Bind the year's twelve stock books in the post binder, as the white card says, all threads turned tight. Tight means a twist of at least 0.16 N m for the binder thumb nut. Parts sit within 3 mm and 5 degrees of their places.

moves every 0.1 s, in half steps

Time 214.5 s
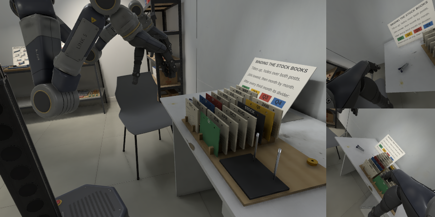C522 R491531390500600500582500557096t515488623i521606624m504606625r487607622l472604602e423538372 L497525499500600500418500443096t515512623i521394624m504394625r487393622l472396602e410517486

R497498501 L497498501
R497488501
R497474501
R497460501
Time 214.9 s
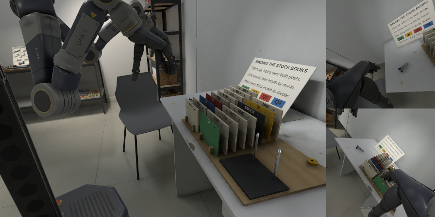C522 R491527390500600500582500557096t515488623i521606624m504606625r487607622l472604602e425537369 L497525499500600500418500443096t515512623i521394624m504394625r487393622l472396602e410517486

R496452500
R496456500
R497464501
R496478503
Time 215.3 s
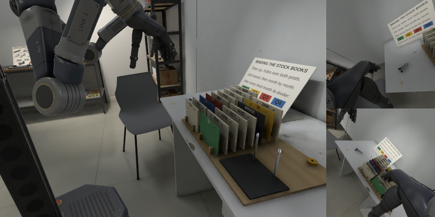C522 R491518390500600500582500557096t515488623i521606624m504606625r487607622l472604602e434532361 L497525499500600500418500443096t515512623i521394624m504394625r487393622l472396602e410517486

R497490501
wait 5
R496498500
hold
hold
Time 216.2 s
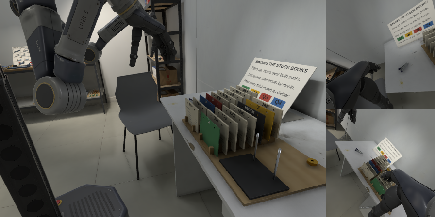C522 R491518390500600500582500557096t515488623i521606624m504606625r487607622l472604602e435532360 L497525499500600500418500443096t515512623i521394624m504394625r487393622l472396602e410517486

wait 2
Ri501500500r500489501l500498501
Ri502500500m501500500r500458494l502476507
Ri502500500m502500500r502437467l506446496
Rm502500500r503451448l507440468
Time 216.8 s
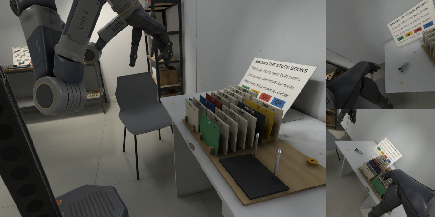C522 R491518390500600500582500557096t515488623i523605624m505606625r489549601l476561605e435532360 L497525499500600500418500443096t515512623i521394624m504394625r487393622l472396602e410517486

Rl505463455
Rl501490466
Rl500500486
Rr500500498l500502495
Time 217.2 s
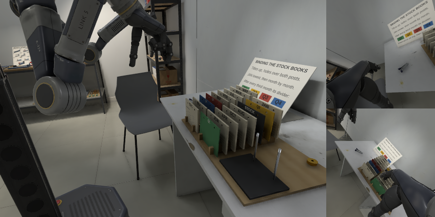C522 R491518390500600500582500557096t515488623i523606624m506606625r490540570l478538562e435532360 L497525499500600500418500443096t515512623i521394624m504394625r487393622l472396602e410517486

Rr500501496l500501497 B500498501
B499494503
Rr500500498 B498487506
Rr500500499 B498481509
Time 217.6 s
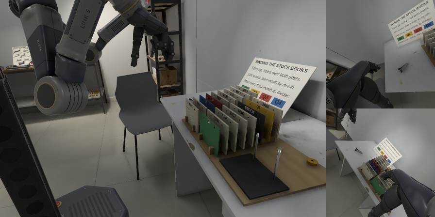C522 R492517389500600500581500558096t515488623i523606624m506606625r490540567l478539560e436532358 L498525498500600500419500442096t515512623i521394624m504394625r487393622l472396602e411517484

R498500495 B498475512
B497469515
B496463518
B495458520
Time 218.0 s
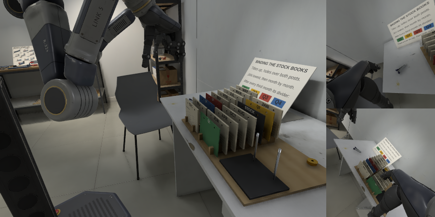C522 R501518382500600500579500562096t515488623i523606624m506606625r490540566l478539560e446532349 L501525491500600500421500438096t515512623i521394624m504394625r487393622l472396602e415517474

B495454522
B495450524
B495446526
B495443528
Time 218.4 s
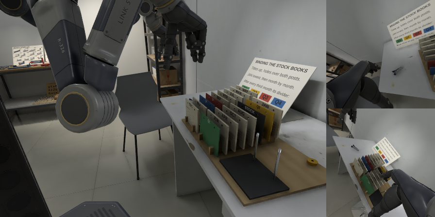C522 R515518372500600500574500568096t515488623i523606624m506606625r490540566l478539560e462532336 L507525481500600500426500432096t515512623i521394624m504394625r487393622l472396602e422517458

B495440529
B494438529
B494437530
B494437530
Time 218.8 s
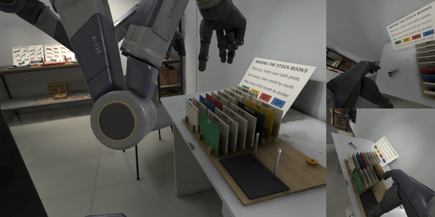C522 R534518361500600500567500574096t515488623i523606624m506606625r490540566l478539560e483532321 L515525469500600500433500426096t515512623i521394624m504394625r487393622l472396602e432517439

B494437530
B494438530
B495439530
B495441529
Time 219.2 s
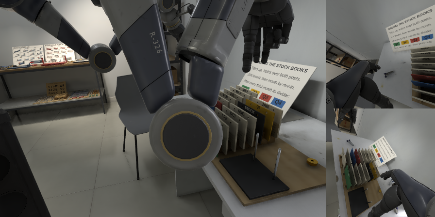C522 R553518353500600500560500580096t515488623i523606624m506606625r490540566l478539560e506532308 L524525458500600500440500420096t515512623i521394624m504394625r487393622l472396602e444517421

B495443527
B495447525
B495451524
B495455522
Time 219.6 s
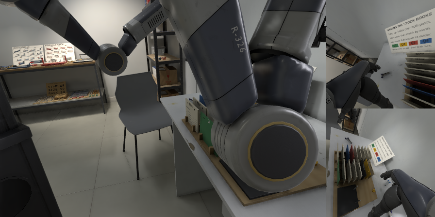C522 R569518347500600500554500584096t515488623i523606624m506606625r490540566l478539560e527532299 L533525450500600500446500416096t515512623i521394624m504394625r487393622l472396602e456517406

R495498502 B496459520
B497465517
B497471514
B497476511
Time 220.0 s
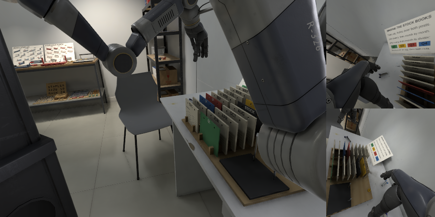C522 R580518344499600500549500587096t515488623i523606624m506606625r490540566l478539560e541532293 L538525445500600500451500413096t515512623i521394624m504394625r487393622l472396602e464517397

B498482509
B499489506
B499495502
hold
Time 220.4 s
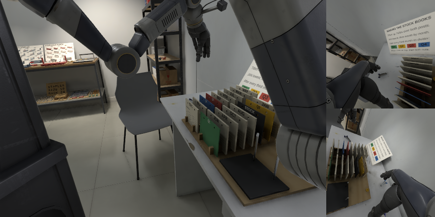C522 R583518343500600500548500588096t515488623i523606624m506606625r490540566l478539560e546532292 L540525444500600500452500412096t515512623i521394624m504394625r487393622l472396602e468517394

hold
hold
hold
hold
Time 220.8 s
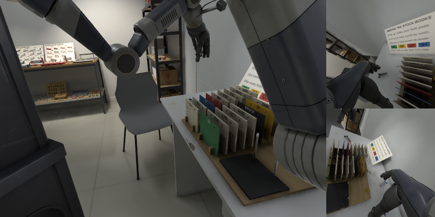C522 R583518343500600500548500588096t515488623i523606624m506606625r490540566l478539560e546532292 L540525444500600500452500412096t515512623i521394624m504394625r487393622l472396602e468517394

R498506499e502506501 L498506499e500506500
R496520500e502522501 L496520500e500522500
R496536500e500538500 L496538500e500536500
R496546500e495546502 L496548500e498544499
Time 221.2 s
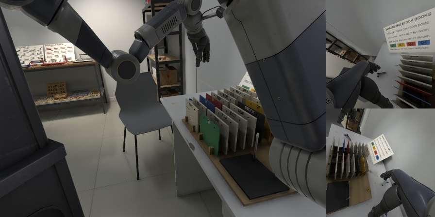C522 R583524343500600500548500588096t515488623i523606624m506606625r490540566l478539560e545537292 L540532444500600500452500412096t515512623i521394624m504394625r487393622l472396602e467522394

R498550499e489548503 L498550499e498544499
R498546499e494544503 L498544499e498542499
R497540498e500540500 L497540498e500540500
R497532498e508538498 L496534500e502538501
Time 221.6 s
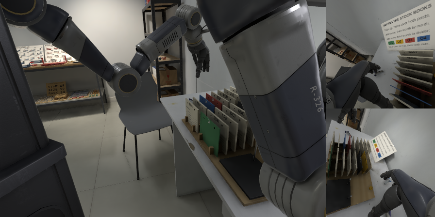C522 R583534343500600500548500588096t515488623i523606624m506606625r490540566l478539560e544547292 L540542444500600500452500412096t515512623i521394624m504394625r487393622l472396602e467532393

R498520499e519528495 L496522500e504530505
R497508501e515512497
L498498499
R497498498
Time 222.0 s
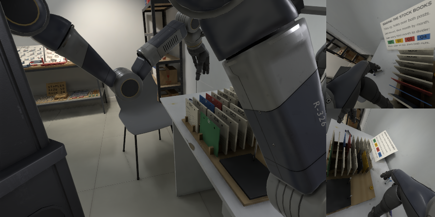C522 R583536343500600500548500588096t515488623i523606624m506606625r490540566l478539560e546550292 L540543444500600500452500412096t515512623i521394624m504394625r487393622l472396602e468536394

hold
hold
hold
R498498503
R499496511499502502500
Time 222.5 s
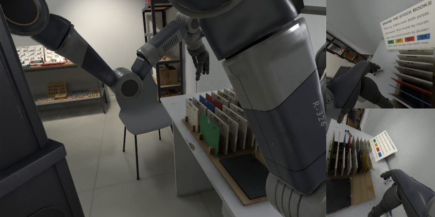C522 R583536344500600500548500588096t515488623i523606624m506606625r490540566l478539560e546550292 L540544444500600500452500412096t515512623i521394624m504394625r487393622l472396602e468536394

R498494520498506503500e526486494
R499494527495508504500e536478488
R499492534494510506500e546470491
R499490543494512506500e556464495
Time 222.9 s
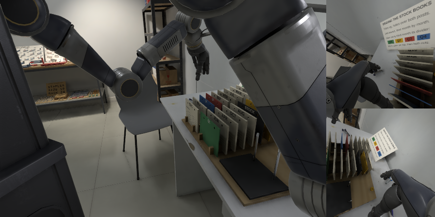C522 R583535349496600497553505585096t515488623i523606624m506606625r490540566l478539560e554546290 L540544444500600500452500412096t515512623i521394624m504394625r487393622l472396602e468536394

R498492549493516505500e561456498
R496494553493520505500e565448502
R496494555492524502500e570440507
R496496557494526499500e570432514
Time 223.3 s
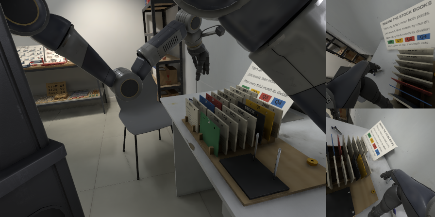C522 R583534361491599491565513575096t515488623i523606624m506606625r490540566l478539560e569534291 L540544444500600500452500412096t515512623i521394624m504394625r487393622l472396602e468536394

R497498558496530495500e567424519
R499498555498532492500e563418526
R501498551500532488500e556416531
R505496549502534485500e550414537
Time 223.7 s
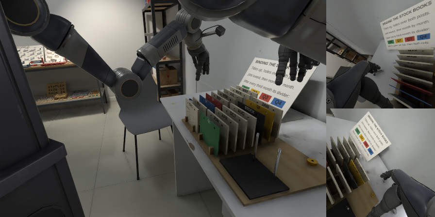C522 R583534373495599490581510558096t515488623i523606624m506606625r490540566l478539560e583516296 L540544444500600500452500412096t515512623i521394624m504394625r487393622l472396602e468536394

R509494546505534482500e542412544
R511492543510530483500e532416541
R513490537513528482500e523424536
R516486532513526480500e516428537
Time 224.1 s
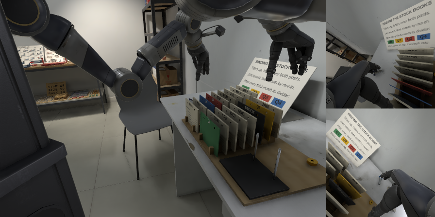C522 R587533383506600495593496537096t515488623i523606624m506606625r490540566l478539560e590498305 L540544444500600500452500412096t515512623i521394624m504394625r487393622l472396602e468536394

R515484527513522482500e511436534
R513486521513516485500e505446528
R511486518511512488500e503460520
R507488513508508491500e502472517
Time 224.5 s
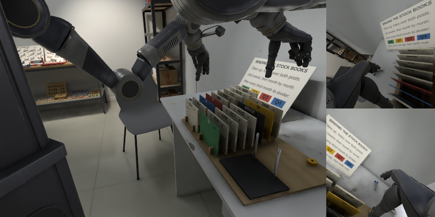C522 R591530389518598503596482524096t515488623i523606624m506606625r490540566l478539560e592486311 L540544444500600500452500412096t515512623i521394624m504394625r487393622l472396602e468536394

R502492505506506494500e500484512
hold
R498498499500500500500
hold
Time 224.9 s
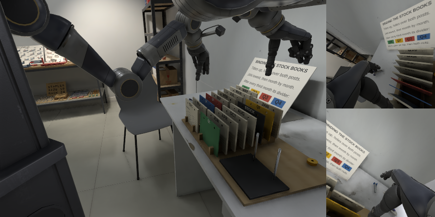C522 R592529390520598505596479521096t515488623i523606624m506606625r490540566l478539560e592483312 L540544444500600500452500412096t515512623i521394624m504394625r487393622l472396602e468536394

hold
R495500504t500504501i500493501m500496500
R494504510t500512501i500485501m500488500
R492510514i501486501m500488500
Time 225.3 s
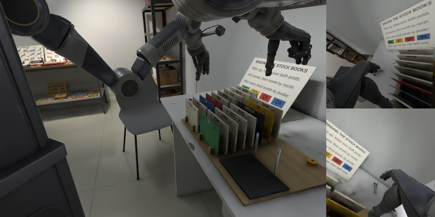C522 R591529391520598505596479521091t515493624i523597626m506601625r490540566l478539560e592484314 L540544444500600500452500412096t515512623i521394624m504394625r487393622l472396602e468536394

R491516516t500513500i501489500m500488500
R493520517t500512500i500489500m500488500
R495522513t500513500i500489500m500488500
R493524512t500513500i500489500m500488500
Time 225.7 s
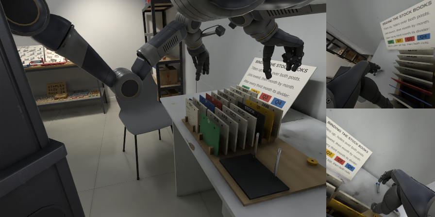C522 R590534394520598504596479521059t515509624i524581626m506585625r490540566l478539560e591487317 L540544444500600500452500412096t515512623i521394624m504394625r487393622l472396602e468536394

R493524512t500511500i500488500m500488500
R493522512t500510500i500487500m500488500e498506515
R493524512500498500500t500509500i500487500m500488500
R496524511t500509500i500493500m500488500
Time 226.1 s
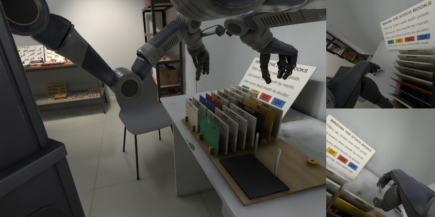C522 R590540397520598504596479521030t515522624i524566626m506569626r490540566l478539560e591489321 L540544444500600500452500412096t515512623i521394624m504394625r487393622l472396602e467536394

R496524511t500510500i500495500m500495500
R493524512t500500499
R493524512t500506498i499494498m500496498r500500499l501500499
R494524510t500502500i500499500m500497500r499500500l501500500
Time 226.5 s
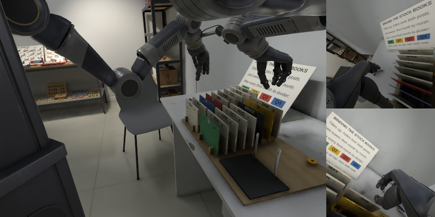C522 R589546400520598504595479522017t515529624i524560625m506563625r490540566l479539560e590492324 L540544444500600500452500412096t515512623i521394624m504394625r487393622l472396602e467536394

R496526507i500501500r499500500
R495526504t500501501r500500501e497508510
R496526503t500506499i499497499m500496499r500500499l500500499
R497524501t500501500i500501500m501500500r501500500l500500499
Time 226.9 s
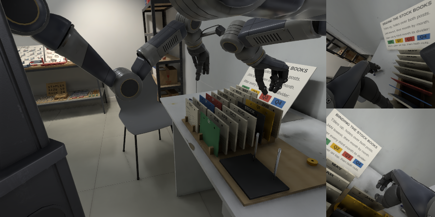C522 R589552402520598504595479521012t515533624i523560625m506560625r490540566l479539560e589495325 L540544444500600500452500412096t515512623i521394624m504394625r487393622l472396602e467536394

R496522500i500501500m500501500
R496514500
R498508499l500500501
R498504499
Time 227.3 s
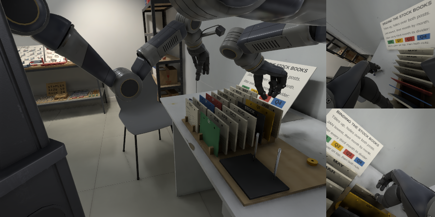C522 R588556402520598504595479522013t515533624i523561625m506561625r491540566l479539559e589497325 L540544444500600500452500412096t515512623i521394624m504394625r487393622l472396602e467536394

Rr499500500
R498500499
hold
hold
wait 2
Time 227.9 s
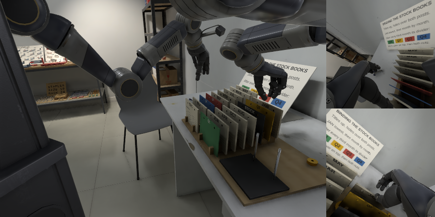C522 R589556402520598504595479522013t515533624i523561625m506561625r490540566l478539560e589498325 L540544444500600500452500412096t515512623i521394624m504394625r487393622l472396602e467536394

R495514497
R492530498
R489530499e494514510
R486522497e497506510
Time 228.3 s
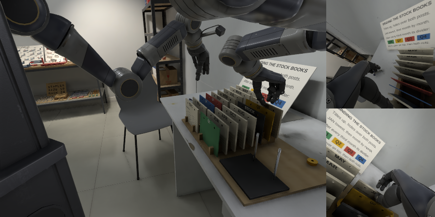C522 R588561402520598504595479521013t515533624i523561625m506561625r490540566l478539560e588500326 L540544444500600500452500412096t515512623i521394624m504394625r487393622l472396602e467536394

R488514498499502506500e498508503
R494512499497502514500
R503508499494500522500
R507504499495500525500t500504500i500496500m500496500
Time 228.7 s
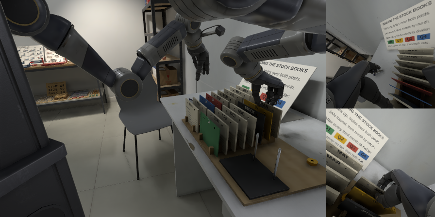C522 R586564401510599502597490521013t515533624i523561625m506561625r490540566l478539560e588501325 L540544444500600500452500412096t515512623i521394624m504394625r487393622l472396602e468536394

R509498500496500519500m500495500
R508496502498500512500t500504500i500495500m500495500
Rt500504500i500495500m500495500
Rt500504500i500495500m500495500
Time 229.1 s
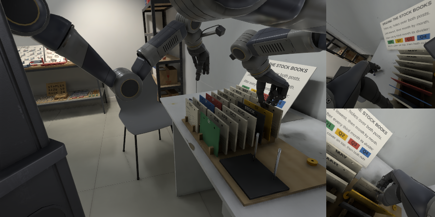C522 R588564402500600500598500521004t515536624i524556626m506556626r490540566l478539560e589501323 L540544444500600500452500412096t515512623i521394624m504394625r487393622l472396602e468536394

Rt500501500i500497500m500499500
Rt501509497i499497499m500497498r500500499l501500499
Rt502517494i498494497m500493496r500500497l501500497
R498496499t502522490i498491495m499490494
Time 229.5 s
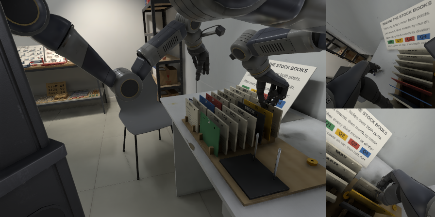C522 R588564402500600500598500521002t515538624i524554626m507554626r490540565l479539559e589501323 L540544444500600500452500412096t515512623i521394624m504394625r487393622l472396602e468536394

R498478499t502521491i498490495r500500497l501500497
R498454499t502521492i498489496m499489495r500500497l501500497e505472503
R497430498
R497412498r500500497l500500498
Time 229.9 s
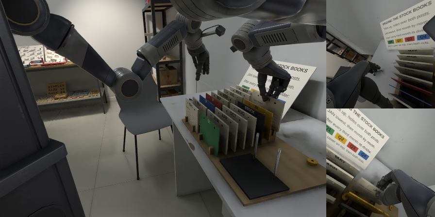C522 R588555402500600500598500521001t515539624i524554625m507554626r490540561l479539555e590496322 L540544444500600500452500412096t515512623i521394624m504394625r487393622l472396602e467536394

R497402498e506454501
R494406494498500503500m498489494r500501497l500500498e506454497
R488436468494500522500e506476473
R479470440491500541500e506502444
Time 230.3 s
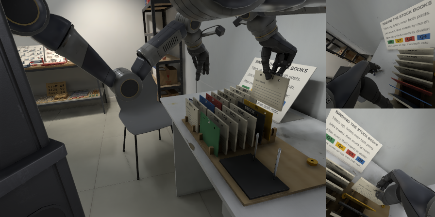C522 R587537399493600498598507521001t515538624i524554626m505554626r490540558l479539553e591488320 L540544444500600500452500412096t515512623i521394624m504394625r487393622l472396602e468536394

R476488429490500551500t503521491r500501498l500501499e503518437
R475498431488500555500e499526444
R475504433487500557500e496526450
R475510433488500558500r500502499l500501499e495510447
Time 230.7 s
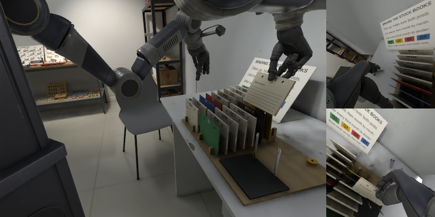C522 R580536383455589490587547519000t515539624i524554626m505554625r490541557l478540552e591493306 L540544444500600500452500412096t515512623i521394624m504394625r487393622l472396602e467536394

R474522432488500558500e494502449
R475536431488500558500e491514451
R475550431487500557500e488524459
R474560432487500557500e487530465
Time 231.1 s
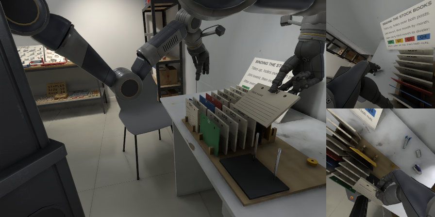C522 R574543368422560483558580513000t515538624i524554626m505554625r490543556l478541551e589496295 L540544444500600500452500412096t515512623i521394624m504394625r487393622l472396602e467536394

R476562441488500555500e488534480
R479562452490500551500e493528496
R485562466491500545500e495534513
R489560478491500536500
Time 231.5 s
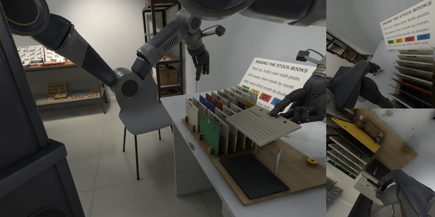C522 R569555357405523480522597505000t515538624i524554626m505554625r490543556l478541551e587503292 L540544444500600500452500412096t515512623i521394624m504394625r487393622l472396602e467536394

R492556489493500526500t502521492i497488495l500501500
R496548495496500516500
R498534499
R498520499
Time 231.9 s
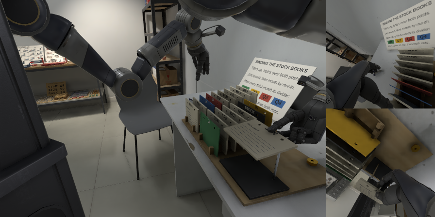C522 R569565356403508479508600502001t515538624i524553625m505554625r490543556l478542551e585511297 L540544444500600500452500412096t515512623i521394624m504394625r487393622l472396602e467536394

R497510498
R497504498
R498500499
R498500499
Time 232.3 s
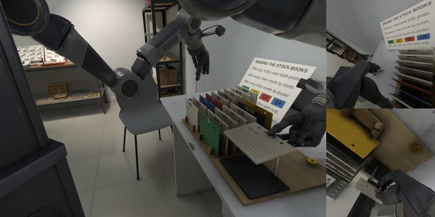C522 R569567356403509479509600502001t515538624i524553625m505554625r490543556l478542551e585512297 L540544444500600500452500412096t515512623i521394624m504394625r487393622l472396602e467536394

hold
hold
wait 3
R496502500
R496508500497500501500
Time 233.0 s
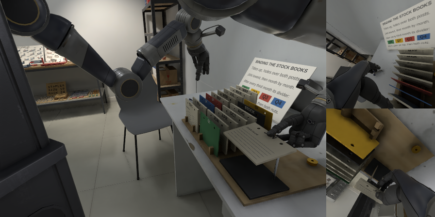C522 R568568356403509479509600501001t515538624i524553625m505554625r490543556l478542551e585512297 L540544444500600500452500412096t515512623i521394624m504394625r487393622l472396602e467536394

R496510500
R496510500
R497510498
R498510499
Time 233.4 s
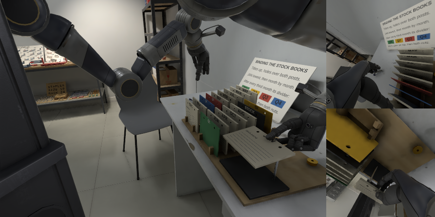C522 R568571355403508479508600500001t515538624i524553625m505554625r490543556l478542551e585513298 L540544444500600500452500412096t515512623i521394624m504394625r487393622l472396602e467536394

R498510499
R498508499
hold
hold
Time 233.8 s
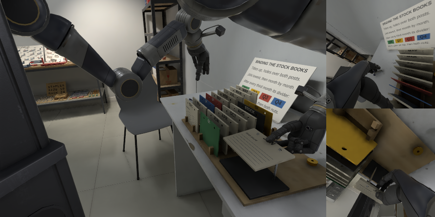C522 R569572356403508479508600500001t515538624i524553625m505554625r490543556l478542551e584514299 L540544444500600500452500412096t515512623i521394624m504394625r487393622l472396602e467536394

R496498500
hold
hold
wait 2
Rt503522491i496488495
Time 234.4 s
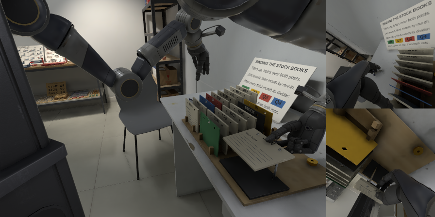C522 R568572356403508479508600500001t515538624i524553625m505554625r490543556l478542551e584514299 L540544444500600500452500412096t515512623i521394624m504394625r487393622l472396602e467536394

hold
hold
R497514501
R496530500m501490495e498508515
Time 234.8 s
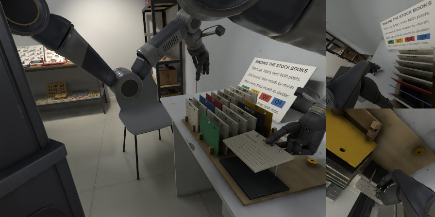C522 R568575356403508479508600501001t515538624i522554625m505553625r490543556l478542551e584515300 L540544444500600500452500412096t515512623i521394624m504394625r487393622l472396602e467536394

R497536498
R497536498501500498500t502522491m500491496
R496536500502500492500m499492497
R497532498503500486500
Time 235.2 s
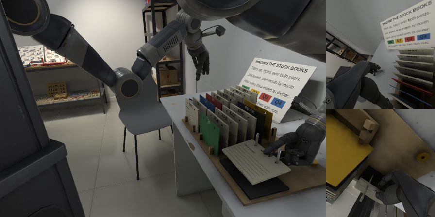C522 R568583356403512479512599501001t515538624i522553625m507554626r490543556l478542551e583517302 L540544444500600500452500412096t515512623i521394624m504394625r487393622l472396602e467536394

R497526498504500481500
R497518498504500481500
R496512500505500475500
R494508499507500467500e502480464
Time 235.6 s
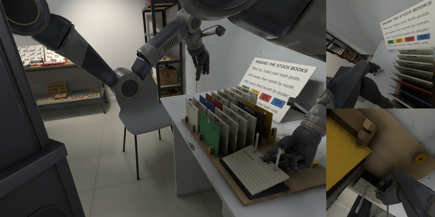C522 R568588356407529480529596505001t515538624i522554625m507554626r490543556l478542551e582517297 L540544444500600500452500412096t515512623i521394624m504394625r487393622l472396602e467536394

R494504499508500465500t503522491i498489495m499491495
R495502497507500472500t502516494i499491496m499493496
R495502497504500484500t501505499i500497499m500498499
Rt500499500i500501500m500501500
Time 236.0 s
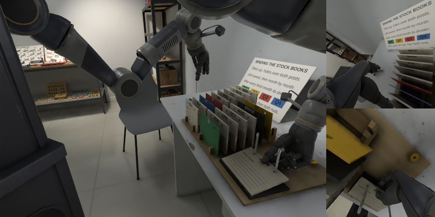C522 R568589356413545481544589509002t515538625i523555626m507554626r490543556l478542551e583514291 L540544444500600500452500412096t515512623i521394624m504394625r487393622l472396602e467536394

Rt500497500i499502500m500502500
R496500500t500497500i500503500m500504500
Rt500497500i500504500m500506500
Rt500496500i500504500m500509501r500498504l501498502
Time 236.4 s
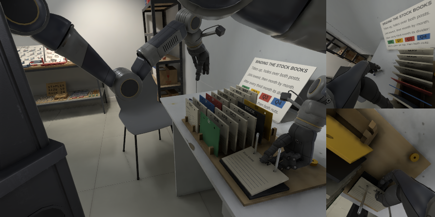C522 R568589356413545481544589509008t515533625i523558626m507554624r490543556l478542551e583514291 L540544444500600500452500412096t515512623i521394624m504394625r487393622l472396602e467536394

Ri501503500m500510501r500499504l500499503
Rt501500500m500511502r500498507l500499504
Rm500512503l500499503
R503502499t500501500m500512503r499500503l501498504 L497498498
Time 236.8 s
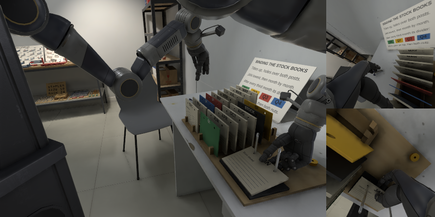C522 R568589356413545481545589509011t515532625i524561626m506557623r490540563l478540556e583514291 L540544444500600500452500412096t515512623i521394624m504394625r487393622l472396602e467536394

R520496502m500513504r500500502l501499504 L486498497
R532480504499500497500r500500502 L472500493
R528446504501502494500 L457500490
R510412503502500488500m500497500r500500501e513450480 L447500489
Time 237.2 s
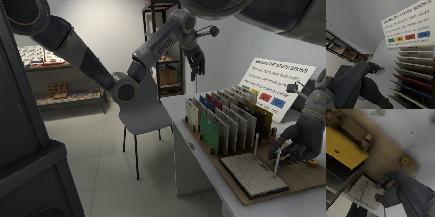C522 R574581357415549482548587509017t515532625i524561626m506569627r490541565l479539559e584511291 L533544442500600500452500412096t515512623i521394624m504394625r487393622l472396602e464539393

R497394505505500480500m500493499e514436476 L441498487
R490392513506500473500e512434479 L439498486
R490400534507500467500m500496499e515436502 L438498488
R489416556508500461500 L440500489
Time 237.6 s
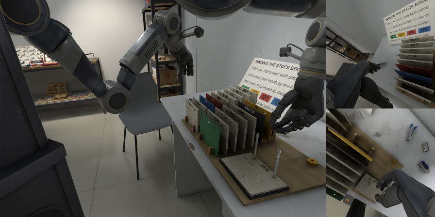C522 R573559362428568484567573513014t515532625i524561626m506561626r490541566l479539559e587496287 L520543439500600500452500412096t515512623i521394624m504394625r487393622l472396602e457544390

R486448582510500457500 L440500489
R484478599510498457500 L438500488
R480492606509498459500e518476611 L439500486
R480496606509500459500e509476620 L441500487
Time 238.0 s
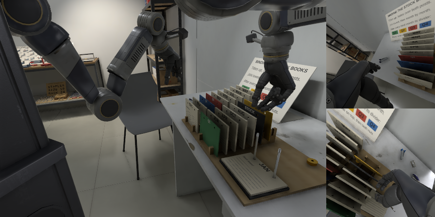C522 R570555384454588489586547519014t515532625i524561626m506561626r490541566l479539559e591488305 L507544437500600500452500412096t515512623i521394624m504394625r487393622l472396602e450549387

R483496605509500459500e498478623 L445498488
R482496602509500459500 L451498489
R482496602509500459500 L462500490
R481498604509500459500 L472500493
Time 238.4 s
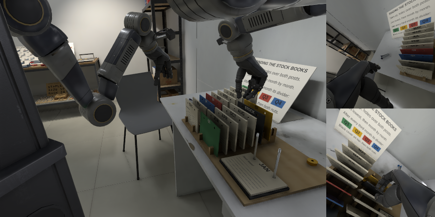C522 R568555408483598495596518521014t515532625i524561626m506561626r490541566l479539559e588485333 L498544435500600500452500412096t515512623i521394624m504394625r487393622l472396602e445552384

R481498604512500458500e450494621
R482500602511500460500e438496614 L494498499
R484500594509500464500e433506600 Le503502504
R485502583506500469500e432514584
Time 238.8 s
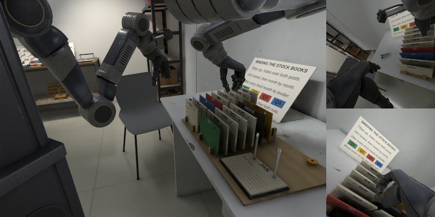C522 R565555430511599502597489521014t515532625i524561626m506561626r490541566l479539559e575484357 L497544435500600500452500412096t515512623i521394624m504394625r487393622l472396602e445553384

R490508559505500480500e451514555
R495514534504500489500e468514533 L499500497e499498497
R499510513502500492500
R500504504
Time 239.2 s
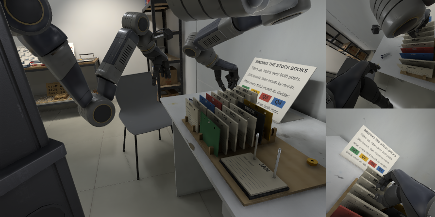C522 R565557437520598504596480521014t515532625i524561626m506561626r490541566l479539559e567487366 L497544435500600500452500412096t515512623i521394624m504394625r487393622l472396602e445552384

hold
R500500500
hold
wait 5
R501498498 L497498496
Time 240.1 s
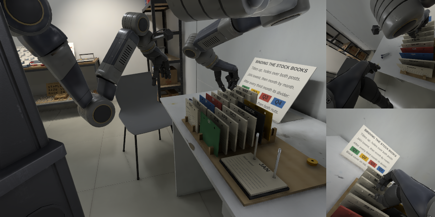C522 R565558438520598504596480521014t515532625i524561626m506561626r490541566l479539559e567487366 L497544435500600500452500412096t515512623i521394624m504394625r487393622l472396602e445552384

hold
R499498497
hold
R499502497
R497516496
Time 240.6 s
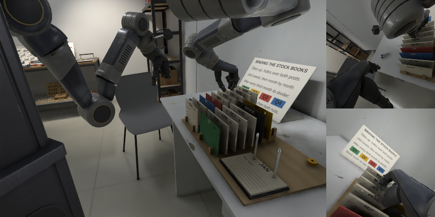C522 R565558438520598504596480521014t515532625i524561626m506561626r490541566l479539559e567487366 L497544434500600500452500412096t515512623i521394624m504394625r487393622l472396602e445552383

R496528495
R490528497
R486522497
R490516497499500506500
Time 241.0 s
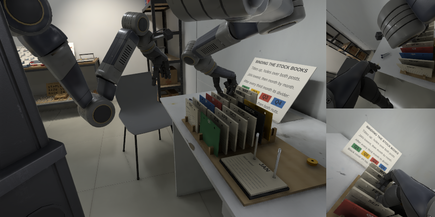C522 R563564437519598504596480521013t515532625i524561626m506561626r490541566l479539559e566491367 L497544434500600500452500412096t515512623i521394624m504394625r487393622l472396602e445552383

R497512498498500512500
R504508497497500521500
R507504499494500527500t500505500i500495500m500495500e520496481
R512500500495500520500t500505500i500494500
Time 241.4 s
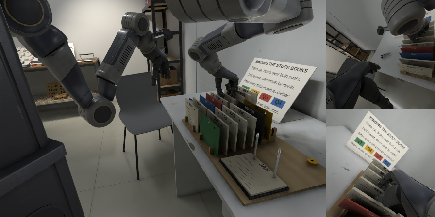C522 R564566437504600501598496521008t515535625i524558626m506557625r490541566l479539559e568492364 L497544434500600500452500412096t515512623i521394624m504394625r487393622l472396602e445553384

R509496500499500511500t500506500i500494500m500495500
R504498500500500504500t500505500i500493500m500495500
Rt501505498i499497499m500499499
Rt502514495i498495497m500496497r500500498l500500498
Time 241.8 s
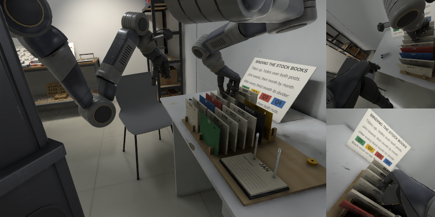C522 R564566437500600500598500521002t515536625i524553627m506554625r490541566l479539559e570492363 L497543434500600500452500412096t515512623i521394624m504394625r487393622l472396602e445553384

Rt503522491i497491495m499493495r500500497
Rt503523491m499492496l501500497
R501496498t503523491i498489495m499491496r500500497
R501476498r500500497l501501498
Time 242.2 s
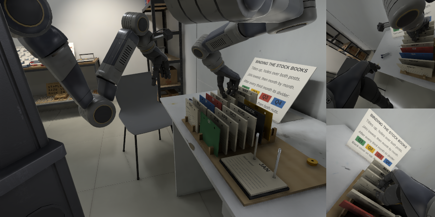C522 R564565437501600500598500521001t515538624i523554626m505554625r490540562l479539556e570492363 L497544435500600500452500412096t515512623i521394624m504394625r487393622l472396602e445553384

R501452498l500501498
R498426499t502521491m500490495r500500497l500500498
R497408496l500500498e508452493
R498400495499500502500e507444492
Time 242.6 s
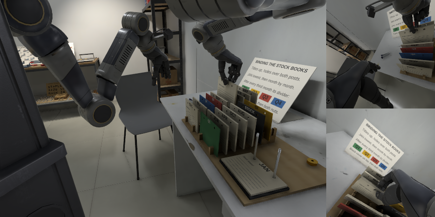C522 R565548437500600500598500521001t515539624i523554626m506554625r490540559l479540553e572484362 L497543434500600500452500412096t515512623i521394624m504394625r487393622l472396602e445552384

R498404487498500503500r500501498l500501498e511452485
R502438451495500518500e534474455
R508476415493500533500e555494426
R512496397493500542500r499501499l500501499e562510402
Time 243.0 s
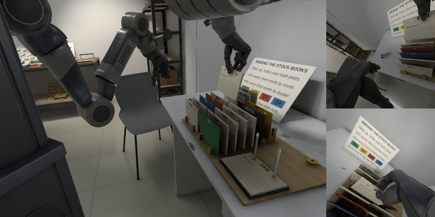C522 R565537425484599497596517521000t515539624i523554626m506554625r490541557l478541552e579477352 L497543435500600500452500412096t515512623i521394624m504394625r487393622l472396602e444552383

R511500394491500545500e554520400
R509502395489500549500e544526396
R508504396489500549500r500501499
R508510396489500549500
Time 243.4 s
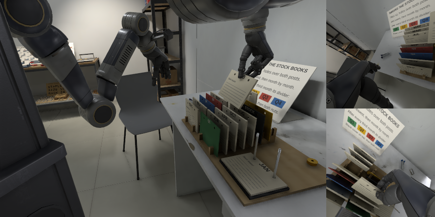C522 R567538401451586490584550518000t515539624i523554626m506554625r490542556l478542551e589483328 L497544434500600500452500412096t515512623i521394624m504394625r487393622l472396602e445553384

R508514396489500549500
R507526398489500549500e504552406
R506536400490498547500e495554415
R506542403490498547500e488554422
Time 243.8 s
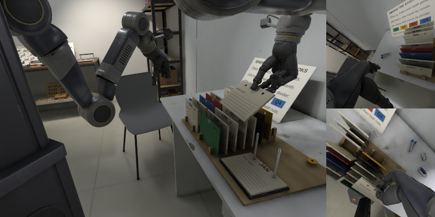C522 R568543379423562483561578514001t515539624i523554626m506554625r490543556l478542551e591494307 L497543434500600500452500412096t515512623i521394624m504394625r487393622l472396602e445552384

R504546406489500544500e484550431
R504550411489500544500e479550443
R503552417490500547500e484530459
R502556435488500546500e491518483
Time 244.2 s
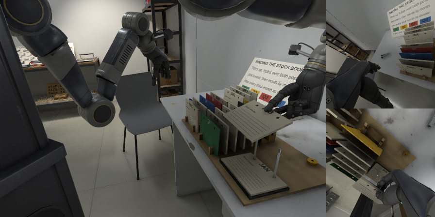C522 R568554360407530480529595506001t515539624i523554626m506554625r490543556l478542551e587504293 L497543434500600500452500412096t515512623i521394624m504394625r487393622l472396602e445552384

R500558454489500540500e498514508
R499556477493498528500e499520522 L497500501
R500548491496498519500e498526529
R497536498497500510500
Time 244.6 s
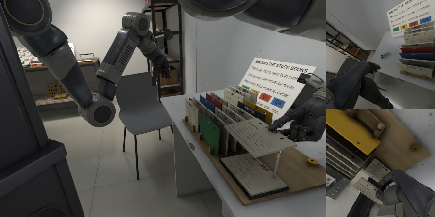C522 R569565356403509479509600502001t515539624i523554626m506554625r490543556l478542551e586508297 L497544435500600500452500412096t515512623i521394624m504394625r487393622l472396602e445552384

R497522501
R498510499
R498504499
hold
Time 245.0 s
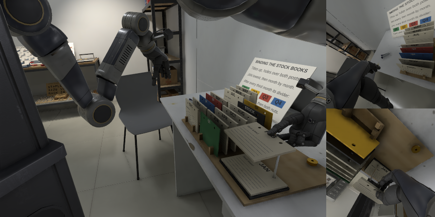C522 R569567356403509479509600501001t515539624i523554626m506554625r490543556l478542551e586510298 L497543434500600500452500412096t515512623i521394624m504394625r487393622l472396602e445552384

R497500501
hold
R497500498
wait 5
R497498501
hold
R496498500
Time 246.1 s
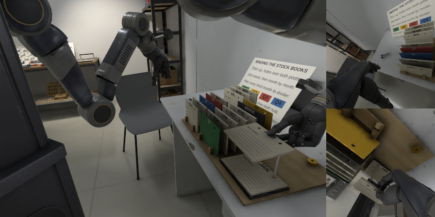C522 R569567356403509479509600501001t515539624i523554626m506554625r490543556l478542551e586510298 L497544434500600500452500412096t515512623i521394624m504394625r487393622l472396602e445552384

hold
hold
R496502500500494500500
R496506500500490500500
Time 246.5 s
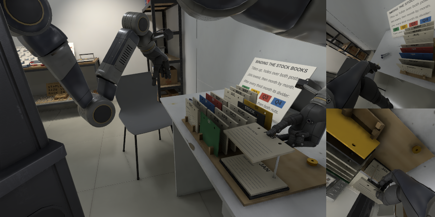C522 R568568356403509477509600502001t515539624i523554626m506554625r490543556l478542551e586511299 L497543434500600500452500412096t515512623i521394624m504394625r487393622l472396602e445552384

R497508501500492500500
R498508499
R497510498t502521492m500489494
R498510499
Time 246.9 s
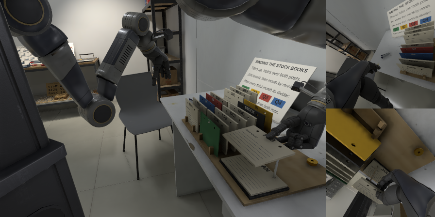C522 R568570356404509474509600502001t515539624i523554626m506554625r490543556l478542551e586511301 L497544434500600500452500412096t515512623i521394624m504394625r487393622l472396602e445552384

R498508499
R497508501
hold
hold
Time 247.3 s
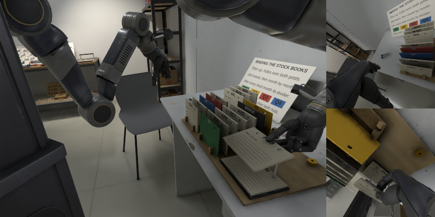C522 R568572356404509474509600502001t515538624i523553625m508554625r490543556l478542551e585512301 L497544434500600500452500412096t515512623i521394624m504394625r487393622l472396602e445552384

R497498498
hold
R497502498
R497520498t502522491i498490496
R496540500
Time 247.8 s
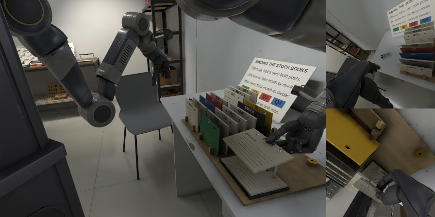C522 R568574356404509474509600502001t515538624i523553625m508554625r490543556l478542551e585513302 L497544434500600500452500412096t515512623i521394624m504394625r487393622l472396602e445552384

R496548500e494518522
R496548500501500498500e495514520
R498534499503500490500
R497520498504500481500
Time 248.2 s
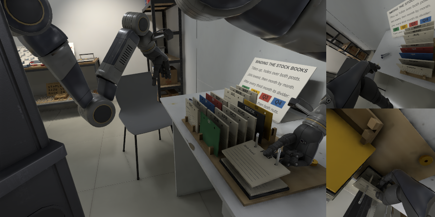C522 R568584356404511474511599503001t515538624i524553625m508554625r490543556l478542551e584516305 L497544435500600500452500412096t515512623i521394624m504394625r487393622l472396602e445552384

R496512500506500473500
R496508500506500469500
R495504497507500467500
R494502499507500467500t502517494i498493497m498492496
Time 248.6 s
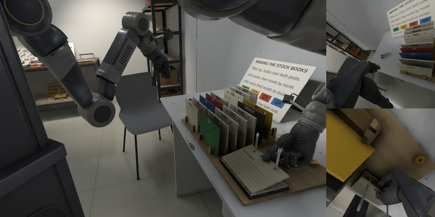C522 R568587356409533475532594507000t515538624i524554625m508554625r490543556l478542551e584514297 L497544434500600500452500412096t515512623i521394624m504394625r487393622l472396602e445552384

R494500499506500478500t501505498i499497499m499497498
Rt500499500i500501500m500500499
Rt500497500i500501499m501501499
Rt500496500i500502499m501502499
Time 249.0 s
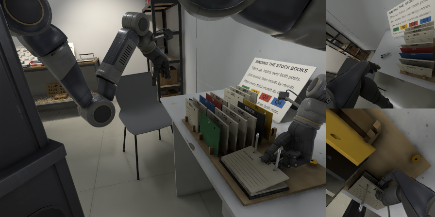C522 R568588356413542475541591509004t515536624i524556626m508556625r490543556l478542551e584512294 L497544434500600500452500412096t515512623i521394624m504394625r487393622l472396602e445552384

Rt500496500i500504500m500504500
Rt500496500i500505500m500506500r500500503l500498504
Rt500498500m500506501r500499504l500499503
R503498499m499506502r500498507l501498505
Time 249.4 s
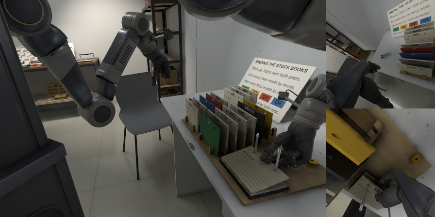C522 R568588356413542476541591509012t515532624i524560625m508558623r490542559l478540554e584512294 L497544434500600500452500412096t515512623i521394624m504394625r487393622l472396602e445552384

R519490504t500501500m499506503r500499504l501500503
R531476506501500498500m498505502r500501503l500500503
R525442505501500494500m499500500r500500502l500500502e512464495
R508410502502500488500m500498499r500500502e513446477
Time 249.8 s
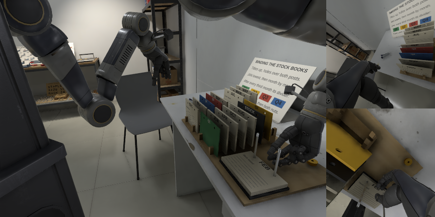C522 R573582357414544476543590510014t515533624i524561625m506564626r490542563l478540557e586508294 L497544434500600500452500412096t515512623i521394624m504394625r487393622l472396602e445552384

R499392506505502480500l500500501e512432470
R497390514507502472500r500499501l500500501
R496402539509500464500m500499500r500499501
R499422564512500458500r500499501
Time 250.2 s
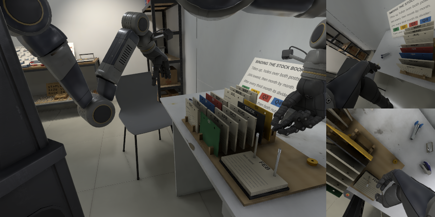C522 R574560361425563479562578514013t515533624i524561625m506561625r490540565l478540559e588494290 L497543434500600500452500412096t515512623i521394624m504394625r487393622l472396602e445552384

R501454588512500458500e519456561
R502482602512500458500l501499501e517468588
R502494607510502457500e512476596
R500496606511502460500e504482603
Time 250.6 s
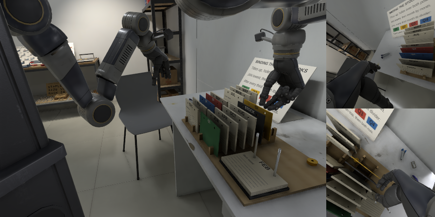C522 R576554383449585486583553519013t515533624i524561625m506561625r490540566l479539560e592486307 L497544435500600500452500412096t515512623i521394624m504394625r487393622l472396602e445552383

R500496606512502458500e497482608
R500496606512502458500e488486612
R500496606512500458500e477486611
R501498604510500457500
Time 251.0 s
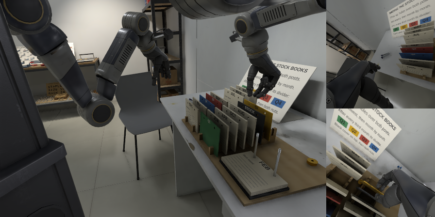C522 R577554407478597494595523522013t515533624i524561625m506561625r490540566l479539560e589482331 L497544434500600500452500412096t515512623i521394624m504394625r487393622l472396602e445552384

R503498605510502457500
R503498605512502458500e448504606 Le500498500
R501500597510500462500e443508598
R500500585509500468500e445512582
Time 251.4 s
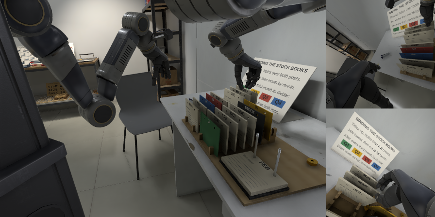C522 R579554430508600501597492522013t515533624i524561625m506561625r490540566l479539560e578482354 L497543435500600500452500412096t515512623i521394624m504394625r487393622l472396602e445552384

R502506563506500478500e453514559
R502508538503502486500
R502506517502502492500
R502504505502500497500
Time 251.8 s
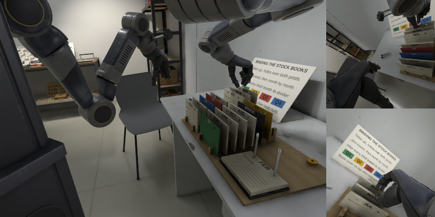C522 R580555441519598504596480521013t515533624i524561625m506561625r490540566l479539560e570485363 L497544435500600500452500412096t515512623i521394624m504394625r487393622l472396602e445553384

hold
R498500499
R498500499
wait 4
R499498497
hold
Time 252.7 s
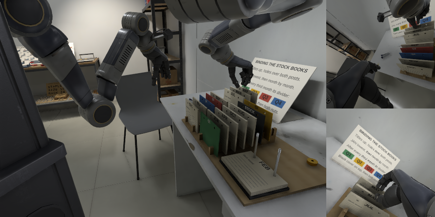C522 R580556441520598504596480521013t515533624i524561625m506561625r490540566l479539560e570485363 L497544434500600500452500412096t515512623i521394624m504394625r487393622l472396602e445553384

hold
R497516496
R496532495501500498500
R490530494
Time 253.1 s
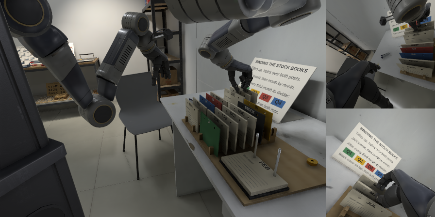C522 R580560441520598505596479521013t515533624i524561625m506561625r490540566l479539560e570487363 L497544434500600500452500412096t515512623i521394624m504394625r487393622l472396602e445553384

R487522495500500500500
R490516497499500506500
R497512498497500514500
R504508497494500522500
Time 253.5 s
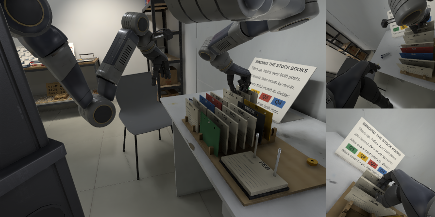C522 R578564440513599503597487521013t515533624i524561625m506561625r490540566l479539560e570490363 L497544435500600500452500412096t515512623i521394624m504394625r487393622l472396602e445553384

R507504499495500525500t500504500i500497500m500496500
R511500501498500520500t500505500i500496500
R509498500498500512500i500496500m500496500e503496495
R505498498t500505500i500496500m500497501
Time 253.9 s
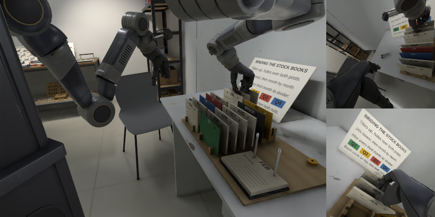C522 R579564441500600500598500521005t515536625i524557625m506555625r490540566l479539560e572490361 L497543434500600500452500412096t515512623i521394624m504394625r487393622l472396602e445552384

Rt501500500i500496500m500502501
Ri500496500
Rt500500499i500495500
Rt501511497i499498499m500497499l500501499
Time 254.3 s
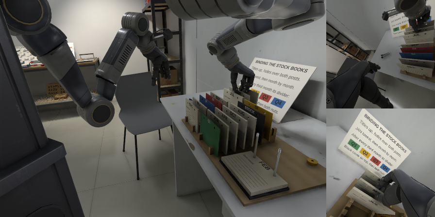C522 R579564441500600500598500521004t515535625i524553626m506554625r490540566l479539560e572490361 L496544434500600500452500412096t515512623i521394624m504394625r487393622l472396602e444552383

R501496498t502520494i498496498m500494498r500500497l500500498
R501476498t503525491i498492496m499491496l501500497
R501450498r500500497l501500497
R498424499t502521491i498489495m499489494r500500497
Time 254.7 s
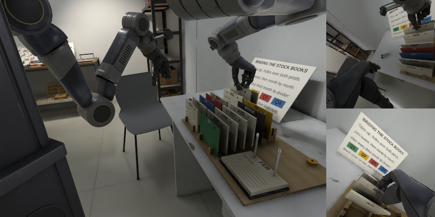C522 R580557441500600500598500521001t515539624i524555625m505555625r490540563l479539556e573488360 L497544435500600500452500412096t515512623i521394624m504394625r487393622l472396602e445552383

R497404498r500500497l500500498e506450494 Le503500502
R495396493499500502500r500500497l500500498e506442490
R496404479499500506500e513452482
R494440446495500520500i497490496r500501497l500501498e532472456
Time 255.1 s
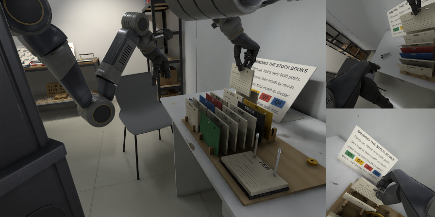C522 R579536437496600500598504521001t515539624i524554625m506554625r490540559l479539554e575476357 L497543435500600500452500412096t515512623i521394624m504394625r487393622l472396602e445552383

R493480411493500533500e549492424
R492500395491500541500e552508412
R492502392489498544500m500490495r499501499l500501498e546514406
R489502393489498549500e538522407
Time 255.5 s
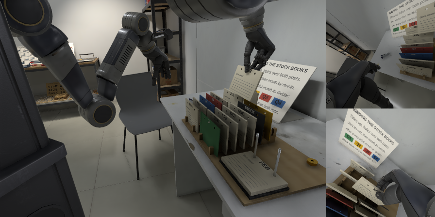C522 R577536415467594493592534521001t515539624i523555625m506554625r490541557l478541552e586476338 L497544434500600500452500412096t515512623i521394624m504394625r487393622l472396602e445553384

R488504395489500549500e530530409
R488508395489500549500r500501499l500501499e522536412
R488516395489500549500
R487526396489498549500
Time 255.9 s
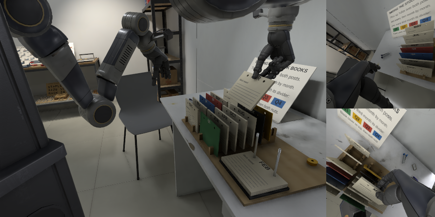C522 R573538391436575486574566516001t515539624i523555625m507554625r490542556l478542551e591484318 L497544434500600500452500412096t515512623i521394624m504394625r487393622l472396602e445553384

R489538397488498546500
R487546401489500544500e493554427
R486548403489500544500e486552430
R487552408488500546500e481558444
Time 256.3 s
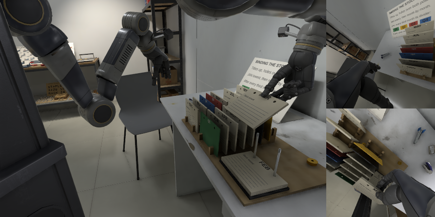C522 R570547369414548481547588510001t515539624i523555625m507554625r490542556l478542551e590496300 L497543434500600500452500412096t515512623i521394624m504394625r487393622l472396602e445552384

R488556415490498547500e483542456
R491560431491498545500e488530477
R493562450490500543500e490536501
R496560475491500532500
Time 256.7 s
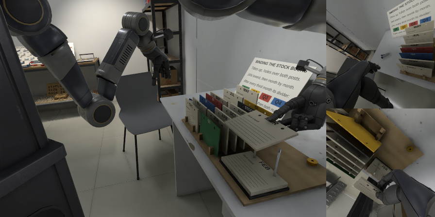C522 R569559356404515478515599503001t515539624i523555625m507554625r490542556l478542551e587505294 L497543434500600500452500412096t515512623i521394624m504394625r487393622l472396602e445552383

R496554491495498518500
R497538498498498508500
R497522498
R497510498
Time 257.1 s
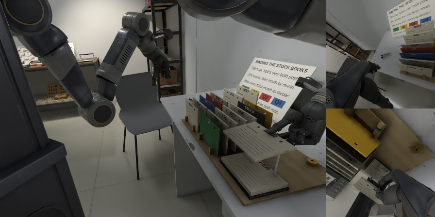C522 R568566356403509477508600502001t515539624i523555625m507554625r490542556l478542551e585511298 L497544434500600500452500412096t515512623i521394624m504394625r487393622l472396602e445552383

R498506499
hold
hold
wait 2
R497500498
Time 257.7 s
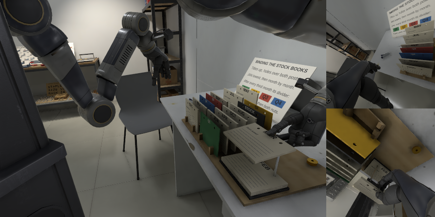C522 R569567356403509477509600502001t515539624i523555625m507554625r490542556l478542551e585511298 L497544434500600500452500412096t515512623i521394624m504394625r487393622l472396602e445552383

hold
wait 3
R497498501
hold
R497498501
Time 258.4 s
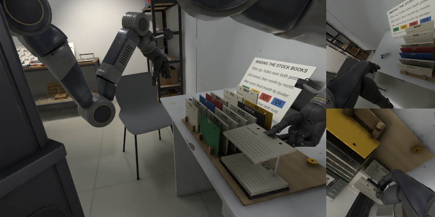C522 R568567356403509477509600502001t515539624i523555625m507554625r490542556l478542551e585512298 L497544434500600500452500412096t515512623i521394624m504394625r487393622l472396602e445552383

hold
Rt502520492m498489495r500501500
hold
hold
R497500501502500501500
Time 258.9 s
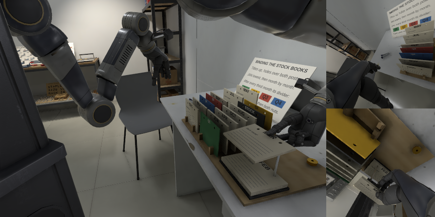C522 R568567356403509477509600502001t515539624i523555625m505554625r490543556l478542551e585512298 L497544434500600500452500412096t515512623i521394624m504394625r487393622l472396602e445552383

R497504501503498502500
R498508499
R497508498
R497510498
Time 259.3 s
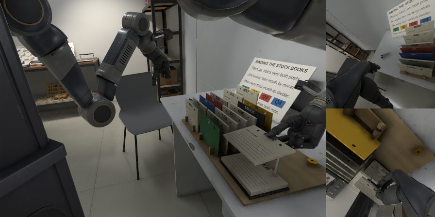C522 R568569356403509476508600504001t515539624i523555625m505554625r490543556l478542551e585513299 L497544434500600500452500412096t515512623i521394624m504394625r487393622l472396602e445552383

R498510499
R498510499
R497508501t501520492m501490495
R497504501
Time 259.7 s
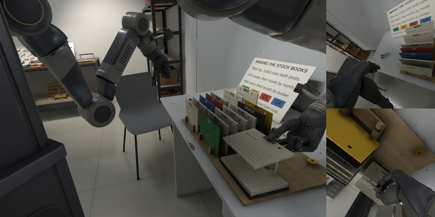C522 R569572356403509476508600504001t515539624i523555625m505554625r490543556l478542551e585514300 L497544434500600500452500412096t515512623i521394624m504394625r487393622l472396602e445552383

hold
hold
R497518498
R497536498e497510514
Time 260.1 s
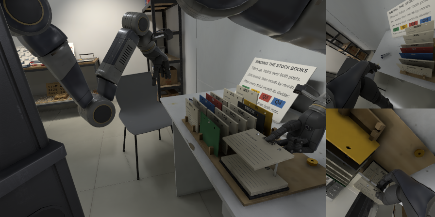C522 R569573356403509476508600504001t515538624i523554625m507554625r490543556l478542551e584515300 L497543434500600500452500412096t515512623i521394624m504394625r487393622l472396602e445552383

R497542498
R498540499501500498500
R497530498503500490500
R497518498505500480500
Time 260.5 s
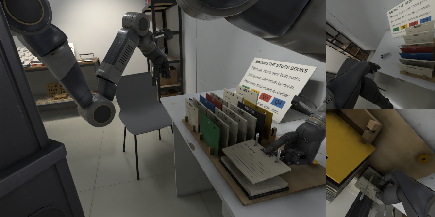C522 R569582356404511476511599505001t515538624i523554625m507554625r490543556l478542551e583517302 L497544435500600500452500412096t515512623i521394624m504394625r487393622l472396602e445552383

R497510498506500473500
R496508500508500470500
R494506499507500467500
R494502499507500467500t500516494i499492497m499492496e502478467
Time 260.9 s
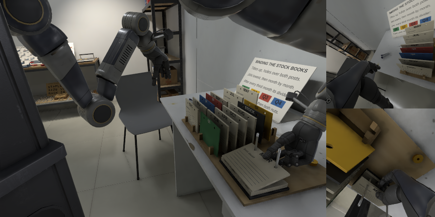C522 R569585356409534477532594510000t515539624i523554625m507554625r490543556l478542551e583515295 L497544434500600500452500412096t515512623i521394624m504394625r487393622l472396602e445552383

R497500498505500480500t500505499i500497499m499497499
Rt500499500i500501500m500500499
Rt500498500i499502500m500501500
Rt500497499i500503499m500503499
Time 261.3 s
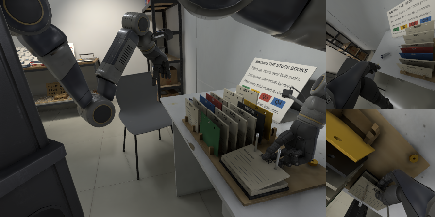C522 R569586356412542478540591511004t515537625i524556626m507556626r490543556l478542551e583513292 L497544434500600500452500412096t515512623i521394624m504394625r487393622l472396602e445552383

Rt500496500i500504500m500504500
Rt500496500i500504500m500505499r500499502l500498504
Rt500498500m499504500r500498506l500499503
R500498500i500501500r500499504l501498505
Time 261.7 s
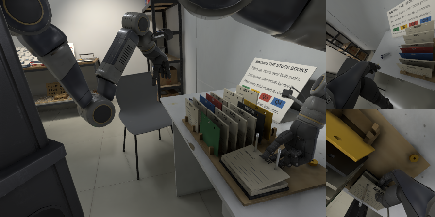C522 R568586356412542478540591511012t515533624i524561625m507559624r490541559l478540553e583513292 L497543434500600500452500412096t515512623i521394624m504394625r487393622l472396602e445552383

R516490504499500497500m499503501l501499503
R531474506501500494500r500500502
R524440507505500482500m500500501l500500502
R504408505507502467500m500499500r500500502
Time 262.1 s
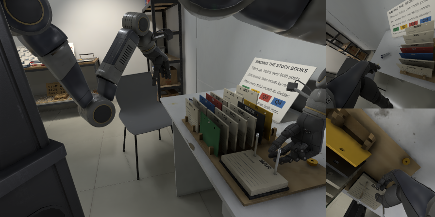C522 R574580357415548479546588513013t515533624i524561625m506562625r490541562l478539557e585509291 L497544435500600500452500412096t515512623i521394624m504394625r487393622l472396602e445552383

R481396510509502455500r500500502l500500502e510426462
R462400522512502445500r500500502e512422479
R443418541512500442500r500500502l501500502
R428440556512500442500
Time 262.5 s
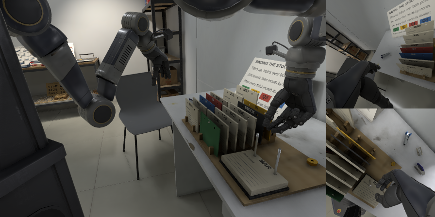C522 R568560362440579485577561518013t515533624i524561625m506561625r490541565l478539559e587493287 L497543434500600500452500412096t515512623i521394624m504394625r487393622l472396602e445553384

R421466563513502443500r500499501
R418488564514502442500r500499501
R420498561513502443500
R424502558513502448500
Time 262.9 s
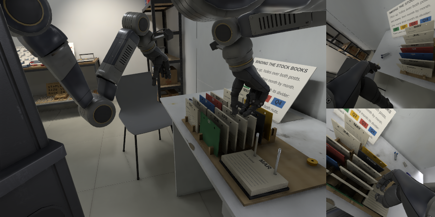C522 R552557376480598494595520522013t515533624i524561625m506561625r490540566l479539560e591489319 L497544434500600500452500412096t515512623i521394624m504394625r487393622l472396602e445553384

R425510556512502450500
R425520556511502451500e411538684
R439522544509502464500e414516637
R460522526506500478500e436494586
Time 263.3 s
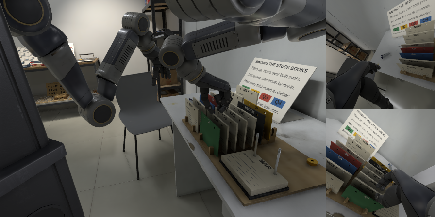C522 R539560388515599503597485521013t515533624i524561625m506561625r490540566l479539560e575495357 L497544435500600500452500412096t515512623i521394624m504394625r487393622l472396602e445552383

R480516512504500489500e462486547
R491508504e480486523
R497502501500500500500e489484512
Re492482509
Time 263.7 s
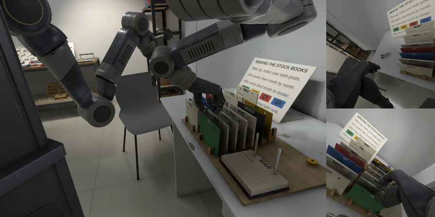C522 R536563390520598504596479521013t515533624i524561625m506561625r490540566l479539560e569492364 L497543434500600500452500412096t515512623i521394624m504394625r487393622l472396602e445552383

R497500501e497488505
R498500499500500500500e498492503
Re496496503
hold
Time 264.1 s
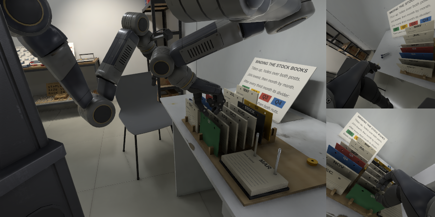C522 R536563390520598504596479521013t515533624i524561625m506561625r490540566l479539560e568490365 L497544435500600500452500412096t515512623i521394624m504394625r487393622l472396602e445552383

hold
hold
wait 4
R497516496
R493532496
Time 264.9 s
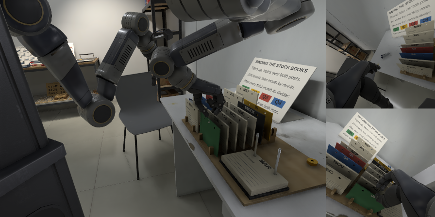C522 R536564390520598504596479521013t515533624i524561625m506561625r490540566l479539560e568491365 L497544434500600500452500412096t515512623i521394624m504394625r487393622l472396602e445552383

R489532496
R487522495
R491516495499500506500
R497514498497500514500
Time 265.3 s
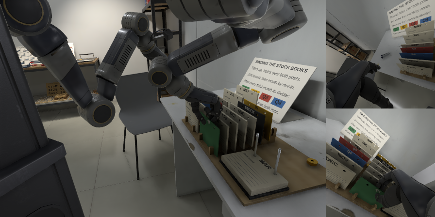C522 R534570390518598504596481521013t515533624i524561625m506561625r490540566l479539560e566496366 L497544435500600500452500412096t515512623i521394624m504394625r487393622l472396602e445552383

R504508500497500521500
R509504500495500525500t500503500i500496500m500496500e539484462
R511500501495500520500t500504500i500495500m500496500e532482467
R511500501498500512500t500504500i500495500m500497501
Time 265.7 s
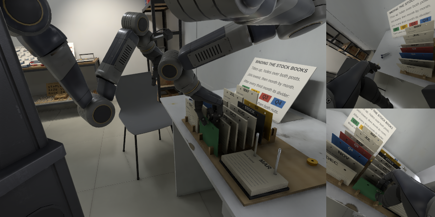C522 R535571390503600500598497521006t515535624i524558625m506555624r490540566l479539560e573493359 L497543434500600500452500412096t515512623i521394624m504394625r487393622l472396602e445552383

R507500499t500504500i500495500m500498501
Rt500504500i500495500m501498501
Rt500501500i500499500m500502501
Rt501508497i499497498m500499499r500500499l500500499
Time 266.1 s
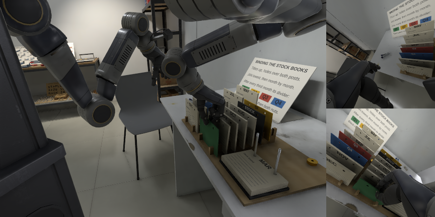C522 R536571390501600500598499521001t515537625i524553626m506552625r490540566l479539560e575493357 L497544435500600500452500412096t515512623i521394624m504394625r487393622l472396602e445552383

Rt502516494i498494497m499495497r500500497l500500497
R501498498t502521491i498492496m499493496
R501478498t502519492r500500497l501500497
R501452498t502519492i498492496m500491495r500500497
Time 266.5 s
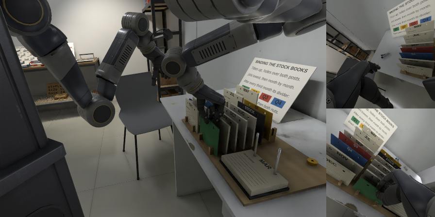C522 R536569390501600500598499521000t515540623i523552624m505552624r490540563l479539557e575492357 L497544435500600500452500412096t515512623i521394624m504394625r487393622l472396602e445552383

R499424497t502518493i498491497r500500497l501501498e515456490
R499406497501500503500r500500497l500500498e509426491 Le503500499
R502398497500500504500e506390485
R509406489497500510500r500501497l500500498e512390463
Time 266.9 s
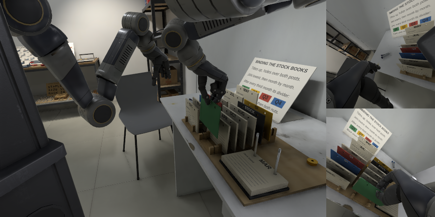C522 R536550390499600500598501521000t515539624i523552625m507552624r490540559l479539554e577476355 L497543434500600500452500412096t515512623i521394624m504394625r487393622l472396602e445552383

R532444467492500527500e544426401
R554482448489500549500e572482334
R563500441488500558500i498492496r499501499l500501499e565518310
R563504441487500559500
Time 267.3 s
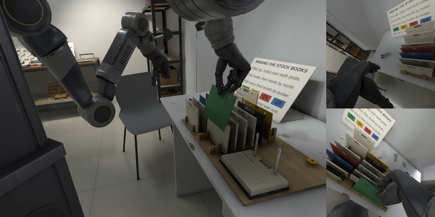C522 R545543380468595493592533520000t515539624i523552625m507552624r490541557l479540552e589468324 L497544434500600500452500412096t515512623i521394624m504394625r487393622l472396602e445553383

R560508446487500559500
R557514447489500560500r500501499l500501499
R555528446489498560500
R555542446487498559500
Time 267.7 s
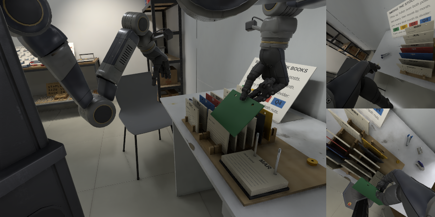C522 R557546368429569485568572515000t515539624i523552625m507552624r490542556l478542551e590482294 L497543434500600500452500412096t515512623i521394624m504394625r487393622l472396602e445553383

R553550447486498558500e491562472
R546552450487498557500e494550494
R536552461490500551500e498546512
R525550473491500545500
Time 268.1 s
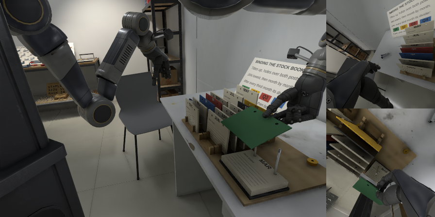C522 R567556358407531480530595507000t515539624i523552625m507552624r490542556l478542551e588495291 L497544434500600500452500412096t515512623i521394624m504394625r487393622l472396602e445552383

R512548486492498535500
R504546493494498527500
R499538497496500516500
R498524499
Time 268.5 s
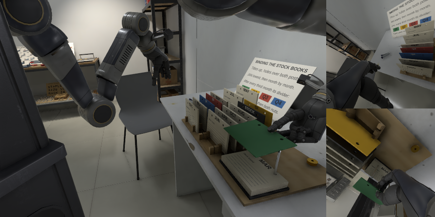C522 R569565356403509479508600502000t515539624i523552625m507552624r490542556l478542551e587505298 L497544435500600500452500412096t515512623i521394624m504394625r487393622l472396602e445552383

R498512499
R497506498
hold
R498500499
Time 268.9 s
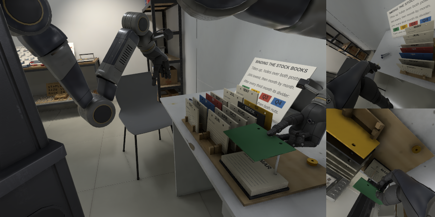C522 R568567356403509479509600502000t515539624i523552625m507552624r490542556l478542551e587506299 L497543434500600500452500412096t515512623i521394624m504394625r487393622l472396602e445552383

Ri498493497m498490494r500501499
R497500501
hold
Ri499492497m500492496
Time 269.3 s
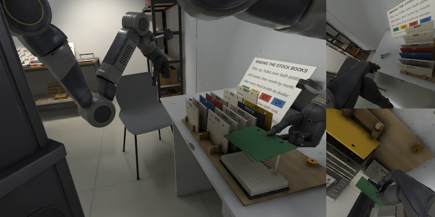C522 R569568356403509479509600502000t515539624i523553625m505551623r490543556l478542551e587506299 L497544434500600500452500412096t515512623i521394624m504394625r487393622l472396602e445552383

hold
hold
hold
hold
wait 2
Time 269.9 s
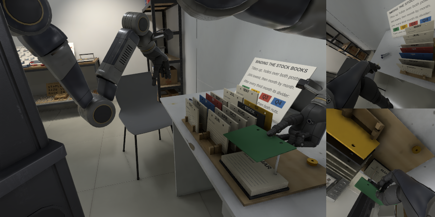C522 R569568356403509479509600502000t515539624i524553625m505551624r490543556l478542551e587506299 L497544434500600500452500412096t515512623i521394624m504394625r487393622l472396602e445552383

R497502498508500502500
R497506498516502504500
R497508498
R498510499
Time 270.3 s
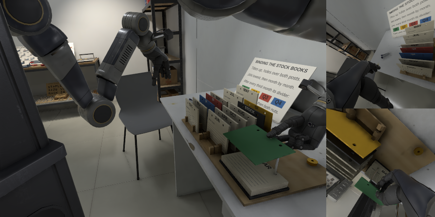C522 R568569356402508480507599509000t515539624i524553625m505551624r490543556l478542551e586509297 L497544434500600500452500412096t515512623i521394624m504394625r487393622l472396602e445552383

R498510499
R497510501
R497510501
R497508498
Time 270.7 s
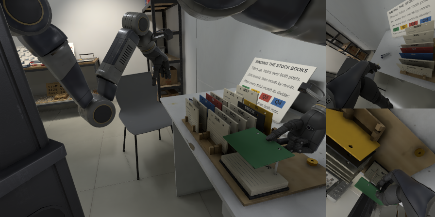C522 R569572356402508480507599509000t515539624i524553625m505551624r490543556l478542551e586510298 L497544434500600500452500412096t515512623i521394624m504394625r487393622l472396602e445552383

R497504498
hold
hold
R498514499e501502510
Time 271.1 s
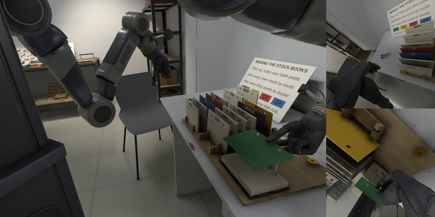C522 R568572356402508480507599509000t515539624i524553625m505551624r490543556l478542551e586510298 L497544434500600500452500412096t515512623i521394624m504394625r487393622l472396602e445552383

R498530499e498510512
R498536499e496516516
R498534499501500498500t500518493
R496526500503500490500
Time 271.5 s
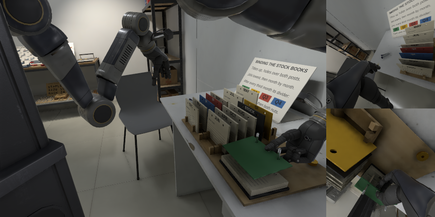C522 R569580356402509480507599509000t515539624i524553625m505551624r490543556l478542551e585513300 L497543434500600500452500412096t515512623i521394624m504394625r487393622l472396602e445552383

R496518500505500480500
R497510498506500473500
R497508498506500469500
R497506498507500467500
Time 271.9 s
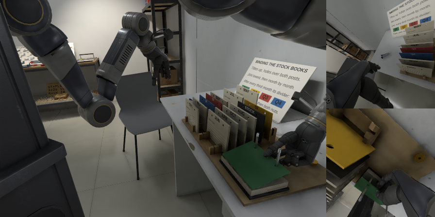C522 R568584356406527481525596513000t515539624i524553625m505551624r490543556l478542551e585511295 L497543434500600500452500412096t515512623i521394624m504394625r487393622l472396602e445552383

R497502498507500467500t501514495i498494498m500493497
R497500498505500480500t500505499i499498499m500498499e502480480
Rt500499500i500500499m500500499
Rt500498500i500502500m500502500
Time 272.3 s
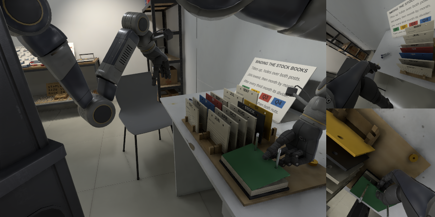C522 R568585356411542482539590516000t515538624i524554625m504553624r490543556l478542551e585507290 L497544434500600500452500412096t515512623i521394624m504394625r487393622l472396602e445552383

Rt500497500i500503500m500503500
Rt500496500i500504500m500504500
R496498500
Rt500499500m500503500
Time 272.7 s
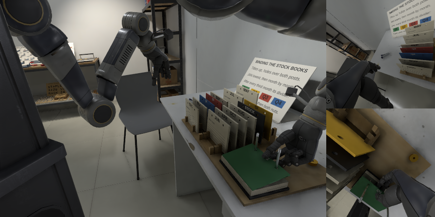C522 R568585356411542482539591516007t515534624i524558625m504555623r490543556l478542551e585507290 L497543434500600500452500412096t515512623i521394624m504394625r487393622l472396602e445552383

R500498500501500498500m500503501
R516492504m500504501
R530478508501500494500
R524444507504502481500m499500500
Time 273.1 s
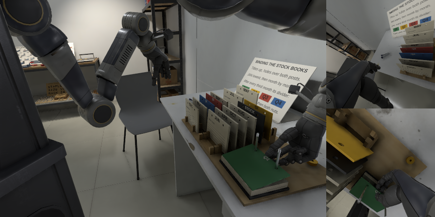C522 R572583357412544482541590517009t515534624i524559625m504559624r490543556l478542551e586506291 L497544434500600500452500412096t515512623i521394624m504394625r487393622l472396602e445552383

R505414503506502464500i500501500m500499500r500499501l500499501e505430462
R488408509509502452500t500499500m501501500r500499502l500500503e505414466
R475414525510502446500i500502500m502502501r500499505l500499503
R463422546509504443500r500499504l501498506
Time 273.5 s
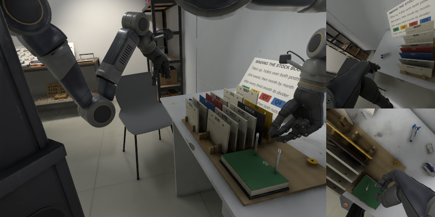C522 R572566360431572487569569521011t515534624i524560625m505559624r490542558l478541553e587489284 L497543434500600500452500412096t515512623i521394624m504394625r487393622l472396602e445552383

R453434559509504443500t500499500m501501501r500499506
R449458566509502443500r500499505l500500503
R447480569510502441500r500499504l500500502
R445494570512504442500r500500502e509488668
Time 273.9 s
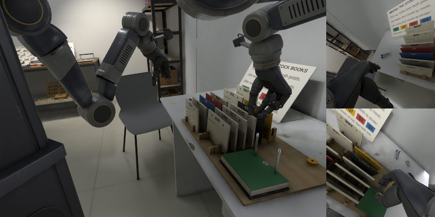C522 R563557374469595494592531523012t515533624i524561625m506560625r490540565l478540558e591478305 L497544434500600500452500412096t515512623i521394624m504394625r487393622l472396602e445552383

R446500568512504442500
R447506566510504446500r500500501
R451512562510504453500
R463516546508502465500e444530620
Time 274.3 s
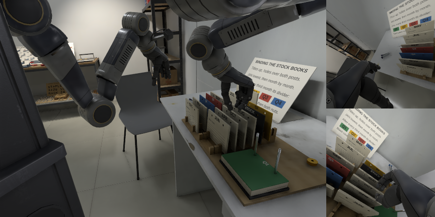C522 R554558389509600503597490522012t515533624i524561625m506560625r490540566l478539559e584482344 L497544435500600500452500412096t515512623i521394624m504394625r487393622l472396602e445552383

R475516527505500480500
R487510511501500489500
R494504503
R497502501
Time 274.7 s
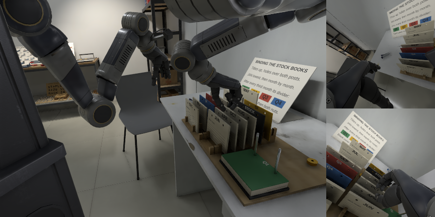C522 R551561393520598504596480521012t515533624i524561625m506560625r490540566l478539559e578486354 L497543434500600500452500412096t515512623i521394624m504394625r487393622l472396602e445553383

R497502501500500500500
hold
hold
hold
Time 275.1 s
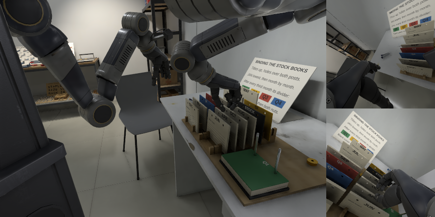C522 R551561394520598504596480521012t515533624i524561625m506560625r490540566l478539559e577486355 L497544435500600500452500412096t515512623i521394624m504394625r487393622l472396602e445553383

R498516499501500498500
R496532500
R489530499
R487522495499500502500
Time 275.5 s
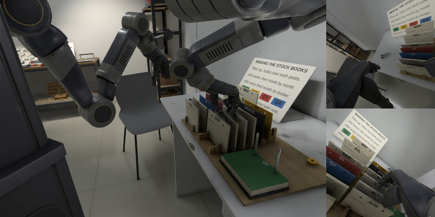C522 R550566394520598505595479521012t515533624i524561625m506560625r490540566l478539559e576490356 L497544434500600500452500412096t515512623i521394624m504394625r487393622l472396602e445553383

R490516497499500506500e500504500
R497512498497500514500
R504508500495502520500
R509504500495500525500t500503500i500497500m500496500
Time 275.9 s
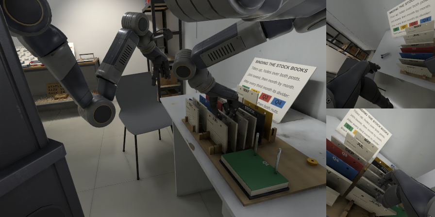C522 R549569393511599502597489521012t515533624i524561625m506560625r490540566l478539559e578490353 L497544435500600500452500412096t515512623i521394624m504394625r487393622l472396602e445553383

R511500501497500521500t500504500i500496500m500495500
R509498500498500512500m500495500
Rt500504500i500496500m500496500
R503500499t500499500i500496500m500502500
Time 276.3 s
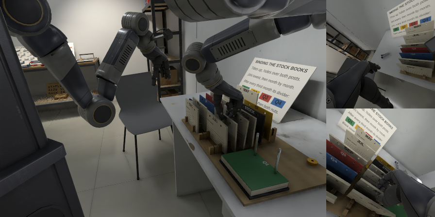C522 R550569394500600500598500521005t515535625i524556625m506554625r490540566l478539559e582489347 L497543434500600500452500412096t515512623i521394624m504394625r487393622l472396602e445553383

Ri500496500
Ri500496500
Rt501508498i499499499m500499500
R501496498t502516495i498496498m500496499r500500497l501500498
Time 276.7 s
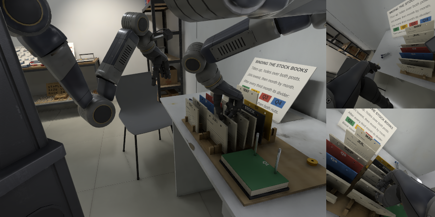C522 R550569394500600500598500521003t515534624i524553625m506553624r490540566l478539559e582489347 L497544434500600500452500412096t515512623i521394624m504394625r487393622l472396602e445553383

R501476498t503523492i498493496m500493497
R498450499i498491496m499491496r500500497l501501497e505466496
R497424498t502520492m499490495r500500497e506452490 Le500498500
R497406498r500500497l500500498e510450483
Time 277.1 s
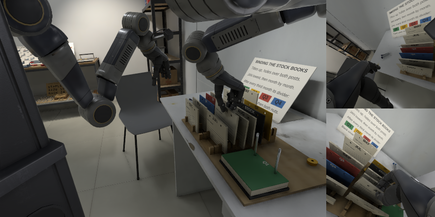C522 R551559394500600500598500521001t515538624i523554625m506553625r490540562l479540556e583483346 L497544435500600500452500412096t515512623i521394624m504394625r487393622l472396602e445552383

R501398494500500504500r500500497l500500498e508446473
R506406485496500511500r500500497l500500498e517450452
R521444463492500530500e532478406
R533484441488500550500r500501497l500501498
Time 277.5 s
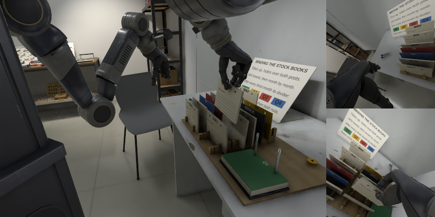C522 R552541390489599497597511521001t515538624i523554625m506553625r491540559l479540554e587474333 L496544435500600500452500412096t515512623i521394624m504394625r487393622l472396602e445553383

R539500435487500559500
R537502438488498562500
R534508439487498559500r499501499l500501499
R532518440487500559500
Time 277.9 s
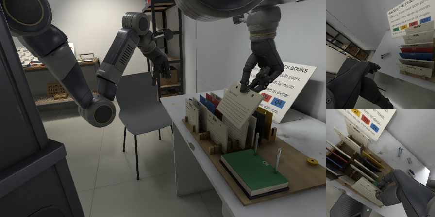C522 R559542375446583488581555518001t515538624i523554625m506553625r490541557l478541552e591483303 L497543434500600500452500412096t515512623i521394624m504394625r487393622l472396602e445553383

R531532441486500561500
R531546441486498561500t501519492r500502499l500500499e484560454
R530554443486498558500e485556473
R528556447488498555500e487556490
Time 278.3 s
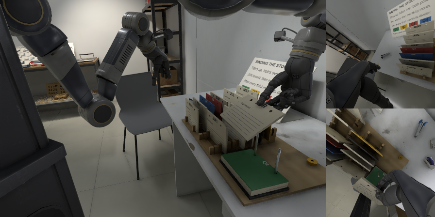C522 R565550363415549481547587510001t515538624i523554625m506553625r490543556l478542551e588497291 L497543434500600500452500412096t515512623i521394624m504394625r487393622l472396602e445552383

R519554458490498551500e491552509
R511552472489498544500
R503552486490498534500
R501550494493498524500
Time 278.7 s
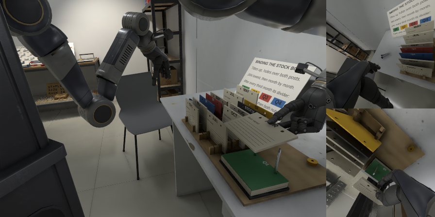C522 R568560356404515477515599503001t515538624i523553625m506553625r490543556l478542551e586508295 L497544434500600500452500412096t515512623i521394624m504394625r487393622l472396602e445552383

R497536496498500512500
R497522498
R498512499500500500500
R498506499
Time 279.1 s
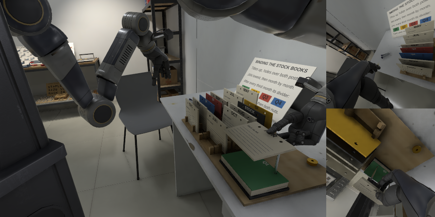C522 R568566356403508477508600502001t515538624i523553625m506553625r490543556l478542551e585512298 L497543434500600500452500412096t515512623i521394624m504394625r487393622l472396602e445552383

hold
R497500501t501519493m499489494
hold
hold
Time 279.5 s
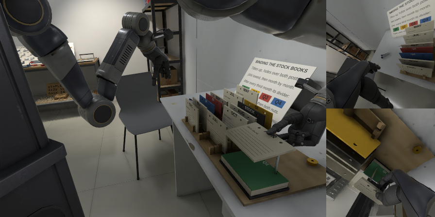C522 R568567356403509477508600502001t515537624i523553625m507553625r490543556l478542551e585512298 L497544434500600500452500412096t515512623i521394624m504394625r487393622l472396602e445552383

hold
hold
hold
R497504501502496501500
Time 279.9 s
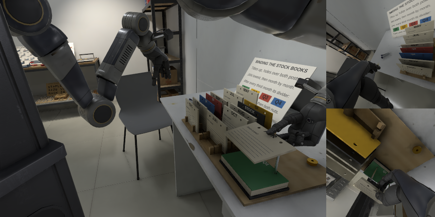C522 R568567356403509477508600502001t515537624i523553625m507553624r490543556l478542551e585512298 L497544434500600500452500412096t515512623i521394624m504394625r487393622l472396602e445552383

R497510501504492500500
R497512501i498492497
R497510501
R497510501
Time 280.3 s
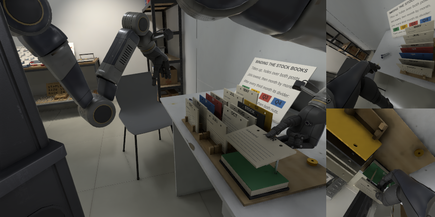C522 R568570356404509474508600504001t515537624i523553625m507553624r490543556l478542551e585513300 L497544434500600500452500412096t515512623i521394624m504394625r487393622l472396602e445552383

R498510499
R498508499
R498508499
hold
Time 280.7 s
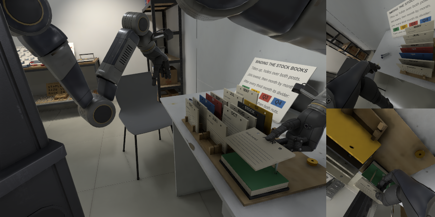C522 R569572356404509474508600504001t515537624i523553625m507552624r490543556l478542551e584514301 L497544434500600500452500412096t515512623i521394624m504394625r487393622l472396602e445552383

hold
hold
R497514498e501500510
R497528498
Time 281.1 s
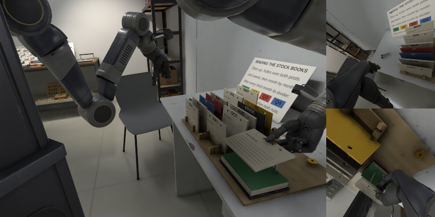C522 R569574356404509474508600504001t515537624i523553625m507552624r490543556l478542551e584514301 L497543434500600500452500412096t515512623i521394624m504394625r487393622l472396602e445552383

R497532501
R497530501501500498500
R498524499503500490500
R497516498504500481500
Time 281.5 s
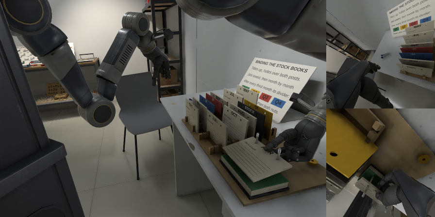C522 R569580356404512474511599505001t515537624i523553625m507552624r490543556l478542551e583517303 L497544434500600500452500412096t515512623i521394624m504394625r487393622l472396602e445552383

R497512498506500473500
R497508498508500470500
R497504498507500467500
R496502500507500467500t500515495i499495498m499492496e503478470
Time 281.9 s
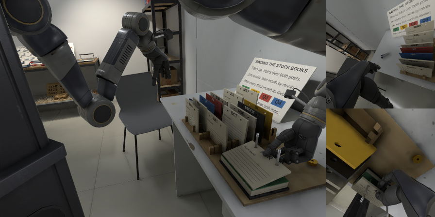C522 R568584356409534475532594510001t515537624i523553625m507553625r490543556l478542551e583514295 L497544434500600500452500412096t515512623i521394624m504394625r487393622l472396602e445552383

R496500500505500480500t500505498i500498499m499497498
Rt500499500i500501500m500500499
Rt500497500i500501500m500501499
Rt500496500i500502499m500502499
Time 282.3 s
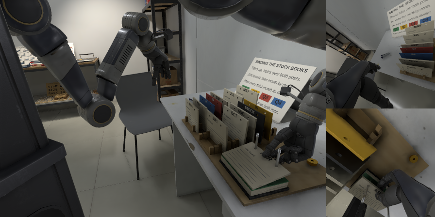C522 R568584356413542476540591512004t515536624i523555625m507555625r490543556l478542551e584512293 L497544434500600500452500412096t515512623i521394624m504394625r487393622l472396602e445552383

Rt500496500i500503500m500503500
hold
Rt500499500
R500498500
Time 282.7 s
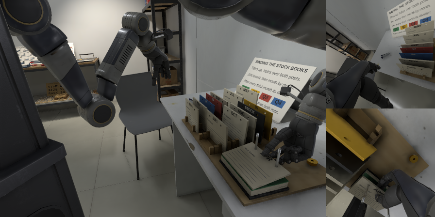C522 R568584356413542476540591512010t514532624i523558625m507557625r490543556l478542551e584512293 L497543434500600500452500412096t515512623i521394624m504394625r487393622l472396602e445552383

R517490503
R533476507499500497500m500501500
R525444505502500492500
R507412504505500487500i500501500m500502500r500499501l500499501e512452479
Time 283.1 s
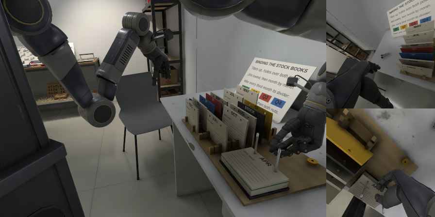C522 R574576357414546476544589513011t514532624i523558625m507558625r490543556l478542551e585509293 L497544435500600500452500412096t515512623i521394624m504394625r487393622l472396602e445552383

R500396509505502480500t500501500r500499502e514436478
R500396525506502473500i500502500m499502500r500498506l500499504
R503416552509502464500r500499504l501498505
R507440577510502457500r500497504l501499506
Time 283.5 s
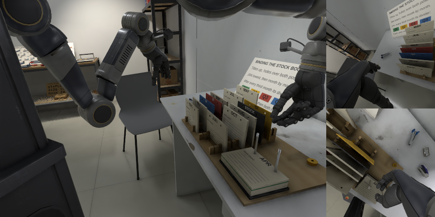C522 R575557366428566481564575517012t515533624i523560625m506560625r490541561l478539555e588496291 L497543434500600500452500412096t515512623i521394624m504394625r487393622l472396602e445553383

R509466594510502457500r500499505
R510486602510502457500l501499502e516472587
R510494602509502459500r500501503l500500502e510474593
R511496603511502460500l500500501e504474596
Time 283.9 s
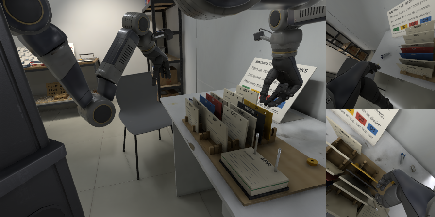C522 R579554388452587487584550520012t515533624i523560625m506561625r490540566l478539559e591489309 L497544435500600500452500412096t515512623i521394624m504394625r487393622l472396602e445552383

R511496603512502458500
R510496602510502457500
R510498602510502457500
R511500603510502457500e471488605
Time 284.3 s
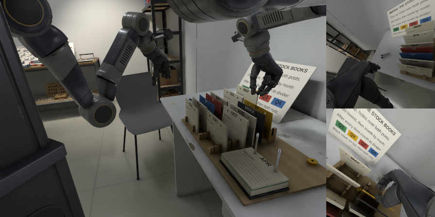C522 R583554412481598494596520522012t515533624i523560625m506561625r490540566l478539559e589485331 L497543434500600500452500412096t515512623i521394624m504394625r487393622l472396602e445553383

R511498603512502458500e463490603
R510498602512502458500e453502600 Le498500499
R509500594510502462500e446510591
R510502584507500467500e446512580
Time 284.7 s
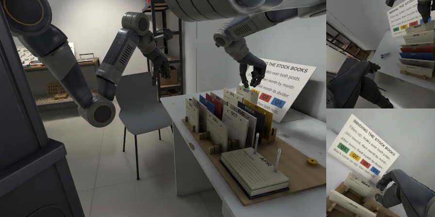C522 R586554434510600502597490522012t515533624i523560625m506561625r490540566l478539559e579484352 L497543435500600500452500412096t515512623i521394624m504394625r487393622l472396602e445552383

R510504560505500475500
R507506536504502484500
R505504516
R502502505502500497500
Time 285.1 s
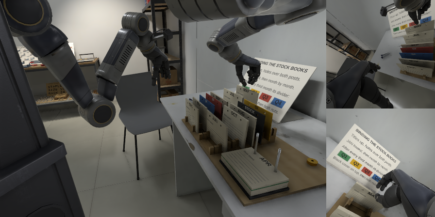C522 R588555442519598504596480521012t515533624i523560625m506561625r490540566l478539559e572487361 L497544435500600500452500412096t515512623i521394624m504394625r487393622l472396602e445553383

R499500502
hold
hold
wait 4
R501500498
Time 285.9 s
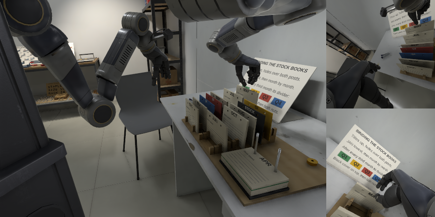C522 R588555443520598505596480521012t515533624i523560625m506561625r490540566l478539559e572487361 L497544434500600500452500412096t515512623i521394624m504394625r487393622l472396602e445553383

hold
R499498497
hold
hold
R497514496
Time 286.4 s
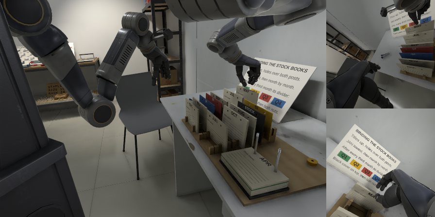C522 R588555443520598505596480521012t515533624i523560625m506561625r490540566l478539559e572487361 L497544434500600500452500412096t515512623i521394624m504394625r487393622l472396602e445553383

R497528496499500497500
R493528496
R486520497500500500500
R489516496498500508500
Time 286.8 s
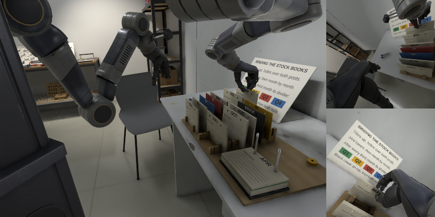C522 R586562442520598504596480521012t515533624i523560625m506561625r490540566l478539559e571491362 L497544435500600500452500412096t515512623i521394624m504394625r487393622l472396602e445553383

R495512497497500514500
R503508499497500521500
R509504500497500526500t500503500i500496500m500497500e507498492
R512500500495500520500t500504500m500496500
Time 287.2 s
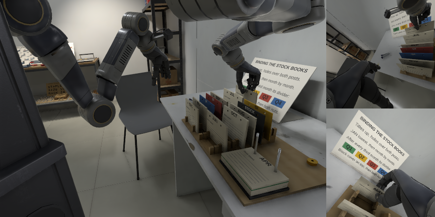C522 R587563442504600501598496521009t515534624i523559625m506559625r490540566l478539559e572491361 L497543434500600500452500412096t515512623i521394624m504394625r487393622l472396602e445552383

R509496500498500512500t500504500i500495500
Rt500504500i500495500m500496500
Rt500504500i500495500m500496500
Rt500499500i500500499m500496500
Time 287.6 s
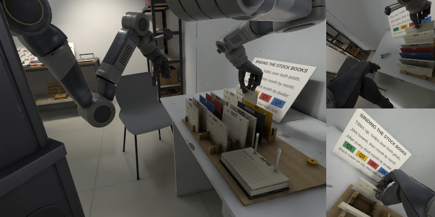C522 R588563442500600500598500521003t515536625i524554626m506555625r490540566l478539559e572491360 L497544434500600500452500412096t515512623i521394624m504394625r487393622l472396602e445552383

Rt501504499i500497499m500499500
Rt502513496i499494498m500497498r500500498l501500498
R498494499t502521492i498490497m499493496r500500497
R498474499t502522491i497489496m499491495r500500497l501500497
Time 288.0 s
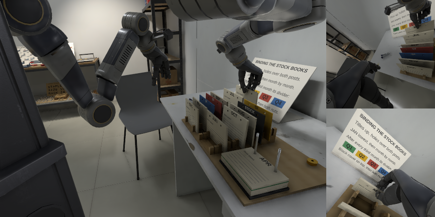C522 R588562442500600500598500521001t515538624i524554626m506555625r490540564l479539558e572491360 L497544435500600500452500412096t515512623i521394624m504394625r487393622l472396602e445552383

R498448499i497488495m499490495r500500497
R499420497r500500497l501500498
R497404496r500500497l500500498e505450496 Le501500503
R497398489498500503500r500500497l500500498e507446492
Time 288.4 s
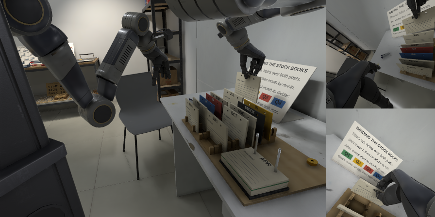C522 R588545442500600500598500521001t514538624i524553626m506555625r490540560l479539555e574483359 L497544434500600500452500412096t515512623i521394624m504394625r487393622l472396602e445552383

R493406475498500508500e513452480
R487442442495500520500r500501497l500501498e532470451
R483480408491500532500e546496430
R482498393491498541500e549508417
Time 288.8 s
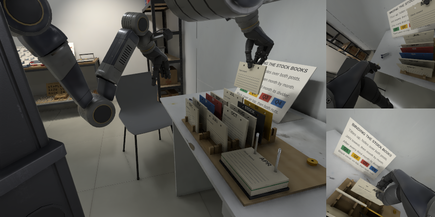C522 R584534427483598496596518521001t514538624i524553626m506555625r490541557l479540552e581477348 L497543435500600500452500412096t515512623i521394624m504394625r487393622l472396602e445552383

R480502392491498545500r499501499l500501499e544518410
R480504392490500547500e535526412
R479504394487500548500e526526416
R479510394487498548500t503521492r500502499l500501499e521534418
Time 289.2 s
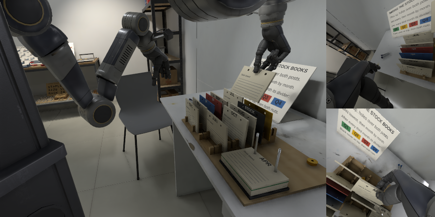C522 R579535404451586488584551519001t514538624i524553626m506555625r490542557l478541552e590481328 L497544434500600500452500412096t515512623i521394624m504394625r487393622l472396602e445553383

R479516394489498549500e514544418
R478526396489500549500e507550419
R477538398490500547500e499556424
R478546400489498544500e493556427
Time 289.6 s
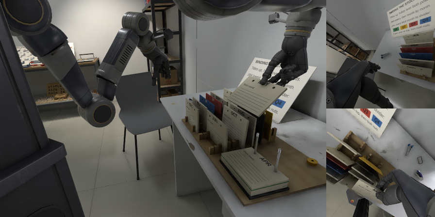C522 R574541381424563482561578514001t514538624i524553626m506555625r490543556l478542551e591491309 L497543434500600500452500412096t515512623i521394624m504394625r487393622l472396602e445552383

R480550401489498544500e487556433
R479554406488500546500e484544438
R478556412490500547500e484530450
R483562428490498547500e490520476
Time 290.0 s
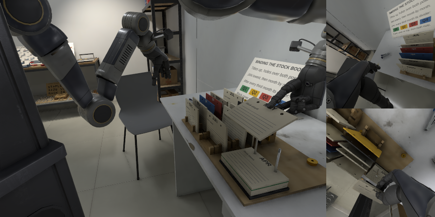C522 R569552361407531478530595507001t514538624i524553626m506555625r490543556l478542551e588501295 L497543434500600500452500412096t515512623i521394624m504394625r487393622l472396602e445552383

R488566448490498543500e493530501
R494562474492500530500e494540519
R496554491494500519500e495536529
R497540498
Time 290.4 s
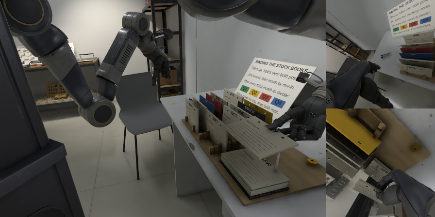C522 R569564356403509477509600502001t514538624i524553626m506555625r490543556l478542551e586508297 L497544435500600500452500412096t515512623i521394624m504394625r487393622l472396602e445552383

R497524498499498502500
R497512498
R498504499
R497502501
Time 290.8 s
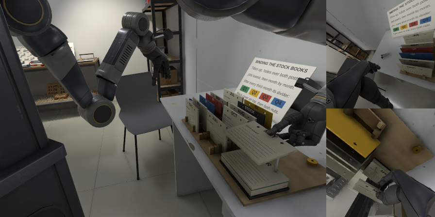C522 R569567355403509476509600502001t514538624i524553626m506555625r490543556l478542551e586510299 L497543434500600500452500412096t515512623i521394624m504394625r487393622l472396602e445552383

hold
hold
R498498499
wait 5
R496498500
R495498502
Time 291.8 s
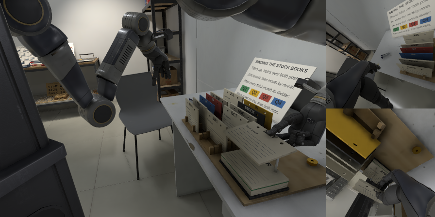C522 R569567356403509476509600502001t514538624i524553626m506555625r490543556l478542551e586510299 L497544434500600500452500412096t515512623i521394624m504394625r487393622l472396602e445552383

hold
hold
hold
R499504497494508499500
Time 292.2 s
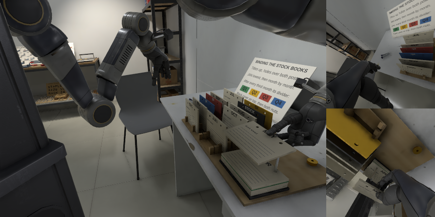C522 R568567356403509477509600501001t514538624i524553626m506555625r490543556l478542551e586510299 L497544434500600500452500412096t515512623i521394624m504394625r487393622l472396602e445552383

R498508495489512499500
R497508496492508498500
R498508499
R498510499
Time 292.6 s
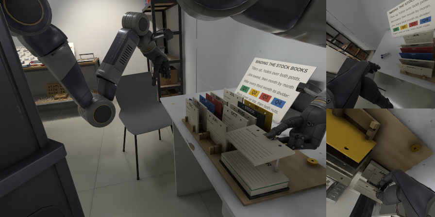C522 R569570356402509481510599496001t514538624i524553625m506555625r490543556l478542551e586511298 L497544434500600500452500412096t515512623i521394624m504394625r487393622l472396602e445552383

R498510499
R498510499
R498508499
R498504499
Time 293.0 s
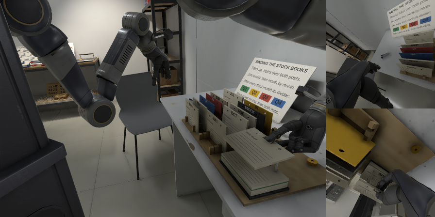C522 R569572356402509481510599496001t514538624i524553625m506555625r490543556l478542551e585512299 L497544434500600500452500412096t515512623i521394624m504394625r487393622l472396602e445552383

hold
hold
hold
R496522500
R496542500501500498500
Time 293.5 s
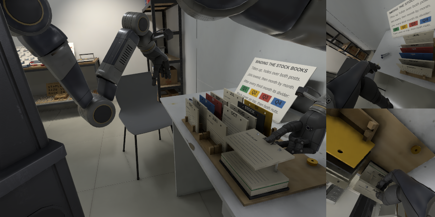C522 R569574356402509481510599496001t514538624i524553625m506554625r490543556l478542551e585513300 L497543434500600500452500412096t515512623i521394624m504394625r487393622l472396602e445552383

R498536499502500492500
R498520499504500481500e501492487
R496512500506500473500t504521491e503482474
R497508498508500470500
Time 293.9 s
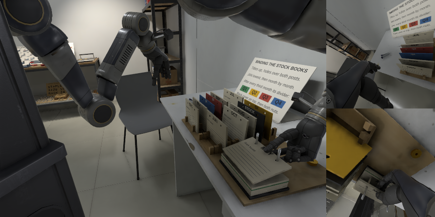C522 R569581356404521481522598499001t514538624i524553625m506554625r490543556l478542551e584513298 L497544434500600500452500412096t515512623i521394624m504394625r487393622l472396602e445552383

R497504498507502467500
R496502500507502467500t503516494i498492497m500492496
R496500500505500480500t501505499i499497499m500497499
Rt500499500i500501500m500501500
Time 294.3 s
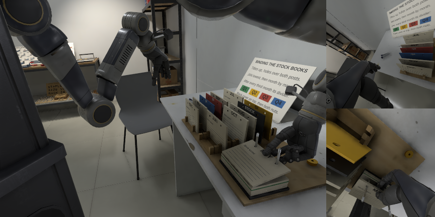C522 R568582356411542483542591503001t515538624i524554626m507555625r490543556l478542551e584510291 L497543434500600500452500412096t515512623i521394624m504394625r487393622l472396602e445552383

Rt500498500i500502500m499502500
Rt500497500i500503500m499503500
Rt500496500i500504500m500504500
R498498499501500498500i500505500r500498503l500498504
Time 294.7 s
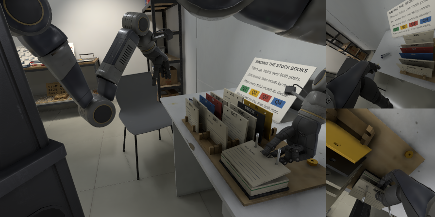C522 R568582356411542483542591503008t514535624i524558626m506558625r490543556l478542551e584510291 L497544434500600500452500412096t515512623i521394624m504394625r487393622l472396602e445552383

Rm500504500r500499503l500499503
Rt501499500m500504500r500498506l501498505
Rm500504500r500499504l501500503
R500498500l500500503
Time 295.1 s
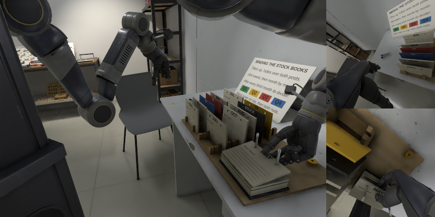C522 R569582356411542484542590504013t515533624i524561626m506560624r490541562l478540556e584510291 L497544434500600500452500412096t515512623i521394624m504394625r487393622l472396602e445552383

R515492502r500500502l500500502
R529478505500500496500m501503501r500500502
R521444507504498481500m500499500r500500502l500500501e512456491
R502414508508498465500m500498500r500500502l501500501e511432472
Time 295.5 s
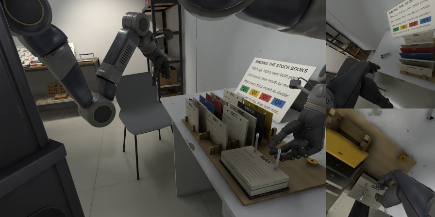C522 R573577357414548483548588505015t515533624i524562626m507563625r490541564l478540558e586505290 L497544434500600500452500412096t515512623i521394624m504394625r487393622l472396602e445552383

R480408519511498451500
R462414531511498444500
R449430547512498442500m500499500r500499501l500499501
R441448561512496442500
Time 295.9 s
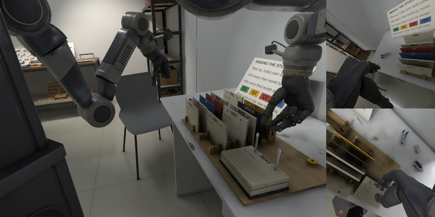C522 R568560364441580488579561512014t515533624i524562626m506561625r490541565l479539559e588490289 L497543434500600500452500412096t515512623i521394624m504394625r487393622l472396602e445552383

R439470564511496444500
R437488563512498445500e516474644
R435498562513498443500
R435504562513498443500
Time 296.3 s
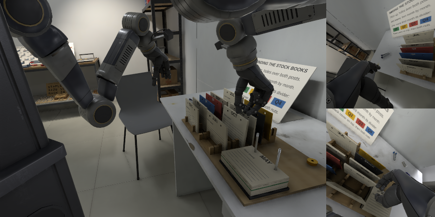C522 R556557378480598495596520519013t515533624i524562626m506561625r490540566l479539560e591484320 L497544434500600500452500412096t515512623i521394624m504394625r487393622l472396602e445553384

R436510561511498447500
R441516556511498451500
R456518542510498466500e432528613
R471518523506498481500e452518565
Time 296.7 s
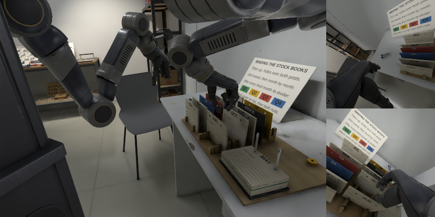C522 R546560391515599503597485521013t515533624i524561626m506561625r490540566l479539560e578490353 L497544435500600500452500412096t515512623i521394624m504394625r487393622l472396602e445552383

R486512508503500490500
R494506503500500496500
hold
R497502501
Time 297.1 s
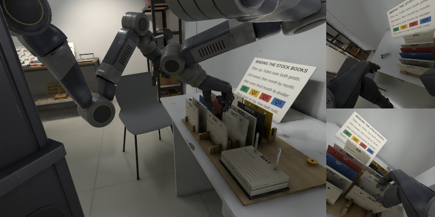C522 R544562392520598504596479521013t515533624i524561626m506561625r490540566l479539560e574492358 L497544434500600500452500412096t515512623i521394624m504394625r487393622l472396602e445552383

hold
hold
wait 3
R501498498
hold
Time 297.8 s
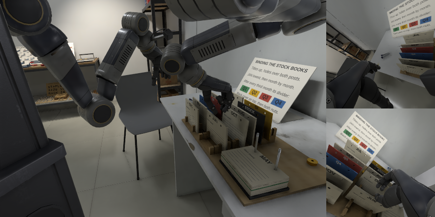C522 R544562392520598504596480521013t515533624i524561626m506561625r490540566l479539560e574492358 L497544435500600500452500412096t515512623i521394624m504394625r487393622l472396602e445552383

hold
hold
R493516496501500498500
R489530496
R485530494
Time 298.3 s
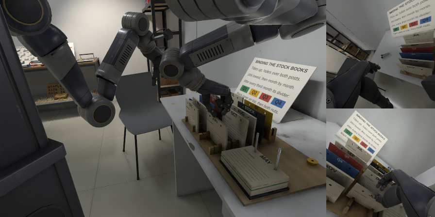C522 R543565392521598504596479521013t515533624i524561626m506561625r490540566l479539560e573494359 L497544434500600500452500412096t515512623i521394624m504394625r487393622l472396602e445552383

R487522495
R490518497499500506500
R497512498498500515500
R503508499496500523500e529488468
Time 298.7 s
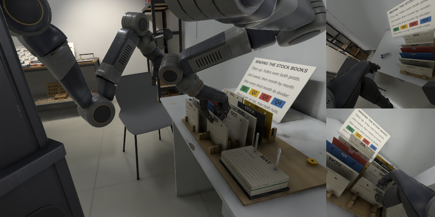C522 R541570392516599504596484521013t515533624i524561626m506561625r490540566l479539560e573497358 L497544435500600500452500412096t515512623i521394624m504394625r487393622l472396602e445552383

R507504499494500527500t500504500i500494499m500496500
R511500501495500520500t500505500i500493499
R509498500499500511500i500494500m500495500
R504498500500500504500t500504500i500495500m500495500
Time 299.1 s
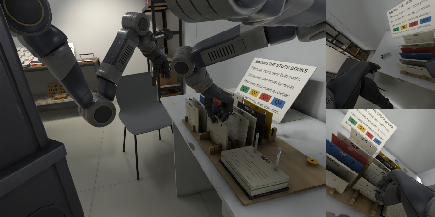C522 R543570392501600500598499521005t515536624i524556626m506557625r490540566l479539560e579495351 L497544434500600500452500412096t515512623i521394624m504394625r487393622l472396602e445553383

Rt500499500i499500500m500495500
R498498499t500501500i499499500m500499500
Rt501510497i499495498m500498498r500500499l500500499
Rt502519493i498491496m499494496r500500497l501500497
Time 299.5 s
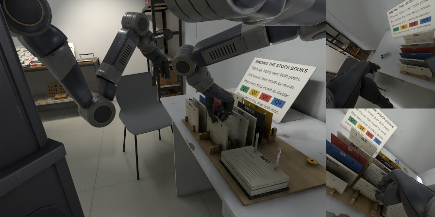C522 R543570392500600500598500521003t515536625i524554626m506555625r490540566l478539559e579495350 L497544434500600500452500412096t515512623i521394624m504394625r487393622l472396602e445553383

R498494499t502523491i498489496m499491495
R498474499t502521491r500500497l501501497
R498450499t502520492i498488496r500500497l501501497
R499424497r500500497e506452497
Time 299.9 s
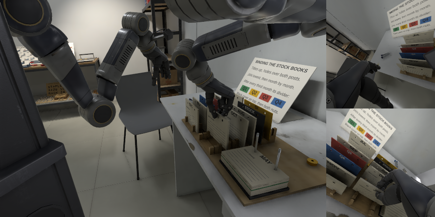C522 R543565392500600500598500521001t515538624i524554626m506554625r490540562l479540555e580492350 L497544435500600500452500412096t515512623i521394624m504394625r487393622l472396602e445553383

R499406497r500500497l500500498e504412500 Le500498500
R501398494498500503500e503386490
R507406488497500510500m499490495r500501497l500500498e509388464
R527444465492500530500e535426400
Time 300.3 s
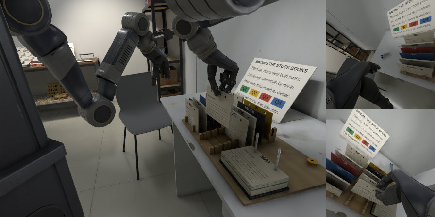C522 R544544391497600500598503521001t515538624i525553626m506554625r490540559l479540553e581471346 L497544435500600500452500412096t515512623i521394624m504394625r487393622l472396602e445552383

R546482443488500550500e554482342
R554500436486500561500i496489495r499501499l500501499e549526323
R552504440486498561500e527542337
R547508444489498560500
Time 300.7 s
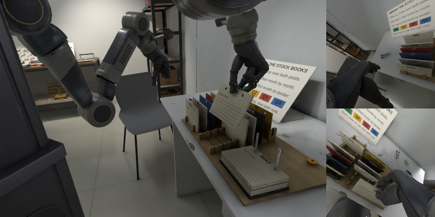C522 R553542378457590490588545519001t515538624i524553626m505554625r490541557l479541552e591472311 L497543434500600500452500412096t515512623i521394624m504394625r487393622l472396602e445552383

R544516447487500559500t503520492m500491495r500502499l500501499
R543530444486500561500
R544544442486498561500
R540552445488498558500
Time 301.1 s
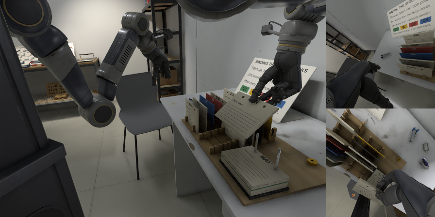C522 R562547365421559483557581512001t515538624i523553626m506554625r490543556l478542551e589487292 L497543434500600500452500412096t515512623i521394624m504394625r487393622l472396602e445553384

R536556449488498555500e492558493
R527554460488498550500
R517550473489498544500
R508550486492498535500
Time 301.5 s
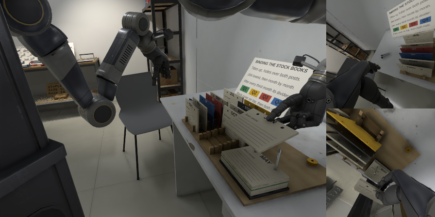C522 R568558356405522478521598505001t515538624i523553626m506554625r490543556l478542551e588500293 L497544434500600500452500412096t515512623i521394624m504394625r487393622l472396602e445552383

R503548495493500524500
R499536497497500514500
R497524498
R497512498
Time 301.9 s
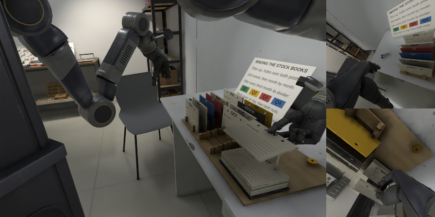C522 R569566356403508478508600502001t515538624i523553626m506554625r490543556l478542551e587508298 L497544434500600500452500412096t515512623i521394624m504394625r487393622l472396602e445553383

R497506501
hold
R498500499
hold
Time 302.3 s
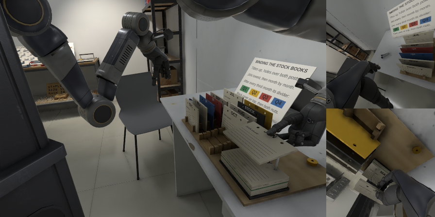C522 R569567356403509478509600502001t515538624i523553626m506554625r490543556l478542551e587508299 L497544434500600500452500412096t515512623i521394624m504394625r487393622l472396602e445553383

hold
hold
R497498501
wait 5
R496498500
hold
hold
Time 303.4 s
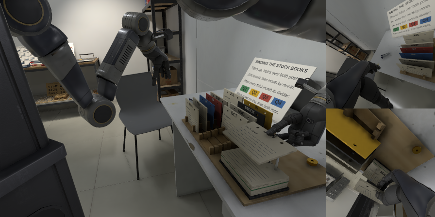C522 R568567356403509478509600502001t515538624i523553626m506554625r490543556l478542551e587508299 L497544434500600500452500412096t515512623i521394624m504394625r487393622l472396602e445553383

hold
R496502495496506500500
R496508495494512499500
R497510496496510500500
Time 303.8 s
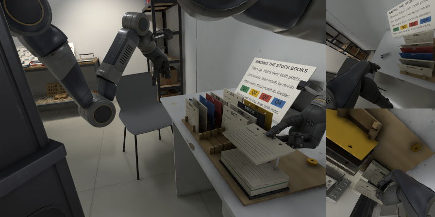C522 R568569356402509483509600499001t515538624i523553626m506554625r490543556l478542551e586509297 L497544434500600500452500412096t515512623i521394624m504394625r487393622l472396602e445553383

R497508496
R498508499i497488495m500492497e502498505
R497510501
R498510499
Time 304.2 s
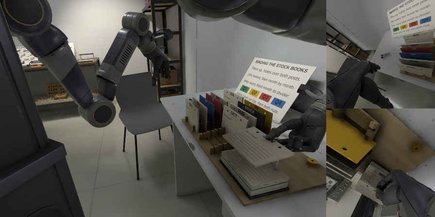C522 R568571356402509483509600498001t515538624i522553626m507554625r490543556l478542551e586509298 L497544434500600500452500412096t515512623i521394624m504394625r487393622l472396602e445553383

R497510498
hold
hold
hold
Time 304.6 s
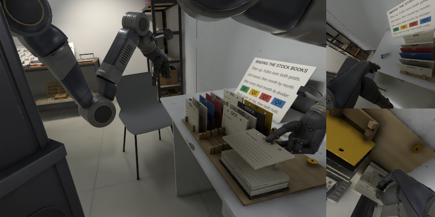C522 R568572356402509483509600498001t515538624i522553626m507554625r490543556l478542551e586510298 L497544434500600500452500412096t515512623i521394624m504394625r487393622l472396602e445553383

R498516499
R498532499501500498500
R496528500503500490500
R496518500504500481500
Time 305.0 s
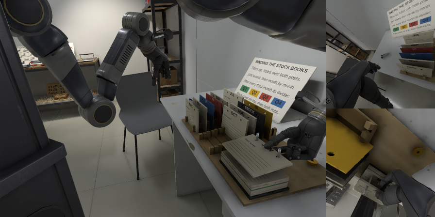C522 R568578356402514483514599500001t515538624i522553626m507554625r490543556l478542551e585512299 L497544434500600500452500412096t515512623i521394624m504394625r487393622l472396602e445553383

R497510498506500473500
R497508498506500469500
R495506497507500467500e501474469
R494502499507500467500t502515494i499491496m499494496
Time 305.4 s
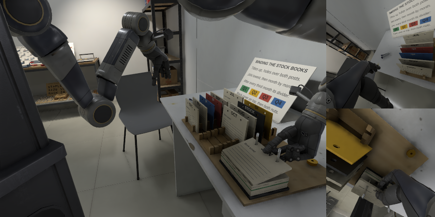C522 R568581355408537484536593505001t515538624i522553626m507554625r490543556l478542551e585508292 L497543434500600500452500412096t515512623i521394624m504394625r487393622l472396602e445553383

R494500499505500480500t501505499i500497499m500498499
R496500500t500499500i500501500m500501500
Rt500498500i499502500m500502500
Rt500497500i500503500m500503500
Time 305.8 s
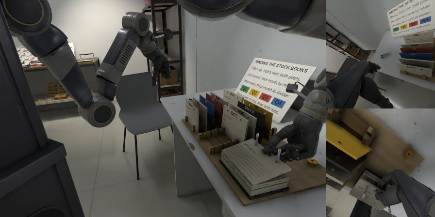C522 R568581356411542485542591506004t515536624i522556626m506555625r490543556l478542551e585506290 L497544434500600500452500412096t515512623i521394624m504394625r487393622l472396602e445553383

Rt500496500i499504500m500505500
Rt500496500i500505500m500507501r500498503l500499504
Rt500498500i501503500m500507501r500498506l500499503
Rm500507501r500500505l501498505
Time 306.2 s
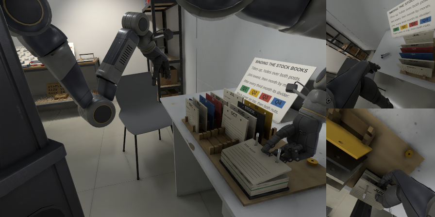C522 R568581356411542485542591506012t515532624i523560626m506558624r490541560l478540554e585506290 L497544434500600500452500412096t515512623i521394624m504394625r487393622l472396602e445552383

Rt500501500m500507502r500500503l500500503
R501500498m500508502r500500502l500500503
R517492503501500498500m500508503r500500502l500500502
R531480506501500494500r500500502
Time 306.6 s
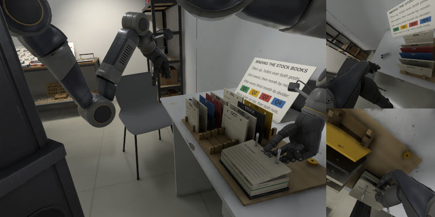C522 R571580356411543485543590506015t515533624i523561626m506565626r490541563l478540558e585506290 L497544434500600500452500412096t515512623i521394624m504394625r487393622l472396602e445553383

R523448508504500481500m500500501r500500502l501500501
R508418511506500464500m500496499l501500501e509430475
R502410524509498452500r500499501
R500418541510498446500r500499501l500499501
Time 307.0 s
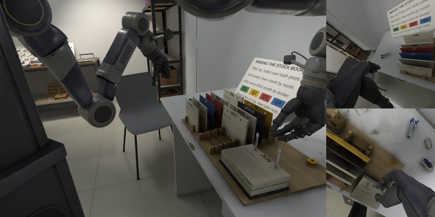C522 R574564361427568487567574511013t515533624i523561626m506562625r490541565l479540559e587493287 L497543434500600500452500412096t515512623i521394624m504394625r487393622l472396602e445553383

R501434560512498442500m500499500
R506450572512498442500
R506470575511498444500
R505486574511498444500
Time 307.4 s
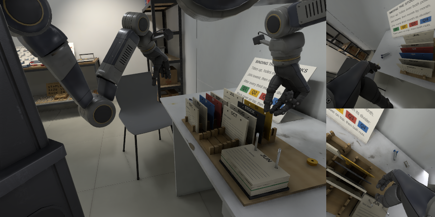C522 R577556376464593493591537517013t515533624i523561626m506561625r490540566l478539559e591481298 L497544435500600500452500412096t515512623i521394624m504394625r487393622l472396602e445553383

R503494573512498442500e507476607
R502498574512498442500
R504498571511498447500
R505500565510498453500
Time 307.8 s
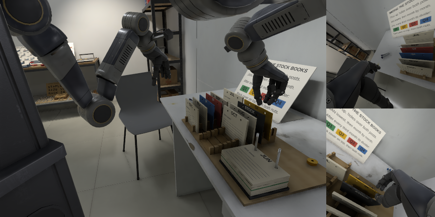C522 R580556393504600501598496521013t515533624i523561626m506561625r490540566l478539559e591479322 L497544434500600500452500412096t515512623i521394624m504394625r487393622l472396602e445552383

R504502550506498464500
R500504532504500477500e484506557
R500502516502500488500 Le500500504
R499498506501500494500
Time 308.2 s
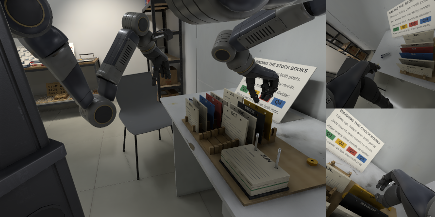C522 R581557400520598504596480521013t515533624i523561626m506561625r490540566l478539559e588480335 L497543435500600500452500412096t515512623i521394624m504394625r487393622l472396602e445553384

hold
R498502499
hold
hold
hold
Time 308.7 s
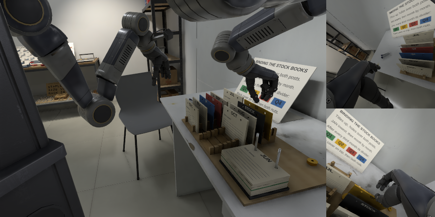C522 R581557400520598504596480521013t515533624i523561626m506561625r490540566l478539559e587480335 L497544434500600500452500412096t515512623i521394624m504394625r487393622l472396602e445552384

R497514498501500498500
R494530499
R489532499
R488524498
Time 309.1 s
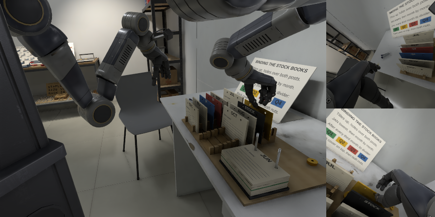C522 R580562400521598504596479521013t515533624i523561626m506561625r490540566l478539559e587484337 L497544434500600500452500412096t515512623i521394624m504394625r487393622l472396602e445552384

R490516497499500506500
R495512497497500514500
R503506499496500523500
R508502502494500527500t500504500i500494500m500496500
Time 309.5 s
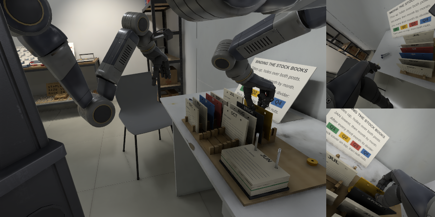C522 R579565400511599502597489521013t515533624i523561626m506561625r490540566l478539559e588485334 L497544434500600500452500412096t515512623i521394624m504394625r487393622l472396602e445552384

R511500501496500519500t500505500m500495500
R508498502499500511500t500505500i500493499m500495500
Rt500505500i500494499m500495500
Rt500505500m500495500
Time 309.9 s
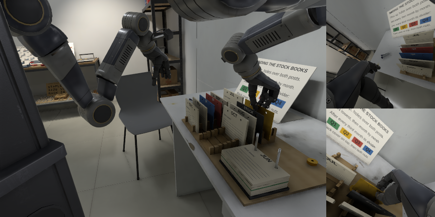C522 R581566400500600500598500521001t515538625i524554626m506555626r490540566l478539559e589485331 L497544434500600500452500412096t515512623i521394624m504394625r487393622l472396602e445552384

Rt501503499i500498499m500499499
R499498497t502511495i499495497m500496497r500500498l501501499
Rt502519492i498491496m499493495r500500497l501500497
R498494499t502521491i497489495m499491495r500500497l501500497
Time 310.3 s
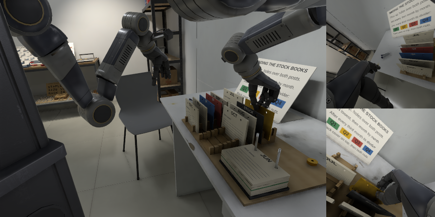C522 R581566400501600500598499521000t515540624i524553625m506554625r490540564l479539558e589485330 L497544434500600500452500412096t515512623i521394624m504394625r487393622l472396602e445552384

R498474499t502519492r500500497e501482498
R498448499m500492496r500500497l501500498e501466494 Le499498502
R497422498r500500497l500500498e500454491
R495406497499500502500r500500497l500500498e500448484
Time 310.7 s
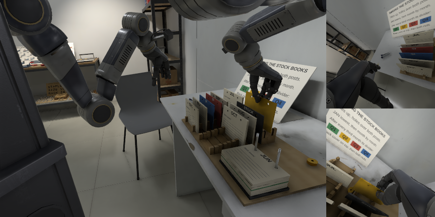C522 R581555400501600500598499521000t515540624i524552625m506553624r490540560l479539555e589479329 L497544434500600500452500412096t515512623i521394624m504394625r487393622l472396602e444552383

R495398493499498506500r500501497l500500498e499444474
R495406481498500512500
R490444456492500530500l500501498
R487484433488500550500r499501498
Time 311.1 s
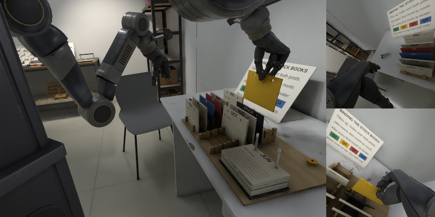C522 R579537395489599497597511521000t515540624i524552625m506553624r490541558l479540553e590470319 L497544435500600500452500412096t515512623i521394624m504394625r487393622l472396602e445553384

R485502425488500562500
R486504426488500562500e503534421
R486512428488498562500r500502499l500501499
R484522431488498562500
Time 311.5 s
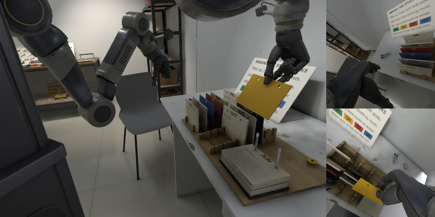C522 R575538378446583489581556518000t515540624i524552625m506553624r490542556l478541551e591477301 L497543434500600500452500412096t515512623i521394624m504394625r487393622l472396602e445553384

R484540431488500562500
R485554429486500561500
R483564433486500561500e488570473
R483566440488500558500e487566486
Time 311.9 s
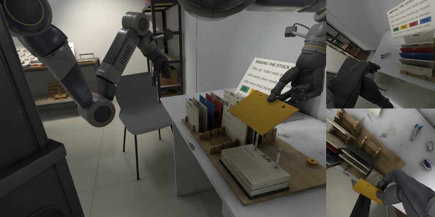C522 R570548363414547482546588511000t515540624i524552625m506553624r490543556l478541551e589493291 L497543434500600500452500412096t515512623i521394624m504394625r487393622l472396602e445552384

R487566454490498551500
R490564469491498545500
R494560485492500535500
R496554495494500522500
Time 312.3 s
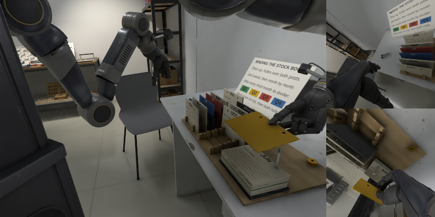C522 R568561356403513480513599505000t515540624i524552625m506553624r490543556l478541551e586507294 L497544434500600500452500412096t515512623i521394624m504394625r487393622l472396602e445552384

R497540498
R497524498
R498512499
R498504499
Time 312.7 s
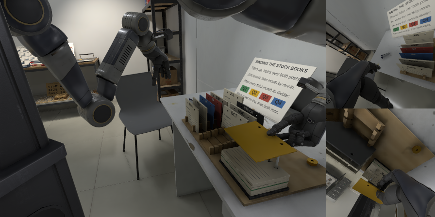C522 R568567356403509480509600504000t515540624i524552625m506553624r490543556l478541551e585511297 L497543434500600500452500412096t515512623i521394624m504394625r487393622l472396602e445552384

R498502499
hold
hold
hold
R498498499499500502500
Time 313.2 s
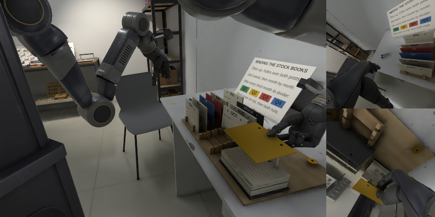C522 R568568356403510480509600504000t515540624i524552625m506553624r490543556l478541551e585511297 L497544434500600500452500412096t515512623i521394624m504394625r487393622l472396602e445552384

hold
hold
R494502499495500497500
R492506498489500496500e507492516
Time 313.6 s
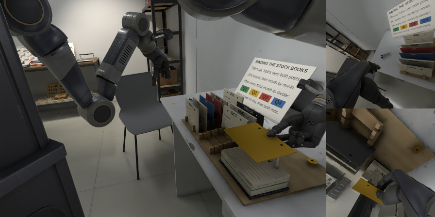C522 R568568356403509479509600502000t515540624i524552625m506553624r490543556l478541551e585511297 L497544434500600500452500412096t515512623i521394624m504394625r487393622l472396602e445552384

R494508499
R497510501
R498510499
R498510499
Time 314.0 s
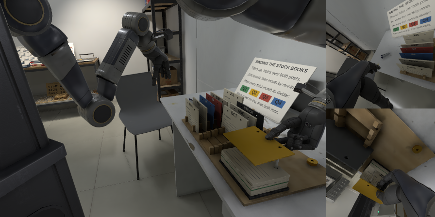C522 R568570356403509479510600498000t515540624i524552625m506553624r490543556l478541551e586511299 L497544434500600500452500412096t515512623i521394624m504394625r487393622l472396602e445552384

R497510498
R497510498
hold
Rm499493497l500501500
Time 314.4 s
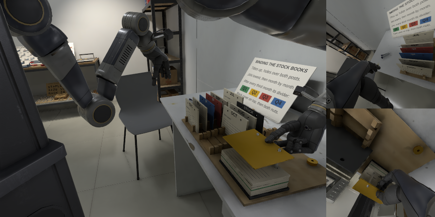C522 R568572356403509479510600498000t515540624i524552625m506553624r490543556l478541551e585512300 L497544434500600500452500412096t515512623i521394624m504394625r487393622l472396602e445552384

R497498501
hold
hold
hold
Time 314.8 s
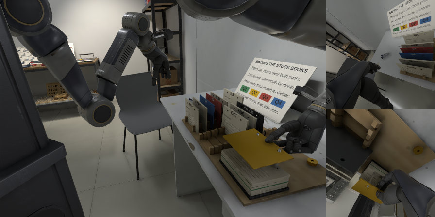C522 R568572356403509479510600498000t515540624i524552625m505554625r490543556l478542551e585512300 L497544434500600500452500412096t515512623i521394624m504394625r487393622l472396602e445552384

R498510499
R498520499
R497520498500500491500
R497516498504500481500
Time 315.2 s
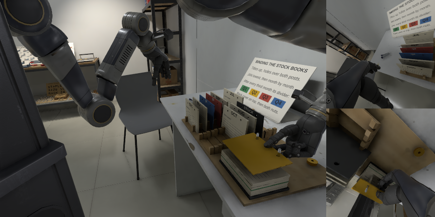C522 R568577356403514479514599499000t515540624i524552625m505554625r490543556l478542551e585513300 L497544434500600500452500412096t515512623i521394624m504394625r487393622l472396602e445552384

R498512499506500473500
R496508500506500469500e502480471
R497506498508500465500e501478469
R497504498507500467500t502514495i498492497m500494497
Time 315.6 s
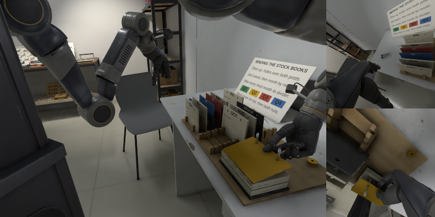C522 R568579356409537480537593504000t514540624i524552625m505553625r490543556l478542551e585510293 L497543434500600500452500412096t515512623i521394624m504394625r487393622l472396602e445552384

R496502500505500480500t501505498i499497499m500499499
Rt500499500i500501500m500502500
Rt500499500i500502500m500503500
Rt500498500i500504500m500505501
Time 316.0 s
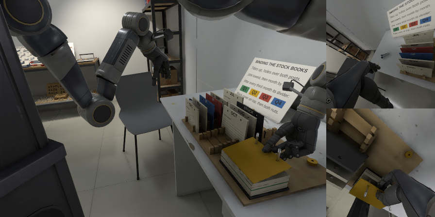C522 R568580356412543481542590505001t514537624i524554625m505554624r490543556l478542551e585508291 L497544434500600500452500412096t515512623i521394624m504394625r487393622l472396602e445552384

R497500498t500497500i500505500m500506501
Rm500506501
Rm500507501
Rm500507502
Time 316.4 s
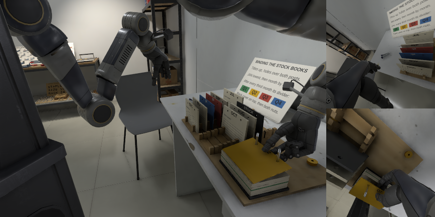C522 R568580356412543481542590505008t514535624i524558625m505557624r490543556l478542551e585508291 L497544434500600500452500412096t515512623i521394624m504394625r487393622l472396602e445552384

hold
R500498500m500507502
R516490504500500500500
R530476508501500498500m499506502
R523444508502500492500m500500501e512464500
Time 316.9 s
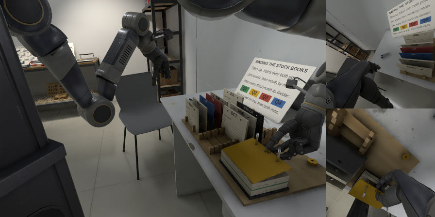C522 R572577357412543481543590506011t514535624i524559625m505564626r490543556l478542551e586507292 L497544434500600500452500412096t515512623i521394624m504394625r487393622l472396602e445552384

R508414514504500484500i500501500m500497500r500499501l500500501e514444492
R499402531506500473500t500499500m501497499r500498504l501498503e514436499
R493410553508500465500i500502500l501498505e516438520
R492442580509498459500t501498500r500499506l500499503
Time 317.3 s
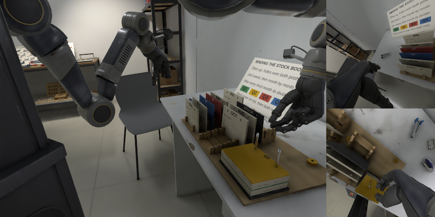C522 R573559364422560483560580509011t514534624i524560625m506561625r490541559l478540554e589493292 L497543434500600500452500412096t515512623i521394624m504394625r487393622l472396602e445552384

R493476599509498455500l501498503
R493490606510498453500r500500504l501498503
R493494606512498454500r500500502e507470602
R491494605512500454500r500500502l500500502
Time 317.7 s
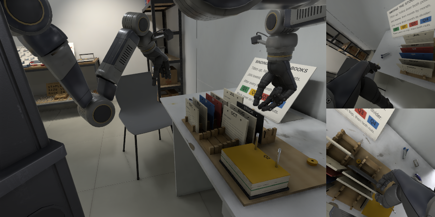C522 R573556387448584487583554516013t515533624i524561625m506561625r490541564l479538558e592486312 L497544435500600500452500412096t515512623i521394624m504394625r487393622l472396602e445553384

R491494605512500454500
R491496605512498454500r500499501
R491498605512498454500r500499501l500501501e466482618
R491498605510500453500
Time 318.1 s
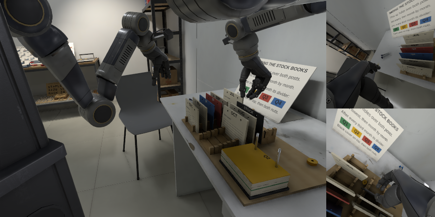C522 R573556411480598495596521520013t515533624i524561625m506561625r490540566l478539559e587482337 L497543434500600500452500412096t515512623i521394624m504394625r487393622l472396602e445553384

R492498604510500453500
R492500596510500457500
R493500586509500464500e438510587
R497502563507500472500e448508565
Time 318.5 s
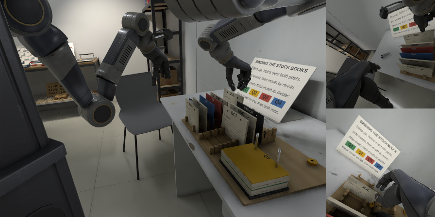C522 R572556433511599502597489521013t515533624i524561625m506561625r490540566l478539560e574483359 L497544435500600500452500412096t515512623i521394624m504394625r487393622l472396602e445552384

R499504538504500481500
R502506517503500490500
R502502505
R500500500501500498500
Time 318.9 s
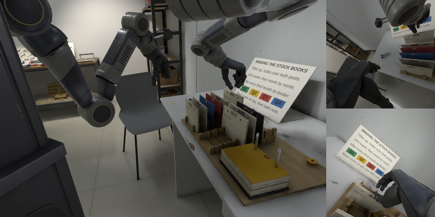C522 R573557439520598505596480521013t515533624i524561625m506561625r490540566l478539560e569484365 L497544435500600500452500412096t515512623i521394624m504394625r487393622l472396602e445552384

R498500499
hold
R498500499
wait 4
R501498498
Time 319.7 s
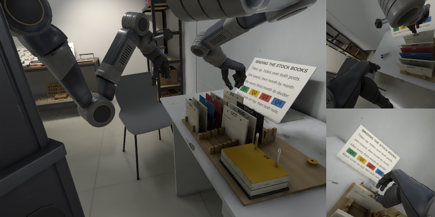C522 R573557439520598505596479521013t515533624i524561625m506561625r490540566l478539560e568485365 L497544435500600500452500412096t515512623i521394624m504394625r487393622l472396602e445552384

hold
hold
R499498497
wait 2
R496514495
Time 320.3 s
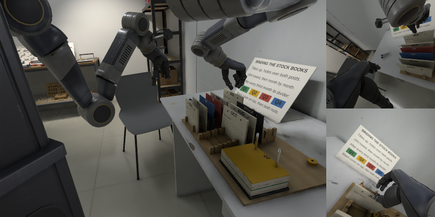C522 R573557439520598505596479521013t515533624i524561625m506561625r490540566l478539560e568485365 L497544434500600500452500412096t515512623i521394624m504394625r487393622l472396602e445552384

R493530496
R489530496
R487522495
R490516497497500505500
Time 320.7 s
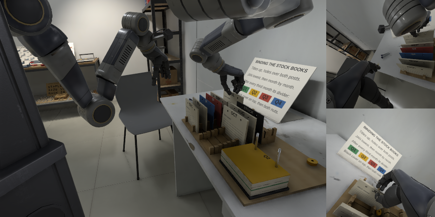C522 R571563439520598505596479521013t515533624i524561625m506561625r490540566l478539560e567488366 L497544435500600500452500412096t515512623i521394624m504394625r487393622l472396602e445552384

R497512498497500514500
R504508497495500520500
R508504498495500525500t500503500i500497500m500496500e515500485
R511500501497500521500t500504500i500496500m500495500
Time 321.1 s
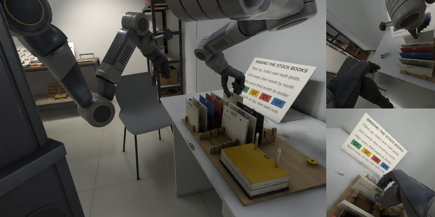C522 R571566438506600501598494521012t515533624i524560625m506560625r490540566l478539560e570489363 L497544434500600500452500412096t515512623i521394624m504394625r487393622l472396602e445552384

R508496502498500512500i500496500m500495500
R503498499t500503500i500496500m500495500
R501498498t500503500i500496500m500495500
Rt500499500i500496500m500500499
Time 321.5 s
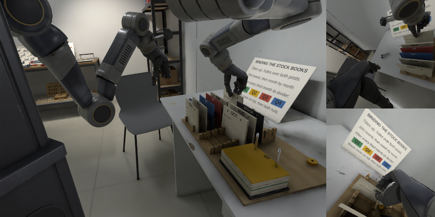C522 R572565439500600500598500521004t515536624i524555625m506554626r490540566l478539560e571489362 L497544435500600500452500412096t515512623i521394624m504394625r487393622l472396602e445552384

Ri500495500m500501499
Rt501509498i499498499m500495498r500500499l501500499
R499496497t501518494i498495497m500491497r500500497l501500497
R499476497t502524491i498492496m499489495
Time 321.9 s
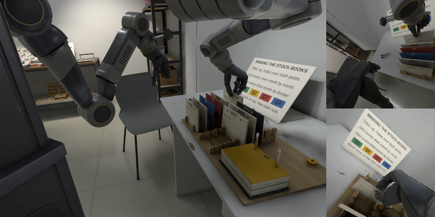C522 R572565439501600500598500521002t515537624i524554625m506553625r490540565l479539558e571489362 L497544435500600500452500412096t515512623i521394624m504394625r487393622l472396602e445552384

R498450499t502521492i498491496r500500497l501500497
R497426498t502521492i498490496m499489494r500500497e507460495
R497408498r500500497l500500498e505450496
R498398495499500502500r500500497l500500498e505446491 Le502500501
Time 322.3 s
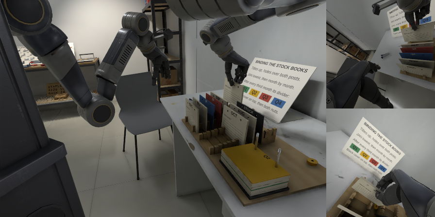C522 R572550439501600500598499521001t515538624i524554625m506553625r490540561l479539555e572481361 L497543434500600500452500412096t515512623i521394624m504394625r487393622l472396602e444552383

R497404485499500506500e510450483
R499438449496500519500r500501497l500501498e533470454
R501476413493500533500e554492425
R501498395491500541500e557506406
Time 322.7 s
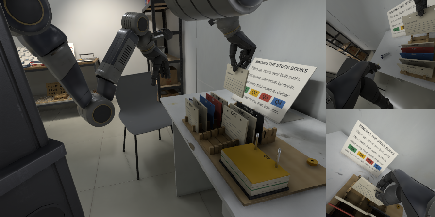C522 R572537429487599497597513521001t515538624i524554625m506553625r490540558l479540553e580474350 L496543435500600500452500412096t515512623i521394624m504394625r487393622l472396602e444552383

R501502393491500545500r499501499l500501499e550514402
R500502394490500547500
R499504396489500549500
R497510395488500550500m499489494r500502499l500501499
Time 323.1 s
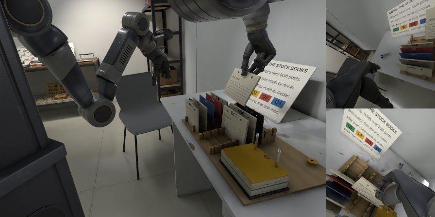C522 R571537405455589490587546519001t515538624i524554625m506553625r490541557l478541552e589479328 L497543434500600500452500412096t515512623i521394624m504394625r487393622l472396602e445553384

R497516395489498549500e516544406
R499526396490498547500e507548414
R498536398488500546500e499552419
R496544401488500546500e492558424
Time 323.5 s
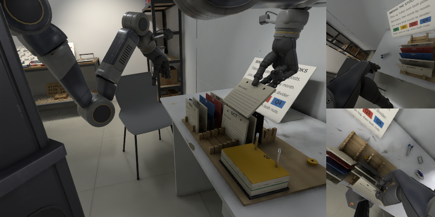C522 R570541382427566484565575514001t515538624i524554625m505553625r490543556l478542551e591489308 L497543434500600500452500412096t515512623i521394624m504394625r487393622l472396602e445552383

R496546406489500544500e487556433
R496550408490500547500e482554442
R497554416490500547500
R496558434489498544500e485546482
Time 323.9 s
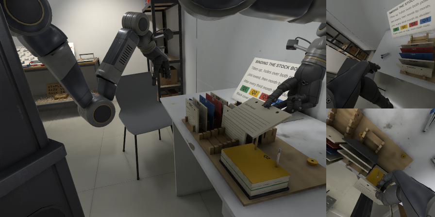C522 R569552362408535480534594507001t515538624i524554625m505553625r490543556l478542551e588502294 L497543434500600500452500412096t515512623i521394624m504394625r487393622l472396602e445552384

R495560451491498541500e493532508
R498556476492500530500e497524521
R499550493494500519500e498524529
R497536498
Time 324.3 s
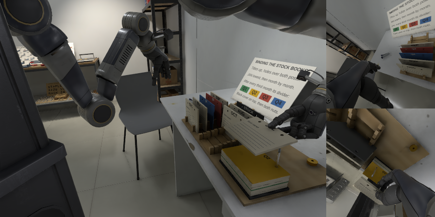C522 R569563356403510478510599502001t515538624i524554625m505553625r490543556l478542551e586508297 L497544434500600500452500412096t515512623i521394624m504394625r487393622l472396602e445552384

R497522498499500502500
R498512499
R498504499
R498502499
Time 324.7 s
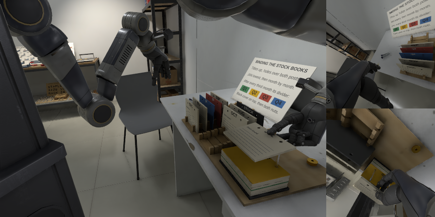C522 R569567355403509478509600501001t515538624i524554625m505553625r490543556l478542551e586510298 L497543434500600500452500412096t515512623i521394624m504394625r487393622l472396602e445552384

hold
hold
hold
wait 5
R496498500
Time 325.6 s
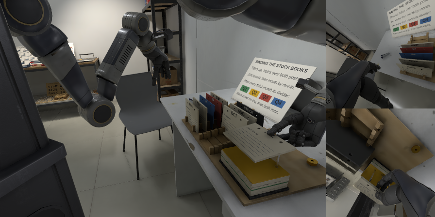C522 R569567356403509478509600501001t515538624i524554625m505553625r490543556l478542551e586510298 L497544434500600500452500412096t515512623i521394624m504394625r487393622l472396602e445552384

hold
hold
R497500501
hold
R497498501502498501500
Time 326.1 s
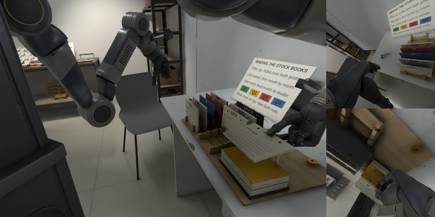C522 R568567356403509478509600501001t515538624i524554625m505553625r490543556l478542551e586510298 L497544434500600500452500412096t515512623i521394624m504394625r487393622l472396602e445552384

R498502499506496501500
R498508499508496502500
R498510499506496501500
R497508501
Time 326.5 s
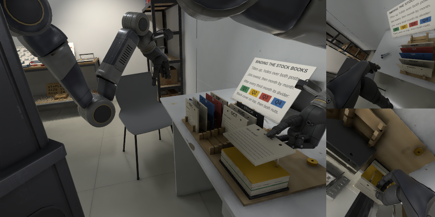C522 R569569356403509476508600506001t515538624i524554625m505553625r490543556l478542551e585512299 L497544434500600500452500412096t515512623i521394624m504394625r487393622l472396602e445552384

R497508501
R498510499
R498510499
R497508498
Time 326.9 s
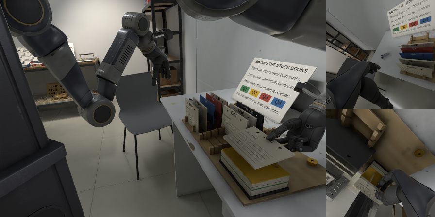C522 R569571356403509475508600506001t515538624i524554625m505553625r490543556l478542551e585513300 L497544434500600500452500412096t515512623i521394624m504394625r487393622l472396602e445552384

R497504498
hold
hold
R498508499
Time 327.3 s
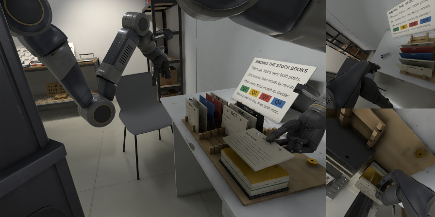C522 R569572356403509475508600506001t515538624i524554625m505553625r490543556l478542551e585513300 L497544434500600500452500412096t515512623i521394624m504394625r487393622l472396602e445552384

R498516499501500498500
R497516501502500492500t501520492m500489494
R497514501504500481500
R497510498506500473500
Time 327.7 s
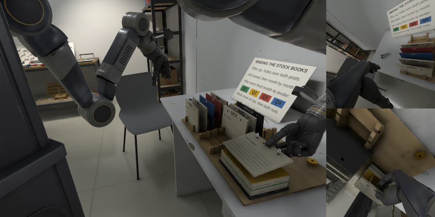C522 R569576356404516476514599508001t515538624i524553625m507553625r490543556l478542551e584514298 L497544434500600500452500412096t515512623i521394624m504394625r487393622l472396602e445552384

R497508498508500470500e501480469
R497506498507500467500
R496504500507500467500t500516494i498493497m498492496
R496500500505500480500t500505499i499497499m499497499
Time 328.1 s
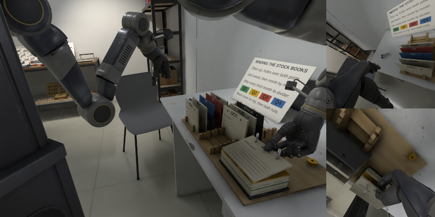C522 R569579356411539477537592513001t515538624i524554625m507553625r490543556l478542551e584510291 L497544434500600500452500412096t515512623i521394624m504394625r487393622l472396602e445552384

Rt500499500i500501500m501500500
Rt500497500i500502500m501501499
Rt500496500i500503500m500503499
Rt500496500i500504500m500504499
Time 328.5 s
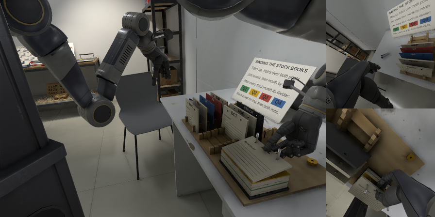C522 R568579356412542477540591513006t515535624i524557625m507556625r490543556l478542551e584509290 L497544434500600500452500412096t515512623i521394624m504394625r487393622l472396602e445552384

Ri500504500m500506500r500500503l501498502
Rt500499500m499506501r500499504l500499503
R502498501m499506501r500498507l500499504
R517492503501500498500m499506501l500499503
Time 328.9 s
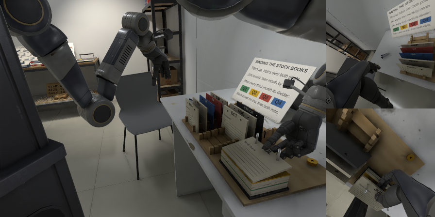C522 R569579356412542477540591514013t515532624i524560625m506560624r490541561l478541554e584509291 L497543434500600500452500412096t515512623i521394624m504394625r487393622l472396602e445552384

R528480507501502494500m499505501r500500503l501498504
R521452512504502477500m500500501r500500502
R504426518508502461500m500497500r500500502l501499503e512438479
R490422531511502451500
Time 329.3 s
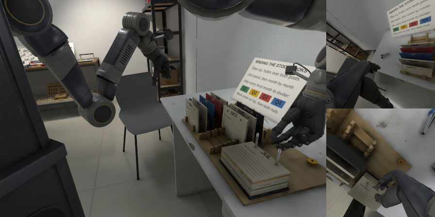C522 R574570359420557480554582516014t515532624i524561625m506563626r490541565l479539558e586501288 L497544434500600500452500412096t515512623i521394624m504394625r487393622l472396602e445552384

R483430548512502445500r500499501
R480444560512502445500
R480458564512502445500
R479476566512504445500
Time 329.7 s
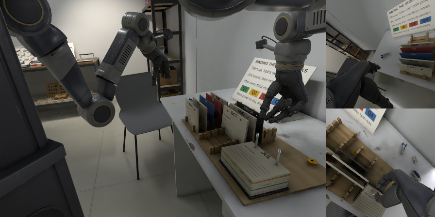C522 R571558371451586488583551522013t515532624i524561625m506561625r490540566l479538559e590489295 L497544434500600500452500412096t515512623i521394624m504394625r487393622l472396602e445552384

R477490565513504443500
R475496564513502443500
R476496562512502445500e496492631 Le501500498
R479500562513504448500e485496629
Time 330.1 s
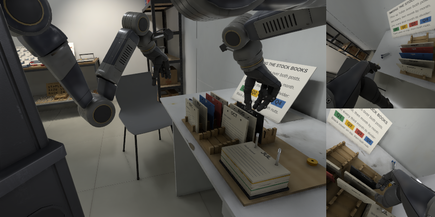C522 R568558386491600497597510523013t515532624i524561625m506561625r490540566l479538559e591486319 L497543434500600500452500412096t515512623i521394624m504394625r487393622l472396602e445552384

R482502556512504454500
R484504541508502465500
R488506525506500478500
R494504510502500488500
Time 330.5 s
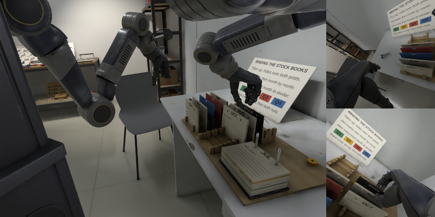C522 R566559396518598504596482521013t515532624i524561625m506561625r490540566l479538559e586488339 L497544435500600500452500412096t515512623i521394624m504394625r487393622l472396602e445552383

R498502503
R499500502501500498500
hold
hold
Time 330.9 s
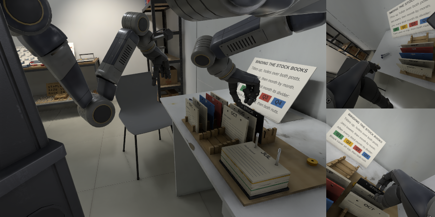C522 R566559397520598505595479521013t515532624i524561625m506561625r490540566l479538559e585489341 L497544434500600500452500412096t515512623i521394624m504394625r487393622l472396602e445552383

hold
hold
R495516497
R492530498500502500500
R489530496
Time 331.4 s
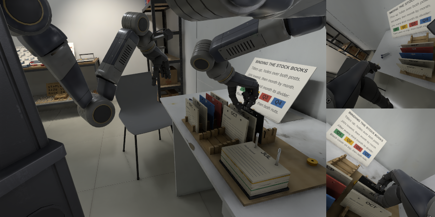C522 R565562397520598504596479521013t515532624i524561625m506561625r490540566l479538559e584491342 L497544434500600500452500412096t515512623i521394624m504394625r487393622l472396602e445552383

R486522497e493512512
R490516497499500506500
R497512498497500514500
R503508499495500520500
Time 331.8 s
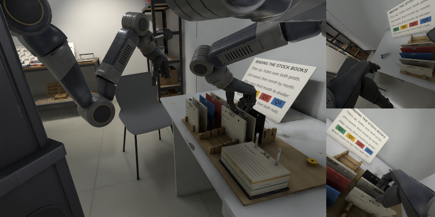C522 R564567397515599503597484521013t515533624i524561625m506561625r490540566l479538559e584493341 L497544435500600500452500412096t515512623i521394624m504394625r487393622l472396602e445552383

R507504499495500525500t500504500i500495500m500496500
R509500500495500520500t500505500m500495500
R508498502498500512500i500494500m500495500
Rt500505500i500494500m500495500
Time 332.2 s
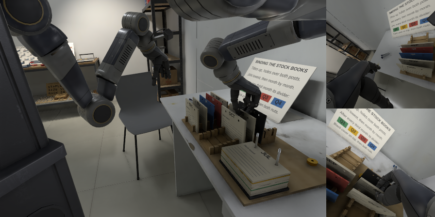C522 R565567397501600500598499521004t515536625i524556626m506556625r490540566l479538559e587493335 L497543434500600500452500412096t515512623i521394624m504394625r487393622l472396602e445552383

R502498501t500501500i499497500m500501500
Rt501509497i498497498m500498498r500500499
Rt502518493i498494496m500495496r500500497l500501498
Rt502522490i498491495m500492496l501500497
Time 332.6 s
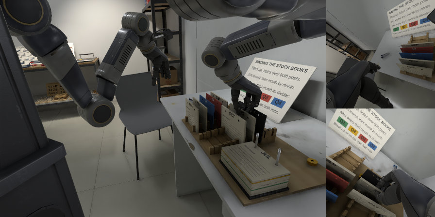C522 R565567397500600500598500521001t515538624i523554625m506554624r490540565l479539559e587493335 L497544434500600500452500412096t515512623i521394624m504394625r487393622l472396602e445552383

R498494499t502520491r500500497l501500497
R498474499t502520492i498490496r500500497l501501497e503482499
R498450499m499491496r500500497l500500498e504470497
R498424499r500500497l500500498e507456492
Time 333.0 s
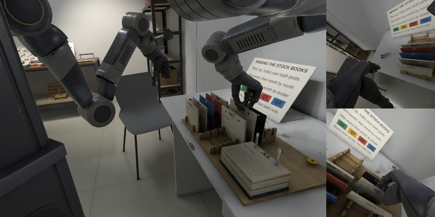C522 R565562397500600500598500521001t516539624i524554625m507555625r490540561l479539555e588489334 L497544435500600500452500412096t515512623i521394624m504394625r487393622l472396602e445552383

R497404496r500501497l500500498e506452490
R498398492498500503500e506450481 Le498496499
R500406484498500512500e509458464
R506444460491500532500r500501498l500501499e516482426
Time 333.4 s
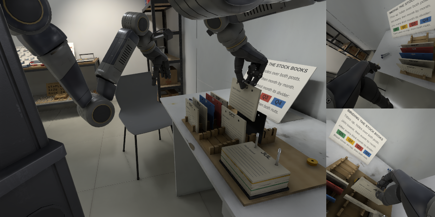C522 R565541395496600499598504521001t516539624i524554625m507555625r490541558l479539553e589479329 L497544434500600500452500412096t515512623i521394624m504394625r487393622l472396602e445552383

R510484437488500550500
R512500429487500559500
R512502433488498562500r499501499l500501499
R510510437488498562500
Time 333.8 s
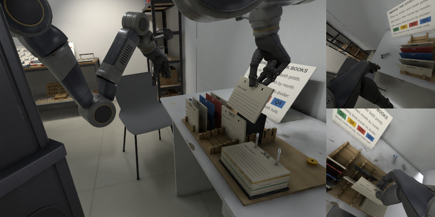C522 R567539381456589490587545519001t516539624i524554625m507555625r490542556l478541552e592485306 L497543434500600500452500412096t515512623i521394624m504394625r487393622l472396602e445553384

R508520436486500561500
R507536435487500559500e485552446
R507550435487498559500
R507558438486498558500
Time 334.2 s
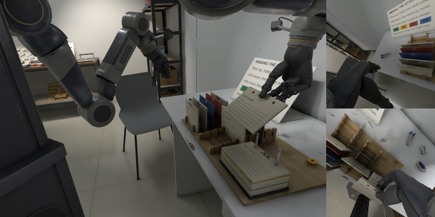C522 R568545366421558483557581513001t516539624i524554625m507555625r490542556l478541551e588497293 L497543434500600500452500412096t515512623i521394624m504394625r487393622l472396602e445552383

R504562443487498557500e487546490
R501560457487500552500e494528506
R501558470489500544500e501520523
R502556485493498533500e504516534
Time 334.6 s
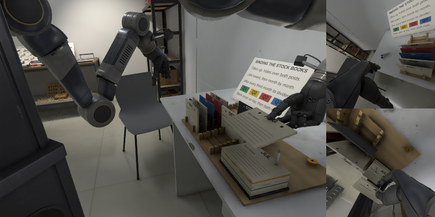C522 R568558357404520479520598504001t516539624i524554625m507555625r490542556l478541551e586505293 L497544434500600500452500412096t515512623i521394624m504394625r487393622l472396602e445552383

R499552493494498522500e501522535
R497538498496500511500m499490495r500501500l500501500e498520524
R497522498
R498512499
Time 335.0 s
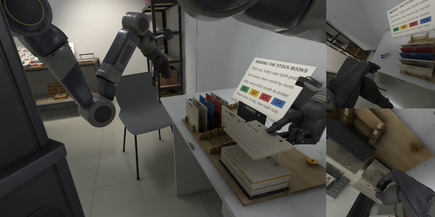C522 R568566356403508478508600502001t516539624i524554625m507554625r490543556l478542551e586509298 L497544435500600500452500412096t515512623i521394624m504394625r487393622l472396602e445552384

hold
R497502501
hold
hold
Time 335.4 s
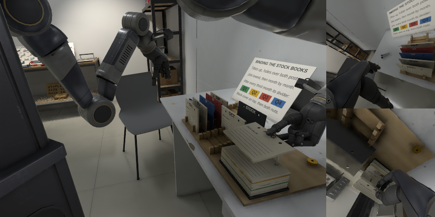C522 R568567356403509478509600502001t516539624i524554625m507554625r490543556l478542551e586509298 L497544434500600500452500412096t515512623i521394624m504394625r487393622l472396602e445553384

hold
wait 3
R497502498500496500500
R497506498500494500500
R497510498
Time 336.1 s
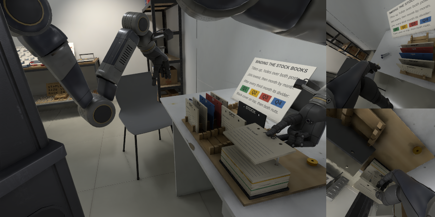C522 R568568356403509476509600502001t516539624i524554625m507554625r490543556l478542551e586510299 L497544434500600500452500412096t515512623i521394624m504394625r487393622l472396602e445553384

R497510498500498500500
R497510498i498491497
R497510498
R498510499
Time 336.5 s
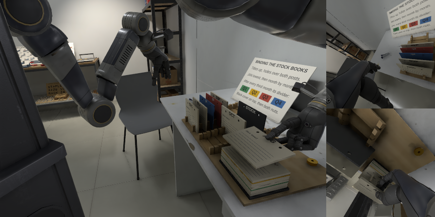C522 R568571355404509475509600502001t516539624i525554625m507554625r490543556l478542551e586511300 L497544434500600500452500412096t515512623i521394624m504394625r487393622l472396602e445552384

R498508499
R497504501
hold
hold
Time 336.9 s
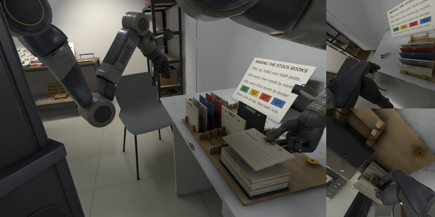C522 R568572356404509475509600502001t516539624i525554625m507554625r490543556l478542551e586512301 L497544434500600500452500412096t515512623i521394624m504394625r487393622l472396602e445553384

hold
R497508498502500492500
R497516498504500481500
R497514498506500473500
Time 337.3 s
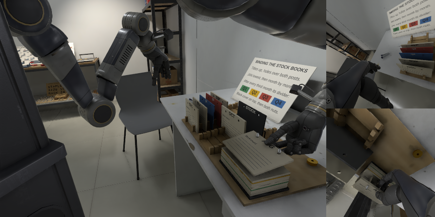C522 R568575356405518475518598504001t516539624i525554625m507554625r490543556l478542551e585511299 L497544434500600500452500412096t515512623i521394624m504394625r487393622l472396602e445553384

R497510498506500469500
R497506498507500467500e502476471
R496502500507500467500t502515495i498493498m499492496
R496500500505500480500t501505498i499498499m500497498
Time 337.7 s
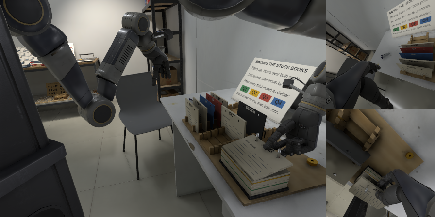C522 R568577356412541476540591509001t516539624i525555626m506555625r490543556l478542551e586507292 L497543434500600500452500412096t515512623i521394624m504394625r487393622l472396602e445552384

Rt500499500i500501500m500501500
Rt500497500i500502500m500502500
Rt500497500i500503500m500503500
Rt500496500i500503500m500503500
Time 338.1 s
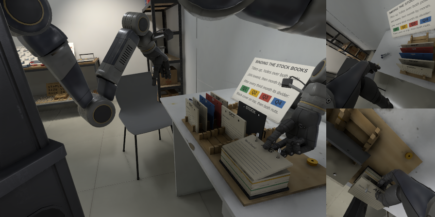C522 R568577356412542476541591509007t516536624i525558626m507557625r490543556l478542551e586506292 L497544434500600500452500412096t515512623i521394624m504394625r487393622l472396602e445552384

Rm500503500
Rt500499500m500504500
R500498500
R517492503
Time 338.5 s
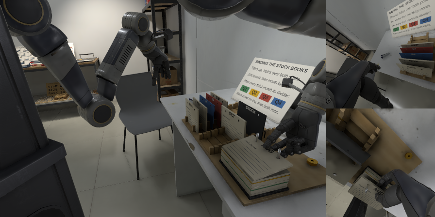C522 R569577356412542476541591509011t516534624i525559626m507560624r490543556l478542551e586506292 L497544434500600500452500412096t515512623i521394624m504394625r487393622l472396602e445552384

R530478508501500498500m500503501
R522448514502500492500i500500499m500500501
R504420521504500484500i500501499m500499500e513450498
R491414541507502472500t500499500m500499500r500498504l500500503e515440506
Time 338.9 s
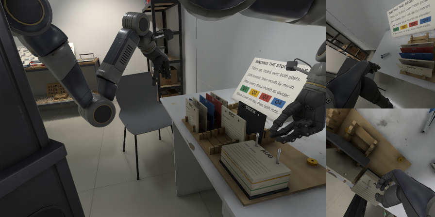C522 R573565360417550478549586511011t516534624i525560625m507561625r490543556l478542551e588500292 L497544434500600500452500412096t515512623i521394624m504394625r487393622l472396602e445552384

R481426563509502464500i499501500r500499504l501498505e516444525
R477456581509500459500r500498507l501497506
R474482595511500456500l501498504
R473492602512500454500r500499505
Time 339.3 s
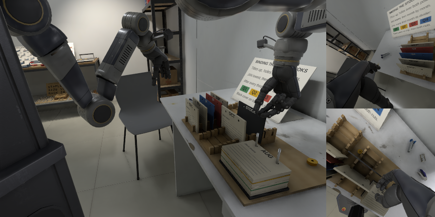C522 R569558379437576483574565517012t516533624i524561625m507561625r490540564l479539558e591490303 L497544434500600500452500412096t515512623i521394624m504394625r487393622l472396602e445552383

R472494599512502454500r500500502l500500502
R471494596512502454500r500500502e495470612
R471496596512500454500e484472619 Le503500499
R472496599512500454500e472482624
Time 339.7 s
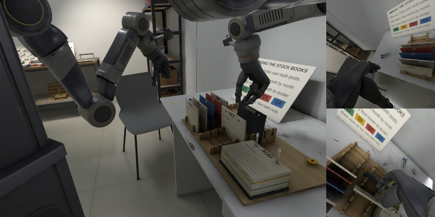C522 R565558401467594490592534521012t516533624i524561625m507561625r490540566l478539559e590484327 L497543434500600500452500412096t515512623i521394624m504394625r487393622l472396602e445553383

R472496599512502454500e456488627
R472496599512502454500e445494623
R473498597512502454500e432500618
R475500589512500458500e425504605 Le499500502
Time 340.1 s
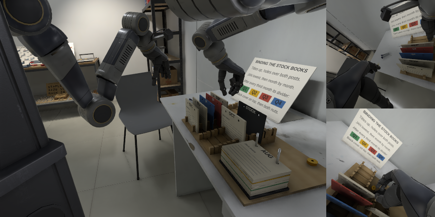C522 R560557424501600499598499522012t516533624i524561625m507561625r490540566l478539559e578482354 L497544435500600500452500412096t515512623i521394624m504394625r487393622l472396602e445552383

R477502579510500462500e426510587
R483504555508500473500
R489506533505500482500
R496506516
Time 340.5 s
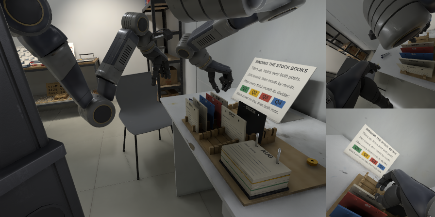C522 R557558435519598504596481521012t516533624i524561625m507561625r490540566l478539559e565484368 L497544435500600500452500412096t515512623i521394624m504394625r487393622l472396602e445553383

R500504504502500497500
R500500500501500498500
R498500499
hold
R498500499
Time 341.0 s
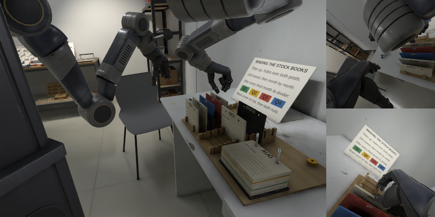C522 R558559436520598504596480521012t516533624i524561625m507561625r490540566l478539559e564485369 L497544435500600500452500412096t515512623i521394624m504394625r487393622l472396602e445553383

R498498499
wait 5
R501500498
hold
hold
R499498497
hold
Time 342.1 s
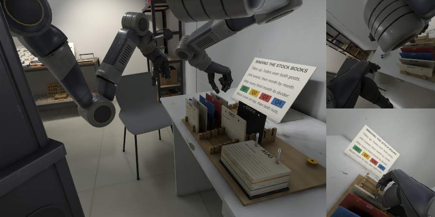C522 R558559436520598504596480521012t516533624i524561625m507561625r490540566l478539559e564485369 L497544435500600500452500412096t515512623i521394624m504394625r487393622l472396602e445553383

R499500497
R497514498
R493528496
R489530496
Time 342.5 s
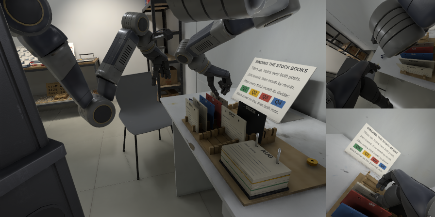C522 R557563436520598504596480521012t516533624i524561625m507561625r490540566l478539559e563487369 L497544435500600500452500412096t515512623i521394624m504394625r487393622l472396602e445553383

R487522495
R490516497499500506500e496506503
R495512497498500512500
R504508497495500520500
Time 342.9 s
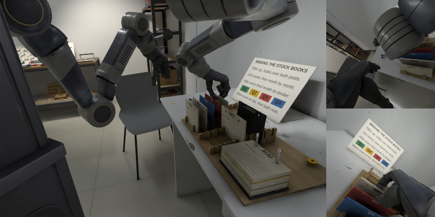C522 R555567435513599503597486521012t516533624i524561625m507561625r490540566l478539559e563489369 L497544435500600500452500412096t515512623i521394624m504394625r487393622l472396602e445553383

R507504499494500527500t499503500i500497500m500496500
R511500501497500521500i500496500m500495500
R511498501499500511500t500503500i500496500m500495500
R505498498500500504500t500503500i500496500m500495500
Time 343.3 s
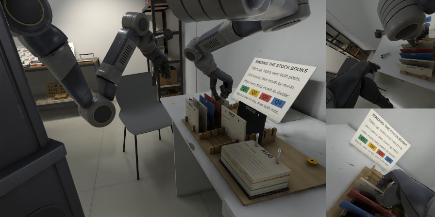C522 R557567436501600500598499521005t515536624i524557625m507556625r490540566l478539559e567490366 L497544434500600500452500412096t515512623i521394624m504394625r487393622l472396602e445553383

Rt500503500i500496500m500495500
Rt500499500i500496500m499500500
R498498499t500501500m500498499
Rt501509498i499498499m499495498r500500499l501500499
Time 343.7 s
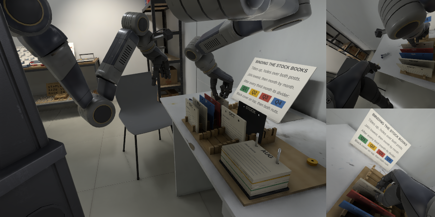C522 R557567436500600500598500521004t515535625i524553626m506554625r490540566l478539559e568490365 L497544434500600500452500412096t515512623i521394624m504394625r487393622l472396602e445553383

R498494499t502518494i498495497m499491496r500500497l501500497
R498476499t503523491i498492496m499490495
R499452497t502521491i498491496m499489494r500500497l501500497e502472501
R499428497m499488494r500500497e506458497 Le498498503
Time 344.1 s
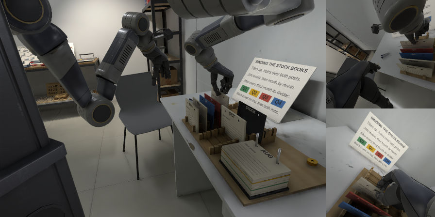C522 R557560436500600500598500521001t515538624i524554625m505553626r490540562l479539556e568487365 L497543435500600500452500412096t515512623i521394624m504394625r487393622l472396602e445552383

R499410497500500500500t502520492l500500498e506452494 Le501504507
R498402495i498490496r500500497l500500498e508454491
R501402489498500503500e512452484
R508438454495500518500r500501497l500501498e537470454
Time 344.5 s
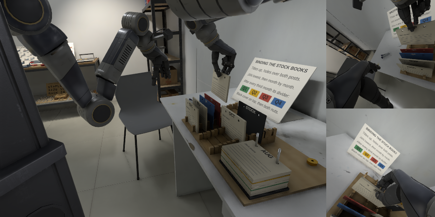C522 R557540434497600500598503521001t515538624i524554625m504553625r490540559l479540554e571476362 L497544435500600500452500412096t515512623i521394624m504394625r487393622l472396602e444552384

R515474417493500533500e559488423
R520494399491500541500
R521500397491500545500r500501498l500501499
R518502398490500547500
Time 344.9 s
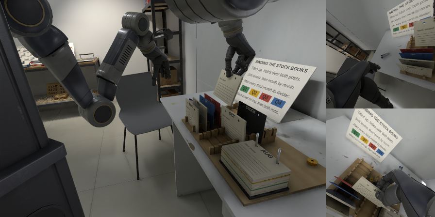C522 R561539412467594493592533520000t515538624i524554625m504553625r490541557l478541552e584476342 L497543434500600500452500412096t515512623i521394624m504394625r487393622l472396602e445553384

R518504398489500549500e540536392
R518510398488498550500t501521492r499502499l500501499e528538392
R518514398489498549500e517546395
R517524400490500547500e507550401
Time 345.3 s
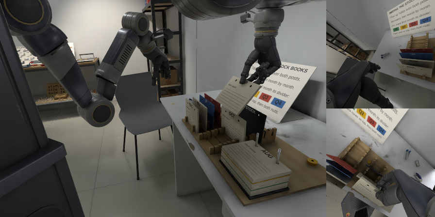C522 R564540389436575486574566517001t515537624i524553625m504553625r490543556l478542551e591485317 L497544434500600500452500412096t515512623i521394624m504394625r487393622l472396602e444552384

R515534403490500547500
R514540405488500546500
R513544407489500544500
R513548411491500545500
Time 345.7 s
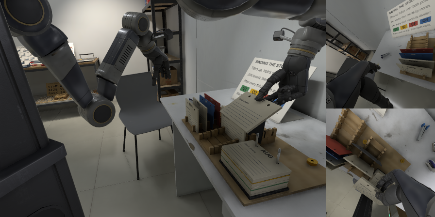C522 R567549368414547481546588510001t515537624i524553625m504553625r489543556l478542551e589497298 L497544434500600500452500412096t515512623i521394624m504394625r487393622l472396602e445552384

R511550419490498547500e482544462
R508554436489498544500e488534489
R505554455489498540500e495524509
R502552476492500530500e499522522
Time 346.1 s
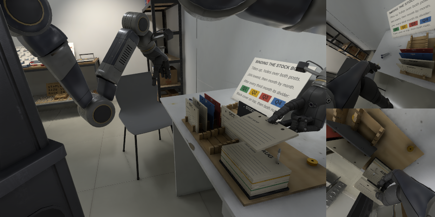C522 R569560356404515478515599503001t515537624i524553625m504553625r489543556l478542551e586506294 L497544434500600500452500412096t515512623i521394624m504394625r487393622l472396602e445552384

R499548493496500519500e498526529
R498536499498498508500
R498522499499500502500
R497510498
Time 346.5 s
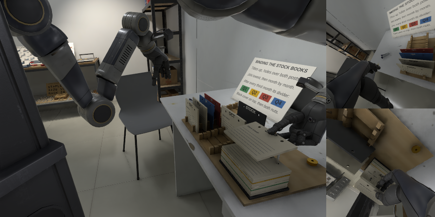C522 R569567355403509478508600502001t515537624i524553625m504553625r489543556l478542551e586510298 L497544434500600500452500412096t515512623i521394624m504394625r487393622l472396602e445552384

R497504498
hold
R497500501
hold
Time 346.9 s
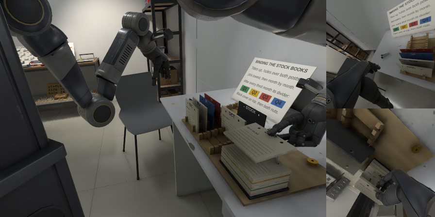C522 R569567355403509478509600502001t515537624i524553625m504553625r489543556l478542551e586510298 L497544434500600500452500412096t515512623i521394624m504394625r487393622l472396602e445552384

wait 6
R496498500
hold
hold
hold
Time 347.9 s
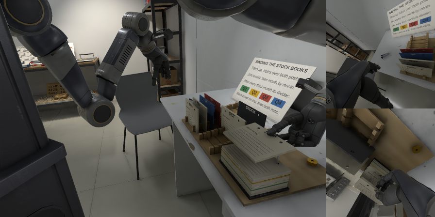C522 R568567356403509478509600502001t515537624i524553625m504553625r489543556l478542551e586511298 L497544434500600500452500412096t515512623i521394624m504394625r487393622l472396602e445552384

R497504501503498502500
R497508501506496501500
R497510501t500521492i497490496
R498510499
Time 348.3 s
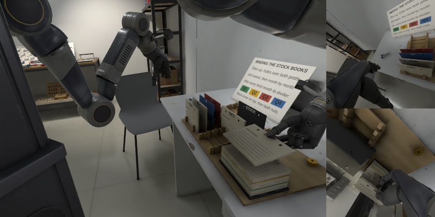C522 R568569356403509477508600505001t514537624i524553625m504553625r489543556l478542551e585512298 L497544434500600500452500412096t515512623i521394624m504394625r487393622l472396602e445552384

R498510499502500501500
R498508499
R497508501501500498500
R497508501
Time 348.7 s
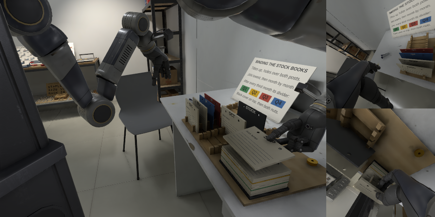C522 R569572356403509477508599506001t514537624i524553625m504553625r489543556l478542551e585513299 L497544434500600500452500412096t515512623i521394624m504394625r487393622l472396602e445552384

hold
R497500498
hold
hold
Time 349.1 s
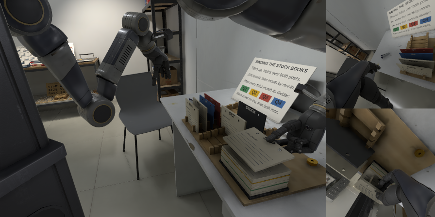C522 R568572356403510477508599506001t514537624i524553625m504553625r489543556l478542551e585513299 L497544434500600500452500412096t515512623i521394624m504394625r487393622l472396602e445552384

R498502499500500491500
R498506499504500481500
R498508499505500475500
R497508498507500472500e501480473
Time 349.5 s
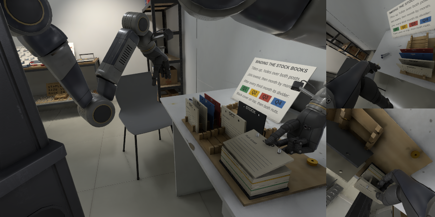C522 R568574356406524477523597509001t514537624i524553625m504552625r489543556l478542551e585512295 L497544434500600500452500412096t515512623i521394624m504394625r487393622l472396602e445552384

R497506498507500467500
R496502500507500467500t501516494i498493497m501491495
R496500500505500480500t500505498i499497499m501497498
R497498498502500492500t500499500i500501500m499501500
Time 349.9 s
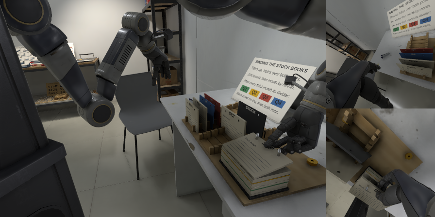C522 R568576356412542479540591513002t514537624i524554625m506554626r489543556l478542551e584508290 L497544434500600500452500412096t515512623i521394624m504394625r487393622l472396602e444552384

Rt500497500i500501500m499502500
Rt500496500i500502499m499503499
Rt500496500i500503499m499503499
Ri500505500m500505500r500498504l501498503
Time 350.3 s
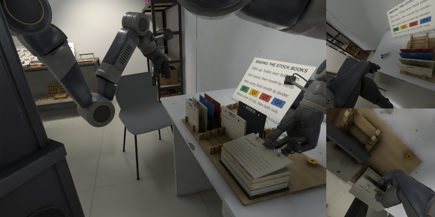C522 R568576356412542479540591513009t514532624i524557624m504556625r490543556l478542551e584508289 L497544434500600500452500412096t515512623i521394624m504394625r487393622l472396602e444552384

Rt501500500m501505500r500499504l501497504
R502498501m502505501r500498507l500499504 L496498500
R516492504m502505501r500500504l500499502 L486500497
R527480508501500498500m502504501r500500503l500500502 L473500494
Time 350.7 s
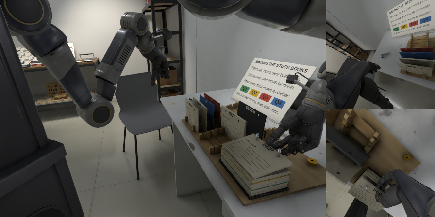C522 R571575356412542479541591513013t515533624i524561625m506562625r490541563l478540556e585507290 L495544434500600500452500412096t515512623i521394624m504394625r487393622l472396602e444553383

R521450516502500492500m501501500r500500502 L459500491
R502422524503500483500m500499500r500500502l501500502e514456503 L451498489
R484420544506502473500r500500502e517444510 L445498488
R474434566508502465500l501500502e519450531 L441498487
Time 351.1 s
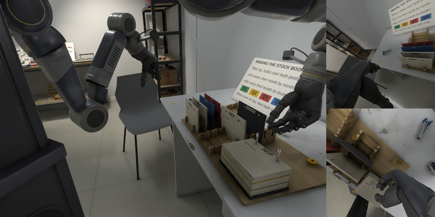C522 R571560364420557481554582515013t515533624i524561625m507562625r490541565l479539558e588499291 L485543432500600500452500412096t515512623i521394624m504394625r487393622l472396602e439555380

R469460584509502459500m500499500r500499501e519462556 L441500487
R466482593509502455500e518468574 L444500489
R465492595510502453500l500500501e513468595 L449500490
R462494596510502453500 L453500490
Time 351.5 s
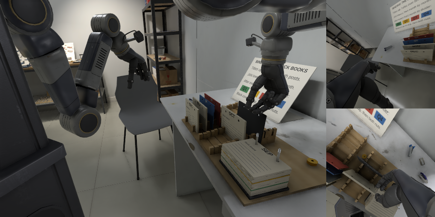C522 R566557385444582487579558520013t515533624i524561625m507561625r490540566l479539559e591490307 L473543429500600500452500412096t515512623i521394624m504394625r487393622l472396602e434557376

R462496596512502454500 L463500493
R462496596512502454500 L473500494
R463496594510502453500
R463498594510502453500e453478637
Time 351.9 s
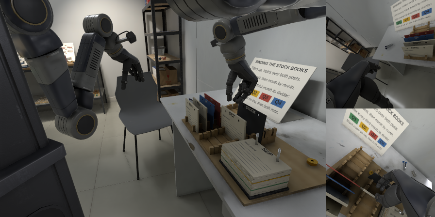C522 R559558407476597494594525522013t515533624i524561625m507561625r490540566l479539559e588486335 L469544428500600500452500412096t515512623i521394624m504394625r487393622l472396602e432557374

R462498596510502453500 L498498499
R463498594510502453500
R465500586510502457500
R470502575509502464500
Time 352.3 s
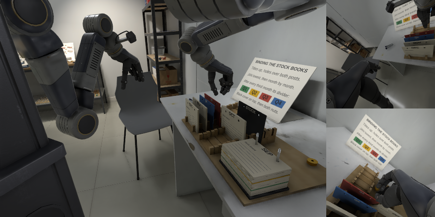C522 R553558427509600501597491522013t515533624i524561625m507561625r490540566l479539559e572485361 L468543429500600500452500412096t515512623i521394624m504394625r487393622l472396602e433558374

R478508552507502474500e437510559
R485512531504500484500e457508536
R492508514502500492500
R498504503502500497500
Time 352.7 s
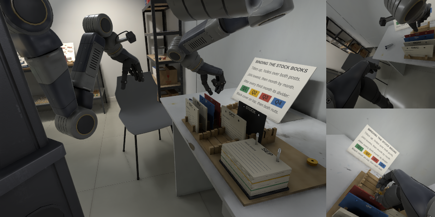C522 R550560434520598504596480521013t515533624i524561625m507561625r490540566l479539559e561487371 L468544428500600500452500412096t515512623i521394624m504394625r487393622l472396602e432557374

R500502500
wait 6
R501498498
hold
R501500498
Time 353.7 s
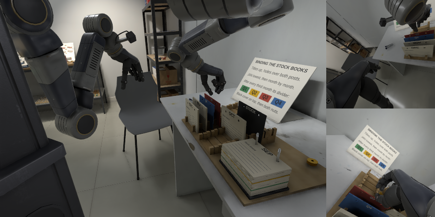C522 R550560434520598504596480521013t515533624i524561625m507561625r490540566l479539559e561487371 L468543429500600500452500412096t515512623i521394624m504394625r487393622l472396602e432557374

hold
hold
R496514495501500498500
R491530495
R489530496
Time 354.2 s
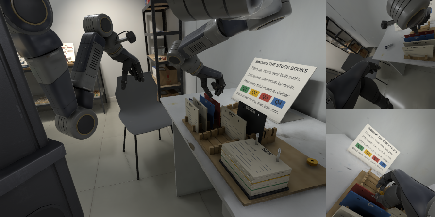C522 R550563434520598505596479520013t515533624i524561625m507561625r490540566l479539559e560489371 L468543428500600500452500412096t515512623i521394624m504394625r487393622l472396602e432557374

R487522495499500502500
R490516497499500506500
R497512498497500514500
R505508498494500522500e519496487
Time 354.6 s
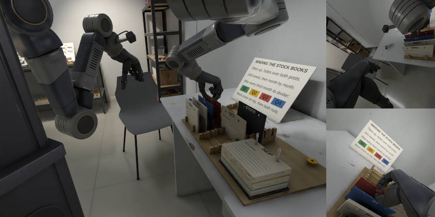C522 R548568434515599503597484521013t515533624i524561625m507561625r490540566l479539559e560492371 L468543429500600500452500412096t515512623i521394624m504394625r487393622l472396602e432557374

R510504499495500525500t500504500i500497500m500496500e528494479
R512500500498500520500i500496500m500495500
R509498500498500512500t500504500i500496500m500495500
R504496500t500504500i500496500m500494500
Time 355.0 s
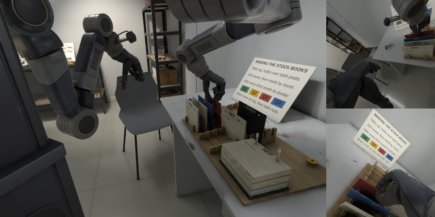C522 R549569434501600500598499521005t515537624i524557625m507556625r490540566l479539559e565492368 L469543428500600500452500412096t515512623i521394624m504394625r487393622l472396602e433558374

Rt500504500i500496500m500494500
Rt500504500i500495500
Rt500501500i500498500m500498499
Rt501509497i499498499m499495497r500500499l500500499
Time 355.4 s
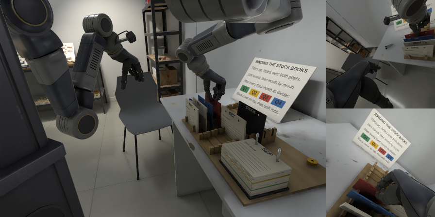C522 R550568434500600500598500521000t515537625i524553626m507553626r490540566l479539559e565491367 L468543428500600500452500412096t515512623i521394624m504394625r487393622l472396602e433558374

R499496497t502518493i498495497m499492495r500500497l500500497
R499478497t503522490i498492496m499489494l501500497
R500452500t502520491r500500497
R500428500t502520492i498491497m498488494r500500497l501501498e506462497
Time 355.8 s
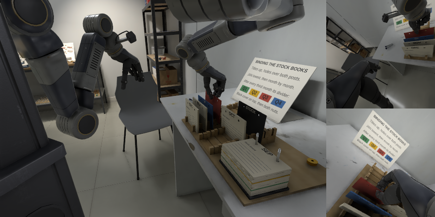C522 R550563434500600500598500521000t515540624i524553625m508553626r490540563l479540556e566489367 L469544429500600500452500412096t515512623i521394624m504394625r487393622l472396602e433558374

R499412497l501501498e508452493 Le499498497
R498402495i498491496r500500497l500500498e510450490
R501406487500500504500r500501497l500500498e512452486
R513436457497500517500
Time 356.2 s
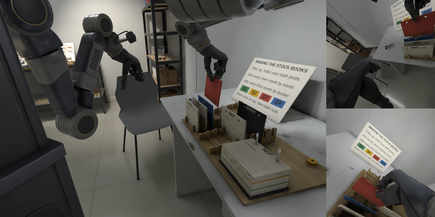C522 R550543433499600500598501521000t515540624i524553625m507552626r490540559l479540554e569478364 L468544428500600500452500412096t515512623i521394624m504394625r487393622l472396602e433557374

R523474421492498530500r500501498l500501498
R530494402491500541500
R530500398490500547500e570522388
R530502398490500547500r500501499l500501499e558526381 Le502500501
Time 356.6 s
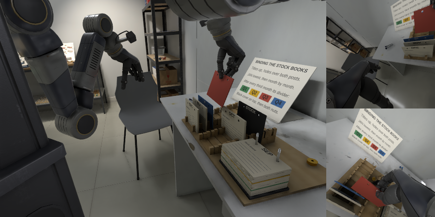C522 R555540414472596494594529520000t515540624i524553625m507552626r490541557l478541552e584479344 L469543428500600500452500412096t515512623i521394624m504394625r487393622l472396602e432557373

R529504399489500549500e546536381
R528508401489500549500e531542384
R528512401489500549500r500501499e518546386
R525524402489500549500e506552396
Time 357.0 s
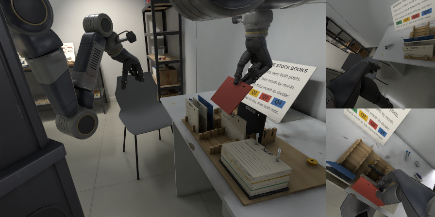C522 R560541392439578487577562517000t515540624i524553625m507552626r490542557l478542551e591488317 L469543428500600500452500412096t515512623i521394624m504394625r487393622l472396602e433557374

R524532404490500547500e496554406
R525540406491500545500e488552415
R524544408491498545500
R521546413491498545500
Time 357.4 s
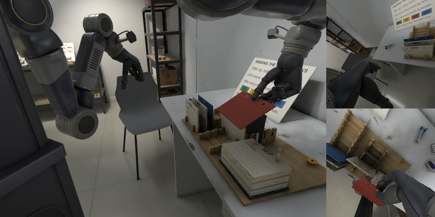C522 R565548371416551482550586512000t515540624i524553625m507552626r490542556l478542551e589500298 L469543428500600500452500412096t515512623i521394624m504394625r487393622l472396602e433557374

R519550421488500546500
R515552437489500544500e489526487
R509552455492498539500e496516507
R504550477493498528500e497524521
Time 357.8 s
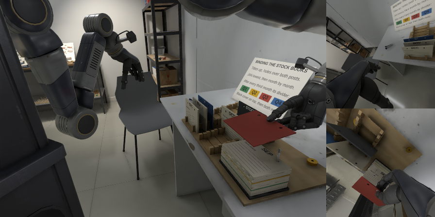C522 R568559357404519480518598505000t515540624i524553625m507552626r490542556l478542551e586507293 L469543428500600500452500412096t515512623i521394624m504394625r487393622l472396602e433557374

R498548492495500520500e496530528
R497536498497500510500
R498520499
R498510499
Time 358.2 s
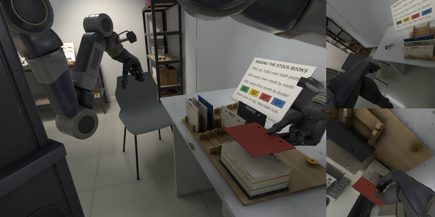C522 R568566356403509479508600502000t515540624i524553625m507552626r490542556l478542551e585512297 L469543428500600500452500412096t515512623i521394624m504394625r487393622l472396602e433557374

R498504499
R498502499
R498500499500500500500
hold
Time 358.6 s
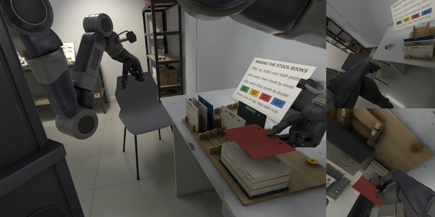C522 R569567355403509479509600502000t515540624i524553625m507552626r490542556l478542551e585512297 L469543428500600500452500412096t515512623i521394624m504394625r487393622l472396602e433557374

R497498501i498492497m498488493
hold
hold
hold
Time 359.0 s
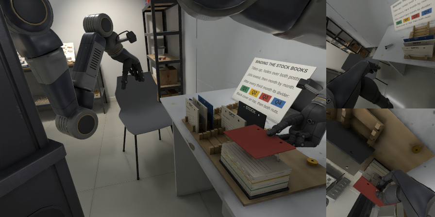C522 R569567356403509479509600502000t516540624i524553625m509552625r490542556l478542551e585512297 L469543428500600500452500412096t515512623i521394624m504394625r487393622l472396602e433557374

hold
hold
R496500500
hold
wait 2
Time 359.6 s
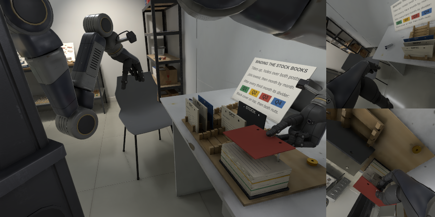C522 R568568356403509479509600502000t516540624i524553625m509552625r490542556l478542551e585512297 L469543428500600500452500412096t515512623i521394624m504394625r487393622l472396602e433557374

R497502498508498502500
R497506496516498504500
R499508497512500502500
R498510499
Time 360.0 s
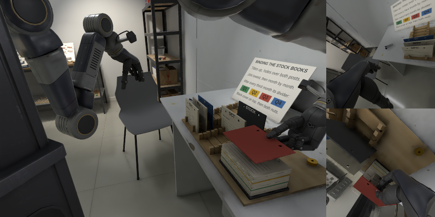C522 R568569355403509479507599510000t516540624i524553625m509552625r490542556l478542551e584514296 L469543428500600500452500412096t515512623i521394624m504394625r487393622l472396602e433557374

R498508499502500497500
R497508501501500494500
R497508501501500489500
R497506498503500486500
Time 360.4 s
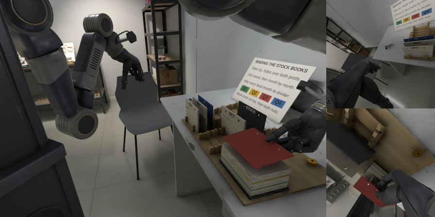C522 R568572356403515479512599511000t516540624i524553625m509552625r490542556l478542551e583514295 L469543428500600500452500412096t515512623i521394624m504394625r487393622l472396602e433557374

hold
hold
hold
R497504501503500486500t501521491i499493497m496488493
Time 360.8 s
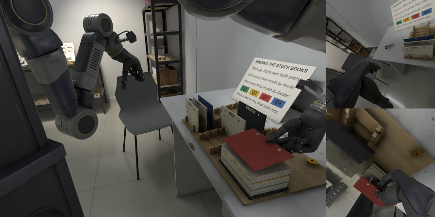C522 R568572356404518479516598512000t516540624i524553625m508552625r490542556l478542551e583514294 L469543428500600500452500412096t515512623i521394624m504394625r487393622l472396602e433557374

R496506500506500473500
R495504497507500467500t501521491m499489494e500478468
R497502498507500467500t501516494i498494498m503493497
R497500498505500480500t500505498i499498499m501497499
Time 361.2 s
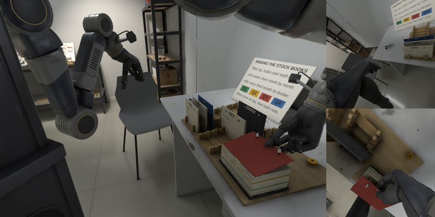C522 R568574355411541481538591517000t515540624i524554625m505552626r490542556l478542551e583510287 L469543428500600500452500412096t515512623i521394624m504394625r487393622l472396602e433557374

Rt500499500i500501500m498500499
R497500501t500498500i500502500m499501499
Rt500497500i500503500m499503499
Rt500496500i500504500m499504500
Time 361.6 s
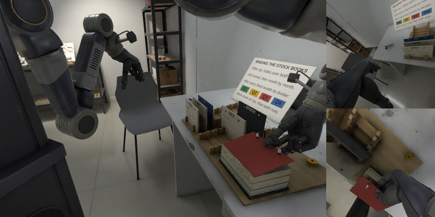C522 R568575356411542481539590517003t515537624i524557625m503554625r490542556l478542551e583510286 L469543428500600500452500412096t515512623i521394624m504394625r487393622l472396602e433557374

Rt500495500i500504500m500507500r500500503l501498502
Rt500497500i500503500m502509501r500499504l500499503
Rm502509501r500500505l500498505
Rm502509502r500499504
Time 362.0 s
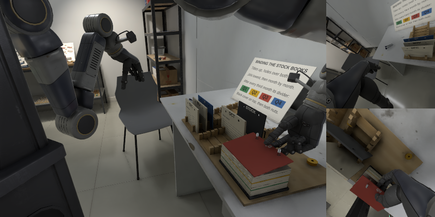C522 R568574355411542481539590517011t515533624i524560625m505558623r490542561l478540555e583510286 L469543428500600500452500412096t515512623i521394624m504394625r487393622l472396602e433557374

R500498500m502509502r500500503
R514492503499500497500m503509503l501500502
R526482510501500494500m503507503r500500502
R518456521504502477500m501501501l500500502
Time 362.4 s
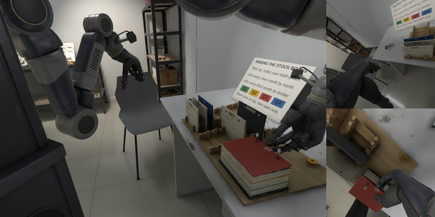C522 R573572357413546481543589518015t515533624i524560625m508567626r490542564l479540558e584509288 L469544428500600500452500412096t515512623i521394624m504394625r487393622l472396602e433557374

R495434534508502461500m499496499r500500502l500500502
R479430546510502450500m498495499r500499501
R471440552510504446500r500499501e521442521
R468458558511504444500
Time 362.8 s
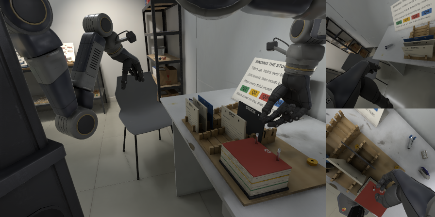C522 R569559368437577487574564522013t515533624i524560625m506562625r490541565l479539559e587497288 L469543428500600500452500412096t515512623i521394624m504394625r487393622l472396602e433557374

R468476558511504444500m500499500
R468488558511504444500
R468492558509504443500
R468496558511504444500
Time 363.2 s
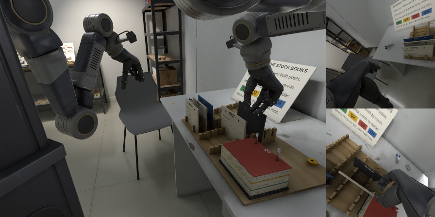C522 R564557381475597495594525524013t515533624i524560625m506561625r490540566l479539560e591491307 L469543428500600500452500412096t515512623i521394624m504394625r487393622l472396602e433557373

R468500558511504444500
R470504554511504447500e474504644
R473506549510504453500e464508629
R479508534507504467500e467512592
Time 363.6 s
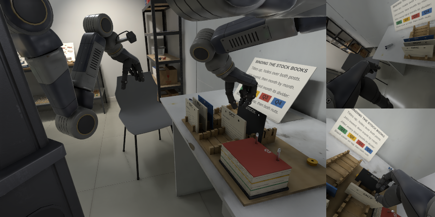C522 R559559393512599503597488522013t515533624i524560625m506561625r490540566l479539560e587491337 L469543429500600500452500412096t515512623i521394624m504394625r487393622l472396602e433557374

R487508520505502480500
R492506509502500488500
R496502503501500494500
hold
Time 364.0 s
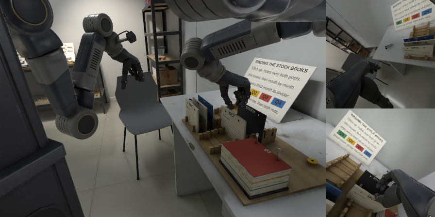C522 R559560395520598504596479521013t515533624i524560625m506561625r490540566l479539560e583493345 L469543428500600500452500412096t515512623i521394624m504394625r487393622l472396602e433557374

R498500499
R497500501
hold
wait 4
R501498498
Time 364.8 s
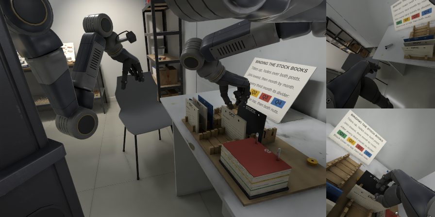C522 R558560396520598504596480521013t515533624i524560625m506561625r490540566l479539560e582493345 L469543428500600500452500412096t515512623i521394624m504394625r487393622l472396602e433557374

hold
R499500497
hold
hold
R495514497
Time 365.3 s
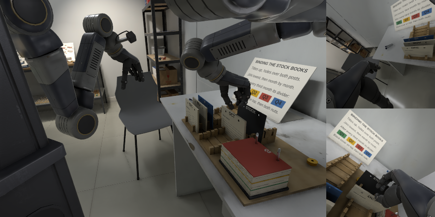C522 R559560395520598504596480521013t515533624i524560625m506561625r490540566l479539560e583493345 L469543428500600500452500412096t515512623i521394624m504394625r487393622l472396602e433557374

R491528495501500498500
R490528494
R487522495500500500500
R490516497499500506500
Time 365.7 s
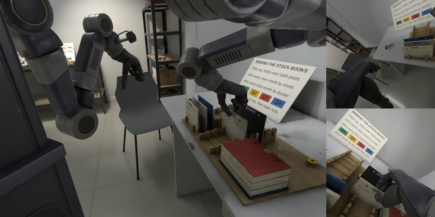C522 R556566395520598504596480521013t515533624i524560625m506561625r490540566l479539560e581497346 L469543428500600500452500412096t515512623i521394624m504394625r487393622l472396602e433557374

R497512498497500514500e508498486
R503508499494500522500e516492472
R509504500495500525500t500504500i500496500m500496500e519492462
R511500501497500521500m500495500
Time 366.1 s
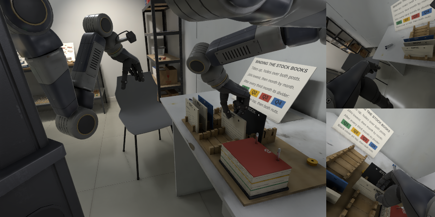C522 R557568395504600501598496521009t515535624i524558625m506559625r490540566l479539560e584497341 L469543428500600500452500412096t515512623i521394624m504394625r487393622l472396602e433557374

R509498500498500512500t500504500i500495500m500495500
Rt500504500i499495500m500495500
R500498500t500504500i499495500m500495500
Rt500503499i499498499m500498499
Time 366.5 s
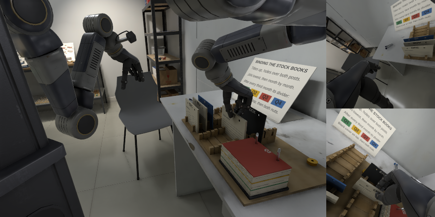C522 R558568395500600500598500521003t515536625i524554626m506554626r490540566l479539560e585496338 L469543428500600500452500412096t515512623i521394624m504394625r487393622l472396602e433557374

Rt501512496i499496498m500496497r500500499l500500498
Rt502520492i498493496m499493495r500500497
R498494499t502521491i498491496m499491495l501500497
R498474499t502521492i498489496m499490495r500500497
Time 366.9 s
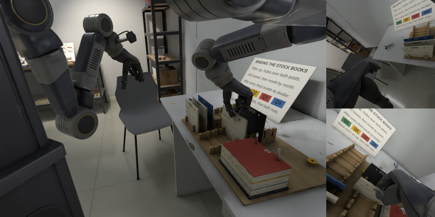C522 R558567395501600500598500521001t515539624i523555625m506555625r490540563l479539557e585496338 L469543428500600500452500412096t515512623i521394624m504394625r487393622l472396602e433557374

R498448499t502520492r500500497l501501498
R497424496l500500498e507460495
R497406496r500500497l500500498e507450495
R501398494500500504500e508430486 Le503500504
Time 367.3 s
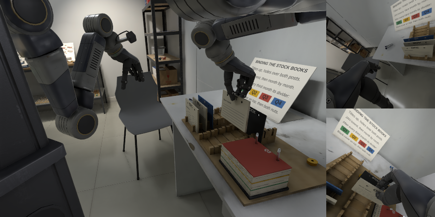C522 R558550395500600500598500521001t515539624i524554625m506555625r491540559l479540554e587488337 L469544428500600500452500412096t515512623i521394624m504394625r487393622l472396602e433557374

R504406484498500512500i497490496r499501497l500501498e508422470
R513444461492500530500e520462424
R523484439488500550500e525514381
R526500432486500561500t503520492r500501499l500501498e518536370 Le498498499
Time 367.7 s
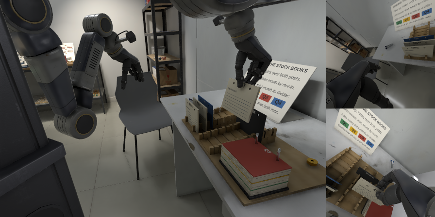C522 R560540385473596493594528520001t515539624i523554625m506555625r490541557l478541553e591480320 L469543429500600500452500412096t515512623i521394624m504394625r487393622l472396602e432557373

R526504434488498562500e503544385
R523508439489498560500e494550400
R522516441487500559500r500501499e487552424
R521534438485500560500e484556438
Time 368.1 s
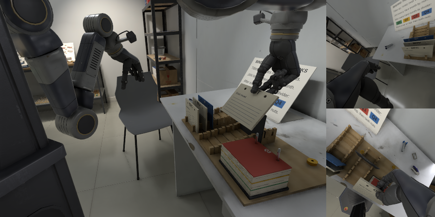C522 R564542371432572485571569515001t515539624i523554625m506554625r490542556l478542551e590491298 L469543428500600500452500412096t515512623i521394624m504394625r487393622l472396602e432557374

R519548437486498561500e482558455
R519556442487498559500
R516560447487498557500e487544490
R510560457488500550500e495528509
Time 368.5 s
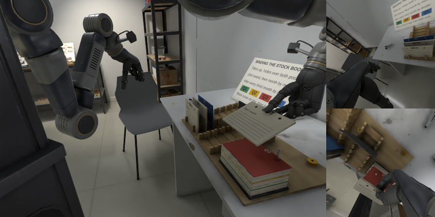C522 R568553359408533479532594508001t515539624i523554625m506554625r490543556l478542551e586503291 L469543428500600500452500412096t515512623i521394624m504394625r487393622l472396602e433557374

R507556472489500544500e497528521
R502554485492498535500
R499550493494498522500
R499538497496500511500
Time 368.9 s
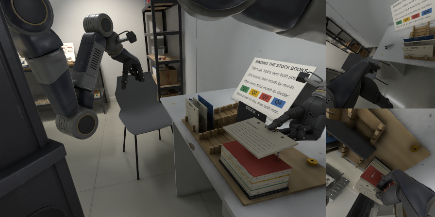C522 R569564356403510478509600502001t515539624i523554625m506554625r490543556l478542551e585510296 L469543428500600500452500412096t515512623i521394624m504394625r487393622l472396602e433557374

R498524499
R496512500
R498504499501500498500
R498502499
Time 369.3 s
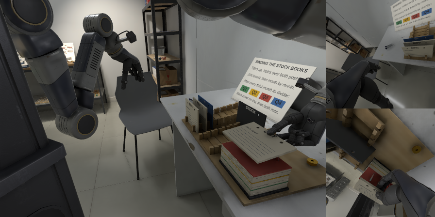C522 R568567356403509478509600502001t515539624i523554625m506554625r490543556l478542551e585512298 L469543428500600500452500412096t515512623i521394624m504394625r487393622l472396602e433557374

hold
hold
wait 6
R496498500
hold
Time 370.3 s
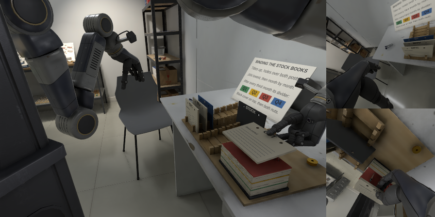C522 R568567356403509478509600502001t515539624i523554625m506554625r490543556l478542551e585512298 L469543428500600500452500412096t515512623i521394624m504394625r487393622l472396602e433557374

hold
hold
R497504498500504500500
R497508498500508500500
R497508498
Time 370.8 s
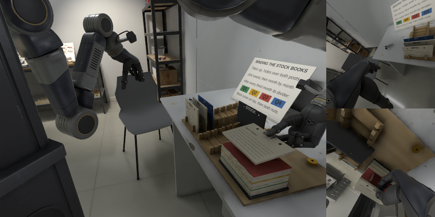C522 R568568356402509481509600502001t515539624i523554625m506554625r490543556l478542551e584513297 L469543428500600500452500412096t515512623i521394624m504394625r487393622l472396602e433557374

R497508498
R498508499501500494500
R498508499502500488500
R497506498503500483500
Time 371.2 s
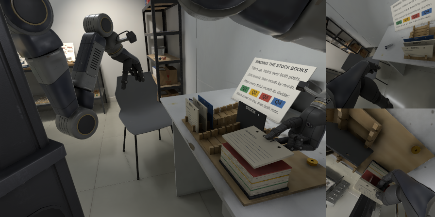C522 R568570356403514481513599503001t515539624i523554625m506554625r490543556l478542551e584514295 L469543428500600500452500412096t515512623i521394624m504394625r487393622l472396602e433557374

R497504498504500481500e503486483
R496502500502500488500
hold
Rt501520492
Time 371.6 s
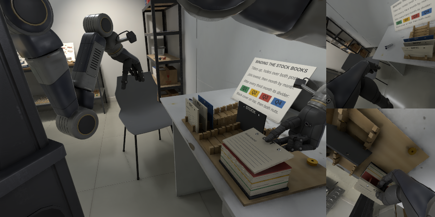C522 R568572356404523482522597504001t515539624i523554625m506554625r490543556l478542551e584512293 L469543428500600500452500412096t515512623i521394624m504394625r487393622l472396602e433557374

hold
R497498498501500498500
R497500498502500492500
R497504498504500484500
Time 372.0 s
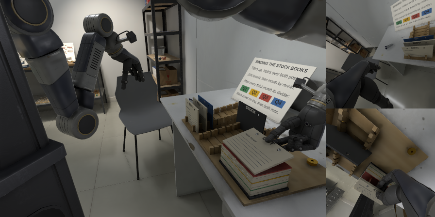C522 R568572356405525482525597505001t515539624i523554625m506554625r490543556l478542551e584511292 L469543428500600500452500412096t515512623i521394624m504394625r487393622l472396602e433557374

R496504500505500475500
R494502499507500472500t502515494i499492497m499493497
R494500499505500480500t500505498i500497499m500498499
Rt500499500i500501500m500501500
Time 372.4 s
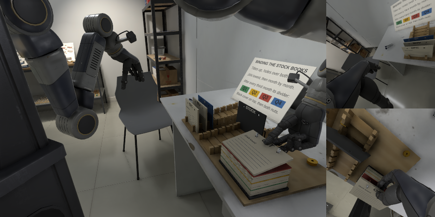C522 R568573356411542483541591509001t515538624i524555626m506555625r490543556l478542551e583509287 L469543428500600500452500412096t515512623i521394624m504394625r487393622l472396602e433557374

Rt500498500i499502500m500502500
Rt500497500i500503499m500503499
Rt500496500i500504500m500504500
Ri500503500m500504500
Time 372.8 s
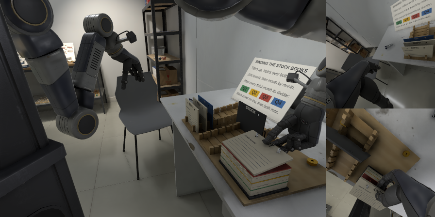C522 R568573356411542483541591509007t514535624i524558625m506557624r490543556l478542551e583509287 L469543428500600500452500412096t515512623i521394624m504394625r487393622l472396602e433557374

R498500499m500504501
R503498499m500505501
R516492504
R527480508501500498500m501504501
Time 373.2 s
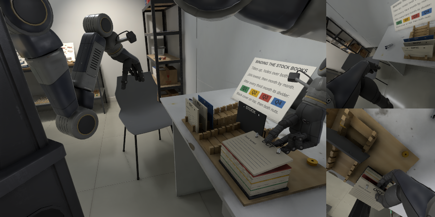C522 R570573356411542483541591508012t514533624i523560625m506561625r490543556l478542551e584509288 L469543428500600500452500412096t515512623i521394624m504394625r487393622l472396602e433557374

R515450518502500492500m501500500e514470512
R494426531504500484500i500501500m500499500r500500501l500500501e517452510
R474430550507500472500r500500503l500499504e519452520
R459448569507500463500r500499503l500499503e520462539
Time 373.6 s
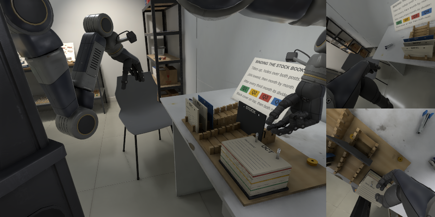C522 R570561363417554485553584511013t515533624i523561625m507561625r490542557l478541552e587500290 L469543428500600500452500412096t515512623i521394624m504394625r487393622l472396602e433557374

R450468582507500458500r500498506l501498505
R448486588509500455500r500498505l500500503
R446494589510500453500r500500504l500500503
R444494588510500453500r500500502l500500502e507468619
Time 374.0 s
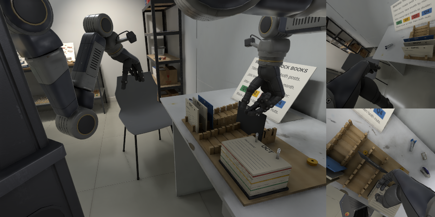C522 R560557382440579489578561516013t515533624i523561625m506561625r490540563l478540557e591494308 L469543428500600500452500412096t515512623i521394624m504394625r487393622l472396602e433557374

R444494588510500453500r500500502e494470634
R445494591509500455500e475476647
R446498589508500454500l501500501e456480652
R446498589510500453500r500500501e436482650
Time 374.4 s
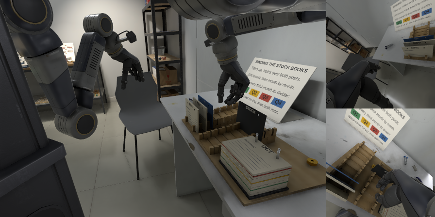C522 R550557402472596494594529520013t515533624i523561625m506561625r490540565l478540559e586488339 L469543428500600500452500412096t515512623i521394624m504394625r487393622l472396602e432557373

R444498588510500453500l501499501e422486640
R445498586510500453500e404494630
R448504581510500457500e401504607
R455510569509498464500e401510587
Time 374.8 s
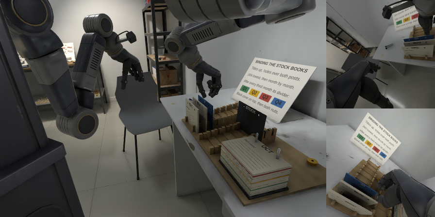C522 R539558422506600501598494521013t515533624i523561625m506561625r490540566l479539560e566487367 L468543429500600500452500412096t515512623i521394624m504394625r487393622l472396602e433557374

R468516544506498473500e425514556
R482518524503500486500e458520527
R494512510501500494500e476514514
R498506503
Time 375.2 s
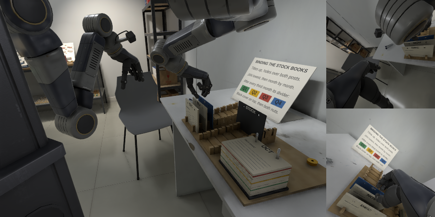C522 R535561430520598504596480521013t515533624i523561625m506561625r490540566l479539560e555489375 L468543429500600500452500412096t515512623i521394624m504394625r487393622l472396602e432557373

R498502499
R498500499501500498500
hold
hold
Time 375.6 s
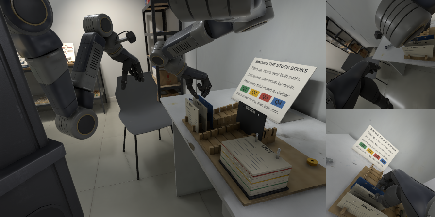C522 R535562430521598504596479521013t515533624i523561625m506561625r490540566l479539560e554490375 L468543429500600500452500412096t515512623i521394624m504394625r487393622l472396602e433557374

hold
R499500497
hold
R502500497
R502500497
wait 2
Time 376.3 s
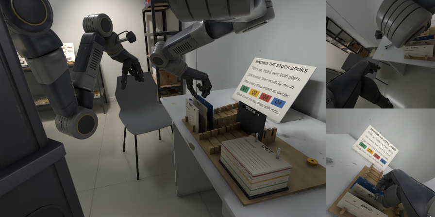C522 R535562430521598504596479521013t515533624i523561625m506561625r490540566l479539560e554490375 L468543429500600500452500412096t515512623i521394624m504394625r487393622l472396602e433557374

R497516498
R495530497
R491530495
R487522495501500503500
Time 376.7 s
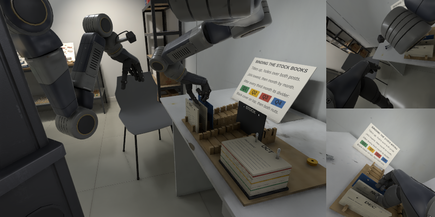C522 R534567429521598504596479521013t515533624i523561625m506561625r490540566l479539560e553493376 L468543429500600500452500412096t515512623i521394624m504394625r487393622l472396602e433557374

R491516495501500507500
R497512496498500512500
R503508499494500522500e524500486
R509504500494500527500t500503500i500496500m500496500e535494478
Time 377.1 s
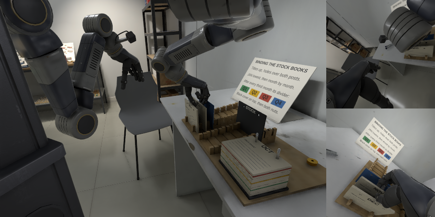C522 R533570429511599502597489521012t515533624i523561625m506561625r490540566l479539560e555495374 L468543429500600500452500412096t515512623i521394624m504394625r487393622l472396602e433557374

R512500500497498521500t500503500i500495500m500495500
R509498500499500511500t500504500i500494500m500495500
R505498498500500504500t500503500i500494499m500495500
Rt500499500i500494499m500501500
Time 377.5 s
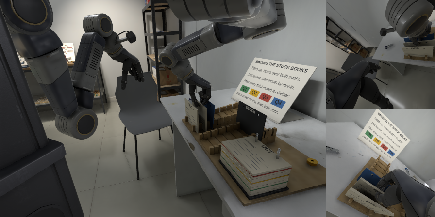C522 R534570429500600500598500521004t515536624i524555626m506555625r490540566l479539560e560494371 L468543428500600500452500412096t515512623i521394624m504394625r487393622l472396602e432557374

Rt501506498i499497499m500498499r500500499l500500499
Rt502516495i498495498m499495497r500500497l500500498
Rt503522491i498492496m499492496l500500497
R500496500t502520492r500500497
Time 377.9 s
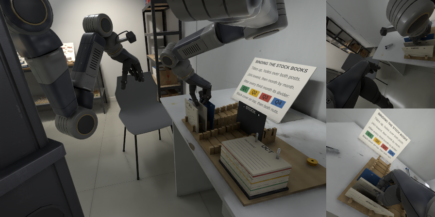C522 R534570429500600500598500522001t515538624i523554625m506554625r490540564l479539558e560494371 L468544429500600500452500412096t515512623i521394624m504394625r487393622l472396602e432557374

R501476498i498490496m499491496r500500497l501501497
R501452498r500500497
R499430497r500500497l501501498e507464499
R499412497r500500497l500500498e507452499
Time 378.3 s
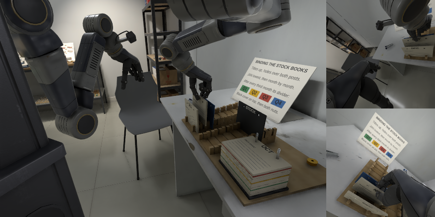C522 R535561430500600501598500522001t515538624i524554625m505554625r490540560l479540554e561490370 L469543429500600500452500412096t515512623i521394624m504394625r487393622l472396602e432557374

R500402496e511450497
R503406490498500503500i498489496m500490495r500501498l500500498e517452486
R518438460496500516500e546470459
R537472427493500528500e577492424
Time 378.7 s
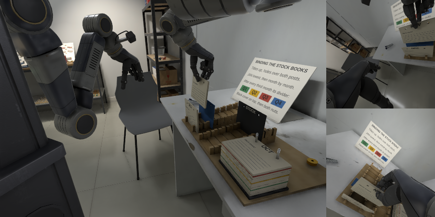C522 R536543426495600499598505522001t515538624i524554625m505554625r491541558l479540552e567480366 L468544429500600500452500412096t515512623i521394624m504394625r487393622l472396602e432557373

R548492410491500536500r499501499l500501499e589512399
R548498406490500543500e583522384 Le503500504
R547502405491500545500e570528374
R546504406491500545500r500501499l500501499e555538368
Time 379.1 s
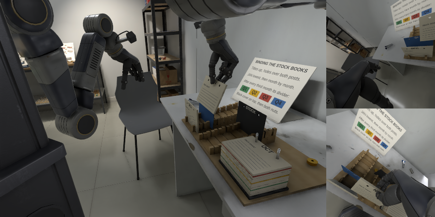C522 R546542406465594493591535520001t515538624i524553625m505554625r490542557l478541551e585484341 L469544428500600500452500412096t515512623i521394624m504394625r487393622l472396602e433557374

R545506408489500544500e539544368
R545510408489500544500e523546373
R546518409489500544500e508546383
R545528411489500544500e496548392
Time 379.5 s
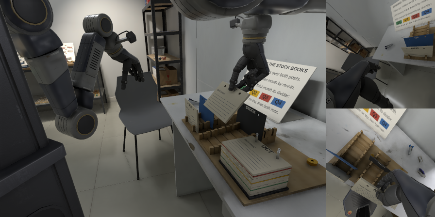C522 R555544385436576486574565516001t515538624i524553625m505554625r490542556l478542550e591494313 L469544428500600500452500412096t515512623i521394624m504394625r487393622l472396602e432557374

R543534412490500543500e487546405
R539540414490500543500e480546420
R537542418490498543500e479540440
R536544424490498543500e480536459
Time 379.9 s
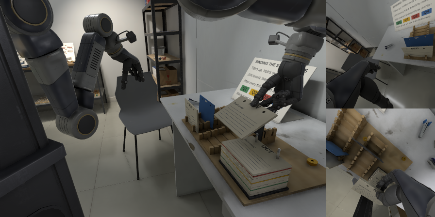C522 R563552366415549482548587511001t515538624i524553625m505554625r490542556l478542550e587504294 L469543428500600500452500412096t515512623i521394624m504394625r487393622l472396602e433557374

R528546438490498543500e489520482
R518548455492500539500e496514503
R510548474492500530500e497520517
R503546490495500520500e497526526
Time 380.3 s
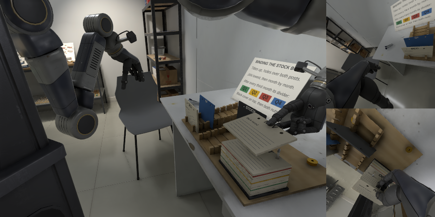C522 R568561356404521479520598505001t515538624i524553625m505554625r490542556l478542550e585509292 L469543428500600500452500412096t515512623i521394624m504394625r487393622l472396602e433557374

R498534499497498510500
R498520499498498503500
R497510498
R497504498
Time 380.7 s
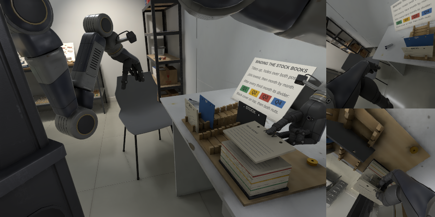C522 R568567356404515478515599503001t515538624i524553625m505554625r490542556l478542550e584512295 L469543428500600500452500412096t515512623i521394624m504394625r487393622l472396602e432557373

hold
R498500499i497489495r500501500
hold
hold
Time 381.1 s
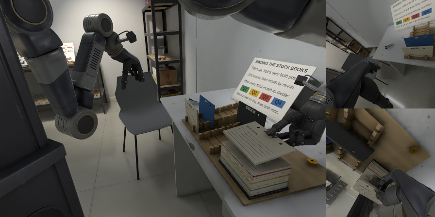C522 R568567356404515478515599504001t514538624i524553625m505554625r490543556l478542550e584512295 L469543428500600500452500412096t515512623i521394624m504394625r487393622l472396602e432557373

hold
hold
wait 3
R496498503
hold
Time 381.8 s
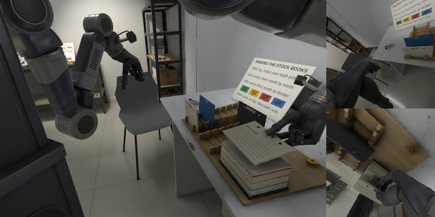C522 R568567356404515478515599504001t514538624i524553625m505554625r490543556l478542550e584512296 L469543428500600500452500412096t515512623i521394624m504394625r487393622l472396602e432557373

hold
R497498498
hold
hold
R498500499494498499500
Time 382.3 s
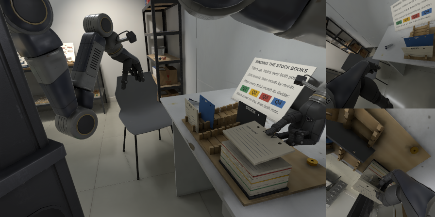C522 R568567356404515478515599504001t514538624i524553625m505554625r490543556l478542550e584512296 L469543428500600500452500412096t515512623i521394624m504394625r487393622l472396602e432557373

R498502499490498497500
R498504499494498499500
R498506499
R498506499
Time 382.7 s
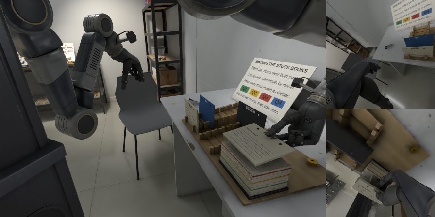C522 R568568356404515476516599499001t514538624i524553625m505554625r490543556l478542550e585512298 L469543428500600500452500412096t515512623i521394624m504394625r487393622l472396602e432557373

R496506500500500496500
R496504500502500492500
R498502499503500490500
R498502499502500488500
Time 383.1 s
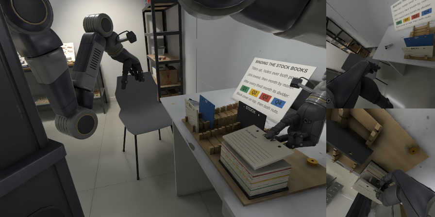C522 R568570356405520477520598500001t514538624i524553625m505554625r490543556l478542550e585512297 L469543428500600500452500412096t515512623i521394624m504394625r487393622l472396602e432557373

R498502499503500486500
R498502499504500481500
R497502498504500477500
R498502499504500484500
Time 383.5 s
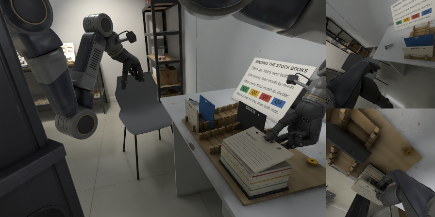C522 R568571356409534477534594503001t514538624i524553625m505554625r490543556l478542550e584510293 L469543428500600500452500412096t515512623i521394624m504394625r487393622l472396602e432557373

R498500499
hold
hold
R497500501499500493500e504490497
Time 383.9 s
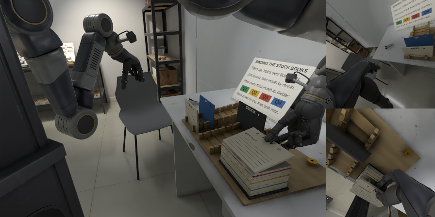C522 R568572356410536477536593504001t514538624i524553625m505554625r490543556l478542550e584510292 L469543428500600500452500412096t515512623i521394624m504394625r487393622l472396602e432557373

R496500500502500485500t501515495i497492497m500492496e503486490
Rt501505499i499497499m500497499
R498498499502500497500t500499500i500501500m500501500
Rt500498500i501502500m500502500
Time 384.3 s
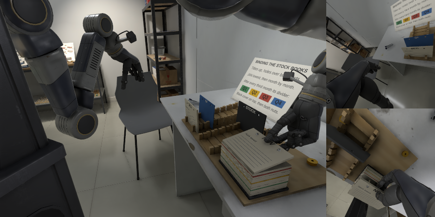C522 R568572356412542478542591505004t514536624i524555626m505556626r490543556l478542550e585508291 L469543428500600500452500412096t515512623i521394624m504394625r487393622l472396602e433557374

Rt500497499i500503499m500503499
Rt500497500i500503500m500503500
Ri500502500m500502500
Rt501500500
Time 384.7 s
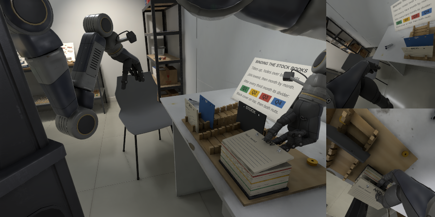C522 R568572356412542478542591505010t514533624i524558625m506559625r490543556l478542550e585508290 L469543428500600500452500412096t515512623i521394624m504394625r487393622l472396602e433557374

R500498500
R514490503
R526476510501500498500
R513450521502500492500
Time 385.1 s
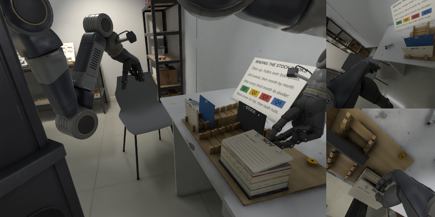C522 R572568358413543478543590505009t515534623i524558625m506559625r490543556l478542550e585507292 L469543428500600500452500412096t515512623i521394624m504394625r487393622l472396602e433557374

R489428535503500483500i500501500m500501500
R464436556507500472500t500499501i500502500r500500503l500499501e518458526
R447458574510500462500i500503500m500502500r500498506l501498505e518462545
R440478583510500457500r500499504l500498504e518470563
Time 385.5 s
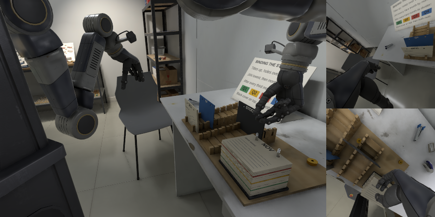C522 R564558371426564481563577510012t515533624i524560625m506560625r490542560l479540554e589499298 L469543428500600500452500412096t515512623i521394624m504394625r487393622l472396602e433557374

R438490587511500456500m501501500r500498505l500499506e514476586
R438494587512498454500e509474603
R436494586512498454500r500498503l501500504e500470619
R436494586514500455500r500500502
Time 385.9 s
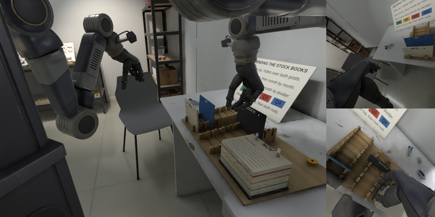C522 R552557391453587487585549517013t515533624i524561625m506561625r490540564l479539559e591492320 L469543428500600500452500412096t515512623i521394624m504394625r487393622l472396602e433557374

R436496586514500455500i499500500r500500502
R436496586512500454500
R436498586512500454500e428480645
R436498586512500454500e409482637
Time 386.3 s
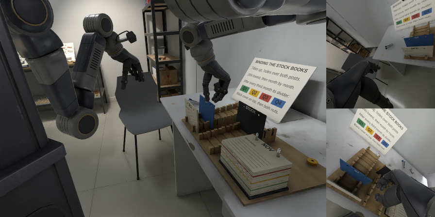C522 R540557411486599495597515520013t515533624i523561625m507561625r490540566l479539559e579488352 L469543428500600500452500412096t515512623i521394624m504394625r487393622l472396602e433557374

R435498583512500454500e394492624
R439506576512498458500e390506601
R447516566512498463500e394514578
R464522544507500474500
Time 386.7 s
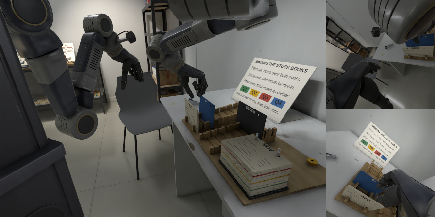C522 R529560427516599503596484521013t515533624i523561625m507561625r490540566l479539559e556489374 L468544429500600500452500412096t515512623i521394624m504394625r487393622l472396602e433557374

R481522521503500486500
R493516508
R498506503502500497500
hold
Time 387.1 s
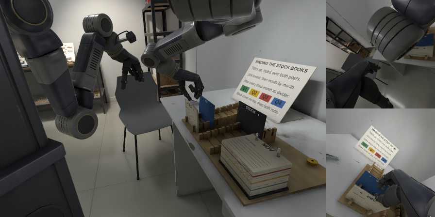C522 R527563429521598504596479520013t515533624i523561625m507561625r490540566l479539559e549491378 L468543428500600500452500412096t515512623i521394624m504394625r487393622l472396602e433557374

R498500499
hold
R499500497
R499500497
R499500497
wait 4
R502498497
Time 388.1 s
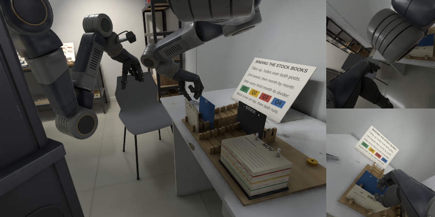C522 R527563430521598504596479520013t515533624i523561625m507561625r490540566l479539559e548492378 L468543429500600500452500412096t515512623i521394624m504394625r487393622l472396602e433557374

hold
hold
hold
R497516496
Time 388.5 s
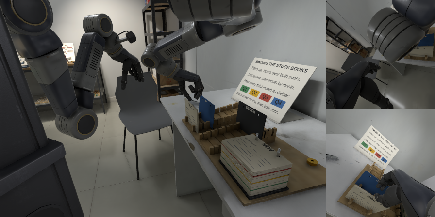C522 R527563429521598504596479520013t515533624i523561625m507561625r490540566l479539559e549492378 L468543429500600500452500412096t515512623i521394624m504394625r487393622l472396602e433557374

R496532495500498500500
R491530495
R489522496502500501500
R491516495501500507500
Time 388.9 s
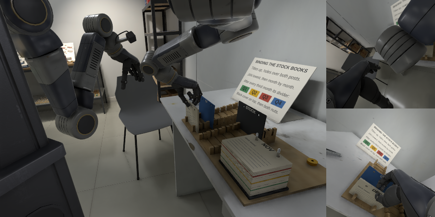C522 R525570429520598505596480521013t515533624i523561625m507561625r490540566l479539559e547496378 L468544429500600500452500412096t515512623i521394624m504394625r487393622l472396602e433557374

R497512496497500514500e513502493
R505508498494500522500e528498486
R509504500495500525500t500505500i500496500m500495500e535496483
R512500500495500520500
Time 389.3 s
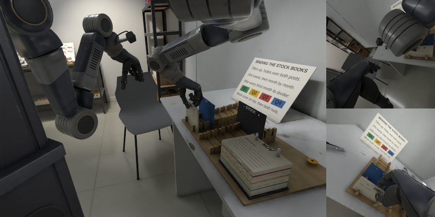C522 R526571429504600501598496521008t515535625i523559625m507558626r490540566l479539559e552496376 L468544429500600500452500412096t515512623i521394624m504394625r487393622l472396602e433557374

R512498500498500512500t500505500i500495500m500494500
Rt500505500i500495500m500494500
Rt500500499i500495500m500499500
R498498499t500503499i500499500m500498499
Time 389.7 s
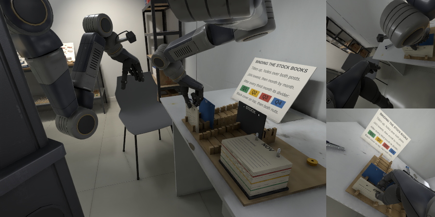C522 R527571429500600500598500521004t515536625i524555626m507555626r490540566l479539559e555495374 L468543428500600500452500412096t515512623i521394624m504394625r487393622l472396602e433557374

Rt501512496i499497498m499495497r500500499l500500499
Rt502520493i498494497m499491496r500500497l500500497
R501494498t503523491i498490496m499489494
R499476497i498490496r500500497l501500497
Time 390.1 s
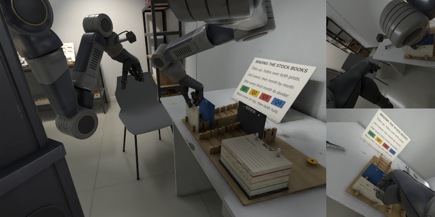C522 R527570429500600500598500521001t515539624i523555625m507555626r490540563l479539557e555495374 L468544429500600500452500412096t515512623i521394624m504394625r487393622l472396602e433557374

R499452497r500500497l501501498
R501428498r500500497l501501498
R499410497r500500497l500500498e510452499
R500402496e511444497
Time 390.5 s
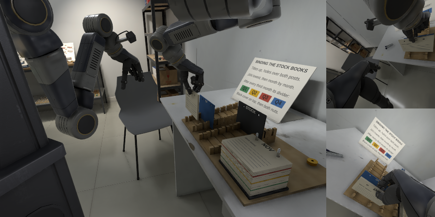C522 R527554429500600500598500521001t515539624i523555625m507554625r491540560l479540554e557488373 L468543429500600500452500412096t515512623i521394624m504394625r487393622l472396602e433557374

R505404487500500504500r500501497l500500498e518452489
R525438459496500516500e557470456
R546476427492500530500e589494424
R557496410490500538500r499501499l500501499e602512396
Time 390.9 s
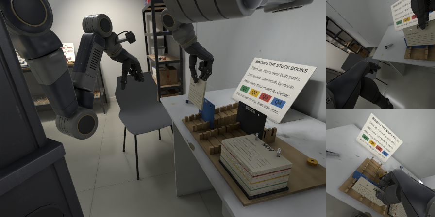C522 R533543418485599497596516521001t515539624i523555625m507554625r491541557l479540552e569481364 L468543429500600500452500412096t515512623i521394624m504394625r487393622l472396602e433558374

R559500407491500541500
R556502408492500543500
R554502409491500545500t502521491r500501499l500501499
R553504410489500544500e546534365
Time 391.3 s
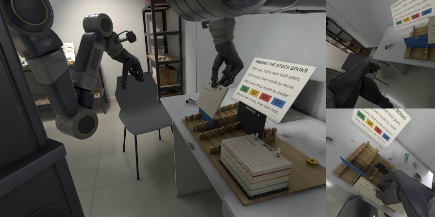C522 R544543398453588490586548519001t515539624i523555625m507554625r490542556l478542551e587488336 L469543428500600500452500412096t515512623i521394624m504394625r487393622l472396602e433557374

R554508411489500544500 Le500500500
R554518411490500543500
R553526413490500543500
R551534414490498543500
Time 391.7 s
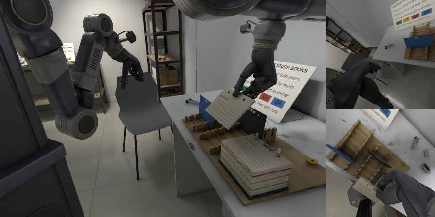C522 R556547378427567484565574514001t515539624i523555625m507554625r490542556l478542551e590498308 L469543428500600500452500412096t515512623i521394624m504394625r487393622l472396602e433557374

R550536415491498541500
R547540416490498543500
R543542423490498543500e480532454
R535544437490500543500e491510479
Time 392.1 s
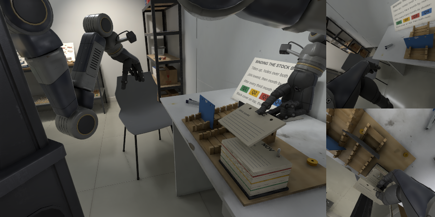C522 R565555361410538480537592509001t515539624i523555625m507554625r490542556l478542551e585507292 L469543428500600500452500412096t515512623i521394624m504394625r487393622l472396602e433557374

R526546453490500538500e498504499
R516546472492498530500
R504544489494498522500
R497534496496500511500
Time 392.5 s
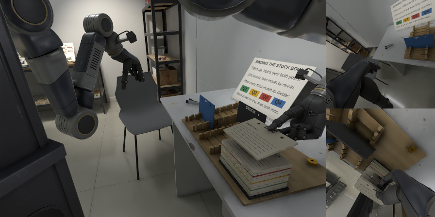C522 R568564356404516479516599504001t515539624i523555625m507554625r490542556l478542551e585511294 L469543428500600500452500412096t515512623i521394624m504394625r487393622l472396602e433557374

R498520499498500503500
R498510499
R498504499
R497502501
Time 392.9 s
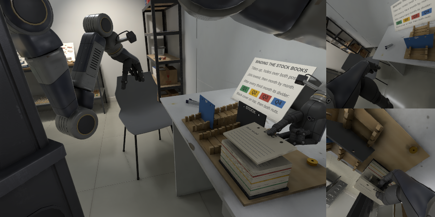C522 R569567356404516478515599503001t515539624i523555625m507554625r490542556l478542551e584513295 L469543428500600500452500412096t515512623i521394624m504394625r487393622l472396602e433557374

R497502501
hold
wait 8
R496498500
hold
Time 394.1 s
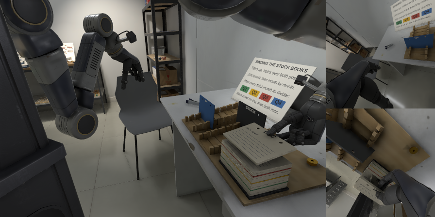C522 R568567356404516478515599503001t515539624i523555625m507554625r490542556l478542551e584513295 L469543428500600500452500412096t515512623i521394624m504394625r487393622l472396602e433557374

hold
hold
R495500497502502501500
R493502496504502500500
R495502497505502496500
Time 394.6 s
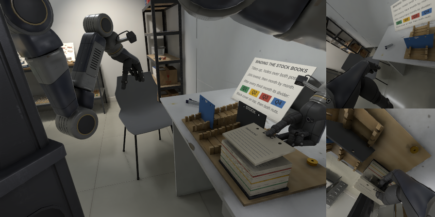C522 R568568356403516479515599505001t515539624i523555625m507554625r490542556l478542551e583514294 L469543428500600500452500412096t515512623i521394624m504394625r487393622l472396602e433557374

R497502498503500490500
R498504499503500486500
R497504501503500486500
R496502500503500486500
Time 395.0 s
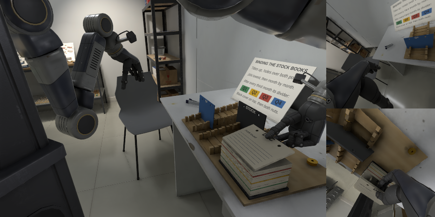C522 R568569356405525480524597508001t515539624i523555625m507554625r490542556l478542551e583513291 L469543428500600500452500412096t515512623i521394624m504394625r487393622l472396602e433557374

R497500498504500484500e500488484
R497500498504500481500
R498500499505500480500
R498500499504500484500
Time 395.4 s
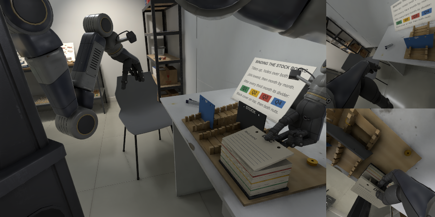C522 R568570355410538481537592511000t515539624i523555625m507555626r490542556l478542551e583511287 L469543428500600500452500412096t515512623i521394624m504394625r487393622l472396602e433557374

R498500499502500492500
Rt501519492r500501500
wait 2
Rt501510497i499494498m499494497
Rt501500500i500500501m500499500r500499500
Rt500499500i500502500m500501500
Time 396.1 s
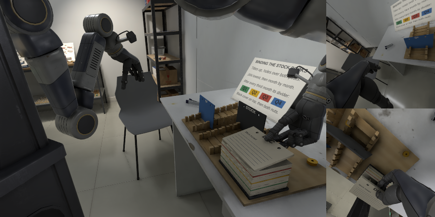C522 R568570355411541481540591511002t515539624i523556626m507556626r490543556l478542551e583510287 L469543428500600500452500412096t515512623i521394624m504394625r487393622l472396602e433557374

Rt500498500i500503500m500503500
Rt500497499i500504499m500504499
Rt500496500m500504500
Rt500497500m500504500
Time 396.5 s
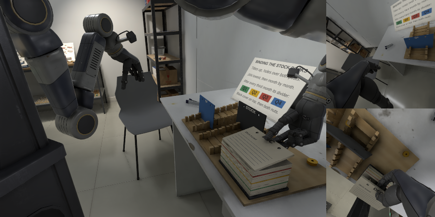C522 R568570355411542481540591511008t515535624i523560625m507558625r490542556l478542551e583510287 L469543428500600500452500412096t515512623i521394624m504394625r487393622l472396602e433557374

hold
R505494503499500497500m501504501
R522484510m501504501
R523464524501500494500m500501500
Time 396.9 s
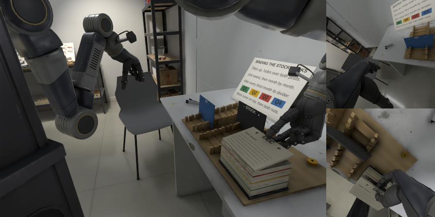C522 R570569357411542481541591511012t515534624i524561625m508562626r490542556l478542551e583509288 L469543428500600500452500412096t515512623i521394624m504394625r487393622l472396602e433557374

R503436540503500486500m500499500e519464520
R477434561506500473500m499499500r500499502l500499501e521460528
R461458581508502461500t500499500r500499506l501498505e523464549
R455480596510502453500r500499506l500499504e522470572
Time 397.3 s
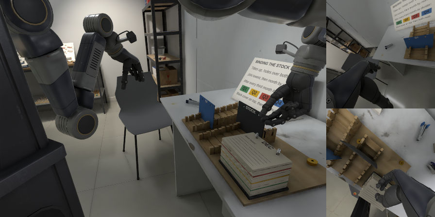C522 R568558370421560484558580514012t515534624i523561625m507561626r490541559l478541553e588501295 L469543428500600500452500412096t515512623i521394624m504394625r487393622l472396602e433557374

R455490601510500449500r500499503l501498504e519470593
R453492600510500449500r500500502l501498503e513464613
R451494599510502449500r500500502l500499504
R451496599511502447500
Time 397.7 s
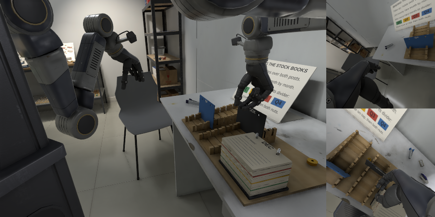C522 R559558392450586489584551519013t515533624i523561625m507561626r490541563l479539558e590494319 L469544428500600500452500412096t515512623i521394624m504394625r487393622l472396602e433557374

R451496599511502447500r500500502
R451496599511502447500r500500502e449476648
R450496601513500448500e426478649
R451498596512500450500e410490635
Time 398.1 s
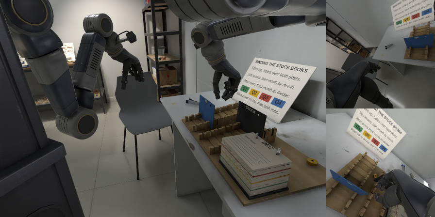C522 R550558415488599498597512522013t515533624i523561625m507561626r490540565l478539559e579489351 L469543428500600500452500412096t515512623i521394624m504394625r487393622l472396602e433557374

R453502588510502453500e403498615
R464508569508500461500
R478514543506500473500
R488514521505500487500
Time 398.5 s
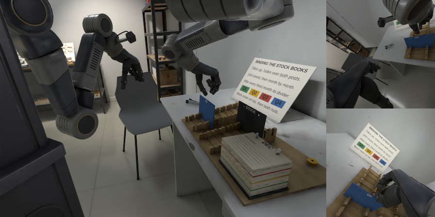C522 R544559431517598503596482521013t515533624i523561625m507561626r490541566l478539559e561490371 L468544429500600500452500412096t515512623i521394624m504394625r487393622l472396602e433557374

R496508507503500495500
R499504502
R498502499
hold
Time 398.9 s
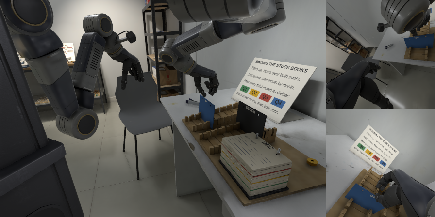C522 R543561432520598505596480521013t515533624i523561625m507561626r490541566l478539559e559491372 L468543428500600500452500412096t515512623i521394624m504394625r487393622l472396602e433557374

R498500499
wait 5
R502498497
hold
hold
hold
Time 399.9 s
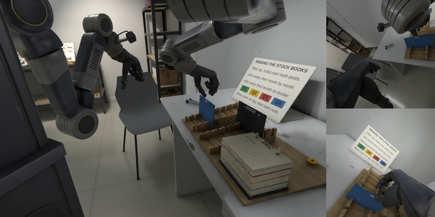C522 R543561432520598505596480521013t515533624i523561625m507561626r490541566l478539559e559491372 L468543428500600500452500412096t515512623i521394624m504394625r487393622l472396602e433557374

R497516498
R495530497499500497500
R491530495
R489522496500500500500
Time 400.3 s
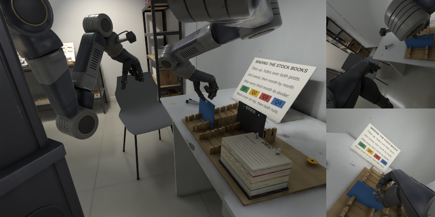C522 R542566432521598504595479521013t515533624i523561625m507561626r490541566l478539559e557494373 L468543429500600500452500412096t515512623i521394624m504394625r487393622l472396602e433557374

R491518495501500507500e497508501
R497512498498500515500e511500492
R504506500494500522500
R509500500494500527500t500503500i500496500m500495499
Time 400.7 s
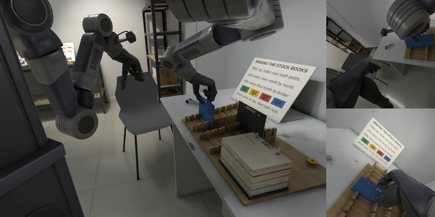C522 R541569432511599502597489521013t515533624i523561625m507561626r490541566l478539559e559495371 L468544428500600500452500412096t515512623i521394624m504394625r487393622l472396602e433557374

R512498500495500520500t500504500i500495500m500494499
R510498499499500511500i500495500m500494500
R504496500500500504500t500504500i500495500m500495500
Ri500495500m500495500
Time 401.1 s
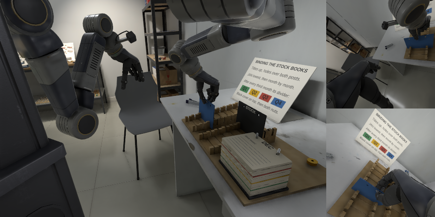C522 R543569432500600500598500521003t515537624i524555626m507554625r490541566l478539559e563495368 L469543428500600500452500412096t515512623i521394624m504394625r487393622l472396602e433557374

Rt500504500i500495500
Rt500504499i500498499m499498499
Rt501512495i499495497m499495497r500500498l501500498
R499496497t502520492i498492496m499492495r500500497
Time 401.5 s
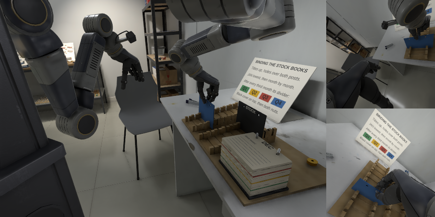C522 R543569432500600500598500521000t515538624i524552625m506553625r490541565l478539559e563495368 L468543428500600500452500412096t515512623i521394624m504394625r487393622l472396602e433557374

R499478497t503520492i497491496m499491495l501501497
R499454497i497490496m499490495r500500497
R499430497r500500497l501500498e507460499
R499412497l500500498e508452498
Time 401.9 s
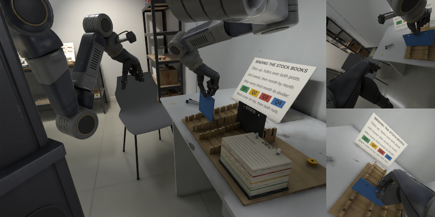C522 R543560432500600500598500521000t515539624i524552625m506552625r491541561l479540556e565490368 L469543429500600500452500412096t515512623i521394624m504394625r487393622l472396602e433557374

R499402497t502519492r499500497l500500498e510450494 Le500500500
R501406489500500504500e513450489 L499500497
R515438458496500516500r500501497l500501498
R530472425493500528500
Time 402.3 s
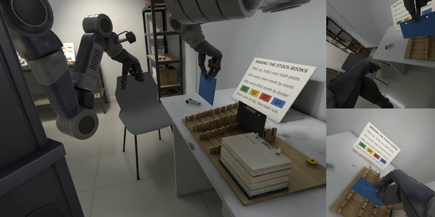C522 R544541428495600499598505521000t515540624i524552625m506552625r490541558l479540553e570481363 L468544429500600500452500412096t515512623i521394624m504394625r487393622l472396602e433558374

R539492405493500537500
R540500401492500543500r499501499l500501498e575522386
R537502401491498545500
R536502403490498547500
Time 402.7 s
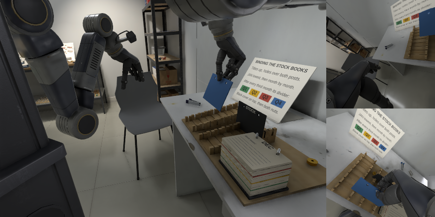C522 R551540407465594493591535520000t515540624i524552625m506552625r490542557l478541551e586485339 L469543428500600500452500412096t515512623i521394624m504394625r487393622l472396602e433557374

R536508403490500547500r500501499
R536512403491500545500e518542382
R535520405491500545500
R534530407489500544500
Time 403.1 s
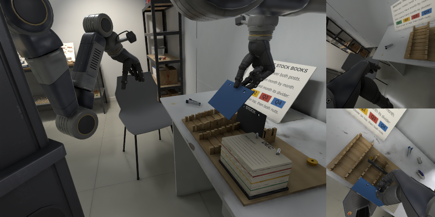C522 R558542386435575487573566517000t515540624i524552625m506552625r490543556l478542551e591495312 L469543428500600500452500412096t515512623i521394624m504394625r487393622l472396602e433557374

R533538408490498543500
R531542412490498543500
R527544414490500543500e478534437
R526546421490500543500e485512453
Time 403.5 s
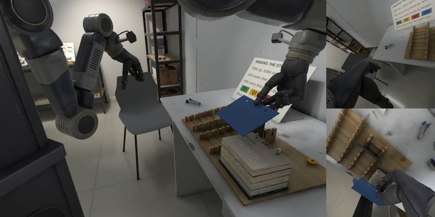C522 R565551366414549482547587511000t515540624i524552625m506552625r490543556l478542551e586506294 L469543428500600500452500412096t515512623i521394624m504394625r487393622l472396602e432557374

R522550437490498543500e490510476
R515552453492498539500e496514503
R507550476492500530500e500512516
R502546492495500520500e501514523
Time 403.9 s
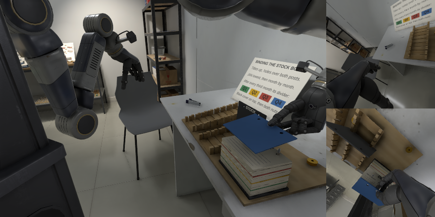C522 R569561356404520480519598506000t515540624i524552625m506552625r490543556l478542551e585508292 L469543428500600500452500412096t515512623i521394624m504394625r487393622l472396602e433557374

R498534499
R497520498
R497510498
R498504499500500500500
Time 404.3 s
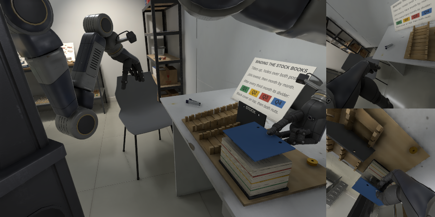C522 R568566356403516479515599505000t515540624i524552625m506552625r490543556l478542551e585511294 L469543428500600500452500412096t515512623i521394624m504394625r487393622l472396602e433557374

R500502500
R497500501
R497500501
hold
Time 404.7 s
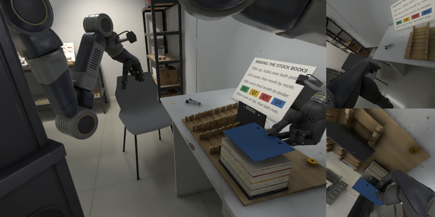C522 R569567356403516479515599505000t515540624i524552625m506552625r490543556l478542551e585511295 L469543428500600500452500412096t515512623i521394624m504394625r487393622l472396602e433557374

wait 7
R496498500
hold
hold
hold
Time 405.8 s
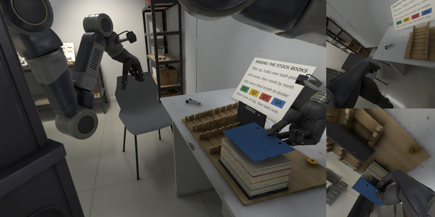C522 R568567356403516479515599505000t515540624i524552625m506552625r490543556l478542551e585511295 L469543428500600500452500412096t515512623i521394624m504394625r487393622l472396602e432557374

R497500498503498490500
R497500498504498481500
R497500498506498478500
R497502498506500478500
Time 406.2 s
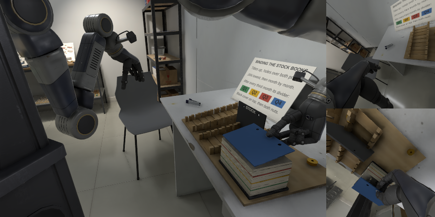C522 R568568356406527479526596508000t515540624i524552625m506552625r490543556l478542551e584510292 L469543428500600500452500412096t515512623i521394624m504394625r487393622l472396602e432557374

R496502500505500475500
R496502500506500473500
R496500500506500473500t501519493e499480477
R497500498506500473500
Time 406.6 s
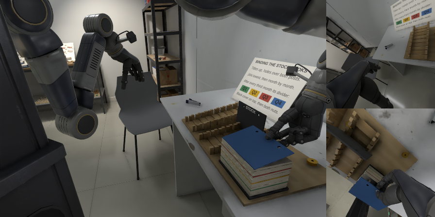C522 R568569356413545480544589512000t515540624i524553625m506552625r490543556l478542551e584507287 L469543428500600500452500412096t515512623i521394624m504394625r487393622l472396602e433557374

R497500498506500473500
R494500499505500475500
R496500500504500481500
R497500498504500489500t501518492i497489495m499489493
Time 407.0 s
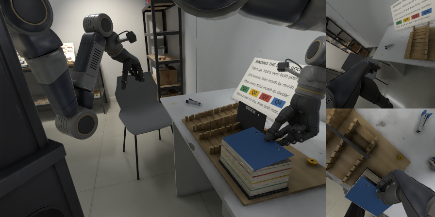C522 R568570356422560482559580515000t514540624i524553626m506553626r490543556l478542551e583504283 L469543428500600500452500412096t515512623i521394624m504394625r487393622l472396602e433557374

hold
hold
hold
Rt501513495i498491496m500491495
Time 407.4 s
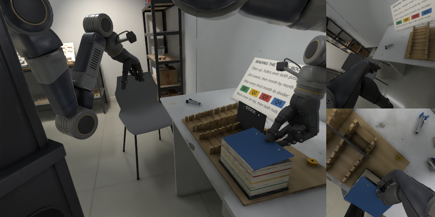C522 R568570356424562483560578516000t514541623i523554625m505553626r490543556l478542551e583504282 L469543428500600500452500412096t515512623i521394624m504394625r487393622l472396602e433557374

Rt500504499i500497499m500497499
Rt500499500i500501500m500501500
Rt500498500i500502500m500502500
Rt500497500i500503500m500503500
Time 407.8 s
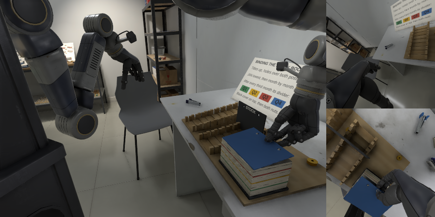C522 R568570356424562483560578516001t514539624i523556626m505554626r490543556l478542551e583504282 L469543428500600500452500412096t515512623i521394624m504394625r487393622l472396602e433557374

Rt500496500i500504500m500505500
Rt501494501i500505500m501507500r500500503l500499504
Rm501508500r500499504l500499503
Rt501498500i501505500m501508500r500498507l501498506
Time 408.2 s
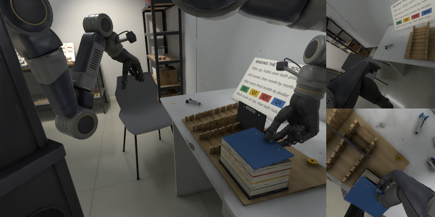C522 R568570356424562483560578516010t514533624i523558625m505558624r490542559l478541553e583504282 L469543428500600500452500412096t515512623i521394624m504394625r487393622l472396602e433557374

Rm502507501r500499504l500500503
R502500501i501505501m502507502r500501503l500500503
R517494507i501505501m502507503r500500502l500500502
R529484518500500496500r500500502
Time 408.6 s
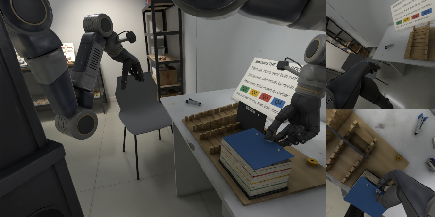C522 R570570356424562483560578516015t515533624i524562625m507564625r490542564l478540558e584504283 L469543428500600500452500412096t515512623i521394624m504394625r487393622l472396602e433557374

R522462538504500481500t500500501m500499501
R508442555506502464500i500498501m499496500r500499501l501500501e524452532
R498440565510502453500i500497500m499496499r500499501
R493452570512500445500
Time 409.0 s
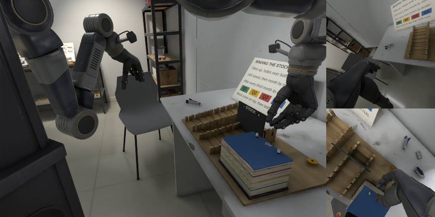C522 R574560368441579487577561519014t515533625i524562626m507562626r490540565l479540559e588495291 L469543428500600500452500412096t515512623i521394624m504394625r487393622l472396602e433557374

R492472571512500442500r500500501l500499501
R492488571512502442500m500499500
R491496569513502443500
R491498569512502445500
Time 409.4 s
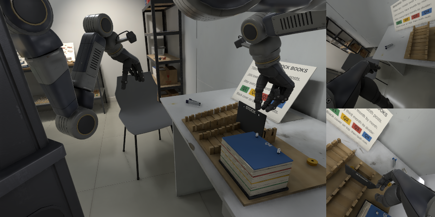C522 R574557384480598495595521522013t515533625i524561625m507561625r490540566l479539560e591490309 L469543428500600500452500412096t515512623i521394624m504394625r487393622l472396602e433557374

R492500564511502447500e493492615
R491502557510502453500 Le500500500
R494500540508500465500
R495502525506500478500
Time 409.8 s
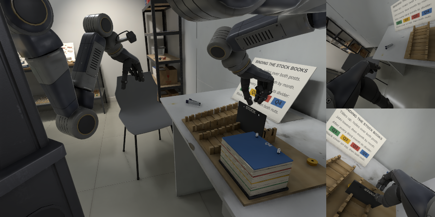C522 R574557396514599503597486522013t515533625i524561625m507561625r490540566l478539560e589489331 L469543429500600500452500412096t515512623i521394624m504394625r487393622l472396602e433557374

R499502511504500489500
R498500503501500494500
hold
R498500499
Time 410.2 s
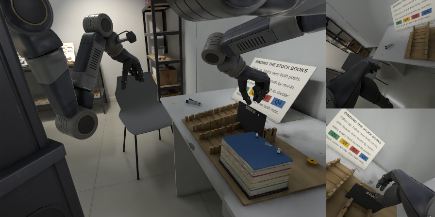C522 R574558398520598504596479521013t515533625i524561625m507561625r490540566l478539560e587490335 L469543428500600500452500412096t515512623i521394624m504394625r487393622l472396602e433557374

R500500500
hold
hold
hold
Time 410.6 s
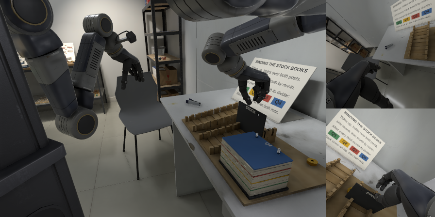C522 R574558399520598504596480521013t515533625i524561625m507561625r490540566l478539560e587490335 L469543428500600500452500412096t515512623i521394624m504394625r487393622l472396602e433557374

R496516500501500498500
R493532501
R489530499
R487522495502500501500
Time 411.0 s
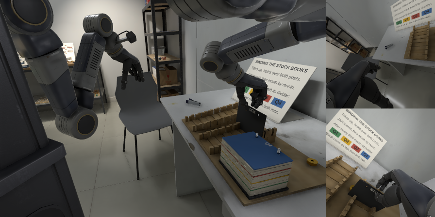C522 R573564399521598504595479521013t515533625i524561625m507561625r490540566l478539560e586493336 L469544428500600500452500412096t515512623i521394624m504394625r487393622l472396602e433557374

R490516497499500506500
R497512498497500514500
R503506499494500522500
R507502499495500525500t500505500i500496500m500496500
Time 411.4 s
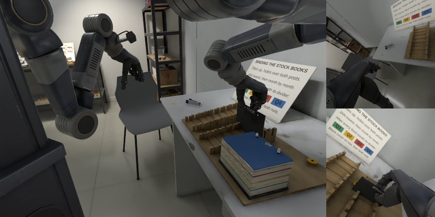C522 R572566398508600501597492522013t515533625i524561625m507561625r490540566l478539560e587495333 L469543428500600500452500412096t515512623i521394624m504394625r487393622l472396602e433557374

R511498501496500519500t500506500i500495500m500495500e508492477
R509496500498500512500t500506500i499495500m500495500e505490487
Rt500506500i499495500m500495500
R500498500t500505500i500495500m500495500
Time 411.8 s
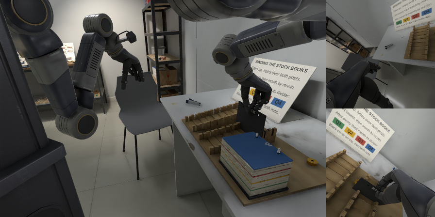C522 R574566399500600500598500522001t515538625i524555626m507555626r490540566l478539560e588494330 L469543428500600500452500412096t515512623i521394624m504394625r487393622l472396602e433557374

Rt500506498i500498499m499498499
Rt502514494i499495497m499495496r500500498l500501498
Rt503522491i498492496m499492495r500500497l501500497
R498496499t503523491i497490496m499490495r500500497l501501497
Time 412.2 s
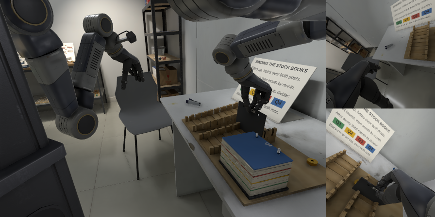C522 R574566399500600500598500522000t515541624i524555625m506555625r490540564l479539558e588494330 L469543428500600500452500412096t515512623i521394624m504394625r487393622l472396602e433557374

R497476496t502521491r500500497l501501497
R499450497m499490495r500500497
R498424499r500500497l500500498e505462496
R497406498i498489495r500500497l500500498e505448496
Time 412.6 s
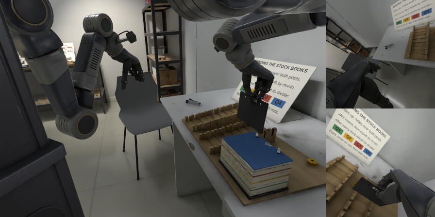C522 R574554399500600500598499522000t515541624i523555625m506555625r490540560l479540555e589489329 L469543428500600500452500412096t515512623i521394624m504394625r487393622l472396602e433557374

R497398496499500502500e503448490 Le501500498
R498404487498500508500r500501497l500501498e505458480
R497442460493500528500e509482443 Le499500502
R497482432489500549500e510510412
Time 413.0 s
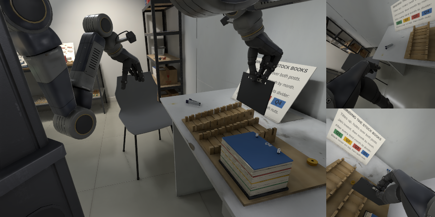C522 R573538392486599496597515521000t515541624i523555625m506555625r490541557l478541552e591480322 L468544428500600500452500412096t515512623i521394624m504394625r487393622l472396602e432557372

R499500424487500559500i498490496r500501499l500501498
R499502428489500560500
R495512431487500559500
R494520433487500559500r499501499
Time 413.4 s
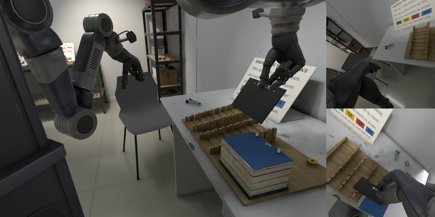C522 R571539376444582488580557518000t515541624i523555625m506555625r490542557l478542551e591489302 L469543428500600500452500412096t515512623i521394624m504394625r487393622l472396602e432557373

R495536431486500561500
R495554431487500559500
R493562434487498557500e485540466
R494564442488498555500e490524481
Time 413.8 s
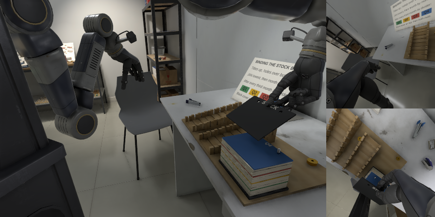C522 R569550362414547481546588511000t515541624i523555625m506555625r490543556l478542551e587501291 L469544428500600500452500412096t515512623i521394624m504394625r487393622l472396602e432557373

R497562457488500550500e491534500
R496560470490500543500e496530516
R495556484492500530500e501520526
R498552495495500520500e500520528
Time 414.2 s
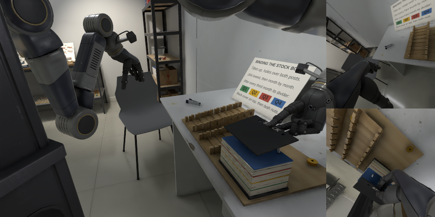C522 R568562356404519479518598504000t515541624i523555625m506555625r490543556l478542551e586507293 L469544428500600500452500412096t515512623i521394624m504394625r487393622l472396602e433557374

R498538499
R497522501499500502500
R497510498
R497504498
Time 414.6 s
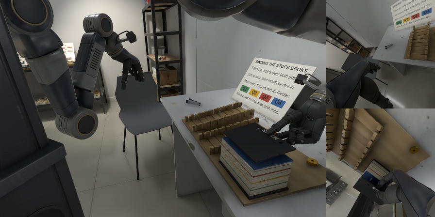C522 R568566356403515479515599504000t515541624i523555625m506555625r490543556l478542551e585510296 L469543428500600500452500412096t515512623i521394624m504394625r487393622l472396602e433557374

R498502499
hold
hold
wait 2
R498500499t502520492
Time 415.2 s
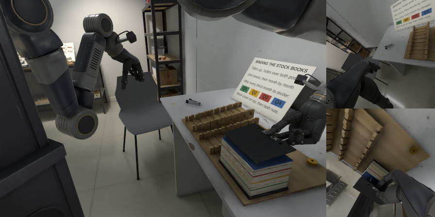C522 R568567356404516479515599504000t515541624i523555625m506555625r490543556l478542551e585510296 L469543428500600500452500412096t515512623i521394624m504394625r487393622l472396602e433557374

hold
hold
hold
R496496500506498485500
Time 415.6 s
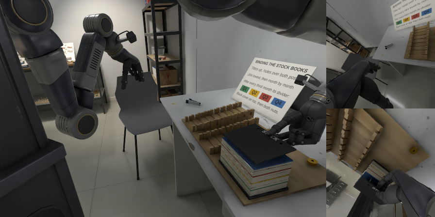C522 R568567356404517479517598504000t514541624i523555625m506554625r490543556l478542551e585510296 L469543428500600500452500412096t515512623i521394624m504394625r487393622l472396602e433557374

R493494501509498471500
R494496499511500465500
R494500499508500465500
R496500500506500469500
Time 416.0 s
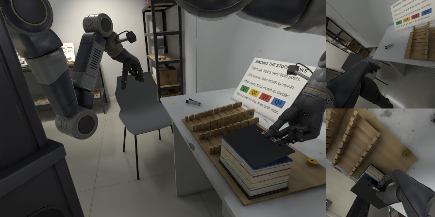C522 R568568356412543480541590511000t514541624i523555625m506555625r490543556l478542551e585506288 L469543428500600500452500412096t515512623i521394624m504394625r487393622l472396602e433557374

R496500500507500472500e500476479
R497502498508500470500
R495502497506500469500
R494500499506500473500t501519492m500488494
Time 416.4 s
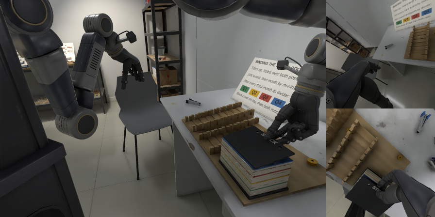C522 R568569356423562482560579515000t514541624i523556625m506555626r490543556l478542551e584502284 L469543428500600500452500412096t515512623i521394624m504394625r487393622l472396602e433557374

R497500498504500481500
R498502499501500489500
R500502500501500494500
R500502500
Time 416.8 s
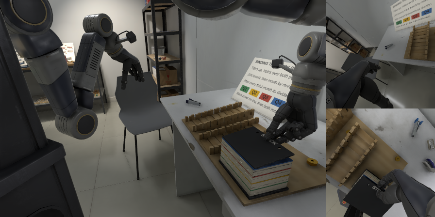C522 R568569356428567483565574517000t514541624i523556626m508555626r490543556l478542551e584500282 L469544428500600500452500412096t515512623i521394624m504394625r487393622l472396602e432557374

hold
hold
R498498499
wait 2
Rt502519492i498487495m497487492
R498498499
hold
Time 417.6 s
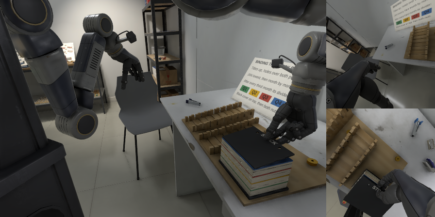C522 R568569356428567483565574516000t514542624i523556626m505556626r490543556l478542551e584500282 L469543428500600500452500412096t515512623i521394624m504394625r487393622l472396602e433557374

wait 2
Rt502513496i499491497m501490495
Rt500504499i500497499m501497499
Rt500499500i500501500m500501500
Rt500498500i499502500m499502500
R497500498500500500500t500497499i499503499m499503499
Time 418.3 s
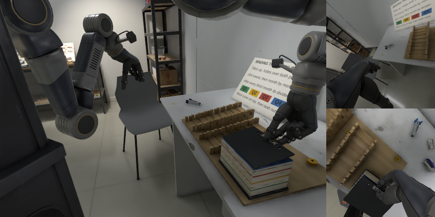C522 R568569356428567483565574516003t514540624i523559626m504557627r490543556l478542551e584500282 L469543428500600500452500412096t515512623i521394624m504394625r487393622l472396602e433557374

Rt500495500i500504500m499504500
Rt501494500i500504500m501505500r500498503l500499501
Rt501495500i501503500m501505500r500498506l501498505
R503500502i501503500m501505500r500499505l500498504
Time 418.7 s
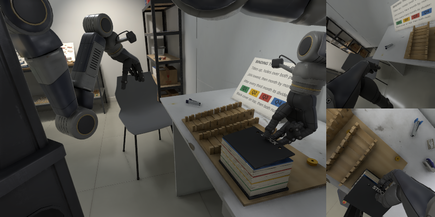C522 R568569356428567483565574516011t514534624i523560625m505559625r490541559l478541552e584500282 L469543428500600500452500412096t515512623i521394624m504394625r487393622l472396602e433557374

R520498505501498498500i501503500m502505500r500500503l501499506
R539492508504492493500t500494500i501509500m502511500r500500502
R547482510507472479500t500489500i500514500m501512500r500500502l501499504
R550478510512450466500i500509500m500507500r500500502l500500502
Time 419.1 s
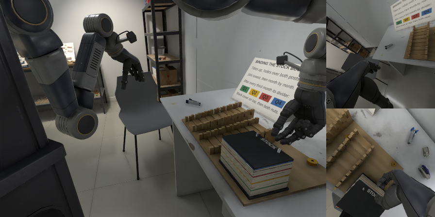C522 R576568357435573478568568525027t515527624i524569625m507570625r490541563l479539558e585498284 L469544428500600500452500412096t515512623i521394624m504394625r487393622l472396602e433557374

R551488508520440461500i500503500r500500502l500500501e501474494
R553504504524436461500r500500502e492482470
R552520502529434464500
R552530502536434468500
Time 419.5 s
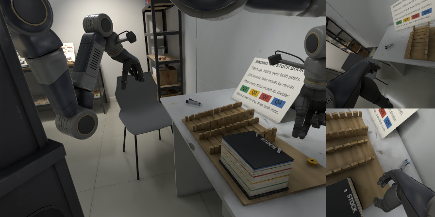C522 R589569359472591471562541567036t515522624i524573625m506573625r490541565l478539559e583495278 L469543428500600500452500412096t515512623i521394624m504394625r487393622l472396602e433557374

R551536499540434474500e457532437
R549538498540436479500e467510452
R545542498537448484500e473516466
R539544496531460490500
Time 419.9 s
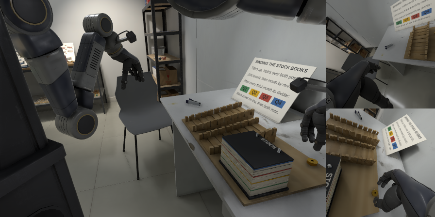C522 R601578360497600491527509596036t515522624i524573625m506573625r490541566l478539559e576500268 L469543428500600500452500412096t515512623i521394624m504394625r487393622l472396602e433557374

R524540498519474495500
R510532499509490496500
R500522500
R497510498
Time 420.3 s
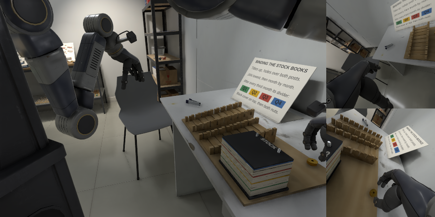C522 R605585360500600500516500599036t515522624i524573625m506573625r490541566l478539559e573508267 L469543428500600500452500412096t515512623i521394624m504394625r487393622l472396602e433557374

R497502498
R497500498
hold
R497500501
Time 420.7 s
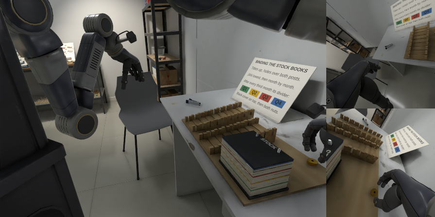C522 R605586360500600500516500599036t515522624i524573625m506573625r490541566l478539559e572509267 L469543428500600500452500412096t515512623i521394624m504394625r487393622l472396602e432557374

hold
hold
R497516501
R495534502500498500500e501514510
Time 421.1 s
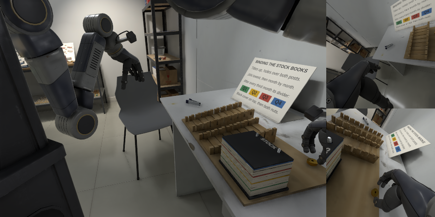C522 R605589360500600500516500599036t515522624i524573625m506573625r490541566l478539559e572510268 L469543428500600500452500412096t515512623i521394624m504394625r487393622l472396602e433557374

R495534502e500518512
R498522499500500500500t500503500i500497500m500497500e499514506
Rt500504500i500496500m500496500
Ri500496500m500496500
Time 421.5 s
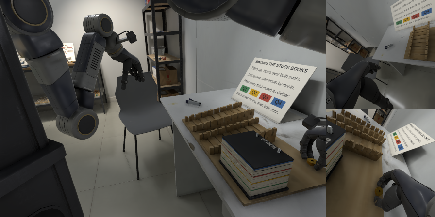C522 R604593360500600500515500599030t515525624i524569625m506569625r490541566l478539559e572513269 L469543428500600500452500412096t515512623i521394624m504394625r487393622l472396602e433558374

R498498499t500503500i500496500m500496500
Ri500496500m500496500
Rt500503500i500496500m500496500
Ri500496500m500496500
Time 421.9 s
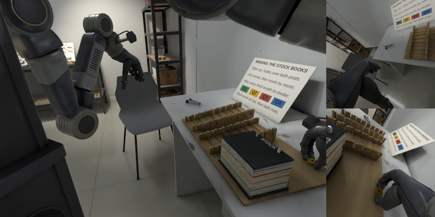C522 R604593360500600500515500599022t515527624i524565625m506565625r490541566l478539559e572513269 L469543428500600500452500412096t515512623i521394624m504394625r487393622l472396602e433558374

Rt500503500i500496500m500496500
Rt500503500i500496500m500496500
Rt500498500i500501500m500498500
Rt501504499i499498499
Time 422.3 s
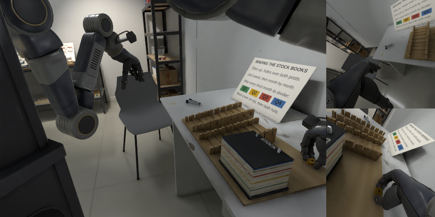C522 R605593360500600500515500599021t515527624i524563625m506562625r490541566l478539559e572513269 L469543428500600500452500412096t515512623i521394624m504394625r487393622l472396602e433558374

Rt501509498i499496499m500498499r500500498l500500498
R498494499t501511498i499495499m500497499r500500497l501500497
R497476501t501507498i499496499
R497452501500498500500t501508498i499495498m500496498r500500497l501501497
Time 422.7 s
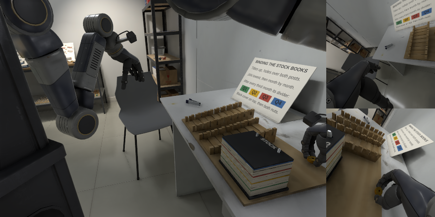C522 R604590360500600500515500599018t515529624i524563625m507562625r490540563l479539557e573511269 L469543428500600500452500412096t515512623i521394624m504394625r487393622l472396602e433558374

R497426498500490500500r500500497
R497410498500478500500l500500498e509458489
R490402497500452500500t500509498i499495499r500501497l500500498e513464501
R482404495500426500500t500510498i499494499m499496499l500500498e521472516
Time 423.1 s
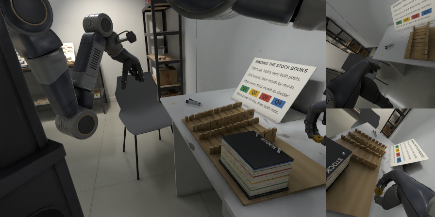C522 R603570359500600500488500599018t515529624i524563625m507561625r490541559l479540554e574503267 L469543428500600500452500412096t515512623i521394624m504394625r487393622l472396602e433557374

R475422491500410500500t501511497m499495498r500501497l500501498e528482532
R469448490499402502500t501512497i499493498l500501498e535486547
R463474488499400502500r500501498e536490555
R459490486499400502500t501511497l500501499e536488562
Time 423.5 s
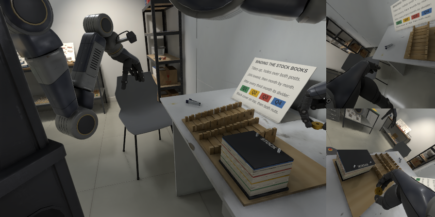C522 R597561357501600500425500566017t515529624i523562625m506561625r490542556l478541551e581500275 L469544428500600500452500412096t515512623i521394624m504394625r487393622l472396602e432557374

R459498484499400502500e535488565
R459500484500400500500e530488565
R459500484500400500500e527484563
R459500484497400501500e523482561
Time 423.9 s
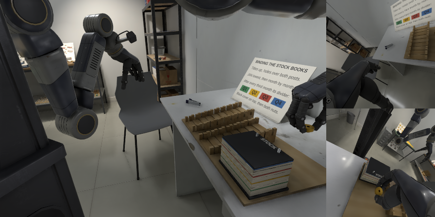C522 R588561354500600501400500496017t515529624i523562625m506561625r490542556l478542551e587497288 L469544428500600500452500412096t515512623i521394624m504394625r487393622l472396602e432557374

R459500484497400501500e520482559
R459500484498400499500e518464558
R459500484498402499500e515454552
R460498485498406499500e512444552
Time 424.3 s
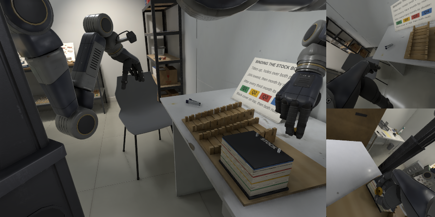C522 R580561350500600500430501428017t515529624i523562625m506561625r490542556l478542551e591489299 L469543428500600500452500412096t515512623i521394624m504394625r487393622l472396602e432557374

R462498486500416500500e507454545
R464498487499428502500e504476534
R466500488499440502500e501490526
R468500487500452500500e501490519
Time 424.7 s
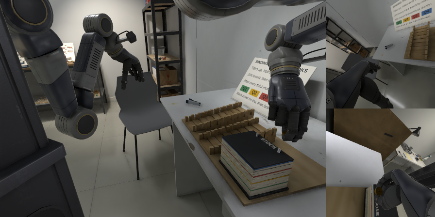C522 R572561347500600500476500403017t515529624i523562625m506561625r490542556l478542551e592482307 L469544428500600500452500412096t515512623i521394624m504394625r487393622l472396602e432557374

R474498490500468500500
R482498492500484500500
R487498495500494500500
R492498498500498500500
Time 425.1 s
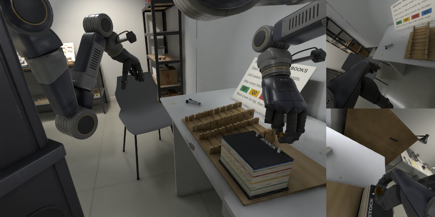C522 R569561346500600500488500401017t515529624i523562625m506561625r490542556l478542551e592481308 L469543428500600500452500412096t515512623i521394624m504394625r487393622l472396602e432557374

R495498497500498500500
hold
hold
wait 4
R496502500
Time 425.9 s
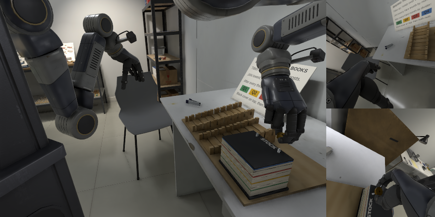C522 R569561346500600500488500401017t515529624i523562625m506561625r490542556l478542551e592481308 L469543428500600500452500412096t515512623i521394624m504394625r487393622l472396602e432557374

R496506500498498499500
R496510500499498497500
R496510500
R497508498
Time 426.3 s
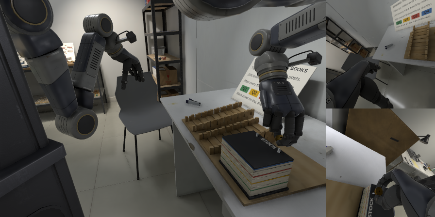C522 R568563346501600500489500401017t515529624i523562625m506561625r490542556l478542551e592483309 L469543428500600500452500412096t515512623i521394624m504394625r487393622l472396602e432557374

R497508498498500499500
R497510498
R497510498
R498510499501500498500t500511497m500496499r500501500
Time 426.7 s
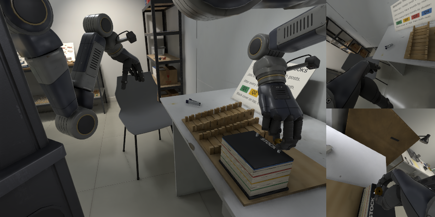C522 R568565346501600499489499401017t515529624i523562625m506561625r490542556l478542551e592484310 L469543428500600500452500412096t515512623i521394624m504394625r487393622l472396602e432557374

R498510499
R498508499
R498508499
R497508501
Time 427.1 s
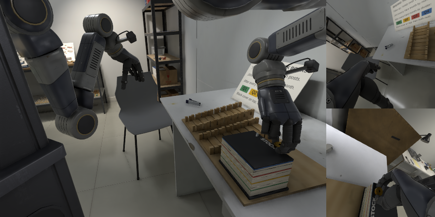C522 R568568346502600499489500401017t513529624i524562625m506562625r490543556l478542551e592486310 L469543428500600500452500412096t515512623i521394624m504394625r487393622l472396602e432557374

R497506501
hold
hold
R498500499502550501500e500506472
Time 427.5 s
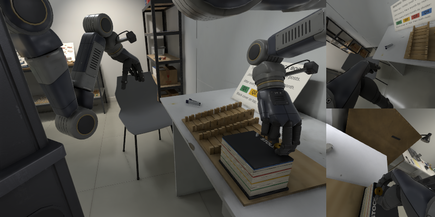C522 R568568346502600499489499401017t513529624i524562625m506562625r490543556l478542551e592486310 L469543428500600500452500412096t515512623i521394624m504394625r487393622l472396602e432557374

R498500499503600504500t502512497i499493498m500494498
R498500499503616504500e490528423
R498500499502616501500
R498500499501616498500e477518409
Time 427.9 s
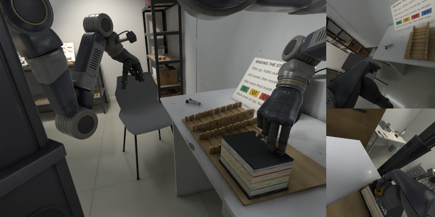C522 R568568346500600500420500440017t513529624i524562625m506561625r490543556l478542551e590491295 L469543428500600500452500412096t515512623i521394624m504394625r487393622l472396602e432557374

R498498499501616498500
R499498497500616500500e456516395
R499500497502616501500t503511497m500495498e444508391
R497500496501616498500
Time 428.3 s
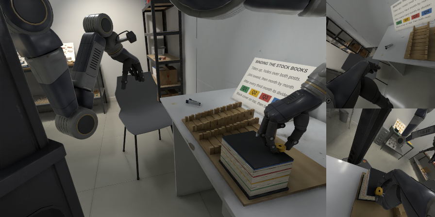C522 R568568346500600500403500524017t513529624i524562625m506561625r490543556l478542551e581494273 L469543428500600500452500412096t515512623i521394624m504394625r487393622l472396602e432557374

R497500496501616498500t502508498i499495498m500496498e425502401
R497500496501606498500t501503500i500498500m500499500
R497498496501594498500t500499500i500501500m500501500e450450442
Rt500498500i500502500m500502500e489434482
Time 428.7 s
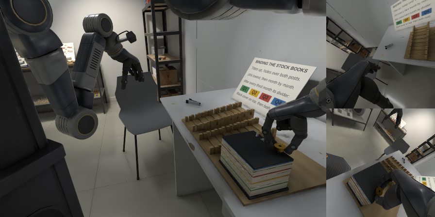C522 R568568346500600500450500587019t513528624i524563626m506563626r490543556l478542551e567490255 L469543428500600500452500412096t515512623i521394624m504394625r487393622l472396602e433557374

R497500496500468500500t500497500i500503500m500503500e529478526
R498502499500406500500t500496500i500504500m500503500e556518559
R497500501500384500500t500498500e569520585
R497498501500382500500
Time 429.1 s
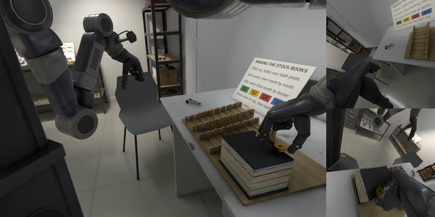C522 R569568345500600500414500551027t513525624i524567625m506567626r490543556l478542551e577489266 L469543428500600500452500412096t515512623i521394624m504394625r487393622l472396602e433557374

R496498500500382500500t501500500i500501500m500502499r500498503l501498502e564498607
R496498500498382499500t502500500i500501500r500497504l500499503
R497498501498382499500r500498506l501498506e544488614
R497498501498382499500t502505500i500496500m500496500r500499507l501499507
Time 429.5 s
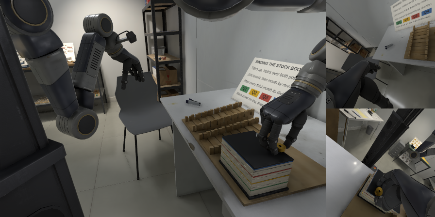C522 R568568346500600500406500465028t514525624i524568625m506568625r490540560l478540555e588488289 L469543428500600500452500412096t515512623i521394624m504394625r487393622l472396602e433557374

R498498499499384497500t501504500e521482597
R498498499500384500500t500504500e514476586
R497498498498384499500t500504499i499497499l499500500
R496498500498428499500t501511497i499495498m500496498r500501498l500500498
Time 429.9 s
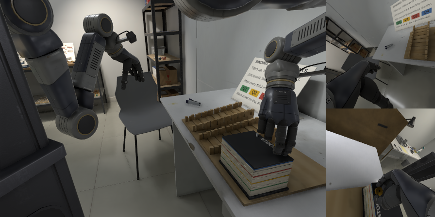C522 R568568346500600500468500405021t515528624i524564625m506565625r490540566l479539560e592484308 L469543428500600500452500412096t515512623i521394624m504394625r487393622l472396602e433557374

R497500498500522500500t501515496i499493498m500494498r500500497l501500497e499502493
R499500497501592498500t501511497i499494498m500496498r500500497
R499498497500614500500t501512497i499493499r500500497l501500497e492518424
R499500497500618500500r500500497
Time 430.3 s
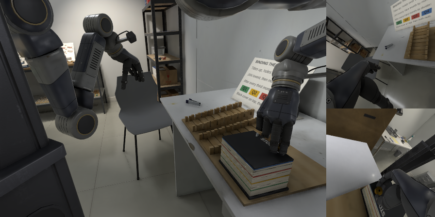C522 R568568346500600500430500429018t514530624i524563625m506563624r490540562l479539556e591486300 L469544428500600500452500412096t515512623i521394624m504394625r487393622l472396602e432557374

R497500496500620500500t502511497i499495499r500500497l500500498e475520401
R497498496502620501500t503509497i499496498m500498499r500500497l500500498e466510394
R497498496503618499500t504508498i499497499m500498500l500500498
R497498496500618500500t504507499m500499500r499501498l500501498e442508387
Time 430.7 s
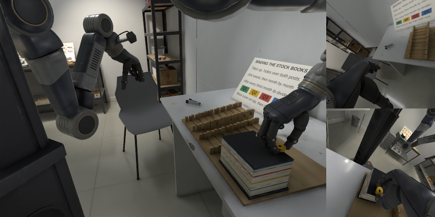C522 R569568346501600500400501509019t513530624i524563625m506564624r491540559l479539553e584489277 L469544428500600500452500412096t515512623i521394624m504394625r487393622l472396602e433558374

R495498497500620500500t504509498i499496499m499497499e434498397
R495500497500620500500t502505499i500497499m500498499r500500499
R495500497503618499500t500501500i500499500m501500500r501499501l500499501e429474419
R495498497503574499500t500499500i500501500m501502500
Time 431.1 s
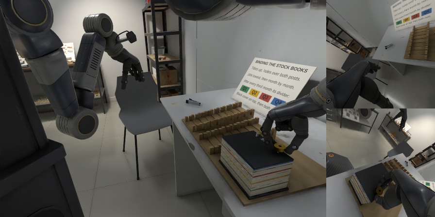C522 R569569345501600499445501583020t513529624i524564625m507564624r491540558l479540553e569487257 L469543428500600500452500412096t515512623i521394624m504394625r487393622l472396602e433557374

R497498498502482501500t500497500i500503500m500503500r500500501
R499500502500412500500e551528556
R501500503500386500500e571516586
R499498502499382502500i500502500r500500501l501500501
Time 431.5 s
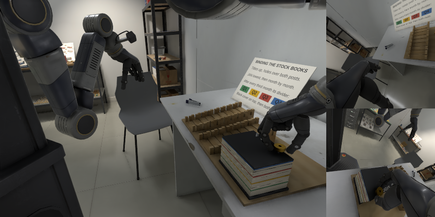C522 R568569345501600500414501551025t513527624i524566625m507567624r491540559l478539553e577489266 L469543428500600500452500412096t515512623i521394624m504394625r487393622l472396602e433557374

R497496501499384502500t501499500m500501500r500500503l501499502e564498607
R496498500500384500500i500502500r500500504l501499503
R497498501499382497500t501499500m500501501l500500502e542488609
R497498501499384497500t501504500i500496500m500497501r499500505l500501504e532482610
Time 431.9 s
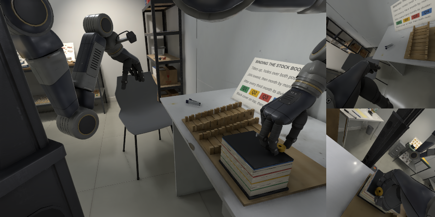C522 R568568346500600501407500465027t514526624i524569625m507568625r491540562l479538556e588489289 L469543428500600500452500412096t515512623i521394624m504394625r487393622l472396602e433557374

R497498501498384499500
R497498501498384499500i500496500m500496500e514480590
R496498500498384499500t501504499i499500500m500499499r500501500
R496498500500428500500t501510498i499497499m499496498r500500497l500500498
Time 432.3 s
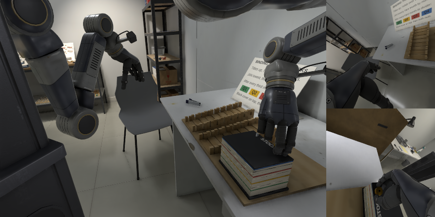C522 R568568346500600500469500405021t515529624i524565625m507565625r490540566l479539559e592484308 L469543428500600500452500412096t515512623i521394624m504394625r487393622l472396602e433558374

R498498499500522500500t501513496i499495498m499494497e500504488
R499500497500592500500t499510497m500496498r500500497l501500497e497512448
R497500496500616500500t499508498m500495499r500500497
R497498496500618500500t500510498i499495499r500500497l501501498e484522413
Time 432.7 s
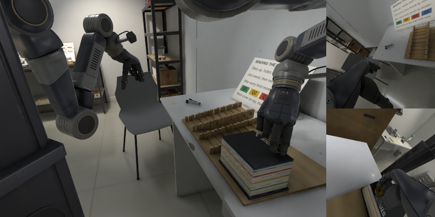C522 R568568346500600500429500429018t514530624i523564624m506564624r490540562l479539556e591487299 L469544428500600500452500412096t515512623i521394624m504394625r487393622l472396602e433558374

R497498498502618501500t502513497i499494499m500494499r500500497l500500498
R497498498503618499500t503514496m500494498r500500497l500500498e465516395
R497500498501618498500t503513497l500500498e456506395
R497500498500618500500t502510497i500496499m500495498r500501497l500501498
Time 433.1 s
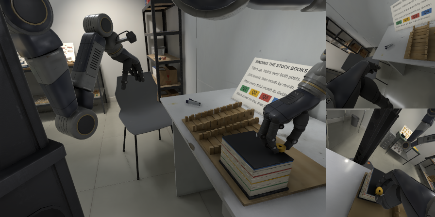C522 R569568346501600500401501510018t514530624i523563625m506563625r490540559l479540554e584489277 L469543428500600500452500412096t515512623i521394624m504394625r487393622l472396602e432557374

R497498498502618501500t502508498i500497499m500496499l500501498e434498397
R497498498502618501500t501505499i500498500m500498500r500500499l500500499
R497500498501618498500t500501500i499500500m500499500r500499501l500499501e430474420
R497498498501572498500t500499500i499501500m500501500
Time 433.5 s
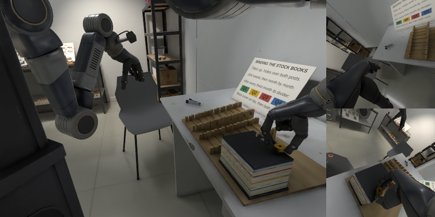C522 R568568346500600499445501584019t513530624i524563625m506564625r490540558l478540552e569487257 L469543428500600500452500412096t515512623i521394624m504394625r487393622l472396602e433557374

R497498498502480501500t501498500i499503500m500503500r500500501e510502510
R500500500500410500500t501497500i500504500m500503499r500500501
R499500502500386500500i500502500e569518585
R499500502500382500500t500498500
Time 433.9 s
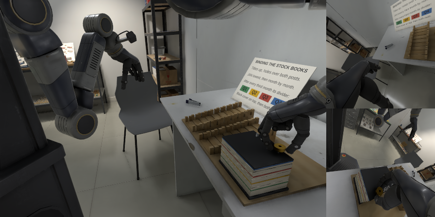C522 R568569345500600500414500551025t514527624i523567625m506568625r490539559l478540553e577489266 L469543428500600500452500412096t515512623i521394624m504394625r487393622l472396602e432557374

R497498501500382500500i500501500r500500502l501500502e564498607
R496498500500384500500t501499500
R497496501498384499500t501499500r500501504l500500502e542488609
R497498501498382499500t501504500i500496500m500496500r500501506l500499505
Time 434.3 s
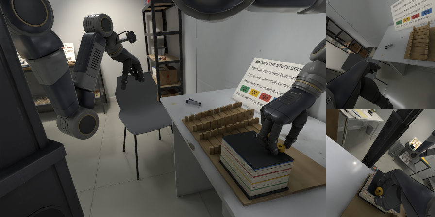C522 R568568346500600501406500465027t514526624i523568625m506568625r490540561l479540555e588488289 L469543428500600500452500412096t515512623i521394624m504394625r487393622l472396602e433558374

R498500499498382499500e523480602
R497500501498384499500t501500500i501500500m500501500
R496498500501384498500t501505499i500499500m500499500r500500499l500501500e508478580
R496498500501406498500t501512497i499496499m500496499r500500497l501501498
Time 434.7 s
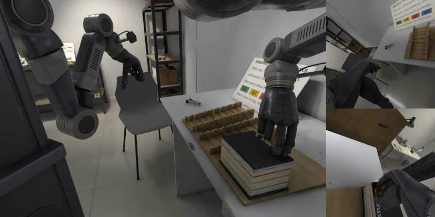C522 R568569346500600500469500405023t515528624i524566625m506566625r490540566l479539559e592484308 L469543428500600500452500412096t515512623i521394624m504394625r487393622l472396602e433557374

R498496499498454499500t501519494i499490497m500491497l501500497
R498498499498488499500i499490497r500500497l501500497
Rt500516495r500500497
Rt500514496m500494498l500500498
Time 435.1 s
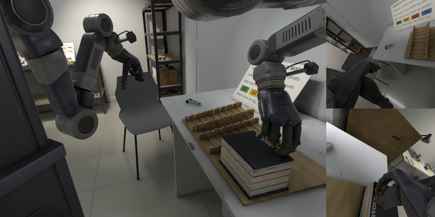C522 R568568346500600500490500401017t516532623i524564625m506563624r491540562l479539556e592483312 L469543428500600500452500412096t515512623i521394624m504394625r487393622l472396602e433557374

R497498496500524500500t500512496i499493498m500495498r500500497l500500498
R497500496502570501500t500511497m500496499l500500498e499512461
R497500496502604501500t501510498i499495499r499500497l500501498
R497500496500616500500t502509498m500497499l500501498e491524422
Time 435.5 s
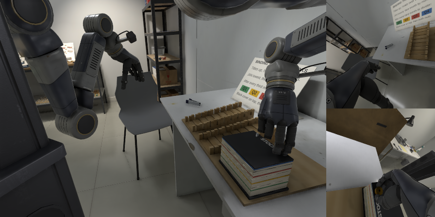C522 R568568346500600500447500415018t514531624i524564625m506563624r490540559l479540553e591486304 L469543428500600500452500412096t515512623i521394624m504394625r487393622l472396602e432557373

R497500498500618500500t502509498i499496499m500498499r500501498l500501498e485518416
R497500498500618500500t503508498i499497499m500499500
R497500498502618501500t503507498i499498499r500501499l500501499e465518395
R497500498503618499500t503506499r499502499e455506392
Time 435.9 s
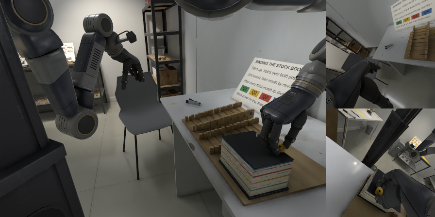C522 R569569346500600500401500488018t514530624i524564625m506563625r490541557l478541551e586489283 L469543428500600500452500412096t515512623i521394624m504394625r487393622l472396602e432557374

R497500496500618500500m500499500
R497500498500618500500t503507498e434504397
R497500498503618499500t502504499i500498500e428488404
R495500497503618499500t500501500i500499500m500499500r500499500
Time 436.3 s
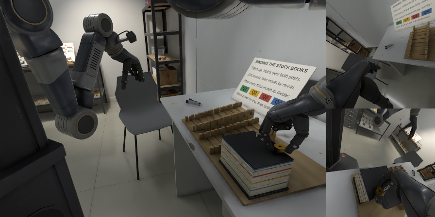C522 R569569345500600499428501570019t514530624i524565625m506564625r490542556l478541551e573489261 L469543428500600500452500412096t515512623i521394624m504394625r487393622l472396602e432557374

R497498498502574501500t500498500i500501500m500501500e458476456
R498498499500480500500t500497500i500503500m500502500
R499500502500410500500t501497500i500503500m500502500e553526557
R499500502500386500500t500498500m500501499e569518585
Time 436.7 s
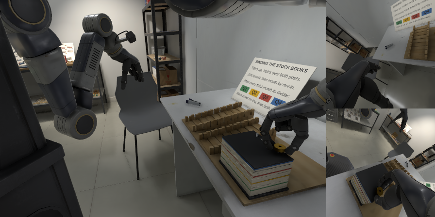C522 R568569345500600500427500569024t514527624i524567625m506566625r490541556l478541551e573489261 L469544428500600500452500412096t515512623i521394624m504394625r487393622l472396602e432557374

R499498502500382500500t500498500i499500500m500501500r500500501
R497498501500382500500i499500500m500502500r500498503l500500503e562502606
R496498500500384500500t501499500i500501500r500499506l500499503e553492610
R496498500498384499500t501499500r500500504l501498506e543488611
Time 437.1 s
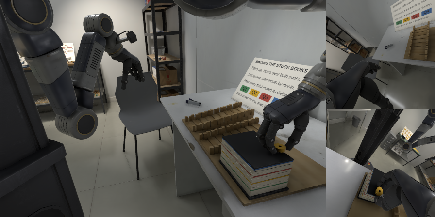C522 R568569346500600501401500486027t514526624i523568625m506568625r490540560l478541553e586489283 L469543428500600500452500412096t515512623i521394624m504394625r487393622l472396602e432557373

R497498501498384499500t501500500r500500506l501498506e533482605
R499498502498384499500t501508499i500497500m500496499r500500504l501499504
R497498501498384499500t500502500i500498500m500498500r500500503l500500502e514482586
R496500500500384500500t500503500i500496500m500496500e506478579
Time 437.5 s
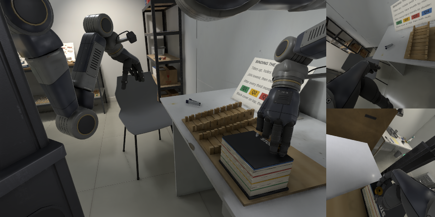C522 R568569346500600500448500414022t516529624i524566625m506566625r490540565l479539559e591486304 L469543428500600500452500412096t515512623i521394624m504394625r487393622l472396602e433557374

R496500500500428500500t500507498i500497499m500497499r500500499
R497498498501522498500t501519495i499491498m500492497r500500497l501500497
R499498497501592498500t502521493i498489497m500491497e496518445
R500498496500616500500t502518494i498490497m500493498r500500497e491516422
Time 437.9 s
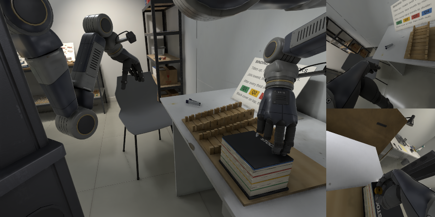C522 R568569346501600500447500415017t514532623i524564625m506562624r490540563l479539557e591486304 L469544428500600500452500412096t515512623i521394624m504394625r487393622l472396602e433557374

R498498495500618500500t503517495r500500497l501500498
R497500496500618500500t504514496i499493498m500495498l500500498e475520401
R497498496502620501500t504512497i500495499m500497499r500500497l500500498e466508396
R497498496502620501500t504510497i500496499m500498499l500500498
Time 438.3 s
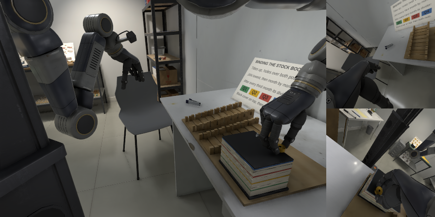C522 R569569346501600500401501487017t514531624i524564625m506562624r490540560l479539555e586489284 L469544428500600500452500412096t515512623i521394624m504394625r487393622l472396602e432557374

R496498495500620500500t504508498i499497499m500499500r500501497l500501498e443508393
R496500495500620500500t504507498l500501498e434498397
R496500495502618501500t502504499i500498500m500499500r500500499l500500499
R495498497502618501500t500501500i501499500m500499500r500499501l500499501e428476416
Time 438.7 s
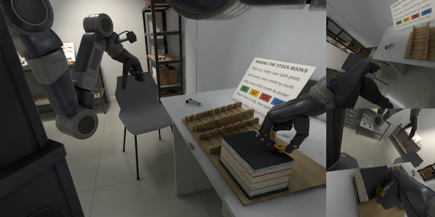C522 R569569346501600499428501569018t514531624i523565625m506563625r490541557l478540552e573489261 L469543428500600500452500412096t515512623i521394624m504394625r487393622l472396602e433557374

R495498497502574501500t500499500i500501500m500501500
R495498497500482500500t501498500i500503500m500502500r500500501e511504513
R497500501500412500500t501497500i500503500m500503499e553520557
R501500503502388501500m500501499
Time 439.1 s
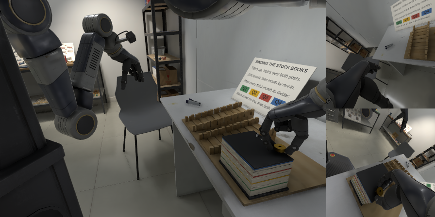C522 R568569345501600500427501568023t513528624i524567625m506566625r490540559l478539554e573488262 L469543428500600500452500412096t515512623i521394624m504394625r487393622l472396602e432557374

R499498502500384500500e569508598
R496498500500384500500t501498500m500501500r500500502l501500502
R496496500498384499500m500501501r500499503l501499502e553494610
R497498501498384499500i500501500m500502501r500501504l501499503e544488614
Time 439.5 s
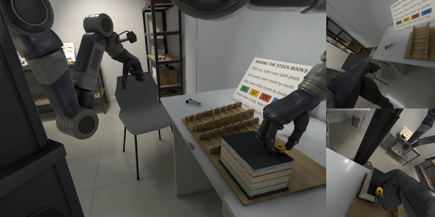C522 R568569346500600501401500486027t514526624i524568625m506567624r490539561l479539555e586489283 L469543428500600500452500412096t515512623i521394624m504394625r487393622l472396602e433557374

R497500501498384499500t501504501i500496500m500497501r500501505l500500505e533480608
R497500501500384500500m500496500l500501504
R497498501500384500500t501500500i499500500m500499500e513482587
R497498498498384499500t501506498i499497499m500497499l500501500
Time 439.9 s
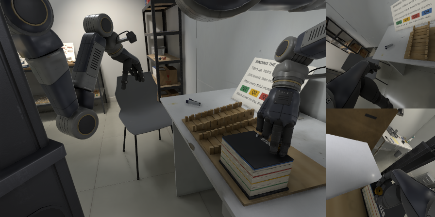C522 R568569346500600500448500414022t515528625i524566625m506565625r490540565l479539560e591486304 L469543428500600500452500412096t515512623i521394624m504394625r487393622l472396602e433557374

R497498498498428499500t501511497i499494499m500495499r500500497l500500497
R498498499500522500500t501516496i499492498m500493498l501500497e499504493
R498500499501592498500t500516496i499492498m500494498r500500497
R499500497501616498500t501514496i499493498r500500497l501501498e491520422
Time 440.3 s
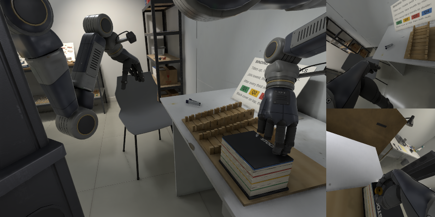C522 R568569346501600500447500415018t515530624i524564625m506563625r491540563l479539557e591486304 L469544428500600500452500412096t515512623i521394624m504394625r487393622l472396602e433558374

R497498496502618501500t501511497i499495499m500495498l500500498e484514413
R497498498502616501500t502509498i499496499m500496499r500500497l500500498
R497500498500616500500t502507498i500498499m500497499r499500497l500500498e466514396
R497500498500618500500t502506498m499498499l500501498
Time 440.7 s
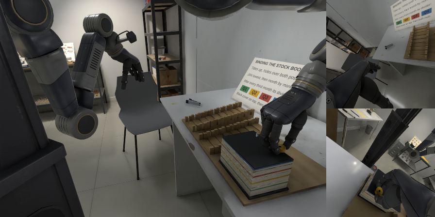C522 R569569346500600500401500488019t515529624i524563625m507564625r490540559l479540554e586489283 L469544428500600500452500412096t515512623i521394624m504394625r487393622l472396602e433557374

R497498498500618500500t502505499i500499500r500501499e443506390
R497498498503616499500t502506499m500498499r500502500e434496397
R497500498503616499500t501503500m500499500r500501500
R497500498501616498500t499500500i500500499r500499500e430474420
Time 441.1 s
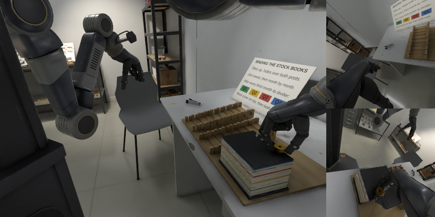C522 R568569345500600500429500570019t515529624i524563625m506564625r490542558l479541553e573489261 L469543428500600500452500412096t515512623i521394624m504394625r487393622l472396602e433558374

R497498498501572498500t500498500i500501500m500501500
R498498499501480498500t500497500i500503500m500502500e511504513
R500500500500408500500t500497500i500503500m500502500e553526557
R501500503500384500500m500502500l500500501e569522585
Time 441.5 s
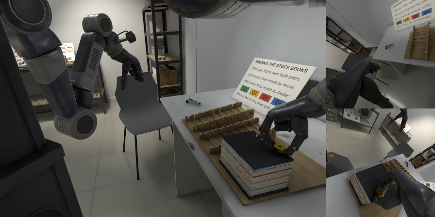C522 R568569345500600500427501569024t515527624i524566625m506567625r490540558l479541553e573489261 L468543428500600500452500412096t515512623i521394624m504394625r487393622l472396602e432557374

R499500502500382500500t500498500i500502500m500502500r500500502l500500503e571506599
R496498500500382500500
R496496500500382500500i500502501r500501504l500500503e553494610
R497498501498382499500r500500504e544484610
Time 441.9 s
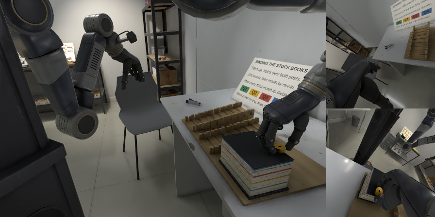C522 R568569346500600501401500486028t515525624i524568625m506568625r490540561l478540556e586490283 L469543428500600500452500412096t515512623i521394624m504394625r487393622l472396602e432557374

R498500499498384499500t500505500i500496500m500495500r500500505l501499504e533480608
R497500501498384499500t501507499i499496499m500497499l501499502
R497498501498384499500t500502500i500497500m500498500l500499502e514480590
R496498500498384499500t500506498i500497499m500497499
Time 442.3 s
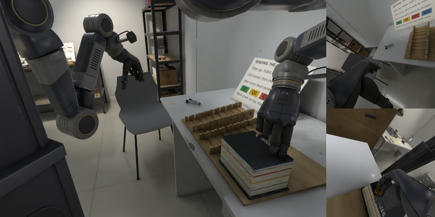C522 R568569346500600500448500414021t515529624i523566625m506565625r490540566l479539559e591486304 L469543428500600500452500412096t515512623i521394624m504394625r487393622l472396602e433557374

R497498498501406498500t501513496i499493498m500494498r500500497l500500498
R497498498500452500500t501516495i499492497m500492497e500488528
Ri499493498l501501497
R498498499i499493498r500500497l501501497
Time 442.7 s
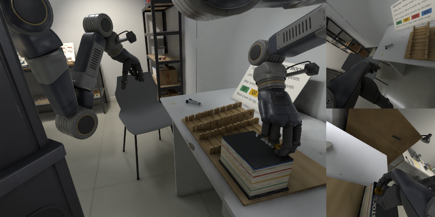C522 R568569346500600500490500401018t516531623i524564625m506563624r491540563l479540557e592483312 L469543428500600500452500412096t515512623i521394624m504394625r487393622l472396602e432557374

Rt500514496m500494498
R498498499501524498500t500513496m500495498r499500497l500500498
R498498499501570498500t500512497i499494499r499500497l500500498e499516465
R498500499500604500500t501511497i499495499l500500498
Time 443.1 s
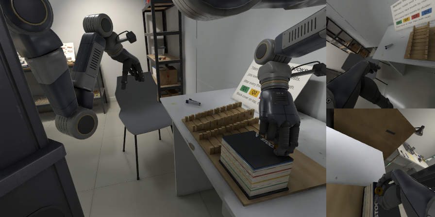C522 R568569346501600500466500406018t515531623i524564625m506563625r490540559l479540554e592485308 L469544428500600500452500412096t515512623i521394624m504394625r487393622l472396602e432557374

R497500496502614501500t501510498m500496499r500501498l500501498e491520422
R497500496502616501500t501509498i499496499r500501498l500501498
R497498498500616500500t502508498i499497499m500497499e476518404
R497500498500616500500t502507498r500501499l500501499e467510399
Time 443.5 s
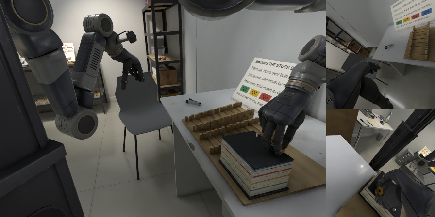C522 R568569346500600500406500467018t514530624i524563625m506564625r490541557l478541552e588489289 L469543428500600500452500412096t515512623i521394624m504394625r487393622l472396602e432557374

R497500498501616498500t502506498i499498499m500498499
R497498498501616498500t502506499r500502499e443508390
R497500498503616499500t502507499e434498397
R497500498503616499500t501504499i500499500m500498499r500501500
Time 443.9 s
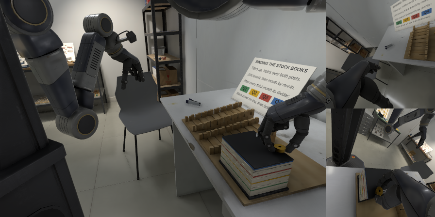C522 R569569346500600499415501553019t514530624i523564625m506564625r490543556l478542551e577490266 L469543428500600500452500412096t515512623i521394624m504394625r487393622l472396602e433557374

R497500496501616498500t500501500m500499500r500499500e430474420
R497498498500572500500t500498500i500501500m500501500
R496498500500478500500t500497500i500502500m500502500r500499500e512504511
R497500501501408498500t500497500i500503500m500502500e551526556
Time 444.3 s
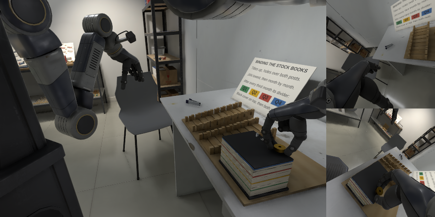C522 R568569345500600499443501582022t514528624i524565625m506566625r490542556l478542551e570487258 L468543428500600500452500412096t515512623i521394624m504394625r487393622l472396602e433557374

R500500500502384501500i500501500e569516585
R500500500500382500500m500501500
R497498501500382500500t501499500i500501500m500501500r500499502l500499502e564498607
R496498500498380499500m500501500r500498503l501498503
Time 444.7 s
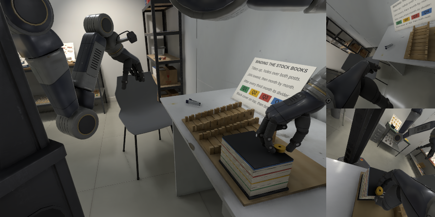C522 R569569346500600500400500510025t514527624i524567625m506567625r490541557l478542552e584490277 L469544428500600500452500412096t515512623i521394624m504394625r487393622l472396602e433558374

R496498500498380499500t501499500m500501500r500499506l500499502e544488614
R497500501500382500500t501500500r500500508l501498507
R497500501501384498500t501507499i499497500m500496499r500500505l501499505e521482597
R496498500499384497500t500502500i500499500m500498500r500500503l501499504
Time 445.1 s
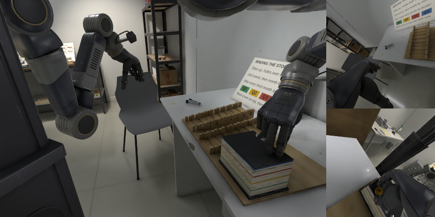C522 R568569346500600501430500428025t515527624i524567625m506567625r490540565l479539558e591487299 L469544428500600500452500412096t515512623i521394624m504394625r487393622l472396602e433557374

R497496498499382497500t500503500i500496500m500496500e509474583
R497498498498428499500t500508498i500497499m500497499r500501500
R498498499498522499500t502520494i499491498m500491497r500500497l500500498
R499500497500592500500t502520493i498490497m500492496e496520445
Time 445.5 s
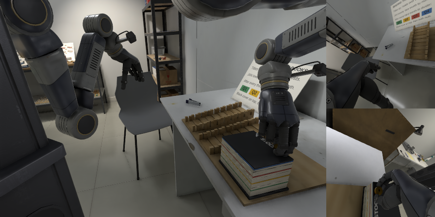C522 R568569346501600500466500406018t515531623i524565625m506563624r490540565l479539559e592485308 L468544429500600500452500412096t515512623i521394624m504394625r487393622l472396602e433557374

R500500496502614501500t502518494i498490497m499493497r500500497l501500497
R499498497500618500500t503516495m499494498r500500497e485518409
R497498496500620500500t504515496i499492498m500495499l501501498e476516404
R497498496500620500500t504513496i499493498m500496499r500500497l500500498e466510394
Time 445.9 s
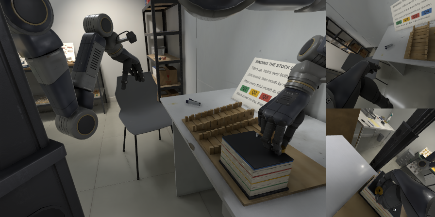C522 R569569346500600500406500466017t513531624i523564625m506562624r491540561l480539555e588489289 L469544428500600500452500412096t515512623i521394624m504394625r487393622l472396602e432557374

R497498496500620500500t504512497i499494499m500497499l500500498
R497500496502618501500t505510497i499495499r500501497l500500498e443508390
R495500497503618499500t505509498i500496499m500498499l500501498
R495498497500620500500t502505499i500497499m500499500r500500499l500500499e429486405
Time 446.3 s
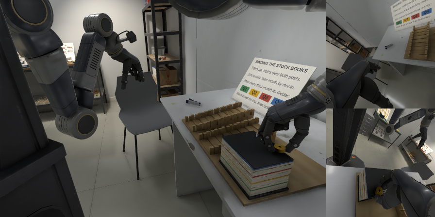C522 R569569346501600500414501551017t514531624i523564625m506563624r491541558l479540553e577490266 L469543428500600500452500412096t515512623i521394624m504394625r487393622l472396602e432557374

R495498497500620500500t500501500i500499500m500499500r500499501l500500501
R495498497502574501500t500499500i500501500m500501500e456480455
R497498498502480501500t501498500i499503500m500502500r500500501
R497500501500410500500t501497500i500503500m500503500e553522557
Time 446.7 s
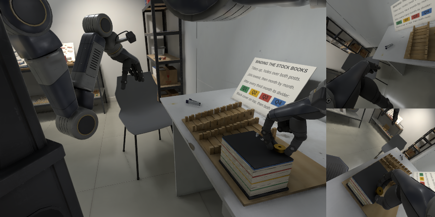C522 R568569345500600499442501582021t513529624i523566625m506565625r491540559l479540553e570488257 L468543428500600500452500412096t515512623i521394624m504394625r487393622l472396602e433558374

R499500502500388500500i500502500
R499500502500384500500e569508598
R497498501500384500500t500499500m500501500r500500502l500500502e564494607
R497496501500384500500t501498500r499500503l500499504
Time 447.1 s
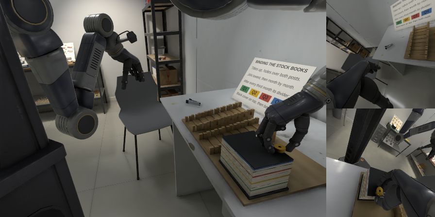C522 R568569346500600500400500509026t513527624i523568625m506567625r491540560l479540554e584490277 L469543428500600500452500412096t515512623i521394624m504394625r487393622l472396602e432557374

R497498501498384499500i500501500m500501500r499500504e542492609
R497500501498384499500t502500500r499500505l500500504e533484605
R497498501498384499500t502508499i500497500m500497500r500500503l500500502
R497498501498384499500t501502500i500498500m501499500r500500502l500500502e515476588
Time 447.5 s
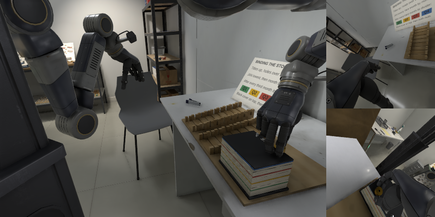C522 R568569346500600500431500428025t515527624i524568625m506567625r490540565l478539559e591487299 L469543428500600500452500412096t515512623i521394624m504394625r487393622l472396602e432557374

R498498499500384500500t500501500i500498500m501499500
R497498498500428500500t500509498i499496499m500496499r500501499l501500499
R497498498499522497500t501521493i499490497m499490496r500500497l501500497e500500491
R499500497500592500500t502523492i499489497m499489496r500500497
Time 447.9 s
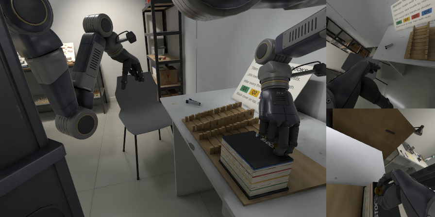C522 R568569346501600500466500406018t515531623i523565625m506563624r490540564l479539558e592484308 L468544428500600500452500412096t515512623i521394624m504394625r487393622l472396602e433557374

R499500497500614500500t503519493m500493497r500500497l501501497e492522424
R497498496500618500500t503518494r500500497
R497498496500620500500t504517495i499492498m500494498l501501498e476514399
R497500496502620501500t504515496i499493498m500496499r500500497l500500498
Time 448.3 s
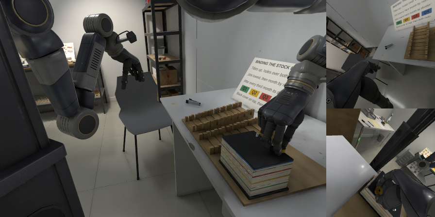C522 R569569346500600500406500465017t514531623i524564625m506562624r490540561l479540555e589489289 L469543428500600500452500412096t515512623i521394624m504394625r487393622l472396602e433558374

R497500496502620501500t504513496i499495498m500497499l500500498e454508389
R496498495500620500500t504511497i499496499m500497499r500501497l500500498
R496500495500620500500t504510498m500498500l500501498e432502393
R495500497502620501500t502505499i499498500m500498500r500500499l500500499e428492404
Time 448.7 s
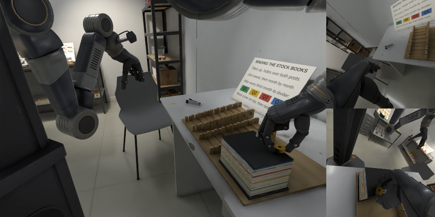C522 R569569346501600499414501551018t514531624i524564625m506563624r490541557l479540552e577490266 L469543428500600500452500412096t515512623i521394624m504394625r487393622l472396602e433557374

R495500497502620501500t500501500i500499500m500499500r500499501l500500501
R495498497502574501500t500499500i500501500m500501500e456480455
R496498500500482500500t501498500i500502500m500502500
R497500501500412500500t501498500i500503500m500502500e553520557
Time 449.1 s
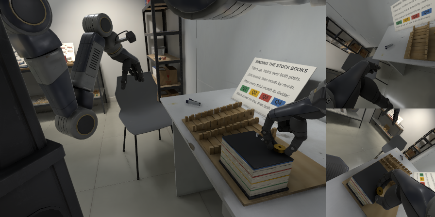C522 R568569345501600499442501582022t513529624i524566625m506566625r490540558l478540553e570487258 L468543428500600500452500412096t515512623i521394624m504394625r487393622l472396602e433557374

R499500502502388501500i500501500
R499498502500384500500m500501499e569508598
R497498501500384500500t500499500r500500501l500499501
R497496501500384500500t500499500e554492613
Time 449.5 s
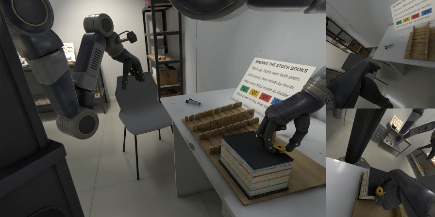C522 R568569346500600501400500508024t514527624i524567625m506567624r490540559l478540553e584490277 L469544428500600500452500412096t515512623i521394624m504394625r487393622l472396602e433558374

R497498501498384499500t501498500i500501500m500501501r500500502l500500502
R497500501498384499500t501503500i500497500m500498501r500500507l501500506e533482605
R497500501498384499500
R497498501498384499500t501501500i500499500m500501500e514482590
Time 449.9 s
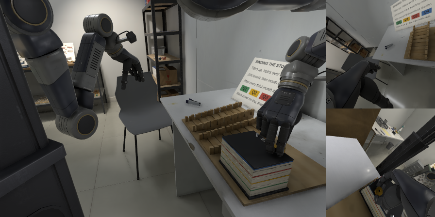C522 R568569346500600500431500428022t515528624i524565625m506566625r490540565l479539559e591487300 L469544428500600500452500412096t515512623i521394624m504394625r487393622l472396602e433557374

R497498501500384500500t501508498i499497499m500497499r500501499l500500499e507476577
R496498500500406500500t502516496i499493498m500493498r500500497l500500497
R497498498498454499500t502519494i499491497m500491497
R497498498500488500500t500517494i499490497r500500497l501500497
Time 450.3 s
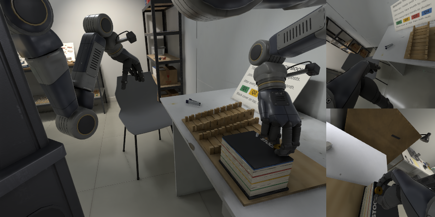C522 R568569346500600500489500401018t517531624i523565625m506563624r490540563l479539557e592484312 L469544428500600500452500412096t515512623i521394624m504394625r487393622l472396602e433557374

Rt499512497i499492498m500496499r500500497
Rt499509498i499494499r500500497l501501498
Rt499509498m500497499r500500497l500500498
R498498499501506498500t499507498i500496499m500498499l500500498
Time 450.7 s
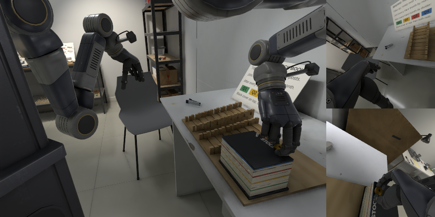C522 R568569346500600500489500401019t516530624i523564625m507563624r491540560l479540554e592484311 L469543428500600500452500412096t515512623i521394624m504394625r487393622l472396602e433557374

R498500499501546498500t499506498m500499500r500501498l500500498e500506479
R498502499500590500500t499505499i500497499l500501498
R499500497500612500500l500501499e494524433
R497500496500616500500r499502500l500501500
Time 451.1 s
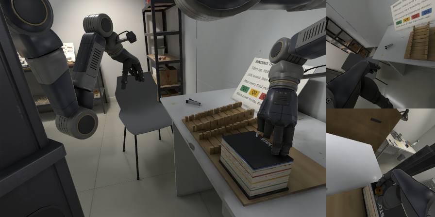C522 R568569346501600500437500422019t514530624i524564625m507565625r491541558l479540552e591486302 L469544428500600500452500412096t515512623i521394624m504394625r487393622l472396602e433558374

R497500498502616501500t501506499e480520409
R497500498502616501500t502508498m499497499r499501499e472510399
R497500498500618500500 Le498498499
R497500498500616500500
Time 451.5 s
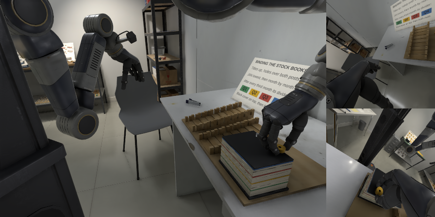C522 R569569346500600499400500500019t514530624i524563625m506564625r490542557l478541552e585489281 L469543428500600500452500412096t515512623i521394624m504394625r487393622l472396602e433558374

R497500498503616499500e437506391
R497498498503616499500t502506499
R497500498501616498500t501502500i500499500m500499500e428484412
R497500498501606498500t500499500i500501500m500501500
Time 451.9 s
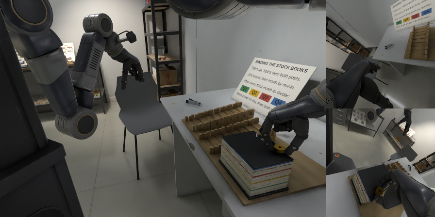C522 R568569345500600499437500578019t514530624i524563625m506565625r490542557l478541552e571489259 L469543428500600500452500412096t515512623i521394624m504394625r487393622l472396602e432557374

R497498498501526498500t500498500i500502500m500502500e485486485
R498498499500436500500t500496500i500504500m500503500
R501500503500392500500t500497500i500503500e565522573
R499500502500382500500r500500502l500500502
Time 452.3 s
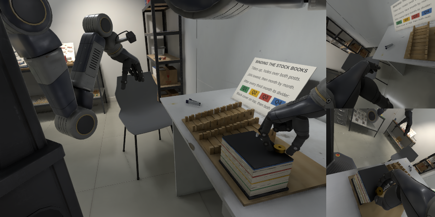C522 R568569345500600500421500561026t513526624i524567625m506568625r490542557l478541552e575489263 L469543428500600500452500412096t515512623i521394624m504394625r487393622l472396602e432557374

R497498501500380500500t501499500i500501500l500500503e568506604
R496498500500382500500i500501500r500498506l500499503e561492612
R496498500498382499500t501499500r500499505l500500503
R497498501498382499500t501503500i500498500m500497500r500499506l501498505e538486608
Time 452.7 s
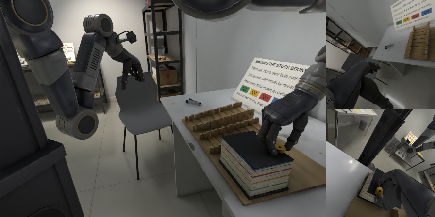C522 R568569346500600501403500476028t514525624i524568625m506568625r490540563l478540556e587489286 L469544428500600500452500412096t515512623i521394624m504394625r487393622l472396602e433558374

R497498501498382499500t501504500i500496500m500495500
R498498499498382499500e518480595
R497498498498384499500i499500500m500499499
R496498500498396499500t500508498i499498499m500498498r500500498l500501498e504478571
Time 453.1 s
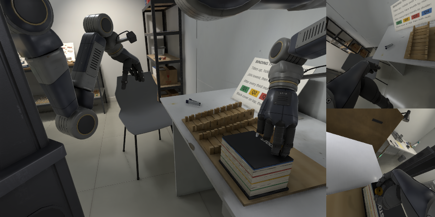C522 R568569346500600500458500409021t515528624i524565625m506564625r490540566l479539560e592485306 L469543428500600500452500412096t515512623i521394624m504394625r487393622l472396602e432557374

R497498501500474500500t501513497i499495499m500495498r500500497l501500497
R498498499500564500500t501514496i499494498l501500497
R499500497500608500500i499493498m500494498r500500497l501501497e494522433
R499498497500616500500i499492498m500494498r500500497l501500497
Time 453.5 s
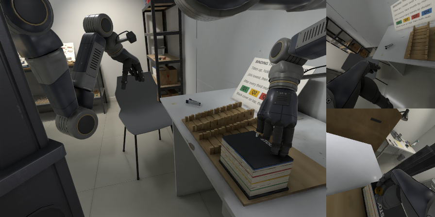C522 R568569346500600500438500422017t515531624i524565625m506563624r490540563l479539556e591487302 L469543428500600500452500412096t515512623i521394624m504394625r487393622l472396602e432557374

R497498496500618500500t501511497i499494499r500500497l500500498e480518409
R497498496501618498500t502510497m500495498r500500497l500500498
R497498498501618498500t502509498i499496499m500496499l500500498e459512392
R497498498502618501500t503508498i499497499m500497499r500501497l500501498e451502395
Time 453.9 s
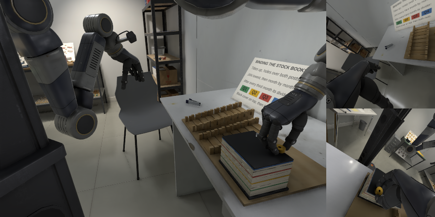C522 R568569346501600500400501499018t514530624i524564625m506563624r490540559l479540553e585490280 L469543428500600500452500412096t515512623i521394624m504394625r487393622l472396602e432557373

R497498496502618501500t503507498
R497498498500618500500t502505499i500498500m500498500e430496399
R497500498501616498500t501502500i500499500m500499500r500500501
R495498497501606498500t500499500i500500499m500501500r500499501l500499501e439468434
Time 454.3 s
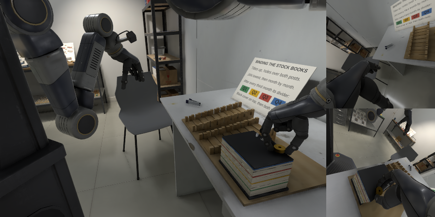C522 R569569346500600499436501577019t514530624i524565625m506563625r490541558l478540552e571489259 L469543428500600500452500412096t515512623i521394624m504394625r487393622l472396602e432557374

R497498498503528499500t500498500i500502500m500502500r500499501
R498500499500438500500t500497500i500503500m500502500e535516536
R499500502500394500500t500497500i500503500m500502499e565520573
R499498502500384500500i500501500
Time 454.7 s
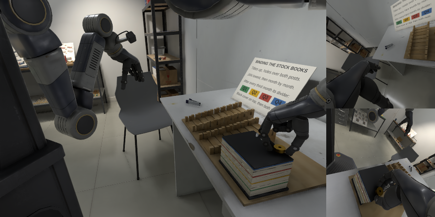C522 R568569345500600500420500560025t514527624i524567625m506566625r490540559l478539553e575490264 L469544428500600500452500412096t515512623i521394624m504394625r487393622l472396602e432557374

R497498501500382500500t500498500r500500502l501500501e568502604
R496498500498382499500t501499500i500501500m500501500l501500502
R497498501498384499500t501499500m500501501r500501504e549490612
R497500501498384499500t501503500i500498500m501499501r500501506l500500506e538486608
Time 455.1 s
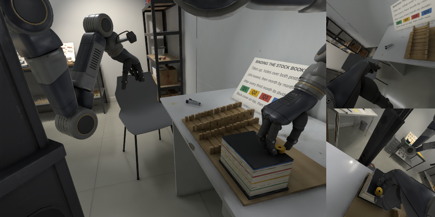C522 R568569346500600500403500476028t514525624i524568625m506568625r490540561l479539555e587489286 L469544428500600500452500412096t515512623i521394624m504394625r487393622l472396602e432557374

R498500499498382499500t501505500i500497500m501496500e527480602
R498498499500382500500i500497500m500496500
R497498501500384500500t500502500i499500500m500499500e509480586
R496498500501396498500t500508498i499497500m500497499r500500498l500500498
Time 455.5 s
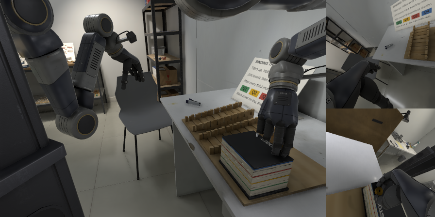C522 R568569346499600500458500409021t516529624i524566625m506565625r490541566l479539560e592485306 L469543428500600500452500412096t515512623i521394624m504394625r487393622l472396602e432557374

R497498498499474497500t501516495i499494498m500494497r500500497
R498498499498564499500t501515495i499493498m499493497l501500497e499510465
R499500497500608500500t501514496i499492498r500500497l501501497
R500498496502618501500t502513496r500500497e488518415
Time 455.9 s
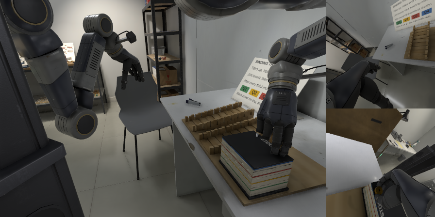C522 R568569346501600500439500421017t514532624i523565625m506563624r490541563l479540556e591487302 L469544428500600500452500412096t515512623i521394624m504394625r487393622l472396602e432557374

R497498496502620501500t503512497m500495499r500500497l500500498
R497498496500620500500t503511497i499495498m500496499r500500497l500500498e470518398
R497498496500620500500t503510498i500496499l500500498e460512395
R497500498500620500500t505509498i500497499m500497499r500501497l500501498e450504392
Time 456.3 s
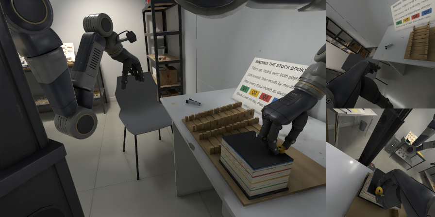C522 R569569346500600500400500498017t511531624i523563624m506563625r490541559l479540554e585490281 L469543428500600500452500412096t515512623i521394624m504394625r487393622l472396602e432557373

R497498498500620500500t507508498i500498500m500497499l500501498
R496498495502620501500t507506499i499499500m500498500e429496398
R497498498503620499500t500502500i499499500m500499500r500500501l500499500
R495498497501608498500t498499500i500500499m500501500l500499501e438466431
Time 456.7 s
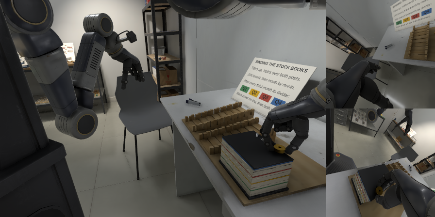C522 R569569345500600499436501577019t511530624i524564625m506564625r491541557l478541552e571489259 L469543428500600500452500412096t515512623i521394624m504394625r487393622l472396602e432557374

R497498498502530501500t499498500i500501500m500501499r500499501
R500498500502438501500t499497500i500503500m500502499e533520535
R501500503500394500500i500503500m500501499
R501498503500384500500i500501500e570512592
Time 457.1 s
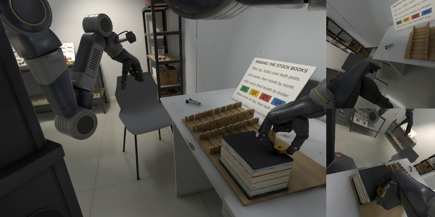C522 R568569345500600500420500560024t510527624i524567625m506567625r491540559l478540553e575490264 L469544428500600500452500412096t515512623i521394624m504394625r487393622l472396602e432557374

R497498501500384500500t502498500i500501500m500501500r500500502l500500502e568498604
R496498500500384500500t503498500r500500504l501498503
R496496500498384499500t504498500m500501500l501498503e549488610
R497498501498382499500t503504500i500499501m500498501r499500506l500500505
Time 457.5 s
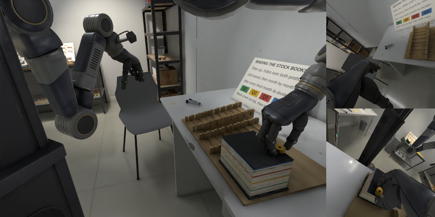C522 R568569345500600500403500476027t513525624i524567625m506568625r491540562l479538556e587489286 L469543428500600500452500412096t515512623i521394624m504394625r487393622l472396602e432557374

R499498502498382499500i500497501m500497501l500501504e527486602
R497498501498384499500t501502500i500501500m501500500r500500503e518480595
R497498501498384499500t501509498i499496499m500496499r500500499l500500499e511474586
R496498500500390500500t502516495i499493498m500493497r500500497l501500497
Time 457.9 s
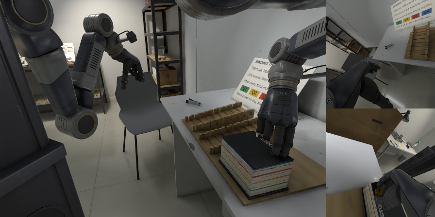C522 R568569346500600500458500409021t515529624i523566625m506566625r490540566l479539559e592485307 L469543428500600500452500412096t515512623i521394624m504394625r487393622l472396602e432557374

R496498500500428500500t502516495i499492498r500500497
Rt499510497i500494498m500496498r500500497l501501497
Rt497509498m500497499r500500497
R499498497t496508498r500500497l500500498
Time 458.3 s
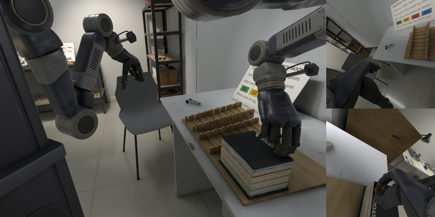C522 R568569346500600500489500401017t518531624i524565625m506563624r490540562l479540555e592484311 L469543428500600500452500412096t515512623i521394624m504394625r487393622l472396602e432557374

Ri499496499r500500497l500500498
Rt496508498m500498500l500500498
R498498499500522500500t495506499i499497500m501499500r500501497l500501498e500500496
R498500499500568500500i500497500l500501498
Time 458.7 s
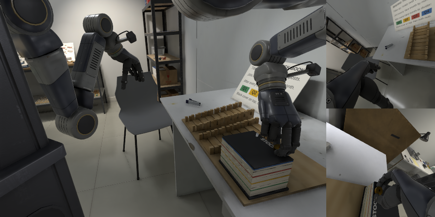C522 R568569346500600500482500402018t516531624i524565625m506564625r490540559l479540553e592484311 L469543428500600500452500412096t515512623i521394624m504394625r487393622l472396602e432557374

R497500496501602498500t496504498i500498499e497518436
R497500496502614501500t499502499i499499499m500499499r500502499
R497500498502616501500t502502500i499500500r500501501l500500501e484520413
R498500499500618500500t505503500r500500502l500500502
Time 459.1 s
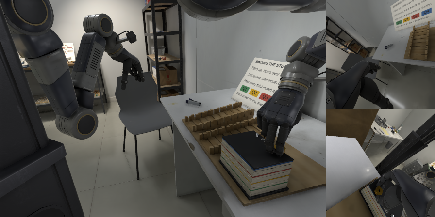C522 R568569346500600500416500446020t510530624i524565625m507564625r490542557l478541552e590488294 L469543428500600500452500412096t515512623i521394624m504394625r487393622l472396602e432557374

R500498496500618500500t506506499i500498500m500499500e465516398
R497498496500616500500e455510392
R496498495501616498500t502503500i500499500e443504393
R495498497503618499500t500501500i500501500m500499499r500500499l500500499e434496397
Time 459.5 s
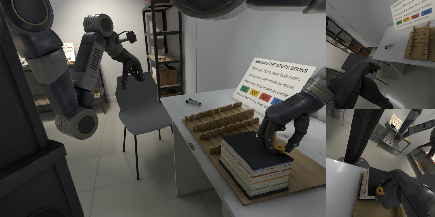C522 R569569345500600499405501532020t514530624i524565625m507565625r490541559l478541553e580490272 L469543428500600500452500412096t515512623i521394624m504394625r487393622l472396602e432557374

R496498500503572499500t499498500i500502500m500500499
R497498498500480500500t500497500i500503500m500502500
R499500502500410500500t501497500m500503500e553504578
R500500504500386500500
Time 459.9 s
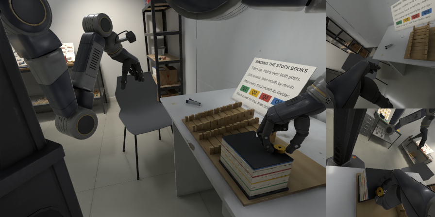C522 R568569345500600500405500531025t513527624i524568625m507567625r490541558l478541553e581490272 L469543428500600500452500412096t515512623i521394624m504394625r487393622l472396602e433558374

R499498502500382500500t500498500m500501500r500500502l500500502e553492610
R496498500500382500500t501499500r500500503l501498503
R495498497498384499500t502499500i500501500m500501501r500500504l501498503e532484607
R497498498498384499500r499500504l501499503
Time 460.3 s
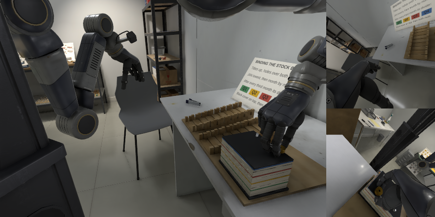C522 R568569346500600500416500445028t514525624i524568625m507568625r490541561l479539555e590488294 L469543428500600500452500412096t515512623i521394624m504394625r487393622l472396602e432557374

R497498501500408500500l501499502e513484571
R497500501500454500500r500500502l500500502
Rr500500502l500500502
R497498496
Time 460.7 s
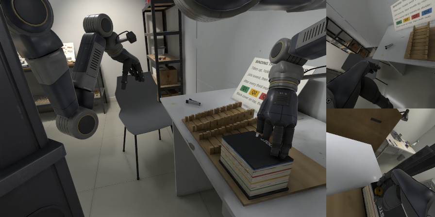C522 R568569346500600500447500415029t515525624i524569625m507569626r490541564l479539558e591486304 L469544428500600500452500412096t515512623i521394624m504394625r487393622l472396602e433558374

Rr500499501
Rt500505500i500495500m500494500r500499501l500500501
hold
Rt500505500i500495500m500494500
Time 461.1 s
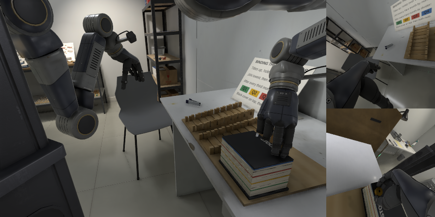C522 R568569346500600500446500416022t515528625i524565625m507564626r490540566l478539560e591486304 L469543428500600500452500412096t515512623i521394624m504394625r487393622l472396602e433558374

Rt500499500i500495500m500494500
Rt500499500i500495500m500499500
Rt501511497i499496499m499495498r500500499l501500499
Rt503525492i498492497m499491495r500500497l501500497
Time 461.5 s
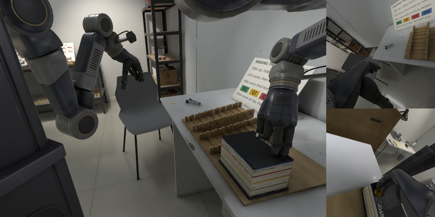C522 R568569345500600500446500416018t515529624i524562626m506561626r490540565l479539559e591486304 L469543428500600500452500412096t515512623i521394624m504394625r487393622l472396602e433558374

Rt503527491i498490496m499489495
R498498499500508500500t503522492i499490496m500491495r500500497l501500497
R497498498500524500500t503522492i498489496m500489495r500500497l501501497
R497498498501536498500t504524492i498488496
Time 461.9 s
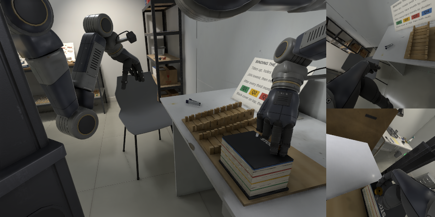C522 R568569346500600500437500423016t513530624i524562625m507562625r490540561l479539555e591487302 L469543428500600500452500412096t515512623i521394624m504394625r487393622l472396602e433558374

R498498499500542500500t505527490i498487495m499487494r500500497l500500498e496502470
R498498499500542500500t507530488i498486495m499485493l500500498
R496498500500542500500t509531488r500501497l500500498
R497498501500544500500t511531488m498484493l500501498
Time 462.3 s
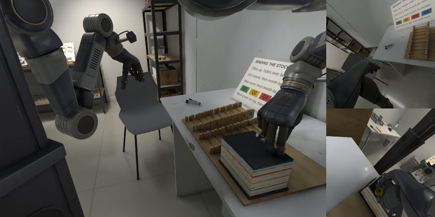C522 R568569345500600500416500446015t509531624i525560625m508562625r490540558l479540553e590488295 L469543428500600500452500412096t515512623i521394624m504394625r487393622l472396602e432557374

R497498501500544500500t513531488r500501498
R497498501501534498500e493500475
R497498498501516498500t515530487i496487495r500501499l500501499
hold
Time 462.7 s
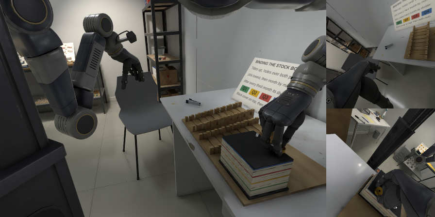C522 R568569346500600500407500464014t508532623i525561625m505561625r490541557l478541551e589489290 L469543428500600500452500412096t515512623i521394624m504394625r487393622l472396602e432557373

R497498498500502500500
Rt516530487i496485494r499501499l500501500
hold
Rt517530487
Rt510518495i498492497m500492496
Rt500502500i500499500m500499500
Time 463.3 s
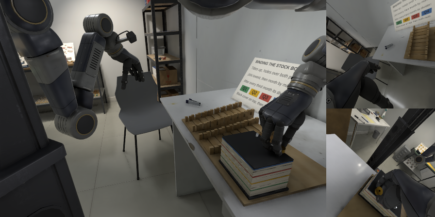C522 R568569346500600500407500464015t510531624i525561625m505561625r490542556l478542551e588489290 L469543428500600500452500412096t515512623i521394624m504394625r487393622l472396602e432557373

Rt498499500i500501500m500501500
Rt499498499i500503500m500502500
Rt501498499i500504500m500504500
Rt502494500i500507500m500507500r500500502l500499501
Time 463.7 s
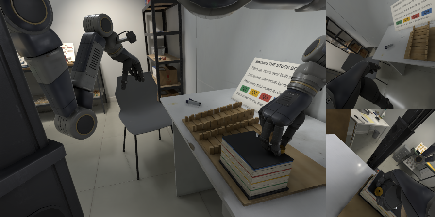C522 R568569346500600500407500464022t508527623i525565625m505565625r490542556l478542551e588489289 L469543428500600500452500412096t515512623i521394624m504394625r487393622l472396602e432557373

Rt505495501i499505500m501506500r500499504l501497503
Rt505497501l500499503
Rt504500500r500498506l501499505
Ri499500500r500499505
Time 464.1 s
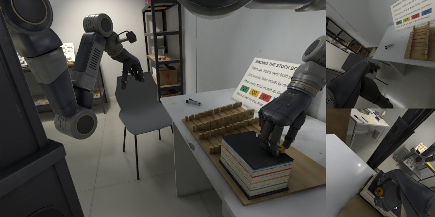C522 R568569346500600500407500464030t513524624i524569625m506569625r490540562l478540556e588489289 L469543428500600500452500412096t515512623i521394624m504394625r487393622l472396602e432557373

Rt502501500r500499505l500500503
Rr500500502l500500502
Rr500500502
Rl501500501
Rl501500501
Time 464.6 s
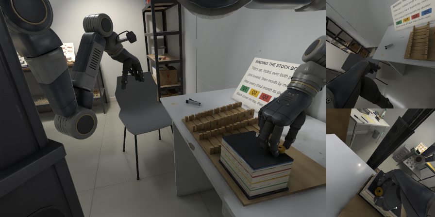C522 R568569346500600500407500464030t515524624i524569625m506569625r490540566l479540559e588489289 L469543428500600500452500412096t515512623i521394624m504394625r487393622l472396602e432557373

Re498514499
Re494532490
Re488552484
Re485556485
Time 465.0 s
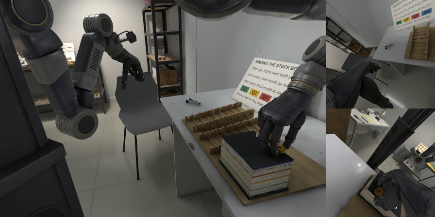C522 R568569346500600500407500464030t515524624i524569625m506570625r490540566l479540559e587495287 L469543428500600500452500412096t515512623i521394624m504394625r487393622l472396602e433557374

R497496501t500497500i500503500m500503500e485552489
R498478503500504500500e492524493
R499460511498512499500e499500497
R502466533497538496500e502496501
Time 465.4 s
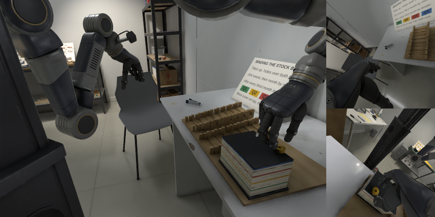C522 R568564348501600499404500472035t515522624i524572625m506572625r490540566l479540559e585501285 L469543428500600500452500412096t515512623i521394624m504394625r487393622l472396602e432557374

R503484559497568496500e499506502
R507494573497584496500e493526501
R507498577498590495500
R508498580498592492500
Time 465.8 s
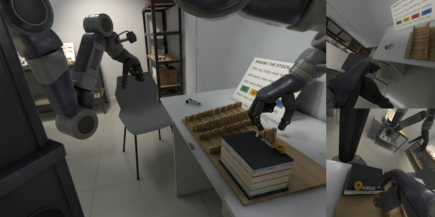C522 R570563364503600495406504535036t515521624i524572625m506572625r490540566l479540559e584505285 L469544428500600500452500412096t515512623i521394624m504394625r487393622l472396602e432557374

R508498580499590490500e497508501
R506498579501590489500e501498503
R506500579502592488500e506492510
R507500577502588488500e511494522
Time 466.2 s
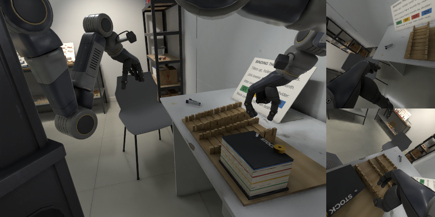C522 R573563381506599491450511586036t515521624i524572625m506572625r490540566l479540559e584505287 L469543428500600500452500412096t515512623i521394624m504394625r487393622l472396602e432557374

R506498575502584488500e505526537
R505498576505584487500e489570556
R506498579506588485500e482580577
R506498579504590484500
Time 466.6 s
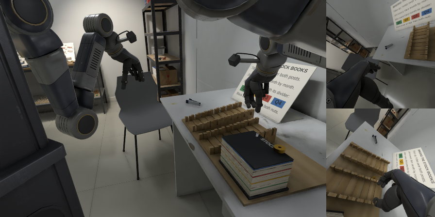C522 R575563398508599488514511598036t515521624i524572625m506572625r490540566l479540559e583516299 L469543428500600500452500412096t515512623i521394624m504394625r487393622l472396602e433557374

R508498580505592482500
R507500582506592481500
R506506579506588481500e474506644
R504532558504564484500
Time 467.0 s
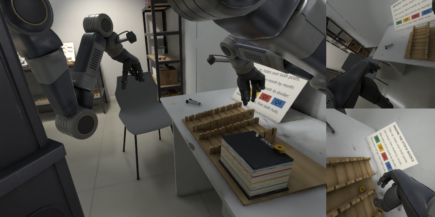C522 R577564415511598485572503569036t515521624i524572625m506572625r490540566l479540559e580521327 L469544428500600500452500412096t515512623i521394624m504394625r487393622l472396602e432557374

R502560529501534489500
R499566506
R498548499501502498500
R499526497
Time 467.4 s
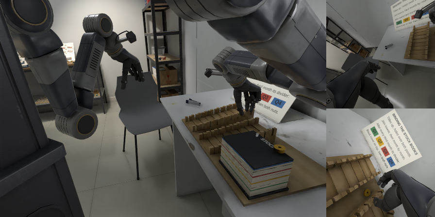C522 R577577417512598484579501562036t515521624i524572625m506572625r490540566l479540559e575525333 L469543428500600500452500412096t515512623i521394624m504394625r487393622l472396602e432557374

R498512499501500498500
R498506499
hold
hold
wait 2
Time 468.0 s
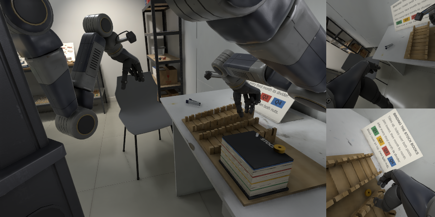C522 R577578417512598484579500562036t515521624i524572625m506572625r490540566l479540559e574526333 L469543428500600500452500412096t515512623i521394624m504394625r487393622l472396602e432557374

R500524500500506500500e496502507
R499548502500510500500e489510512
R499556502e483516509
R498552499500502500500e485516503
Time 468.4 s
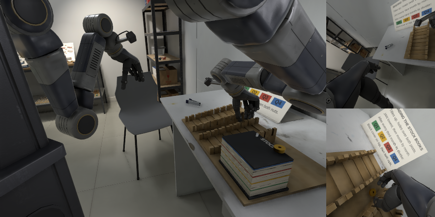C522 R577586418512598484581500558036t515521624i524572625m506572625r490540566l479540559e572528335 L469543428500600500452500412096t515512623i521394624m504394625r487393622l472396602e432557374

R498538499
R498524499t500504500i500497500m500495500
Rt500505500i500496500
R497506496t500505500i500496500m500495500
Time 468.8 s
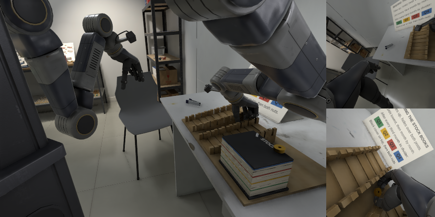C522 R577592418512598484581500558030t515524624i523569625m506569625r490540565l479540559e571530335 L468543428500600500452500412096t515512623i521394624m504394625r487393622l472396602e432557374

Rt500504500i500496500m500495500
Rt500504500i500496500m500495500
Rt500504500i501496500m500495500
Rt500499500i501496500m500494500
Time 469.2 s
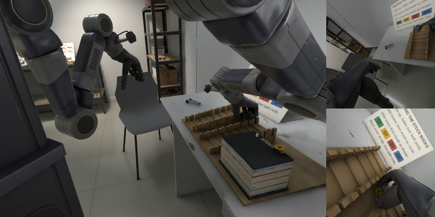C522 R577592418512598483581500558021t515528624i523564625m506564626r490540565l479540559e571530335 L468544428500600500452500412096t515512623i521394624m504394625r487393622l472396602e432557374

R497504496i500496500m500500499
Rt500504499i499500500m500498499
Rt501511498i500500499m500497499r500500499l500500499
Rt501515497i500497499m500494498r500500497l500500497
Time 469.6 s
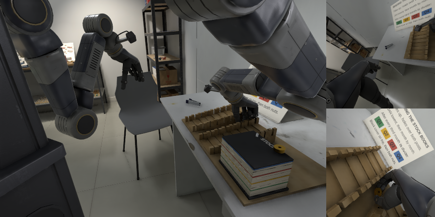C522 R577592418512598483581500558020t515528624i523563625m506563626r490540565l479540559e570530335 L468544428500600500452500412096t515512623i521394624m504394625r487393622l472396602e432557374

Ri500496499
R499500497i499495499m500493497r500500497l501500498
R499480497r500500497l501501498
R499454497l501501498
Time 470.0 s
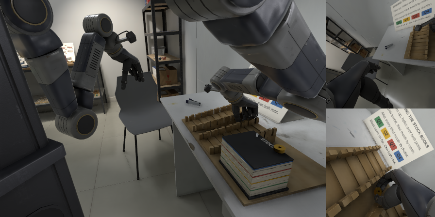C522 R577591418512598483581500558018t515530624i523563625m506562626r490540561l479540556e571530335 L469544428500600500452500412096t515512623i521394624m504394625r487393622l472396602e432557374

R499426497t501508498i500496499m500495498r500500497l500500498e520476502
R499410497500498500500l500500498e523468504
R497400494500490500500t500509498r500501497l500500498e526464494
R495402488500474500500t500510497m500494498l500501498e531464481
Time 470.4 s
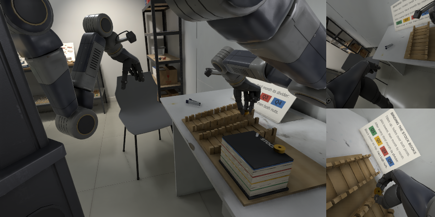C522 R577572417512598484579500561018t516529624i524563625m506562626r490540558l479540553e576524334 L469543428500600500452500412096t515512623i521394624m504394625r487393622l472396602e432557374

R493426475500446500500t500509498m500495498r500501498e538472441
R489456462500418500500t500510497m500494498r500501499l500501499e536478403
R489480455500404500500t500512497i499495499e528478385
R487494454500402500500i499495498m499493497r500501499e520472390
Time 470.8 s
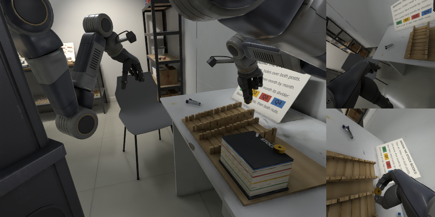C522 R576561410519598493536500593018t515530624i524563625m507563626r490542557l478542551e583518315 L469543428500600500452500412096t515512623i521394624m504394625r487393622l472396602e432557374

R487500458499408502500r500501499
R489500462499416502500t501512497
R490500465499422502500
R492500466502424501500
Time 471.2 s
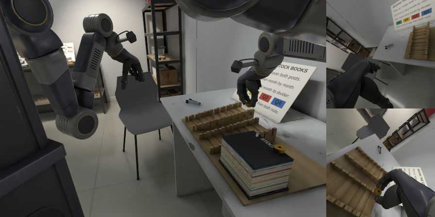C522 R573561402520598505471501596018t515530624i524563625m506562625r490543556l478542551e586510299 L469543428500600500452500412096t515512623i521394624m504394625r487393622l472396602e433557374

R495500465502422501500
R493500464499418502500
R491498463499414502500
R490500460499408502500
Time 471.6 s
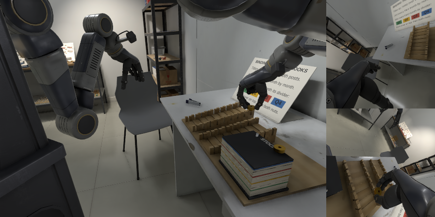C522 R572561394513598516421501562018t515530624i524563625m506562625r490543556l478542551e586510296 L469543428500600500452500412096t515512623i521394624m504394625r487393622l472396602e433557374

R489500457499402502500e509494542
R489500457499400502500e514482553
R489500457499400502500e514476561
R489500457497400501500e510476563
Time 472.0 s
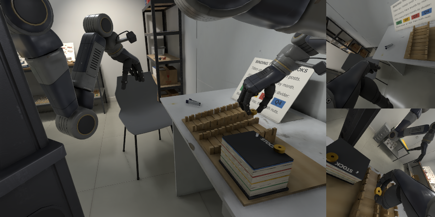C522 R569561385499598521400500491018t515530624i524563625m506562625r490543556l478542551e588507306 L469544428500600500452500412096t515512623i521394624m504394625r487393622l472396602e432557374

R488500459498400499500e508478564
R490500460498402499500e506474558
R490500460498404499500e508454555
R489498462497412498500e507448550
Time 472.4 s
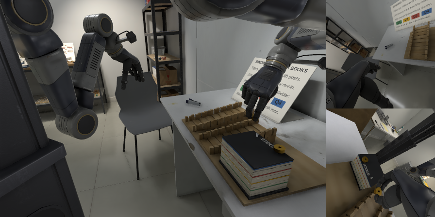C522 R567562376485598515433501426018t515530624i524563625m506562625r490543556l478542551e590500317 L469543428500600500452500412096t515512623i521394624m504394625r487393622l472396602e432557374

R489498462497424498500e505448537
R492500466497436501500e502460524
R492500470500448500500e501468519
R490498476500462500500e501468510
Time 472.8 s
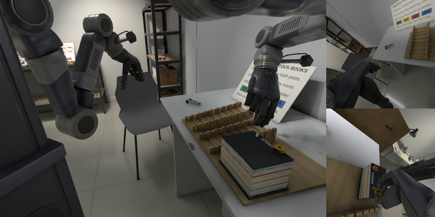C522 R565562368481598505477501403018t516530624i524563625m506562625r490543556l478542551e590490322 L469544428500600500452500412096t515512623i521394624m504394625r487393622l472396602e432557374

R495498481498478499500e501474507
R496498486498490499500t500511497m500494498e500486504
R495498493500496500500t499508498i499496500m500496499
R497498496500498500500
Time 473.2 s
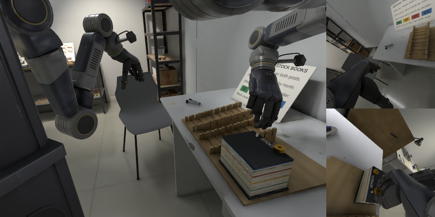C522 R564561365480598503488500401018t515530624i524563625m506563626r490543556l478542551e591486323 L469543428500600500452500412096t515512623i521394624m504394625r487393622l472396602e432557374

R497500496i499496499
Rt500508498m500495498
hold
R498498499
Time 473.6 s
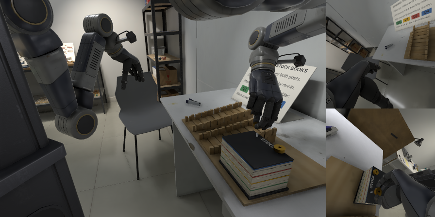C522 R564562365480598502489500401018t515530624i524563625m506563626r490543556l478542551e591487323 L469544428500600500452500412096t515512623i521394624m504394625r487393622l472396602e432557374

hold
hold
R498500499500498500500
R500504500498498499500
R500508500497500498500
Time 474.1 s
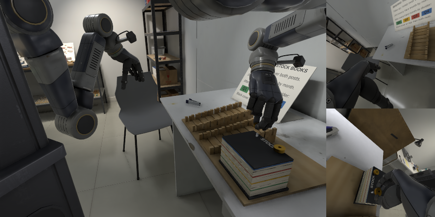C522 R565562365481598501489499401018t515530624i524563625m506563626r490543556l478542551e591487323 L469543428500600500452500412096t515512623i521394624m504394625r487393622l472396602e432557374

R501510498
R499510497
R498508499
R498508499
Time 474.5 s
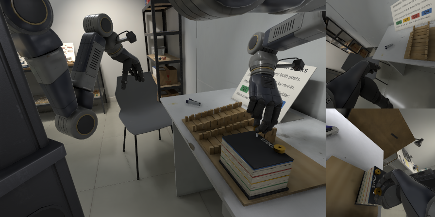C522 R565565365481598501489498401018t515530624i524563625m506563626r490543556l478542551e590488324 L469543428500600500452500412096t515512623i521394624m504394625r487393622l472396602e432557374

R498508499
R498508499
R497508501
hold
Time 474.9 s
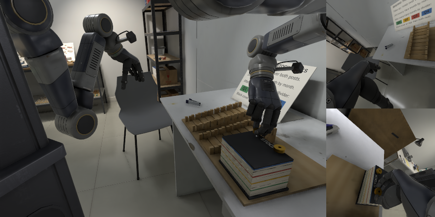C522 R565567365481598501489498401018t514530624i524563625m506563626r490543556l478542551e590490324 L469543428500600500452500412096t515512623i521394624m504394625r487393622l472396602e432557374

R498500499t502508498
hold
Rt502509498i499495499m500494498
Rt501507498i499496499m500495498
Rt500502500i500499500m500499500
Rt500499500i500501500m500501500
Rt500498500i500502500m500502500
Rt500497500i500504500m500503500
Rt500496500i500505500m500505500r500500501
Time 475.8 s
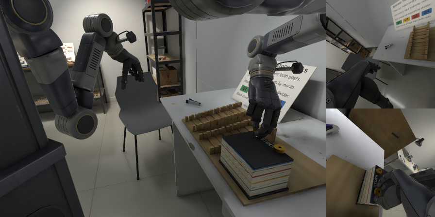C522 R565567365481598501489499401024t515527625i524566626m506566626r490543556l478542551e590490324 L469543428500600500452500412096t515512623i521394624m504394625r487393622l472396602e432557374

Ri500503500m500505499r500498503l500500503
Rm500503499r500498506l500499504
Rr500499504l501497504
Rl501498504
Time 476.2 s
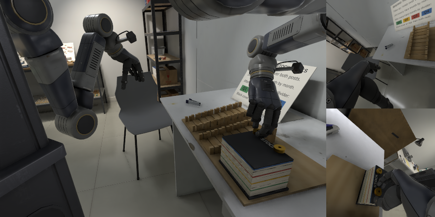C522 R565567365481598501489499401030t514524625i524569626m506570625r490541561l478540555e590490324 L469543428500600500452500412096t515512623i521394624m504394625r487393622l472396602e432557374

Rm500499500r500500502l501499504
R497500498498500495500l500500503
R494502499500500488500r500500502
R494502499501500487500r500500502l500500501
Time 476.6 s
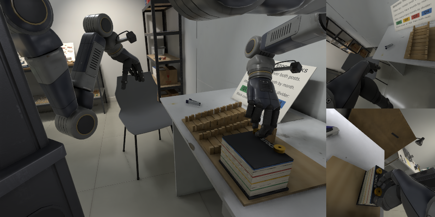C522 R565567365485599500489499401030t514524625i524569626m506569625r490541563l479539559e590490325 L469543428500600500452500412096t515512623i521394624m504394625r487393622l472396602e432557374

R496500500501500487500r500500502e499492511
R494500499500500488500r500500502
R494502499500500488500
R494502499501500487500
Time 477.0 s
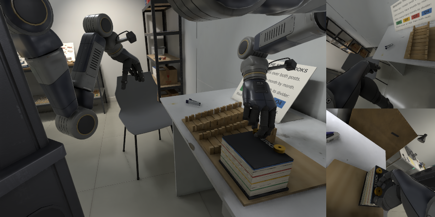C522 R564568365494600500489500401030t514524625i524569626m506569625r490541566l479539560e590488327 L469543428500600500452500412096t515512623i521394624m504394625r487393622l472396602e432557374

R496502500500500488500t501506500i500495500m500495500
R497500498499500493500
Rt501504499i500498499m500498499
R498498499t501512497i499494498m500495498r500500498l500500498
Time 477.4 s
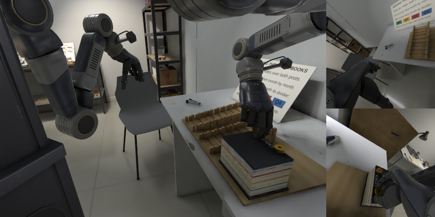C522 R564568365500600500489500401021t515528625i524565625m506565625r490541566l479539560e589488329 L469543428500600500452500412096t515512623i521394624m504394625r487393622l472396602e432557374

R498498499500510500500t501511497r500500497l501500497
R498498499500554500500t501514496i499493498m500494498e505510475
R499498497500596500500t502514496i499492498r500500497l501501497e509518448
R499498497500614500500t502513496r500500497e509522427
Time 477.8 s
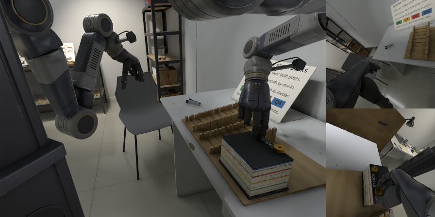C522 R564568365501600500452500412017t514531624i523564625m506563624r490540562l479539556e590490323 L469544428500600500452500412096t515512623i521394624m504394625r487393622l472396602e432557374

R499498497502616501500t502512497i499494499m500496499l500500498e506520412
R497498496502616501500t503510497i499495499m500497499r499500497l500500498
R497498496500618500500t503509498m500498499l500500498e492516395
R497498496500618500500t503508498i500497499r500501497l500501498
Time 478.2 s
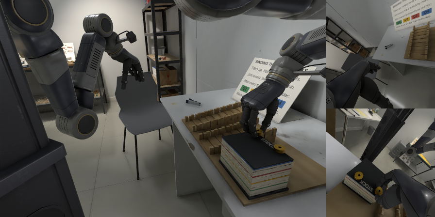C522 R564568365500600499402500482018t514530624i523564625m506563624r490540559l479540553e590494302 L469543428500600500452500412096t515512623i521394624m504394625r487393622l472396602e432557374

R497498496502616501500t503507499m500499500l500501498e472506381
R497498496503616499500t503506499
R496498495501614498500t502504499i500498500m500499500e459490397
R496500495503604499500t501501500i500499500m500499500l500500501e464472420
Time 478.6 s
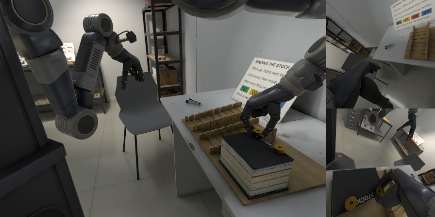C522 R564568365500600499423501564019t514530624i524564625m506564625r490541557l478541552e583494278 L469543428500600500452500412096t515512623i521394624m504394625r487393622l472396602e432557374

R495500497503592499500t500499500i500501500m500500499r500500501
R497498498500554500500t500497500i499502500m500502500
R497498498500484500500t500496500i499503500m500503500
R498500499501432498500e515534534
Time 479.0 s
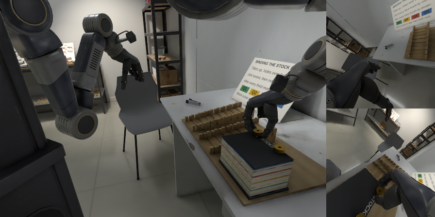C522 R564568365500600499449501586024t513527624i523566625m506566625r490541558l478541553e581490272 L469543428500600500452500412096t515512623i521394624m504394625r487393622l472396602e433557374

R497500501500404500500
R497498501500390500500t501499500r500499501l500499501e539520590
R497498501500384500500r500500502e540506609
R497498501500384500500i500501500m500501500r499500503l501499504e534498620
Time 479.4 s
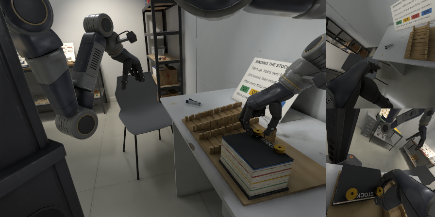C522 R564568365500600500403500524027t514525624i523568625m506567625r491541559l478540553e588495289 L469543428500600500452500412096t515512623i521394624m504394625r487393622l472396602e432557374

R497498501498384499500r500500504e525490619
R497498501499382497500t501502500i500498500m500499500r500499506l501499505e515486621
R497498501498382499500i500499500m500499500e505484613
R497500501498382499500t501511498i500495499m500496499r500500501l500500501e498478602
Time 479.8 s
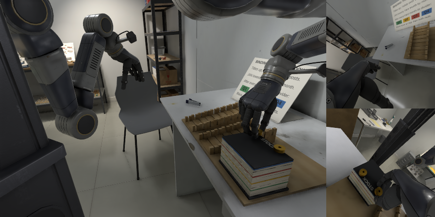C522 R564568365499600500420500440025t515527624i523567625m506567625r490540565l479539559e591492314 L469544428500600500452500412096t515512623i521394624m504394625r487393622l472396602e432557374

R498500499499384497500t500503500i500497500m500497500r500500501l500500501
R497498498501386498500t501507498i500496499m500497499r500501500l500501500e489474572
R496498500500418500500t500515495i499493498m500494498r500500498l500501498 Le502500501
R497498498498464499500t500519493i499492497m500493497r500500497l501500497
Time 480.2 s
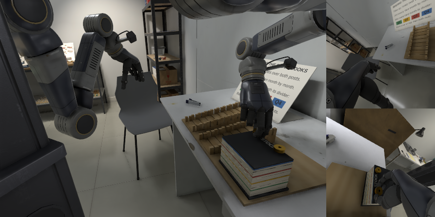C522 R564568365499600500486500401018t517531624i523564625m506564624r490541565l479540558e589488328 L469543428500600500452500412096t515512623i521394624m504394625r487393622l472396602e432557373

R497498498t499516495i499493498m500494498r500500497l501500497
Ri499493498r500500497l501500498
R497498498501504498500t498514496r500500497l500500498
R497498498501536498500t498513496i499494498r500500497l500500498
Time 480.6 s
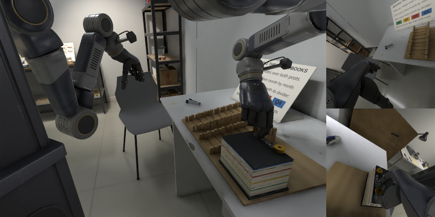C522 R564568365500600500489500401018t517531624i523564625m507564624r491540561l479540555e589488329 L469543428500600500452500412096t515512623i521394624m504394625r487393622l472396602e432557374

R497498496503584499500t498512497i499495499m499495499r500500497l500500498e508516457
R497498496502610501500t499511497m499496499l500501498
R497498498502618501500t500511497i500496499r499501498l500501498e508522417
R497498498500618500500t501509497i500497499
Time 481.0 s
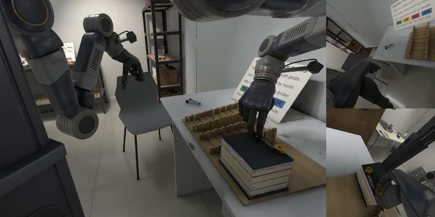C522 R564568365500600500425500434018t515530624i523563625m506564625r490540558l479540552e591492316 L469543428500600500452500412096t515512623i521394624m504394625r487393622l472396602e433557374

R497498498500618500500t501508498i500498500m500497499l500501499e495518394
R497498498502618501500t501508498r500501499l500501499
R497498498503616499500i499499500e476510383
R497498498501616498500t501507498m500498499r500501499e469498388
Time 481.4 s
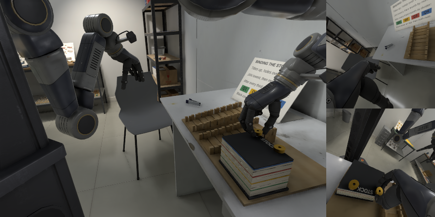C522 R564568365500600500401500517019t514530624i524563625m506564625r490542557l478542551e588495291 L469543428500600500452500412096t515512623i521394624m504394625r487393622l472396602e433557374

R497500498500616500500t501506498e462492396
R498498499502608501500t500503500i500499500m500499500
R498498499501596498500t500499500i501500500m500500501e471468438
R498500499501576498500t500498500i500501500m500501500e488444468
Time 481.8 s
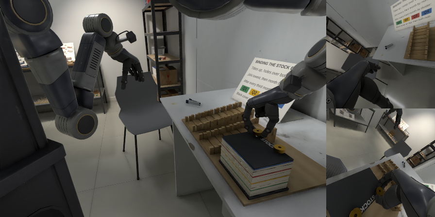C522 R564568365500600499445501584020t514530624i524564625m506566625r490542556l478542551e581491272 L469543428500600500452500412096t515512623i521394624m504394625r487393622l472396602e433557374

R498498499502512501500t500497500i500503500m500502500
R500498500500448500500t500497500i500503500m500502499
R500500500500414500500
R497500501500396500500t501498500i500502500m500501500r500499502l500499501e535530581
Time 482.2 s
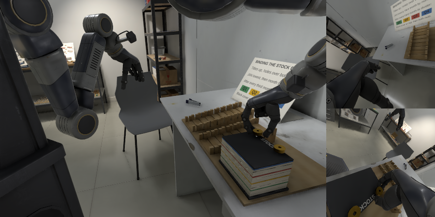C522 R564568365501600500428501569026t514526624i524567625m506568625r490542556l478542551e583493276 L469543428500600500452500412096t515512623i521394624m504394625r487393622l472396602e433558374

R497498501500386500500i500502500r500498506l500498505e541510603
R497498501500384500500r500499505l500499504e537498617
R497498501498384499500
R497498501498382499500r500500502l500500502e519486621
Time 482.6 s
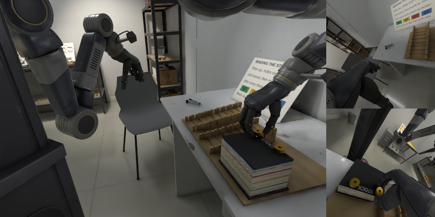C522 R564568365500600501401500489028t515525624i524569625m506568625r490540561l478540555e590494299 L469543428500600500452500412096t515512623i521394624m504394625r487393622l472396602e433557374

R497498501498382499500t500504500i500495500m500496500r500500505l501499504
R497498501498384499500l501499504e500482606
R497498501499384497500m500496500
R496498500499382497500t500503499m500499499r500500501e490474584
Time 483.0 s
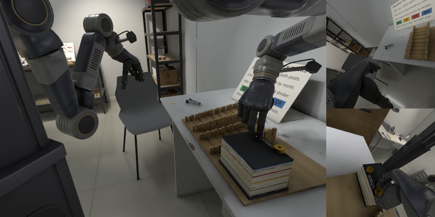C522 R564568365500600501446500416021t515528624i524564626m506565625r490540566l479539559e591491321 L469543428500600500452500412096t515512623i521394624m504394625r487393622l472396602e433557374

R497498498498420499500t501509498i499496499m500497499r500500497l500500498
R498498499498512499500t501514496i499493497m500495498l501500497
R501500498501586498500i499492497r500500497e508518449
R499500497500614500500t501511497i499492498m500496499r500500497l501501497
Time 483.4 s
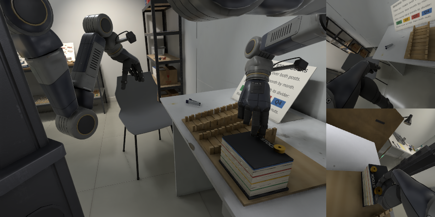C522 R564568365500600500449500414017t514531623i524564625m506562624r490540563l479539557e590490322 L469544429500600500452500412096t515512623i521394624m504394625r487393622l472396602e433557374

R499498497500616500500t502508499i499494499m500498500r500500497e504522411
R499498497500616500500t503509498m500497499r500500497l500500498e499514403
R497500496501618498500t504509498r500500497l500500498
R497500496503618499500t504507498i499495499m500498499l500500498e480514384
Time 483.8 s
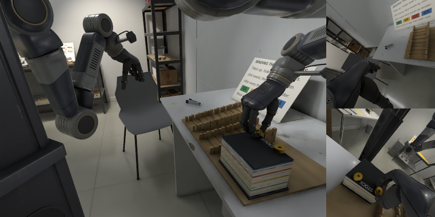C522 R564568365501600499401501486017t513530624i524563625m506562624r490540560l479540554e590494301 L469544428500600500452500412096t515512623i521394624m504394625r487393622l472396602e432557374

R497500496502618501500t504506499i499496499m500499500r500501497l500501498e471504383
R498500495500618500500t504505499i499497499
R497500496500612500500t502503500i499498500m500499500r500501500e461488402
R497498496503600499500t500501500i500499500m500499500r500499501l500499501
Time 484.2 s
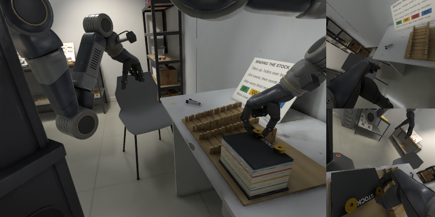C522 R564568365500600499426501567019t514530624i524564626m506563625r490541557l479541552e583494277 L469543428500600500452500412096t515512623i521394624m504394625r487393622l472396602e433557374

R497500496501592498500t500499500i500501500m500501500e480446454
R497500498501542498500t500497500i500502500m500502500
R497498498502470501500t500496500i500503500m500502499
R498500499502426501500
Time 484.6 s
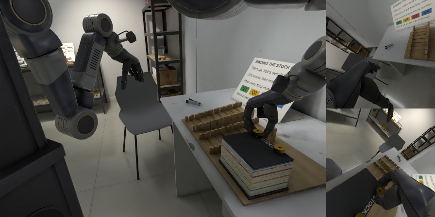C522 R564568365500600499446501584024t513527624i524566626m506566625r490540558l478540553e581490272 L469543428500600500452500412096t515512623i521394624m504394625r487393622l472396602e433557374

R499500502500402500500e531534568
R497498501500390500500m500501500e541514599
R497498501500384500500
R497498501500382500500t501500500i500501499r500500502l501500502e532496619
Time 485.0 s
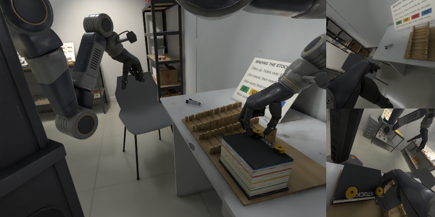C522 R564568365500600500402500520027t513526624i524568626m506567624r490540558l478540553e588495290 L469543428500600500452500412096t515512623i521394624m504394625r487393622l472396602e432557374

R497498501499382497500m500501501l500500503
R498498499499384497500t502503500i499496500m500499501r500500507l500500506e513480615
R498500499498384499500t501504500m500496500
R498498499499382497500m500496500e496478601
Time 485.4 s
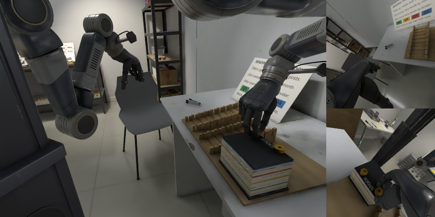C522 R564568365499600500423500436023t515528624i524565626m506566625r490540565l478539559e591492315 L469544428500600500452500412096t515512623i521394624m504394625r487393622l472396602e432557374

R496498500499384497500t501506499i500498499m500497499
R497498501499390497500t501511497i500496498m500496498r500500498l501500498e488474574
R498500499500428500500t500514496i499495498m500495498r500500497
R497498498500472500500t499512497l501500497
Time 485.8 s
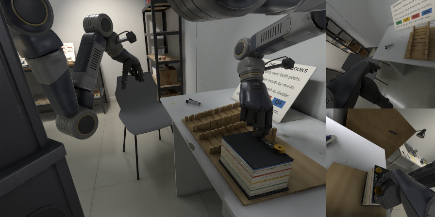C522 R564568365500600500487500401019t516530624i524564625m506564624r490540564l479539558e589487329 L469544428500600500452500412096t515512623i521394624m504394625r487393622l472396602e433557374

Rt499512496i499494498m500494498r500500497
Rr500500497l500500498
R497498498500506500500t499511497i500495499m500496499r500500497l500500498
R498500499500546500500r500500497l500500498
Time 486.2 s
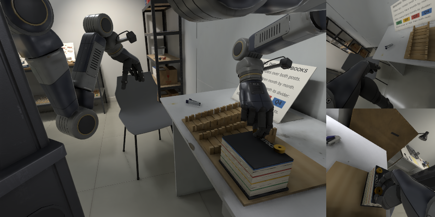C522 R564568365500600500488500401018t516530624i524564625m506563625r491540561l479540555e589487329 L469543428500600500452500412096t515512623i521394624m504394625r487393622l472396602e433557374

R499500497500592500500l500501498e509520452
R499500497500612500500t499510497i499496499m500495498r500501498l500501498
R497500496500616500500t500509498i499497499l500501498e507522414
R497500496503616499500t501508498i499498499m500496498r499501498l500501498
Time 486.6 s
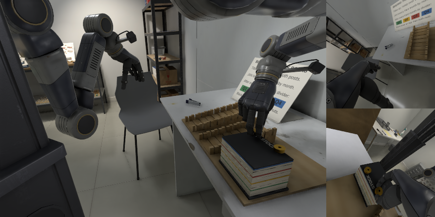C522 R564568365500600500422500438018t514530624i524563625m506564625r491540558l479541553e591492315 L469544428500600500452500412096t515512623i521394624m504394625r487393622l472396602e432557374

R497500498501616498500r499501499e493518393
R497500498500616500500i500499500m500497499l500501499e485512388
R497500496502616501500t502509498m500496499r500502499e475506385
R497500496502616501500t502510498i499498500
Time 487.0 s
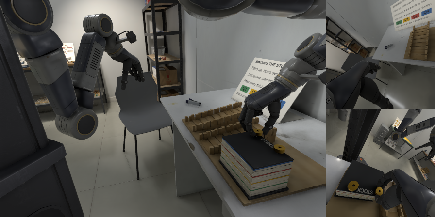C522 R564568365500600500402500522019t514530624i524563625m507564625r490542557l478542551e588495290 L469544428500600500452500412096t515512623i521394624m504394625r487393622l472396602e433557374

R497500498500614500500t502508498e461494398
R497500498500604500500t501503499i500499499m500498499r500499500
R497500498501592498500t500499500i501500500m500501500e476456445
R497500498501566498500t500498500i500502500m500502500
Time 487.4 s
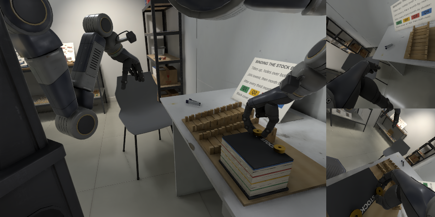C522 R564568365500600500448500585020t514529624i524564625m507565625r490542556l478542551e581490272 L469543428500600500452500412096t515512623i521394624m504394625r487393622l472396602e433557374

R498500499501498498500t500497500i500503500m500503500
R498500499500438500500i500503500
R498500499500408500500t500498500m500501500r500500501l500499501e527536559
R500500500500394500500t501498500r500498503l500498504
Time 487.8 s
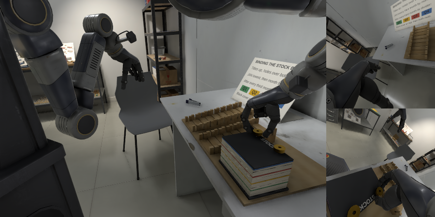C522 R564569365500600500425500566026t513526624i524567625m507568625r490541556l478542551e583494277 L469543428500600500452500412096t515512623i521394624m504394625r487393622l472396602e433557374

R497498501498386499500i500501500m500501500r500499506l500499503e541508608
R496498500498382499500i500502500r500499504l501499505
R497498501498382499500r500500503l501499504e527490623
R497498501498382499500r500500502l501499504
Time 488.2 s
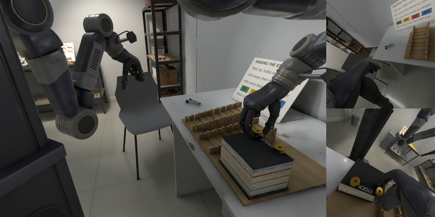C522 R564569365500600501401500484028t514525624i524569625m507569625r490540562l479540557e590494301 L469544428500600500452500412096t515512623i521394624m504394625r487393622l472396602e433557374

R498498499498382499500t501504501i500497501m500496501r500500504l500499503e507480614
R498498499499382497500l500500502
R498498499499384497500t501504500i500496500m500496500e493474595
R496498500498384499500t500504499i499498499
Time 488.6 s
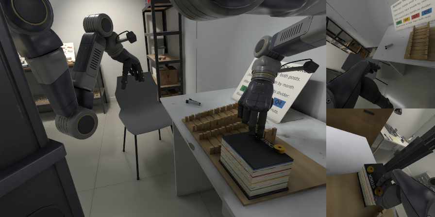C522 R564568365500600500450500413022t515528625i524566626m507565626r490540566l479539560e590490322 L469544428500600500452500412096t515512623i521394624m504394625r487393622l472396602e432557374

R497498501498436499500t500502500i500498500
R498498499501530498500t500501500i500499500e501508489
R499500497501596498500t500505499i500496499m499497499r500501499l500500499e509514443
R502500497500616500500t500508498i499495499m499496499r500500497l501500497
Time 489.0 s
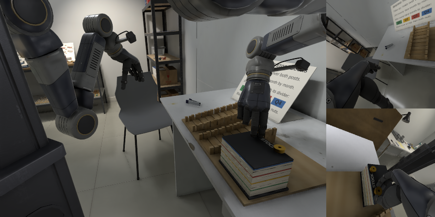C522 R564568365501600500445500417020t515529625i524564625m506564625r490540566l479539560e591490321 L469544428500600500452500412096t515512623i521394624m504394625r487393622l472396602e433557374

R502500497500618500500t501506498i499497499e503524408
R499500497500618500500t503505499r500500497l501500497e498516398
R498498495502618501500t504504500m500499500r500500497
R498498495502618501500t504504500i500499500r500501498l500501498e479510383
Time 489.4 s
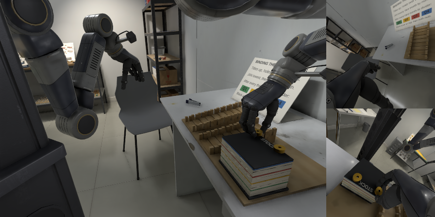C522 R564568365500600500400500490018t513529624i523564625m506562625r490540562l479539556e590495299 L469544428500600500452500412096t515512623i521394624m504394625r487393622l472396602e433557374

R497500496500618500500t504504499
R497500496500618500500t503503499r499501500e462496392
R496498495500610500500t501501500i500499500m500499500
R496498495501594498500t499500500m500499500r500499500l500499500e469470432
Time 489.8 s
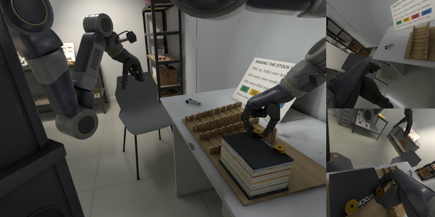C522 R564568365500600499428501570020t514529624i524564625m506564626r490541561l479540555e583493277 L469543428500600500452500412096t515512623i521394624m504394625r487393622l472396602e433557374

R497500496501584498500t500498501i500501500m500501500
R498498499503538499500t500497500i500503500m500502499e487492479
R498498499502468501500t500496500i500505500m500502499
R500500500500426500500t500496500i500503500m500502500
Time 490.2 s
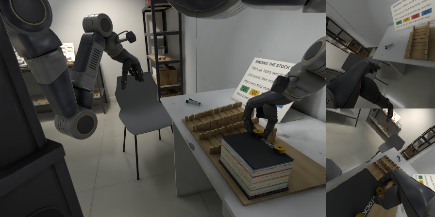C522 R564568365500600500446500584026t513526625i524567625m506566625r490540561l479539555e580492272 L468543428500600500452500412096t515512623i521394624m504394625r487393622l472396602e432557374

R499500502500404500500i500501500m500502500
R497498501500390500500t501499500r500500502l500500502e539518593
R496498500500384500500l500500503
R497498501500382500500t501501500r500500502e535492623
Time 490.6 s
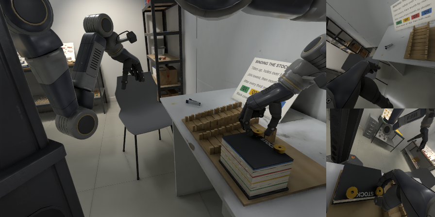C522 R564568365500600500402500520029t514524625i524568625m506568625r490540562l478539557e587497290 L469544428500600500452500412096t515512623i521394624m504394625r487393622l472396602e433557374

R497498501498382499500i500501500r500500502
R497498501499382497500t501506500i500496500m500497500r500501503l501500502e516472623
R497500501499382497500t501506499i500498500m500498500e506464616
R498498499499384497500t502514496i499494498m500494498r500501500l500500499
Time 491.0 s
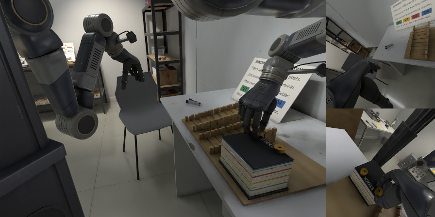C522 R564568365500600500423500436023t515528625i524566625m506566625r490540565l479539559e591492315 L469543428500600500452500412096t515512623i521394624m504394625r487393622l472396602e433557374

R497498498498384499500t502521493i499491497m500491496r500500497l500500497e492474585
R497498498498394499500t501517495i499492498m500493498
R497498498500472500500r500500497l501501497
R497498496501564498500t500514495r500500497e506512464
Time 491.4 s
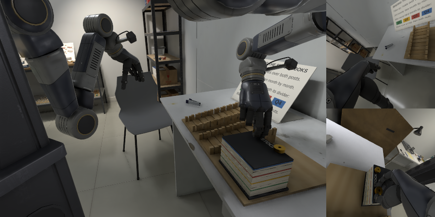C522 R564568366500600500473500404017t516531624i524565625m506563624r491540562l479539556e590489327 L469544429500600500452500412096t515512623i521394624m504394625r487393622l472396602e432557374

R497500496501608498500t500512496i499493498m500497498l501501498
R497500496500616500500t501511497i499495499m500498499r499500497l500500498e507522419
R497498496502618501500t501509497i499497499m500499499l500500498e502516407
R497498496500620500500t502509498m500499500r500501497l500500498
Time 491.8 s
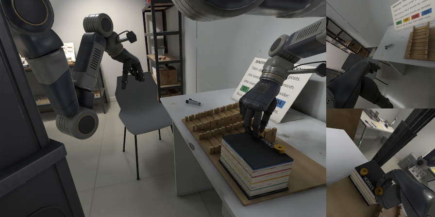C522 R564568365500600500411500455018t514531624i524564625m506563624r490540559l479540553e591492310 L469543428500600500452500412096t515512623i521394624m504394625r487393622l472396602e433557374

R497498496500620500500r500501498l500501498e485514384
R497498498503618499500e476504383
R497500498501618498500
R497500498500618500500t502508498m500497499r500501499e461490393
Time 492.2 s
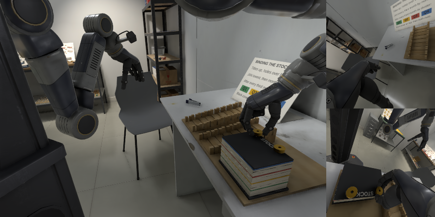C522 R564569365501600499409501541018t514531624i524564625m506564624r490541557l478541551e586494285 L469543428500600500452500412096t515512623i521394624m504394625r487393622l472396602e433557374

R497498498502606501500t501503500i500498500m500499500
R497498498503592499500t500499500i500501500m500501500r500500501e472466443
R497498498503572499500t500498500i500502500m500502500r500499501
R496498500502512501500t500497500i500503500m500503500e492508486
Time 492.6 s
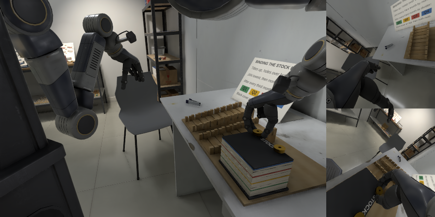C522 R564568365500600499456501590021t513529624i524566625m506566625r490541557l478541551e581488272 L469543428500600500452500412096t515512623i521394624m504394625r487393622l472396602e433557374

R497498501500448500500
R499500502500414500500i499500500m500501500
R499500502500398500500t501498500i500499500r500500502l500499501e534530579
R497498501500388500500t501498500i500501500r500499504l501497503e540510600
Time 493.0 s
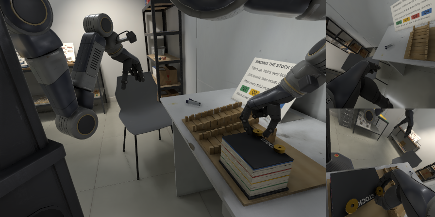C522 R564569365500600500415500553025t514527624i523567625m506568625r490541558l478541552e584496281 L469543428500600500452500412096t515512623i521394624m504394625r487393622l472396602e433557374

R497496501500382500500t501498500m500501500l500499505
R497498501500382500500l500499504e529492620
R496500500498384499500r500500502l500499503e520482619
R497498501499384497500t501505500i500496500m500496500r500500505l501500504e511476612
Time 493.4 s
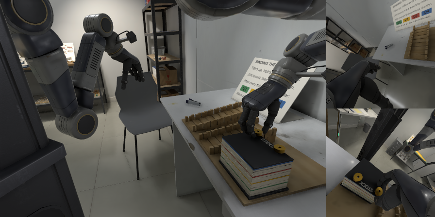C522 R564569365500600500406500467028t514525624i524569625m506568625r490540562l478539557e591495305 L469543428500600500452500412096t515512623i521394624m504394625r487393622l472396602e432557374

R497498501499382497500
R497498501498382499500i500496500e495476596
R498498499498384499500t500504499i500499500
R498498499500402500500t500512497i499496499m500497499r500500497l500500498e491478557
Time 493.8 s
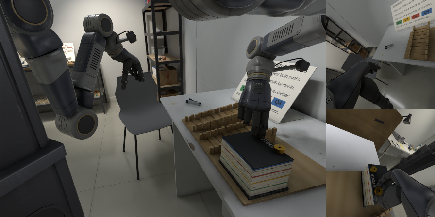C522 R564568365500600500466500406021t516529624i524565625m506565625r490540566l479539560e590490325 L469543428500600500452500412096t515512623i521394624m504394625r487393622l472396602e432557374

R497500498500448500500t500516495i499493498m500494498
Rt500514496i499494498m500495498r500500497l501500497
R497498496501498498500t499511497i499493498r500500497l501500497
Rr500500497
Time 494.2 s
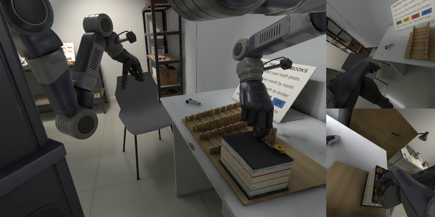C522 R564568365500600500490500401018t516531624i523564625m506563624r491540562l479539556e589488329 L469543428500600500452500412096t515512623i521394624m504394625r487393622l472396602e432557374

Ri500494499r500500497l500500498
R498500499500520500500t499509497i500496499m500497499r500500497l500500498
R498500499500564500500t499509498m500498500l500500498e505518471
R497502496500602500500t499505499i499498499m500499500r499501498l500501498e508524445
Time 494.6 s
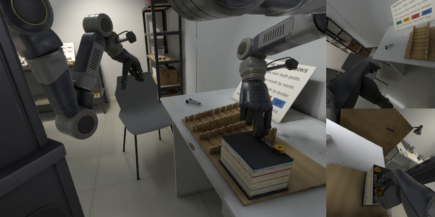C522 R564568365500600500468500405019t515530624i524564625m506564625r491540559l479539554e590490326 L469543428500600500452500412096t515512623i521394624m504394625r487393622l472396602e432557374

R497502496500616500500
R497500496502616501500r499502500l500501499e504522411
R497500498502616501500t502507498m500498499r500502500l500501500
R497500498500616500500t502508498m500497499e489520393
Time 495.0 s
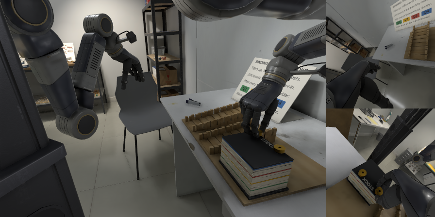C522 R564569365500600500407500464019t514529624i523563625m506564625r490542558l478541552e591495306 L469544428500600500452500412096t515512623i521394624m504394625r487393622l472396602e433558374

R497500498500618500500r500501499l500501499e479512385
R497500498501618498500t502510498i500498500m500496499e471506385
R497500498503616499500i500497500r500501498e461502389
R497500498503612499500t502506499i500498500m500498499r500500499
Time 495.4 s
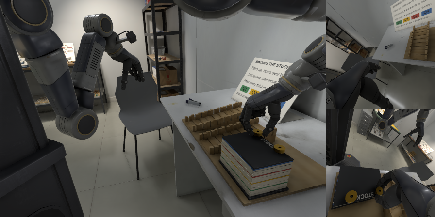C522 R564569365500600499414501550019t514530624i524563625m506564625r490543557l478542551e585496282 L469543428500600500452500412096t515512623i521394624m504394625r487393622l472396602e433557374

R497500498501602498500t500501500i500500499m500499500r500500501e465474423
R498500499501590498500t500498500i500501500m500501500l500500501e482446455
R498500499503536499500t500497500i500503500m500502500e489486482
R498498499503464499500t500497500i499503500m500502500
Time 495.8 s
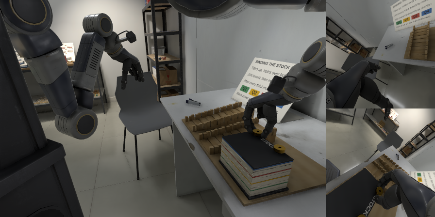C522 R564569365500600500455500589022t514528624i524565625m506566625r490543558l478542552e580491271 L468543428500600500452500412096t515512623i521394624m504394625r487393622l472396602e432557374

R498500499500422500500
R500500500500400500500t500498500i500501500m500501500r500499502l500500501
R497498501500388500500t501498500i501501500m500501500r500498504e542510597
R496498503498384499500r500500504l501498504
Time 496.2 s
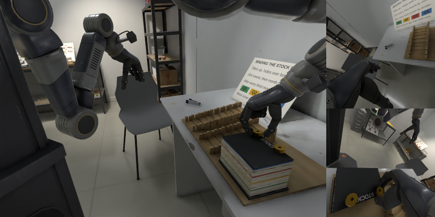C522 R564569365500600500408500539027t514526624i523567625m506568625r490541560l478542553e586497284 L469543428500600500452500412096t515512623i521394624m504394625r487393622l472396602e433557374

R497498501498382499500t501499500i500501500m500501500r500500504l501499503e534492620
R497498501498382499500e524484621
R497498501499384497500t501505500i500498501m500496500r500499504l501499504
R498498499499384497500i500497501m500495500r500499503e504480608
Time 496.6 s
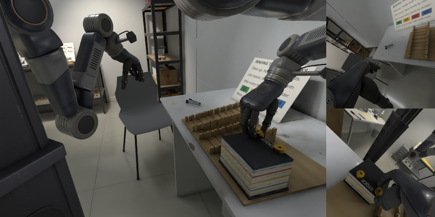C522 R564569365500600501412500453027t515526624i524568625m507568625r490541564l479540557e591495309 L469543428500600500452500412096t515512623i521394624m504394625r487393622l472396602e432557374

R498498499499382497500t500504500i500496500l500499503e498474598
R497498501498382499500t500504499i500499499m500499499l500500501e493472586
R498500499498398499500t500509497i499498498m500498498r500500497l500500497
R498498499499482497500l501500497e497494517
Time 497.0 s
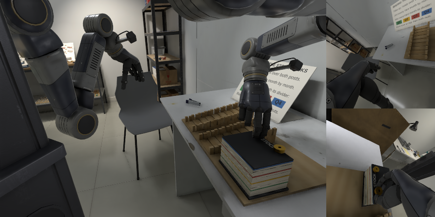C522 R564569365499600500477500403020t516530624i524566625m506564624r490540565l479539559e590490327 L469544428500600500452500412096t515512623i521394624m504394625r487393622l472396602e433557374

R499498497501570498500t500510497i499495499m500496499r500500497
R500498496500610500500t501512497i499493499m499495499r500500497l501501498e508522433
R500498496500618500500r500500497l500500498
R499500497500618500500t504513496r500500497l500500498e499522403
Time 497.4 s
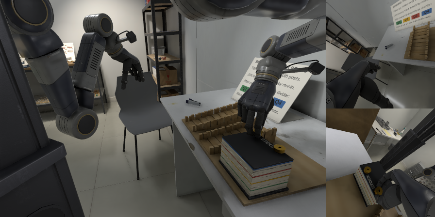C522 R564569365500600500421500439017t513531624i523564625m506562624r490540561l479540555e591494314 L469543428500600500452500412096t515512623i521394624m504394625r487393622l472396602e433557374

R497500496502618501500t504515496i499492498m500494498r500500497l500500498e492516392
R498498495500618500500t504514496i500493498m500495498l500501498
R497498496500618500500t504512497i500494499m500496499r500501497l500501498e472510381
R497500496501618498500t505511497i500495499m500497499l500501498
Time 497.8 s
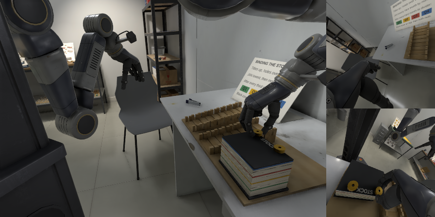C522 R564569365500600499403500523017t513531624i524564625m506562624r490541558l479540553e587497290 L469544428500600500452500412096t515512623i521394624m504394625r487393622l472396602e432557374

R496500495501618498500t504507498i499497499m500498499e457496393
R496498495502608501500t501502500i499499500m500499500r500500501l500500501e459484410
R496500495502596501500t500499500i500501500m500501500e471464438
R497500498500558500500t500498500i500502500m500501500r500499501
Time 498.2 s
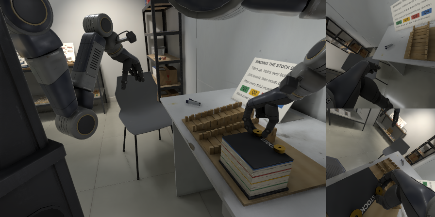C522 R564569365500600499449501586019t512530624i524565625m506564625r491541558l478541553e580493271 L469543428500600500452500412096t515512623i521394624m504394625r487393622l472396602e433557374

R497498498501488498500t500497500i500503500m500502500e497518501
R498498499501434498500
R499500502502406501500i500501500m500501499e531526563
R497500501499392502500
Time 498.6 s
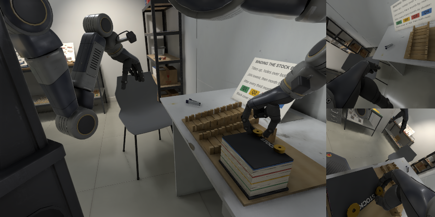C522 R564569365500600500422500563024t512527624i524567625m506566625r491540558l478541553e582497277 L469543428500600500452500412096t515512623i521394624m504394625r487393622l472396602e433557374

R497498501500384500500i500499500e542502609
R497498501500382500500t501499500r500500501
R497498501498382499500t502498500i500501500m500502501r500500503l501498502e528484619
R497498501498384499500t503501500i500499500m501501501r499500508l501498507
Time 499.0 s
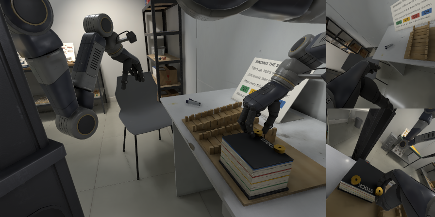C522 R564569365500600500402500479025t513526624i524567625m506567624r491540560l479540554e590497301 L469543428500600500452500412096t515512623i521394624m504394625r487393622l472396602e433557374

R498498499499384497500t502504500i500497500m501497501l500499506e507478610
R498500499501384498500i500498500m500499500r500500504
R498498499498384499500t501513497i499494498m499494498r500501498l500501499e494474588
R496498500498386499500t502518494i499491497m499492497r500500497l501500497
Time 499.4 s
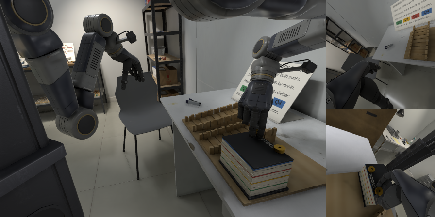C522 R564569365500600500454500411020t516530624i523564625m506565624r490540565l479539559e590492322 L469543428500600500452500412096t515512623i521394624m504394625r487393622l472396602e433557374

R496498500501454498500r500500497l501501497e495488534
R497498498501548498500t500516495r500500497l501501497
R497498496500602500500t498514495r500500497e507522438
R497500496500616500500t499514496m500494498r500500497l500500498
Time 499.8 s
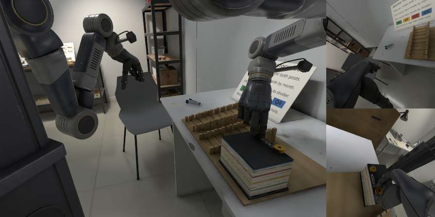C522 R564569365500600500442500419017t516531623i524563624m506564624r490540561l479540555e590493320 L469543428500600500452500412096t515512623i521394624m504394625r487393622l472396602e433557374

R497498496500618500500t499513496i499495499r500500497l500500498e501520404
R497498498503618499500t500512497m500495498l500500498
R497500498503618499500t501511497i499497499r500501497l500501498e485516388
R497498498502616501500t501510497i499497499m500496498l500501498
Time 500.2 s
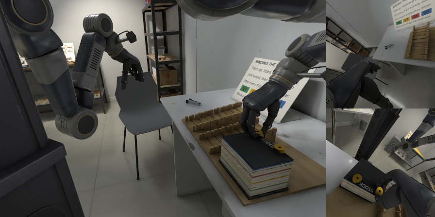C522 R564569365500600500400500495018t514530624i524562624m506564624r490540558l479540553e589497297 L469543428500600500452500412096t515512623i521394624m504394625r487393622l472396602e433557374

R498498499500616500500t501509498i499498500m500497499e466506389
R498500499500616500500t501508498r500501499
R497498498501608498500t501504499i500499499m500498499e459488410
R498498499501598498500t500499500i500500499m500499500r500500501l500500501e469466432
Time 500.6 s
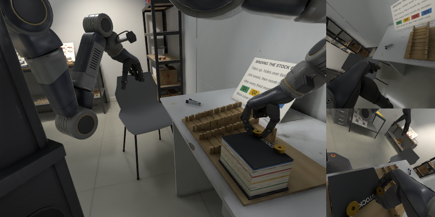C522 R564569365501600499431501573018t514531624i523563625m506565625r490542556l478541551e581497274 L469543428500600500452500412096t515512623i521394624m504394625r487393622l472396602e432557374

R497500501502574501500t500498500i500501500m500501500r500499501e488450468
R498500499502508501500t500497500i500502500m500502500e498492495
R500498500500444500500i500502500
R499500502500412500500
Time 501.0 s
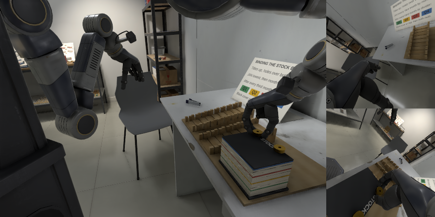C522 R564569365500600500440500580023t514528624i524565624m506567625r490541558l478541552e580495272 L469543428500600500452500412096t515512623i521394624m504394625r487393622l472396602e433557374

R499500502500396500500t500498500r500500501l500499501e539520586
R497498501500386500500i500502500r500499503l501498503
R497496501498382499500m500501500r500500505e539494618
R496498500498382499500i500501501l501499503e531484621
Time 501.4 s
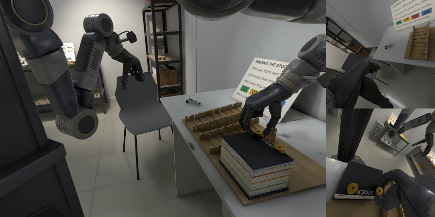C522 R564569365500600500400500509026t514526624i524567624m506568625r491540561l479539555e588498293 L469543428500600500452500412096t515512623i521394624m504394625r487393622l472396602e433557374

R497498501498382499500t501499501i500501501r500501503
R497498501498384499500t501504501i500497501m501496501r500500504l500500504e510480613
R497498501498384499500i500496500
R498498499499382497500t500501500i500498500m500499500e496472594
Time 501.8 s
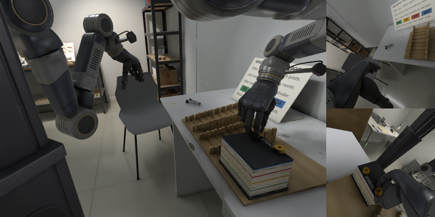C522 R564569365500600500431500428022t515528625i524566626m507565626r491540565l479539559e591494317 L469544428500600500452500412096t515512623i521394624m504394625r487393622l472396602e433557374

R497500498500384500500t500505498i500498499m500499499r499500500
R498498499500406500500t500502500i500499500m500499500r499500500e491478557
R497498501498452499500t500503500i500498500m500498500
Rt500507498i499496499m500497499r500500498l500500499
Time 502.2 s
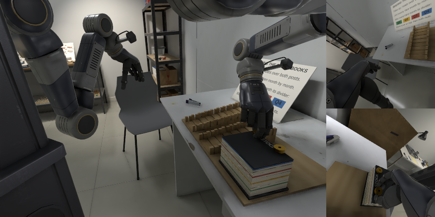C522 R564568365500600500489500401021t516529625i524565626m507565625r490540566l479539559e589489329 L469543428500600500452500412096t515512623i521394624m504394625r487393622l472396602e433557374

Rt500512497i499494498m500495498r500500497l501500497
Rt500508498i499496499m500496499
R498500499501522498500t499506498i500497499m500497499r500500497l501501497
R499500497503568499500t499505498i500498499m500498499r500500497e506516464
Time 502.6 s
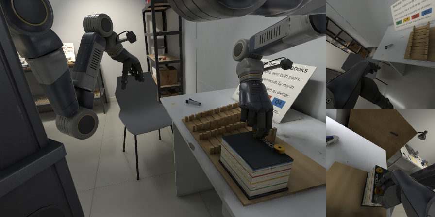C522 R564569365501600500483500401019t515530624i524564625m507564625r490540563l479539556e589490328 L469543428500600500452500412096t515512623i521394624m504394625r487393622l472396602e433557374

R499500497502604501500t500504499l500500498
R499500497502616501500t501505499r500501498l500500498e507524422
R499500497500618500500t502508498i499497499m499496498r500501498
R499500497500616500500t502510498i499496500r500501498l500501498e496522401
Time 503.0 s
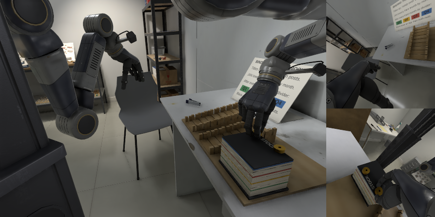C522 R564569365500600500415500447019t514530624i524563625m507564625r490541560l479540554e591495311 L469543428500600500452500412096t515512623i521394624m504394625r487393622l472396602e433557374

R497500498502616501500m500495499r500501498l500501498
R497500498501616498500t502511497r500501498e478514384
R497500496501616498500t502509498m500496499r500501498l500501499e469508388
R497500496500616500500t502507498i500498499m500497499l500501499e460502388
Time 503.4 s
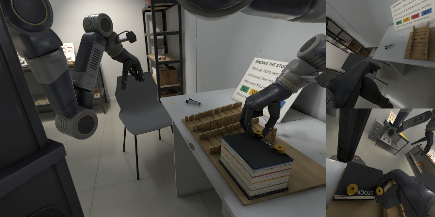C522 R564569365501600499405501532018t514530624i524563625m507564625r490542557l478541552e586498287 L469543428500600500452500412096t515512623i521394624m504394625r487393622l472396602e432557374

R497500498502610501500t501504499i500499499m500498499e458492403
R497500498503598499500t500501500i500499500m500499500r500500501l500499501
R497500496501588498500t500499500i500501500m500501500l500499501e478456453
R498500499501534498500t500497500i500503500m500502500e492482482
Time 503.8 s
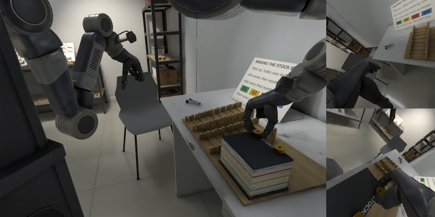C522 R564569365500600500455500589020t514529624i524564625m507566625r490542557l478541552e579493270 L469543428500600500452500412096t515512623i521394624m504394625r487393622l472396602e433557374

R498500499501462498500t501496500i499504500m500503500
R500500500500420500500
R498500499500400500500i500503500r500499501l501500501
R497498501500388500500r500500502l501499504e542512597
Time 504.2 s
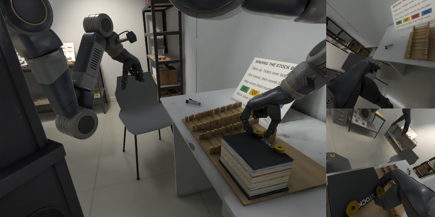C522 R564569365500600500418500558027t515525624i523568625m507568625r490542558l478541552e583499278 L469543428500600500452500412096t515512623i521394624m504394625r487393622l472396602e433557374

R497498501498384499500r500497504
R496498500498382499500r500497504l500500503e535488621
R496498500498382499500r500498503l500500503
R497498501499382497500t500504500i500496500m500495500r500501504l500499504e515478616
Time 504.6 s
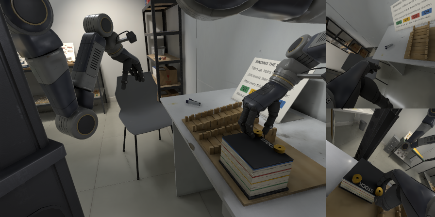C522 R564569365499600501404500473028t515525624i524569625m507568625r490539563l478540557e590498303 L469543428500600500452500412096t515512623i521394624m504394625r487393622l472396602e433557374

R499498502499382497500e506472611
R498498499498384499500t500504500i500495500
R498500499498384499500t501505499i500498500m500498499l501500500e492476587
R496500500499400497500t501512497i499496499m499495498r500501498l501500497
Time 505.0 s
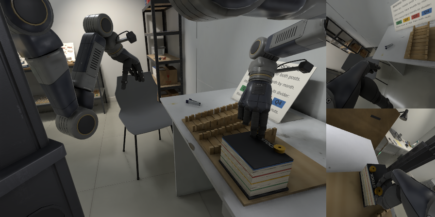C522 R564569365499600500460500408020t515529624i524565625m507564625r490540566l478539560e590492324 L469544428500600500452500412096t515512623i521394624m504394625r487393622l472396602e433557374

R498498499499482497500t501515496i499494498m499494497r500500497
R499498497500570500500t500511497r500500497e505514462
R499498497502610501500t500508498m500496499r500500497l501500497
R499498497500618500500t501506499i499496499m501498500r500500497e504522415
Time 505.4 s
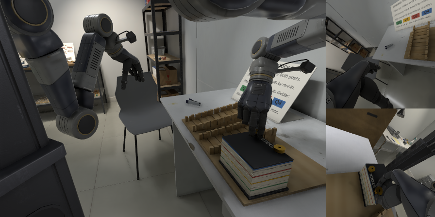C522 R564569365500600500436500423018t514531624i524564625m506562624r490540562l479539556e591494318 L469544428500600500452500412096t515512623i521394624m504394625r487393622l472396602e433557374

R499498497500618500500r500500497l501501498
R497498496500616500500m500497499r500500497l500500498e491520394
R497498496502616501500t502505498i500498499m500498499l500500498e481516386
R499500497503618499500t502504499i500499500r499501499l500501499e471510383
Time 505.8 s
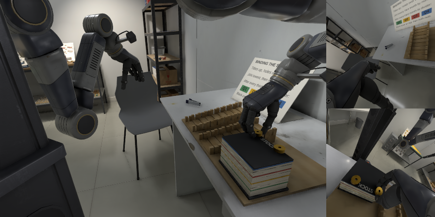C522 R564569365500600500400500501018t513530624i523564625m506563625r491540559l479539553e589498296 L469544428500600500452500412096t515512623i521394624m504394625r487393622l472396602e432557374

R497500496501618498500t503503499m500499500r499502500l500501500
R497498496500616500500t502502500i500499500r500501501e456500395
R497498496502604501500t501501500i500499500m500499500r500499500l500499500e460484416
R497498498501592498500t500499500i500501500m500500499e473464441
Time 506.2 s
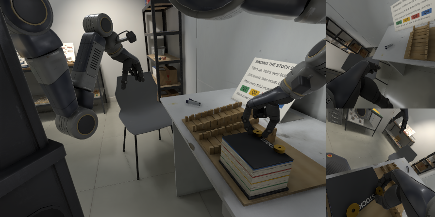C522 R564569365500600499435500576020t514529624i524565625m506564626r490541559l479540553e580497273 L469543428500600500452500412096t515512623i521394624m504394625r487393622l472396602e433557374

R497498498501560498500t500498500i500502500m500502500r500499499e490458474
R497498498503492499500t500497500i500503500m500503500
R498500499500436500500i500502500
R499500502500408500500t500498500
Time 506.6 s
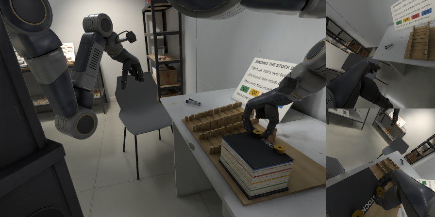C522 R564569365500600499437501578026t513527624i524567625m507567625r490540558l478539553e581495273 L469543428500600500452500412096t515512623i521394624m504394625r487393622l472396602e432557374

R499500502500392500500t501499500m500501500r500500503l500500502
R497498501500384500500t501499500i500501500m500501500r500500504l501499502e542506606
R496498500500384500500t501499500r500499503l501500504e538490620
R497498501498384499500m500501500r500500502
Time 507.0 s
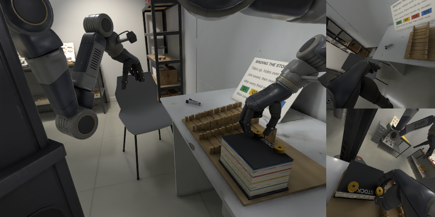C522 R564569365500600501400500504028t514525624i524568625m507568625r490539562l479539556e589498294 L469543428500600500452500412096t515512623i521394624m504394625r487393622l472396602e433557374

R497498501498382499500t501501500i500499500m500499500r500501504l500500503e519482618
R497498501499382497500i500499500l500500503
R497498501499384497500t501510498i499496499m500495498r500501501l500500501e501476601
R498498499498384499500t500503500i500496500m500496500r500500501l500500501
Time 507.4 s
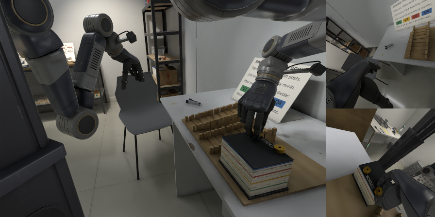C522 R564569365500600500434500425023t515528624i524567625m507566625r490540565l479539559e591494318 L469543428500600500452500412096t515512623i521394624m504394625r487393622l472396602e433558374

R498500499498384499500t501506499i500497499m500496499e491472577
R498500499500444500500t501516495i499493498m499493497r499500498l500500498
R497498498501540498500t501522492i499491497m499491496l501500497
R497498496501600498500t499515495i499494498m500494497r500500497e507522442
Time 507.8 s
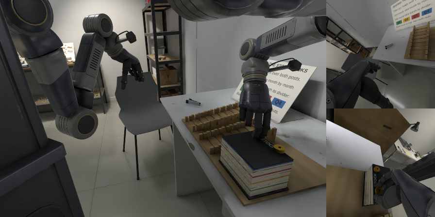C522 R564569365500600500462500407017t517531623i524564625m506564624r490540564l479539558e590492324 L469544429500600500452500412096t515512623i521394624m504394625r487393622l472396602e433557374

R497498496500616500500t499512497i499494499m500494498r500500497l501501497
R497498496500618500500t500513496e502520407
R497498498502618501500t501514496m500493498r500500497l500500498
R497498498502618501500t501511497i499497499m500494498r500501497l500500498e485518388
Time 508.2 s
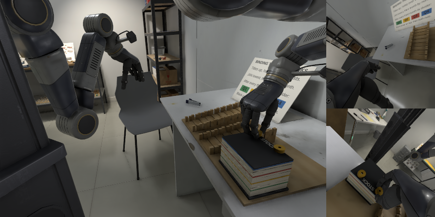C522 R564569365500600500404500471018t515531624i523563625m506564625r490540560l479540555e590497304 L469543428500600500452500412096t515512623i521394624m504394625r487393622l472396602e433557374

R497498498502618501500l500500498
R497498498500616500500t502510497m499495498r500501497l500501498e466508385
R498498499501616498500t502508498i500498500m499496499
R498498499501608498500t501504499i500499500m500498499r500500499e460486409
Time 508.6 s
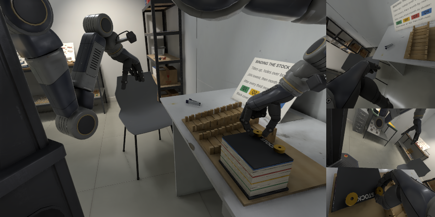C522 R564569365500600499417501556018t515531624i523564625m506564625r490541557l478540552e583499279 L469543428500600500452500412096t515512623i521394624m504394625r487393622l472396602e433557374

R498498499502596501500t499500500i500499500m501500500r500500502l500499501
R498500499500580500500t499498500i500501500m501501500e487448463
R497500501501520498500t500497500i500503500m500502500r500500501
R499498502501454498500m500502500
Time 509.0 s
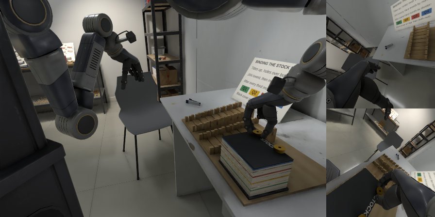C522 R564569365501600500453501588022t514529624i524565625m507567625r490541559l478540553e580492271 L468543428500600500452500412096t515512623i521394624m504394625r487393622l472396602e433557374

R500500500500418500500t500498500
R498500499499398502500t500498500m500501500r500500502l501500502
R497498501499386502500i500501500r500500503l501500503e542512601
R496496503500382500500i500501500r500500503l500500503
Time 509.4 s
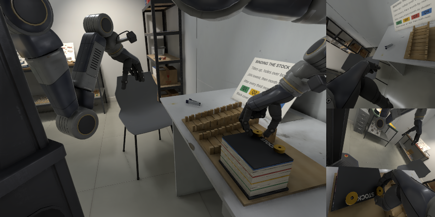C522 R564569365500600500406500535026t514526624i523567625m507568625r490541560l479539555e586498286 L469543428500600500452500412096t515512623i521394624m504394625r487393622l472396602e433557374

R497498501500382500500t501499501r500500503l500500503e532488619
R497498501498382499500i500501500m500501500l500500503
R497498501498382499500t501504500i500497500m500496500r500499504l500500503e512480617
R497498501498384499500t501506499m499497500r500499502
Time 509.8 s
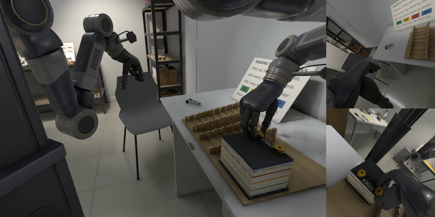C522 R564569365499600501414500449026t515526624i523567625m507568625r490541564l478539559e591495310 L469544428500600500452500412096t515512623i521394624m504394625r487393622l472396602e433557374

R497498501499384497500t500501500i500499500m500499500r500500502e495478598
R496498500499384497500t500504499i500499499m500498499e492472585
R497498498498398499500t500510498i499495499m500495499r500501498l501500498
R498498499498442499500t501515496i499493499m499493498r500500497
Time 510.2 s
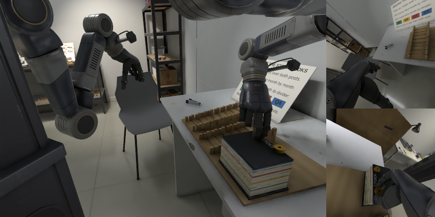C522 R564569365500600500481500402020t516530624i523565625m506564625r490541565l478539559e589490327 L469543428500600500452500412096t515512623i521394624m504394625r487393622l472396602e432557373

Ri499494499l501501497
R498498499500498500500t500512497i500494499m500494498r500500497
Rt499509498i500495499m500495499l500500498
Rt499507498i500497499m500497499r500500497l500500498
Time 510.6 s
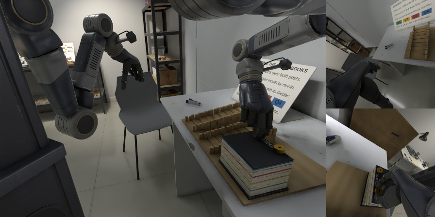C522 R564569365500600500490500401018t516531624i524564625m506564625r491541562l479540556e589490329 L469543428500600500452500412096t515512623i521394624m504394625r487393622l472396602e432557373

R498500499501516498500t498504499i500498499m500498499r499500497l500500498
R499500497501560498500t498502499i500499499m500499499l500501498e506510469
R499500497502600501500t499501500r500501499e509518443
R499500497502614501500i499500500r500501501l500500501
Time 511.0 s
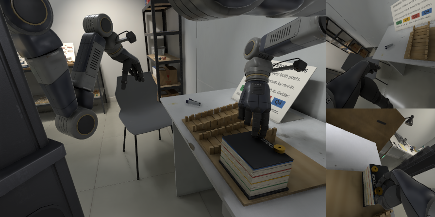C522 R564569365501600500450500413019t514530624i524564625m506564625r490541559l478541553e590492322 L469544428500600500452500412096t515512623i521394624m504394625r487393622l472396602e433557374

R499500497502616501500t502504499i499499500e503524412
R499500497500616500500
R497498498500616500500e489518393
R497498498502616501500i500497500m500498500e480514388
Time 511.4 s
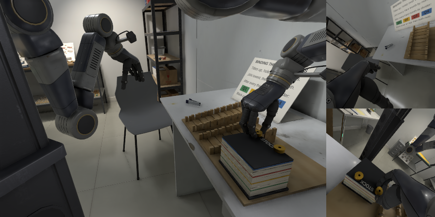C522 R564569365500600500401500484019t513530624i524564625m506564625r490541560l478540555e590497301 L469543428500600500452500412096t515512623i521394624m504394625r487393622l472396602e432557374

R497498496500616500500t502503500i500498500m500499500
R497498494500616500500t501501500i500500499m500499500e461504386
R497498498503586499500t500499500i500502500m500501500
R498498499503498499500t500498500i500503500m500503500e501498503
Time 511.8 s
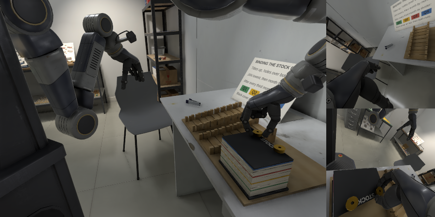C522 R564569365500600500420500560021t514529624i524565625m506565625r490541560l478540555e583498278 L469543428500600500452500412096t515512623i521394624m504394625r487393622l472396602e433557374

R497500501500418500500t500497499i500503500e532498578
R498500503498388499500t500498500
R498500503500382500500t500498500r500500501l500500501e530494618
R497498498500380500500t501499501m500501500r500500502l500499502
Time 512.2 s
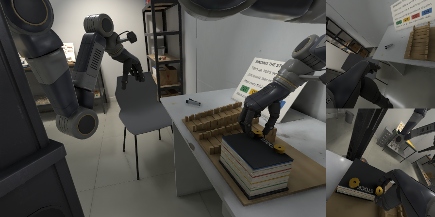C522 R564569365500600500400500492026t513526624i524568625m506567625r490541560l478540555e589497298 L469544429500600500452500412096t515512623i521394624m504394625r487393622l472396602e433557374

R495496497498382499500t501499500l501498503e512482614
R497498498498384499500t501499500i500501500r500500502l501499503e504476608
R498498499498398499500m500501500r500500502
R498498499498442499500r500500502l500500502
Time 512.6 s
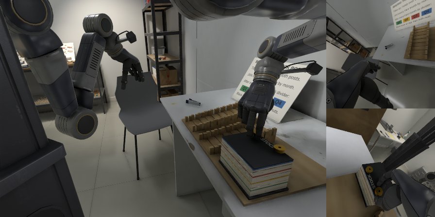C522 R564569365500600500440500420028t514525624i524569625m506568625r490541563l479539558e591493319 L469544428500600500452500412096t515512623i521394624m504394625r487393622l472396602e432557374

Rr500500502
hold
Rr500499501
Rr500499501
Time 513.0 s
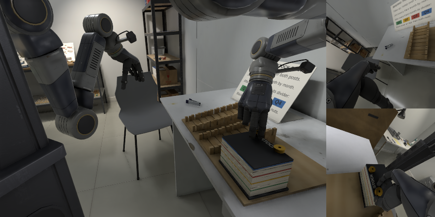C522 R564569365500600500447500415029t515525624i524569625m506569625r490541565l478539560e590493321 L469543428500600500452500412096t515512623i521394624m504394625r487393622l472396602e432557374

Rt500501500m500498500
Rt500504500i500496500m500495500
hold
Rt500504500m500495500
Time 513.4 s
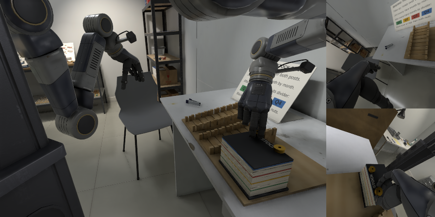C522 R564569365500600500446500416022t515527624i524565625m506564625r490540566l478539560e590493321 L469543428500600500452500412096t515512623i521394624m504394625r487393622l472396602e432557374

Rt500499500i500496500m500495500
Rm500495500
Ri500496500m500500499
Ri500496500m500501499
Rt501503500i499500500m500497499
Rt502515496i498495498m500491497r500500498l501501498
Rt503525492i498489496m500487495r500500497
Rt502521493i499490496r500500497l501500497
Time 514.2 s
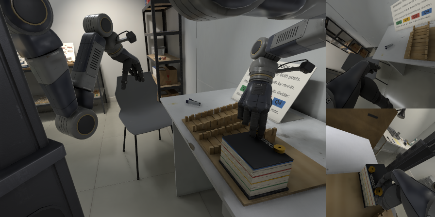C522 R564569365500600500446500416017t514529624i524562625m507561625r490540564l479540558e590493321 L469544428500600500452500412096t515512623i521394624m504394625r487393622l472396602e432557374

Rr500500497l500500497
R498498499501512498500r500500497e501496494
R498498499501530498500i498491497r500500497l500500498
R498498499500540500500t503520493r500500497l501501498
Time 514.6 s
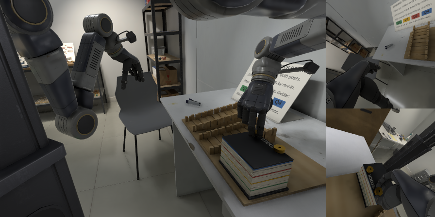C522 R564569365501600500435500424017t513529624i524561625m507561625r490540560l479540555e591493319 L469543428500600500452500412096t515512623i521394624m504394625r487393622l472396602e432557374

R498498499502542501500t505523492i498489497m499486494l501501498
R498498499502542501500t506527490i498488496m498485493r500501498l500501498e501504469
R498498499500542500500t507529489i498488495m498483492r500501498l500500498
R497498501500542500500t508529489l500501498
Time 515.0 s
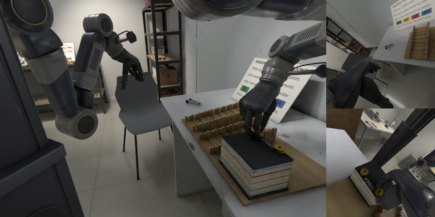C522 R564569365500600499414500448016t511529624i524559624m506562625r490541557l479541552e591495312 L469543428500600500452500412096t515512623i521394624m504394625r487393622l472396602e432557374

R497498501501542498500i498489496r499501499
R496498503501530498500t509529489i498491497l500501499
hold
R498498503502504501500m499481491r500502499
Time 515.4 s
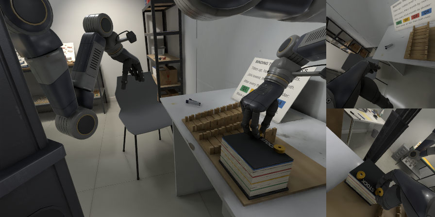C522 R564569364500600499407500464016t512530624i524558624m506562626r490542556l478542551e590497306 L469543428500600500452500412096t515512623i521394624m504394625r487393622l472396602e433557374

hold
hold
R498498499500500500500
hold
hold
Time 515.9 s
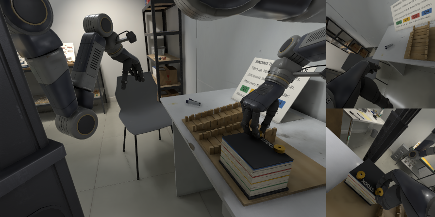C522 R564569365500600499407499464015t513530624i524559624m506562626r490543556l478542551e590497306 L469543428500600500452500412096t515512623i521394624m504394625r487393622l472396602e433557374

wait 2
Rt505515496i499495499m500490496
Rt501500500i500500501m500499500
Rt500499500i500502500m500501500
Rt500498500i500503500m500502500
Rt500497499i500504499m500503499
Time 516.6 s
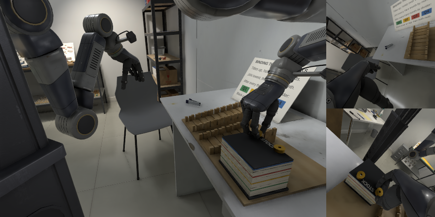C522 R564569365500600500407500464020t512527624i525561625m506565626r490543556l478542551e590497306 L469543428500600500452500412096t515512623i521394624m504394625r487393622l472396602e432557374

Rt501495500i500507500m500506499r500499502l500499501
Rt502497500r500496504l501497503
Rt502499501i499505501m500503500r500499505l501498505
Rr500499503
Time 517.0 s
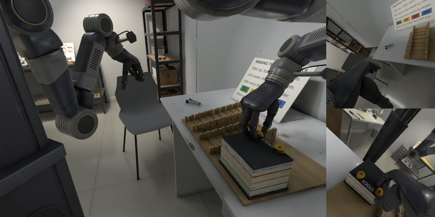C522 R564569365500600500407500464030t514524624i524568625m506570625r490540560l479539554e590497306 L469543428500600500452500412096t515512623i521394624m504394625r487393622l472396602e432557374

Rm500499500r500500502l500500502
Rr500500502l500500502
Rr500500502
Rr500500502l500500502
R497500501t501500500r500500502l500500502
R495500504r500500502
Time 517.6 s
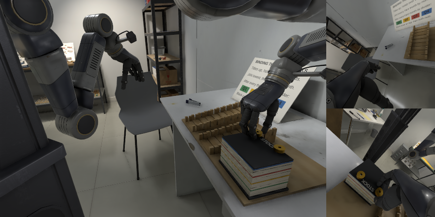C522 R564569365500600500407500464030t514524624i524569625m506569625r490541564l478539558e590497306 L469543428500600500452500412096t515512623i521394624m504394625r487393622l472396602e432557374

R497500505501500498500t501505500i500495500m501495500r500499502l501500502
hold
Rt500505500i500494500m500495500r500500501
Rt500505500i500499500m500495500
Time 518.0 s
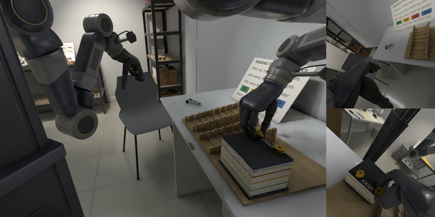C522 R564569365500600500407500464021t515528625i524565626m507564625r490540566l479539560e590497306 L469543428500600500452500412096t515512623i521394624m504394625r487393622l472396602e432557374

Rt499500500m500495500
Rt500501499i500497499m500499499
Rt501512497i499492498m499495498r500500499l500500498
Rt502519494i498489497m499492496r500500497l500500497
R498498499500508500500t502521493i498489497m500491496
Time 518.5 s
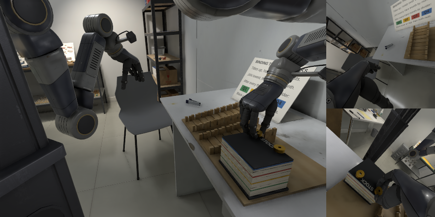C522 R564569365500600500407500464017t515530624i524564626m506562625r490540565l479539558e590497306 L469543428500600500452500412096t515512623i521394624m504394625r487393622l472396602e432557374

R497498501500522500500t502521493i498488496m500491496r500500497l501500497
R496498500500534500500r500500497
R497498498500536500500t503521493i498487496r500500497l501501498e495502463
R497498498502536501500t504522492r500500497l500500498
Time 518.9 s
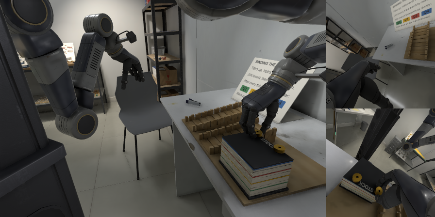C522 R564569365500600500401500485016t513531624i524563625m506561625r490540561l479540555e590498300 L469543428500600500452500412096t515512623i521394624m504394625r487393622l472396602e433557374

R497498501500536500500t506523492m499490496r500500497l500500498
R497498501500536500500t508526490i497487495m499489495l500500498
R496498500500538500500t509529488i497485494m499487494r500501498l500501498e491500463
R496498500501530498500t510529488
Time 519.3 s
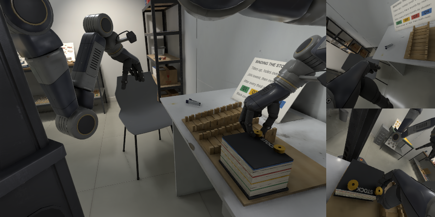C522 R564569365500600500401500513014t510532623i524561625m505561625r490540558l479540553e588499292 L469543428500600500452500412096t515512623i521394624m504394625r487393622l472396602e432557374

Rt512529488i497486495l500501499
R497496498r499501499l500501499
hold
Rt513528488i497484494m501491495r500501499l500501499
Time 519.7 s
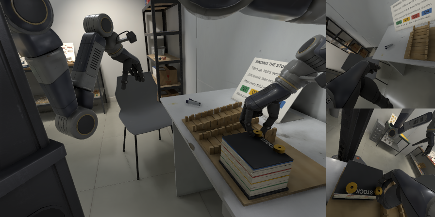C522 R564569366500600500402500519013t511532623i525562625m505559624r490542556l478542551e587499291 L469544428500600500452500412096t515512623i521394624m504394625r487393622l472396602e432557373

hold
hold
R496498495500508500500t513528488r499501499
R496498495500516500500
R494496494500518500500
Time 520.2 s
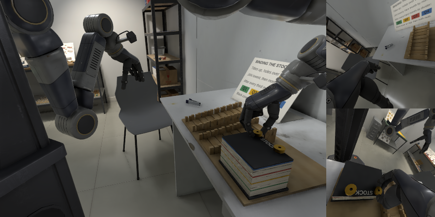C522 R564569366500600500404500527013t510533623i526562625m506559624r490543556l478542551e587499289 L469543428500600500452500412096t515512623i521394624m504394625r487393622l472396602e432557373

R494496494500516500500t515529488i495483494
R494498494500510500500
hold
Rt517529487i496483493
hold
Rt518529487
hold
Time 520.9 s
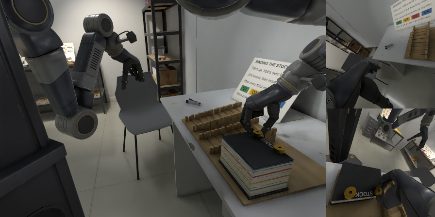C522 R564569366500600500405500532013t510532623i525561625m506559624r490543556l478542551e586500286 L469544428500600500452500412096t515512623i521394624m504394625r487393622l472396602e432557373

R497498498t519530487
hold
Rt519530486i495482492m499491496
hold
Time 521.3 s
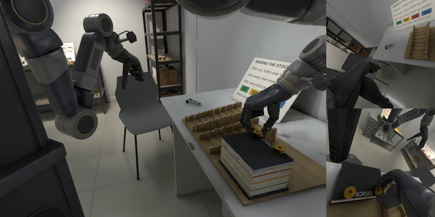C522 R564569366500600500405500532013t512532624i525562625m506558623r490543556l478542551e586500287 L469543428500600500452500412096t515512623i521394624m504394625r487393622l472396602e432557373

Rt514526489i496483493m500493497
Rt507511497i498493498m500498499
Rt499500500i501500500m501501500
Rt500498500i500502500m500503500
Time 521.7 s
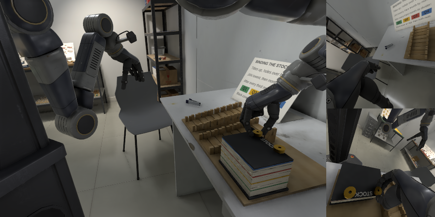C522 R564569366500600500405500532015t511530624i526563625m506558623r490543556l478542551e586500287 L469543428500600500452500412096t515512623i521394624m504394625r487393622l472396602e432557373

Rt501498500i500503500m500504500
Rt501497500i500504500m500505500
Rt503492500i500507500m500510501r500500503l500499503
Rt504492500i499505500m501510501r500499503
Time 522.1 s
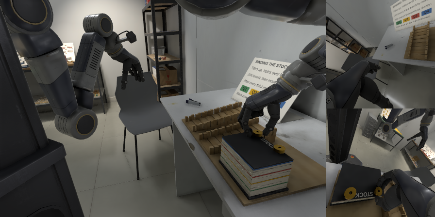C522 R564569366500600500405500532029t512524624i525569625m506567624r490542557l478541552e586500287 L469543428500600500452500412096t515512623i521394624m504394625r487393622l472396602e432557373

Rt504495500m500506501r500498507l501498506
Rt502500500m500502501r500499504l500499503
Ri499500500l500500503
Rr500500502l500500502
hold
Rr500500502
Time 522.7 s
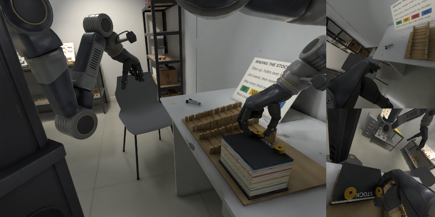C522 R564569366500600500405500532033t515523624i524571625m506571625r490541564l478540558e586500287 L469543428500600500452500412096t515512623i521394624m504394625r487393622l472396602e432557373

Rr500500502l501500501
R498498499t500497500i500503500m500503500
R497480498t500492500i500508500m500508500
R496458495i500508500l500499501
R499436490m500505500e502466488
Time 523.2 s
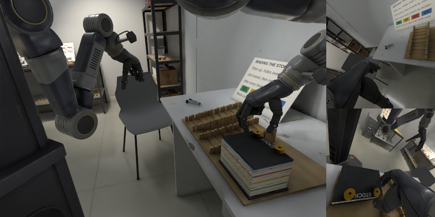C522 R564565365500600500405500532046t515516624i524578625m506578625r490541565l479540559e586498286 L469543428500600500452500412096t515512623i521394624m504394625r487393622l472396602e432557373

R500420484e501456482
R501416478e497458477
R502422471t500499501e492460473
R503438474e492470477
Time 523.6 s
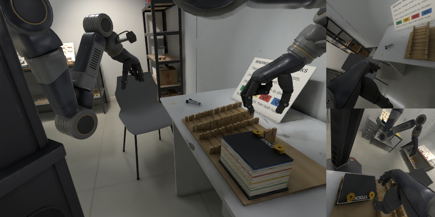C522 R565548361501600500405500532050t515514624i524579625m506579625r490541565l478539560e585489280 L469543428500600500452500412096t515512623i521394624m504394625r487393622l472396602e432557373

R503456479e493478480
R499476486 Le502500501
hold
hold
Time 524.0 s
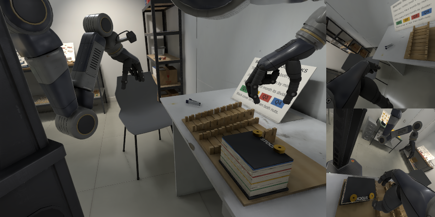C522 R565541358500600500405500532050t515514625i524579625m506579625r490541565l478539560e584485277 L469543428500600500452500412096t515512623i521394624m504394625r487393622l472396602e433557373

hold
hold
hold
hold
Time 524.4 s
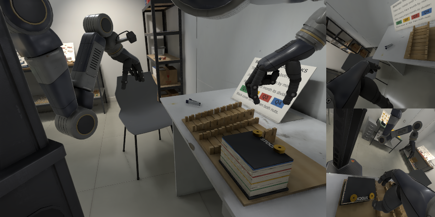C522 R565542358500600500405500532050t515514625i524579625m506579625r490541565l478539560e584485277 L469543428500600500452500412096t515512623i521394624m504394625r487393622l472396602e432557373

hold
hold
hold
hold
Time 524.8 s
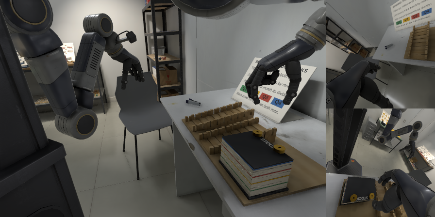C522 R565542358500600500405500532050t515514625i524579625m506579625r490541565l478539560e584485277 L469543428500600500452500412096t515512623i521394624m504394625r487393622l472396602e432557373

done
